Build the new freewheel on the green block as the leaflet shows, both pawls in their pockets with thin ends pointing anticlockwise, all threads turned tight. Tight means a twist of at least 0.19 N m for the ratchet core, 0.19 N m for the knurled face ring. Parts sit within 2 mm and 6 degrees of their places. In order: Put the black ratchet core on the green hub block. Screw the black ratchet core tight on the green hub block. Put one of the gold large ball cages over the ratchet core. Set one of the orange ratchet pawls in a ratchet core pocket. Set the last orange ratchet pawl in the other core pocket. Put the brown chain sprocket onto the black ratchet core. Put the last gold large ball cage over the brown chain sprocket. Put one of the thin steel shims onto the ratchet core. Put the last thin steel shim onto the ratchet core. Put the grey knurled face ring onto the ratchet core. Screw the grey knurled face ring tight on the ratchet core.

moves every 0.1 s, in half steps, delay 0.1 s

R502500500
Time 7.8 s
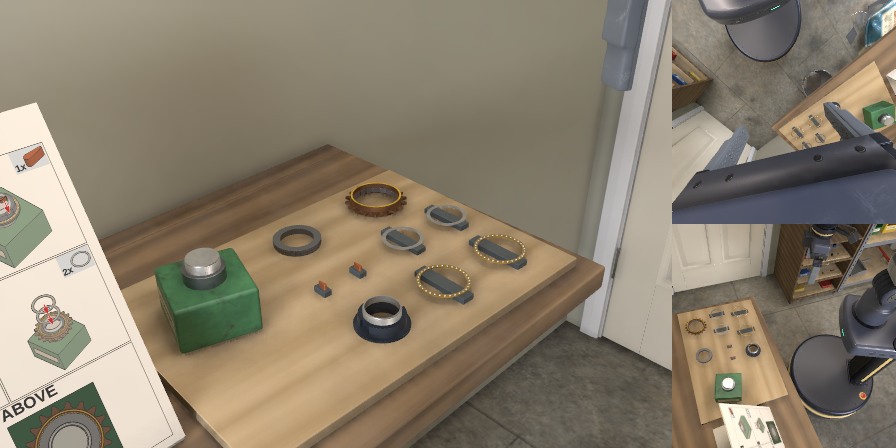C531 R558544366500600500405500469110e594471292

B503500505
B511500517
B522501533
B532501547
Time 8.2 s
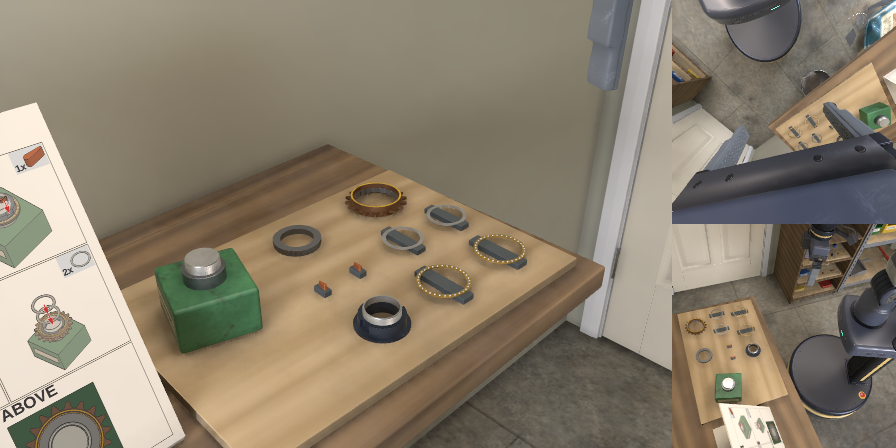C531 R554544367500600501406500466110e593471293

B539502558
B543503564
B544503566
B543502564
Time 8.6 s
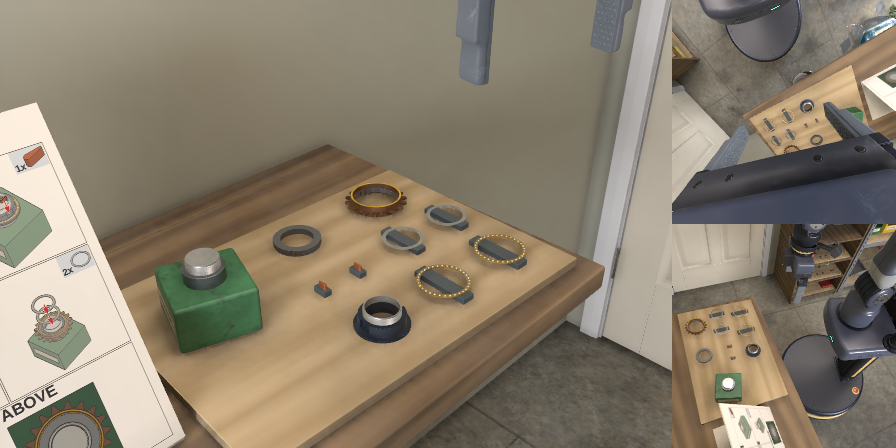C531 R531544374500600500414500450110e584471307

B537502556
B529501545
B520501531
B509500514
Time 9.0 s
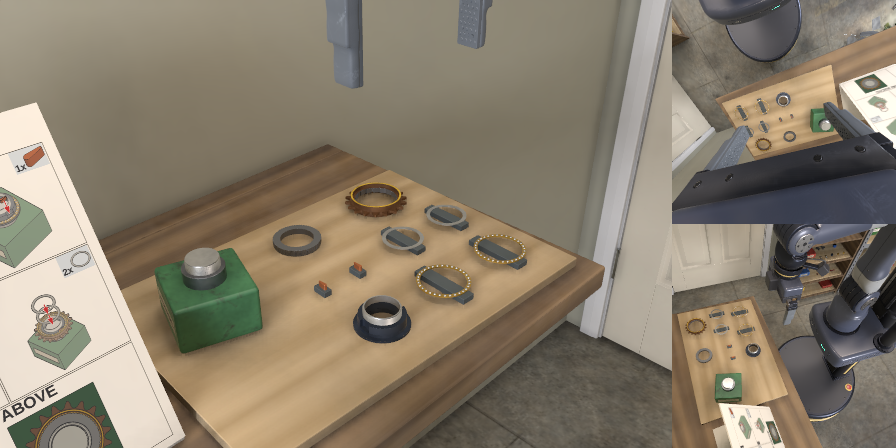C531 R511545376500600500423500437110e573471319

hold
hold
hold
hold
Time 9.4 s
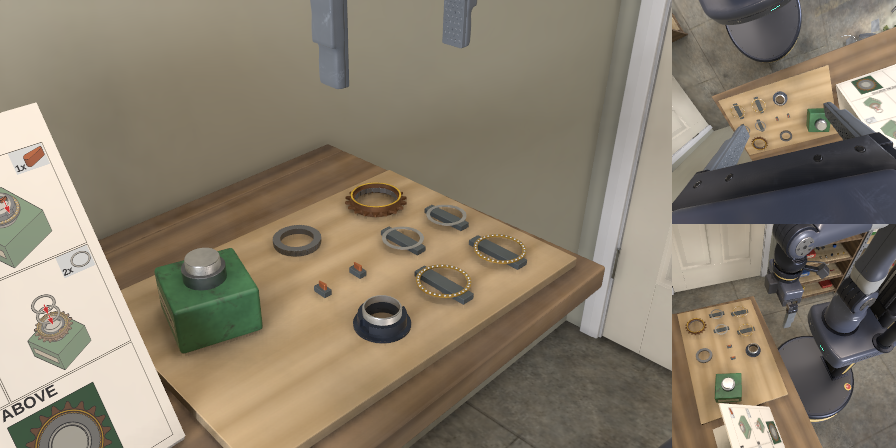C531 R509544376500600500423500436110e571471321

R500514506500488500460
R501534512500474500460
R499566522500460500464
R498596528500450500500
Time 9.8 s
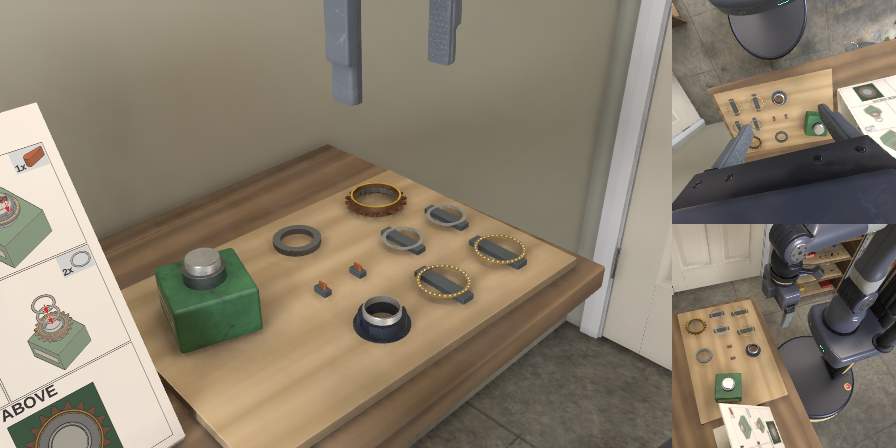C531 R509550378500600500433500426090e570471322

R496614530500444500500
R498618530500444502500
R498622530500444502500
R498620528500444500500
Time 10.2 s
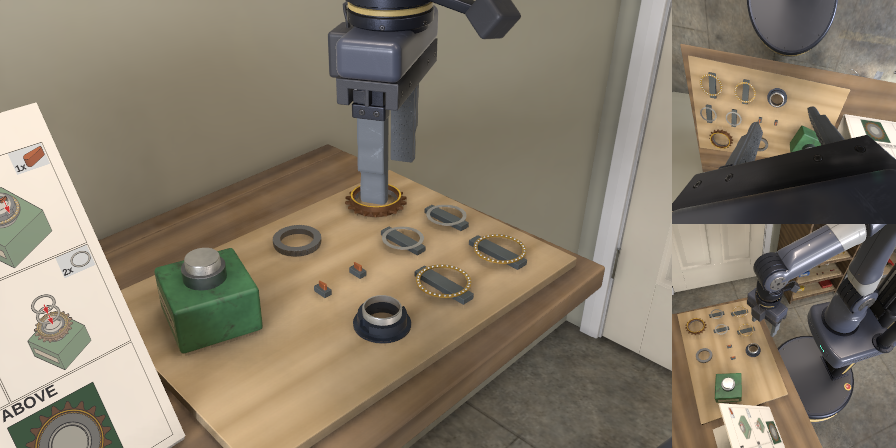C531 R509575384500600500469500405068e561473331

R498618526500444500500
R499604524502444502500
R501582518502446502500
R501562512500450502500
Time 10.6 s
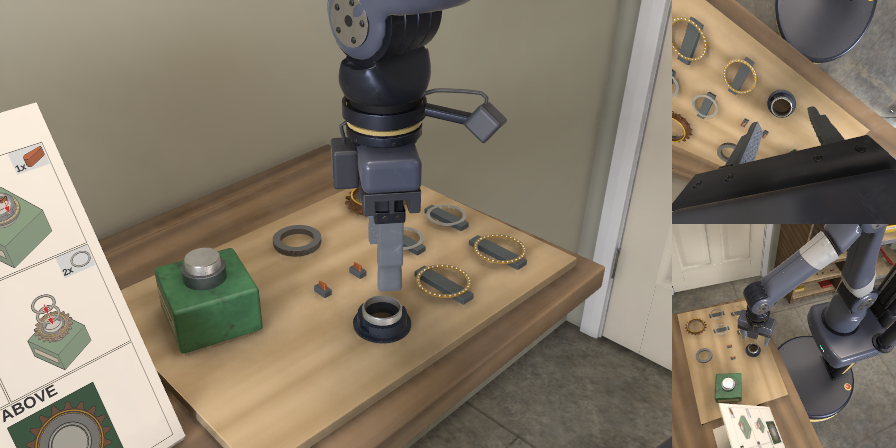C531 R508599389500600499512499401068e548478346

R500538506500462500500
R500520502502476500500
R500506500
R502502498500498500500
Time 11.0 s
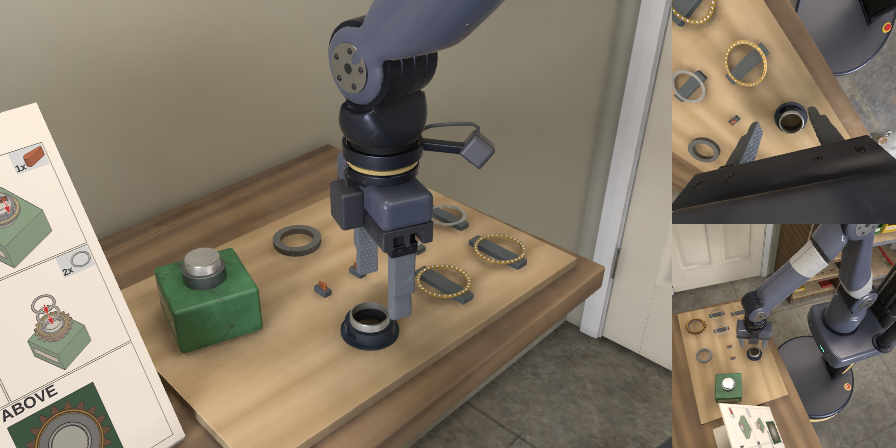C531 R508607390500600500536500407068e543482352

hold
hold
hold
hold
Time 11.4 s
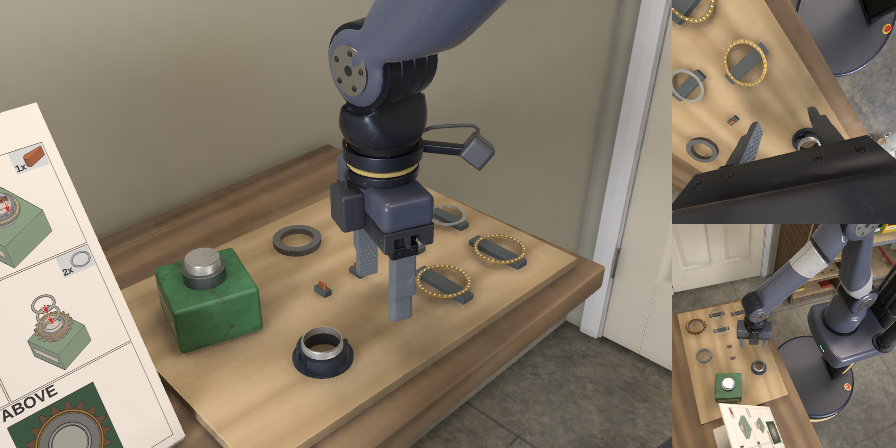C531 R508607390500600500536500407068e543482352

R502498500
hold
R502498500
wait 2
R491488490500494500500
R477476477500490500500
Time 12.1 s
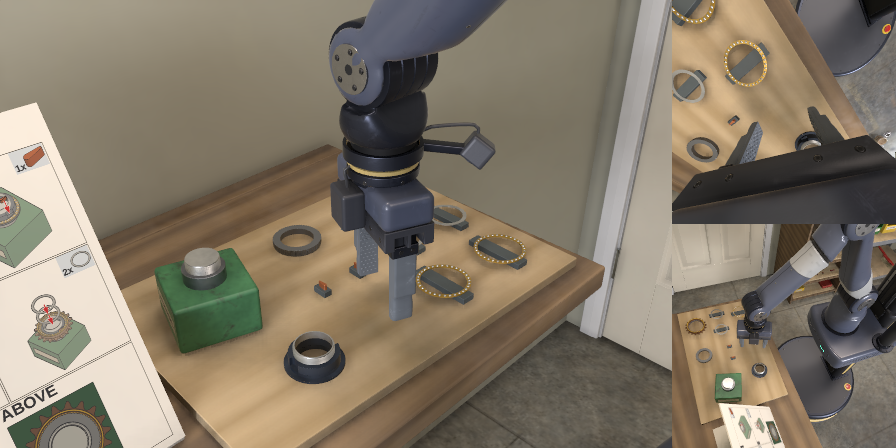C531 R508607390500600500536500407068e543482352

R452478459500486502500
R431488444500482502500
R435504448500480500500
R452514461500480500500
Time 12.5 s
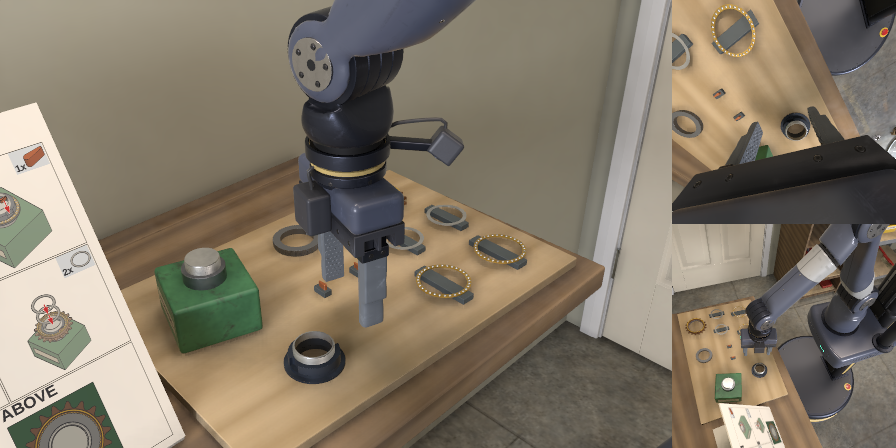C531 R498603382500600500545500411068e541481346

R475518479500486502500
R492514492500492502500
R502508498
R502502500500498500500
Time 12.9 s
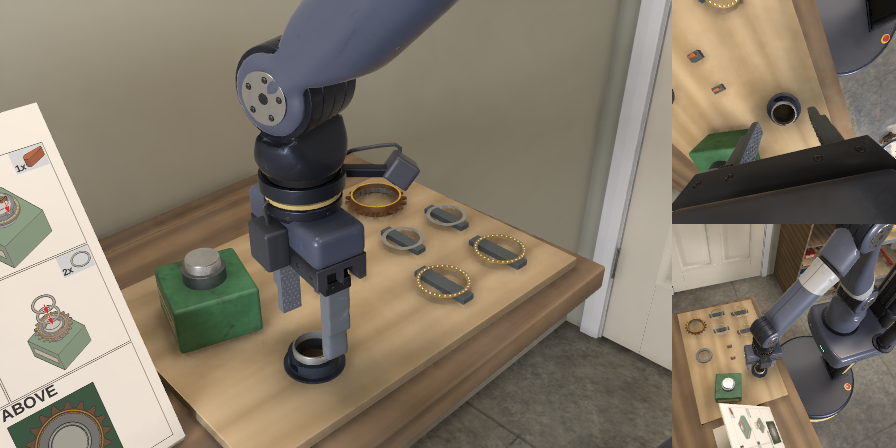C531 R491606377500600500555500416068e535483346

hold
hold
R502498500
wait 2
R502510500
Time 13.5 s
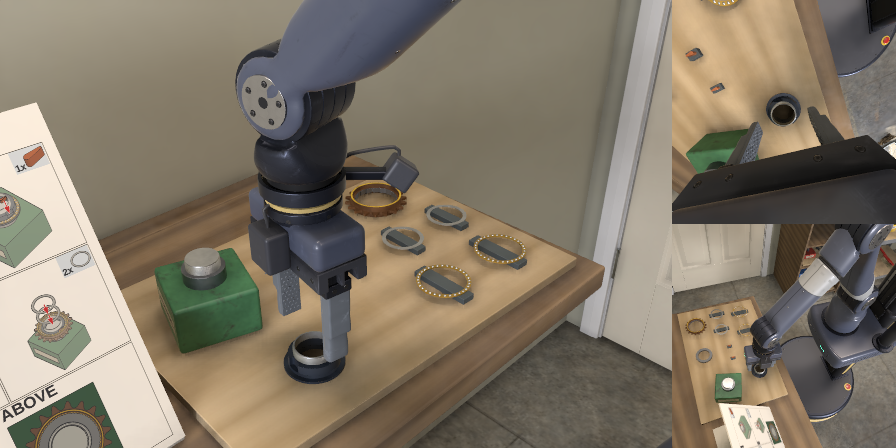C531 R491607377500600500556500417068e535483346

R504522502498500500500
R504528502
R502526502
R502520500
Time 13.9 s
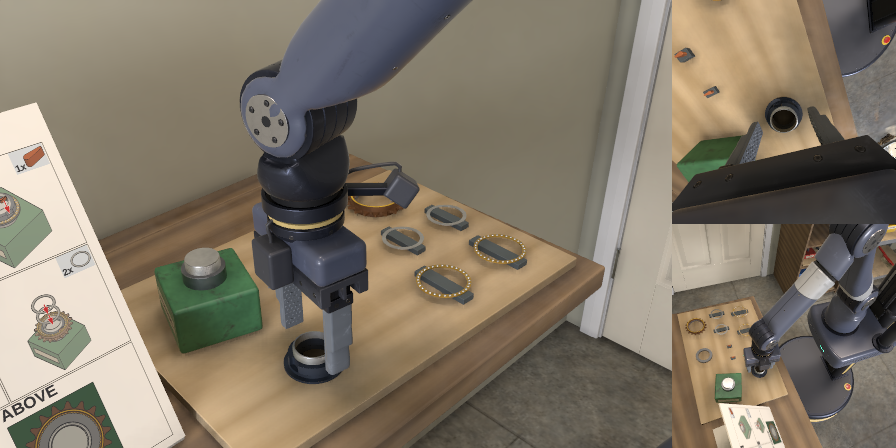C531 R491611377500600499556499417068e533485348

R502516498
R502508500
R502504500
hold
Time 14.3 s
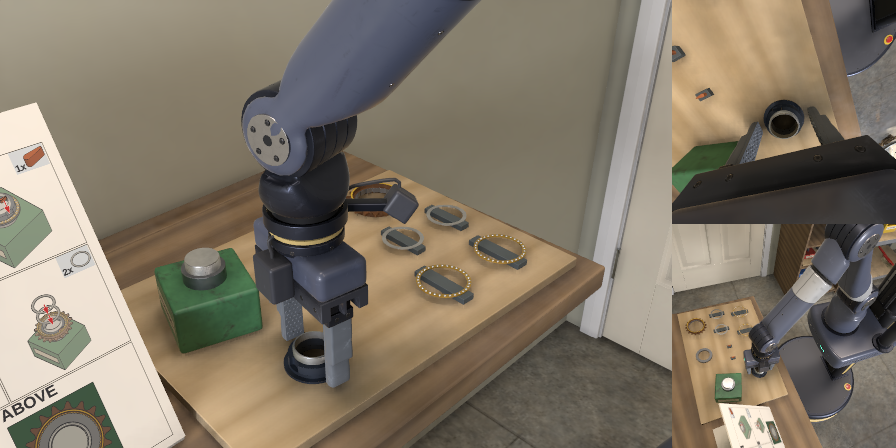C531 R491614377500600499556499417068e531487349

hold
R502498500500500500470
hold
hold
hold
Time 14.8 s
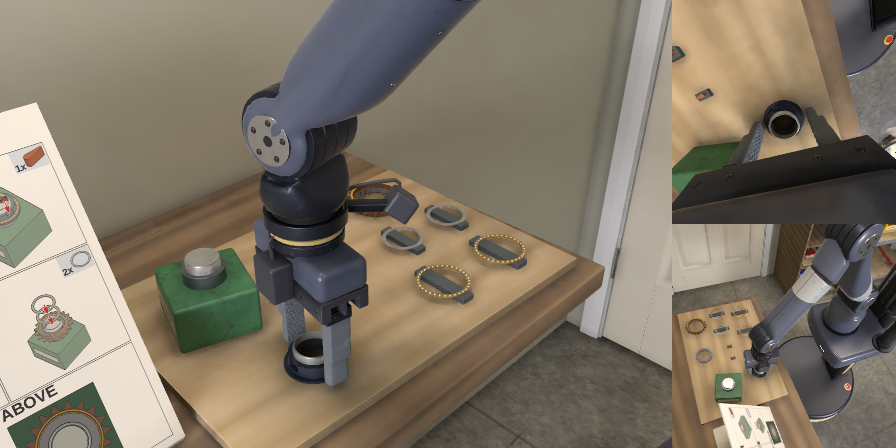C531 R491614377500600499556499417058e531487349

hold
hold
hold
R502494500
R502488500
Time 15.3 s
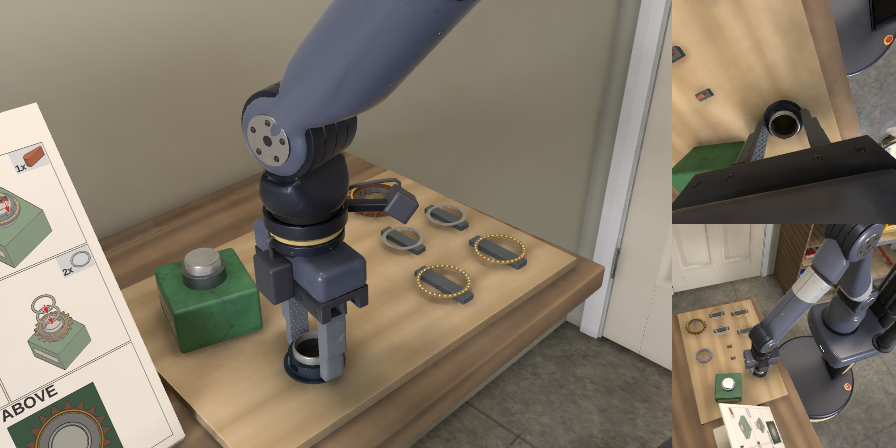C531 R491614377500600499556499417048e531487349

R502480500
R500476500
R500478500
R502484500
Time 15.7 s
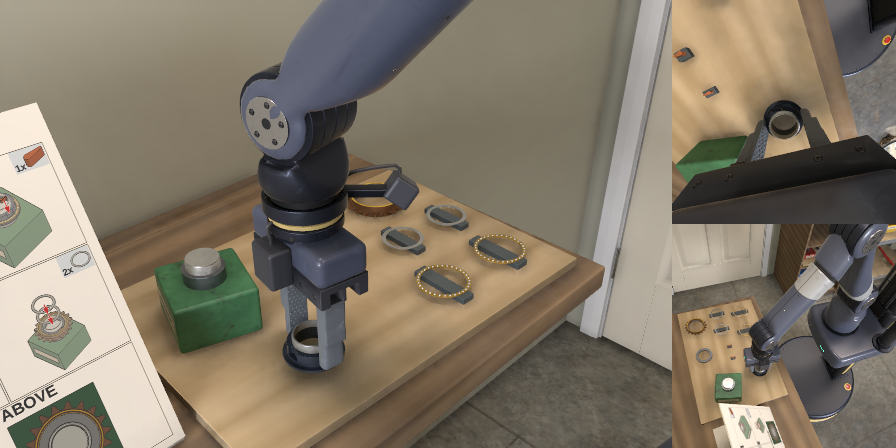C531 R491610377500600499556499417048e533485348

R502490500
hold
hold
hold
R500484500500486502500
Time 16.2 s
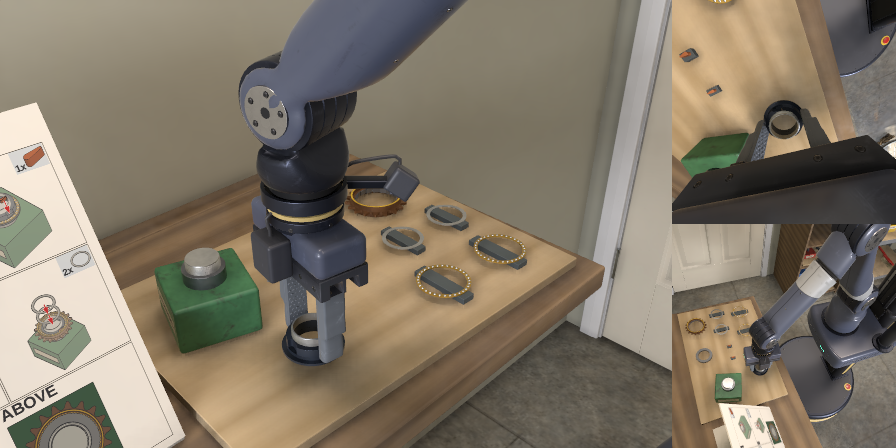C531 R491609377500600499556499417048e534484347

R496466504500470502500
R481444515500454500500
R461432526500442500500
R442434537500434500500
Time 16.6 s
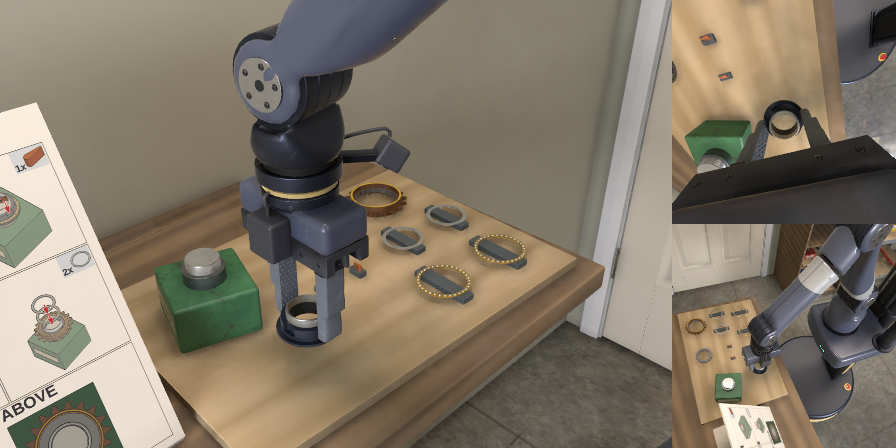C531 R489602378500600499572500430048e536482345

R429448546500434500500
R427466548500434500500
R431480546502436502500
R442494537502438502500
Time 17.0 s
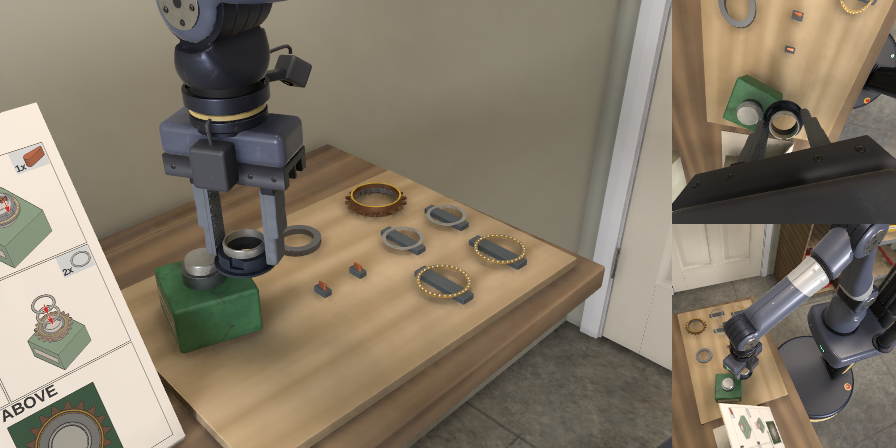C531 R474591388501600499596499473048e532486348

R459506526500442502500
R479510515500454502500
R496508504500474502500
R502504500500488502500
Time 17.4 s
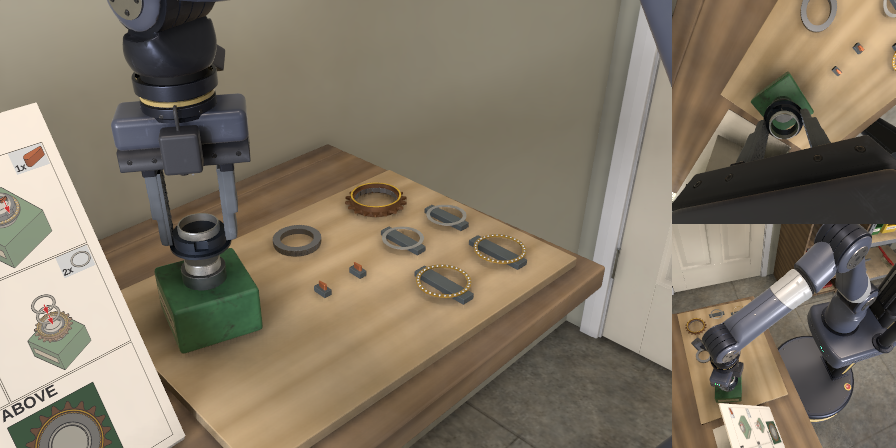C531 R464592394500600500599500516048e525492352

R504500500500496500500
hold
hold
hold
R502500500
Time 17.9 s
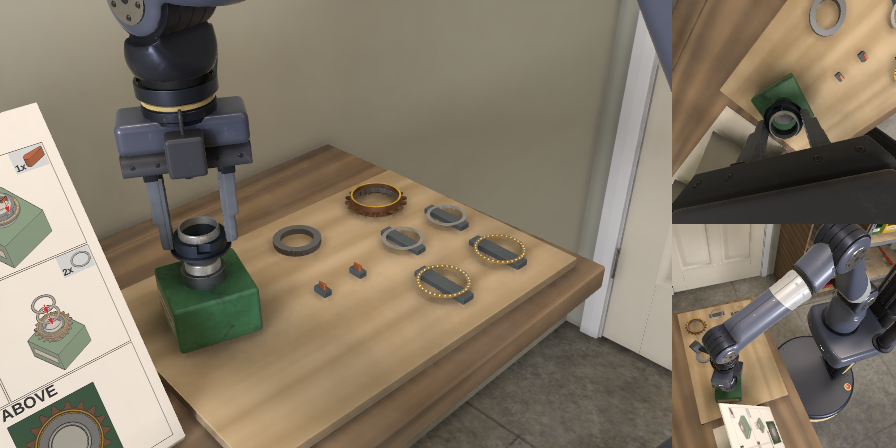C531 R464592394500600500598500521048e525492353

R502506500
R502508502
R502508502
R502508500
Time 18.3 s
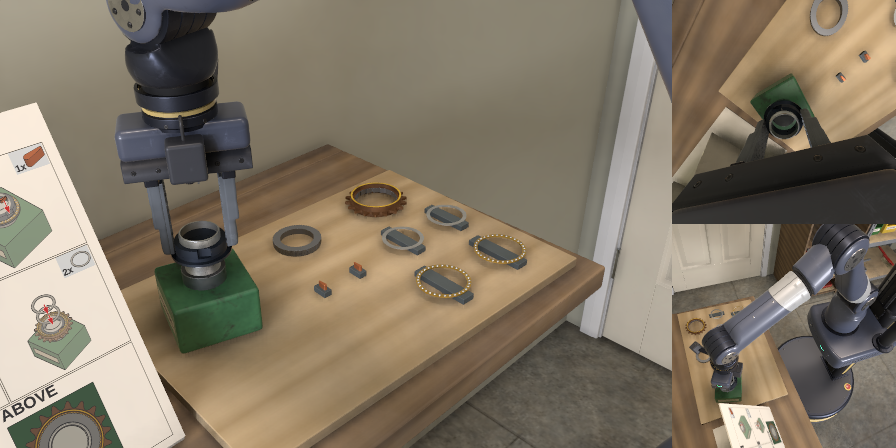C531 R464594394500600500598500521048e524492353

R502508498
R502508500
R502508500
R504508500
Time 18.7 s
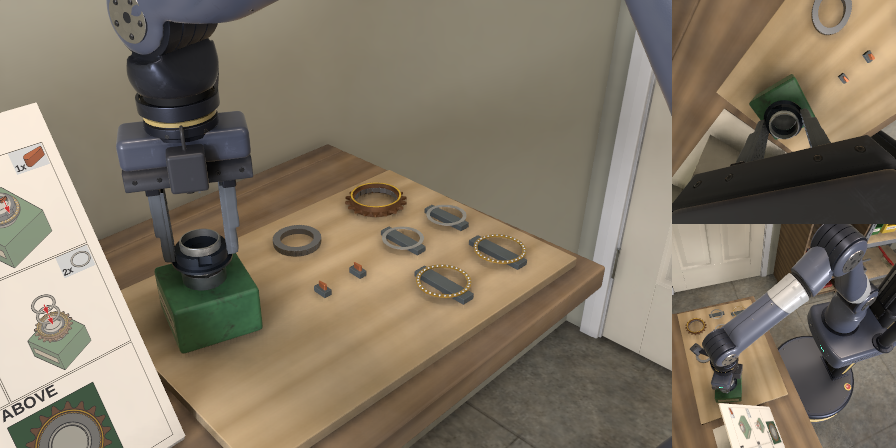C531 R464596394500600500598500521048e523493354

R504506500
hold
hold
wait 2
R502500500500546500500
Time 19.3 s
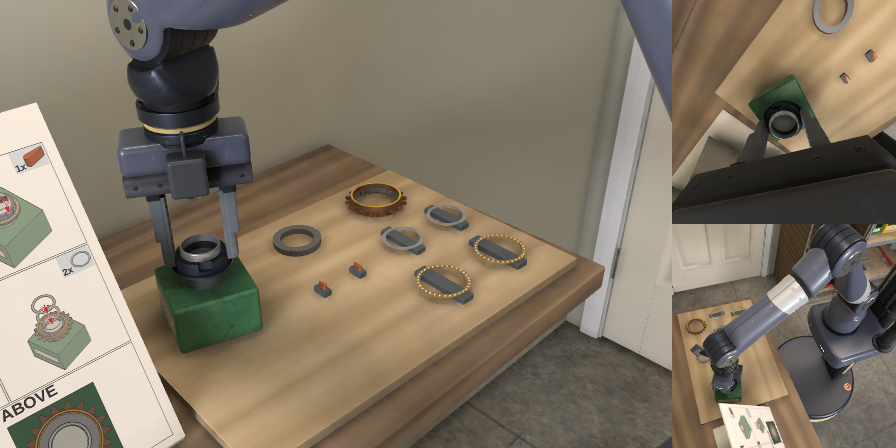C531 R464597394500600500598500521048e523494354

R502500500500590500500
R502500500500604500500
R502500500500606500500
R502500500500606500500
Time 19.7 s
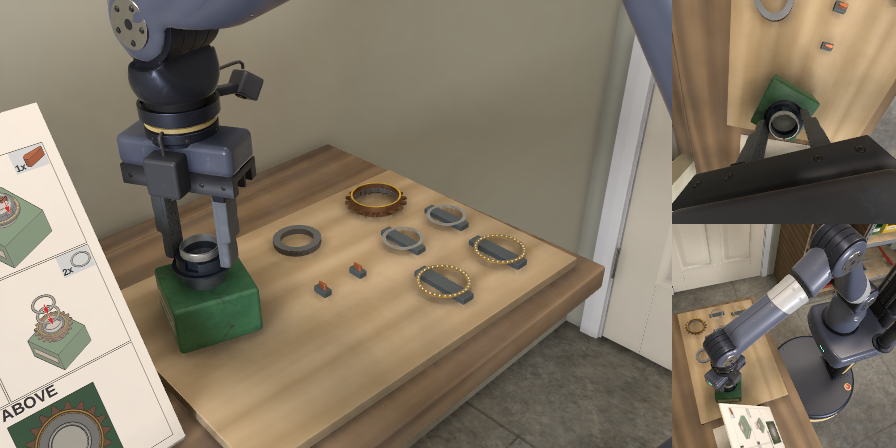C531 R464597394500600500591500458048e523493354

R502500500500606500500
R502500500500608500500
R502500500500606500500
R502500500500608500500
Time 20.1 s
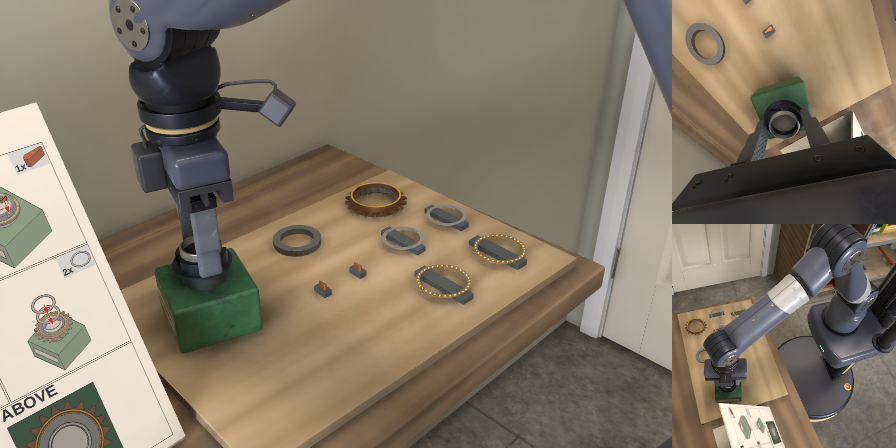C531 R464597394500600500532500405048e523493354

R502500500500608500500
R502500502500608500500
R502500502498606500500
R502500502498608500500
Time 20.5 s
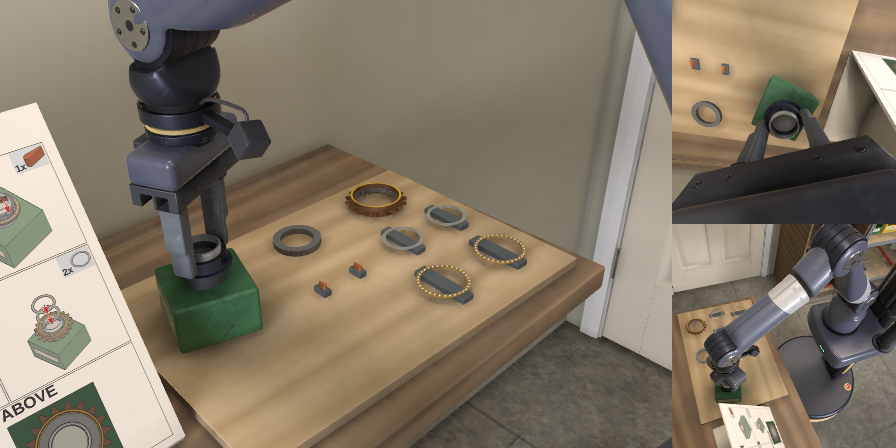C531 R464597394500600500453500412048e523493354

R502500500498608500500
R502500502500608500500
R502500502500606500500
R502500502500606500500
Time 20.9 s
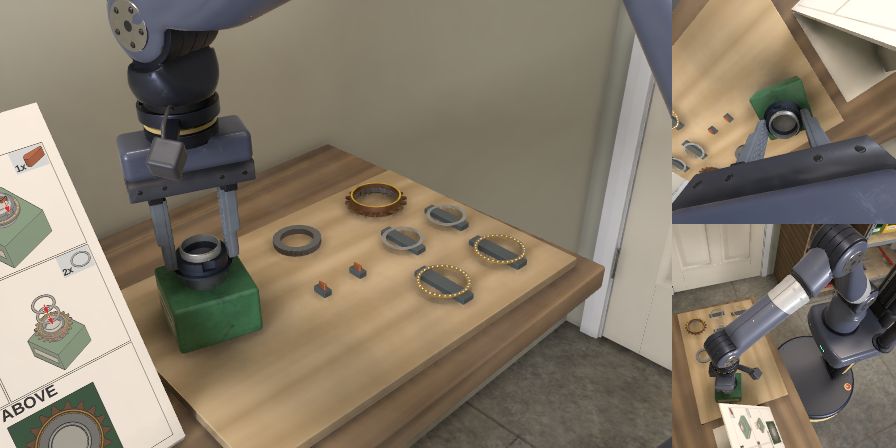C531 R464597394500600500404500473048e523493354

R502500502500602500500
R502500502500564500500
hold
hold
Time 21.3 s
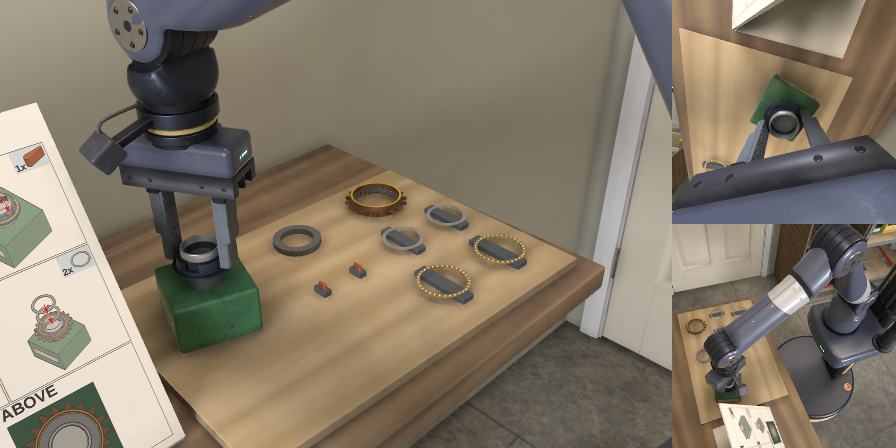C531 R464597394500600500405500532048e523493354

R502500502500500500500
hold
R502498500
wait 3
R502498500500500500510
R502498500500500500509
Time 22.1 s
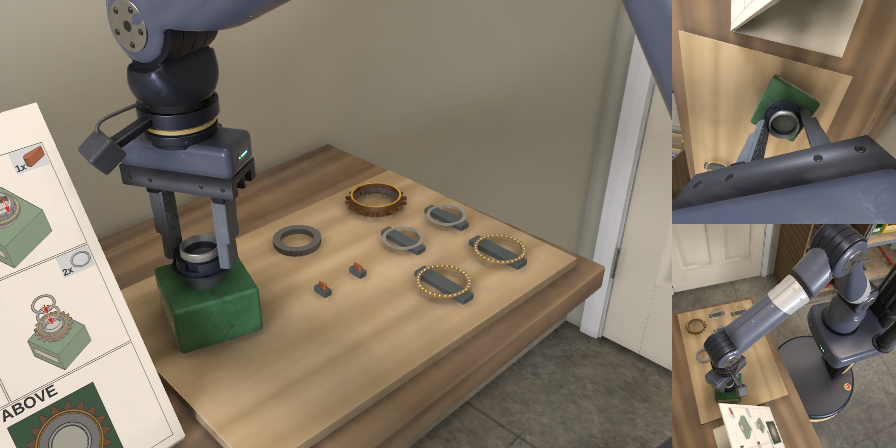C531 R464597394500600500405500532048e523493354

hold
hold
R502500500500496500500
R502500500500460500500
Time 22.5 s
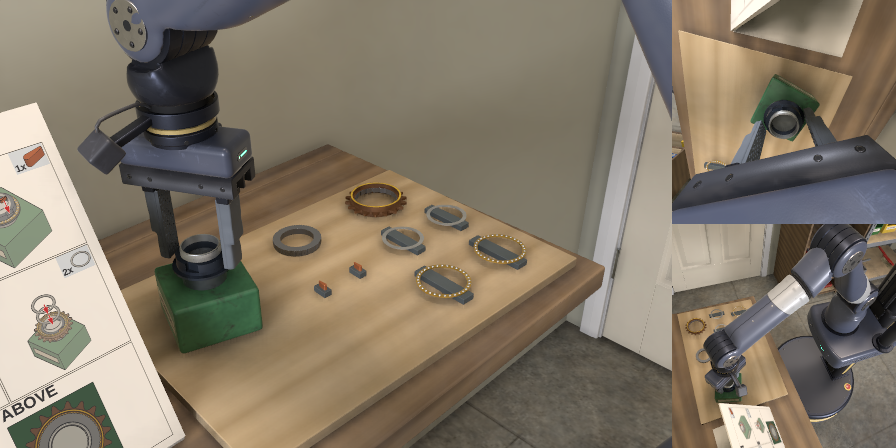C531 R464597394500600500405500532057e523493354

R502498500500416500500
R504498500500392502500
R504498500500388502500
R502498500500384500500
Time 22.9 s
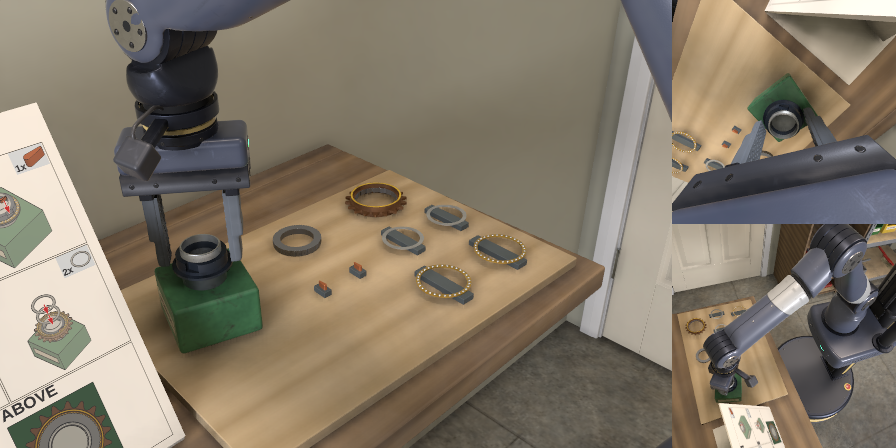C531 R464597394500600500402500480057e523493354

R502498500500386500500
R502500500500388500500
R502498500500388500500
R502498500500388500500
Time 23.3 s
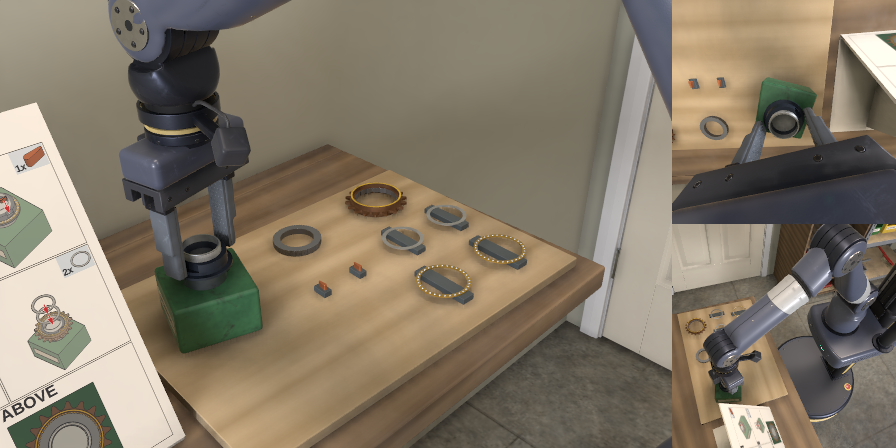C531 R464597394500600500452500412057e523493354

R502498500500384500500
R502500500500386502500
R502500500500388502500
R504498500502386500500
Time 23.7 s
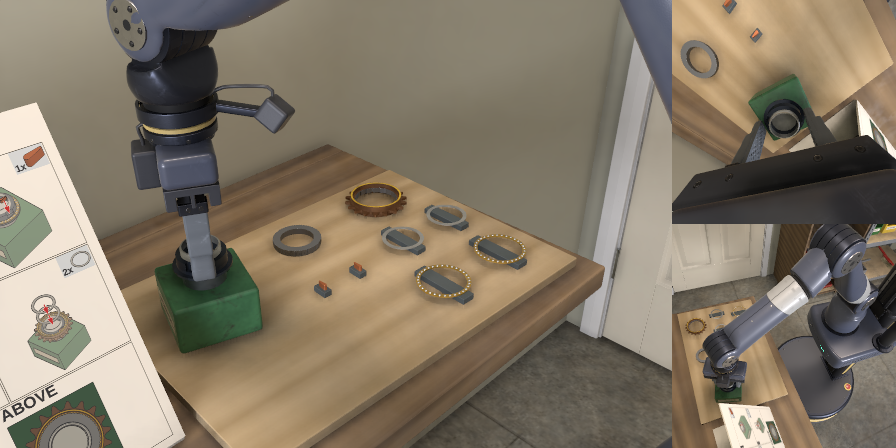C531 R464597394500600500535500406057e523494354

R504498500502386500500
R502498500500386500500
R502498500500384500500
R502498500500384502500
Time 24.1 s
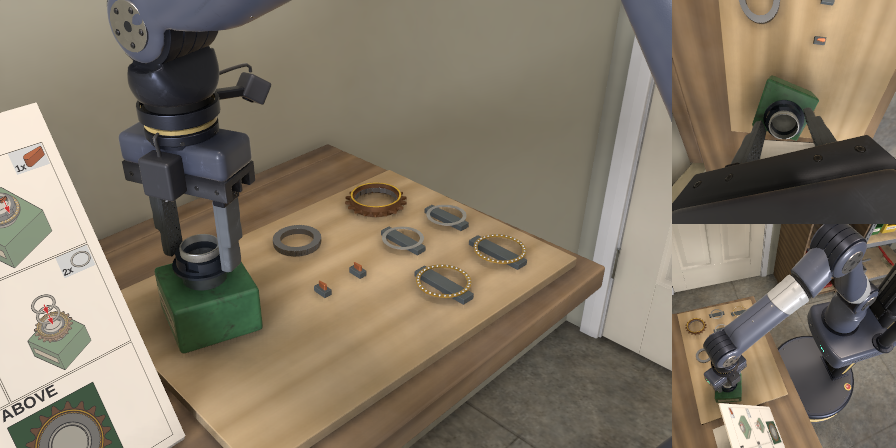C531 R464597394500600500594500466057e523494354

R502498498500390502481
R502498500500426500500
R502498500500470500500
hold
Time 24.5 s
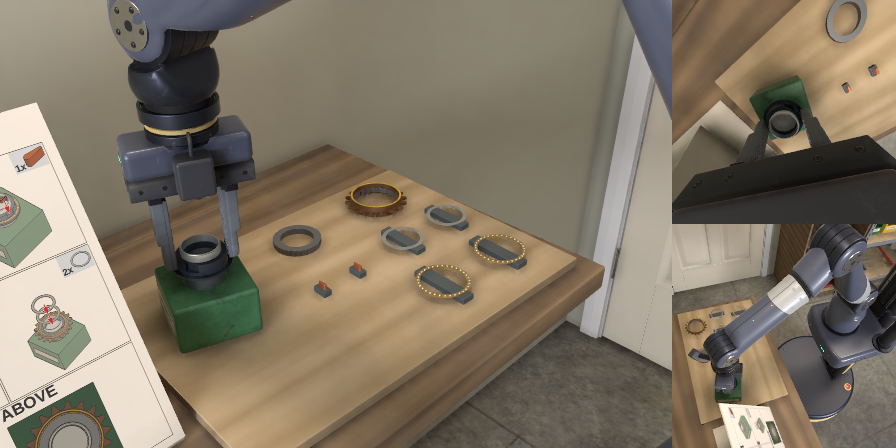C531 R464597394500600500592500539049e523494354

R502498500500502500500
R502498500500538500500
R502498500500584500500
R502498500500608500500
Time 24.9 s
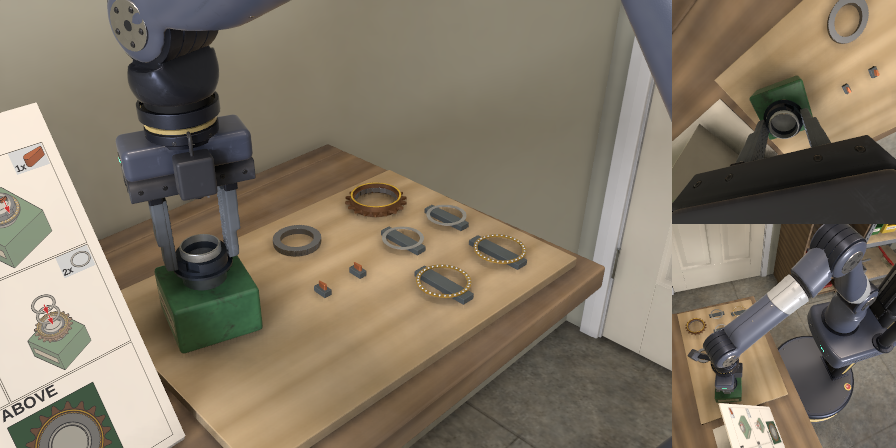C531 R464597394500600500595500531048e523494354

R502498500500614500500
R502498500500614500500
R502498500500612500500
R502498500500612500500
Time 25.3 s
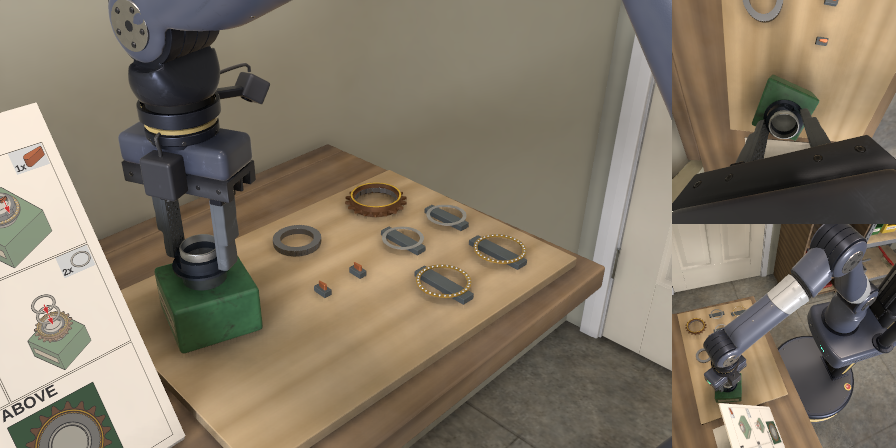C531 R464597394500600500586500449048e523493354

R502498500500616500500
R502498500498612500500
R502498500498614500500
R502498500498614498500
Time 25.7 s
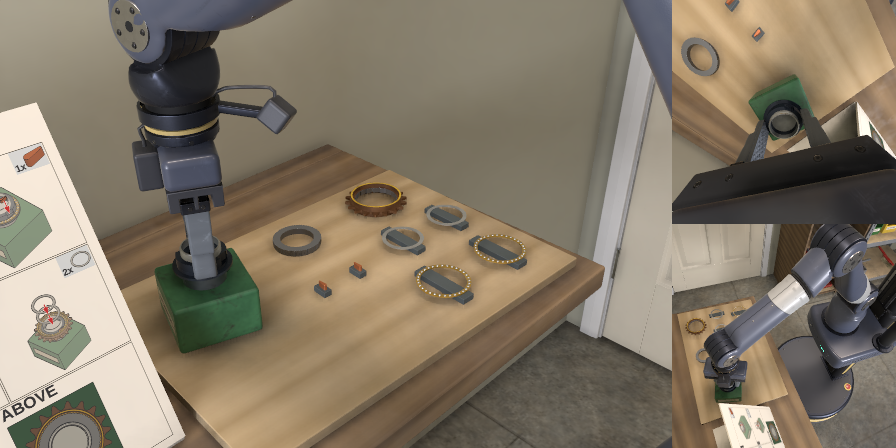C531 R464597394499600500518500402048e523493354

R502498500498612500500
R502498500498612500500
R502498500498614500500
R502498500500616500500
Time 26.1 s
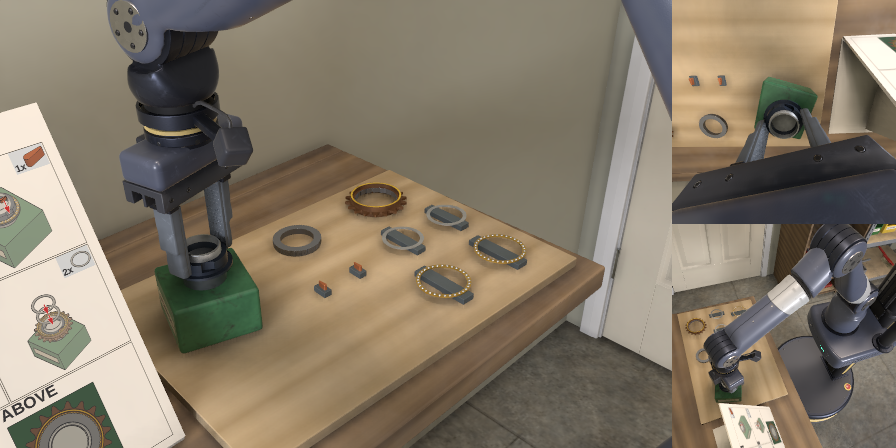C531 R464597394500600500437500422048e523494354

R502498500500616500500
R502498500500614500500
R502498500500612500500
R502498500500576500500
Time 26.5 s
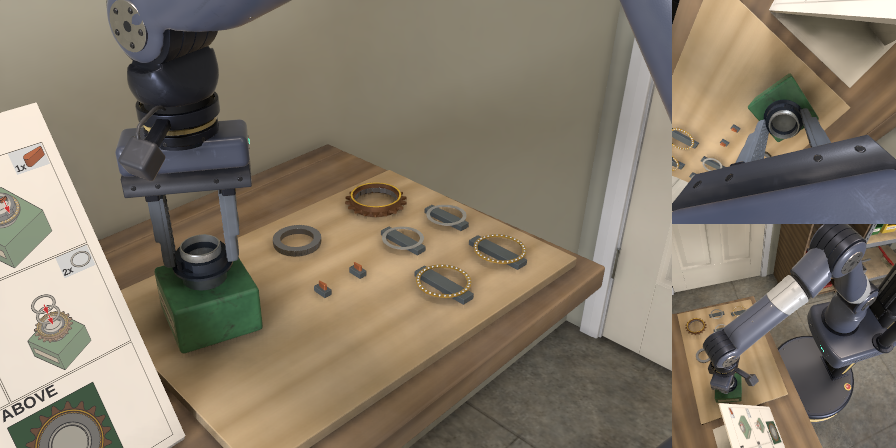C531 R464598394500600500400500498048e523494354

R502498500500528500500
hold
hold
R502498500500500500510
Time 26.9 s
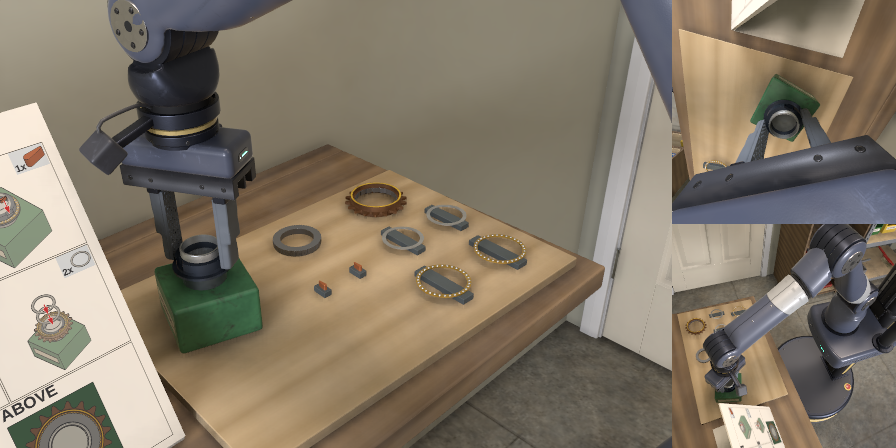C531 R464598394500600500405500531048e523494354

R502498500500500500508
hold
hold
R502500500500482500500
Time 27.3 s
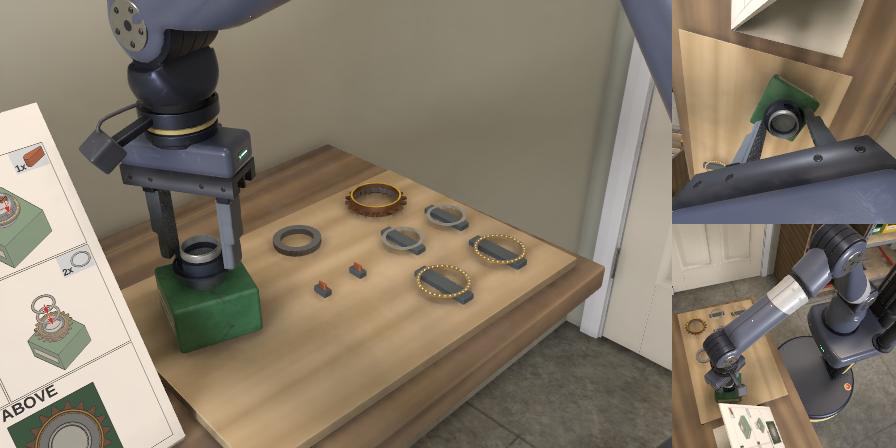C531 R464597394500600500405500532056e523494354

R502500500500438500500
R502498500500400502500
R502498498500388502500
R504498500500386500500
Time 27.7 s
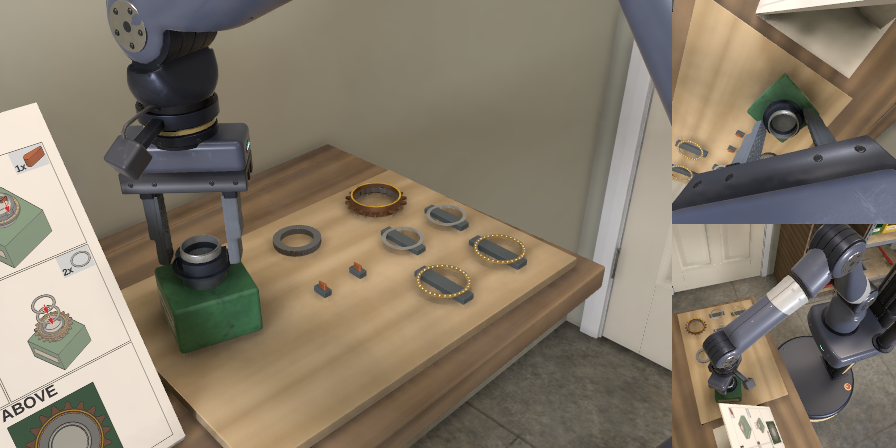C531 R464598394500600500400500490056e523494354

R504498500500386500500
R502498500500386502500
R502498500500388502500
R502498500502388500500
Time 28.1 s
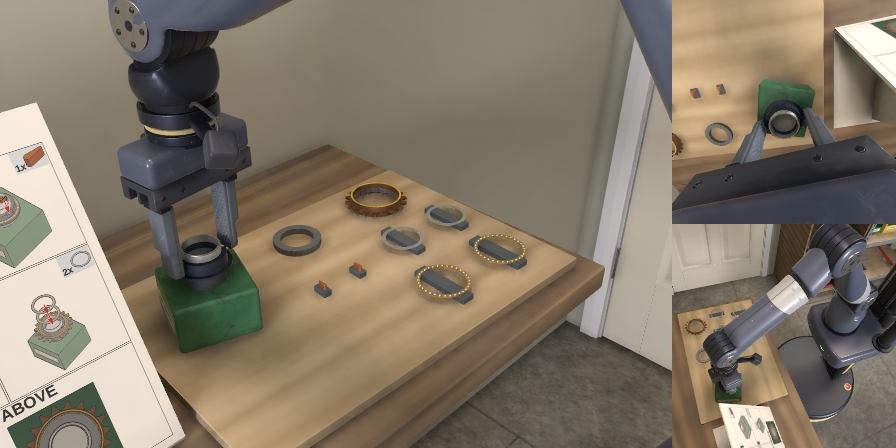C531 R464598394500600500444499417056e523494354

R502500500502384500500
R502500498500386500500
R502498500500388500500
R502498500500386500500
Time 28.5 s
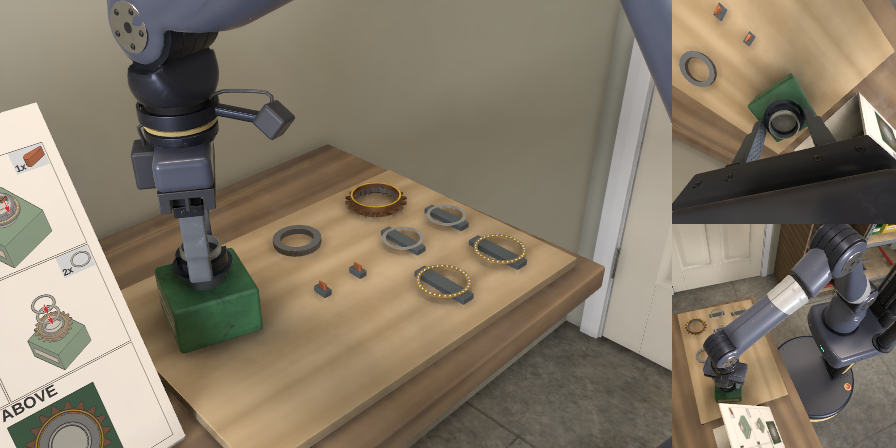C531 R464598394500600500526500403056e523494354

R502498500500386500500
R502498500500386502500
R504498500500386502500
R504498500500388500500
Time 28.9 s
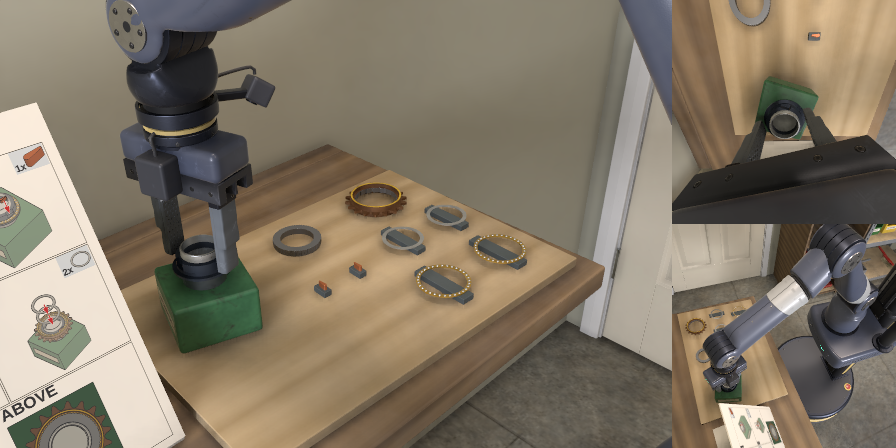C531 R464598394500600500590500457056e523494354

R502498500500388500500
R502498498500406502481
R502498498500448502500
R502498500
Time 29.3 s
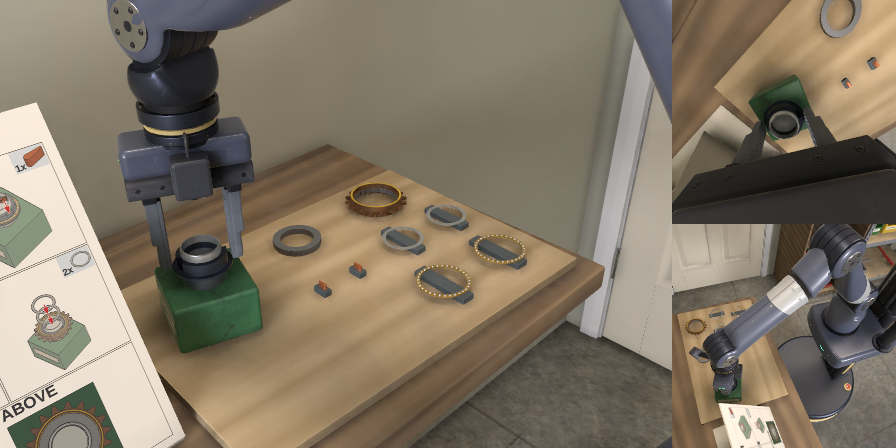C531 R464598394500600500594500535055e523494354

hold
R502500500500518500500
R502500500500562500500
R502500500500600500500
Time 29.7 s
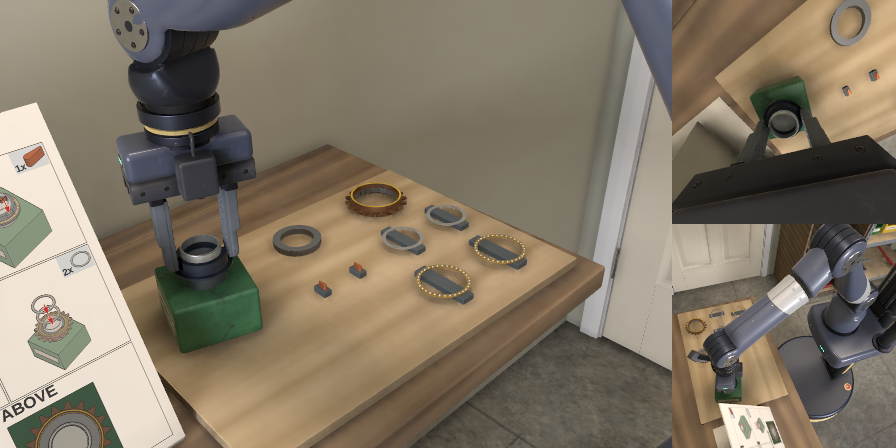C531 R464597394500600500593500537048e523494354

R502500500500612500500
R502500500500614500500
R502500500500612500500
R502500500500612500500
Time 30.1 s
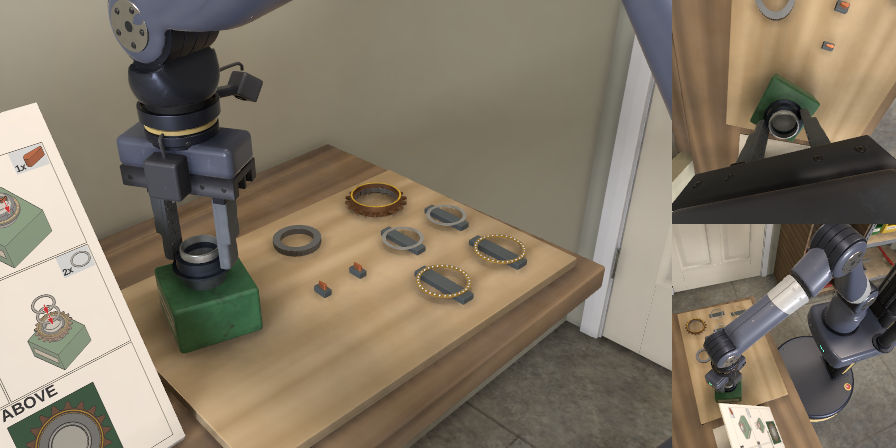C531 R464598394500600500591500459048e523493354

R502500500500614500500
R502500500500616500500
R502500500498614500500
R502500500498614500500
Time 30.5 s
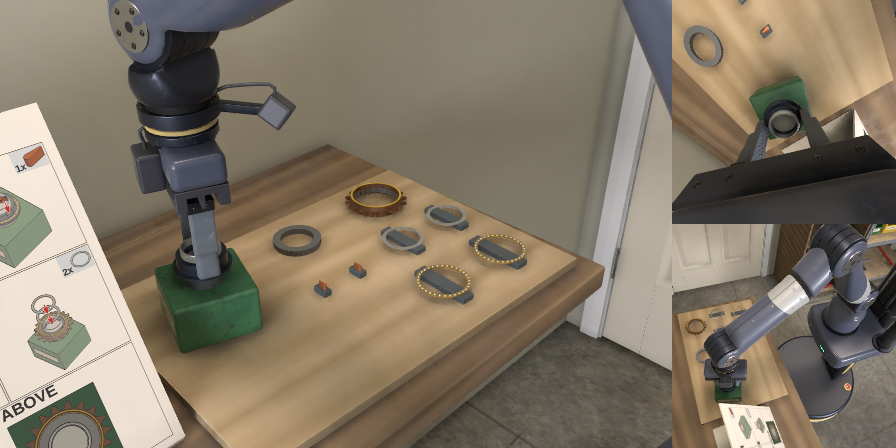C531 R464598394500600500528500404048e523493354

R502500500498614500500
R502500500498612500500
R502500500498612500500
R502500500498612500500
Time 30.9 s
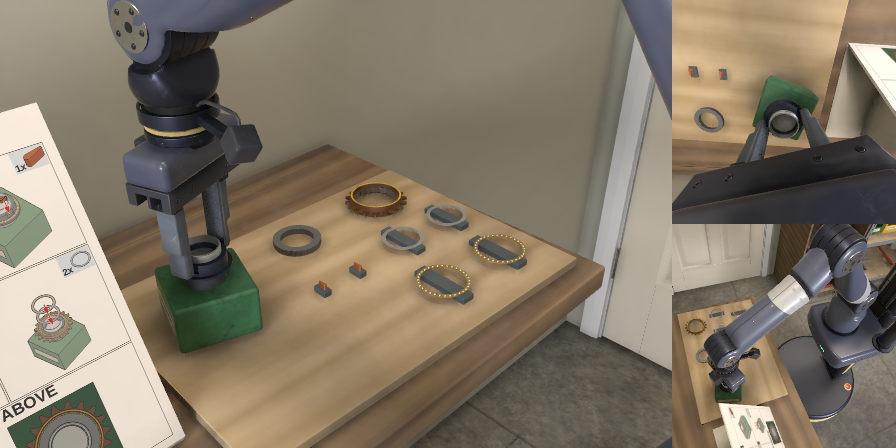C531 R464598394500600500445500417048e523493354

R502500500498614500500
R502500500500614500500
R502500500500616500500
R502500500500596500500
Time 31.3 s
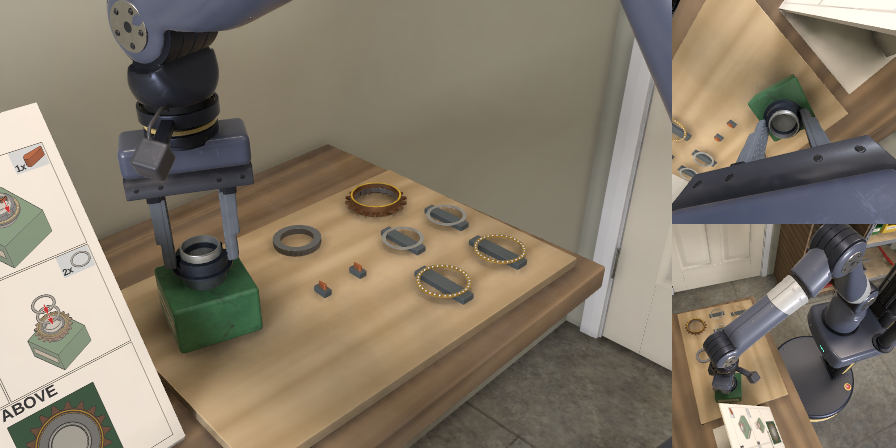C531 R464598394500600500401500488048e523494354

R502500500500552500500
R502500500500514500500
hold
hold
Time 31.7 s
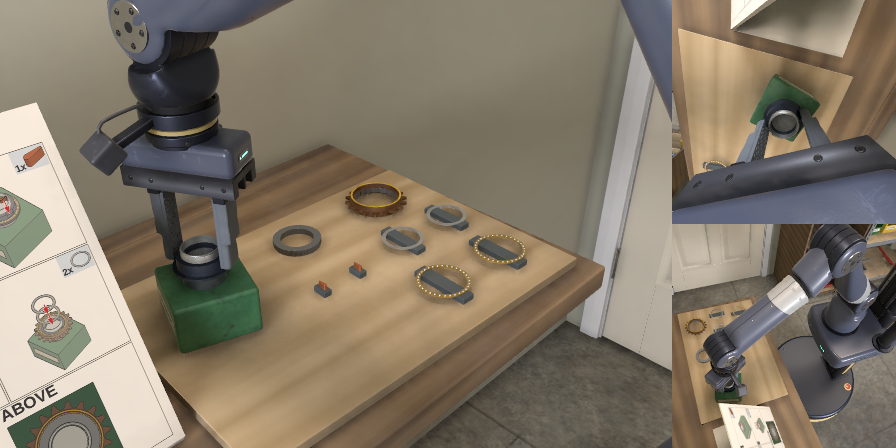C531 R464598394500600500405500532048e523494354

R502500500500500500510
R502500500500500500509
hold
hold
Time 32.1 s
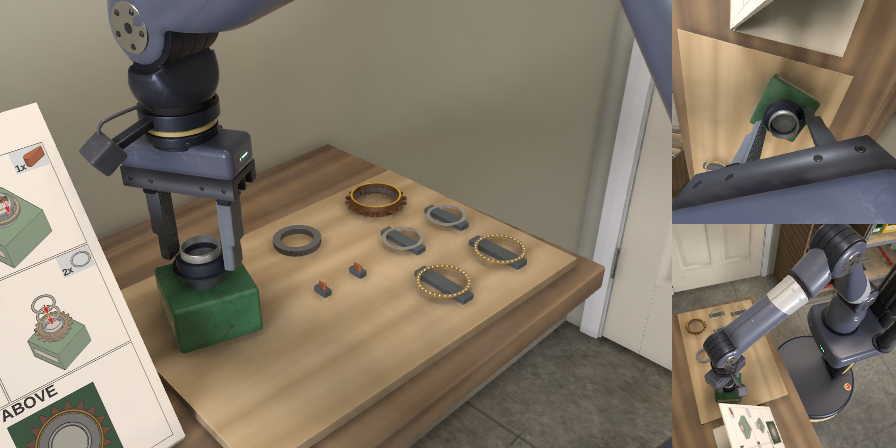C531 R464598394500600500405500532057e523494354

R502498500500482500500
R502498500500438500500
R502498500500402502500
R502498498500386502500
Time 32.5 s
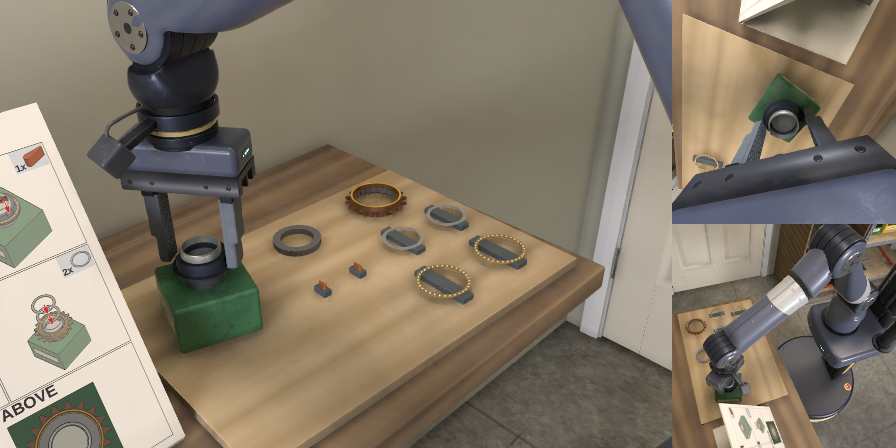C531 R464598394500600500401500512057e523494354

R504498500500388500500
R502498500500388500500
R502498500500384500500
R502498500500386500500
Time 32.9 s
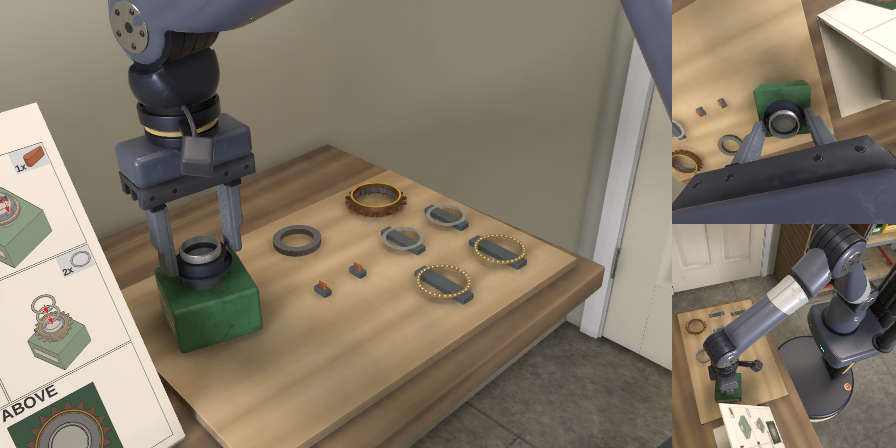C531 R464598394500600500426500432057e523494354

R502498500500386500500
R502498500500388502500
R502500500500388502500
R504500500500386500500
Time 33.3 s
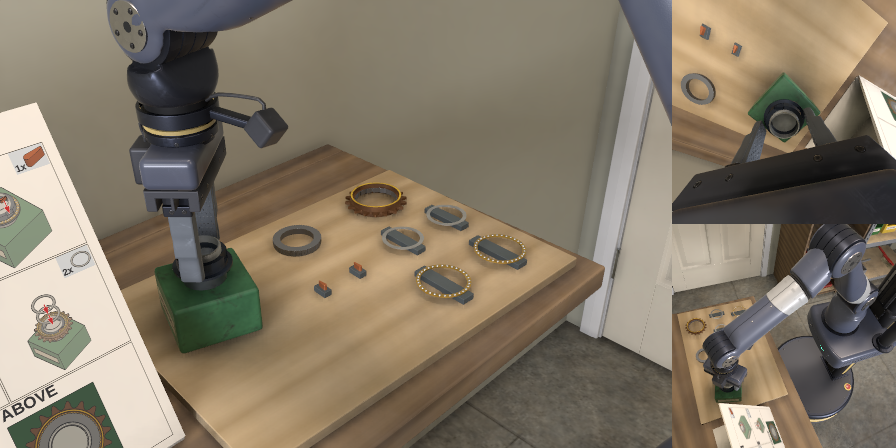C531 R464598394500600500504500400057e523494354

R502498500502388500500
R502498498500386502500
R502498498500384502500
R502498500500388500500
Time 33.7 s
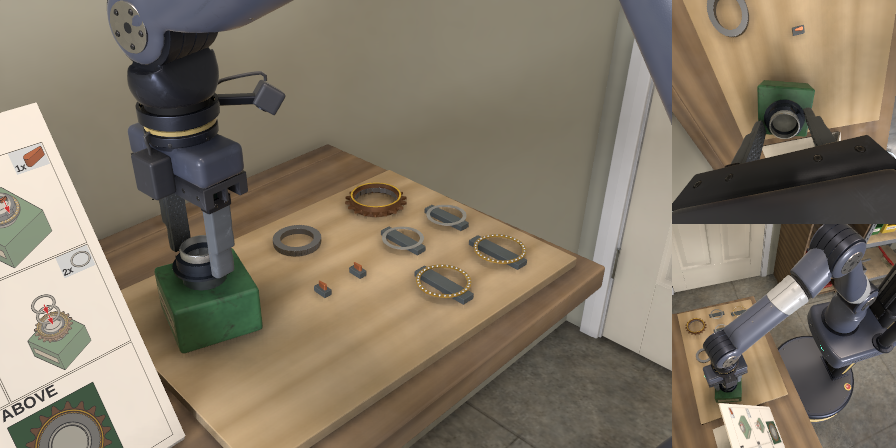C531 R464598394500600500579500439057e523494354

R502498500500388500500
R502498500500386502500
R504498500500404502481
R504498500502448500500
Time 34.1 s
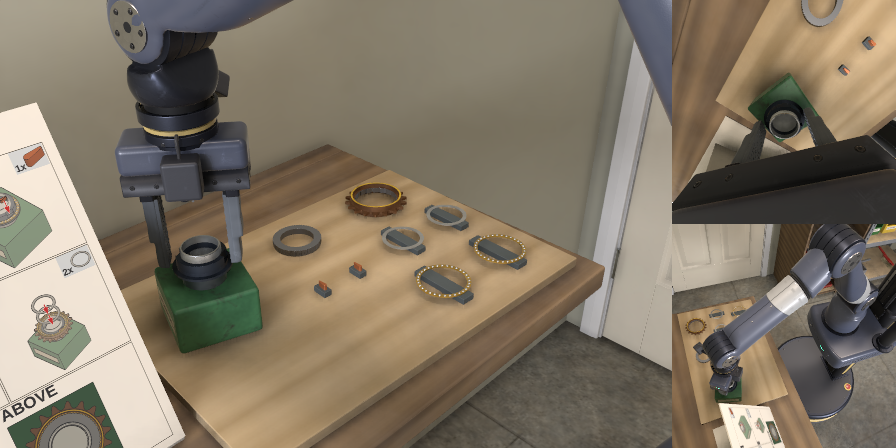C531 R464598394500600499598500519057e523494354

R502498500502484500500
hold
R502498500500518500500
R502498500500564500500
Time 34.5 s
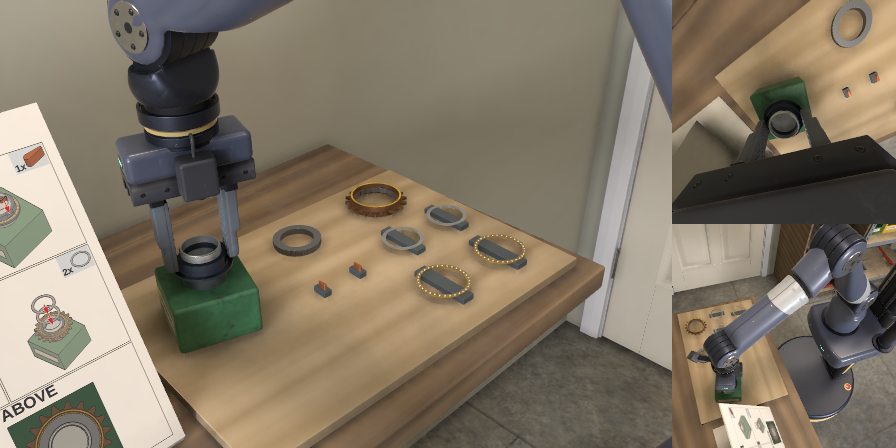C531 R464598394500600500591500542048e523494354

R502498500500600500500
R502498500500612500500
R502498500500614500500
R502498500500614500500
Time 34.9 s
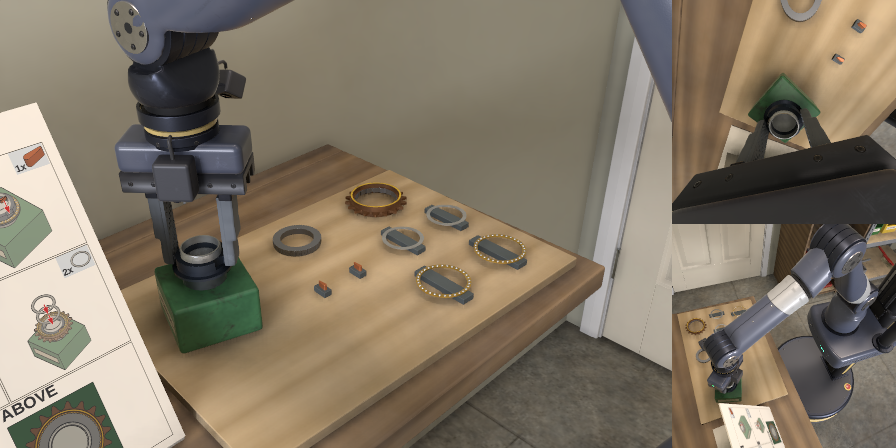C531 R464598394500600500598500480048e523494354

R502498500500614500500
R502498500500612500500
R502498500498612500500
R502498500498612500500
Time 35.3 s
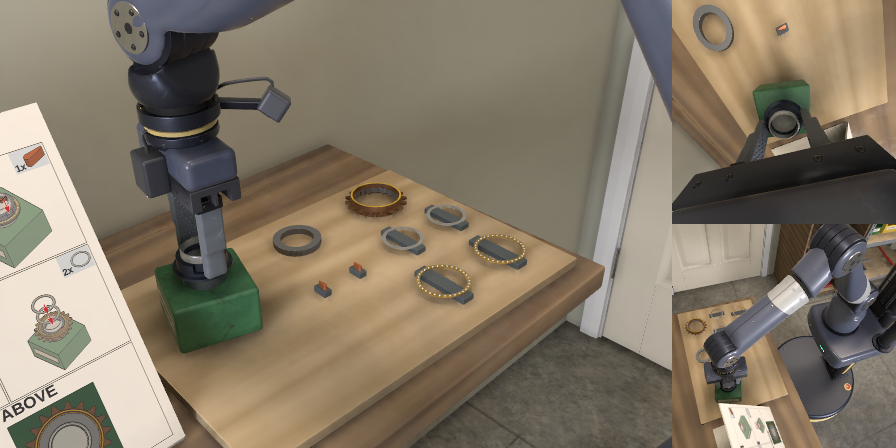C531 R464598394500600500548500412048e523494354

R502498500500614500500
R502498500500614500500
R502498500498614500500
R502498500498614500500
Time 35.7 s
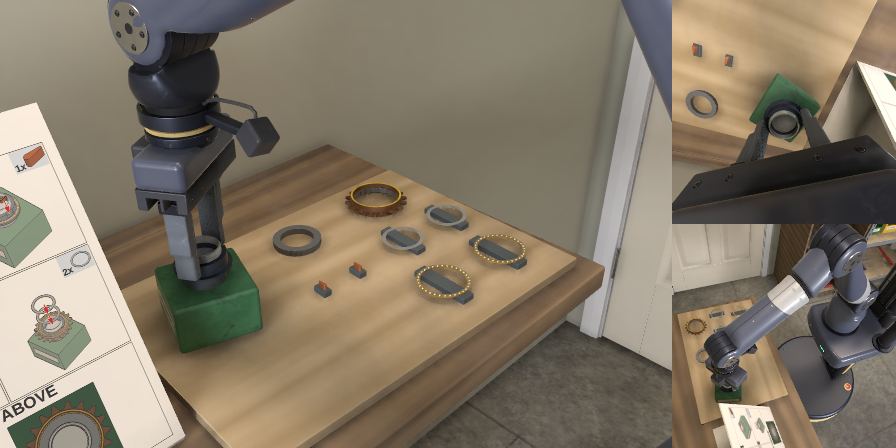C531 R464598394500600500465500406048e523494354

R502498500500614500500
R502498500500614500500
R502498500500616500500
R502500500500614500500
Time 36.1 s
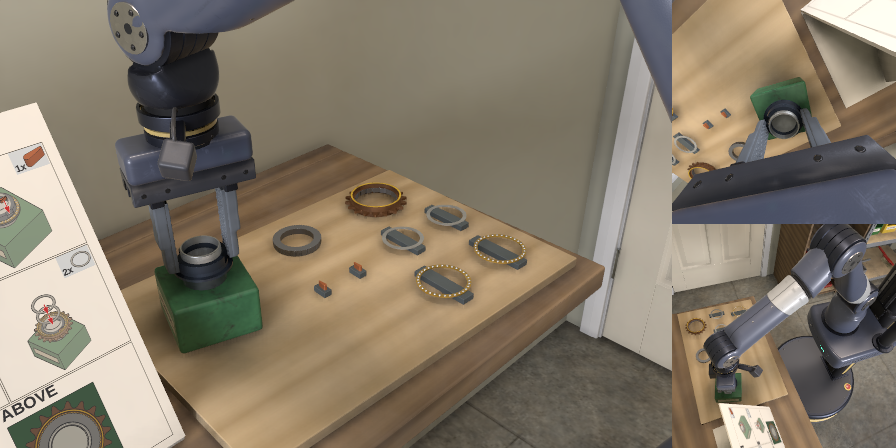C531 R464598394500600500406500466048e523494354

R502498500500594500500
R502498500500552500500
hold
hold
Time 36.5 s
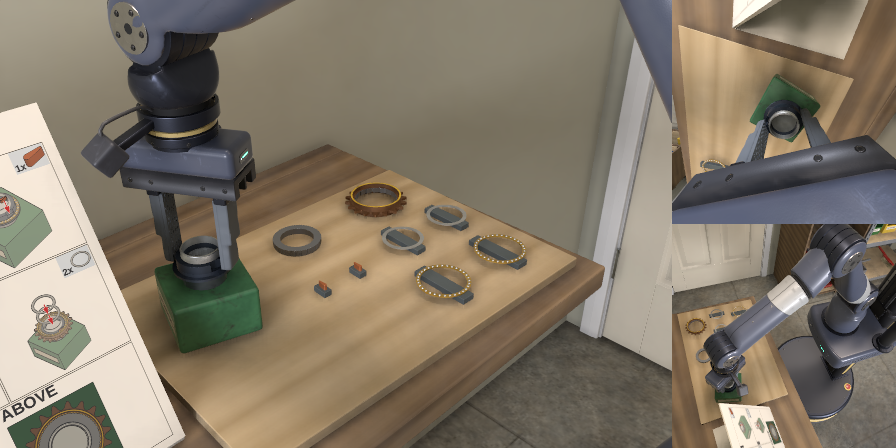C531 R464598394500600500405500531048e523494354

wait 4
R504498502
hold
hold
R502498502500500500510
R502498502500500500508
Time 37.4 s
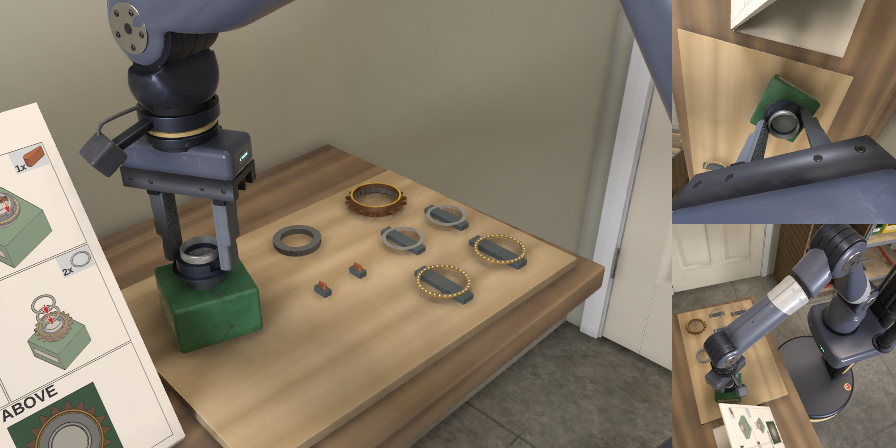C531 R464598394500600500405500532048e523494354

hold
hold
R504498498500482500500
R504498498500438500500
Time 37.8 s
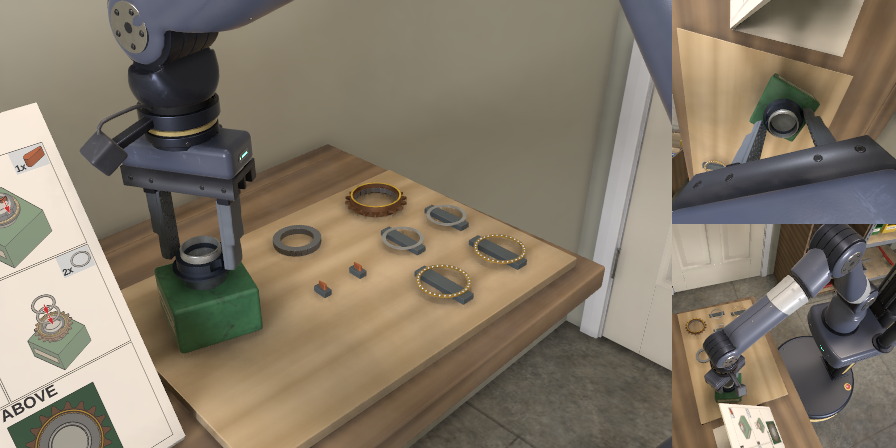C531 R464598394500600500405500530056e523494354

R502498500500402500500
R502498500500388502500
R502500500500384502500
R502498500500388500500
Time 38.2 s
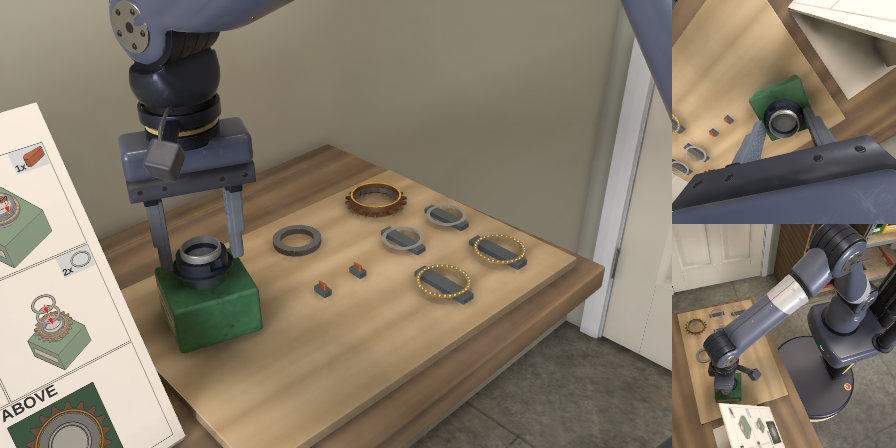C531 R464598394499600500409499458056e523494354

R502498500500388500500
R502498500500388500500
R504498500500388500500
R502500498500388500500
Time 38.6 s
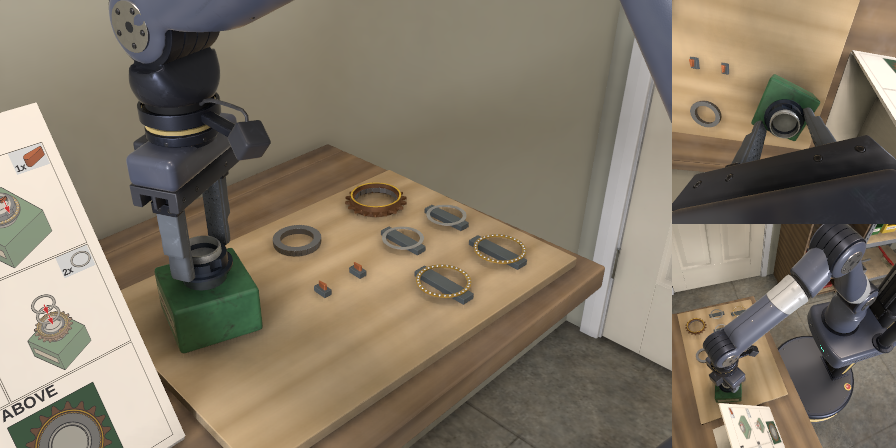C531 R464598394500600500472500404056e523494354

R502500500500386502500
R502498500500384502500
R504498500502386500500
R502498500502384500500
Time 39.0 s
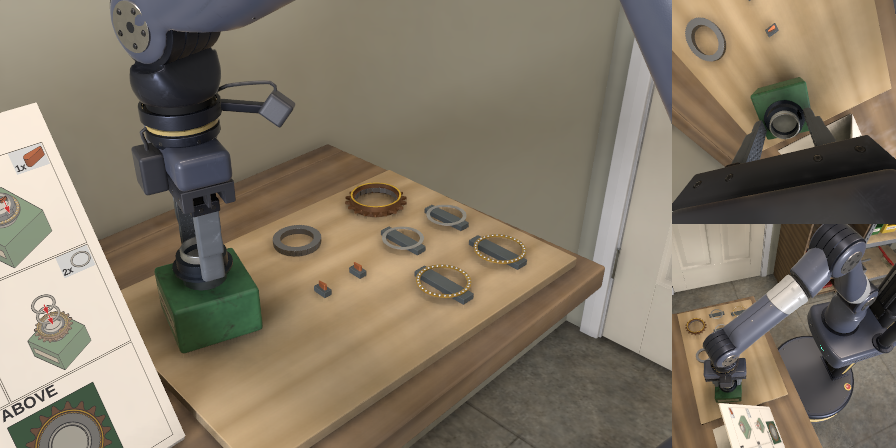C531 R464598394500600500556500417056e523494354

R502498500500388500500
R502498500500388500500
R502498500500386502500
R502498498500386502500
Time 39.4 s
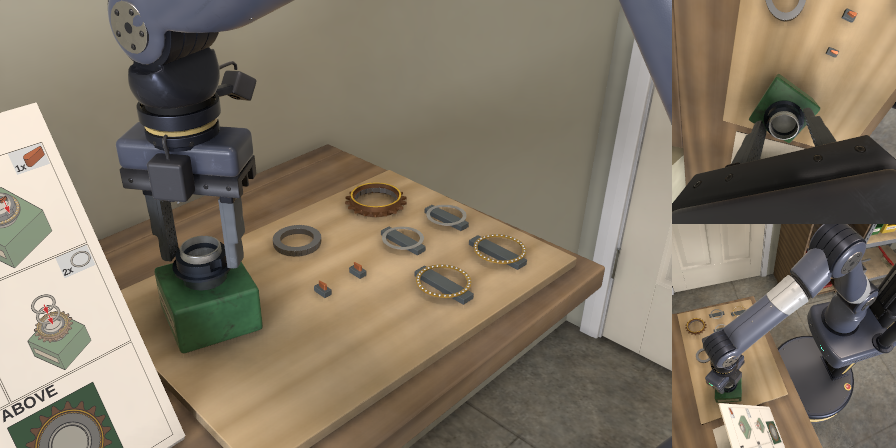C531 R464598394500600500599500488056e523494354

R502498500500404500481
R502498500500450500500
hold
hold
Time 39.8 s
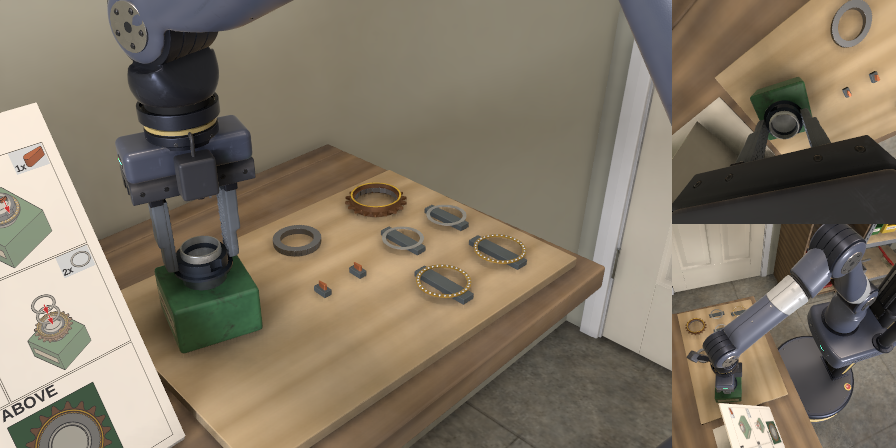C531 R464598394500600500591500542048e523494354

R504500500500518500500
R504500500500562500500
R504500500500598500500
R504500498500610500500
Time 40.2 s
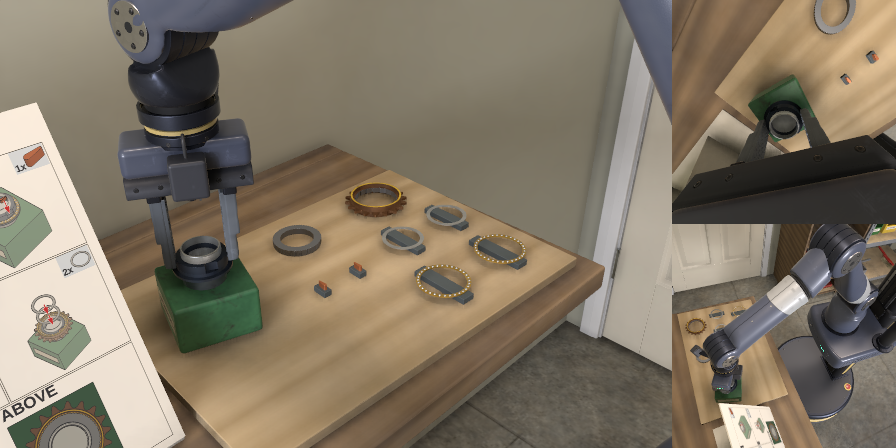C531 R464598394500600500599500512048e523494354

R502500498500612500500
R502500498500612500500
R502500500500612500500
R502500500500612500500
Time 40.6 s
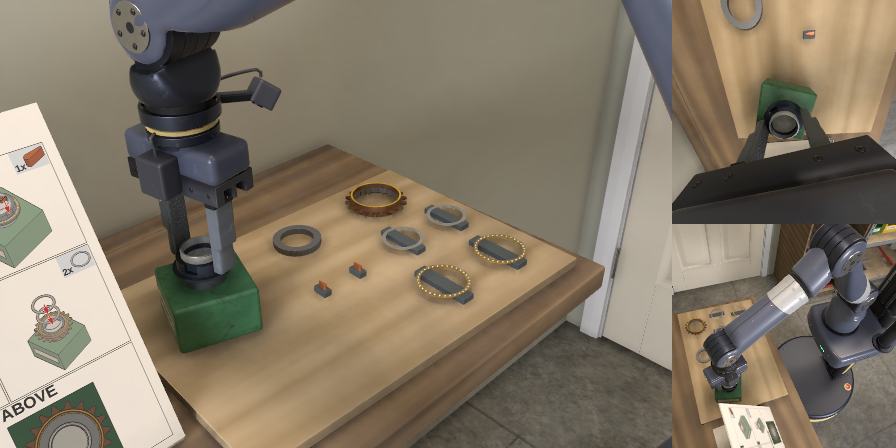C531 R464598394500600500574500433048e523494354

R502500500500612500500
R502500500500612500500
R502500500498612500500
R500500500498612500500
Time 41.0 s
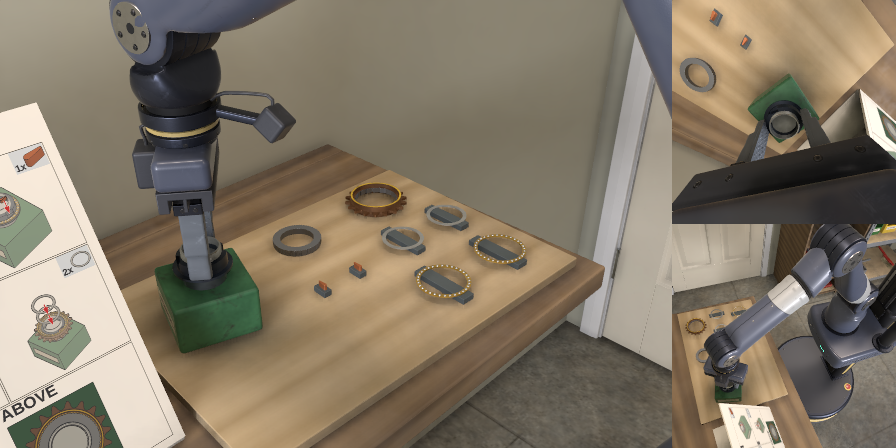C531 R465598394500600500499500400048e523493354

R500500500498612500500
R500500502498614500500
R502500502500606500500
R502500502500592500500
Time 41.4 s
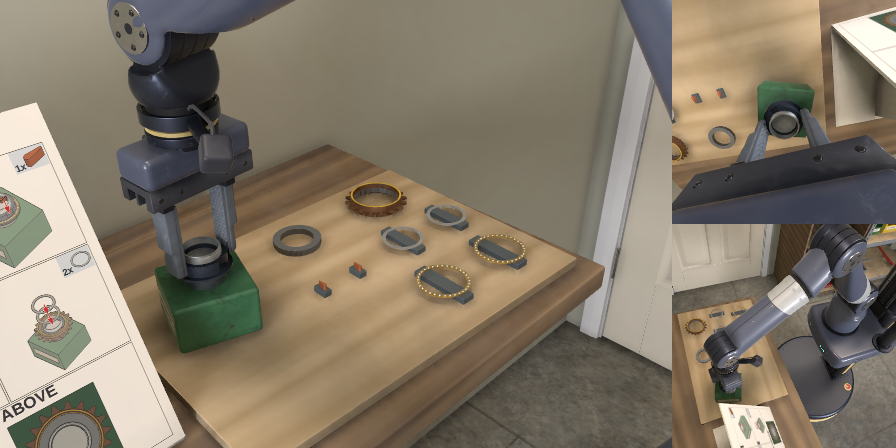C531 R464598394500600500424500435048e523494354

R502500502500576500500
R502500502500560500500
R502500502500542500500
R502500502500530500500
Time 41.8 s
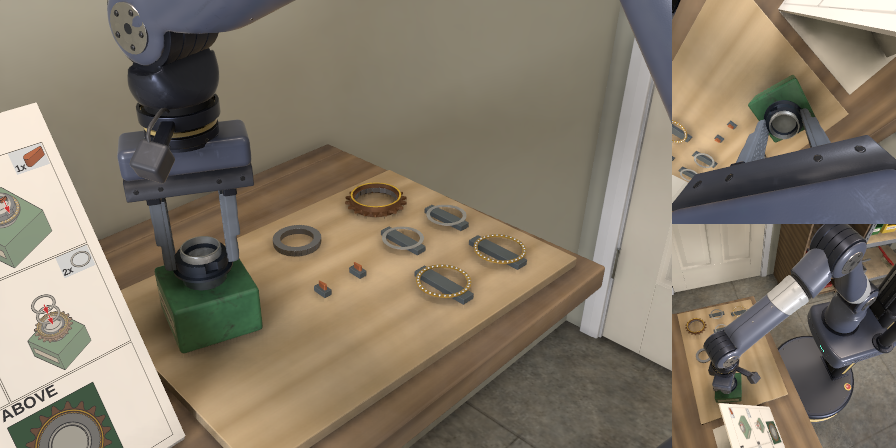C531 R464598394500600500402500481048e523494354

R502500502500520500500
hold
R502500502500504500500
hold
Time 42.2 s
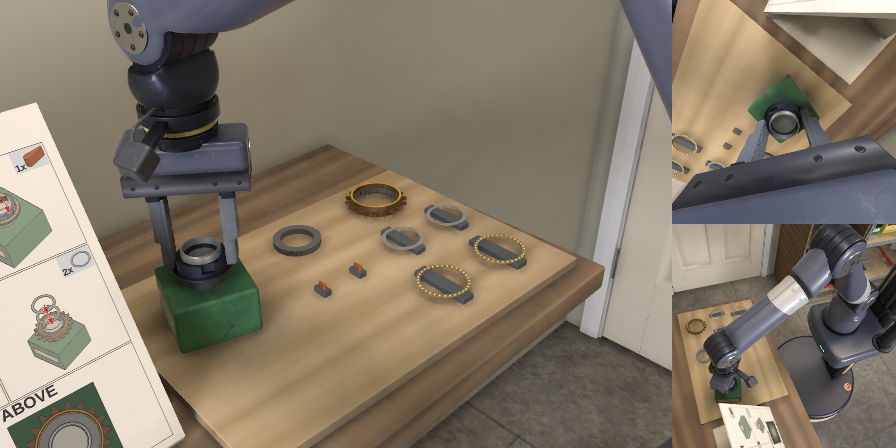C531 R464598394500600500400500493048e523494354

hold
R502500502500502500510
R502500502500502500509
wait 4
R502492502
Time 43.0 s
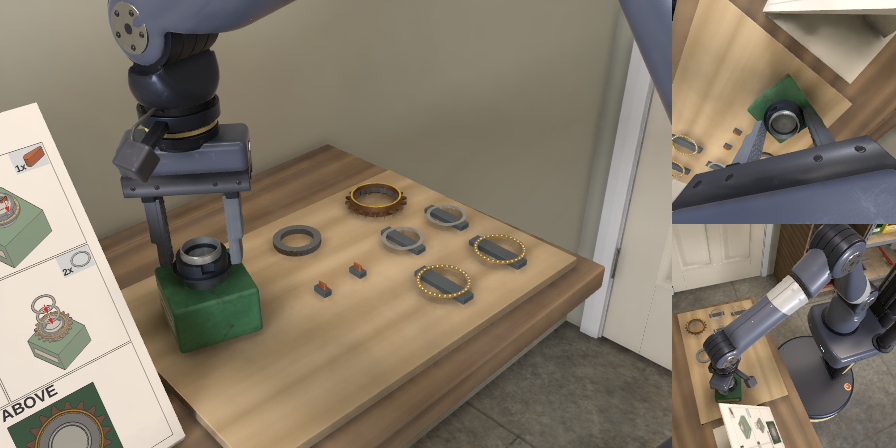C531 R464598394500600500400500494057e523494354

R504476500500496500500
R518462503500492502511
R553456509500490502500
R585466515500488500500
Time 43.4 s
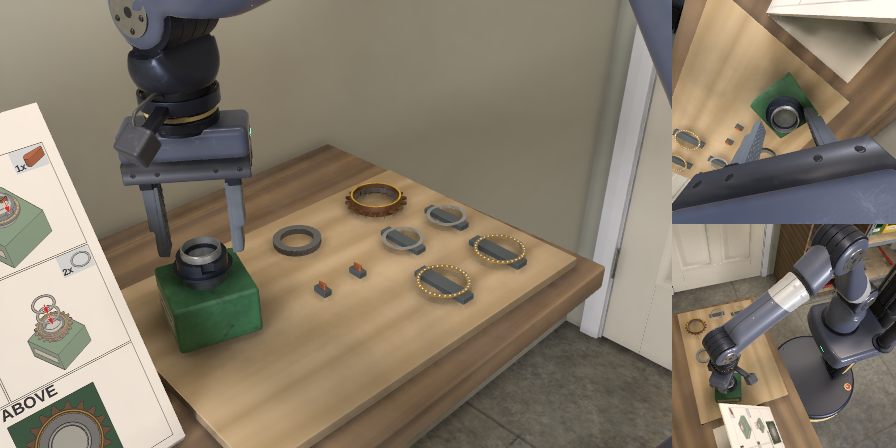C531 R466594394500600500400500491063e525492353

R603490516500486500500
R611514518500488500500
R615526521500488500500
R609532520500488498500
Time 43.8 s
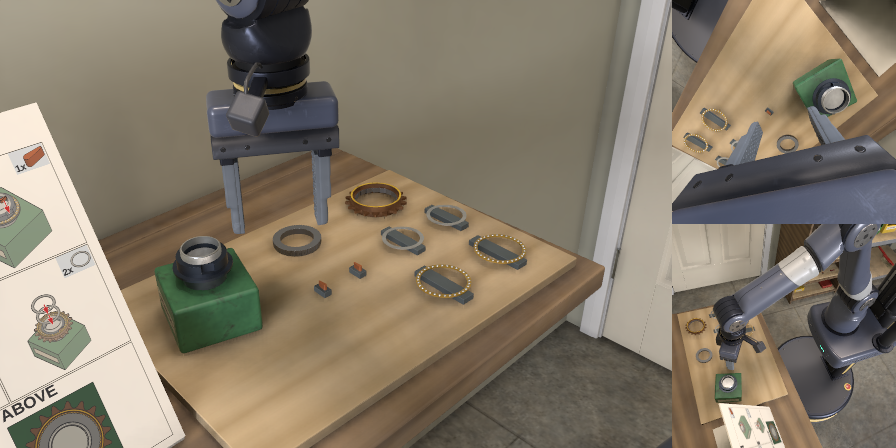C531 R487591398499600500402499482068e538484352

R609540520502486498500
R605544520502486500500
R601546518500488500500
R585542515500488498500
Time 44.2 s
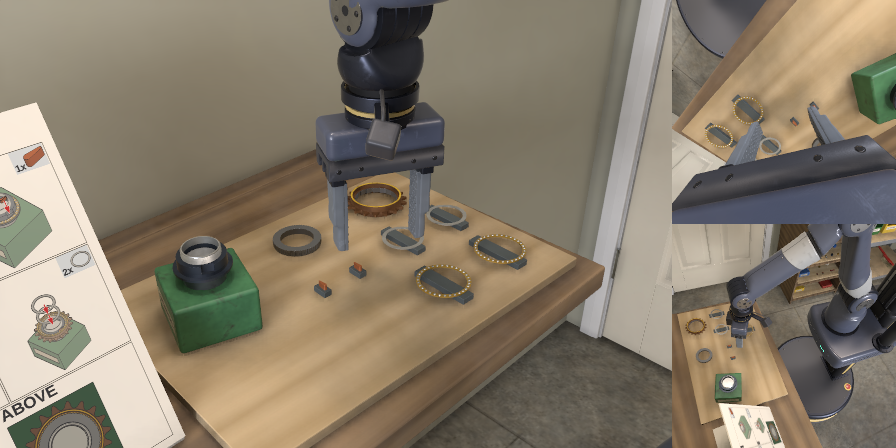C531 R510600402499600500404499472068e546482354

R563536510500488498500
R540530506500490500500
R522522503502492500500
R508512500
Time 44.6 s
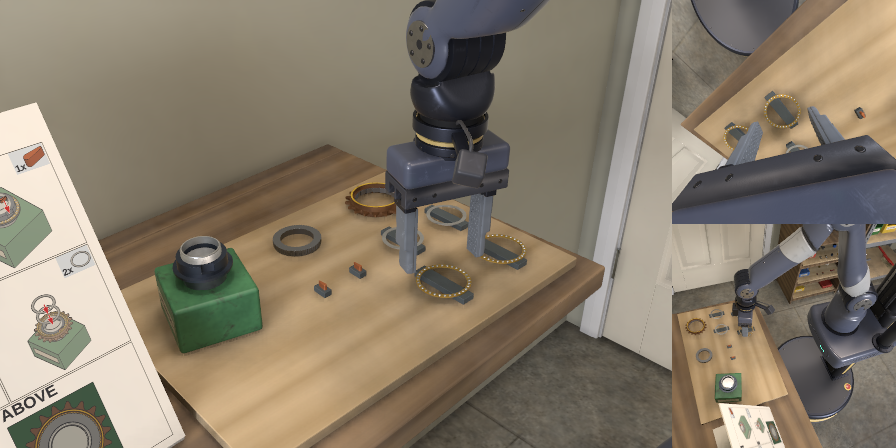C531 R525608405499600499407499463068e550483360

R502504500
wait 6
R500500500
hold
hold
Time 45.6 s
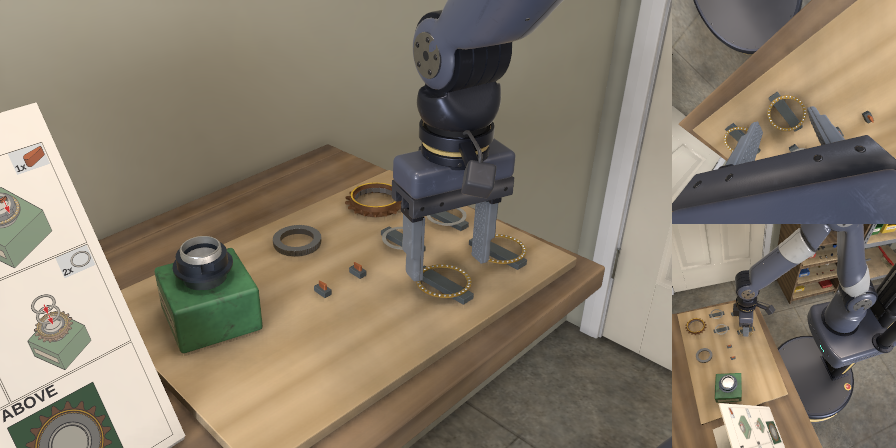C531 R525610405500600500408500462068e550484361

R496508496
R494518492
R496518494
R500512498
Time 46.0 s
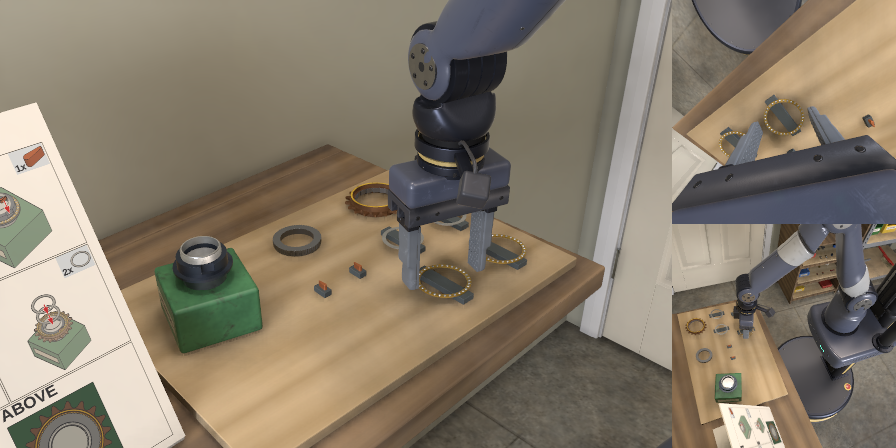C531 R524613404500600500408500462068e548485362

R502508500
hold
hold
R500498500500500500487
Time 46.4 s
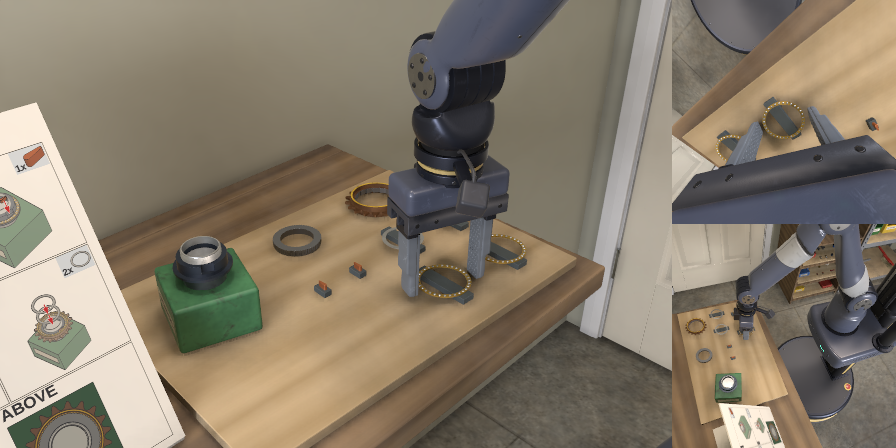C531 R524614404500600500408500462068e548486363

hold
hold
hold
hold
R502494498500500500496
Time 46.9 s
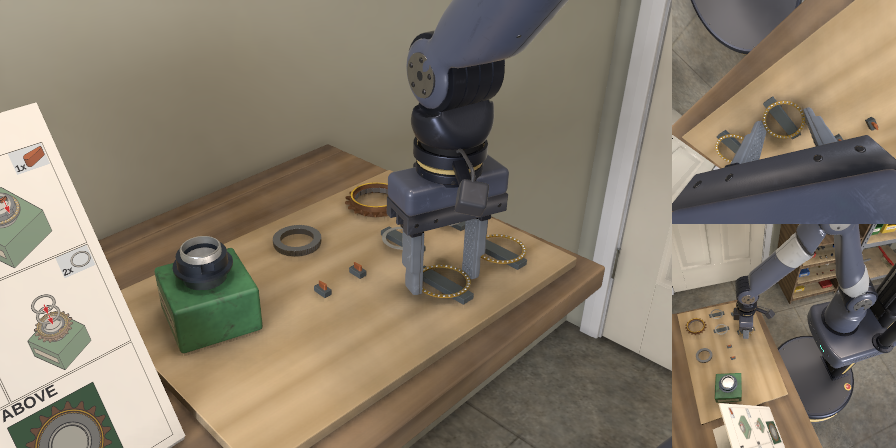C531 R524614404500600500408500462057e548486363

R502488498
R502482500
R502478500
R500480500
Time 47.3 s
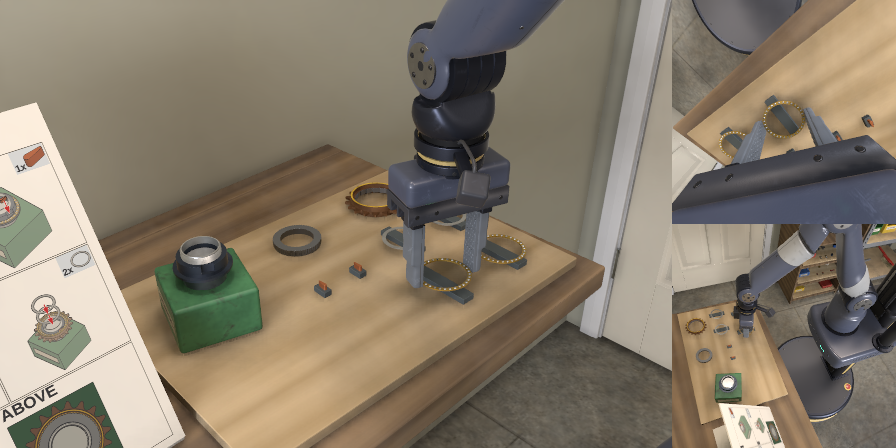C531 R524611404500600500408500462057e548485362

R500484500
R502492498
hold
hold
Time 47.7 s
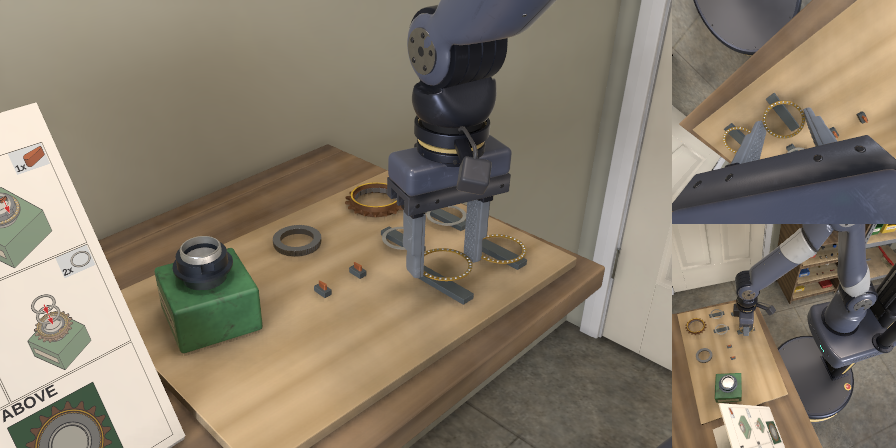C531 R524609404500600500408500462057e550483359

R500498500
R498496500500498500500
R488486497500494500500
R470474494500492500500
R437462488500486500500
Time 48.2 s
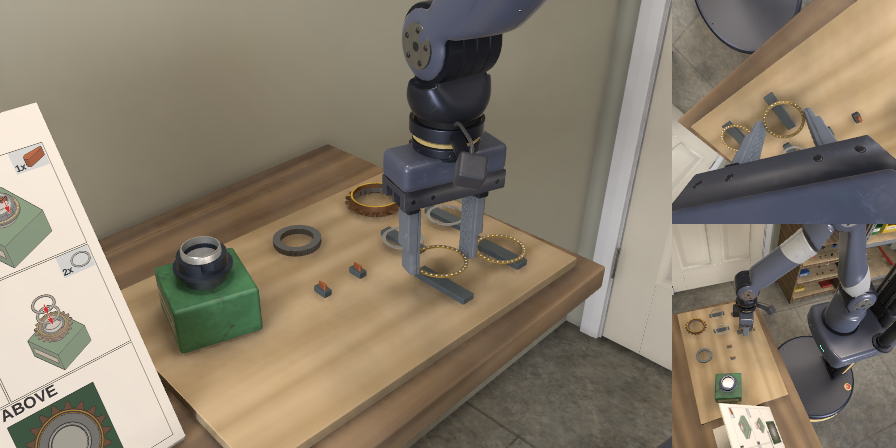C531 R522607404500600500409500459057e549483359

R409454483500482500500
R389450480498480500500
R383452479498480502500
R378458477500478502500
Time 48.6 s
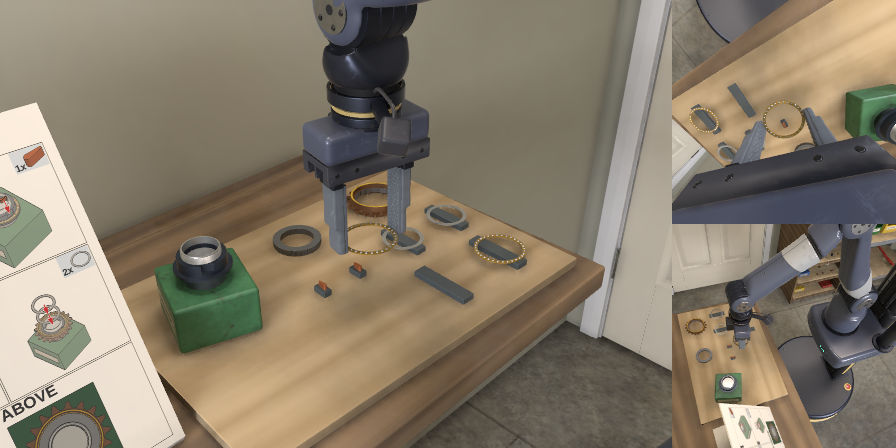C531 R501597401501600500415500447057e544482354

R378464477500478502500
R385472479498480500500
R395482480498480500500
R415498485500480502500
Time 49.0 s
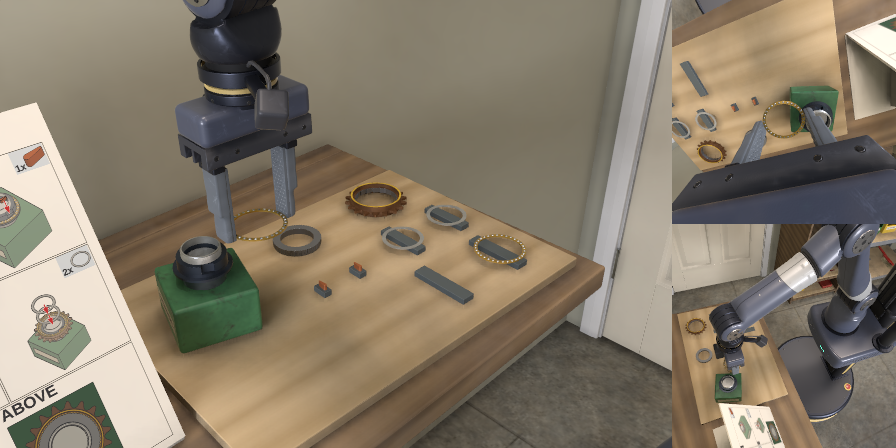C531 R475590396501600499425500434057e533486352

R443512489500482502500
R472516496500486502500
R492514498500492502500
R500508500
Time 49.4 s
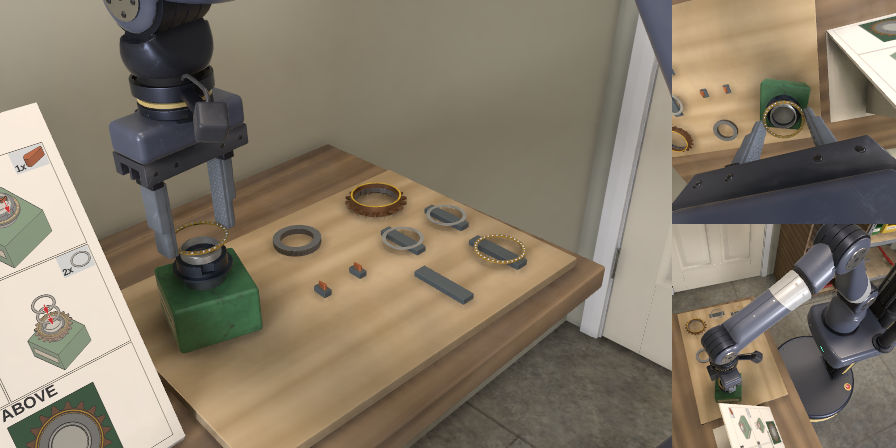C531 R464592394500600499433500426057e524492353

R504502500
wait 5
R504498500
hold
hold
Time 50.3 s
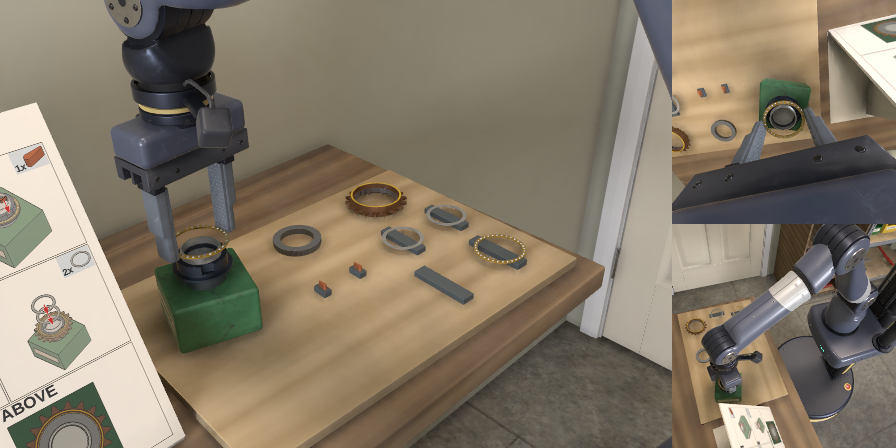C531 R464593394500600499433500425057e524492353

hold
R502500500498500498500
R502504502496500494500
R502508502494500492500
R502508500491500490500
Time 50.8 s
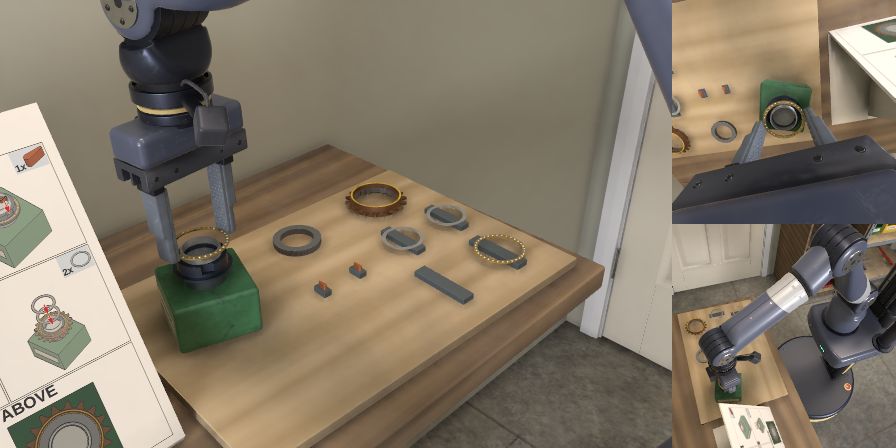C531 R464594394503600497433500425057e523493354

R502506500491500490500
R502506500
R504506500
R506502498
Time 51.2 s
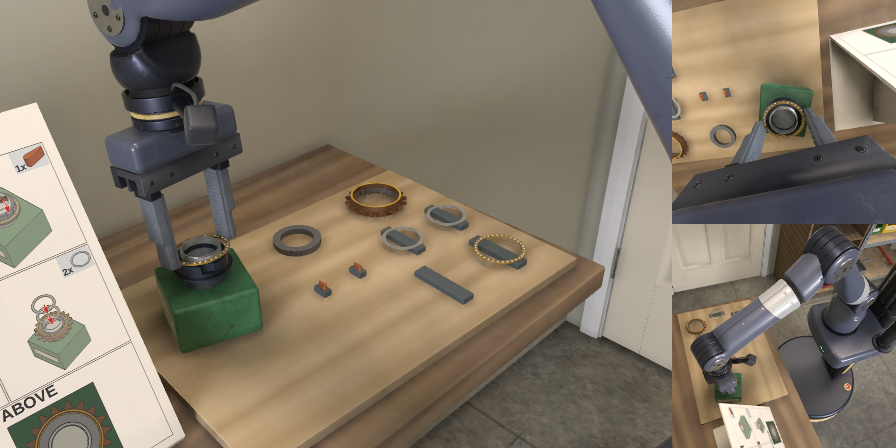C531 R464595394508599493433500425057e520497356

hold
R504498498
R506500498
R504504498
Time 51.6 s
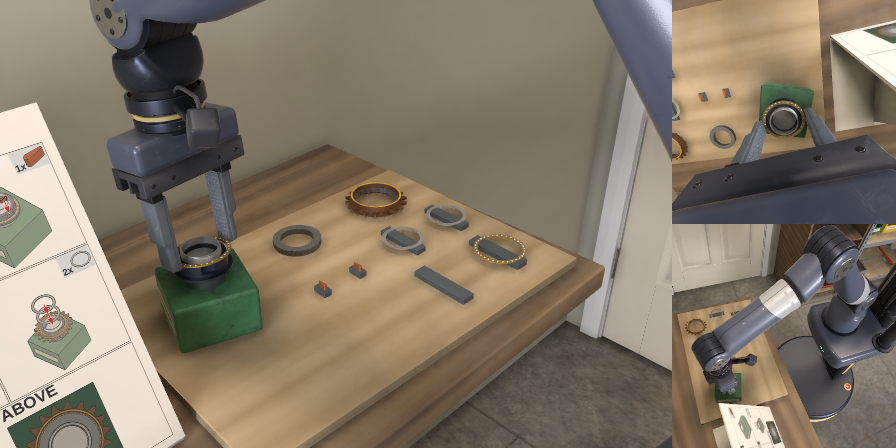C531 R464596394508599493433500425057e520497356

R504506498502500502500
R504508498506500508500
R502506500509500510500
R502504500508500508500
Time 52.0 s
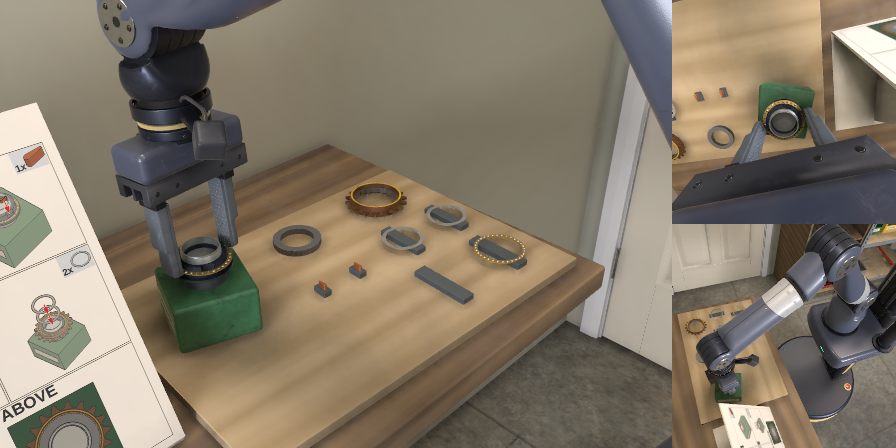C531 R464597394504600496433500425057e521496355

R502504500506500506500
R502504500
R502504500500500502500
hold
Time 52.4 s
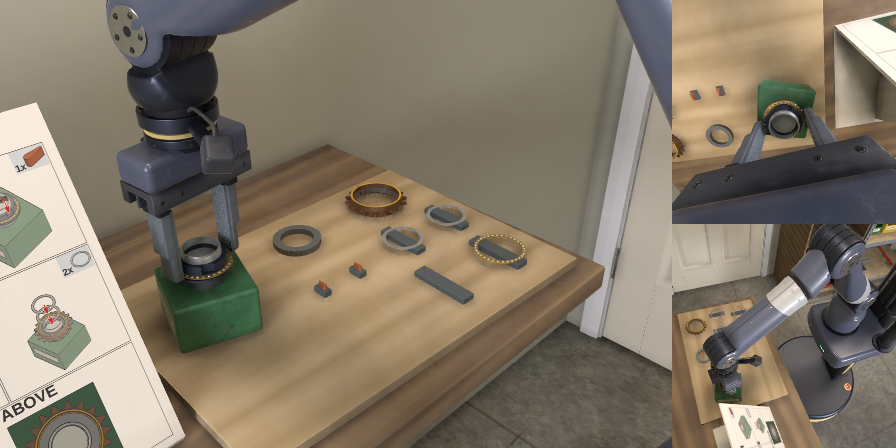C531 R464599394501600500433500425057e522494354

hold
hold
R502498500500500500510
R502498500500500500508
hold
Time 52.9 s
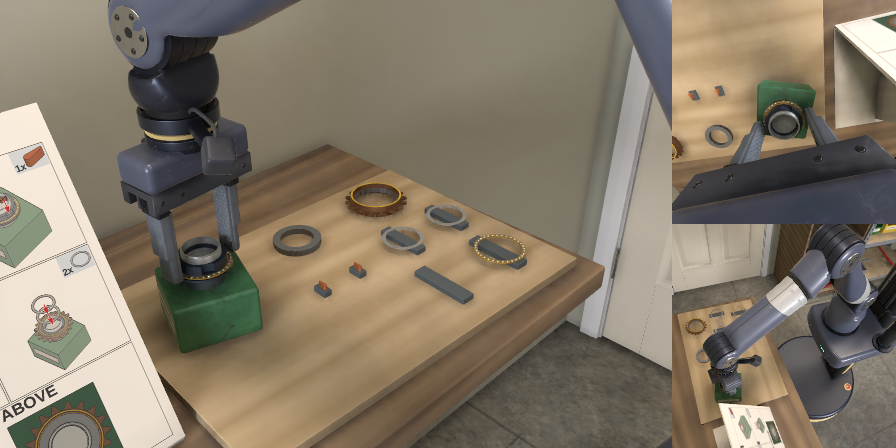C531 R464599394500600500433500425064e522494354

hold
R504494498500494500500
R504478500500478500500
R510458503500458502460
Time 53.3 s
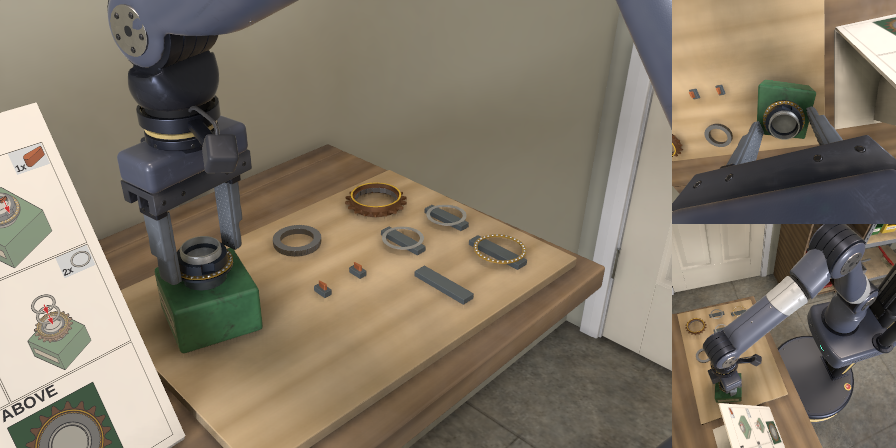C531 R464598394500600500436500423065e522494354

R535442512500436502460
R565452520500420500465
R586500531500416500500
R594548535500414500500
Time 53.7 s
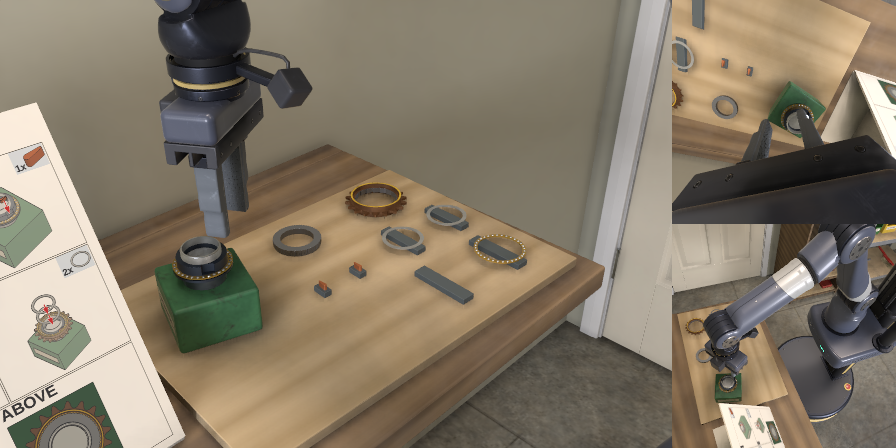C531 R474589398500600500482500402034e530489352

R586572533500414500500
R570572526502416500500
R551562517502418500500
R535548510500426500500
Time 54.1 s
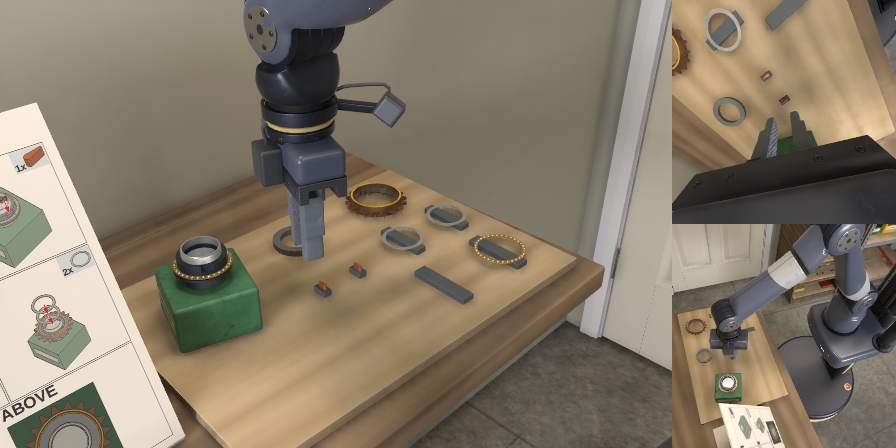C531 R491604404500600500545500411021e534489358

R516528505500448500500
R506516502500468500500
hold
R502500498500496500500
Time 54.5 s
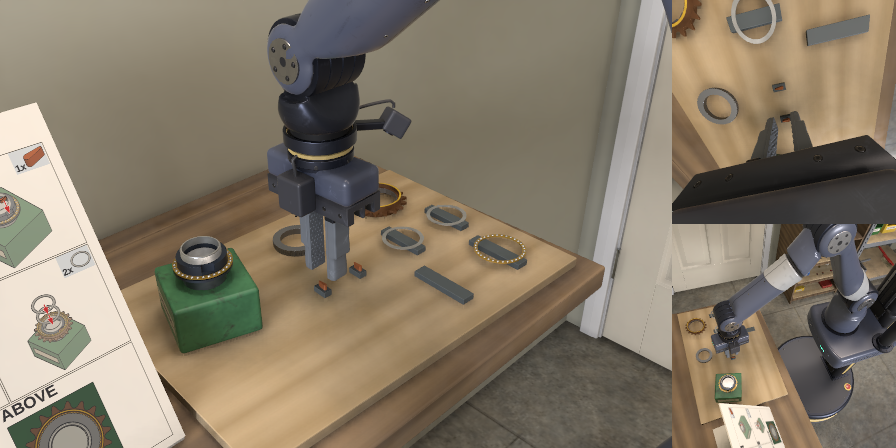C531 R494610405500600499573500431021e534491362

hold
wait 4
R504506500
R504514500502500500500
R504514500
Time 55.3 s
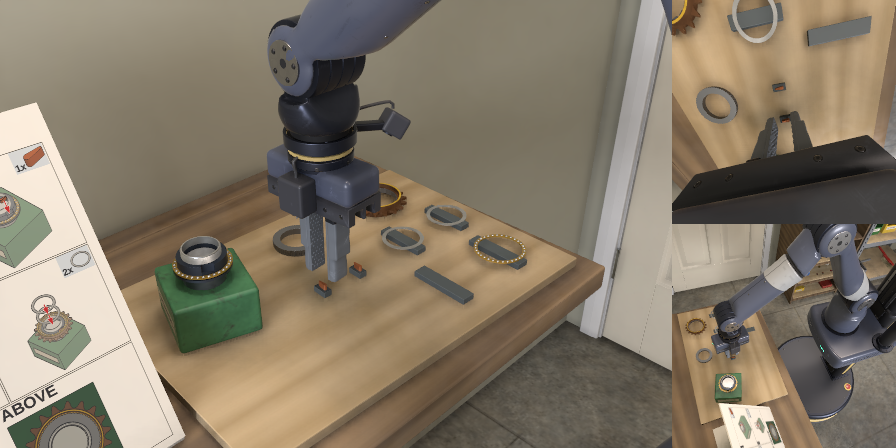C531 R494610405500600499573500432021e533491362

R502510498
R502506500
hold
R502500500
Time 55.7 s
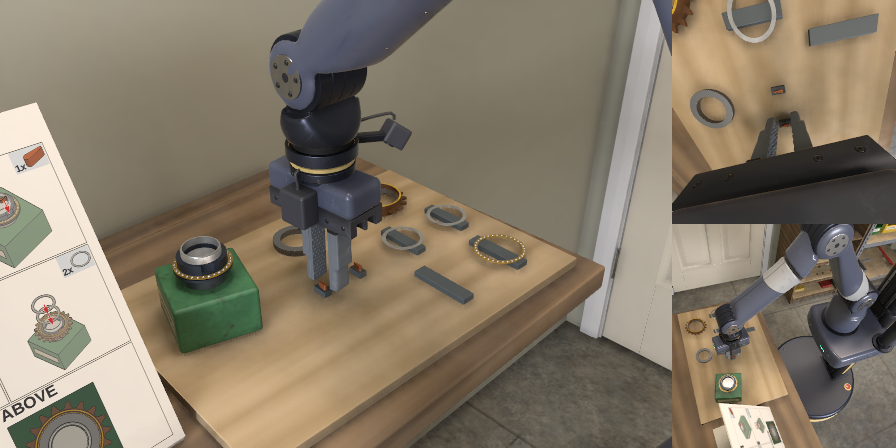C531 R494613405500600500573500432021e532492363

R502500498500500500488
hold
hold
hold
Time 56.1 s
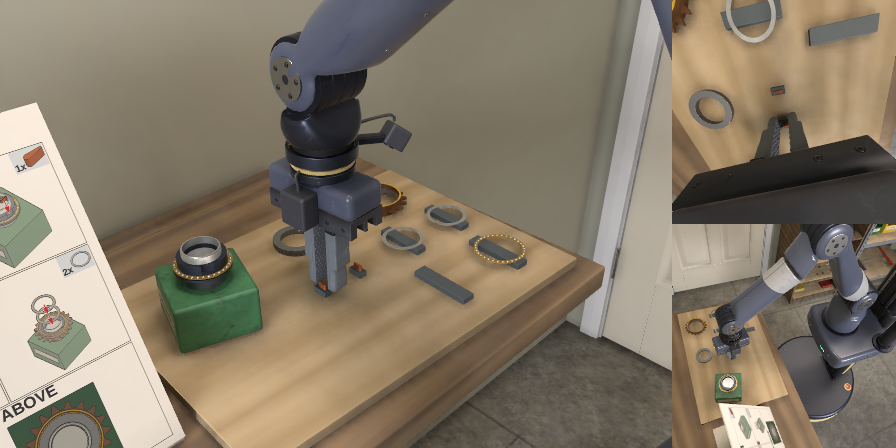C531 R494613405500600500573500432011e532492363

R500498500500500500497
R500494500
R502490500
R502484500
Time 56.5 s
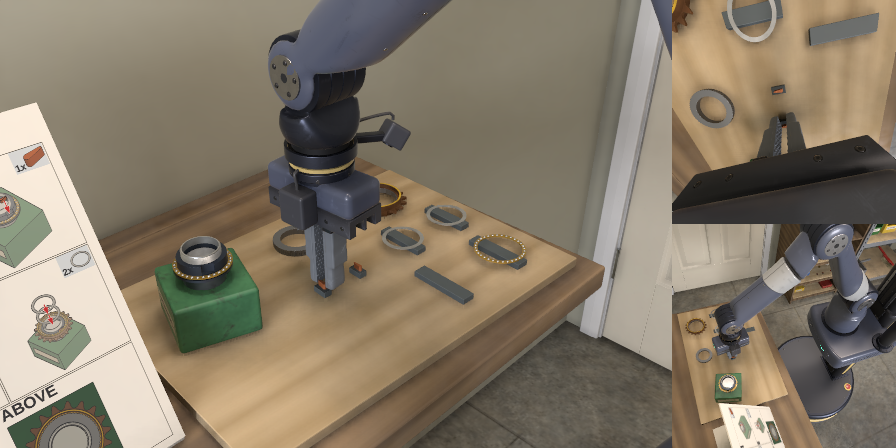C531 R494613405501600500573500432011e532492363

R502480500
R502482500
R502486498
hold
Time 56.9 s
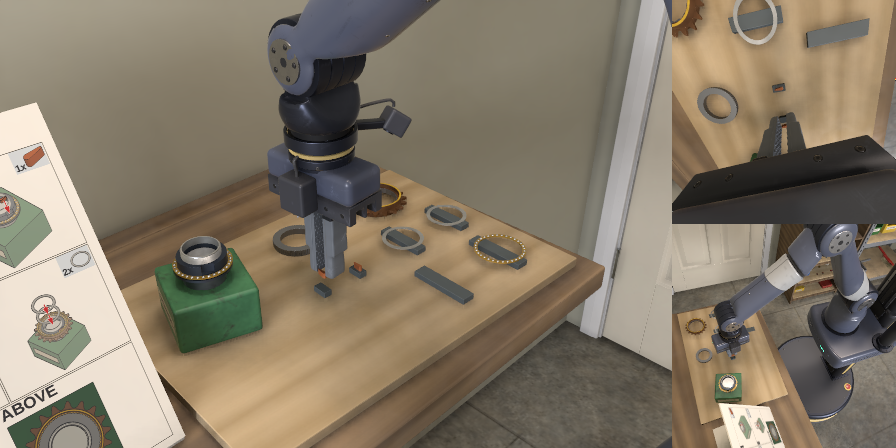C531 R494609405500600500573500432011e534491361

hold
R502500500
hold
R502496500500498502500
R498484500500488502500
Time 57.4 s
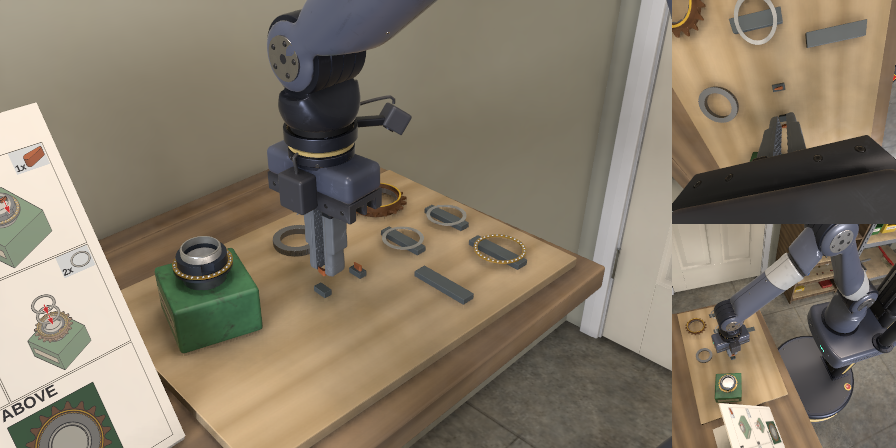C531 R494609405500600500573500432011e534490361

R490466499500472500500
R466446496500454500500
R442434493500442500500
R423434490500436500500
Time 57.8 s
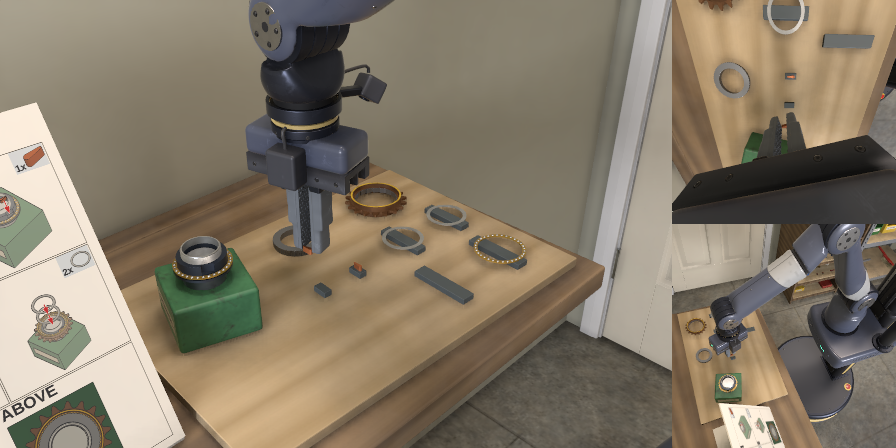C531 R489600404500600500589500454011e535489358

R413440491500434500500
R409454491500434500500
R415472491500436502500
R435498492498440502500
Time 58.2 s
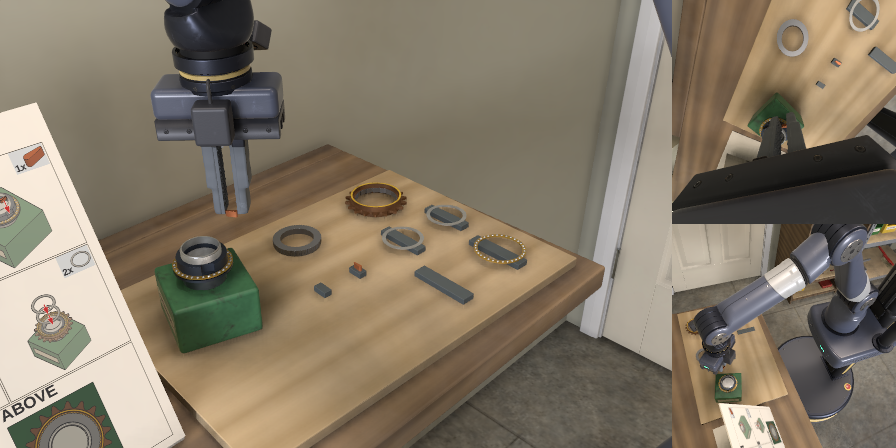C531 R469589403500600500600500502011e529491356

R458516496500444500500
R480520499500456500500
R496514498500472502500
hold
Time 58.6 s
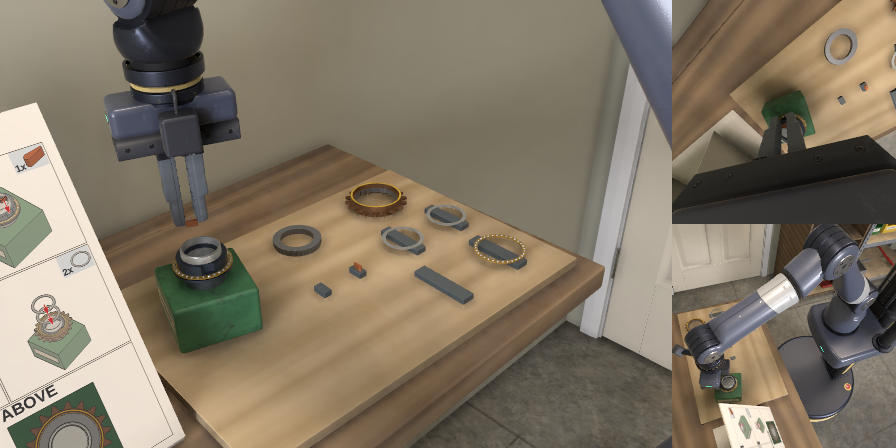C531 R461591402501600500592500539011e522496357

hold
hold
hold
R502506500
R502512500500498500500
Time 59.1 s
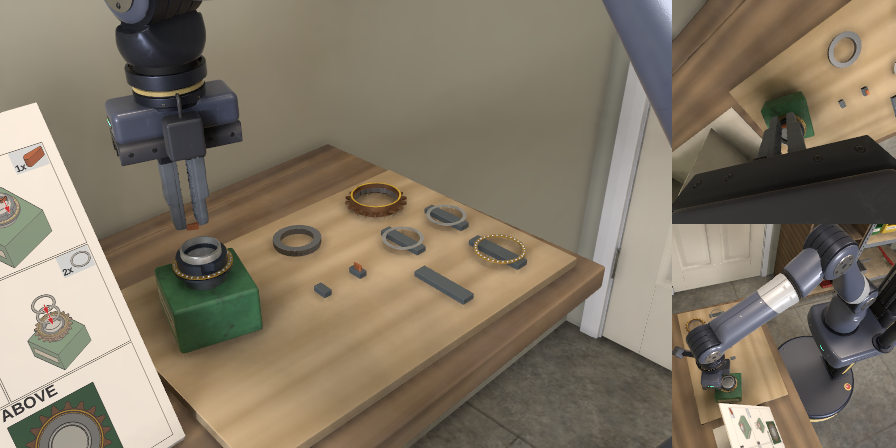C531 R461592402500600500591500541011e522496357

R502514500
R502510500
R504506500
R504504498
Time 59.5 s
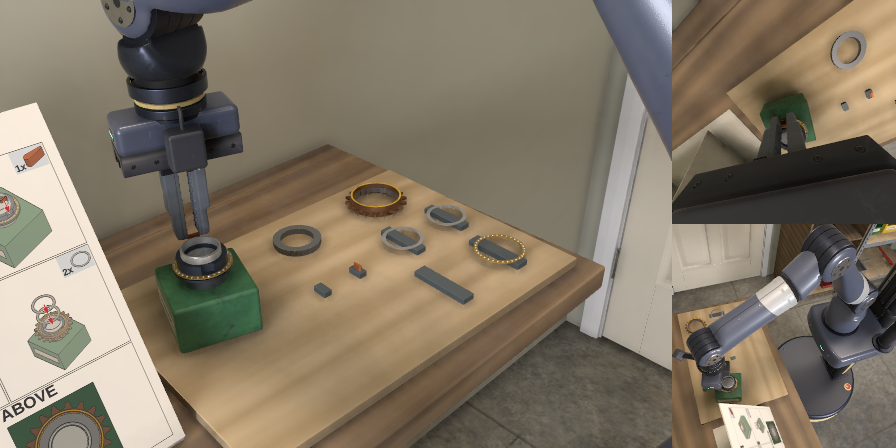C531 R461595402500600500591500542011e521497358

hold
R504500496
R504498496
R504498496
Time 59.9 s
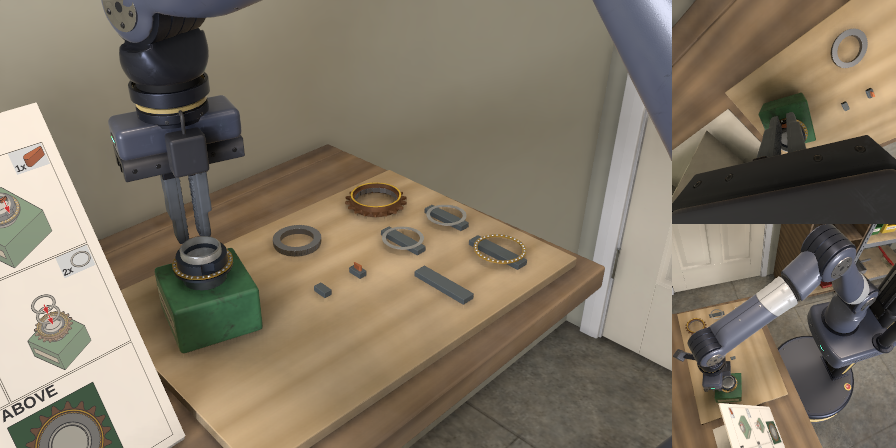C531 R461596401500600500591500542011e521497358

hold
hold
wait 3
R502500500500500500506
hold
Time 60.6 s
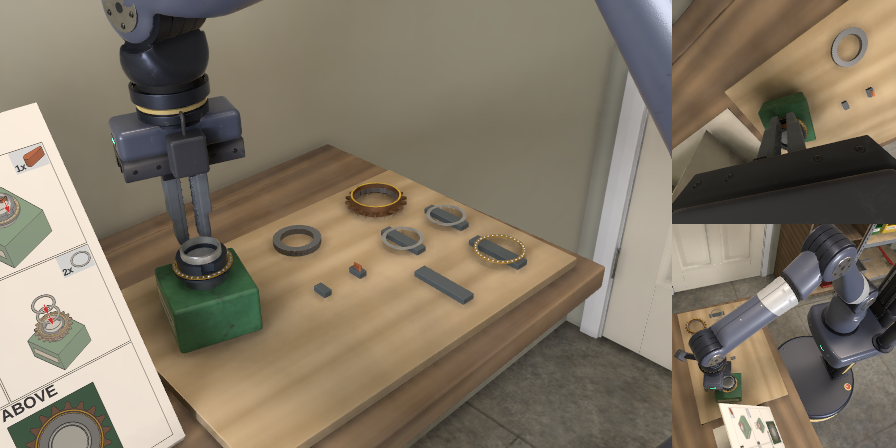C531 R461596401500600500591500542011e521497357

hold
hold
R504490500500506500500
R504474500500518500500
R522466505500530500504
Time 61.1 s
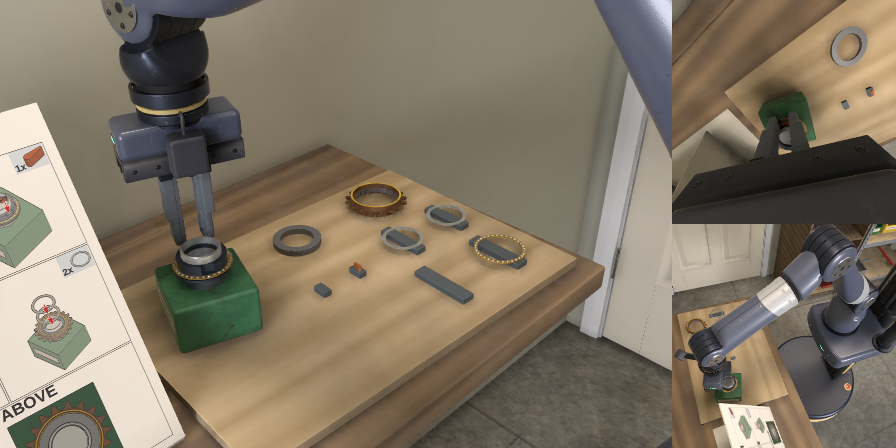C531 R461595401500600500591500540017e521497357

R559472515500544500500
R585488523500552500500
R598508526500552500500
R600528528500552500500
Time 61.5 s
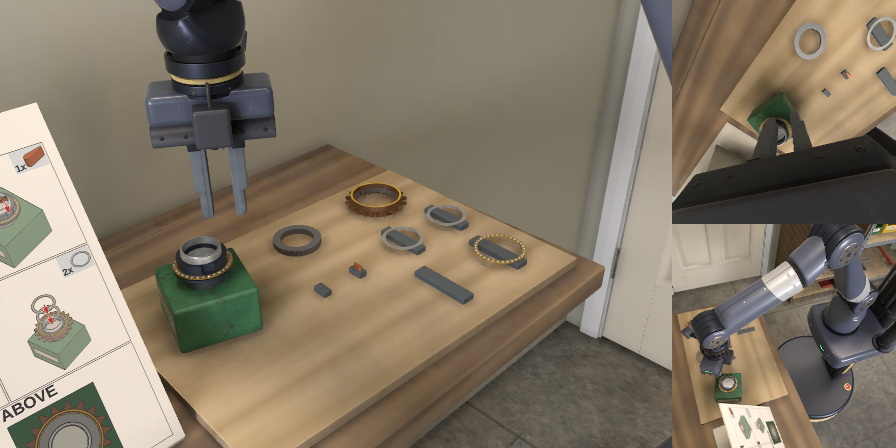C531 R472590404500600500599500510021e528491357

R598538528500552500500
R592546527500552500500
R582552523500552500500
R565552516500552498500
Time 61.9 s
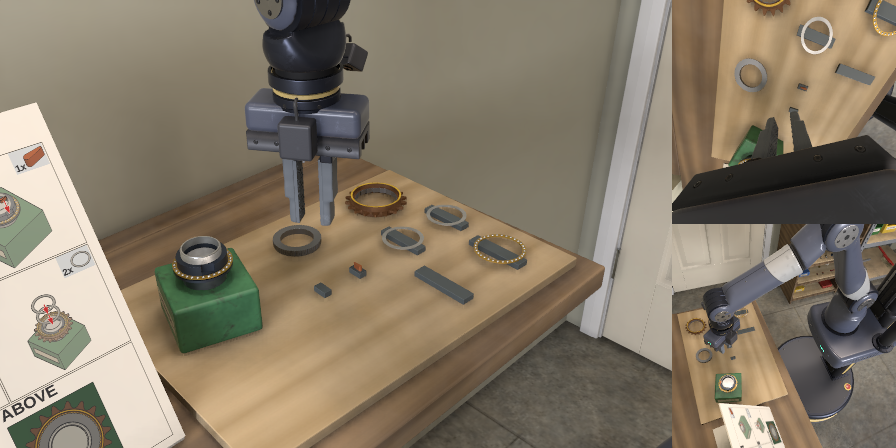C531 R493598410499600500596501471021e537488360

R543546510500550498500
R522534505500540500500
R510522503500528500500
R502510500502516500500
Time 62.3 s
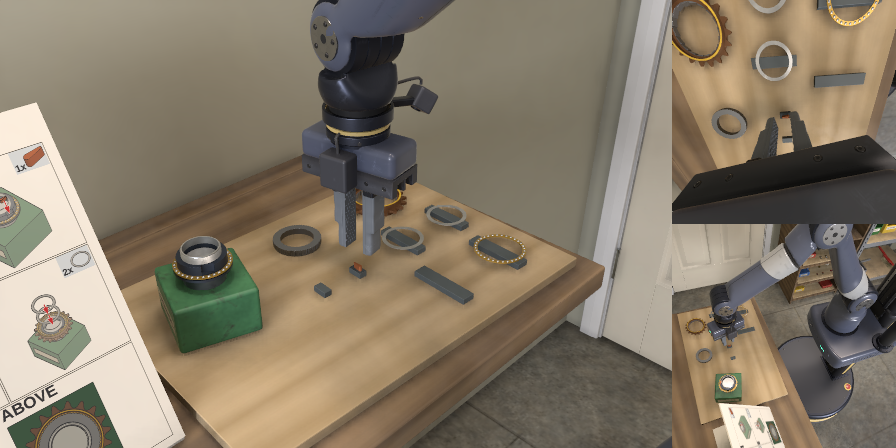C531 R503608413499600499579500438021e539491365

R500502500502506500500
hold
hold
hold
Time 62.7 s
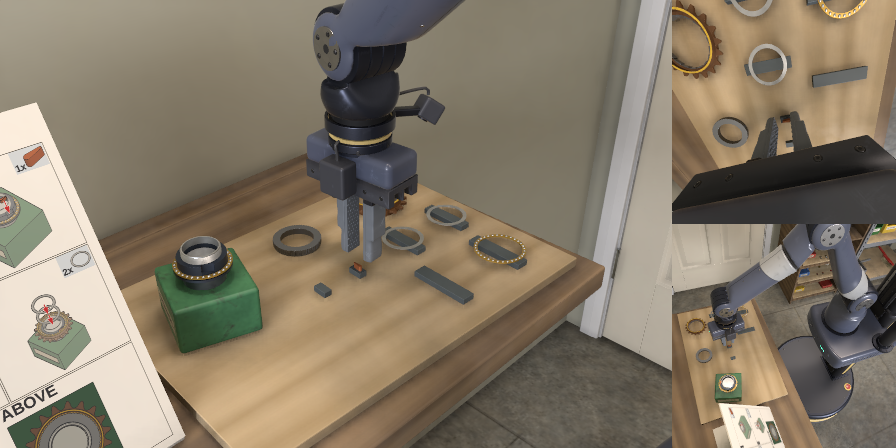C531 R503610413500600500574500433021e538491366

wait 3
R502508498500494500500
R504514496500490500500
R504514498
R502510500
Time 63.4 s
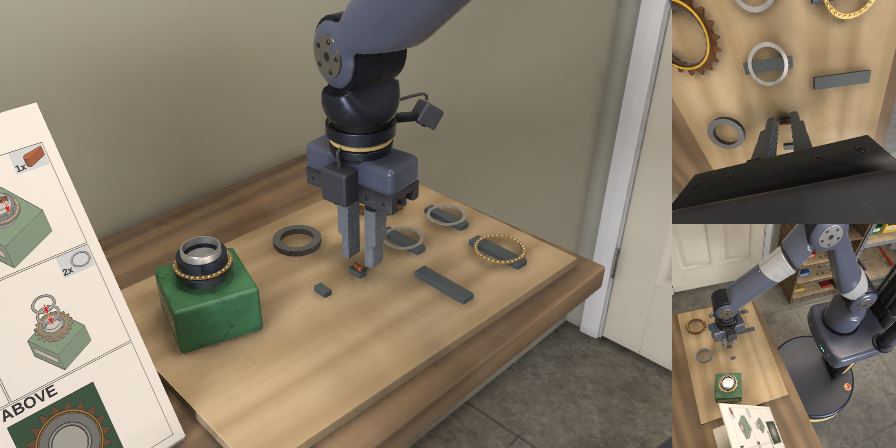C531 R503612413500600500577500436021e538492366

R502506500
R502502498
hold
hold
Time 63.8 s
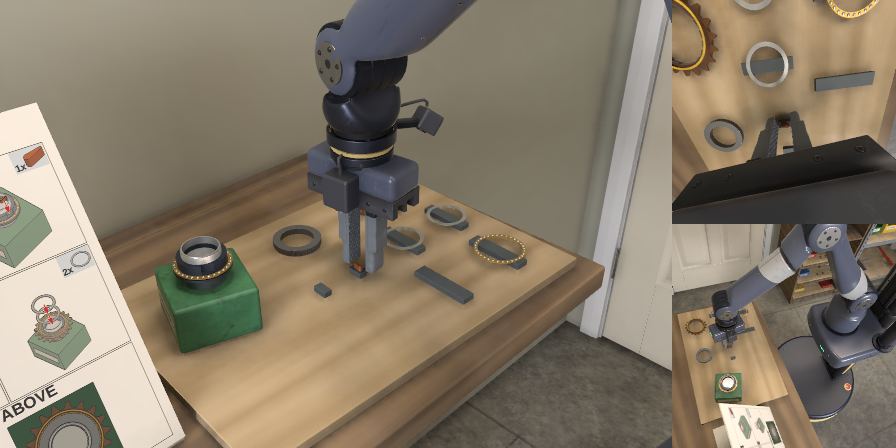C531 R503613413500600500577500436021e537493367

R502498500500500500488
hold
hold
hold
hold
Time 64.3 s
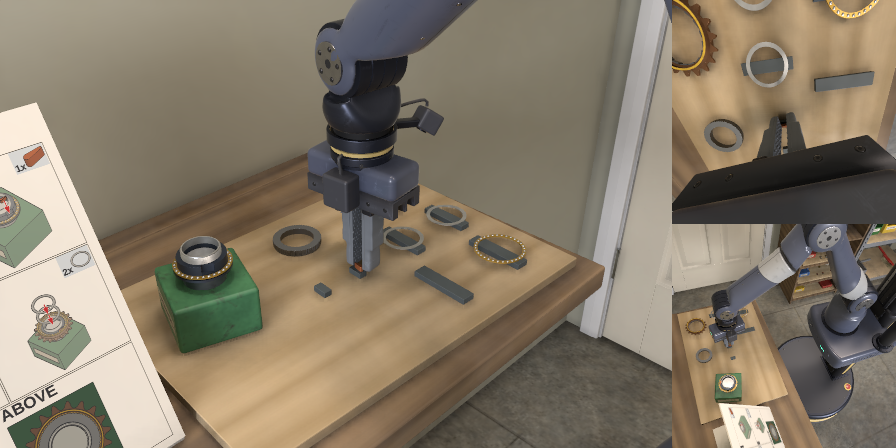C531 R504613413500600500577500436010e537493367

R500496500
R500490500
R502484498
R502480498
R502484500
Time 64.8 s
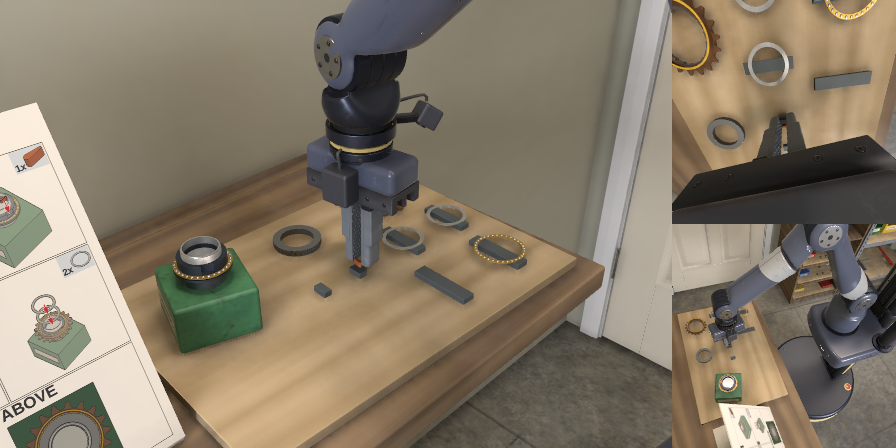C531 R503611413500600500577500436010e538492366

R502486500
hold
hold
hold
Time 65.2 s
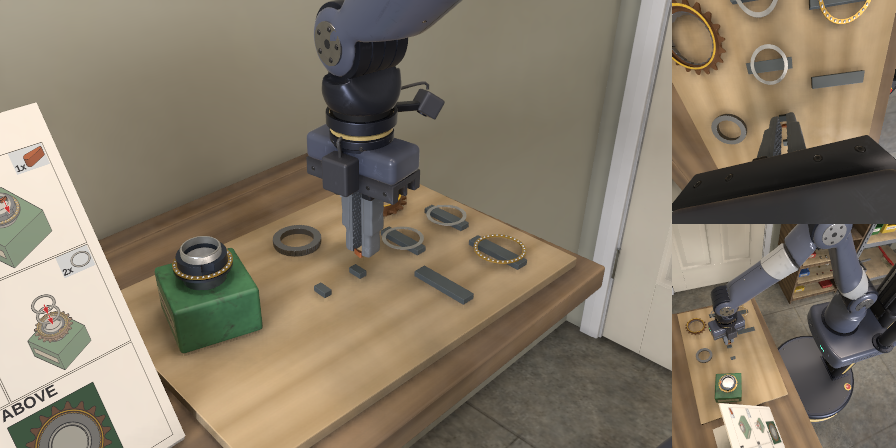C531 R504609413500600500577500436010e539490365

hold
hold
R500500500
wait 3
R491484490500522500500
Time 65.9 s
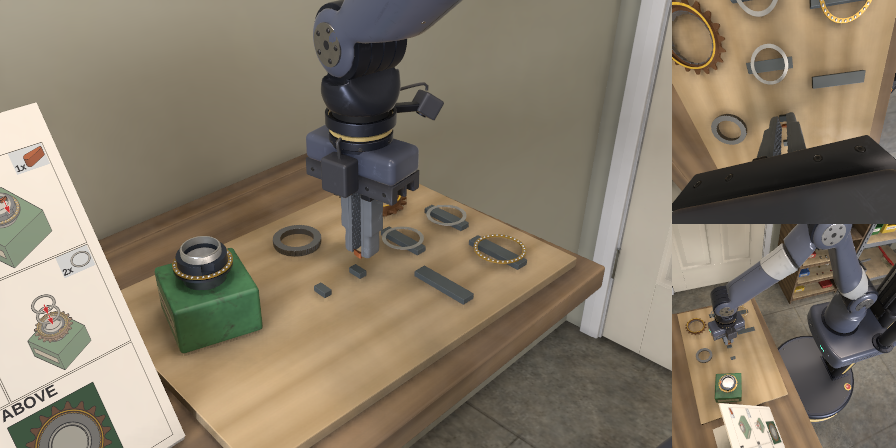C531 R503609413500600500577500436011e539491365

R479468481500550500500
R454452465500580500500
R431442448500600498500
R418440439500606498500
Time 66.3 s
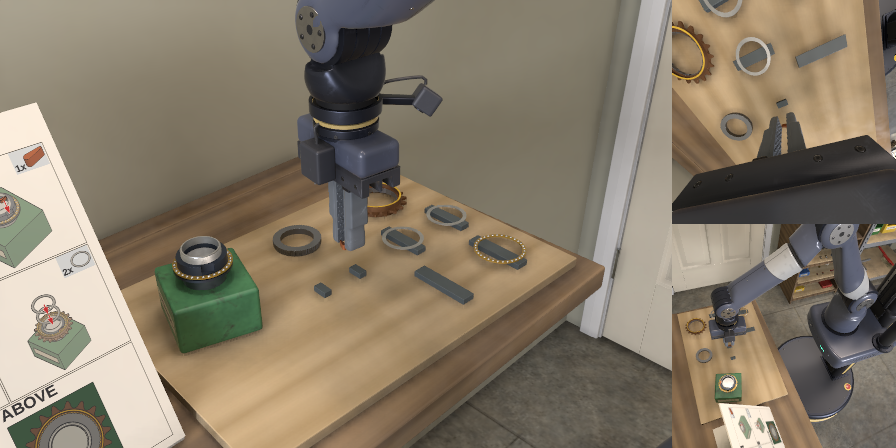C531 R498603409500600500549500413011e538488360

R414444435500608500500
R414454435500608502500
R418464437498610500500
R433486448498608500500
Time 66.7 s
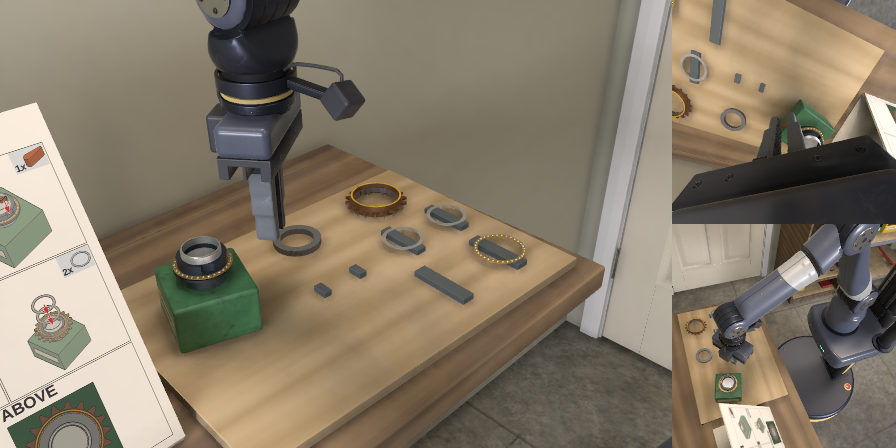C531 R479591395500600501471501404011e533486351

R452508463500602500500
R477516481500578502500
R494514494500550502500
R502508500498524500500
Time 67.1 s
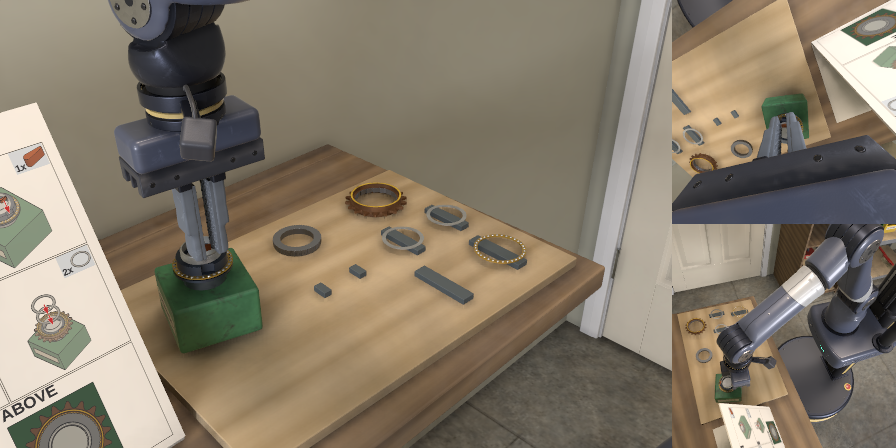C531 R468591387501600500414501448011e528488348

R502502500500508500500
hold
hold
hold
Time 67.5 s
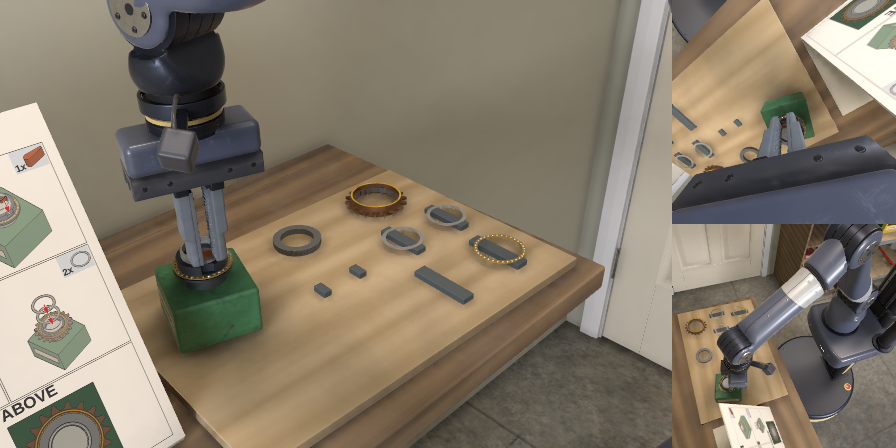C531 R468592386501600500409501458011e527488348

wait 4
R504504500
R504512500498500502500
R502514500
R502510500500500500500
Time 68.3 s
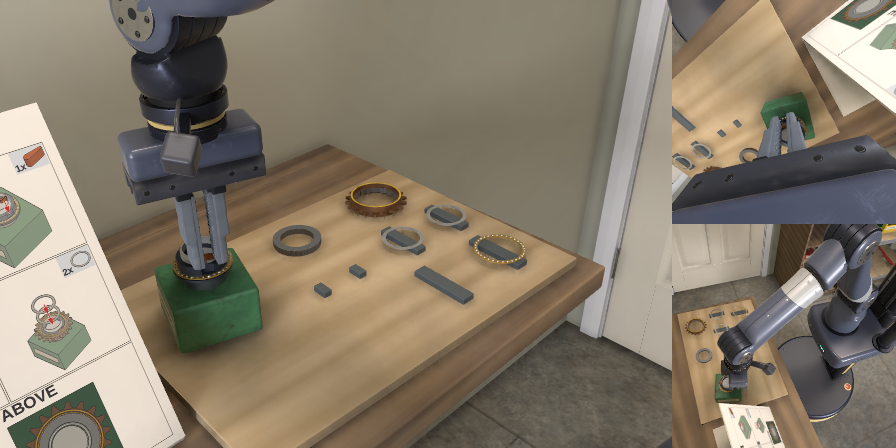C531 R468594386500600499409500458011e527489349

R502506500
R502504500
R502502502
R500500504
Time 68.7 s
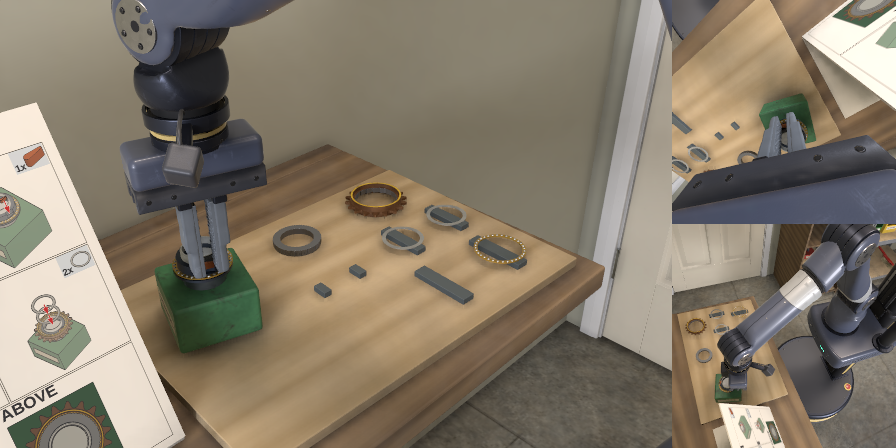C531 R468596386500600499409500458011e526489349

R500498504
R500498504
hold
R502500502
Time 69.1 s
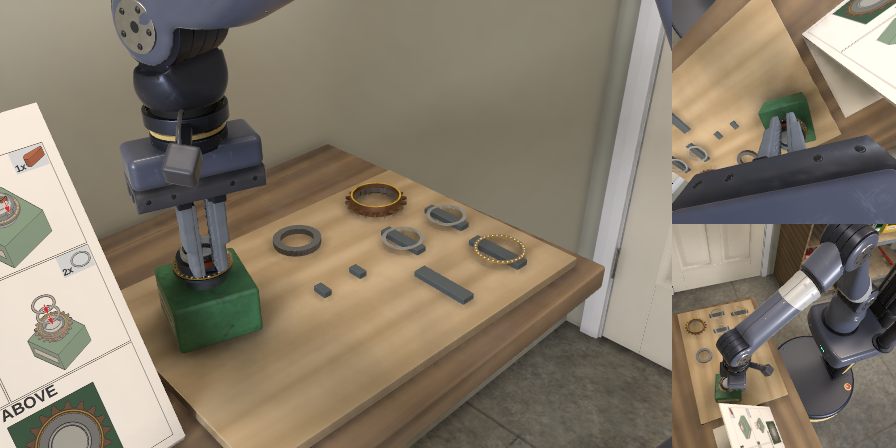C531 R467596387500600499409500458011e526490350

hold
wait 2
R502500502500500500505
hold
R502500500
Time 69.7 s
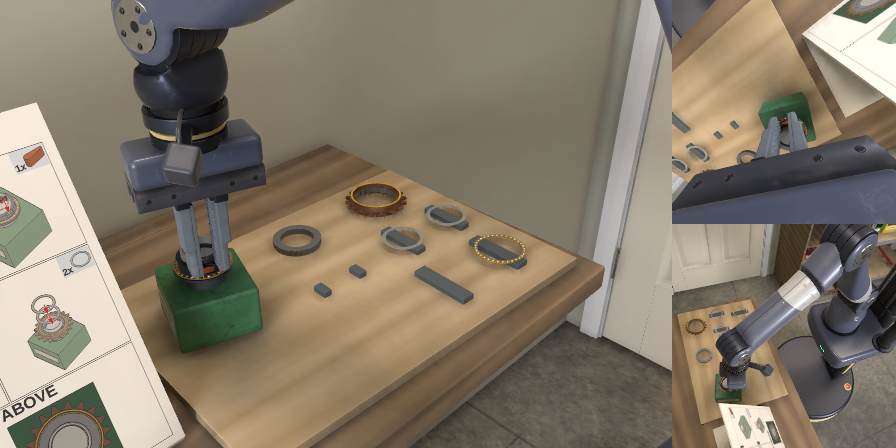C531 R467596387500600499409500458015e526490350

hold
R502496500500512500500
R502492500500536500500
R502486500500564500500
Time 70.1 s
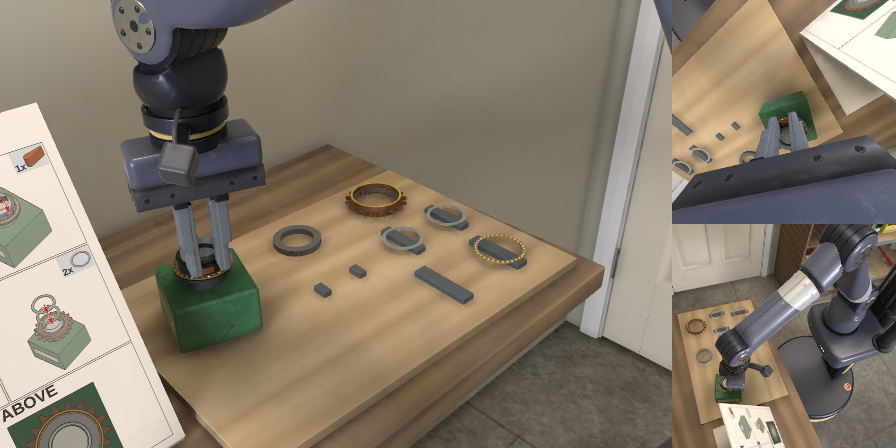C531 R467596387500600499406500465016e526490350

R502482500500590500500
R502470504502606500540
R499456512502610500540
R497454514500608500537
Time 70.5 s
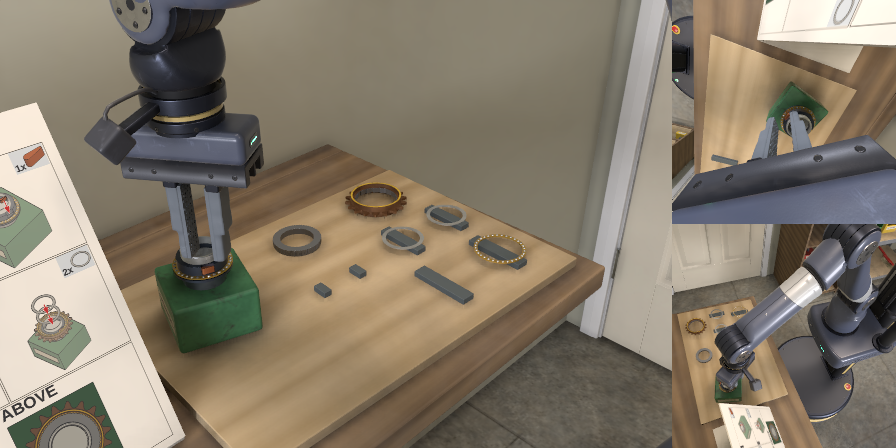C531 R467591388500600500406500533024e527489349

R495460518500602500500
R493480522500586500500
R491508525500560500500
R491528519500534500500
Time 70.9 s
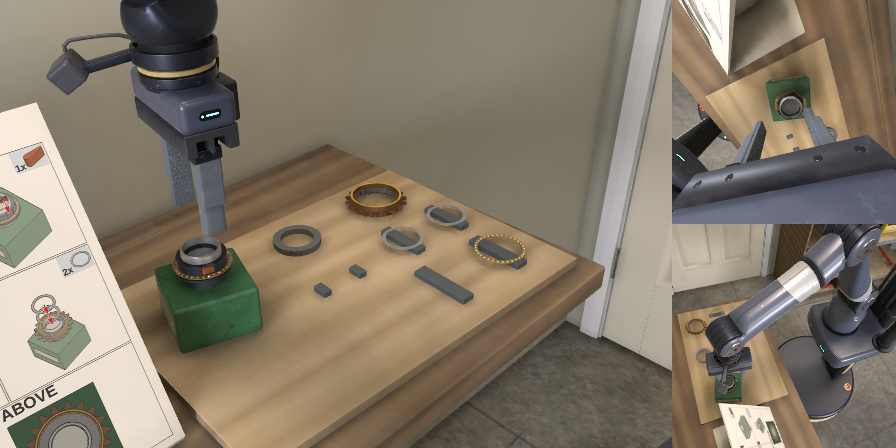C531 R465585392499600500449500586057e528488350

R496536508500514500500
R502532502
R504520500
R502510500
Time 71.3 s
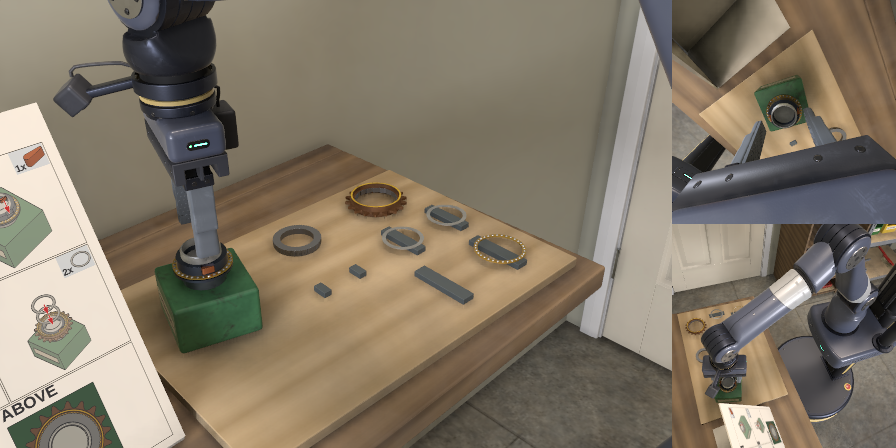C531 R464592394500600499459500591057e525492353

hold
hold
hold
R502508500
R502516498
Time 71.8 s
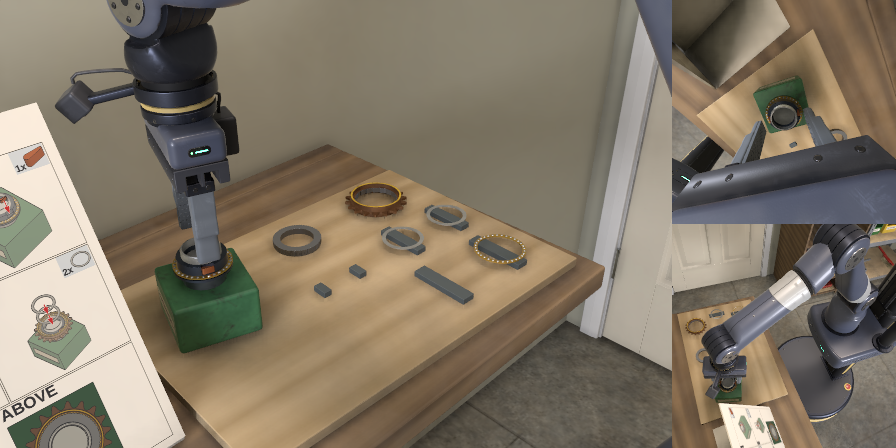C531 R464593394500600499458500591057e524492353

R504520498
R504516500
R502508500
R502504500
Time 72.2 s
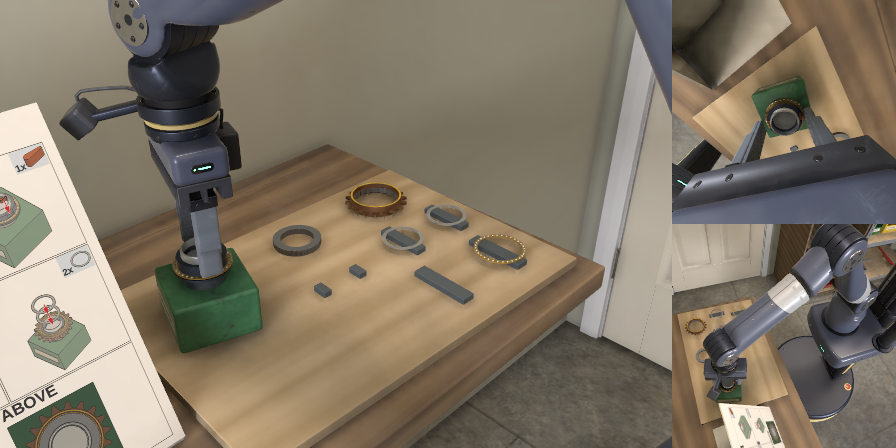C531 R464597394500600499458500591057e523493354

hold
hold
R502498500500500500487
hold
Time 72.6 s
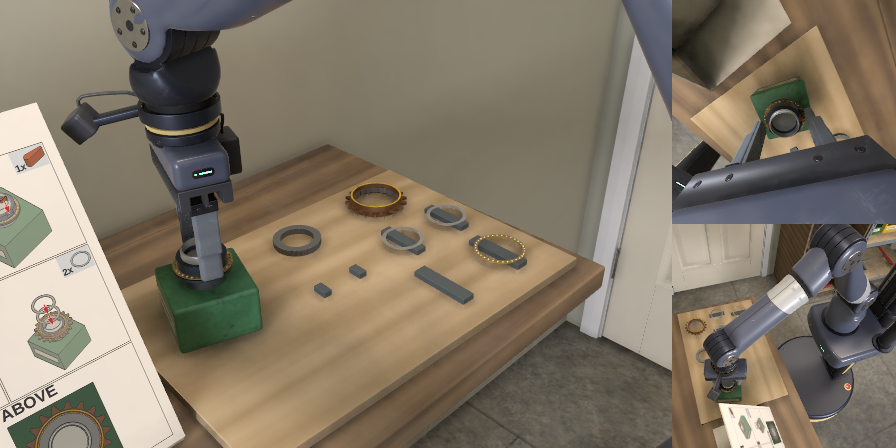C531 R464597394500600499458500591057e523493354

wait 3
R502498500500500500496
hold
hold
R502498500500500500510
R502498500500500500509
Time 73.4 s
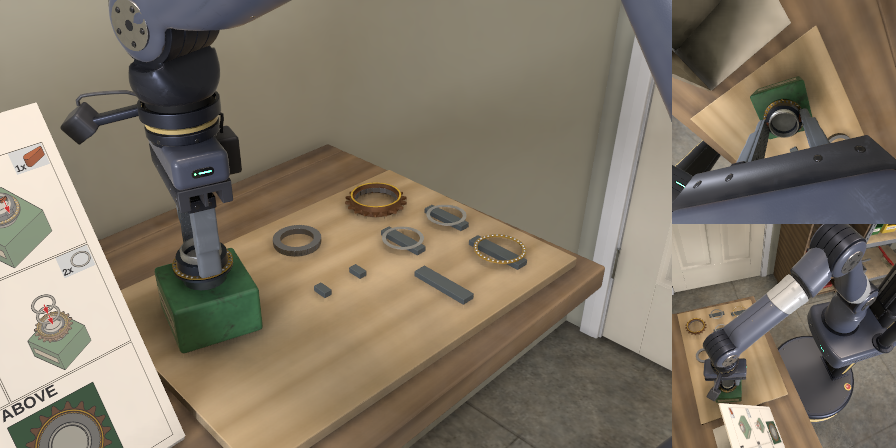C531 R464597394500600500458500591047e523494354

hold
hold
R502488500500504500500
R504470500500512500500
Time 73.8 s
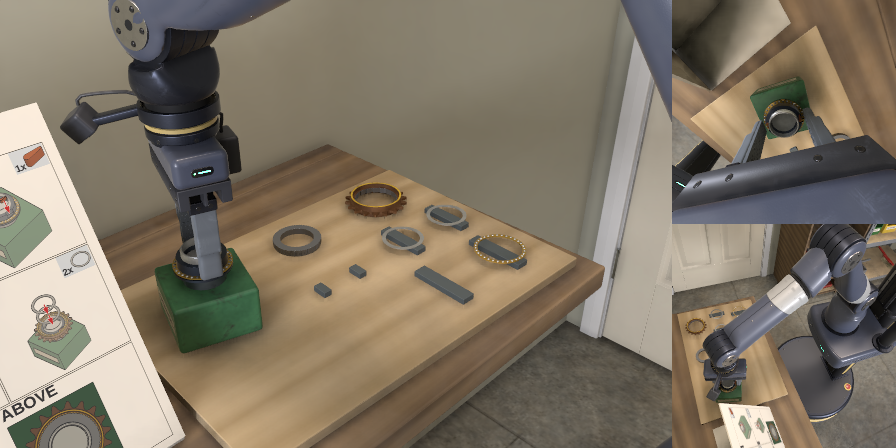C531 R464597394500600500458500591056e523494354

R519458519500522500518
R547456553500530500500
R569472582500536500500
R580496596500538500500
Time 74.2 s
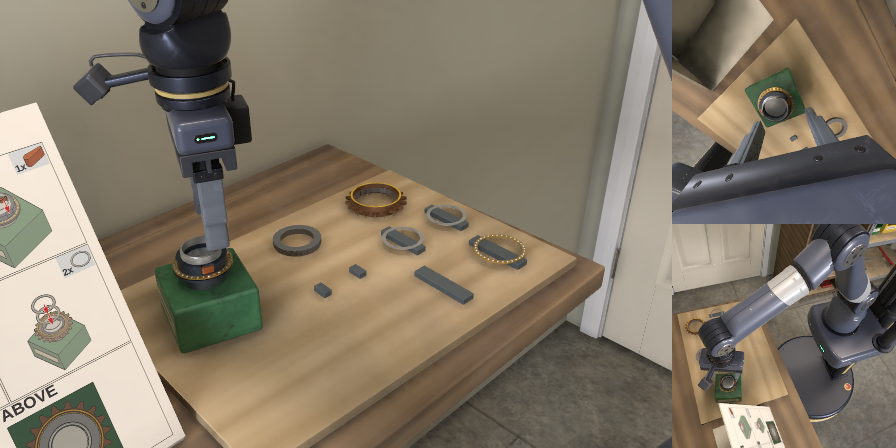C531 R469590400500600500473500596064e527491355

R584518599500538500500
R584528601502538500500
R584534601502538498500
R582540599500538498500
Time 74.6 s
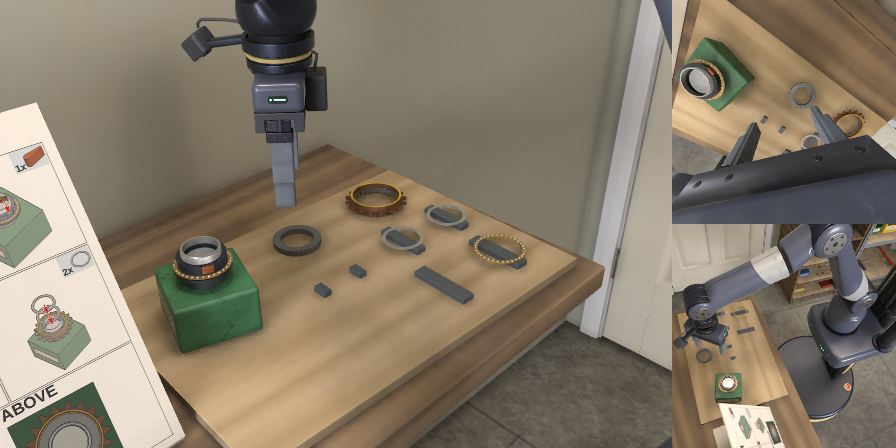C531 R486592421500600500502500600074e534493365

R580544594500538500500
R573544588502536500500
R560540573502536500500
R547536553502536500500
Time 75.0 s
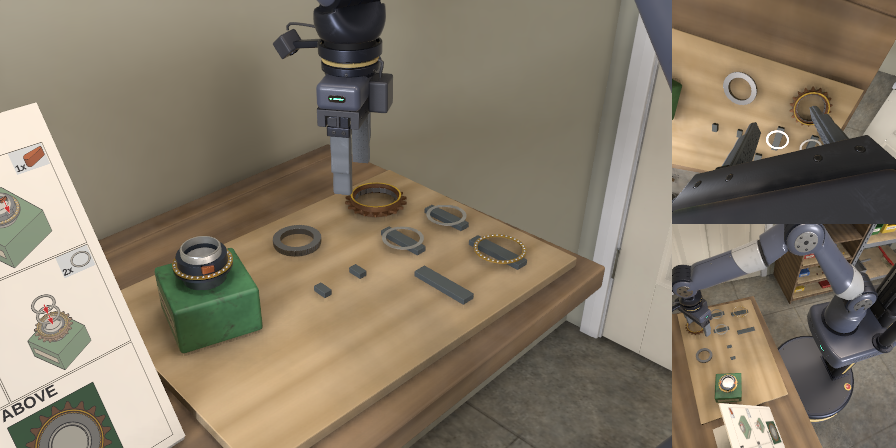C531 R503602442500600499530501595074e539501379

R530526532502530500500
R513518515502520500500
R504512504500512500500
hold
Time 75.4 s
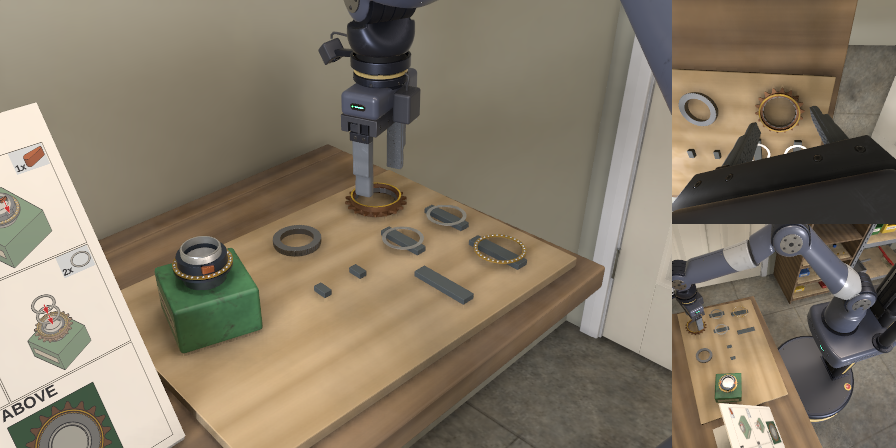C531 R510608451500600500551500586074e541507385

hold
hold
hold
hold
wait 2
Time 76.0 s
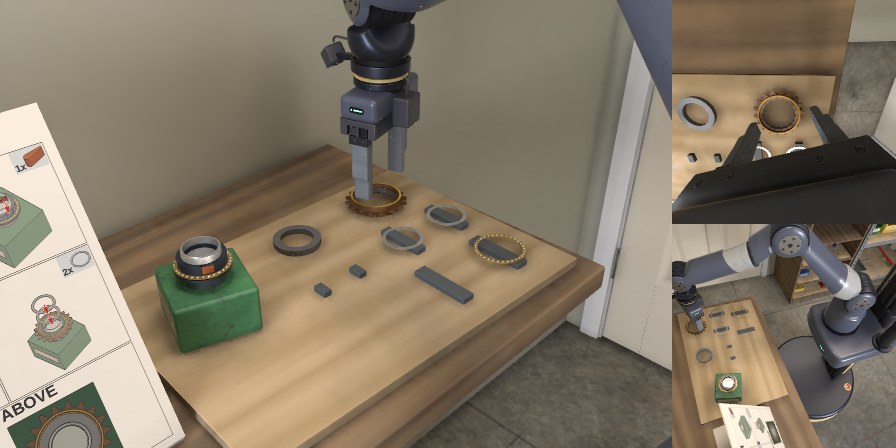C531 R510609451500600499553501585074e541507386

R500498496
hold
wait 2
R496500494
R491504490
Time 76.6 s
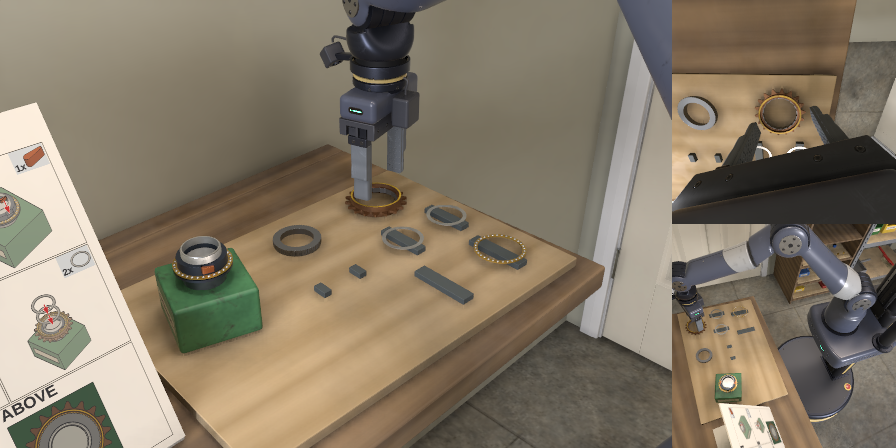C531 R510609451500600499553501585074e541507385

R493510490
R498514496
R502514498
R502512500502500500500
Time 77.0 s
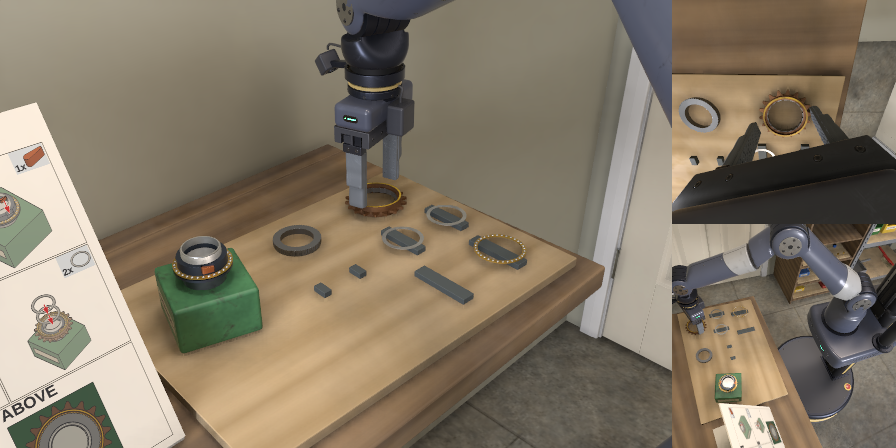C531 R508611449500600499553501585074e540508385

R502508500
hold
hold
R502498498500500500483
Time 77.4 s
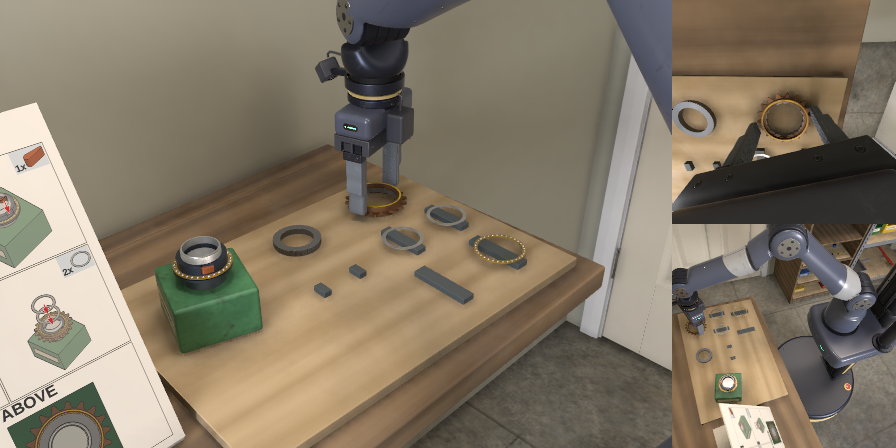C531 R508613449500600500553500585074e539509386

hold
hold
hold
hold
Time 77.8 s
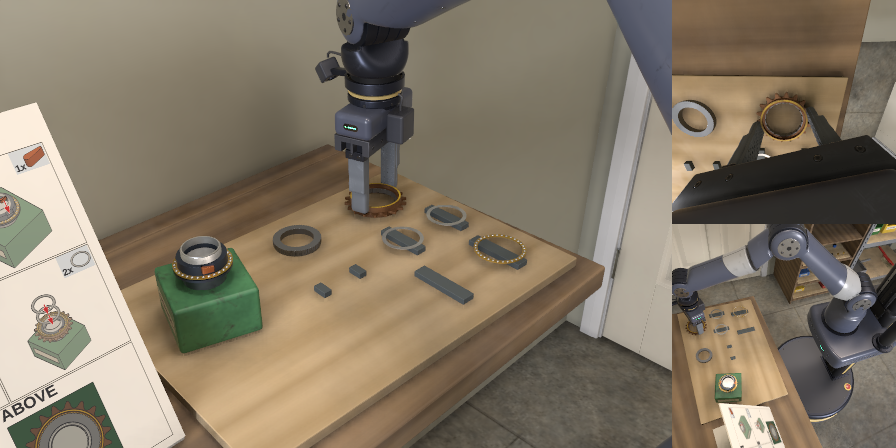C531 R508613449500600500553500585063e539509386

R502494498500500500492
R502488498
R500478498
R500474500
R500476500
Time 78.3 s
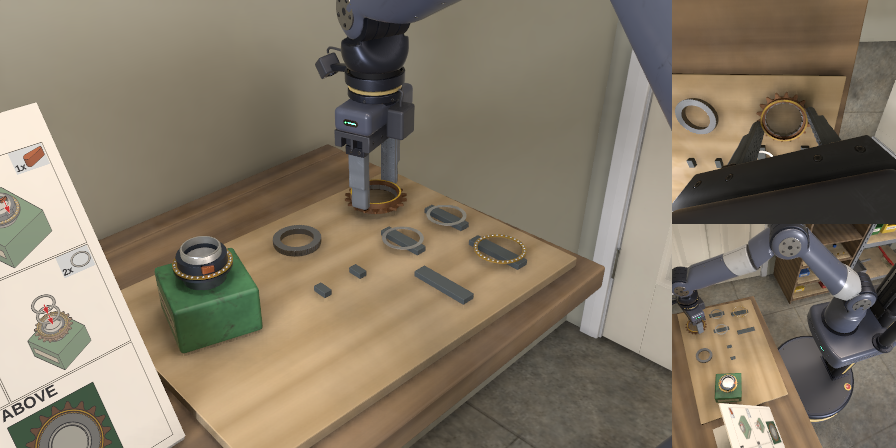C531 R508611449500600500553500585063e540508385

R502484500
R502492498
R502496498
hold
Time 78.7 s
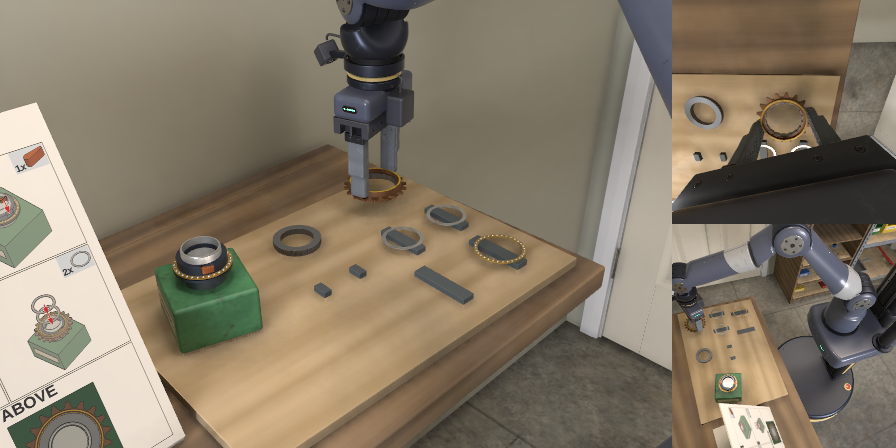C531 R508608449500600500553500585063e540506384

hold
R493486488500496500500
R483474475500492500500
R463462450500490500500
R444456429500488500500
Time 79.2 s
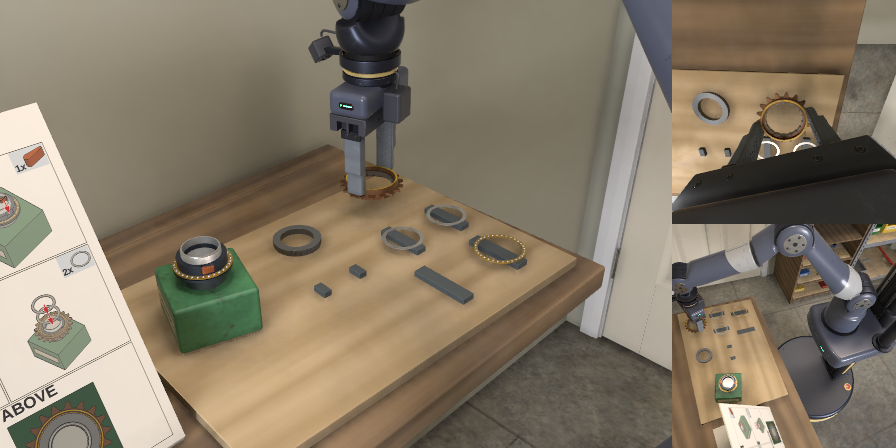C531 R506605447500600500550500587063e540504382

R433452416500486500500
R429454410498484500500
R428458408498484500500
R428460406500486500500
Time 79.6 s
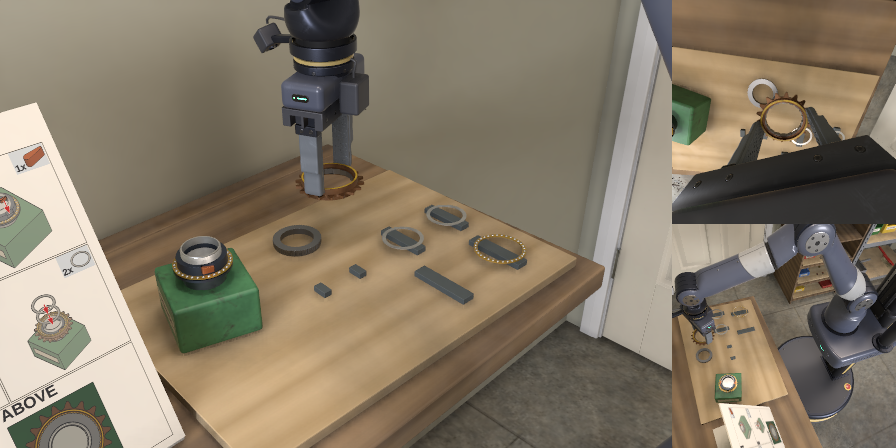C531 R492596430500600500541500591063e535496370

R428464406500486502500
R426468406498484502500
R431476410498484500500
R437486420500486500500
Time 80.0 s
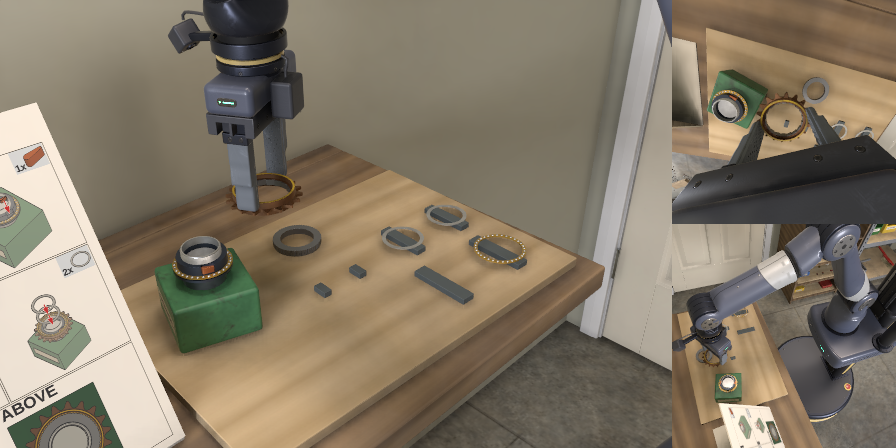C531 R476588409500600500530500596063e531491358

R450500435500486500500
R467510456498488500500
R485514477498490502500
R496512492500494502500
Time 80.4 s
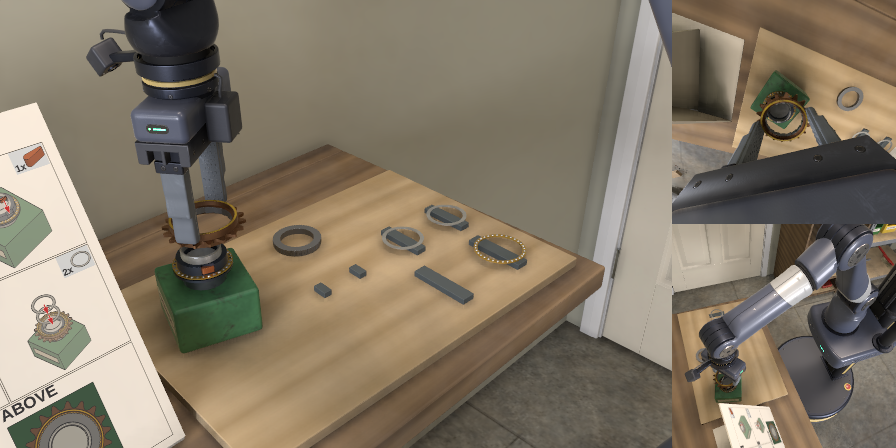C531 R465588395501600500520500598063e526491352

R502506500
hold
hold
hold
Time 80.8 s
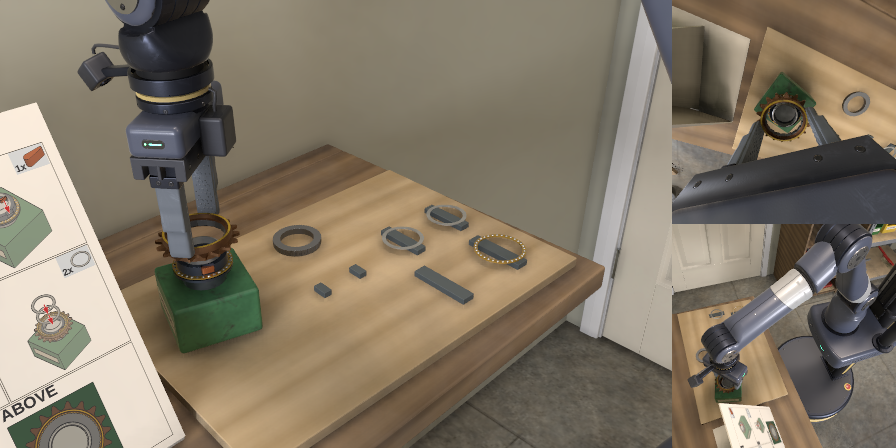C531 R464590394500600500517500599063e525491352

hold
hold
hold
R504498500
R504498502
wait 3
R502500498
R502504498
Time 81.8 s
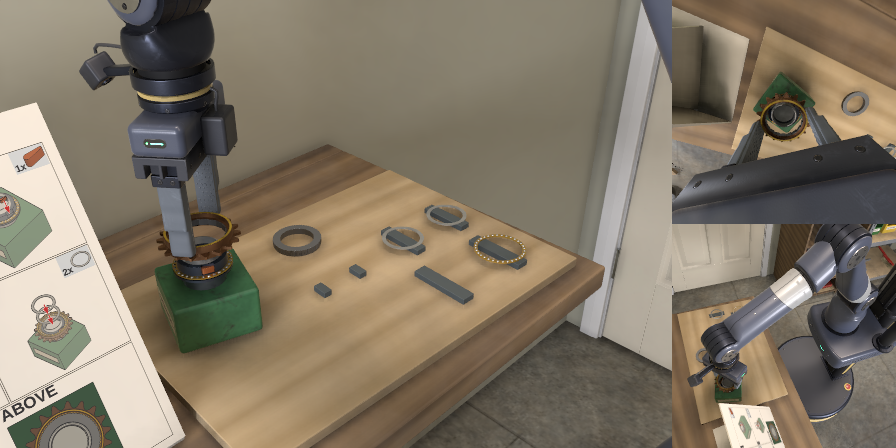C531 R464590394500600500517500599063e525491352

R502508500
R502508500
R502508500
R504508498
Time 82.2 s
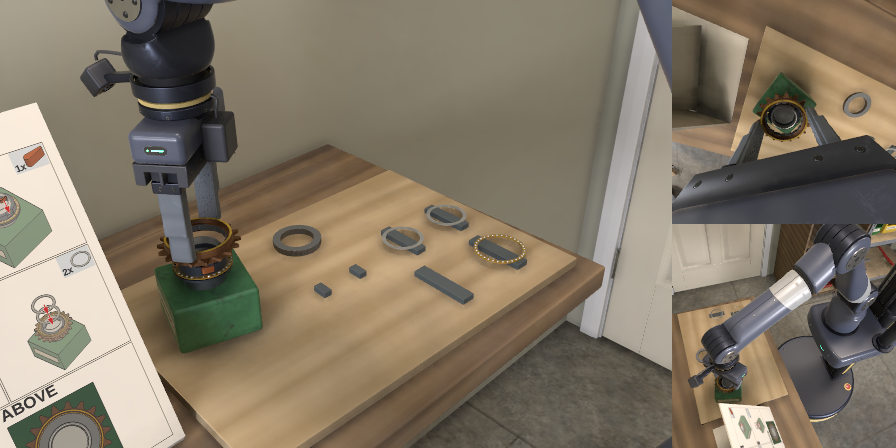C531 R464592394500600500517500599063e524492353

R504508498
R502508500
R502508500
R502508500
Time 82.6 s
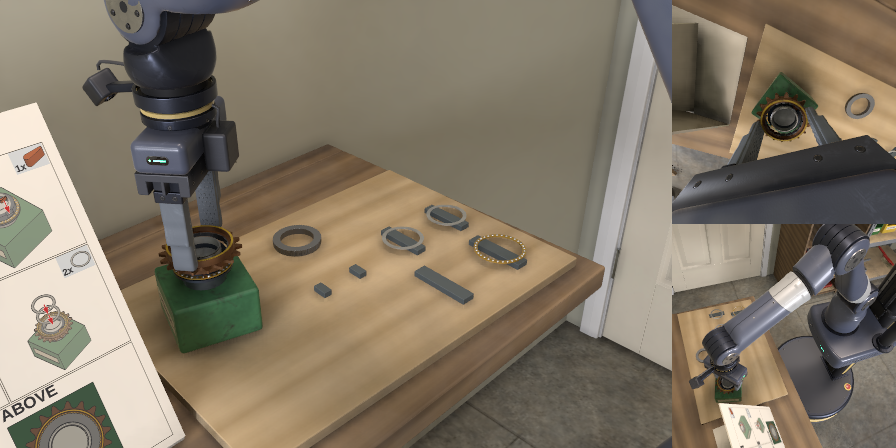C531 R464594394500600500517500599063e524492353

R502506500
R502504500
hold
R504500500
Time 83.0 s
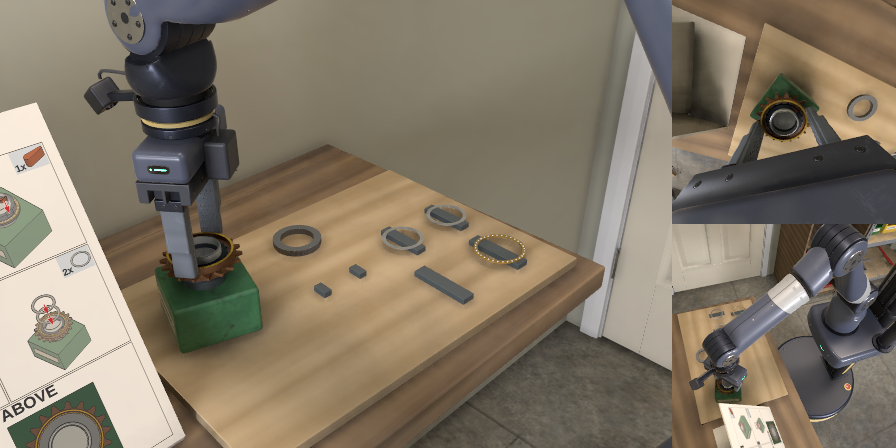C531 R464596394500600500517500599063e523493353

hold
hold
hold
R502498498500500500510
R502498498500500500509
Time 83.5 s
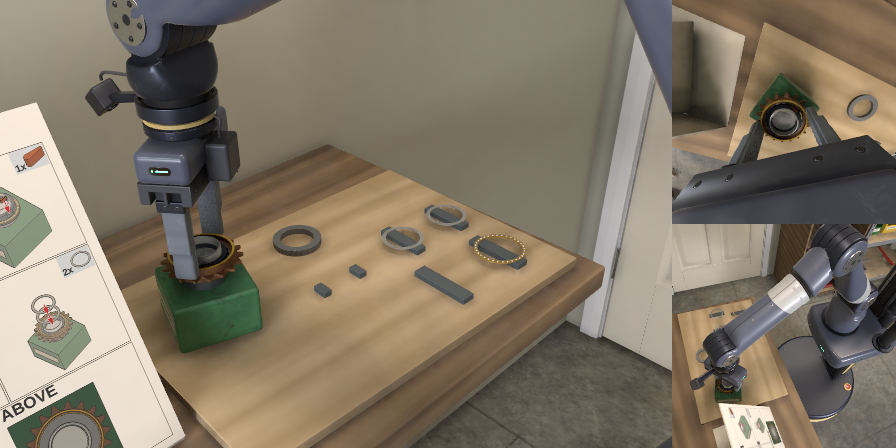C531 R464596394500600500517500599063e523493354

R502498500
hold
R504490500500502500500
R508474502500508500500
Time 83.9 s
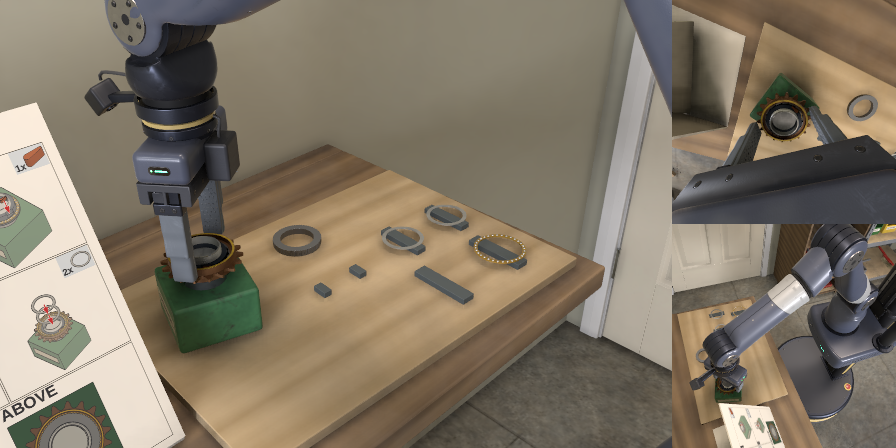C531 R464596394500600500517500599072e523493353

R533464510500514500496
R571466522500520500500
R600478532500522500500
R614496537500524500500
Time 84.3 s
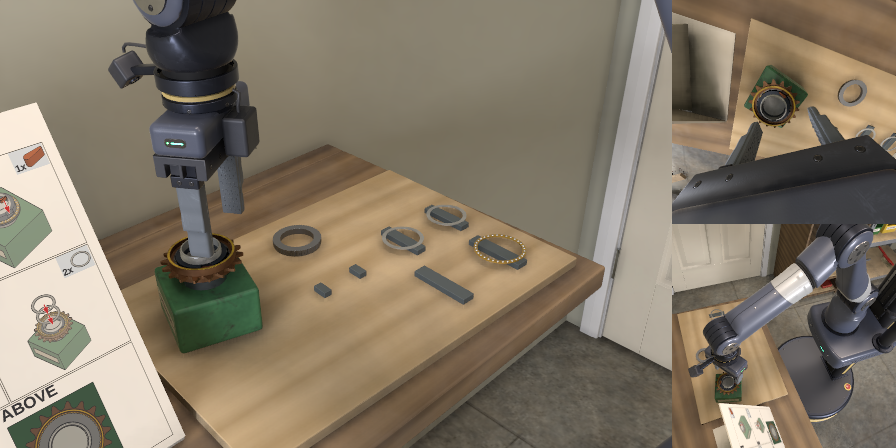C531 R472590396500600500526500596068e529489353

R620512537500524500500
R618520537500522500500
R616526539500522500500
R614530537500524500500
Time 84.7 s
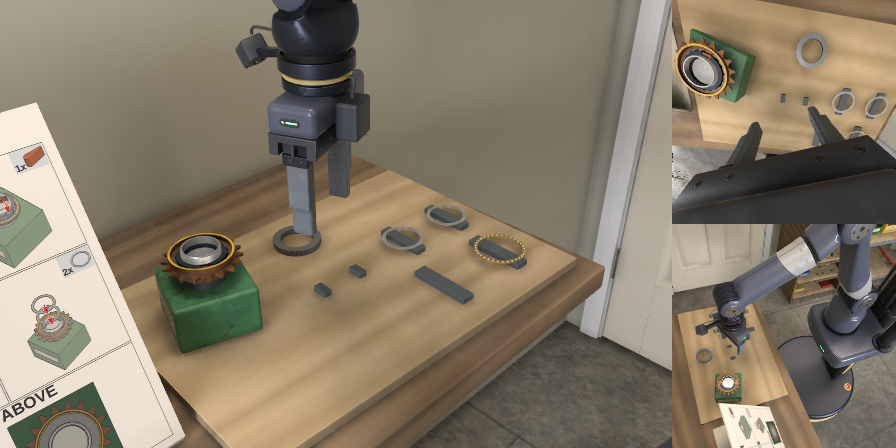C531 R497592405500600500543500590068e542483354

R616532537500524498500
R616534537502524498500
R610538536502524498500
R602538532500522500500
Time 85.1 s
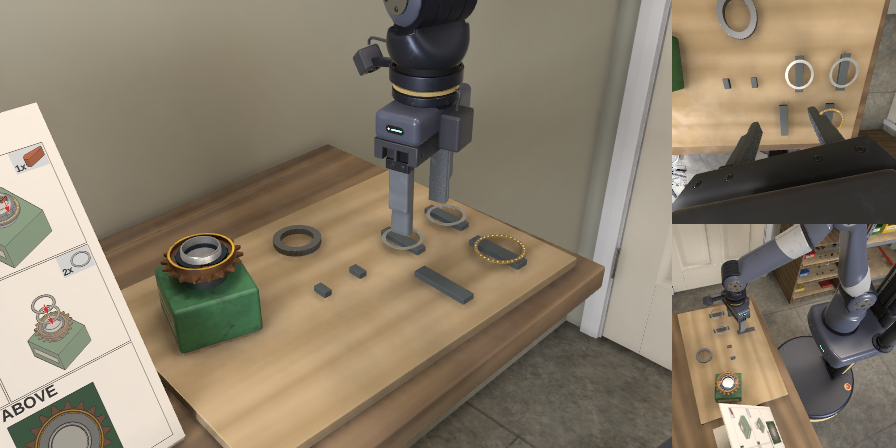C531 R522599413500600500559501581068e551483359

R584536527500522500500
R565532520500522498500
R543526514502518498500
R518518505502512498500
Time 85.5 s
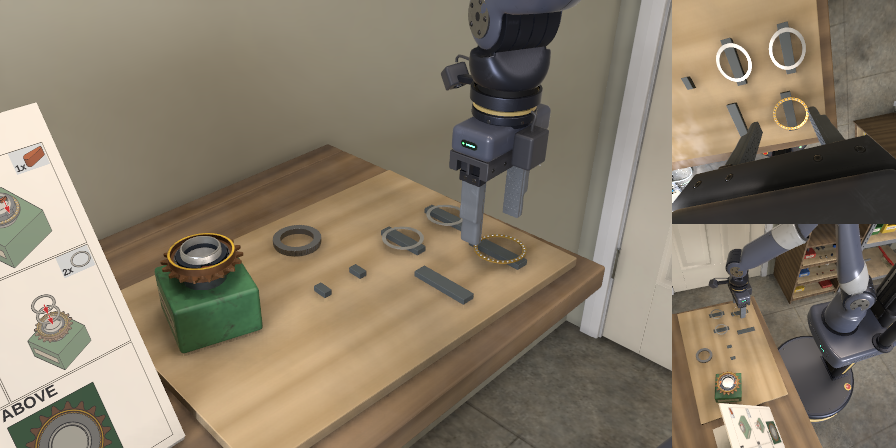C531 R540607419499600499572501569068e557485366

R506512502500508498500
hold
hold
hold
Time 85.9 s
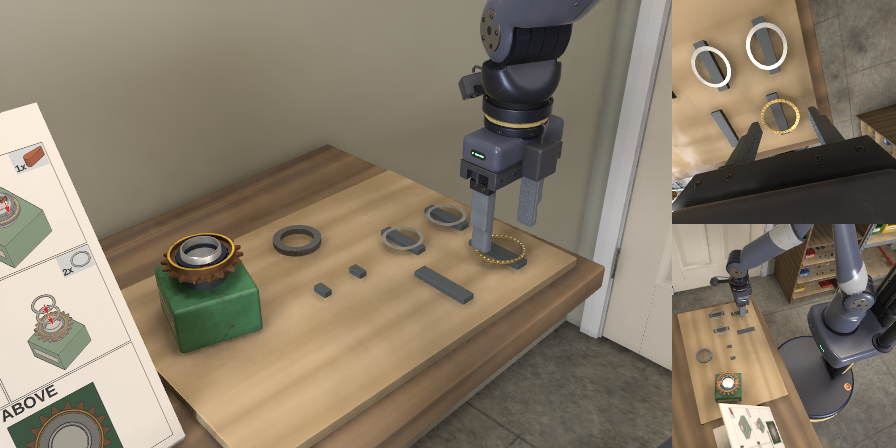C531 R543610420500600499576500565068e558487369

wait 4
R500500498
hold
R500500498
hold
hold
R498508496
R494516492502500502500
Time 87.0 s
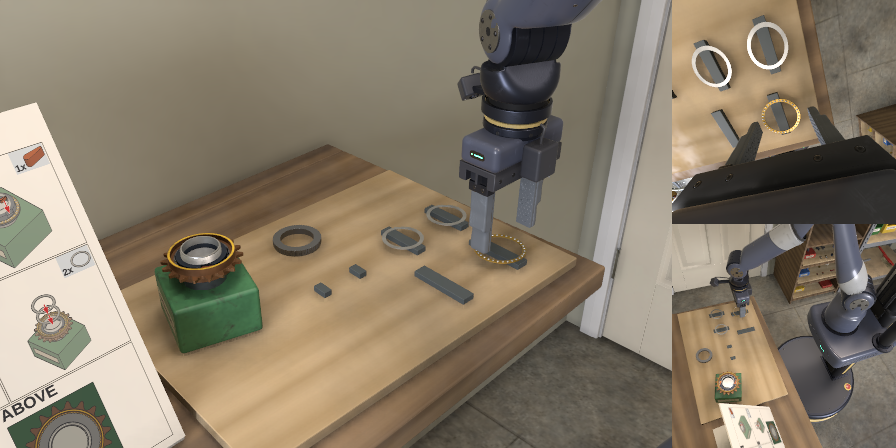C531 R543610420500600499576500565068e558487369

R496516494
R500512498
hold
R500502498
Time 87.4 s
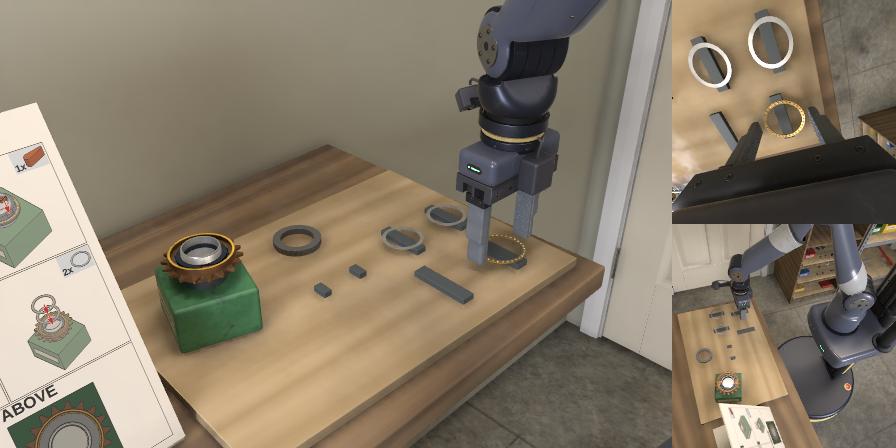C531 R542613419500600500576500565068e557488370

R500500498500500500486
hold
R502500500
hold
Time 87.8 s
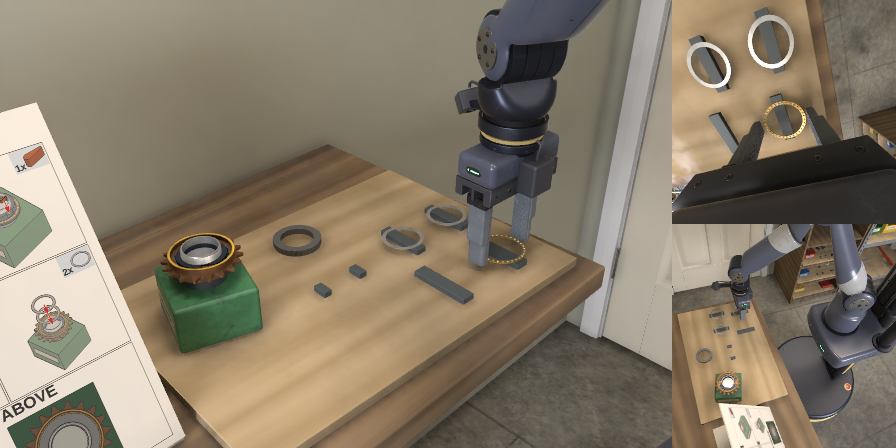C531 R542614419500600500576500565058e557488370

hold
R500494500
R500488500
R502480498
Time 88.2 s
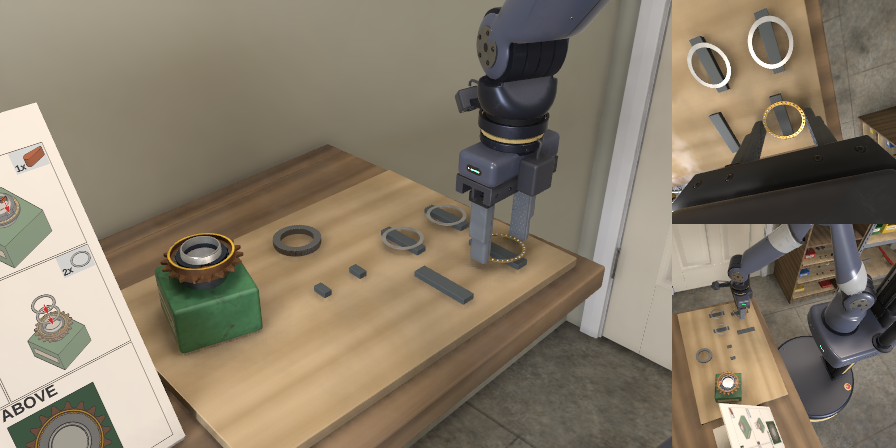C531 R542613419500600500576500565057e557488370

R502476498
R502480498
R500486500
R500492500
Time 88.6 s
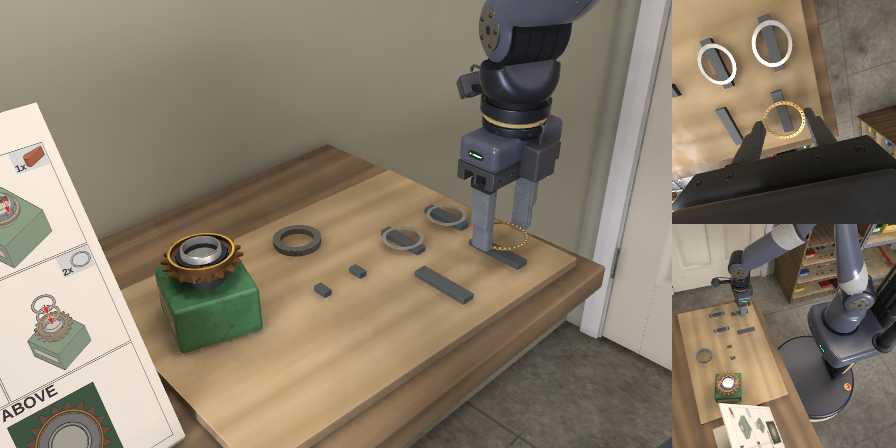C531 R542609419500600500576500565057e558486367

hold
hold
R488490495500496500500
R471478490500490500500
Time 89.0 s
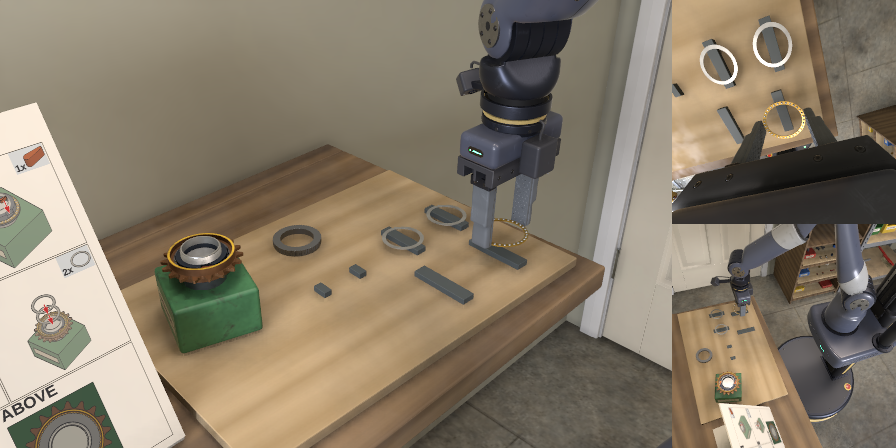C531 R542608419500600500576500565057e558485367

R443468481500482500500
R416462473500478500500
R400462468500478500500
R392464464498478500500
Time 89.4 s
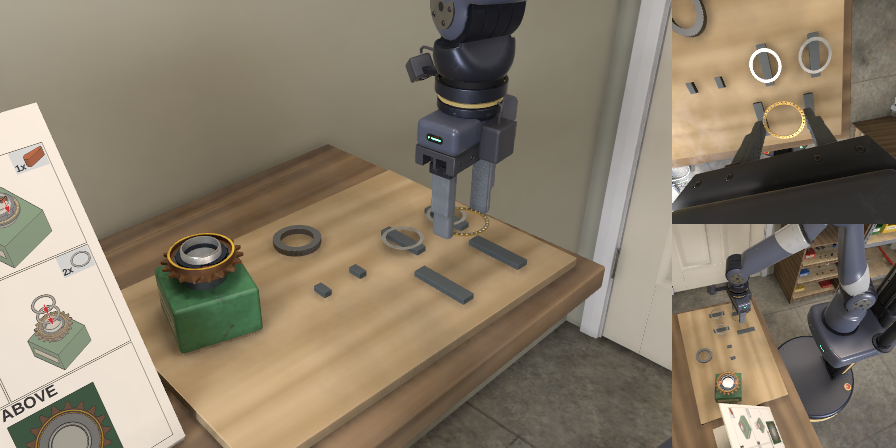C531 R527601414500600500567500575057e554483361

R392466464498478502500
R392468464500476502500
R392470464500476500500
R392474464498478500500
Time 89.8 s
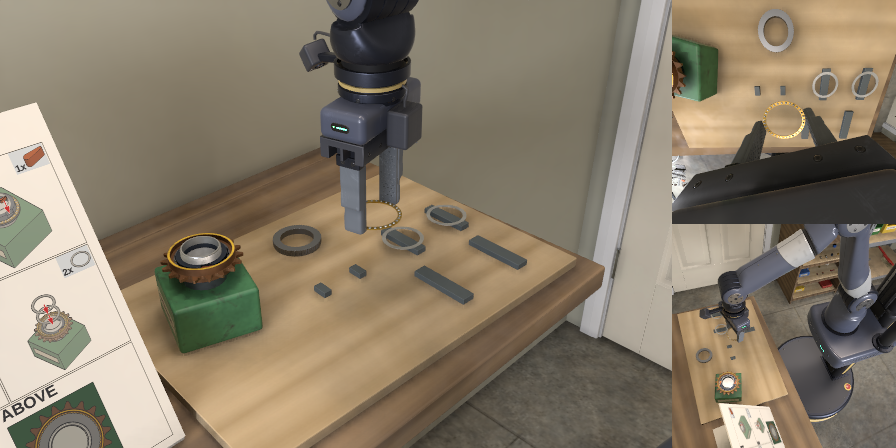C531 R503594406500600500552500585057e545483355

R392478464498478502500
R394480464500478502500
R396486466500476502500
R406494467500476502500
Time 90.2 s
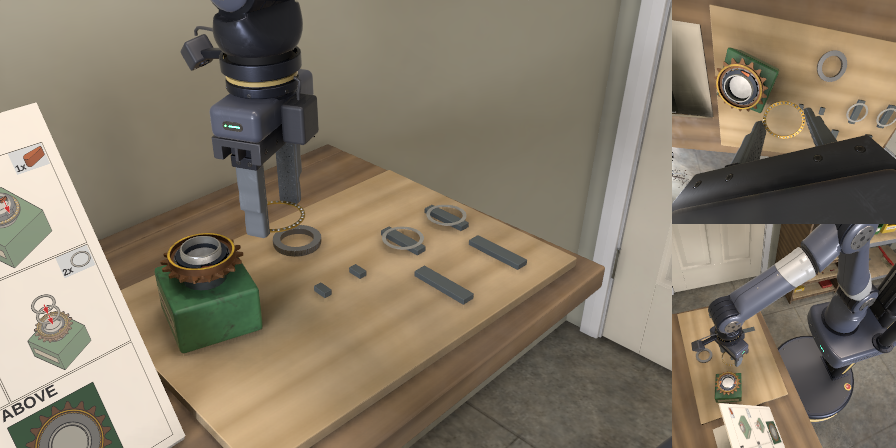C531 R479589399500600500537500593057e535486353

R428506476500478500500
R451514483500480500500
R475516491498486502500
R494512498498492502500
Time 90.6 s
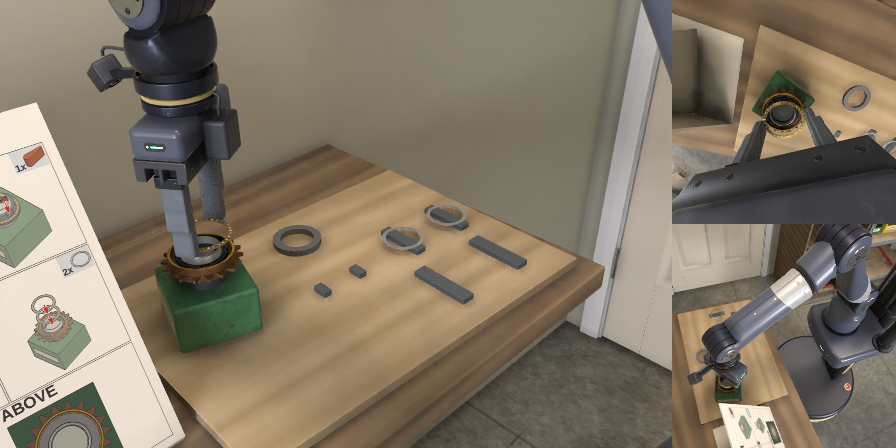C531 R464591394501600500521500598057e525491352

R502506500500496502500
hold
hold
hold
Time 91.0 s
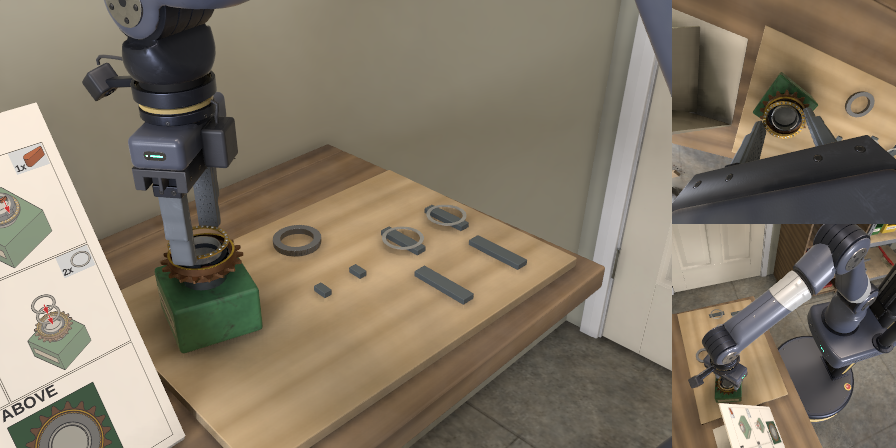C531 R464593394500600500519500598057e524492353

hold
hold
hold
R504498502
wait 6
R502500500
R502504500
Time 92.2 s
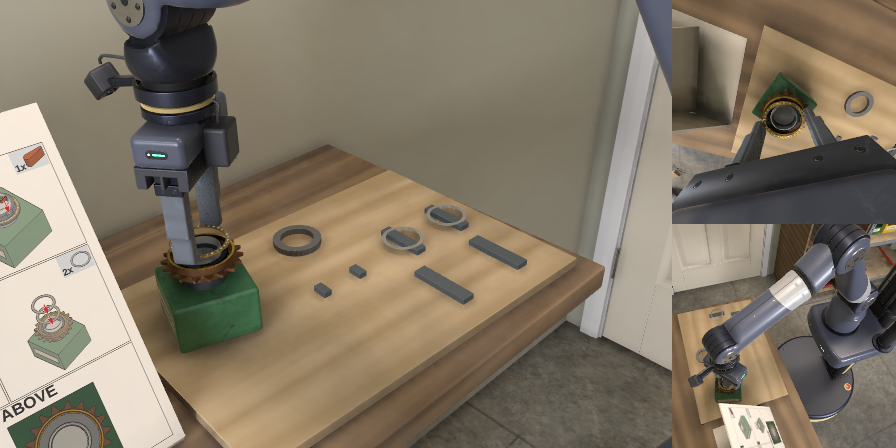C531 R464593394500600500519500598057e524492353

R502508500
R502508500
R502508500
hold
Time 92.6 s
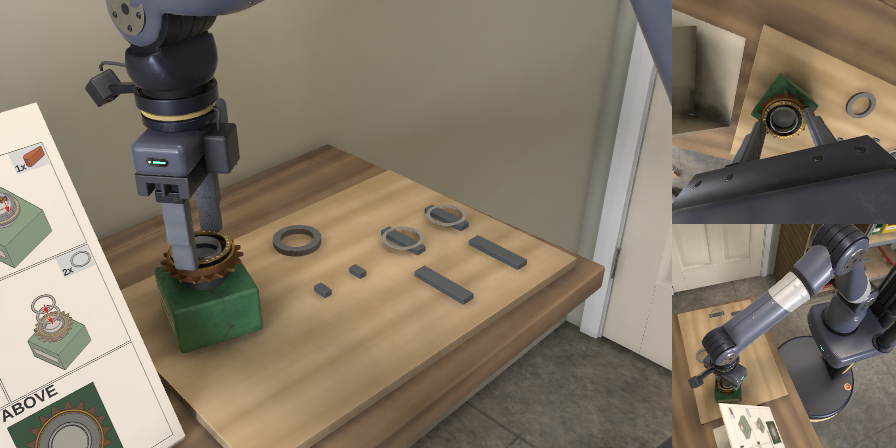C531 R464595394500600500519500598057e524493353

R502502498
hold
R502498500
hold
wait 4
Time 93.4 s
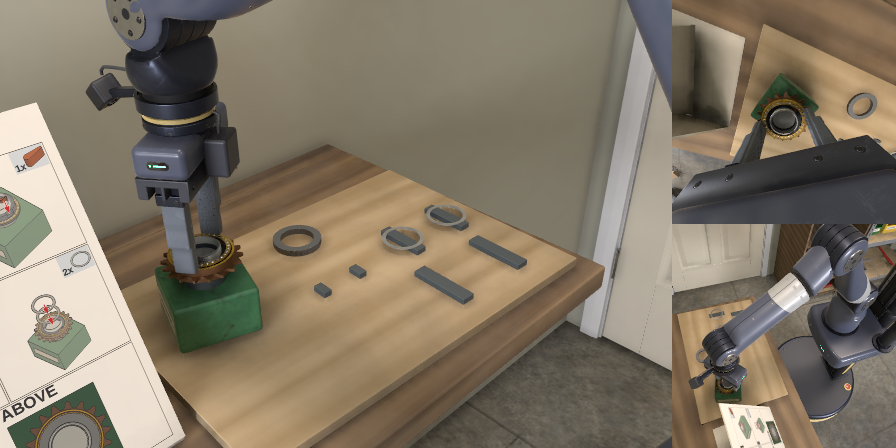C531 R464595394500600500519500598057e523493353

R502498500500500500509
hold
hold
hold
hold
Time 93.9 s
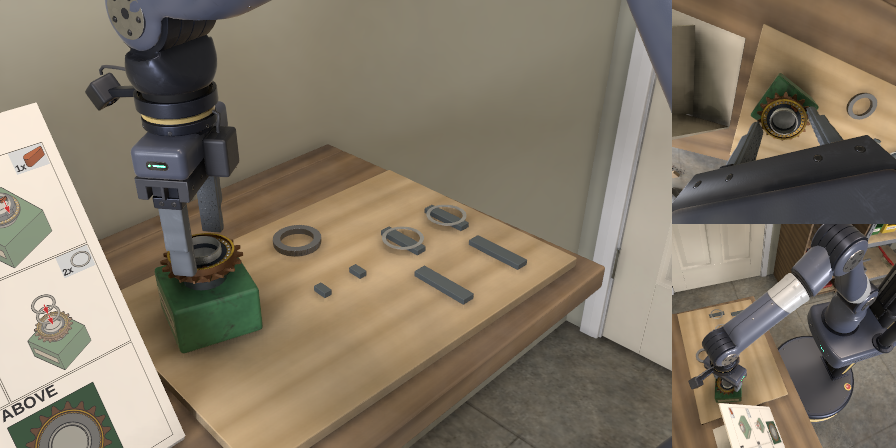C531 R464595394500600500519500598066e523493353

R504494498
R504488498
R502482500
R502480500
R502482500
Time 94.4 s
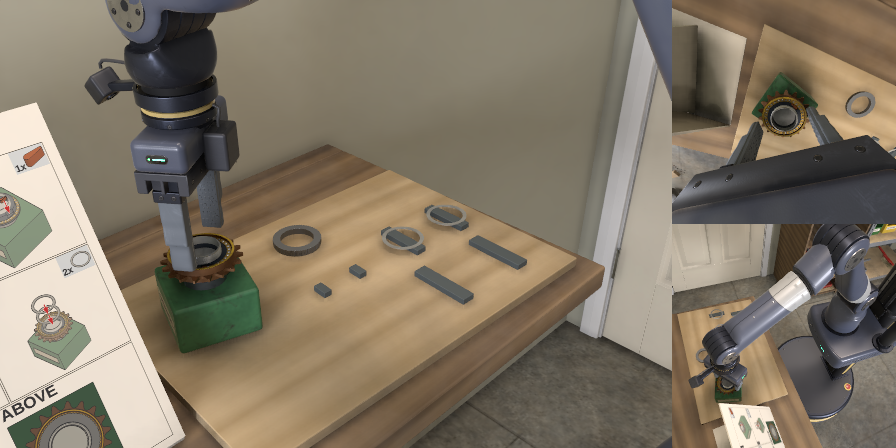C531 R464593394500600500519500598066e524492353

R502486500
R502490500
hold
hold
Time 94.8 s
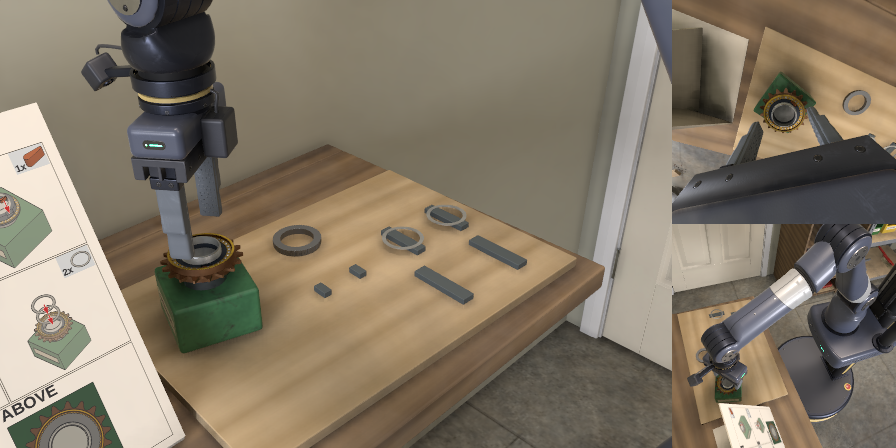C531 R464590394500600500519500598066e525491352

R504498502500500500493
R517494509500504500500
R535492520500510500500
R566500540500516502500
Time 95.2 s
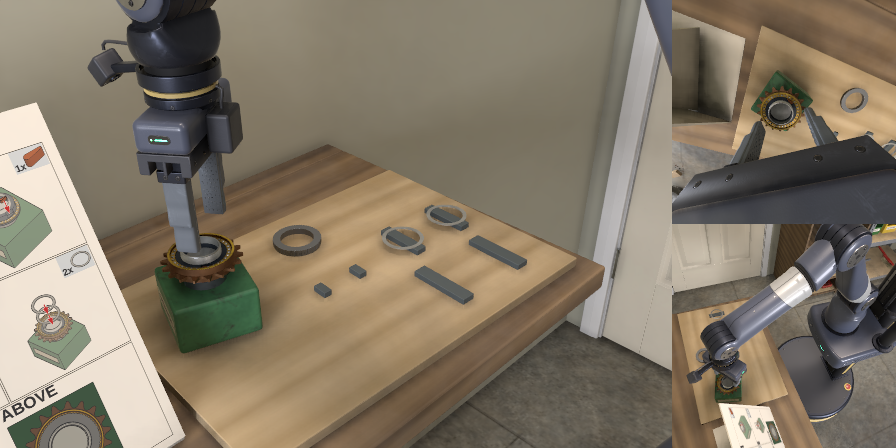C531 R466590396500600500521500598059e526491352

R591512557500520500500
R608520566500522500500
R610528568500522500500
R610534568500522500500
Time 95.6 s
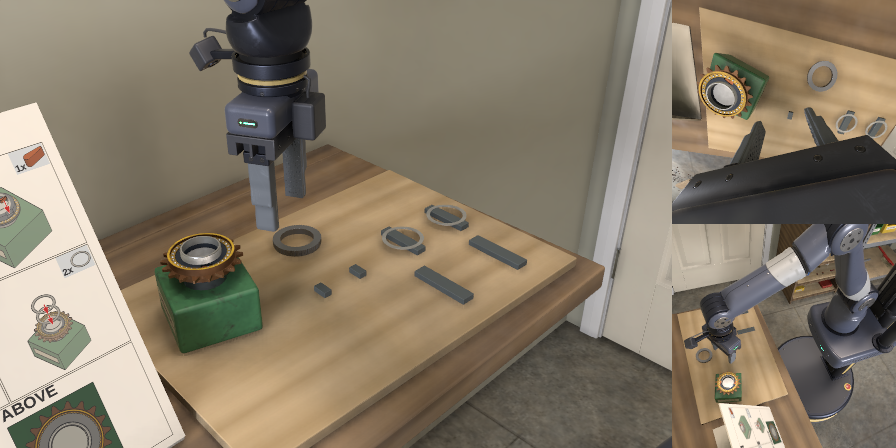C531 R486593408499600499536501593059e534488357

R606538566500522500500
R600544560502522498500
R589548555502522498500
R568546540500522498500
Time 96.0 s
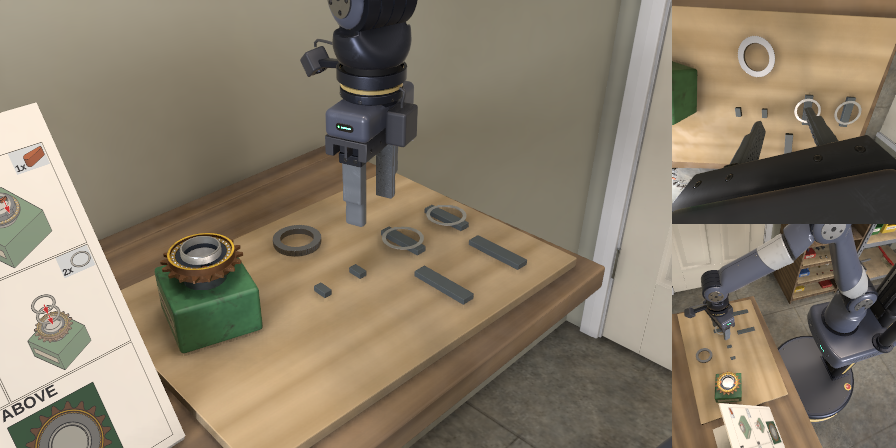C531 R508602422499600500551501586059e542490366

R544542525500520500500
R521530513502514500500
R508518504502508500500
R502508500
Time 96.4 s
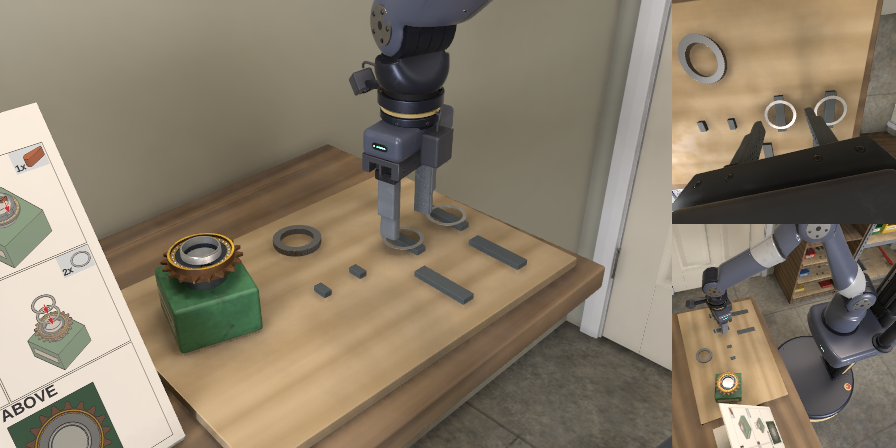C531 R517610427499600500562501579059e545493373

R502502498500502500500
hold
R500498498
hold
hold
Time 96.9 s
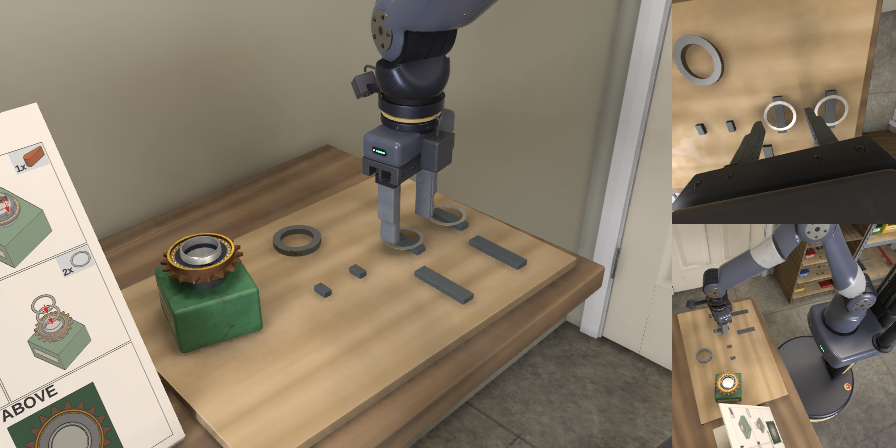C531 R517611427499600500563501578059e545494373

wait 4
R500498498
hold
hold
hold
R496508496
R494516492500500498500
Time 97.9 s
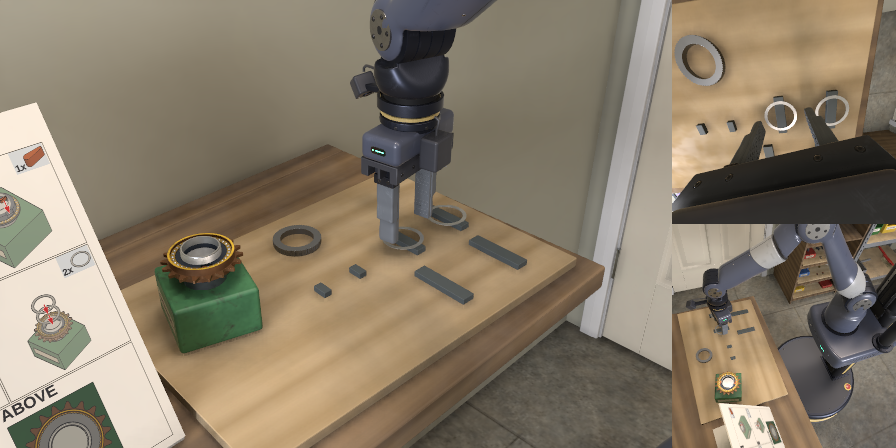C531 R516611427499600500563501578059e544494373

R496518494
R498512498
R500506500
R502502500
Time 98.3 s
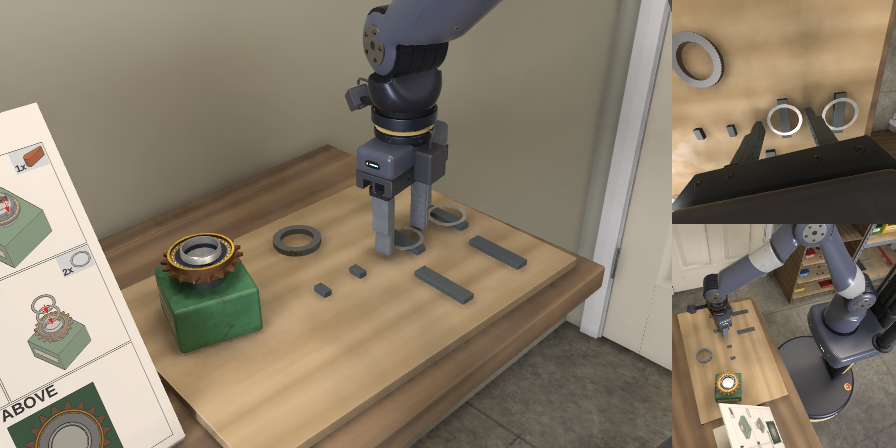C531 R515614426500600500563500578059e543496374

hold
hold
R502500498500500500486
hold
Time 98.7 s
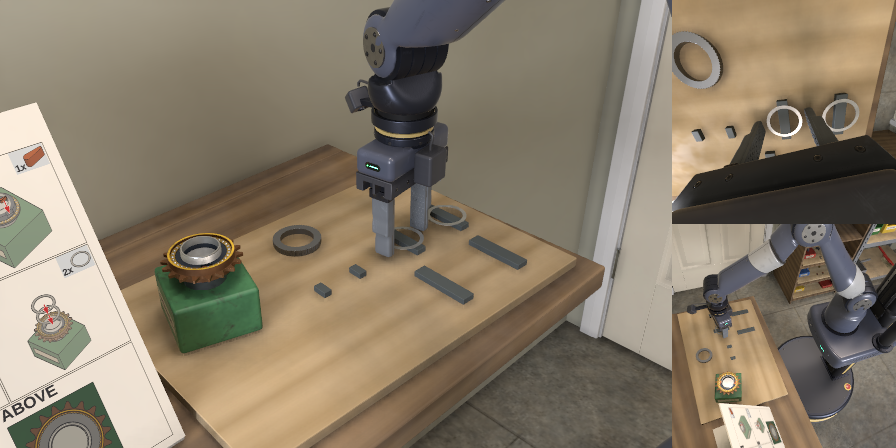C531 R515615426500600500563500578059e543496375

hold
hold
hold
R500492500500500500497
R500486500
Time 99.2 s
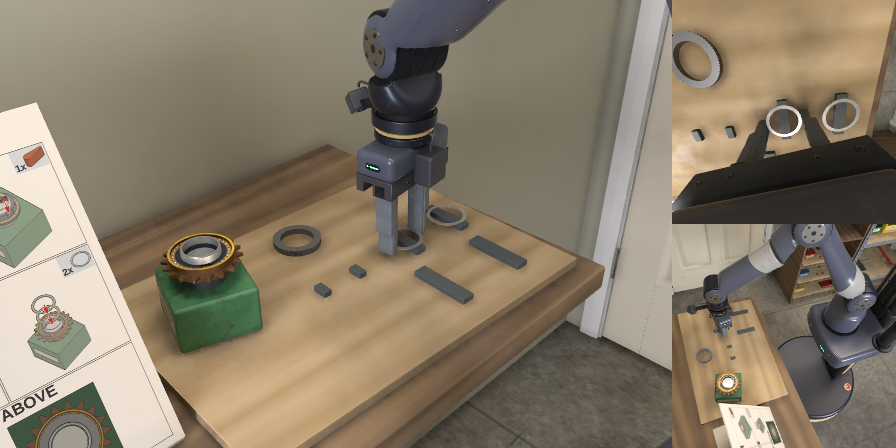C531 R515615426500600500563500578047e543496375

R502480498
R502476498
R502478500
R500486500
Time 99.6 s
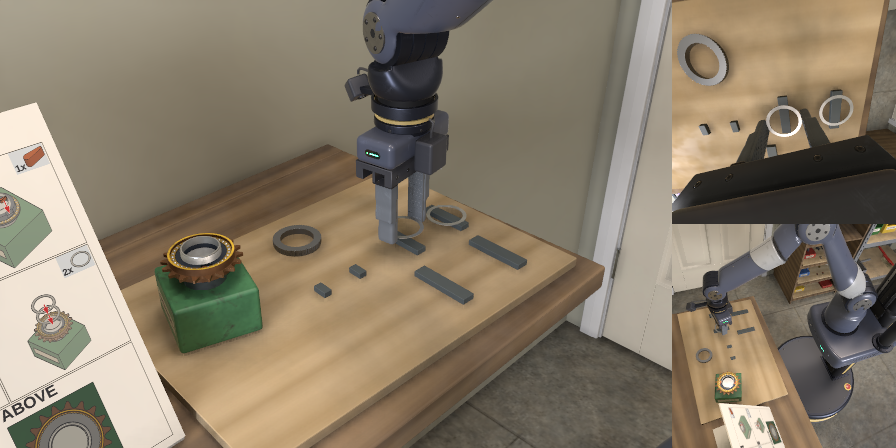C531 R515610426500600500563500578047e544494373

R500492500
hold
hold
hold
R491488490500494500500
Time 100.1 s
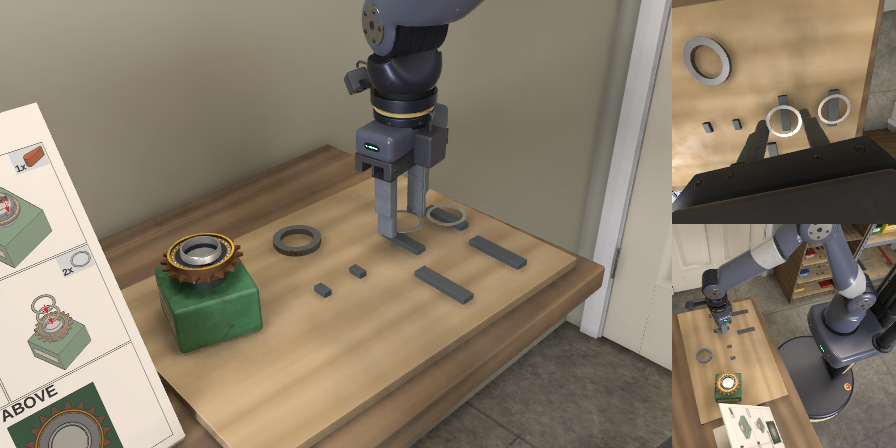C531 R515609426500600500563500578047e544493372

R475474481500490502500
R446458465500484502500
R421452449500480500500
R406450439500478500500
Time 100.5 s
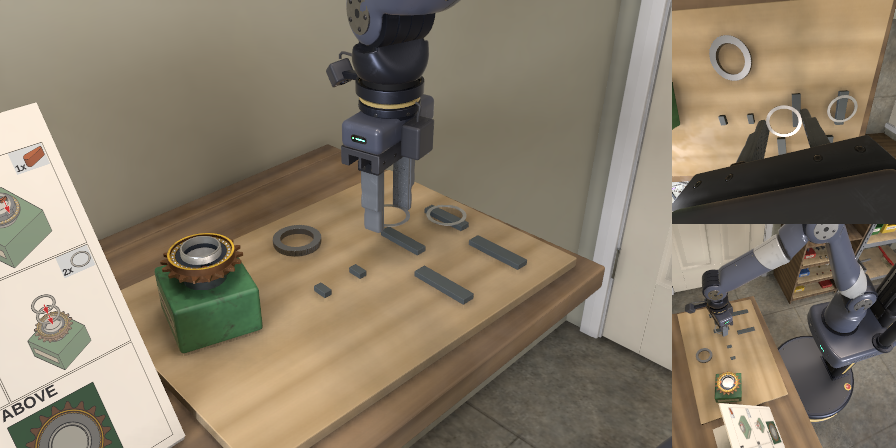C531 R509604422500600500557501582047e542491368

R402454436500478500500
R398456434500478500500
R396462432500478500500
R402472436500478502500
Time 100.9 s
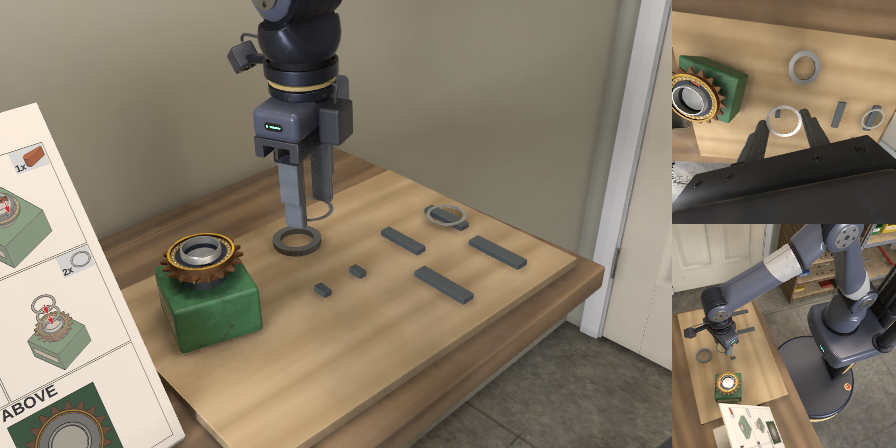C531 R487594409501600500542500591047e535488358

R408482441500478502500
R429498454498478500500
R452512469498480500500
R477518483500486502500
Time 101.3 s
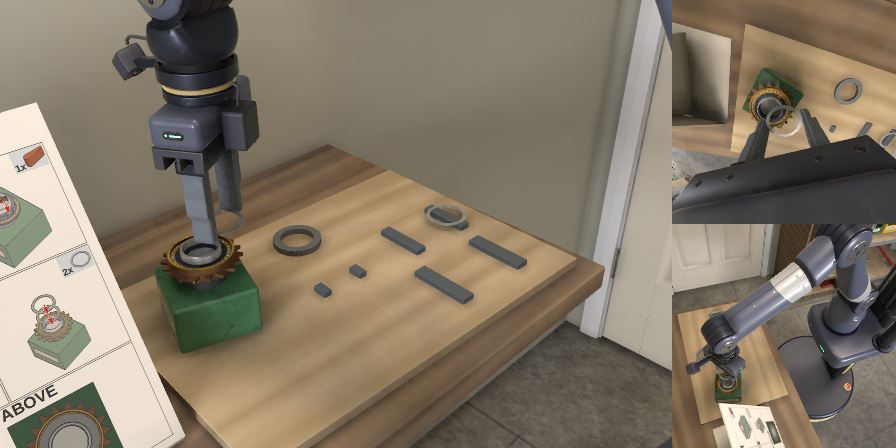C531 R467590396501600500526499596047e527491353

R494514494500490502500
hold
hold
R502498500
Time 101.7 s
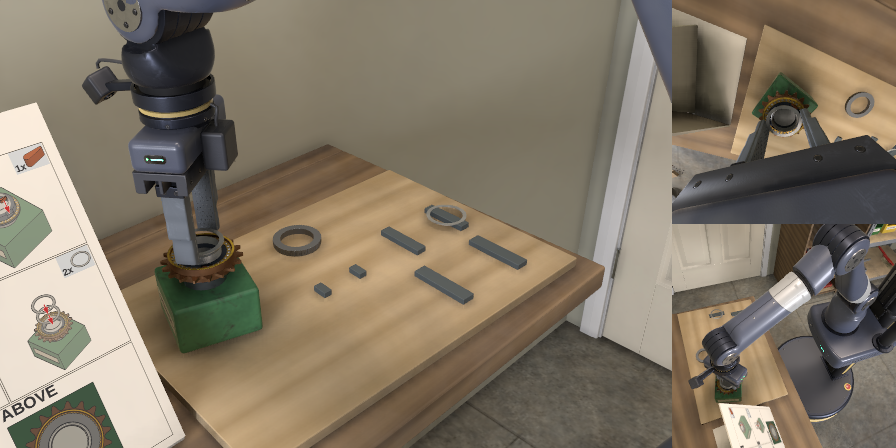C531 R464594394500600500518500598047e524492353

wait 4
R504498500
hold
hold
hold
R502500500
R502504500
R502506500
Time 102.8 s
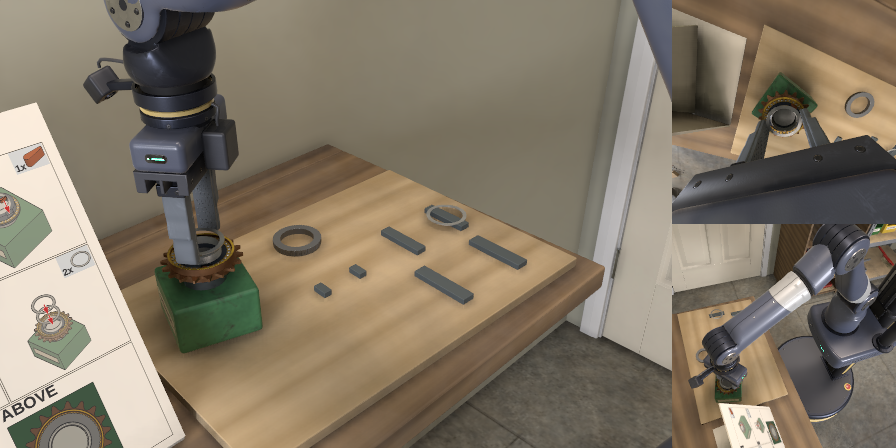C531 R464594394500600500519500598047e524492353

R504506500
R504504500
R502502500
R502502500
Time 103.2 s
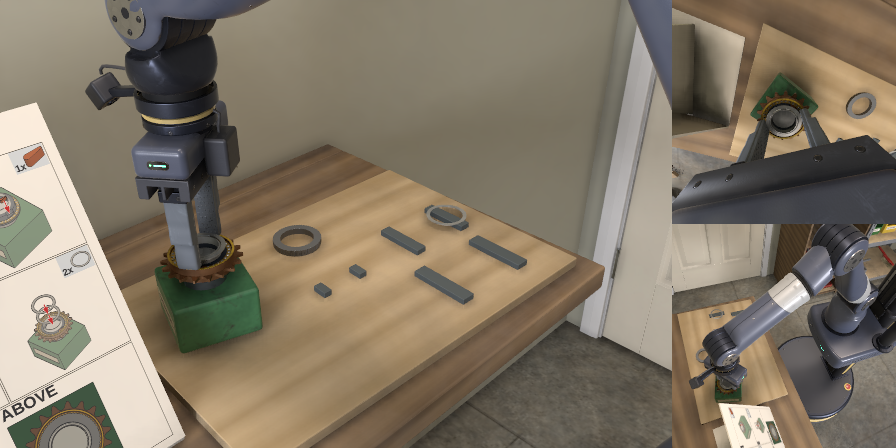C531 R464595394500600500519500598047e524493353

hold
R502498500
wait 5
R502498500500500500508
hold
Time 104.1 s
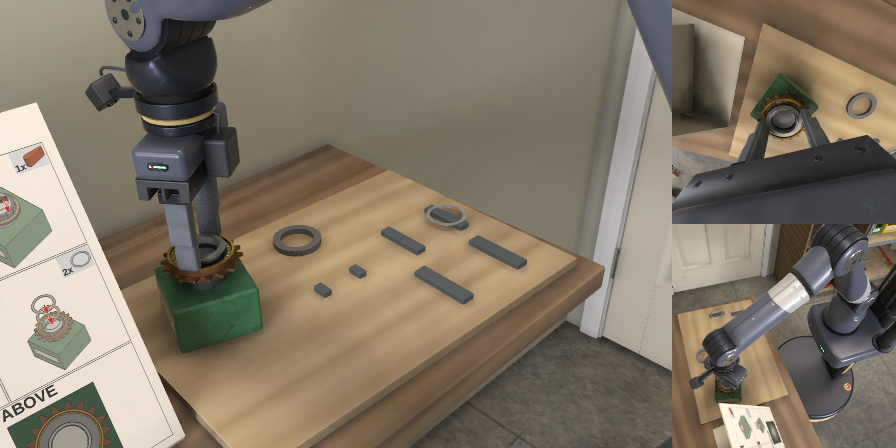C531 R464595394500600500519500598048e523493353

hold
hold
R504492500500502500500
R508478504500506500500
R527468516500512500504
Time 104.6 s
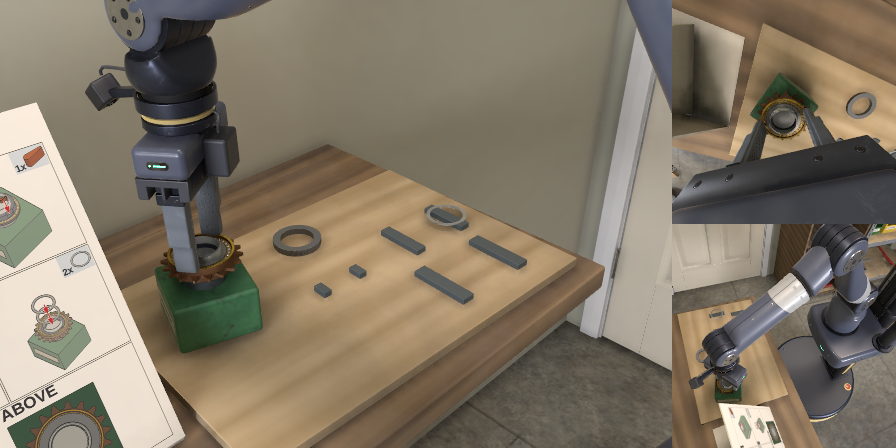C531 R464595394500600500519500598055e524493353

R560474539500518500500
R587486557500520500500
R598498566500520502500
R602508568500522500500
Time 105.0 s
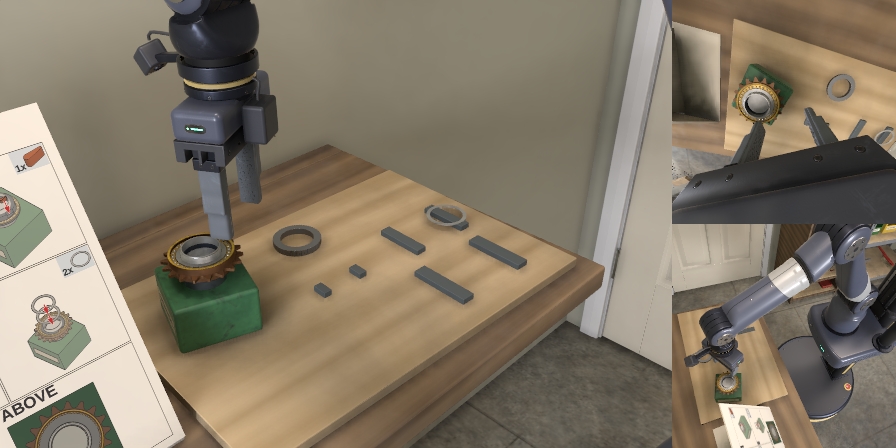C531 R476590402500600500531500595059e531489355

R604516568500522500500
R600520566500520500500
R600524566502520500500
R600528566502522498500
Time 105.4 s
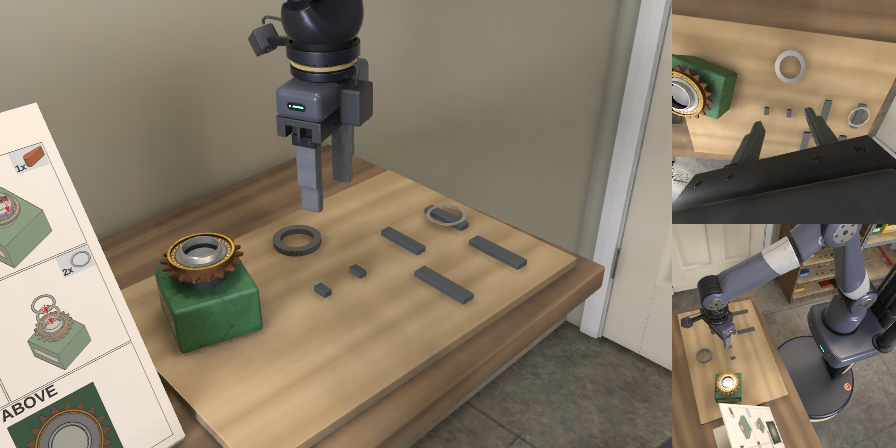C531 R497593417499600499546501589059e540488362

R598532564500522498500
R596538563500522500500
R590540559502522500500
R573540546502520498500
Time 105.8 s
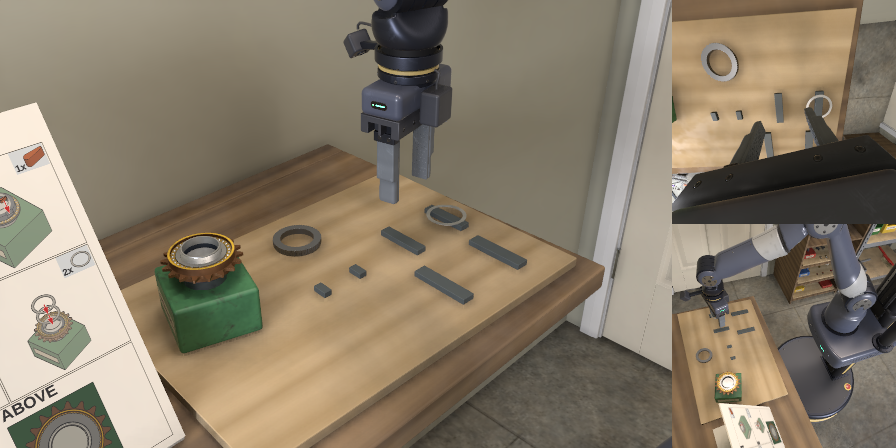C531 R519601431499600499560501580059e548491371

R552540533502520498500
R529532518500516500500
R513522509500512500500
R504512502
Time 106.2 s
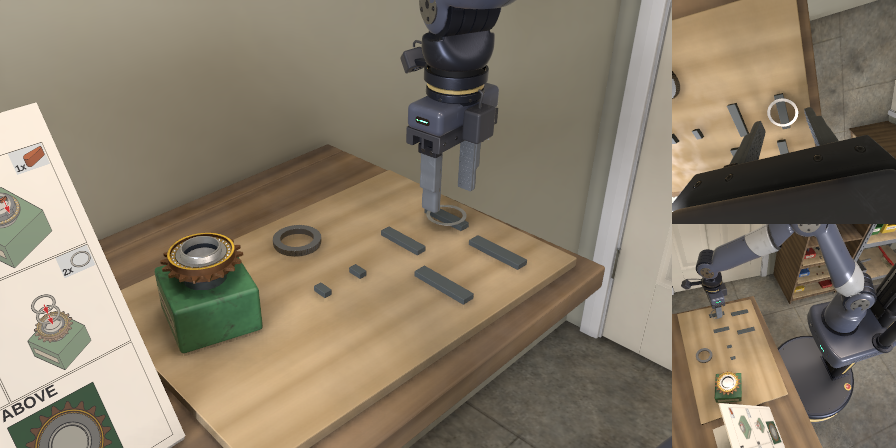C531 R530609439500600500571500571059e551496379

R502504498502502500500
hold
hold
R500498500
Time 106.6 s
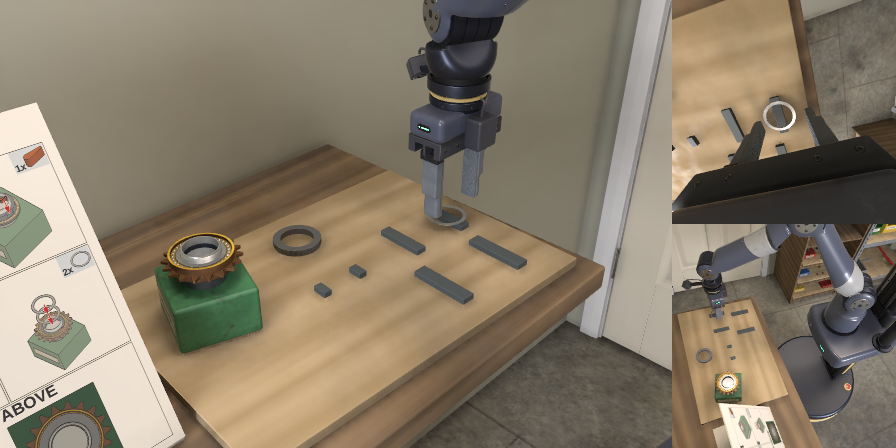C531 R531611439500600500573500568059e551497379

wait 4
R500498498
hold
hold
R500500498
hold
hold
R496508496
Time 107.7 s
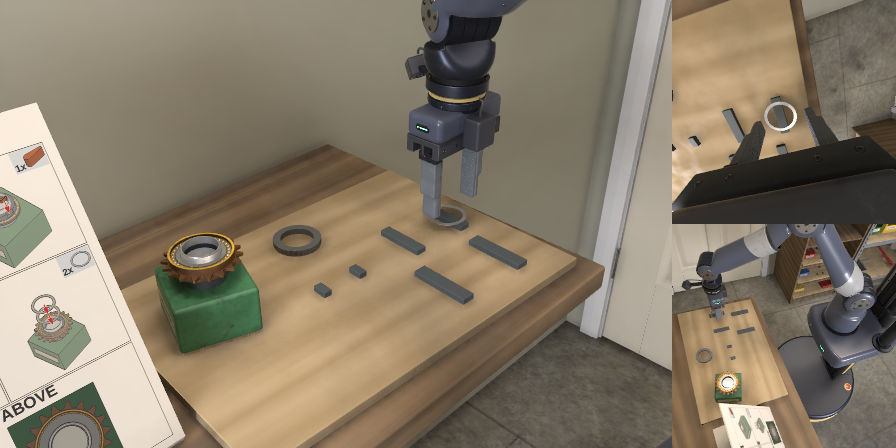C531 R530611439500600500573500568059e551497379

R494516492
R496516494
R498512496
R500508498
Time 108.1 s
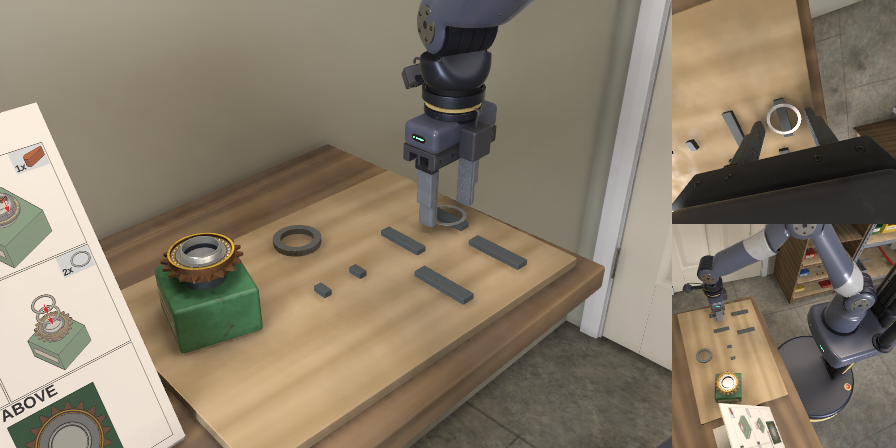C531 R529614439500600500573500568059e550498380

hold
R502500500
R502500500500500500485
hold
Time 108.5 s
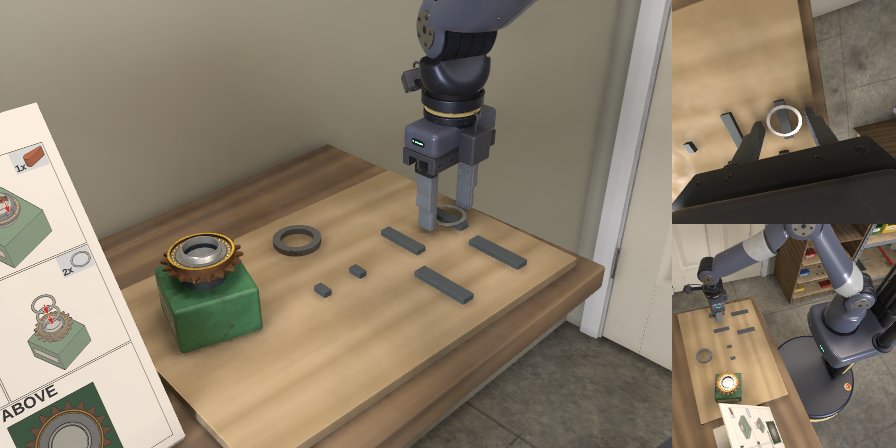C531 R529615439500600500573500568059e550498381

R500498498
hold
hold
R502494498
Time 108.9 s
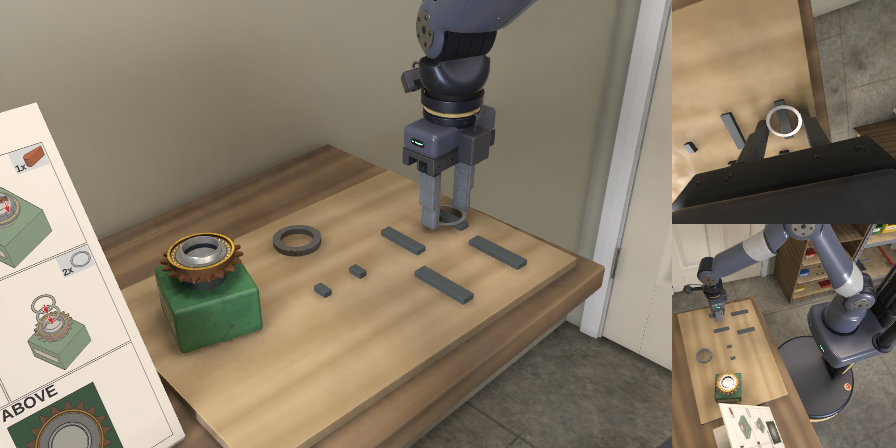C531 R529615439500600500573500568048e550498381

R502488498
R502480500
R500476500
R500478498
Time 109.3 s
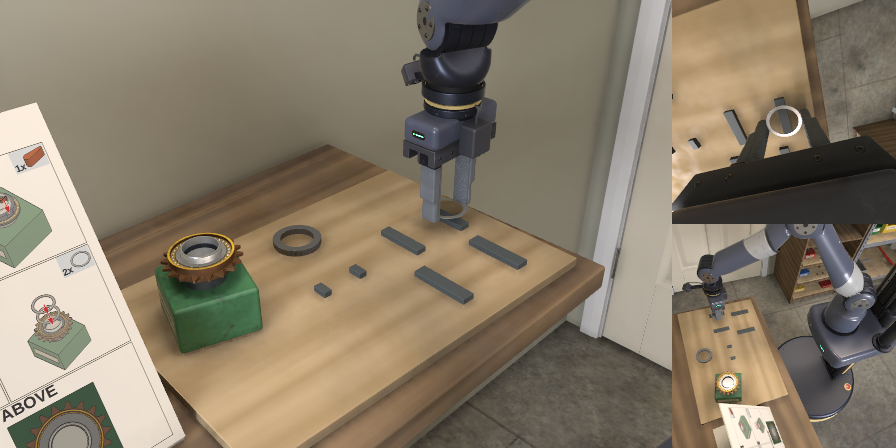C531 R529612439500600500573500568047e550497380

R500484498
R502492500
hold
hold
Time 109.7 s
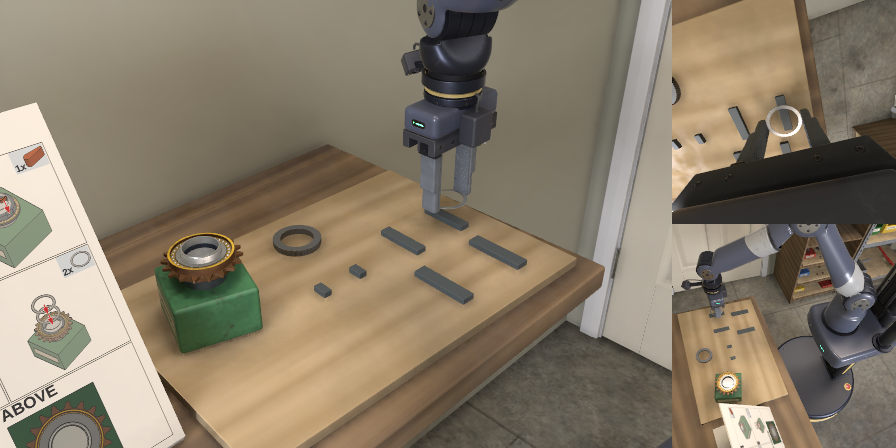C531 R529609439500600500573500568047e551496378

hold
R487488489500496500500
R471476478500490500500
R444464459500482500500
R417458443498478500500
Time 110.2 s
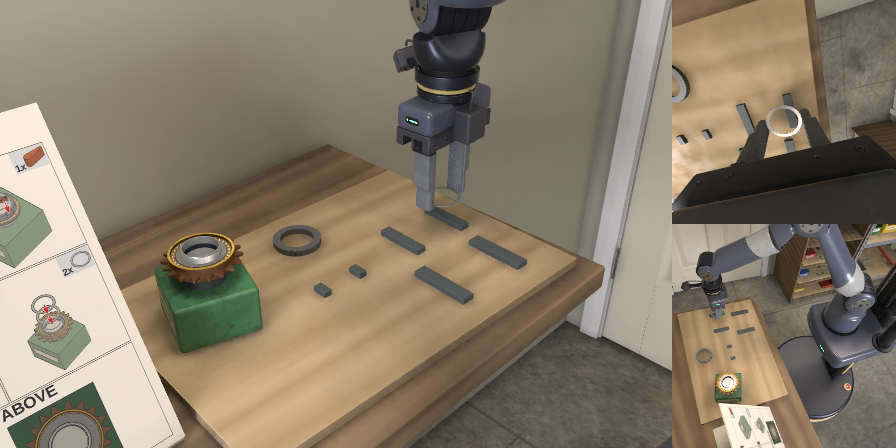C531 R526607436500600500570500571047e550494376

R400456432498476500500
R396458428500476500500
R393460426500476502500
R393466426498476502500
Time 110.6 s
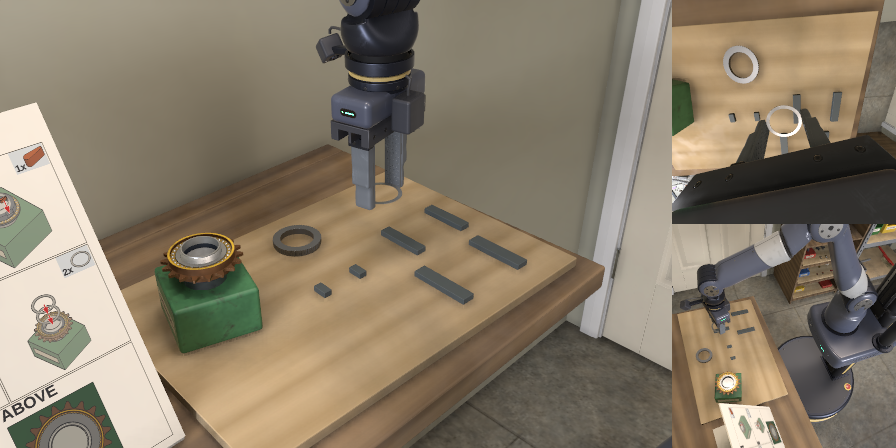C531 R506598423501600500557499582047e542489366

R393470426498476500500
R391474426500476500500
R398480428500476502500
R408488435498476502500
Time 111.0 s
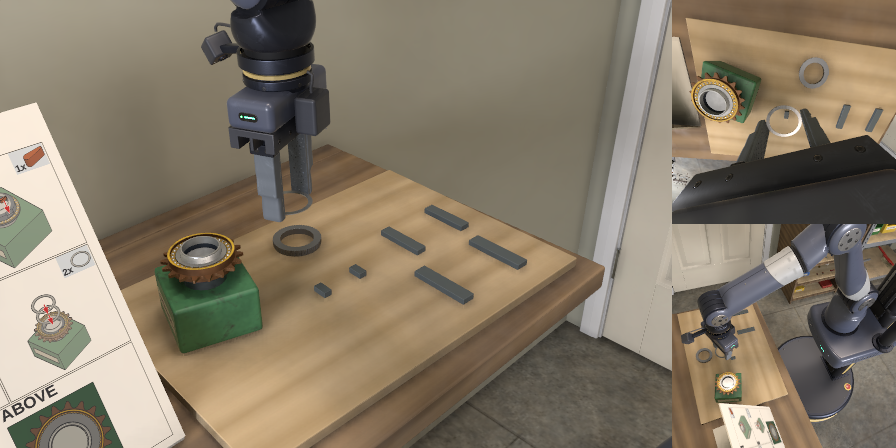C531 R482591407501600500540499591047e533489357

R427502450498476502500
R450514465500478502500
R473516480500484502500
R492512492500490500500
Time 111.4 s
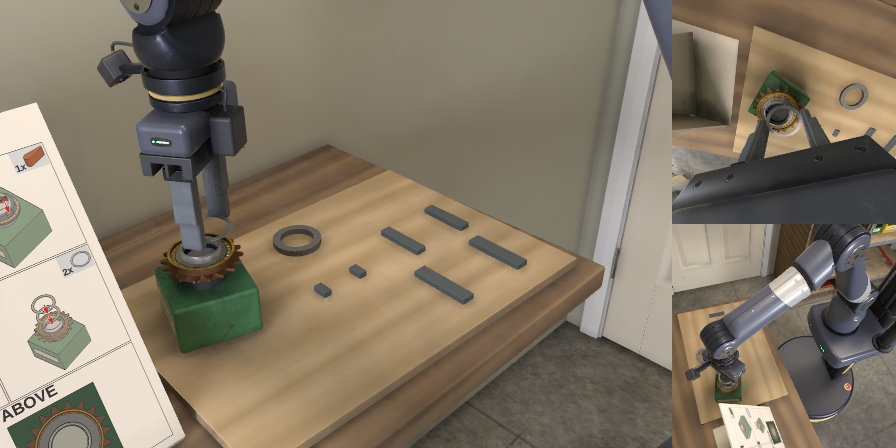C531 R465591395500600500523500597047e525492353

R502508500
hold
hold
hold
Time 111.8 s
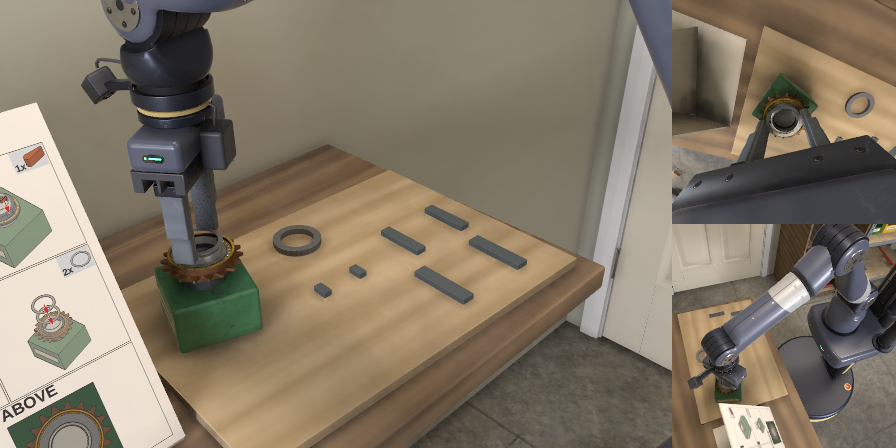C531 R464593394500600500519500598047e524493353

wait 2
R504498500
hold
R504498502
hold
R502498500
hold
R502502498
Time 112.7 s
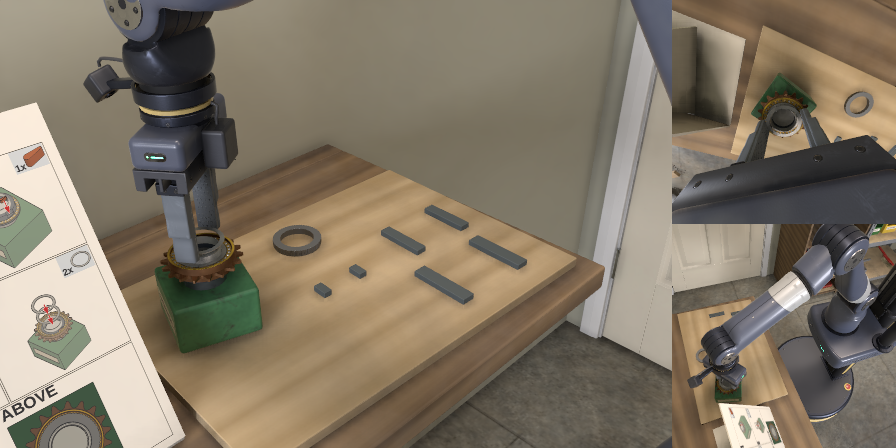C531 R464593394500600500519500598047e524492353

R502504498
R502506498
R502506500
R504504500
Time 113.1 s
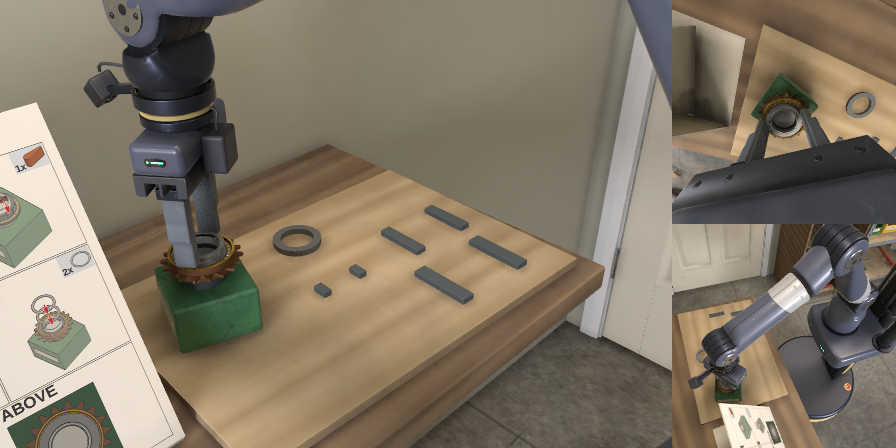C531 R464595394500600500519500598047e523493353

R504502500
hold
R502500500
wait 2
R502500500500500502510
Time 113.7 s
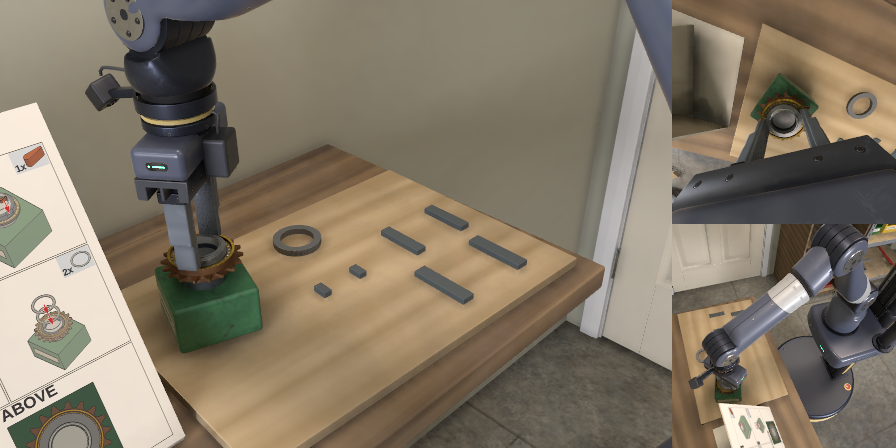C531 R464595394500600500519500598047e523493353

R502500500500500502508
hold
hold
R502488500498486500500
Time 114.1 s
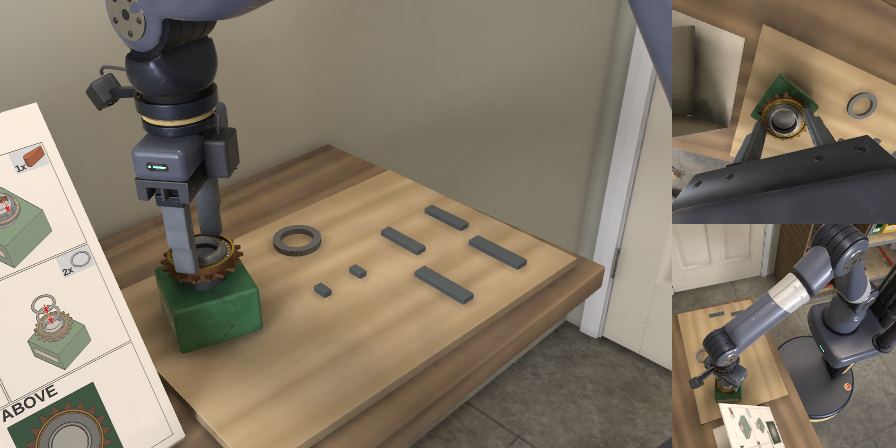C531 R464595394500600500519500598055e523493353

R504470502500464500500
R517466525500440500512
R542478562500414500500
R557504589500398502500
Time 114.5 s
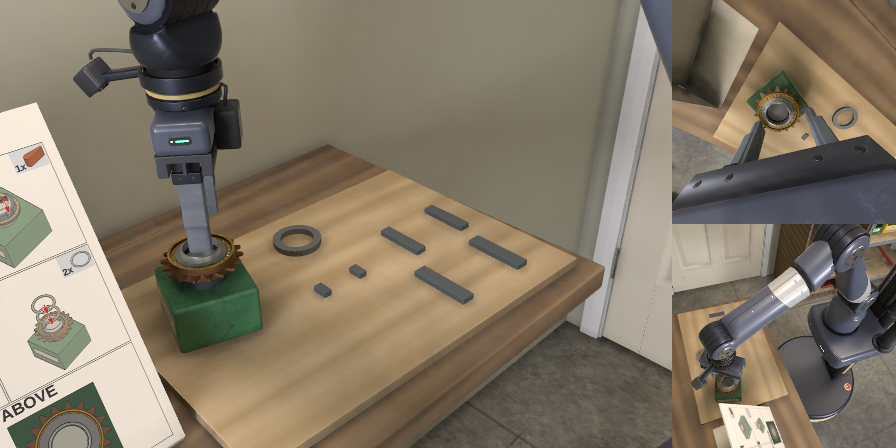C531 R467590398500600500485500599064e525492353

R564536596500392502500
R562558595500392500500
R555566587500390500500
R546564571502392500500
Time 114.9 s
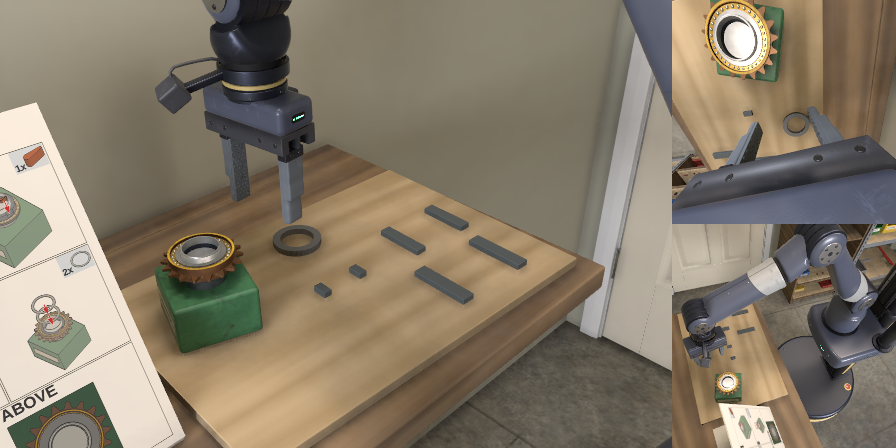C531 R479599419500600499418500557067e529496365

R533552550502398502500
R522538529502414502500
R511524511500440500500
R504512502500464500500
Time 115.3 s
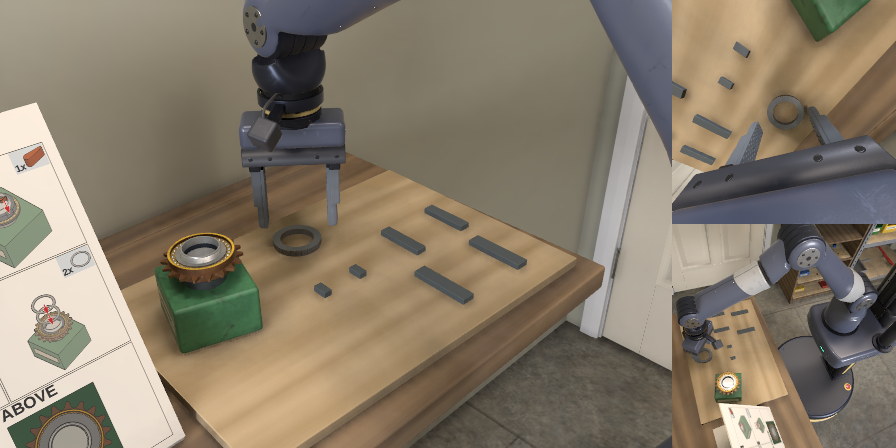C531 R486610429500600499400500491067e529503374

hold
hold
hold
hold
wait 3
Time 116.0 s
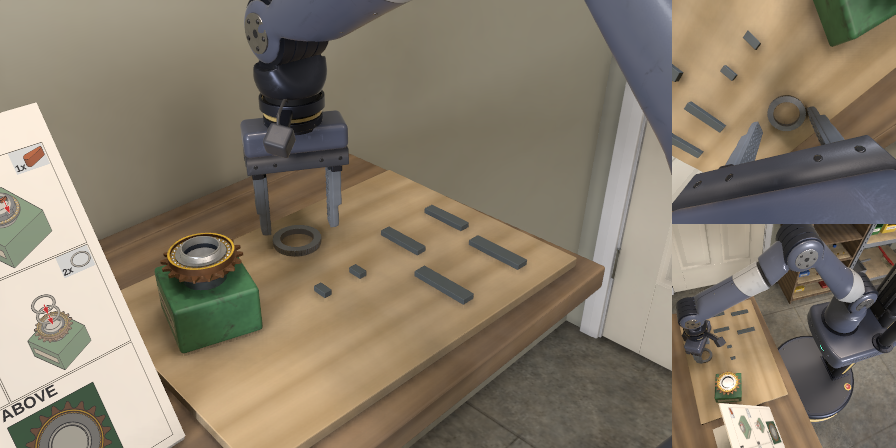C531 R486611429500600499402500481067e529504375

hold
R500498498
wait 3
R498510496502500500500
R494520494
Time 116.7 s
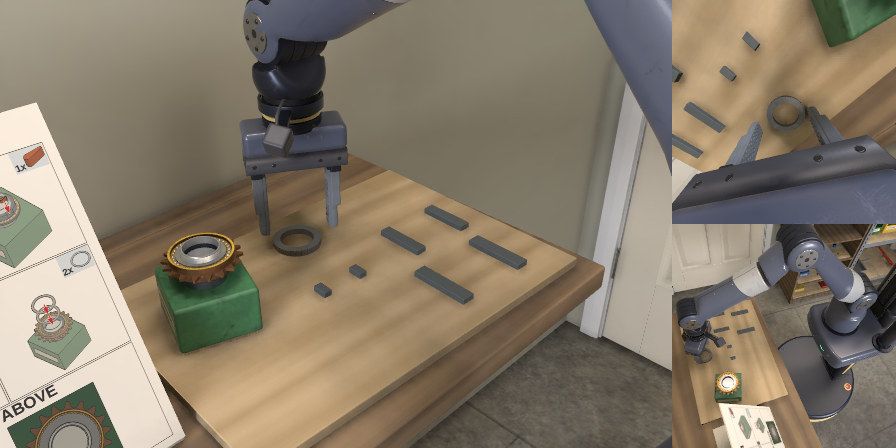C531 R485611429500600499402500481067e528504375

R496520494
R500512498
R502508498
hold
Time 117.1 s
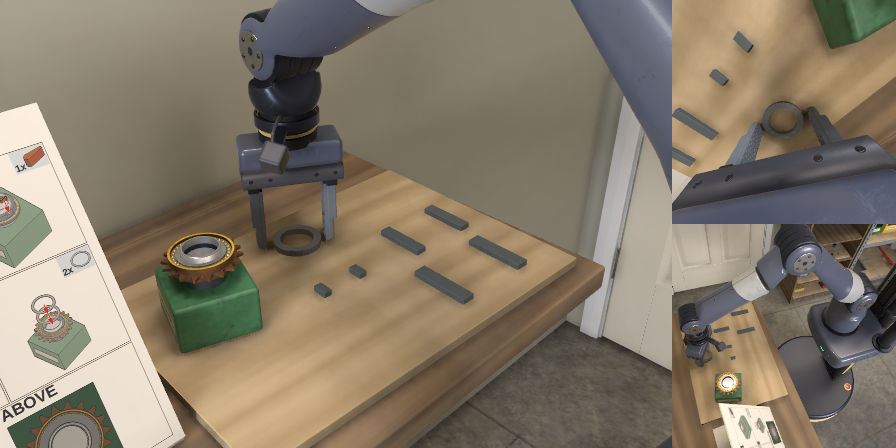C531 R484615428500600500402500481067e527506375

hold
R502498500500500500478
hold
hold
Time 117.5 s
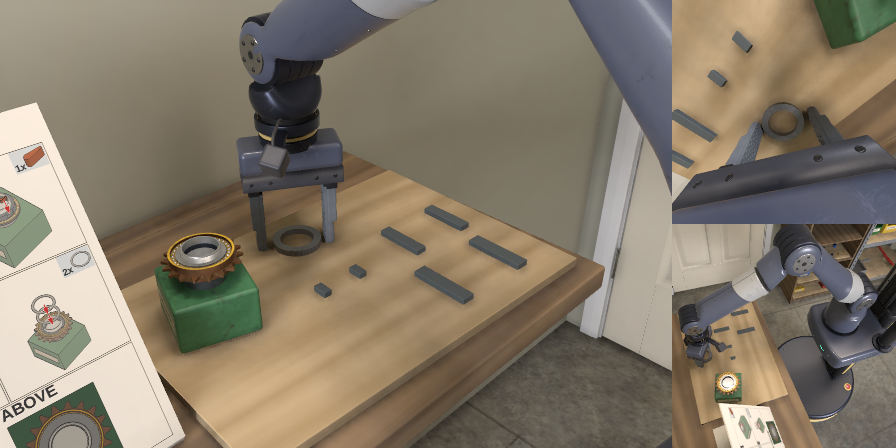C531 R484615428500600500402500481066e527506376

hold
hold
R502494498
R502486498
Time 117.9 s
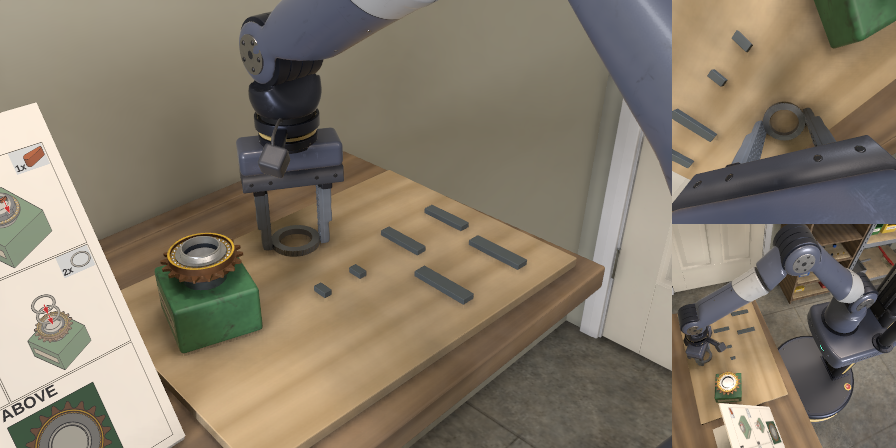C531 R484615428500600500402500481056e527506376

R502478500
R502476500
R502478500
R502484500
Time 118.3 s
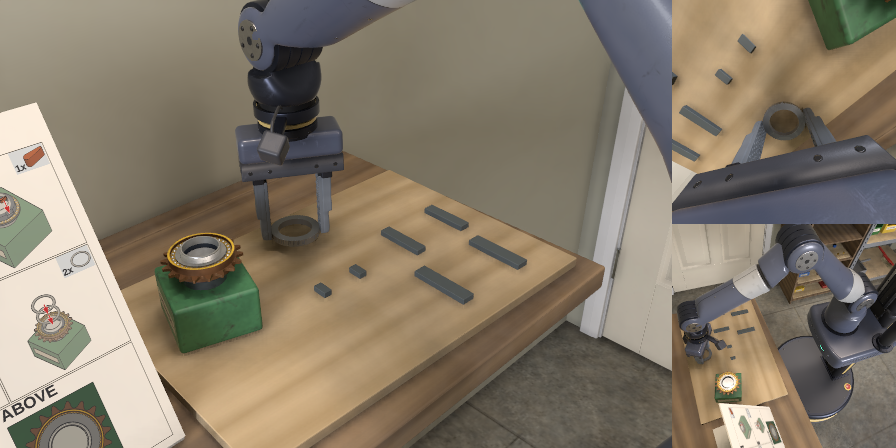C531 R484611428500600500402500481056e528504375

R502490498
hold
hold
hold
R500490498500476500500
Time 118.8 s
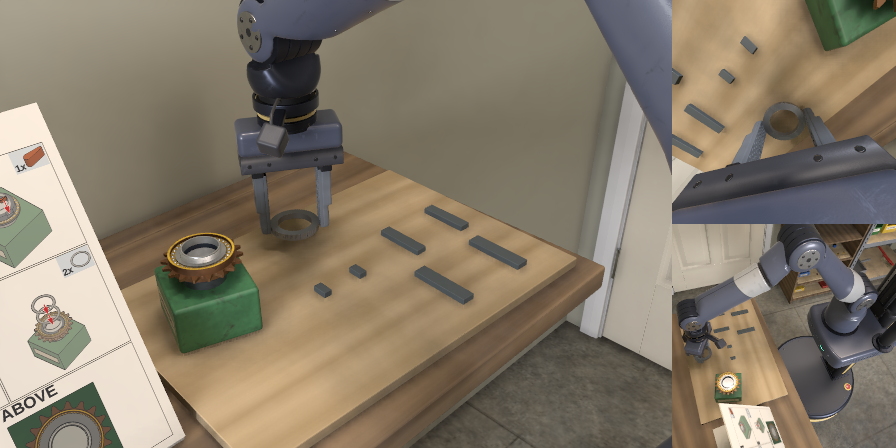C531 R484610428500600500402500481056e528504374

R500480496500450500500
R493466486500422500500
R489458477500402500500
R484458467500394500500
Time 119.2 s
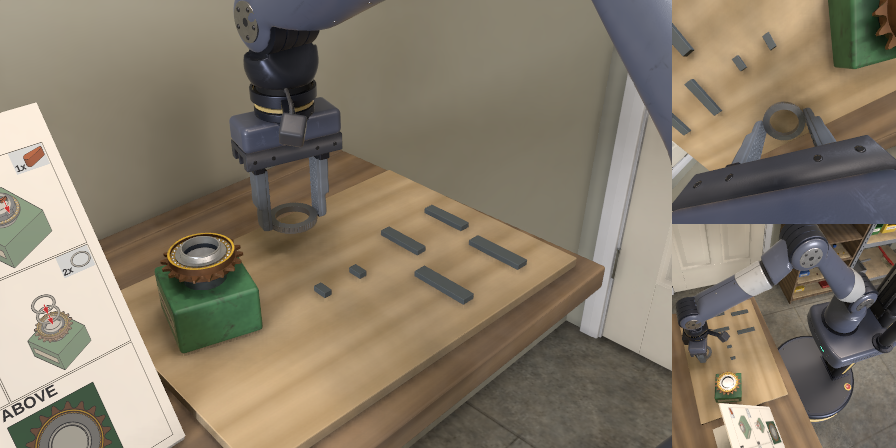C531 R483606427500600500415500447056e528502372

R480460461500392500500
R478464459500392500500
R475464457498390500500
R475466455498390500500
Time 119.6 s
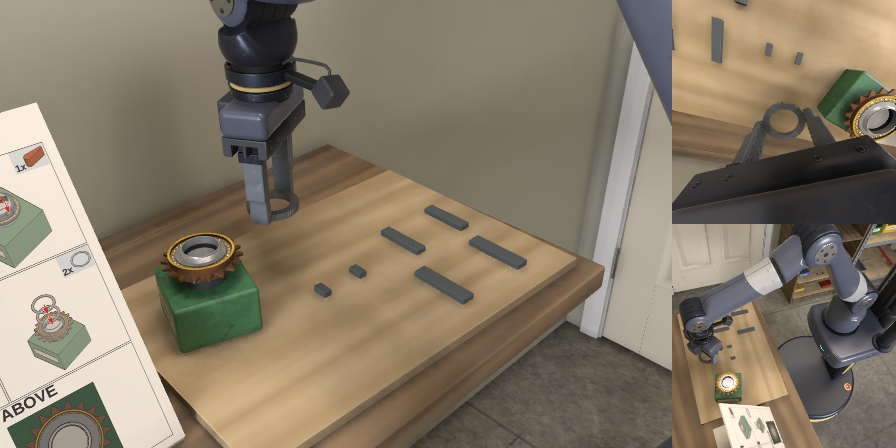C531 R479598419500600500480500402056e529497366

R475472453500392502500
R473474451500390502500
R475476453500394500500
R473480453500394500500
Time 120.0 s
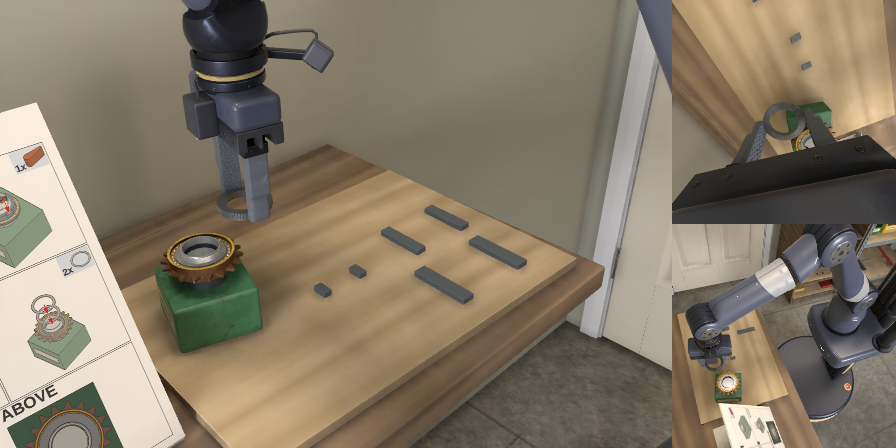C531 R473591409500600500560500420056e528493359

R473484451500392500500
R475494453498390500500
R477502457498390502500
R484514471500394502500
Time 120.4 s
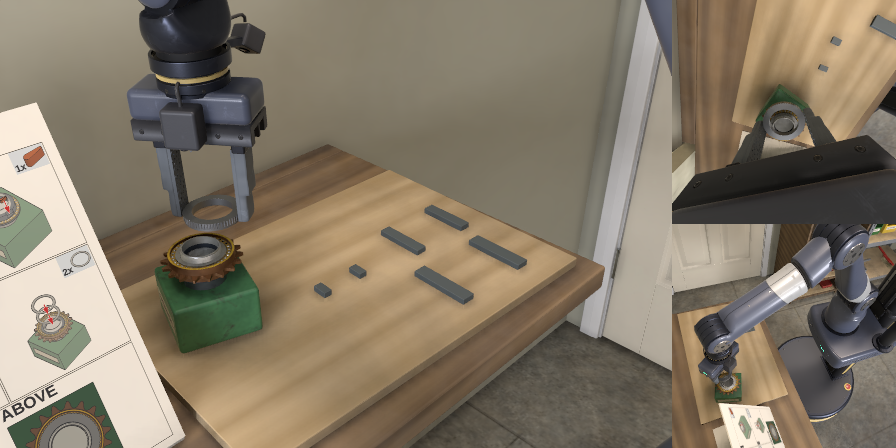C531 R467589398501600500599499490056e526491354

R493518484500404502500
R500514494500426500500
R502506500500454500500
R502502500500478500500
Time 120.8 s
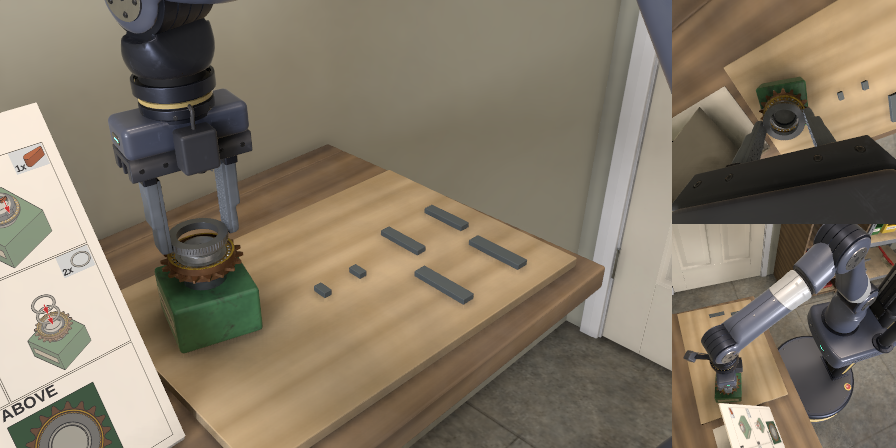C531 R464592394500600500583500556056e524492353

hold
R504498500500498502500
R504498500
R502498500500500500500
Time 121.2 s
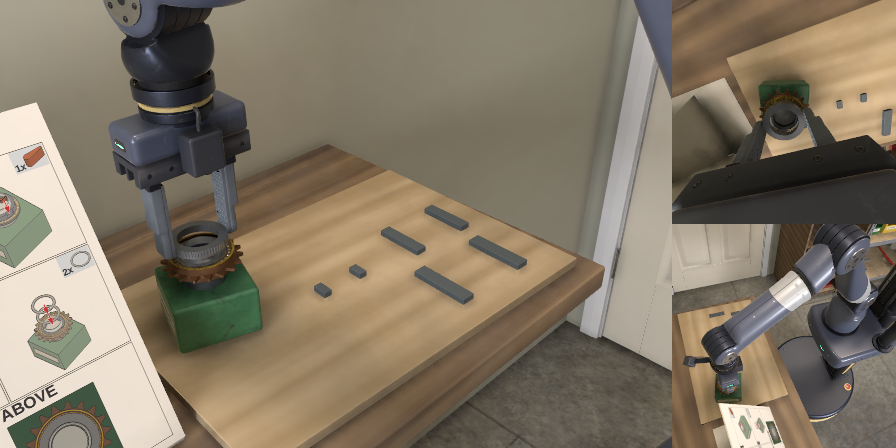C531 R464592394500600500576500565056e524492353

hold
hold
hold
R504502500
R504504500
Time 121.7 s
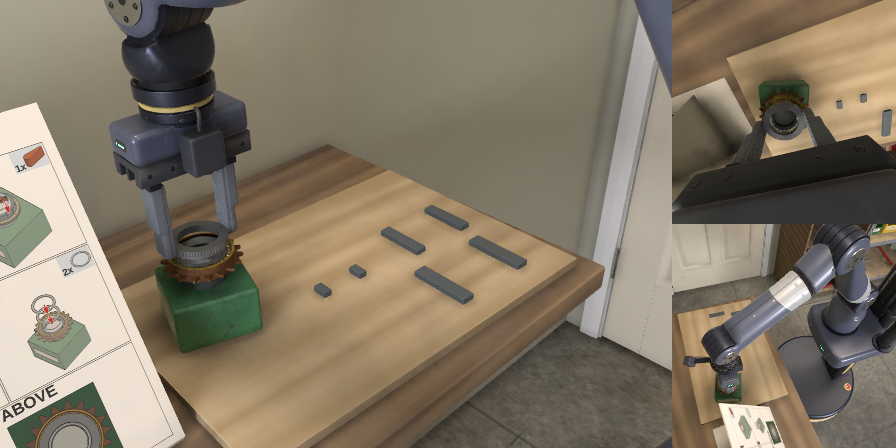C531 R464593394500600500576500565056e524492353

R502506500
R502506498
R502504498
R502502500
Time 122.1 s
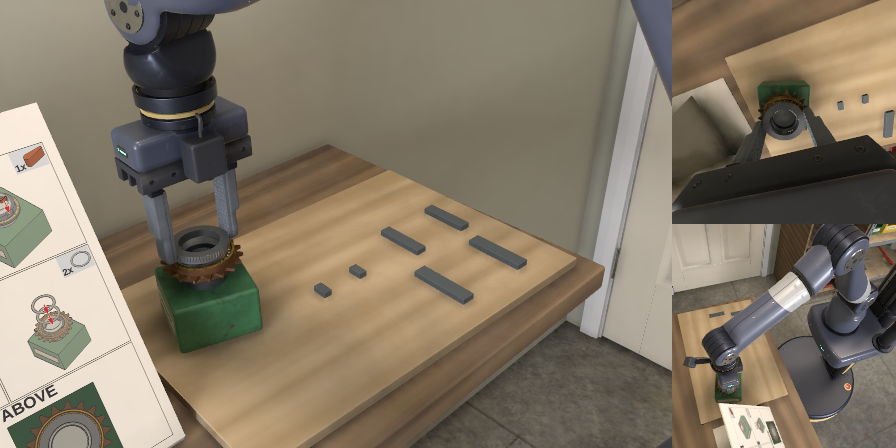C531 R464594394500600500576500565056e524492353

hold
hold
hold
R502500500500546500500
R502500498500594500500
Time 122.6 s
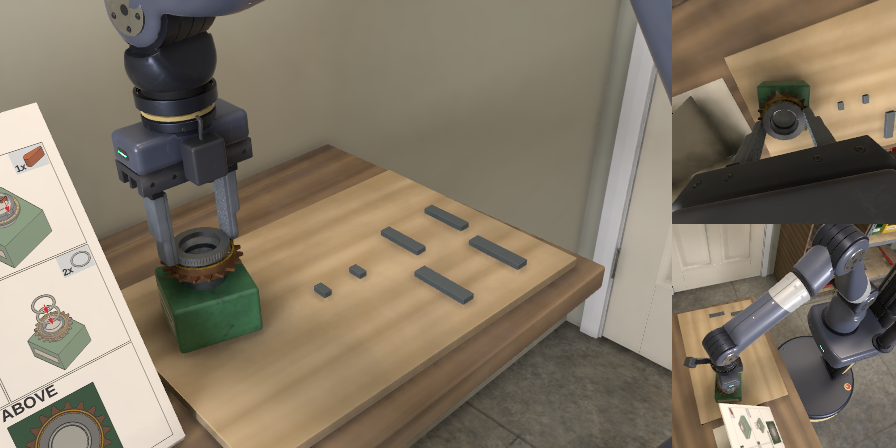C531 R464594394500600500579500561056e524493353

R502500498500610500500
R502500498500610500500
R502500498500610500500
R502500498500610500500
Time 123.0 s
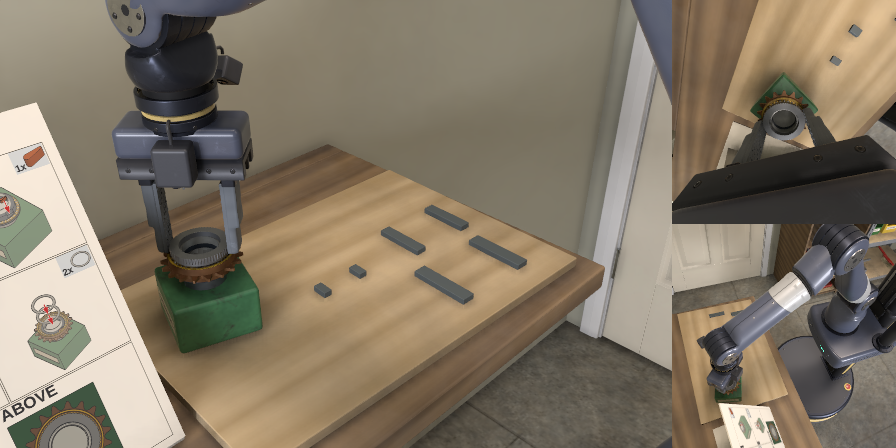C531 R464594394500600500599500483056e524492353

R502500498500612500500
R502500498500610500500
R502500498500610500500
R502500498498610500500
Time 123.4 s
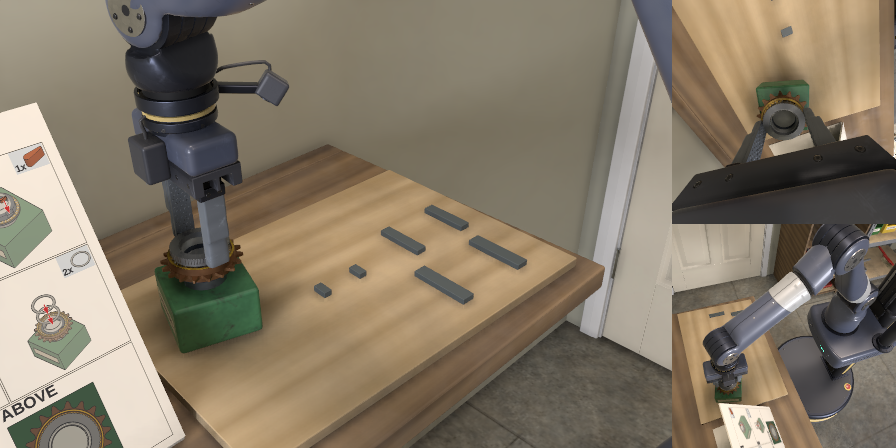C531 R464594394500600500553500415056e524492353

R502500498498612500500
R502500498500612500500
R502500498500612500500
R502500498498610500500
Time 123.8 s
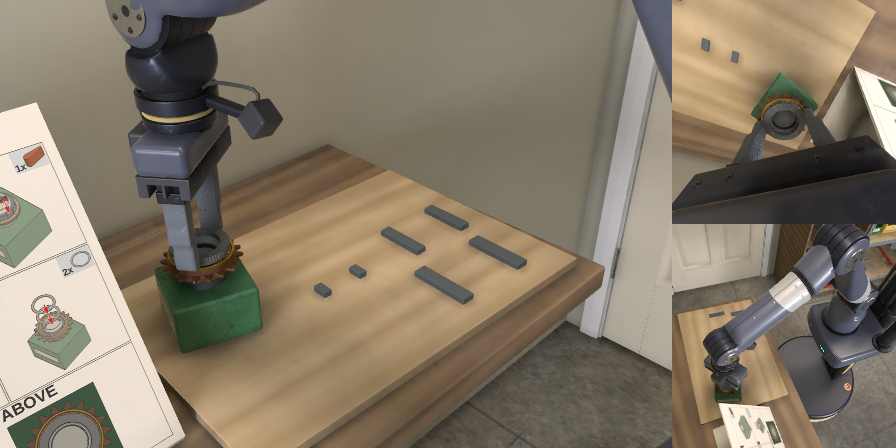C531 R464594394500600500471500404056e524492353

R502500500498610500500
R502500500500612500500
R502500500500612500500
R502500500500610500500
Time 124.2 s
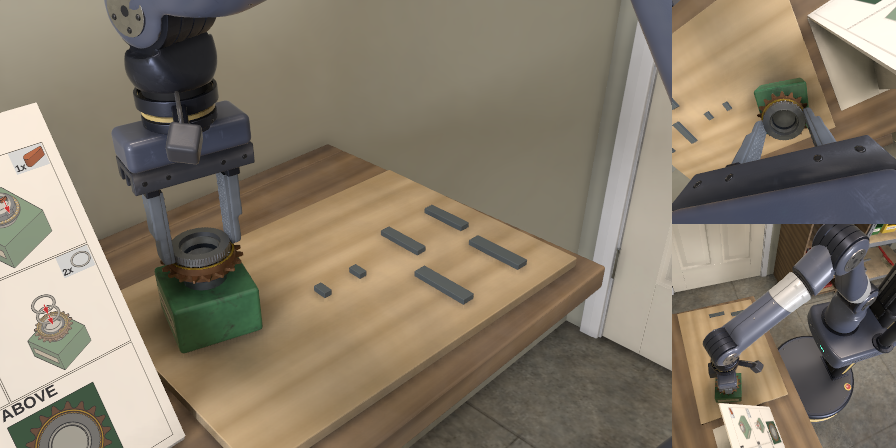C531 R464595394500600500410500457056e524492353

R502500500500610500500
R502500500500602500500
R502500500500566500500
hold
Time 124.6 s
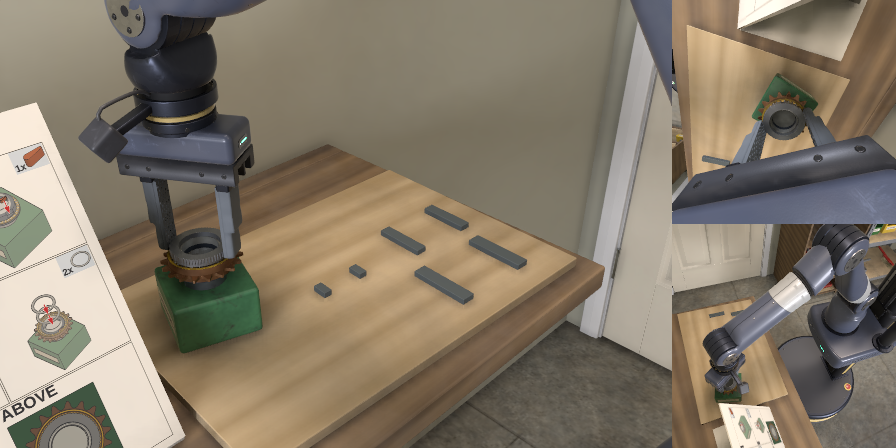C531 R464595394500600500405500532056e524493353

R502500500500504500500
hold
hold
R502500500500500500510
R502500500500500500508
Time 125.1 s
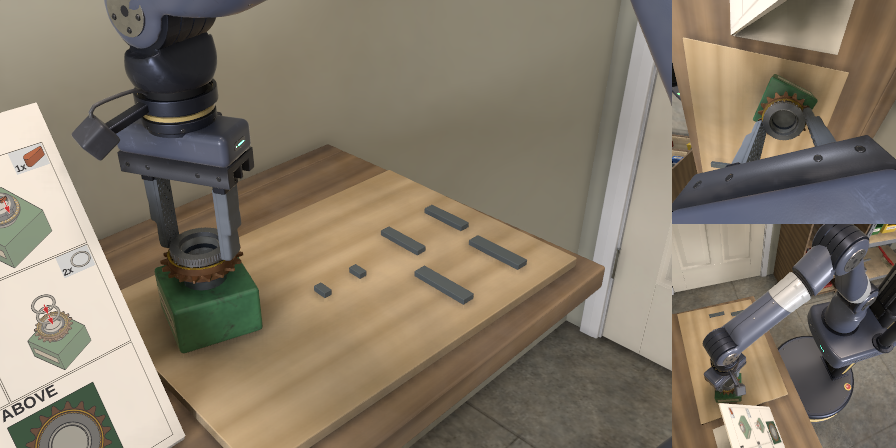C531 R464595394500600500407500537056e524493353

hold
hold
R502498500500492500500
R502498500500454500500
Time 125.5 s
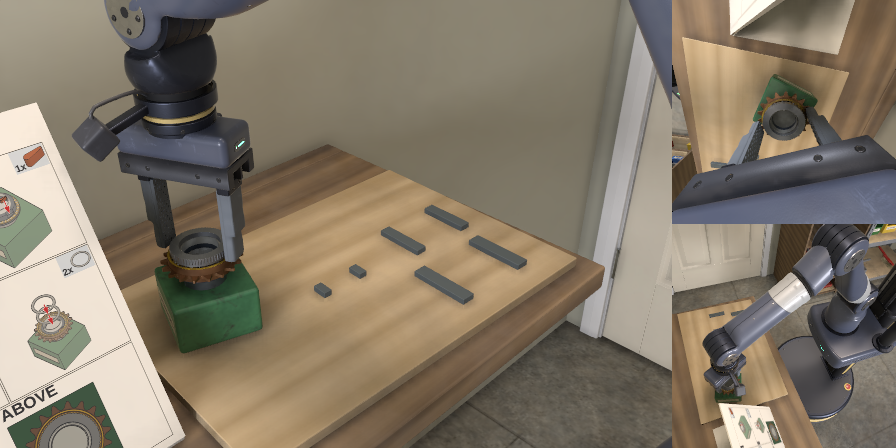C531 R464595394500600500407500536064e524493353

R502498500500414500500
R504496500500394500500
R504496500500392502500
R502498500498390502500
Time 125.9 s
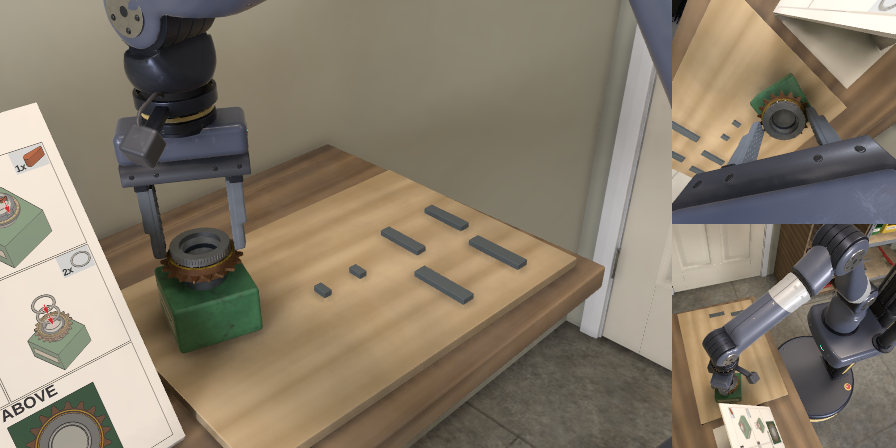C531 R464594394500600500404500473064e524493353

R502500500500390500500
R502500500500392500500
R502498498500392500500
R502498500500392500500
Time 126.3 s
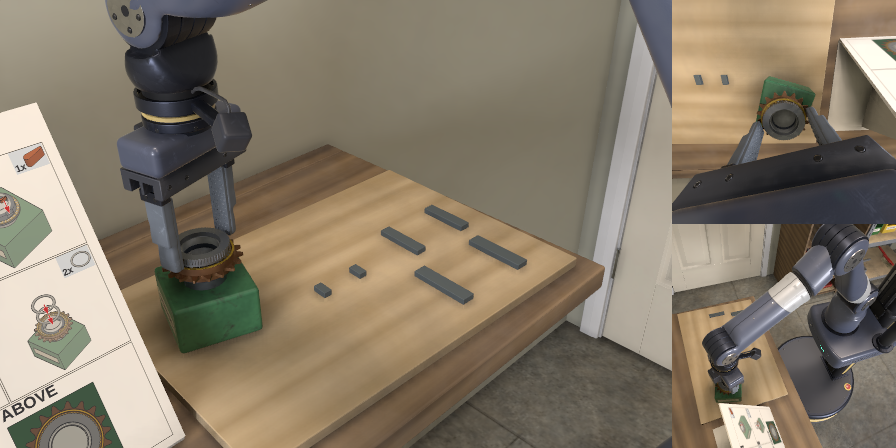C531 R464595394500600500455500411064e524493353

R502498500500392500500
R502498500500390502500
R502498500500390502500
R504498500500392500500
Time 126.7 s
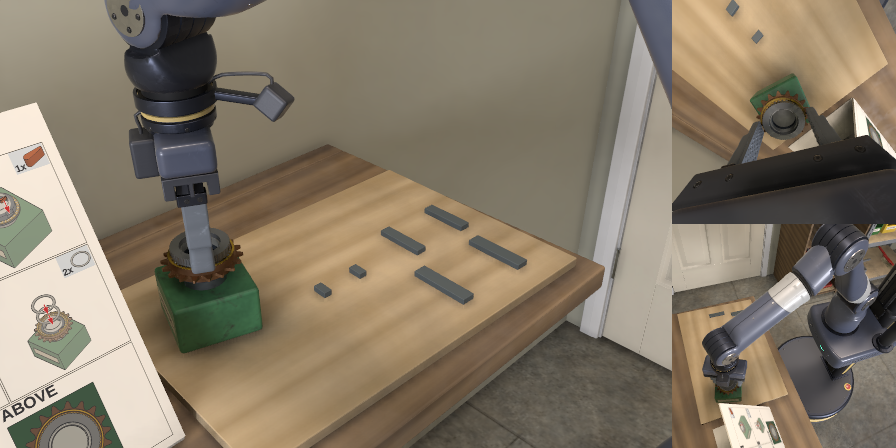C531 R464595394500600500535500406064e524493353

R504498500500392500500
R502498500500392502500
R502498500500392502500
R502500500500390500500
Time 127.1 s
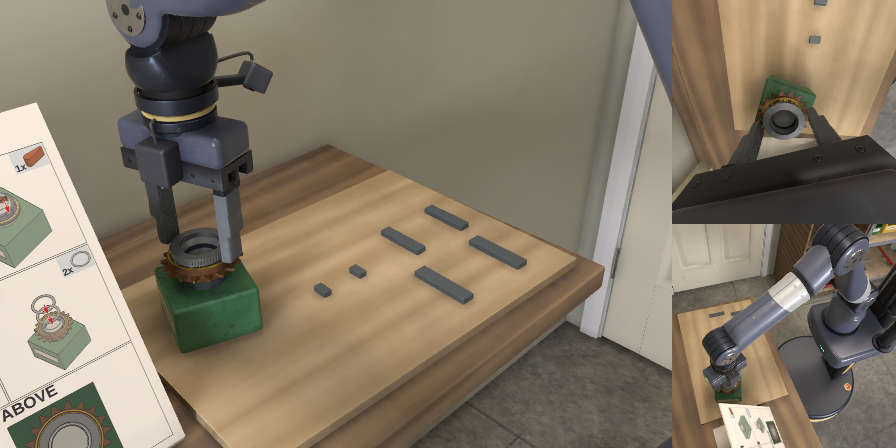C531 R464594394500600500592500462064e524493353

R502500500500398500482
R502498498500436500500
hold
hold
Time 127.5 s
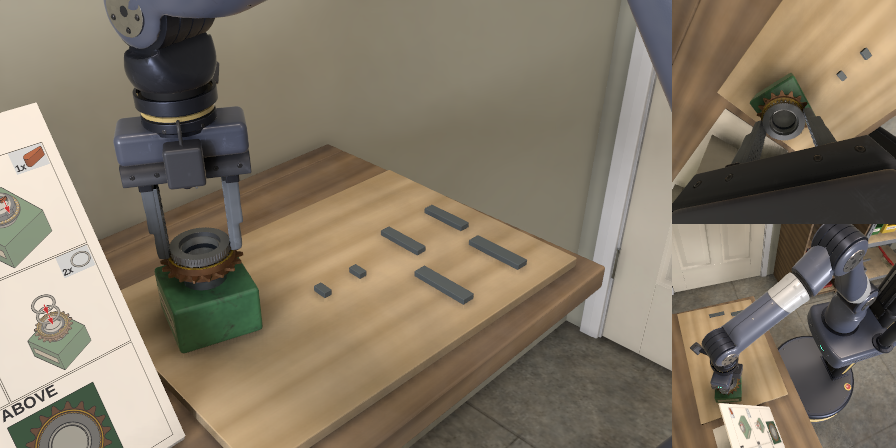C531 R464595394501600500598500520056e523493353

R502498500500508502500
R502498500500546500500
R502498500500586500500
R502498498500604500500
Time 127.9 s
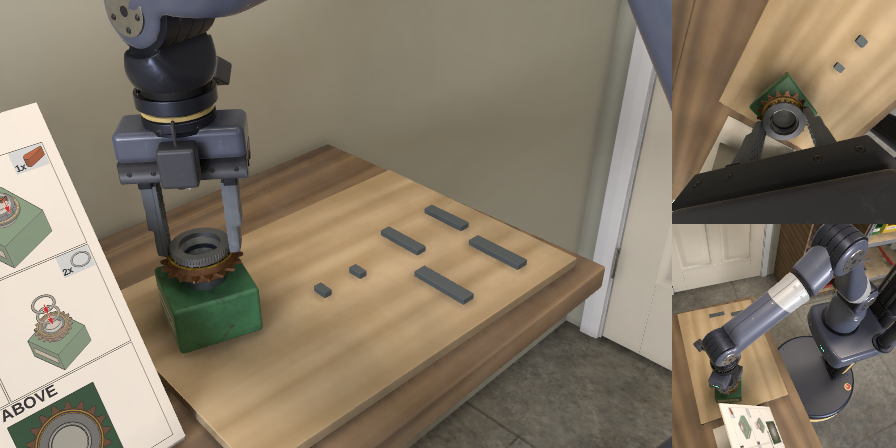C531 R464595394500600500600500496056e523493353

R502498498500608500500
R502498498500610500500
R502498500500608500500
R502498500500606500500
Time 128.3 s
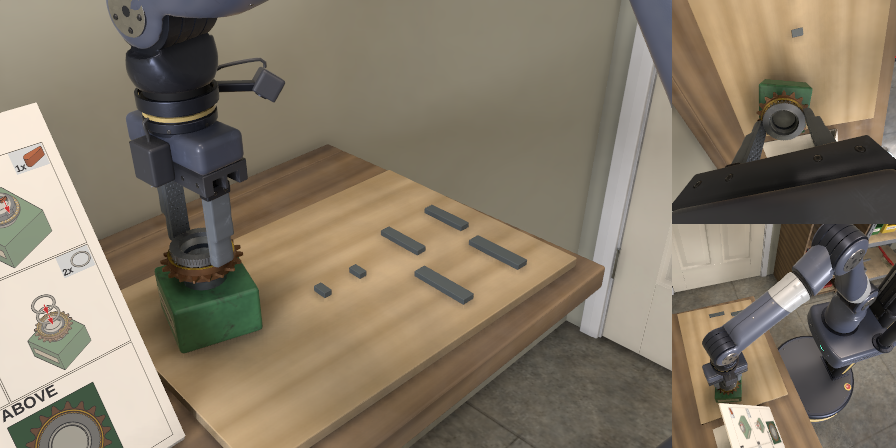C531 R464595394500600500565500424056e524493353

R502498500500608498500
R502498500500608498500
R502498500500610500500
R502498500500608500500
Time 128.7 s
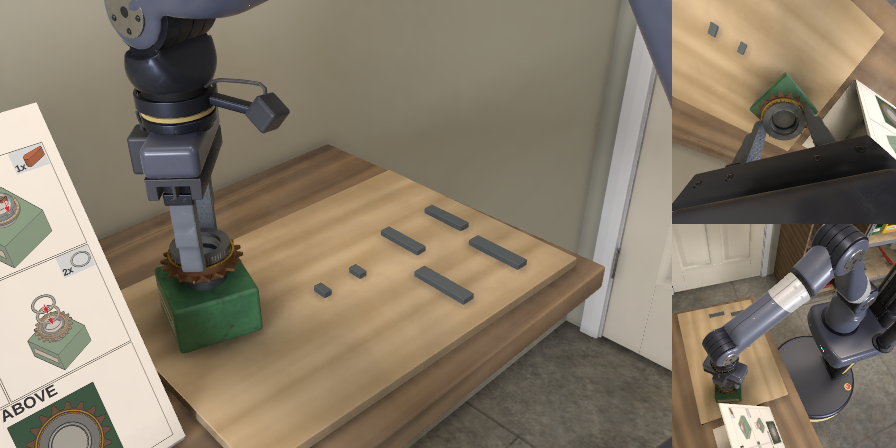C531 R464595394500600500488500401056e524493353

R502498500500608500500
R502498500500610500500
R502498500500608500500
R502498500500610500500
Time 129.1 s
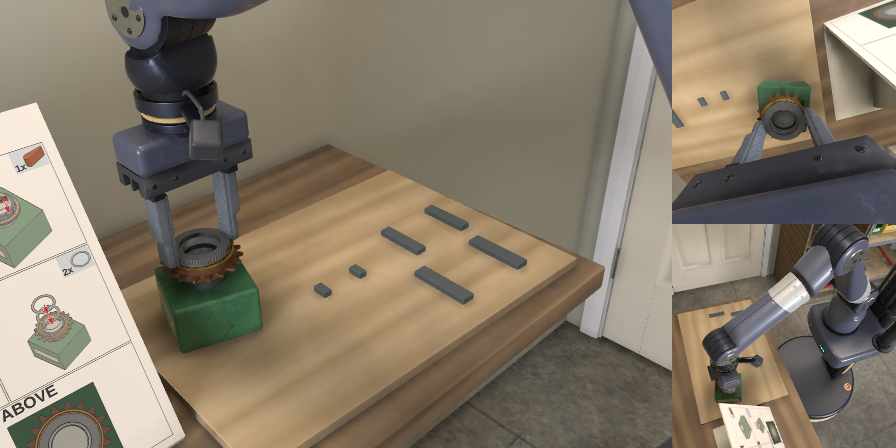C531 R464595394500600500419500441056e524493353

R502498500500608500500
R502498500500608500500
R502498500500600500500
R502498500500564500500
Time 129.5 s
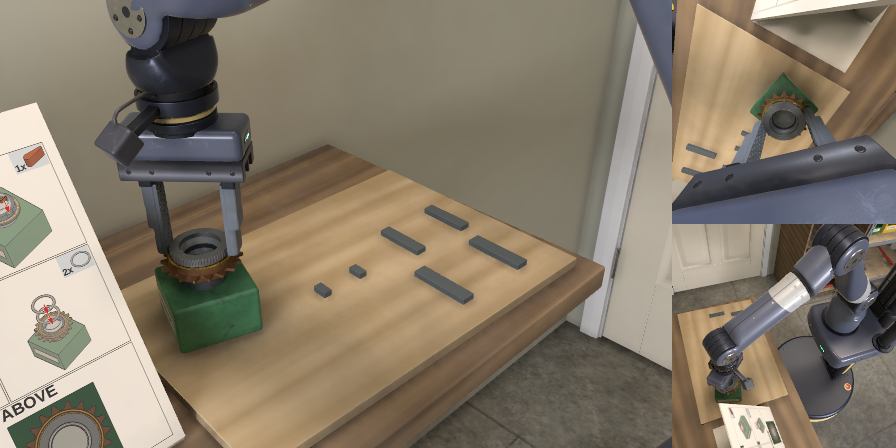C531 R464595394500600500402500519056e524493353

hold
hold
hold
R502498500500500500510
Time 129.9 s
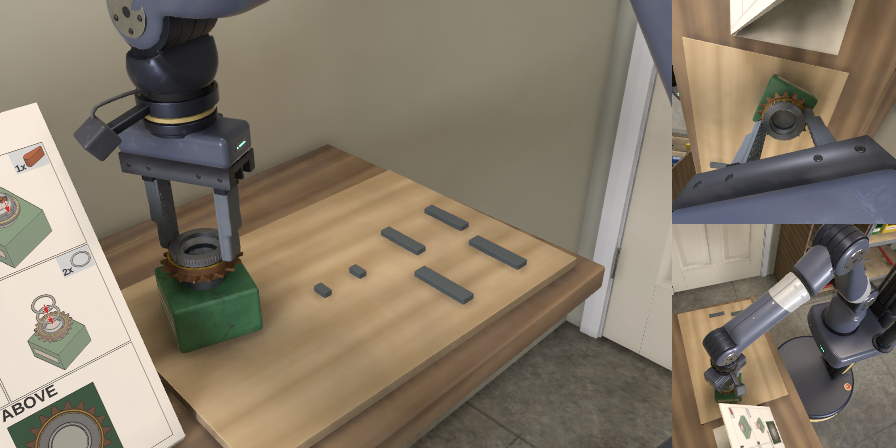C531 R464595394500600500407500536056e524493353

R502498500500500500508
hold
hold
R504498498500476500500
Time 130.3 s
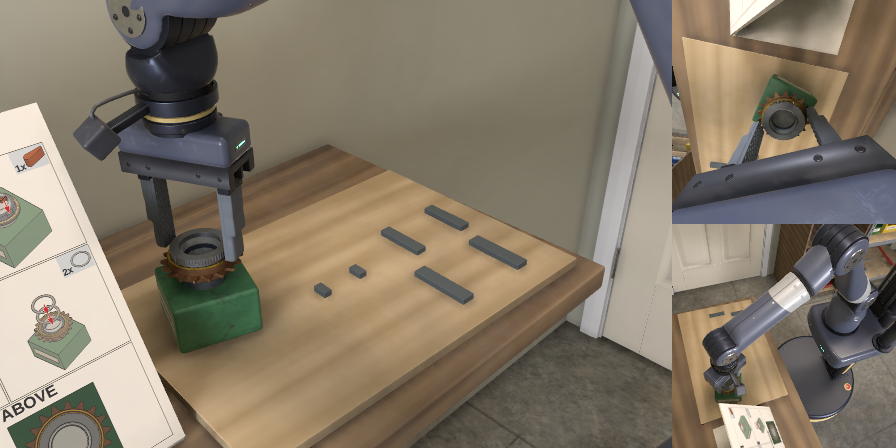C531 R464595394500600500407500536064e524493353

R504498498500432500500
R502498500500402500500
R502498500500394500500
R502498500500392500500
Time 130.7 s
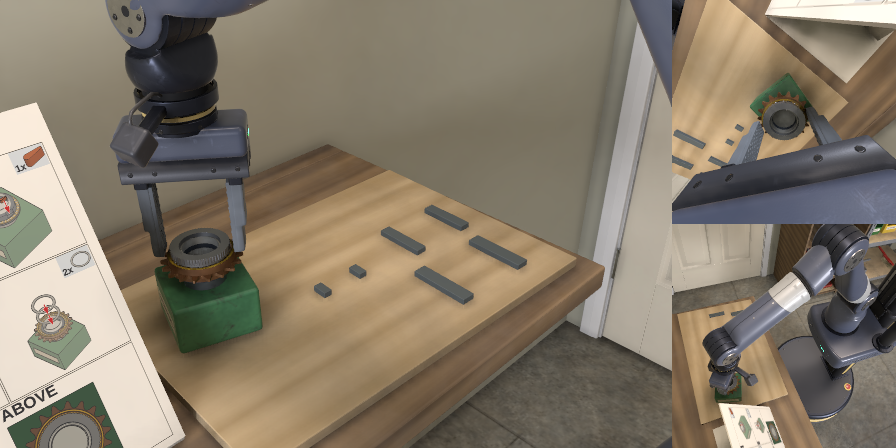C531 R464595394500600500401500483064e524493353

R502498500500390500500
R502500500500390500500
R502500500500394502500
R502498500500394502500
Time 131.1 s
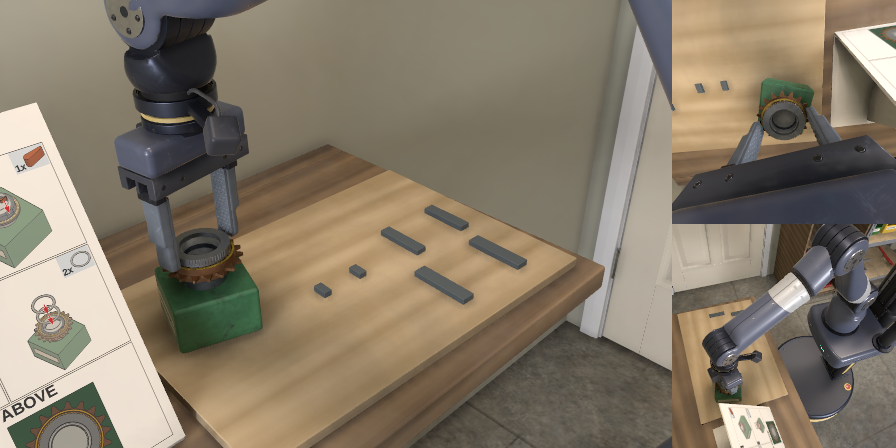C531 R464595394500600500446500416064e524493353

R502498500500392500500
R502498500500392500500
R502498498500392500500
R504498500500392500500
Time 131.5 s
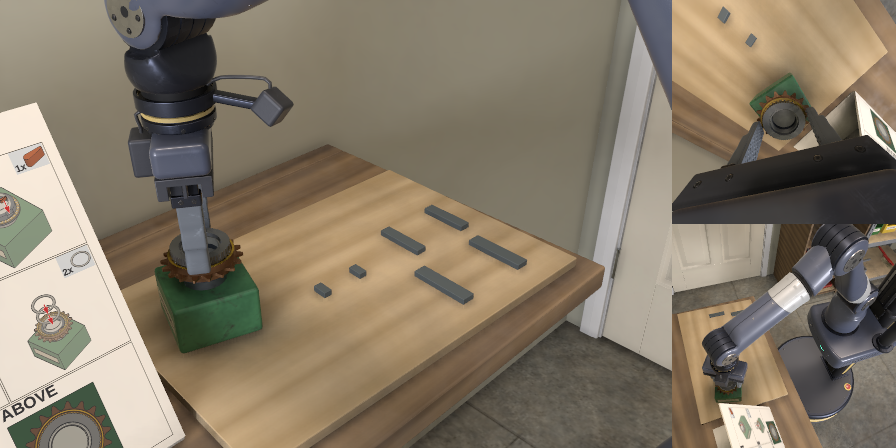C531 R464595394500600500525500403064e524493353

R504498500500392500500
R502498500500392502500
R502498500500390502500
R502498500500392500500
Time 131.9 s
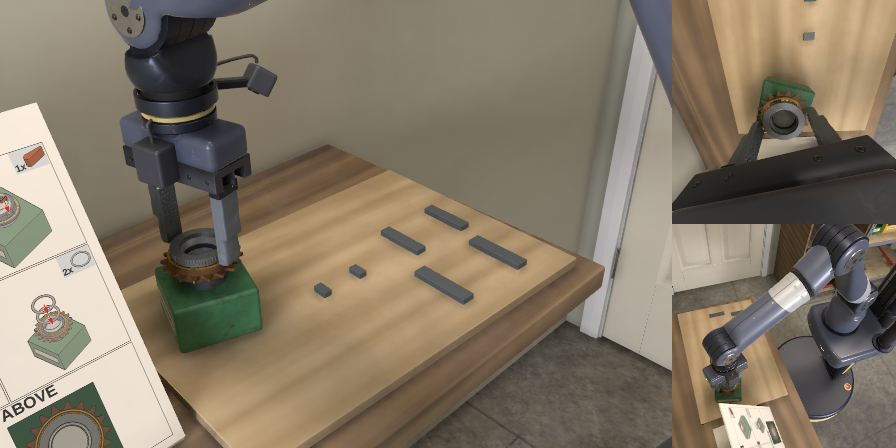C531 R464595394500600500588500453064e524493353

R502498500500392500500
R502500500500416502481
R502500500500462502500
hold
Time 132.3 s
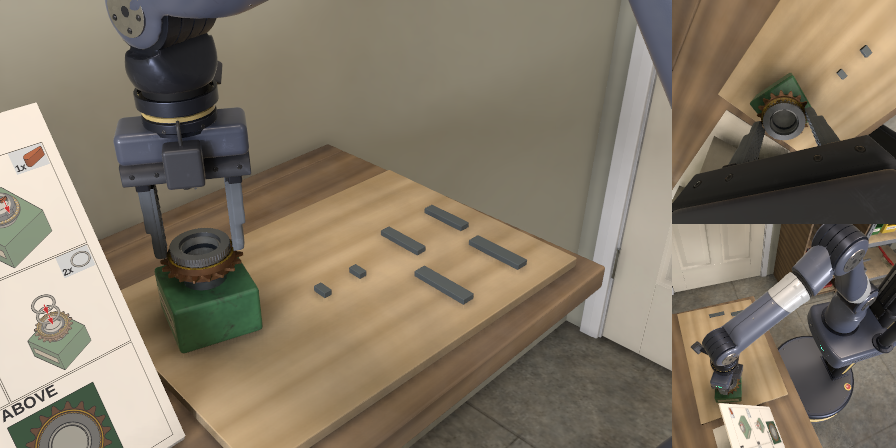C531 R464595394500600500598500519057e524493353

hold
R502498498500524500500
R502498498500568500500
R502498498500598500500
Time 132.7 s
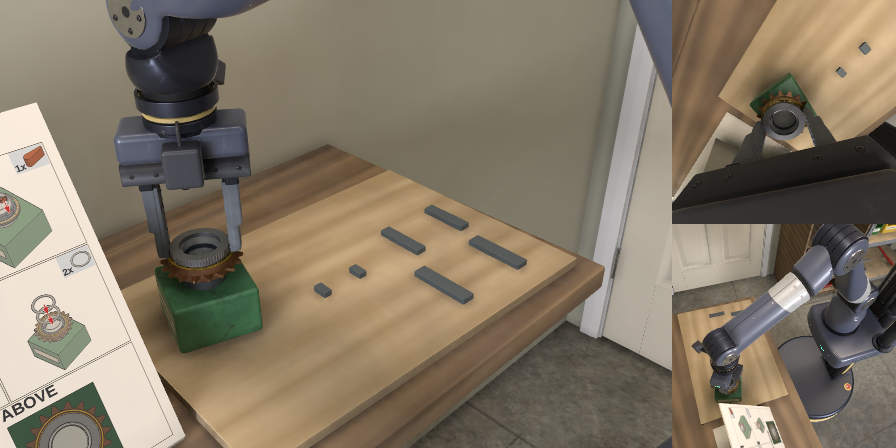C531 R464595394500600500600500506056e524493353

R502498500500608498500
R502498500500610498500
R502498500500610500500
R502498498500608500500
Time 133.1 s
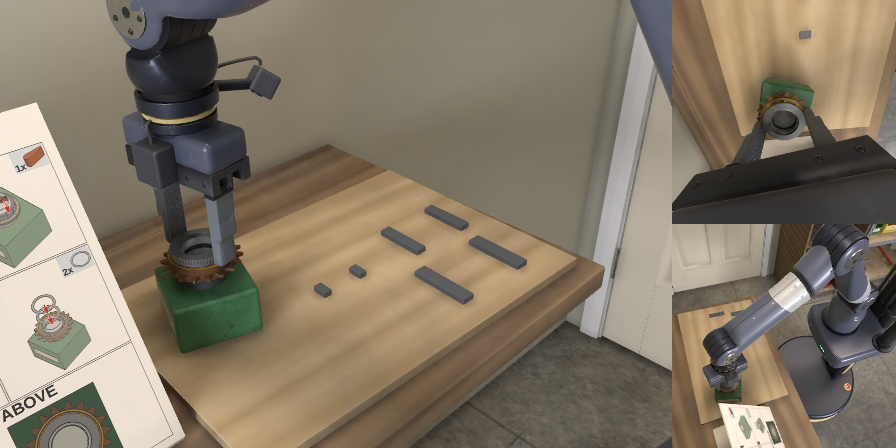C531 R464595394500600500572500431056e524493353

R502498498498606498500
R502498498498608500500
R502498500500610500500
R502498500498610500500
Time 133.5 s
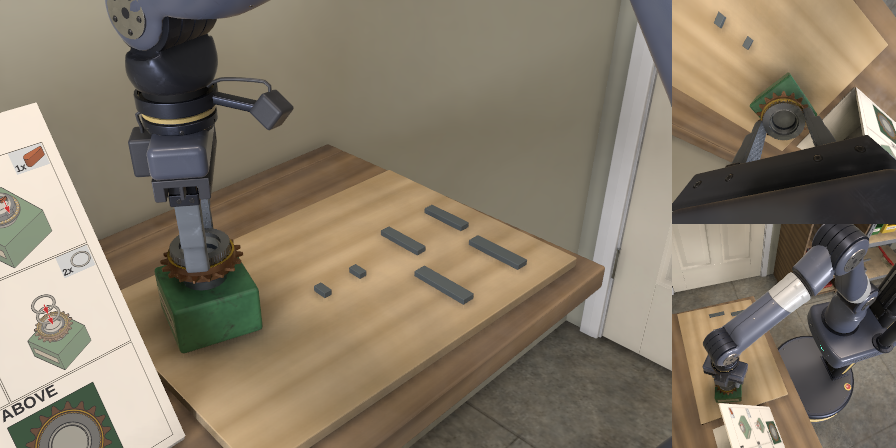C531 R464595394500600500498500400056e524493353

R502498500498608500500
R502498500500608500500
R502498500500608500500
R502498500500610500500
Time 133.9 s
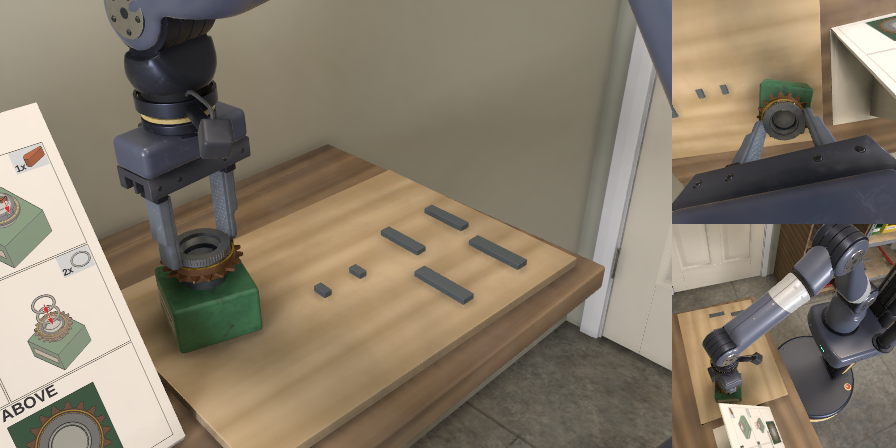C531 R464595394500600500426500433056e524493353

R502498500500608500500
R502498500500608500500
R502498500500608500500
R502498500500584500500
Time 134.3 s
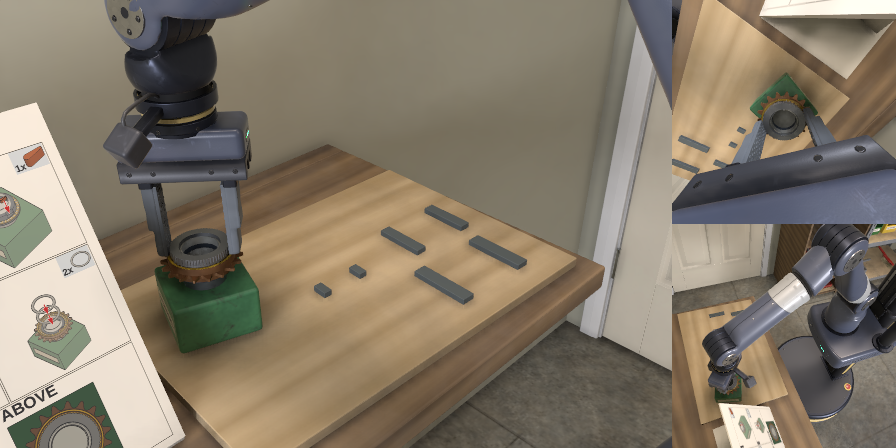C531 R464595394500600500400500510056e523493353

R502498500500540500500
hold
hold
R502498500500500500510
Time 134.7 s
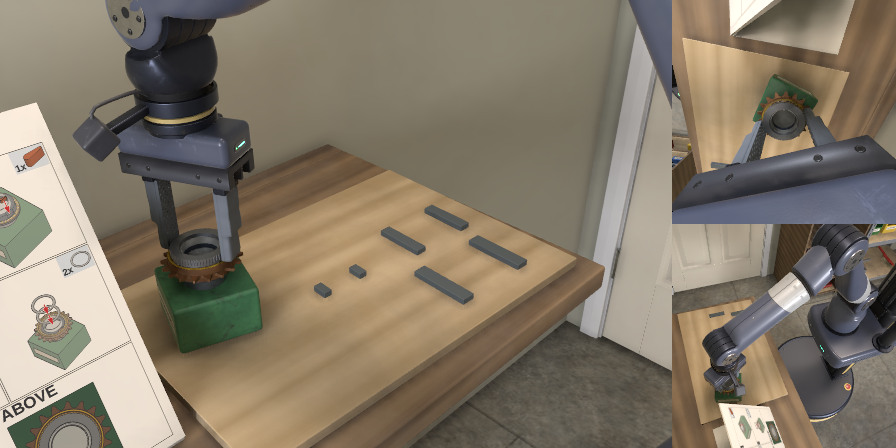C531 R464595394500600500407500537056e524493353

R502498500500500500508
hold
hold
R504498498500492500500
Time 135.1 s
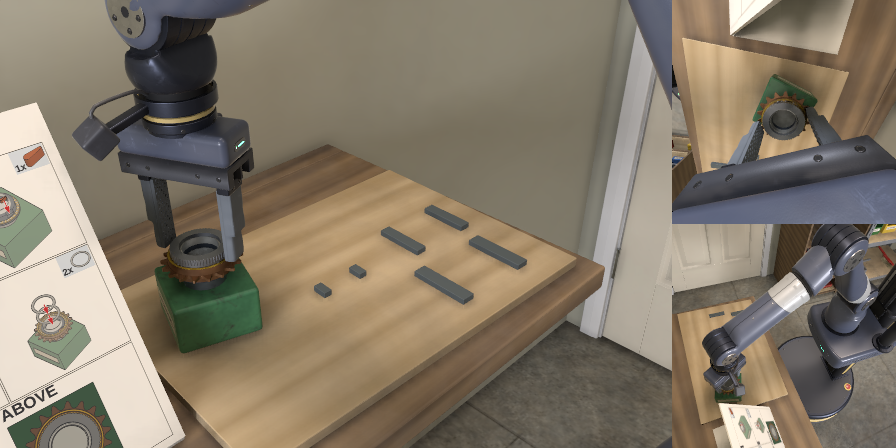C531 R464595394500600500407500537064e524493353

R504498498500454500500
R502498500500414500500
R502498500500394500500
R502498500500392502500
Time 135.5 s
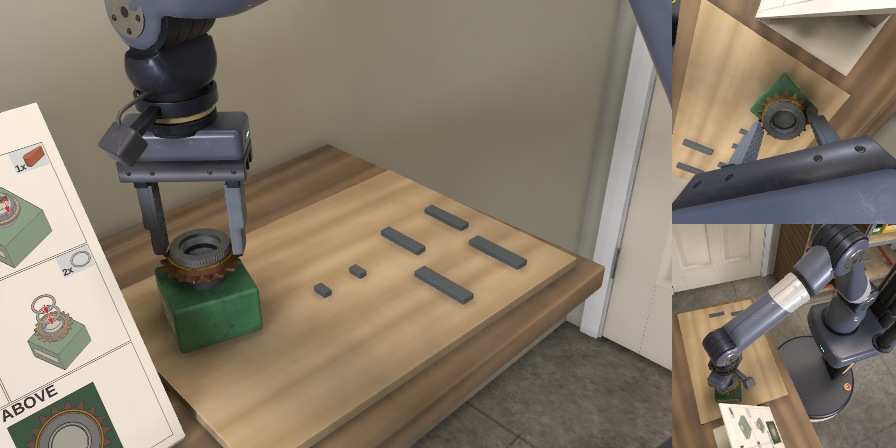C531 R464595394500600500400500494064e524493353

R502498500500390502500
R502500500500392500500
R502500500500392500500
R502498500500392500500
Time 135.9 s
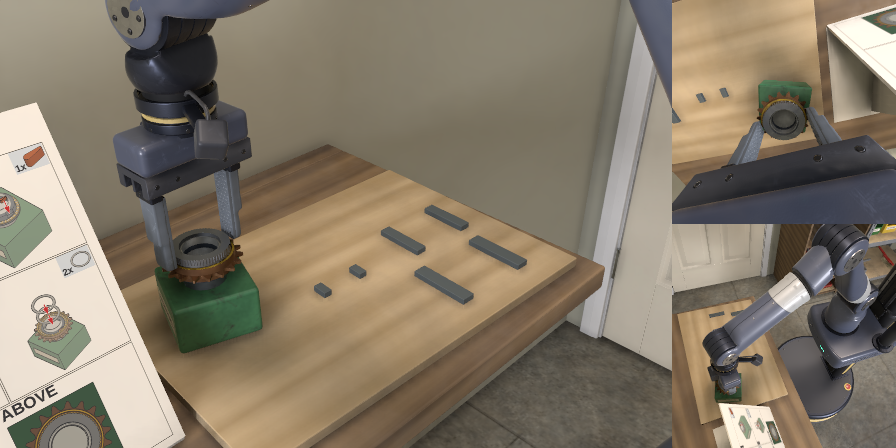C531 R464595394500600500437500422064e524493353

R504498500500392500500
R502498500500390500500
R502498500500392500500
R502498498500392502500
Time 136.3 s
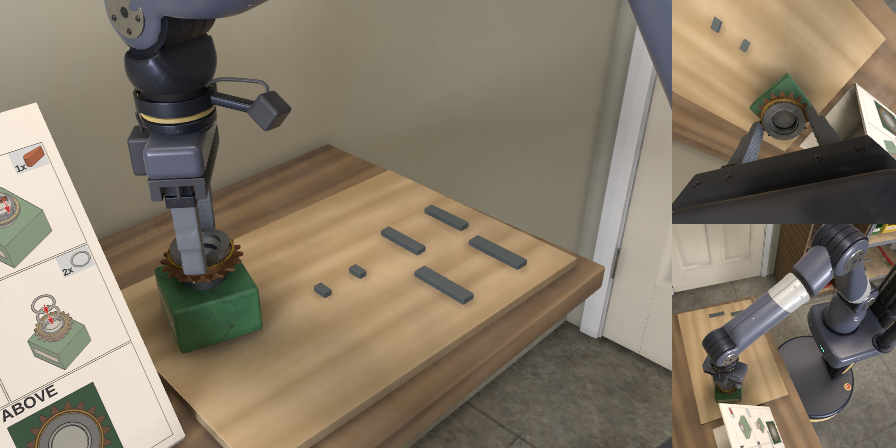C531 R464595394500600500515500401064e524493353

R502498498500392502500
R502498500500390500500
R502498500500392500500
R502500500500392500500
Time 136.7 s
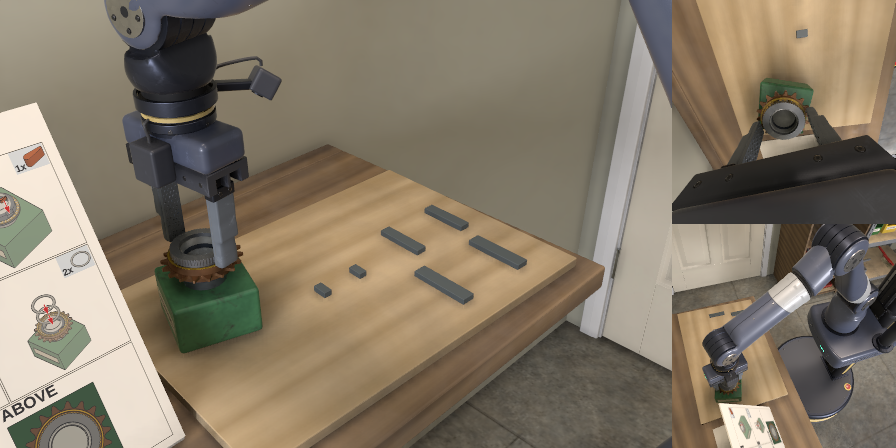C531 R464595394500600500583500444064e524493353

R504498500500390502500
R502498500500400502481
R502498500500440500500
R502500500500478500500
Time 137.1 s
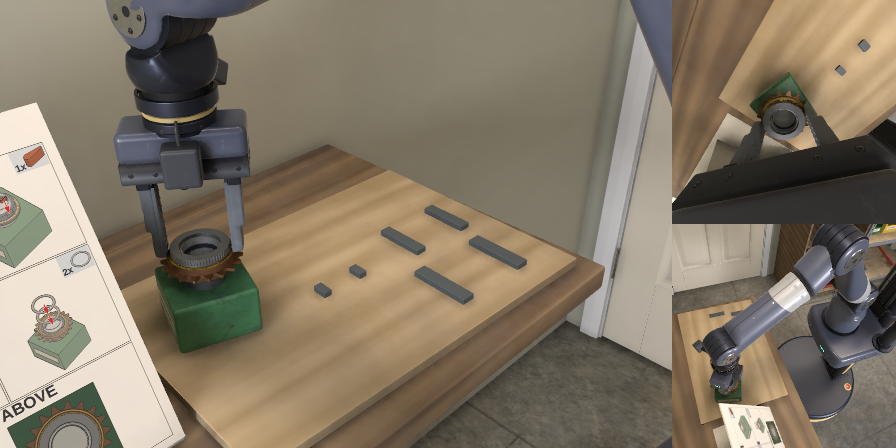C531 R464595394500600500599500516057e524493353

hold
R502498500500508500500
R502500500500546500500
R502500500500588500500
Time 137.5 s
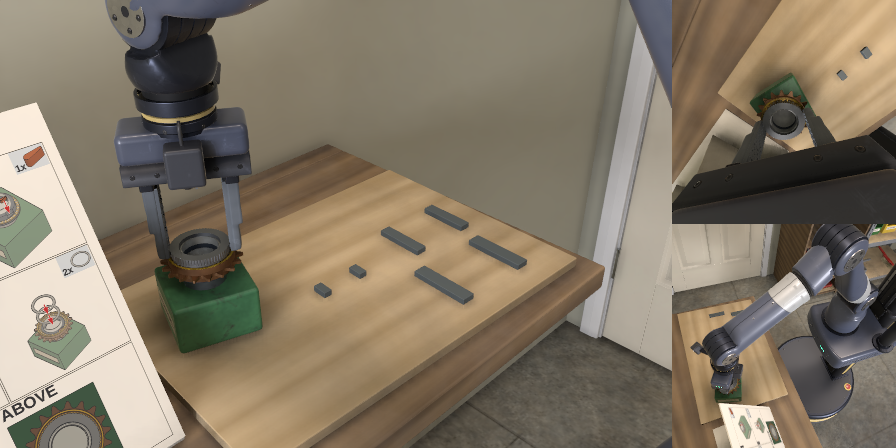C531 R464595394500600500599500513056e524493353

R502500500500606500500
R502500500500608500500
R502500500500606498500
R502500500500608498500
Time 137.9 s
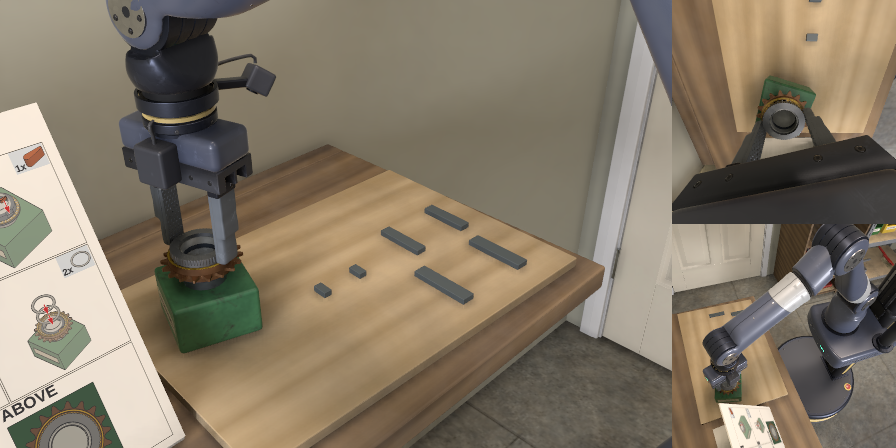C531 R464595394500600500580500439056e524493353

R502500500500610500500
R502500500500610500500
R502500500500608500500
R502500500500610500500
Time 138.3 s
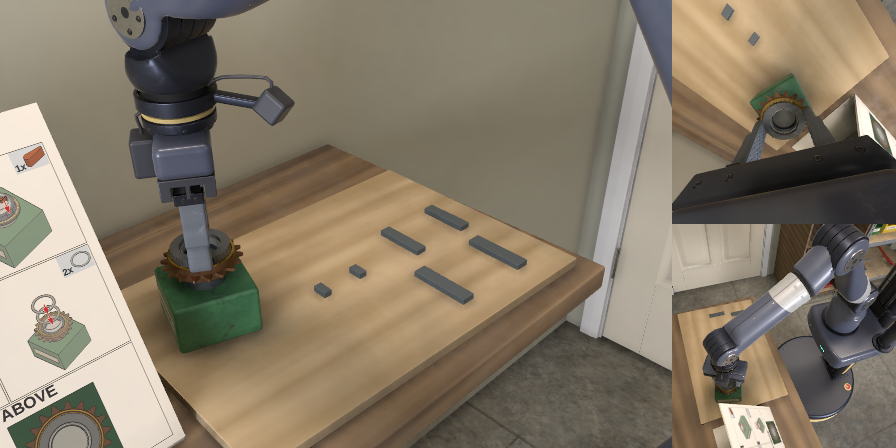C531 R464595394500600500509500400056e524493353

R502500500498608500500
R502500500498608500500
R502500498500608500500
R502500498500610500500
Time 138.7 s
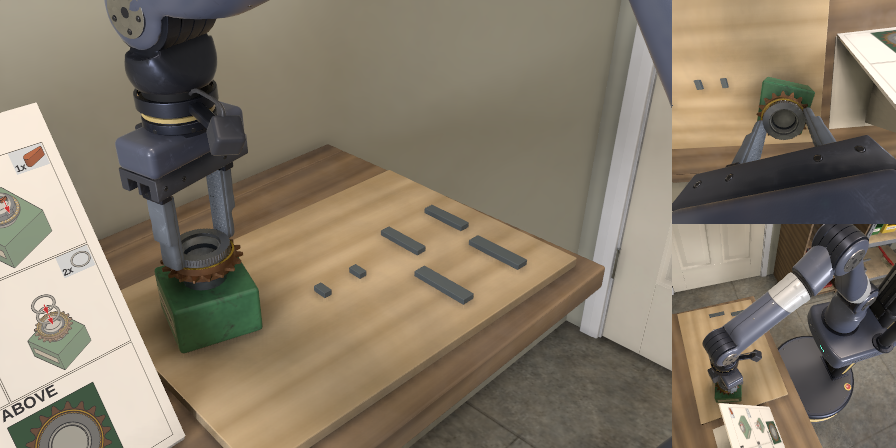C531 R464595394500600500433500426056e524493353

R502500498498610500500
R502500498498608500500
R502500498500608500500
R502500498500602500500
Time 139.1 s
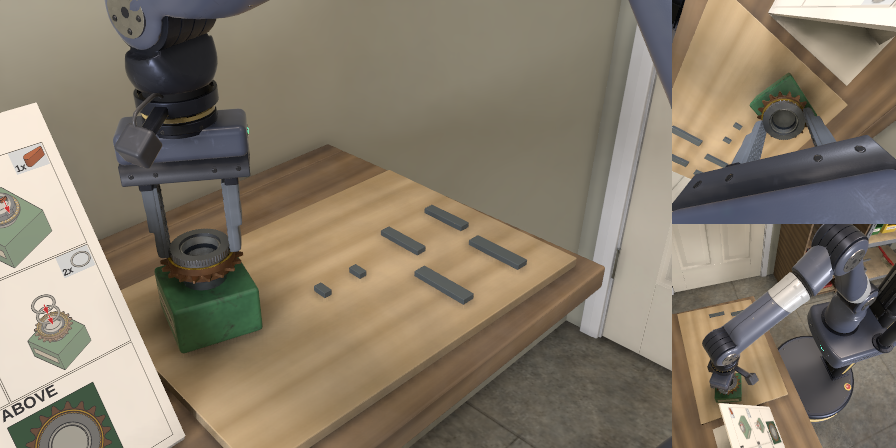C531 R464595394500600500400500499056e524493353

R502500498500562500500
hold
hold
hold
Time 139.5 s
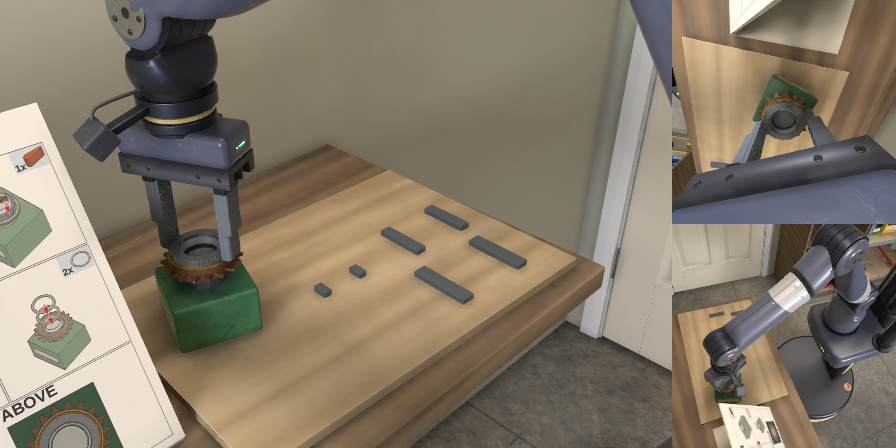C531 R464595394500600500407500537056e524493353

R502498498500500500510
R502498498500500500509
hold
hold
R502498500500474500500
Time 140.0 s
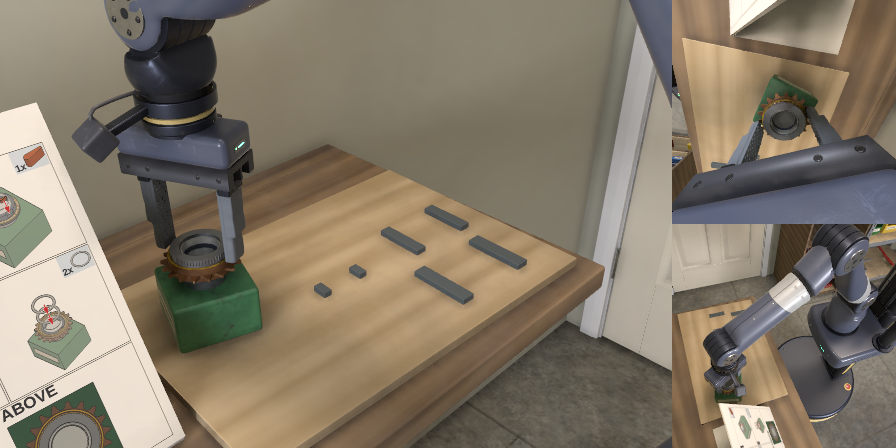C531 R464595394500600500407500537065e524493353

R502498500500430500500
R502500500500402500500
R502500500500394500500
R502498500498392500500
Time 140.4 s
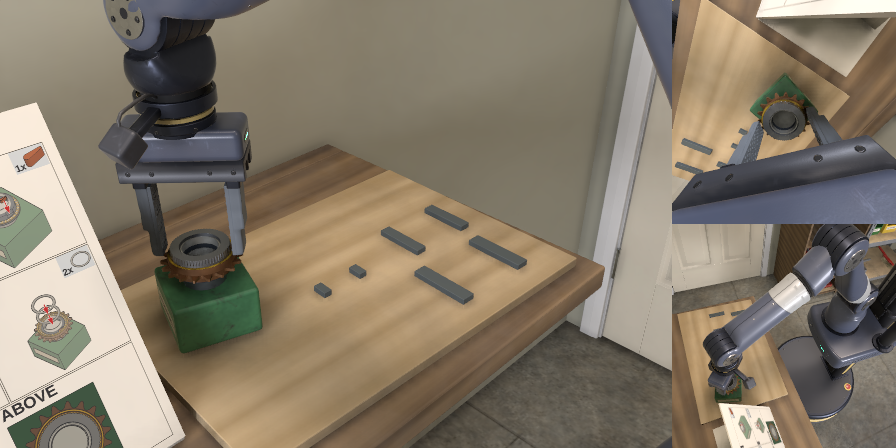C531 R464595394500600500400500493065e523493353

R504498500498390500500
R504498500500392502500
R502498500500392502500
R502498500500390500500
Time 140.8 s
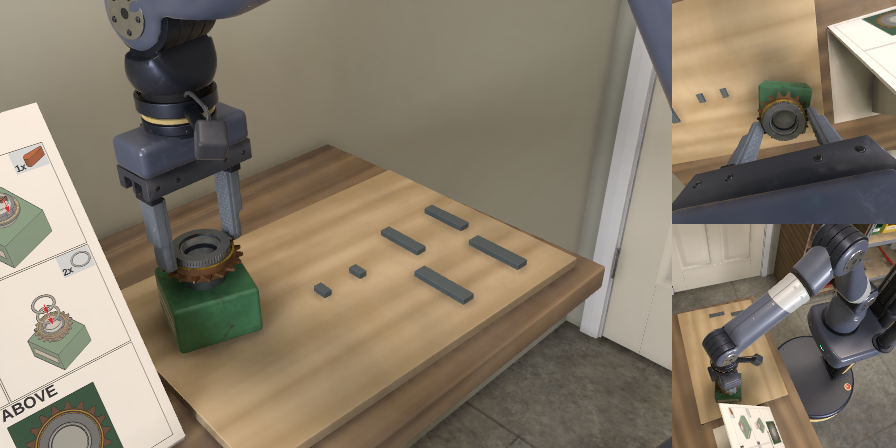C531 R464595394500600500437500422065e524493353

R502498500500392500500
R502498500500394500500
R502498500500390502500
R502500500500392502500
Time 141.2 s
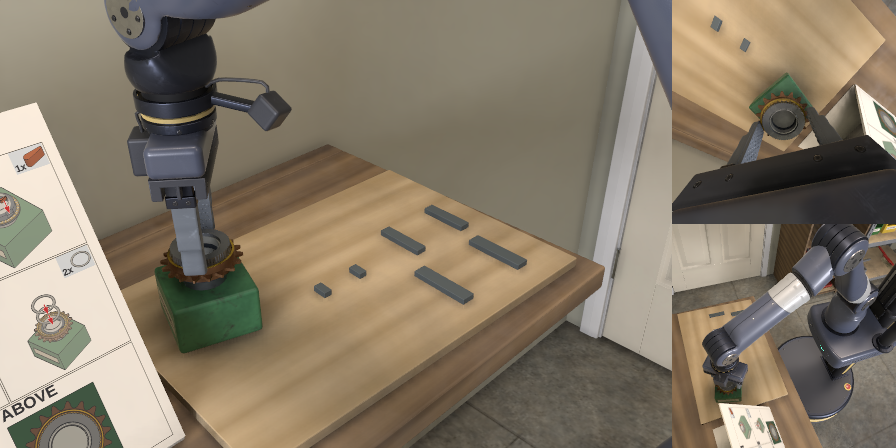C531 R464595394500600500516500401065e523493353

R504498500500392500500
R502498500500394500500
R502498500500394502500
R502500500500392502500
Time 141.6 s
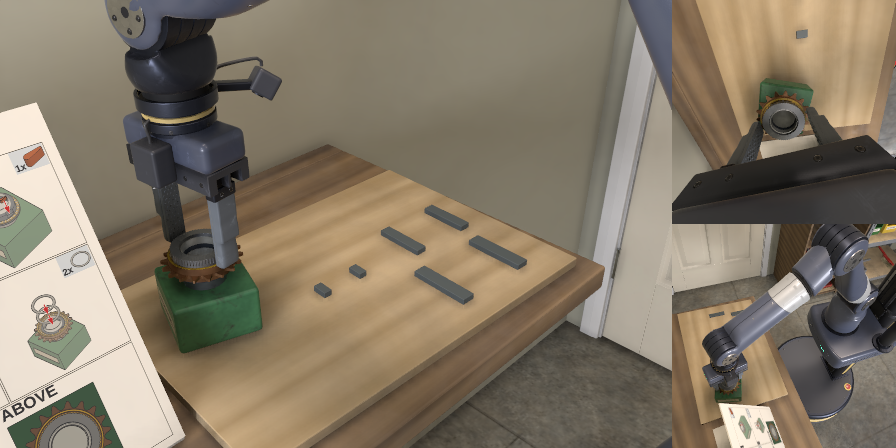C531 R464595394500600500583500444065e524493353

R502498500500390500500
R502498500500418500481
R502498500500460500500
hold
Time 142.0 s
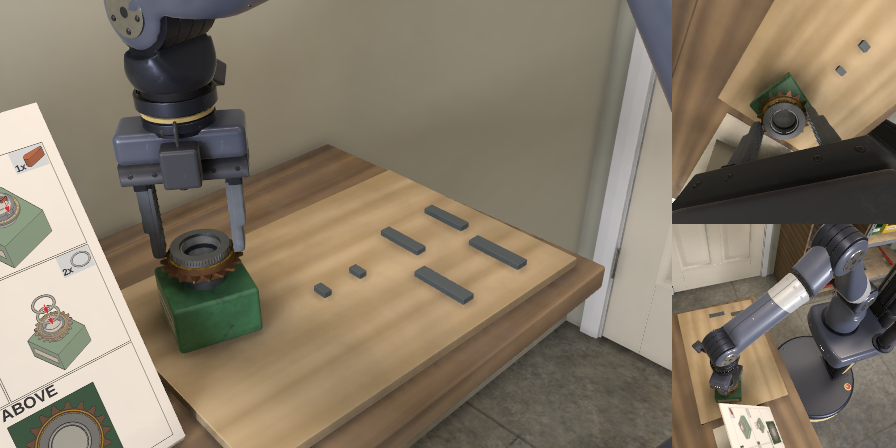C531 R464595394500600500599500516059e523493353

R502498500
R502498500500526502500
R502498500500572500500
R502498500502602500500
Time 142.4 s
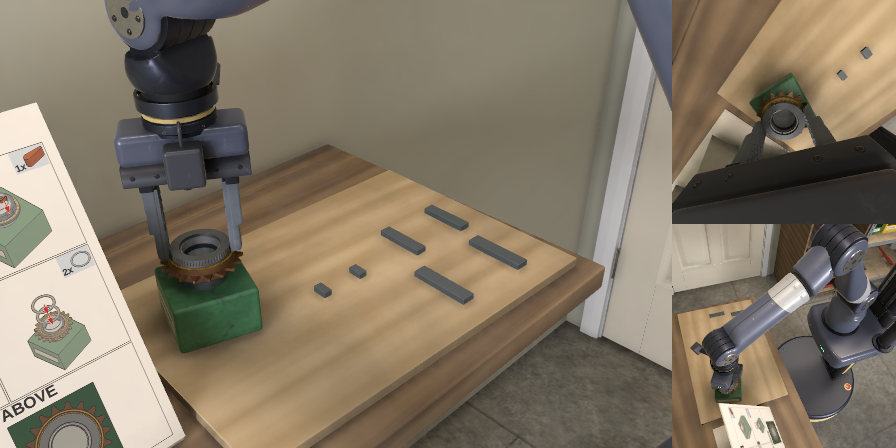C531 R464595394500600499599500513056e524493353

R502498500502612500500
R502498500500612500500
R502498500500612500500
R502498500500614500500
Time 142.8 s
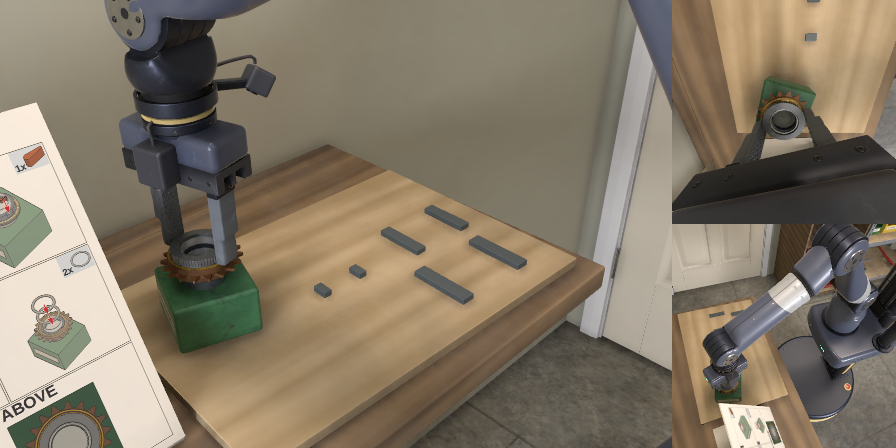C531 R464595394500600500578500438056e524493353

R502498500500612500500
R502498500500612500500
R502498500500612500500
R502498500500612500500
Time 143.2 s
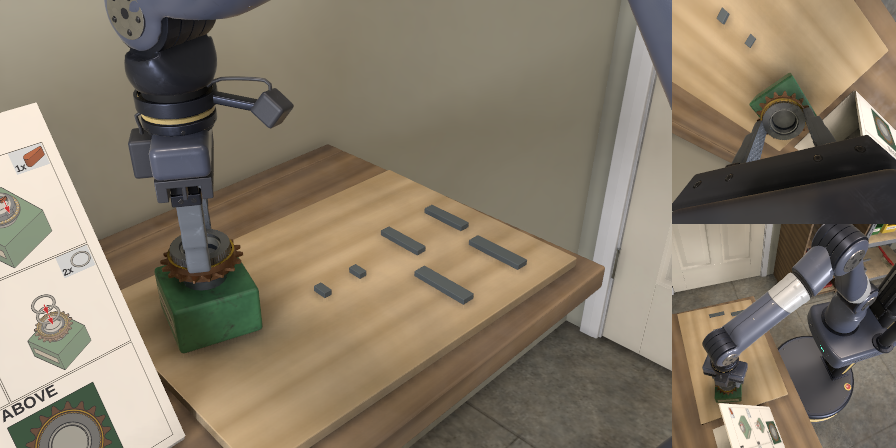C531 R464595394500600500504500400056e524493353

R502498500500612500500
R502498500500612500500
R502498500500610500500
R502498498500602500500
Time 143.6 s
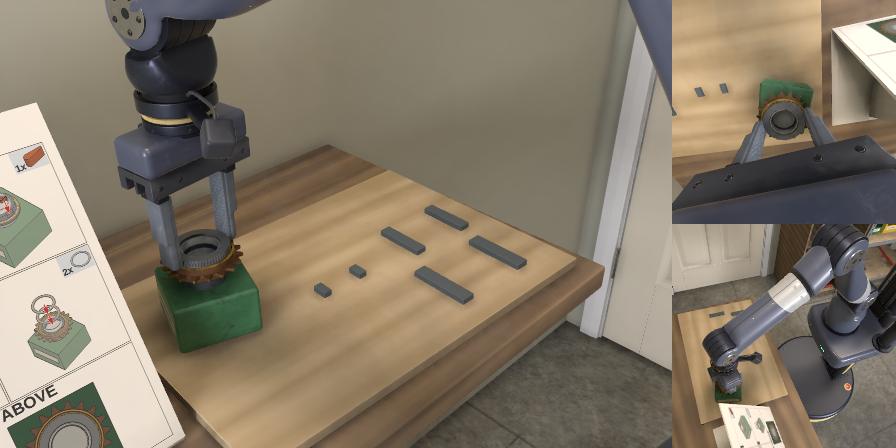C531 R464595394500600500427500432056e524493353

R502498498500592500500
R502498498500572500500
R502498500500556500500
R502498500500540500500
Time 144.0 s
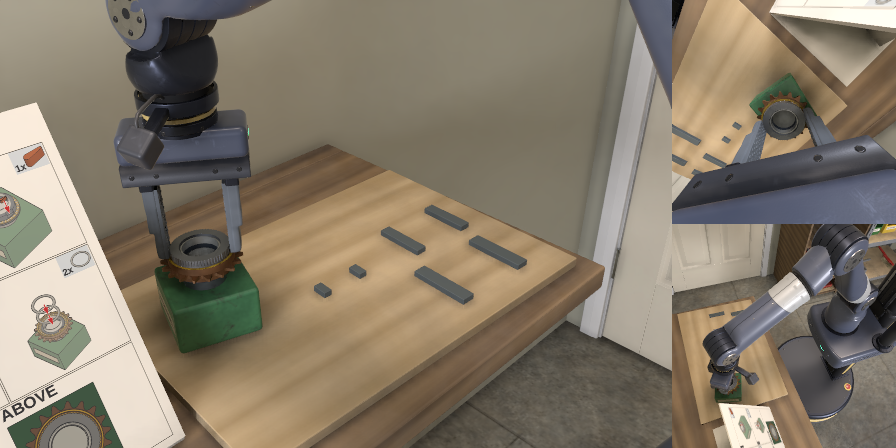C531 R464595394500600500400500493056e524493353

R502498498500528500500
R502498498500518500500
hold
hold
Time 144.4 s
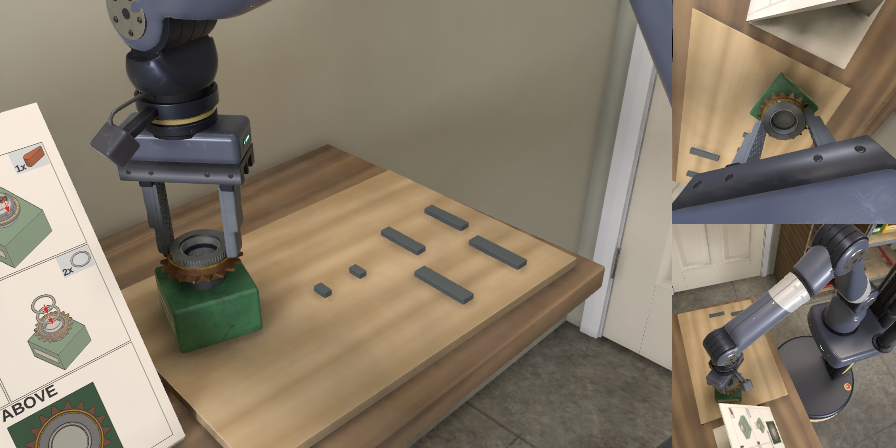C531 R464595394500600500401500515056e524493353

R502498498500502500512
hold
hold
hold
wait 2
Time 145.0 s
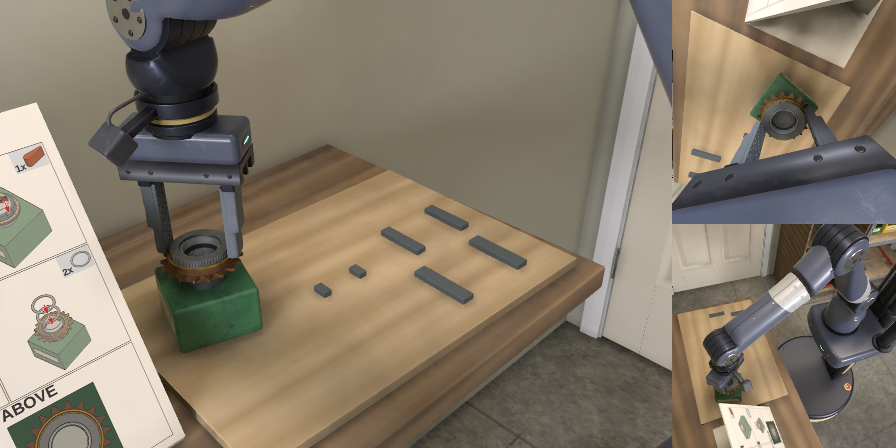C531 R464595394500600500401500516063e524493353

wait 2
R504496500
R504488500
R502474500
R502456500
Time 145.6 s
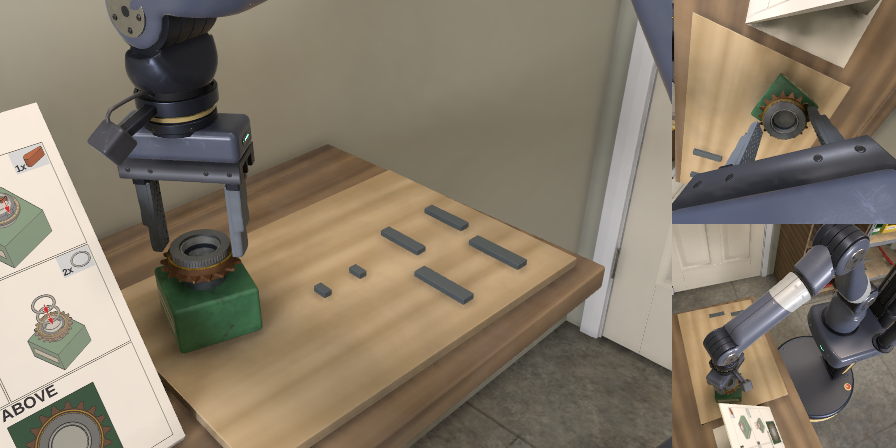C531 R464594394500600500401500516068e524492353

R502442500
R502438500
R504444500
R504456500
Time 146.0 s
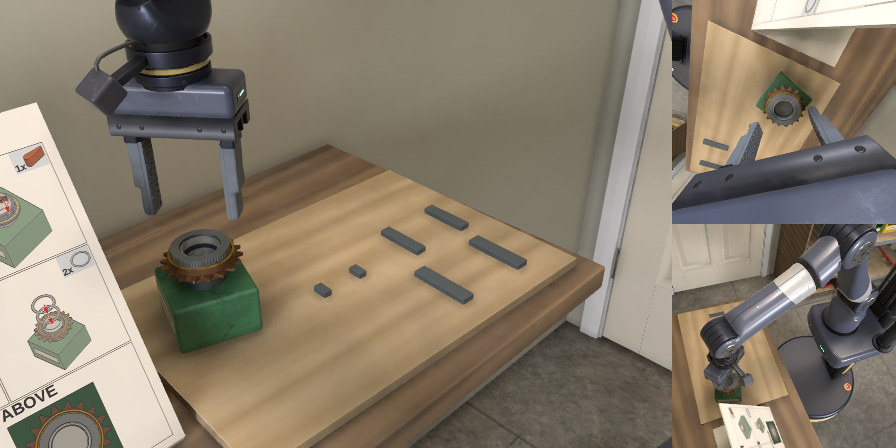C531 R464583394500600500401500516068e527489350

R502470500
R502486500
R502494500
hold
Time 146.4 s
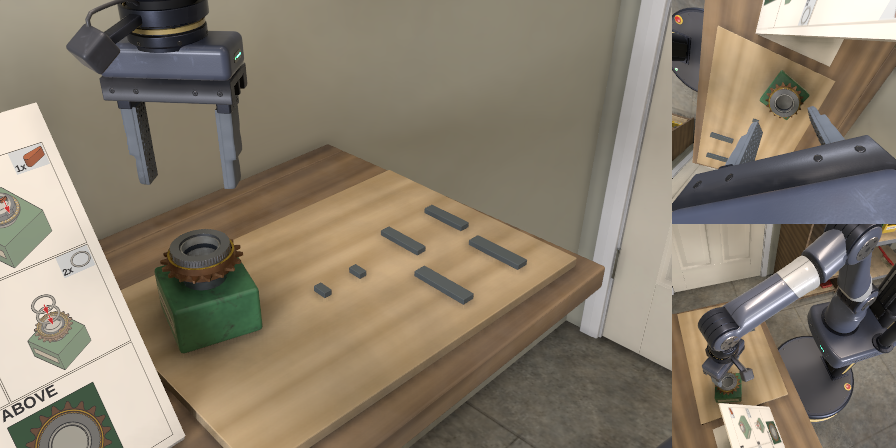C531 R464576394500600500401500516068e529487349

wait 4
R502500502
hold
R502498500
hold
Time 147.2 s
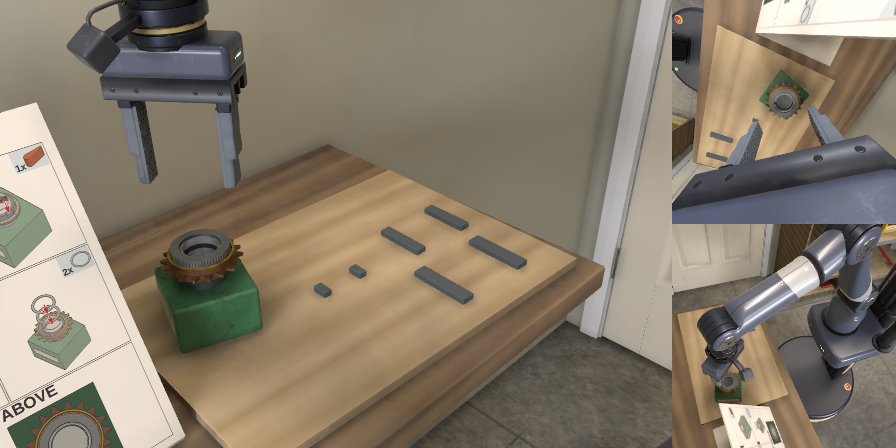C531 R464576394500600500401500516068e529488350

hold
hold
hold
hold
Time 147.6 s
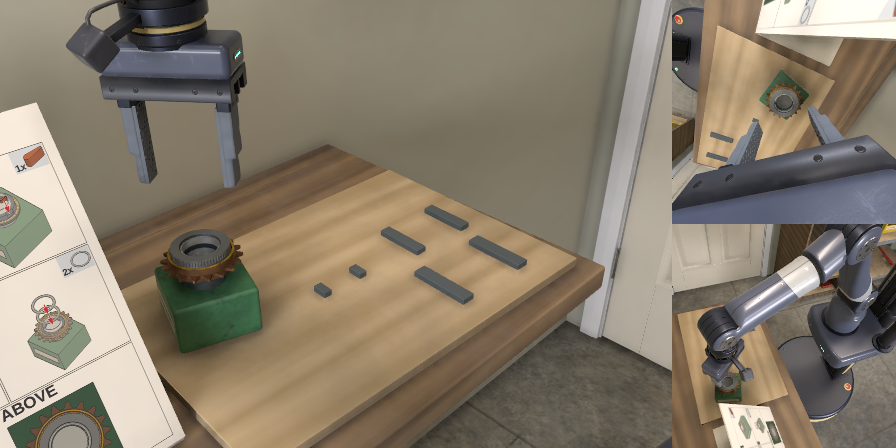C531 R464576394500600500401500516068e529488349

hold
hold
hold
hold
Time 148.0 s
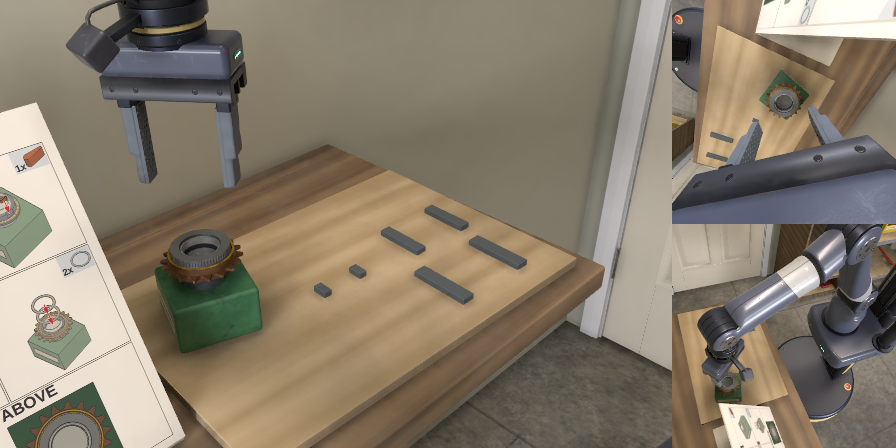C531 R464576394500600500401500516068e529488349

done
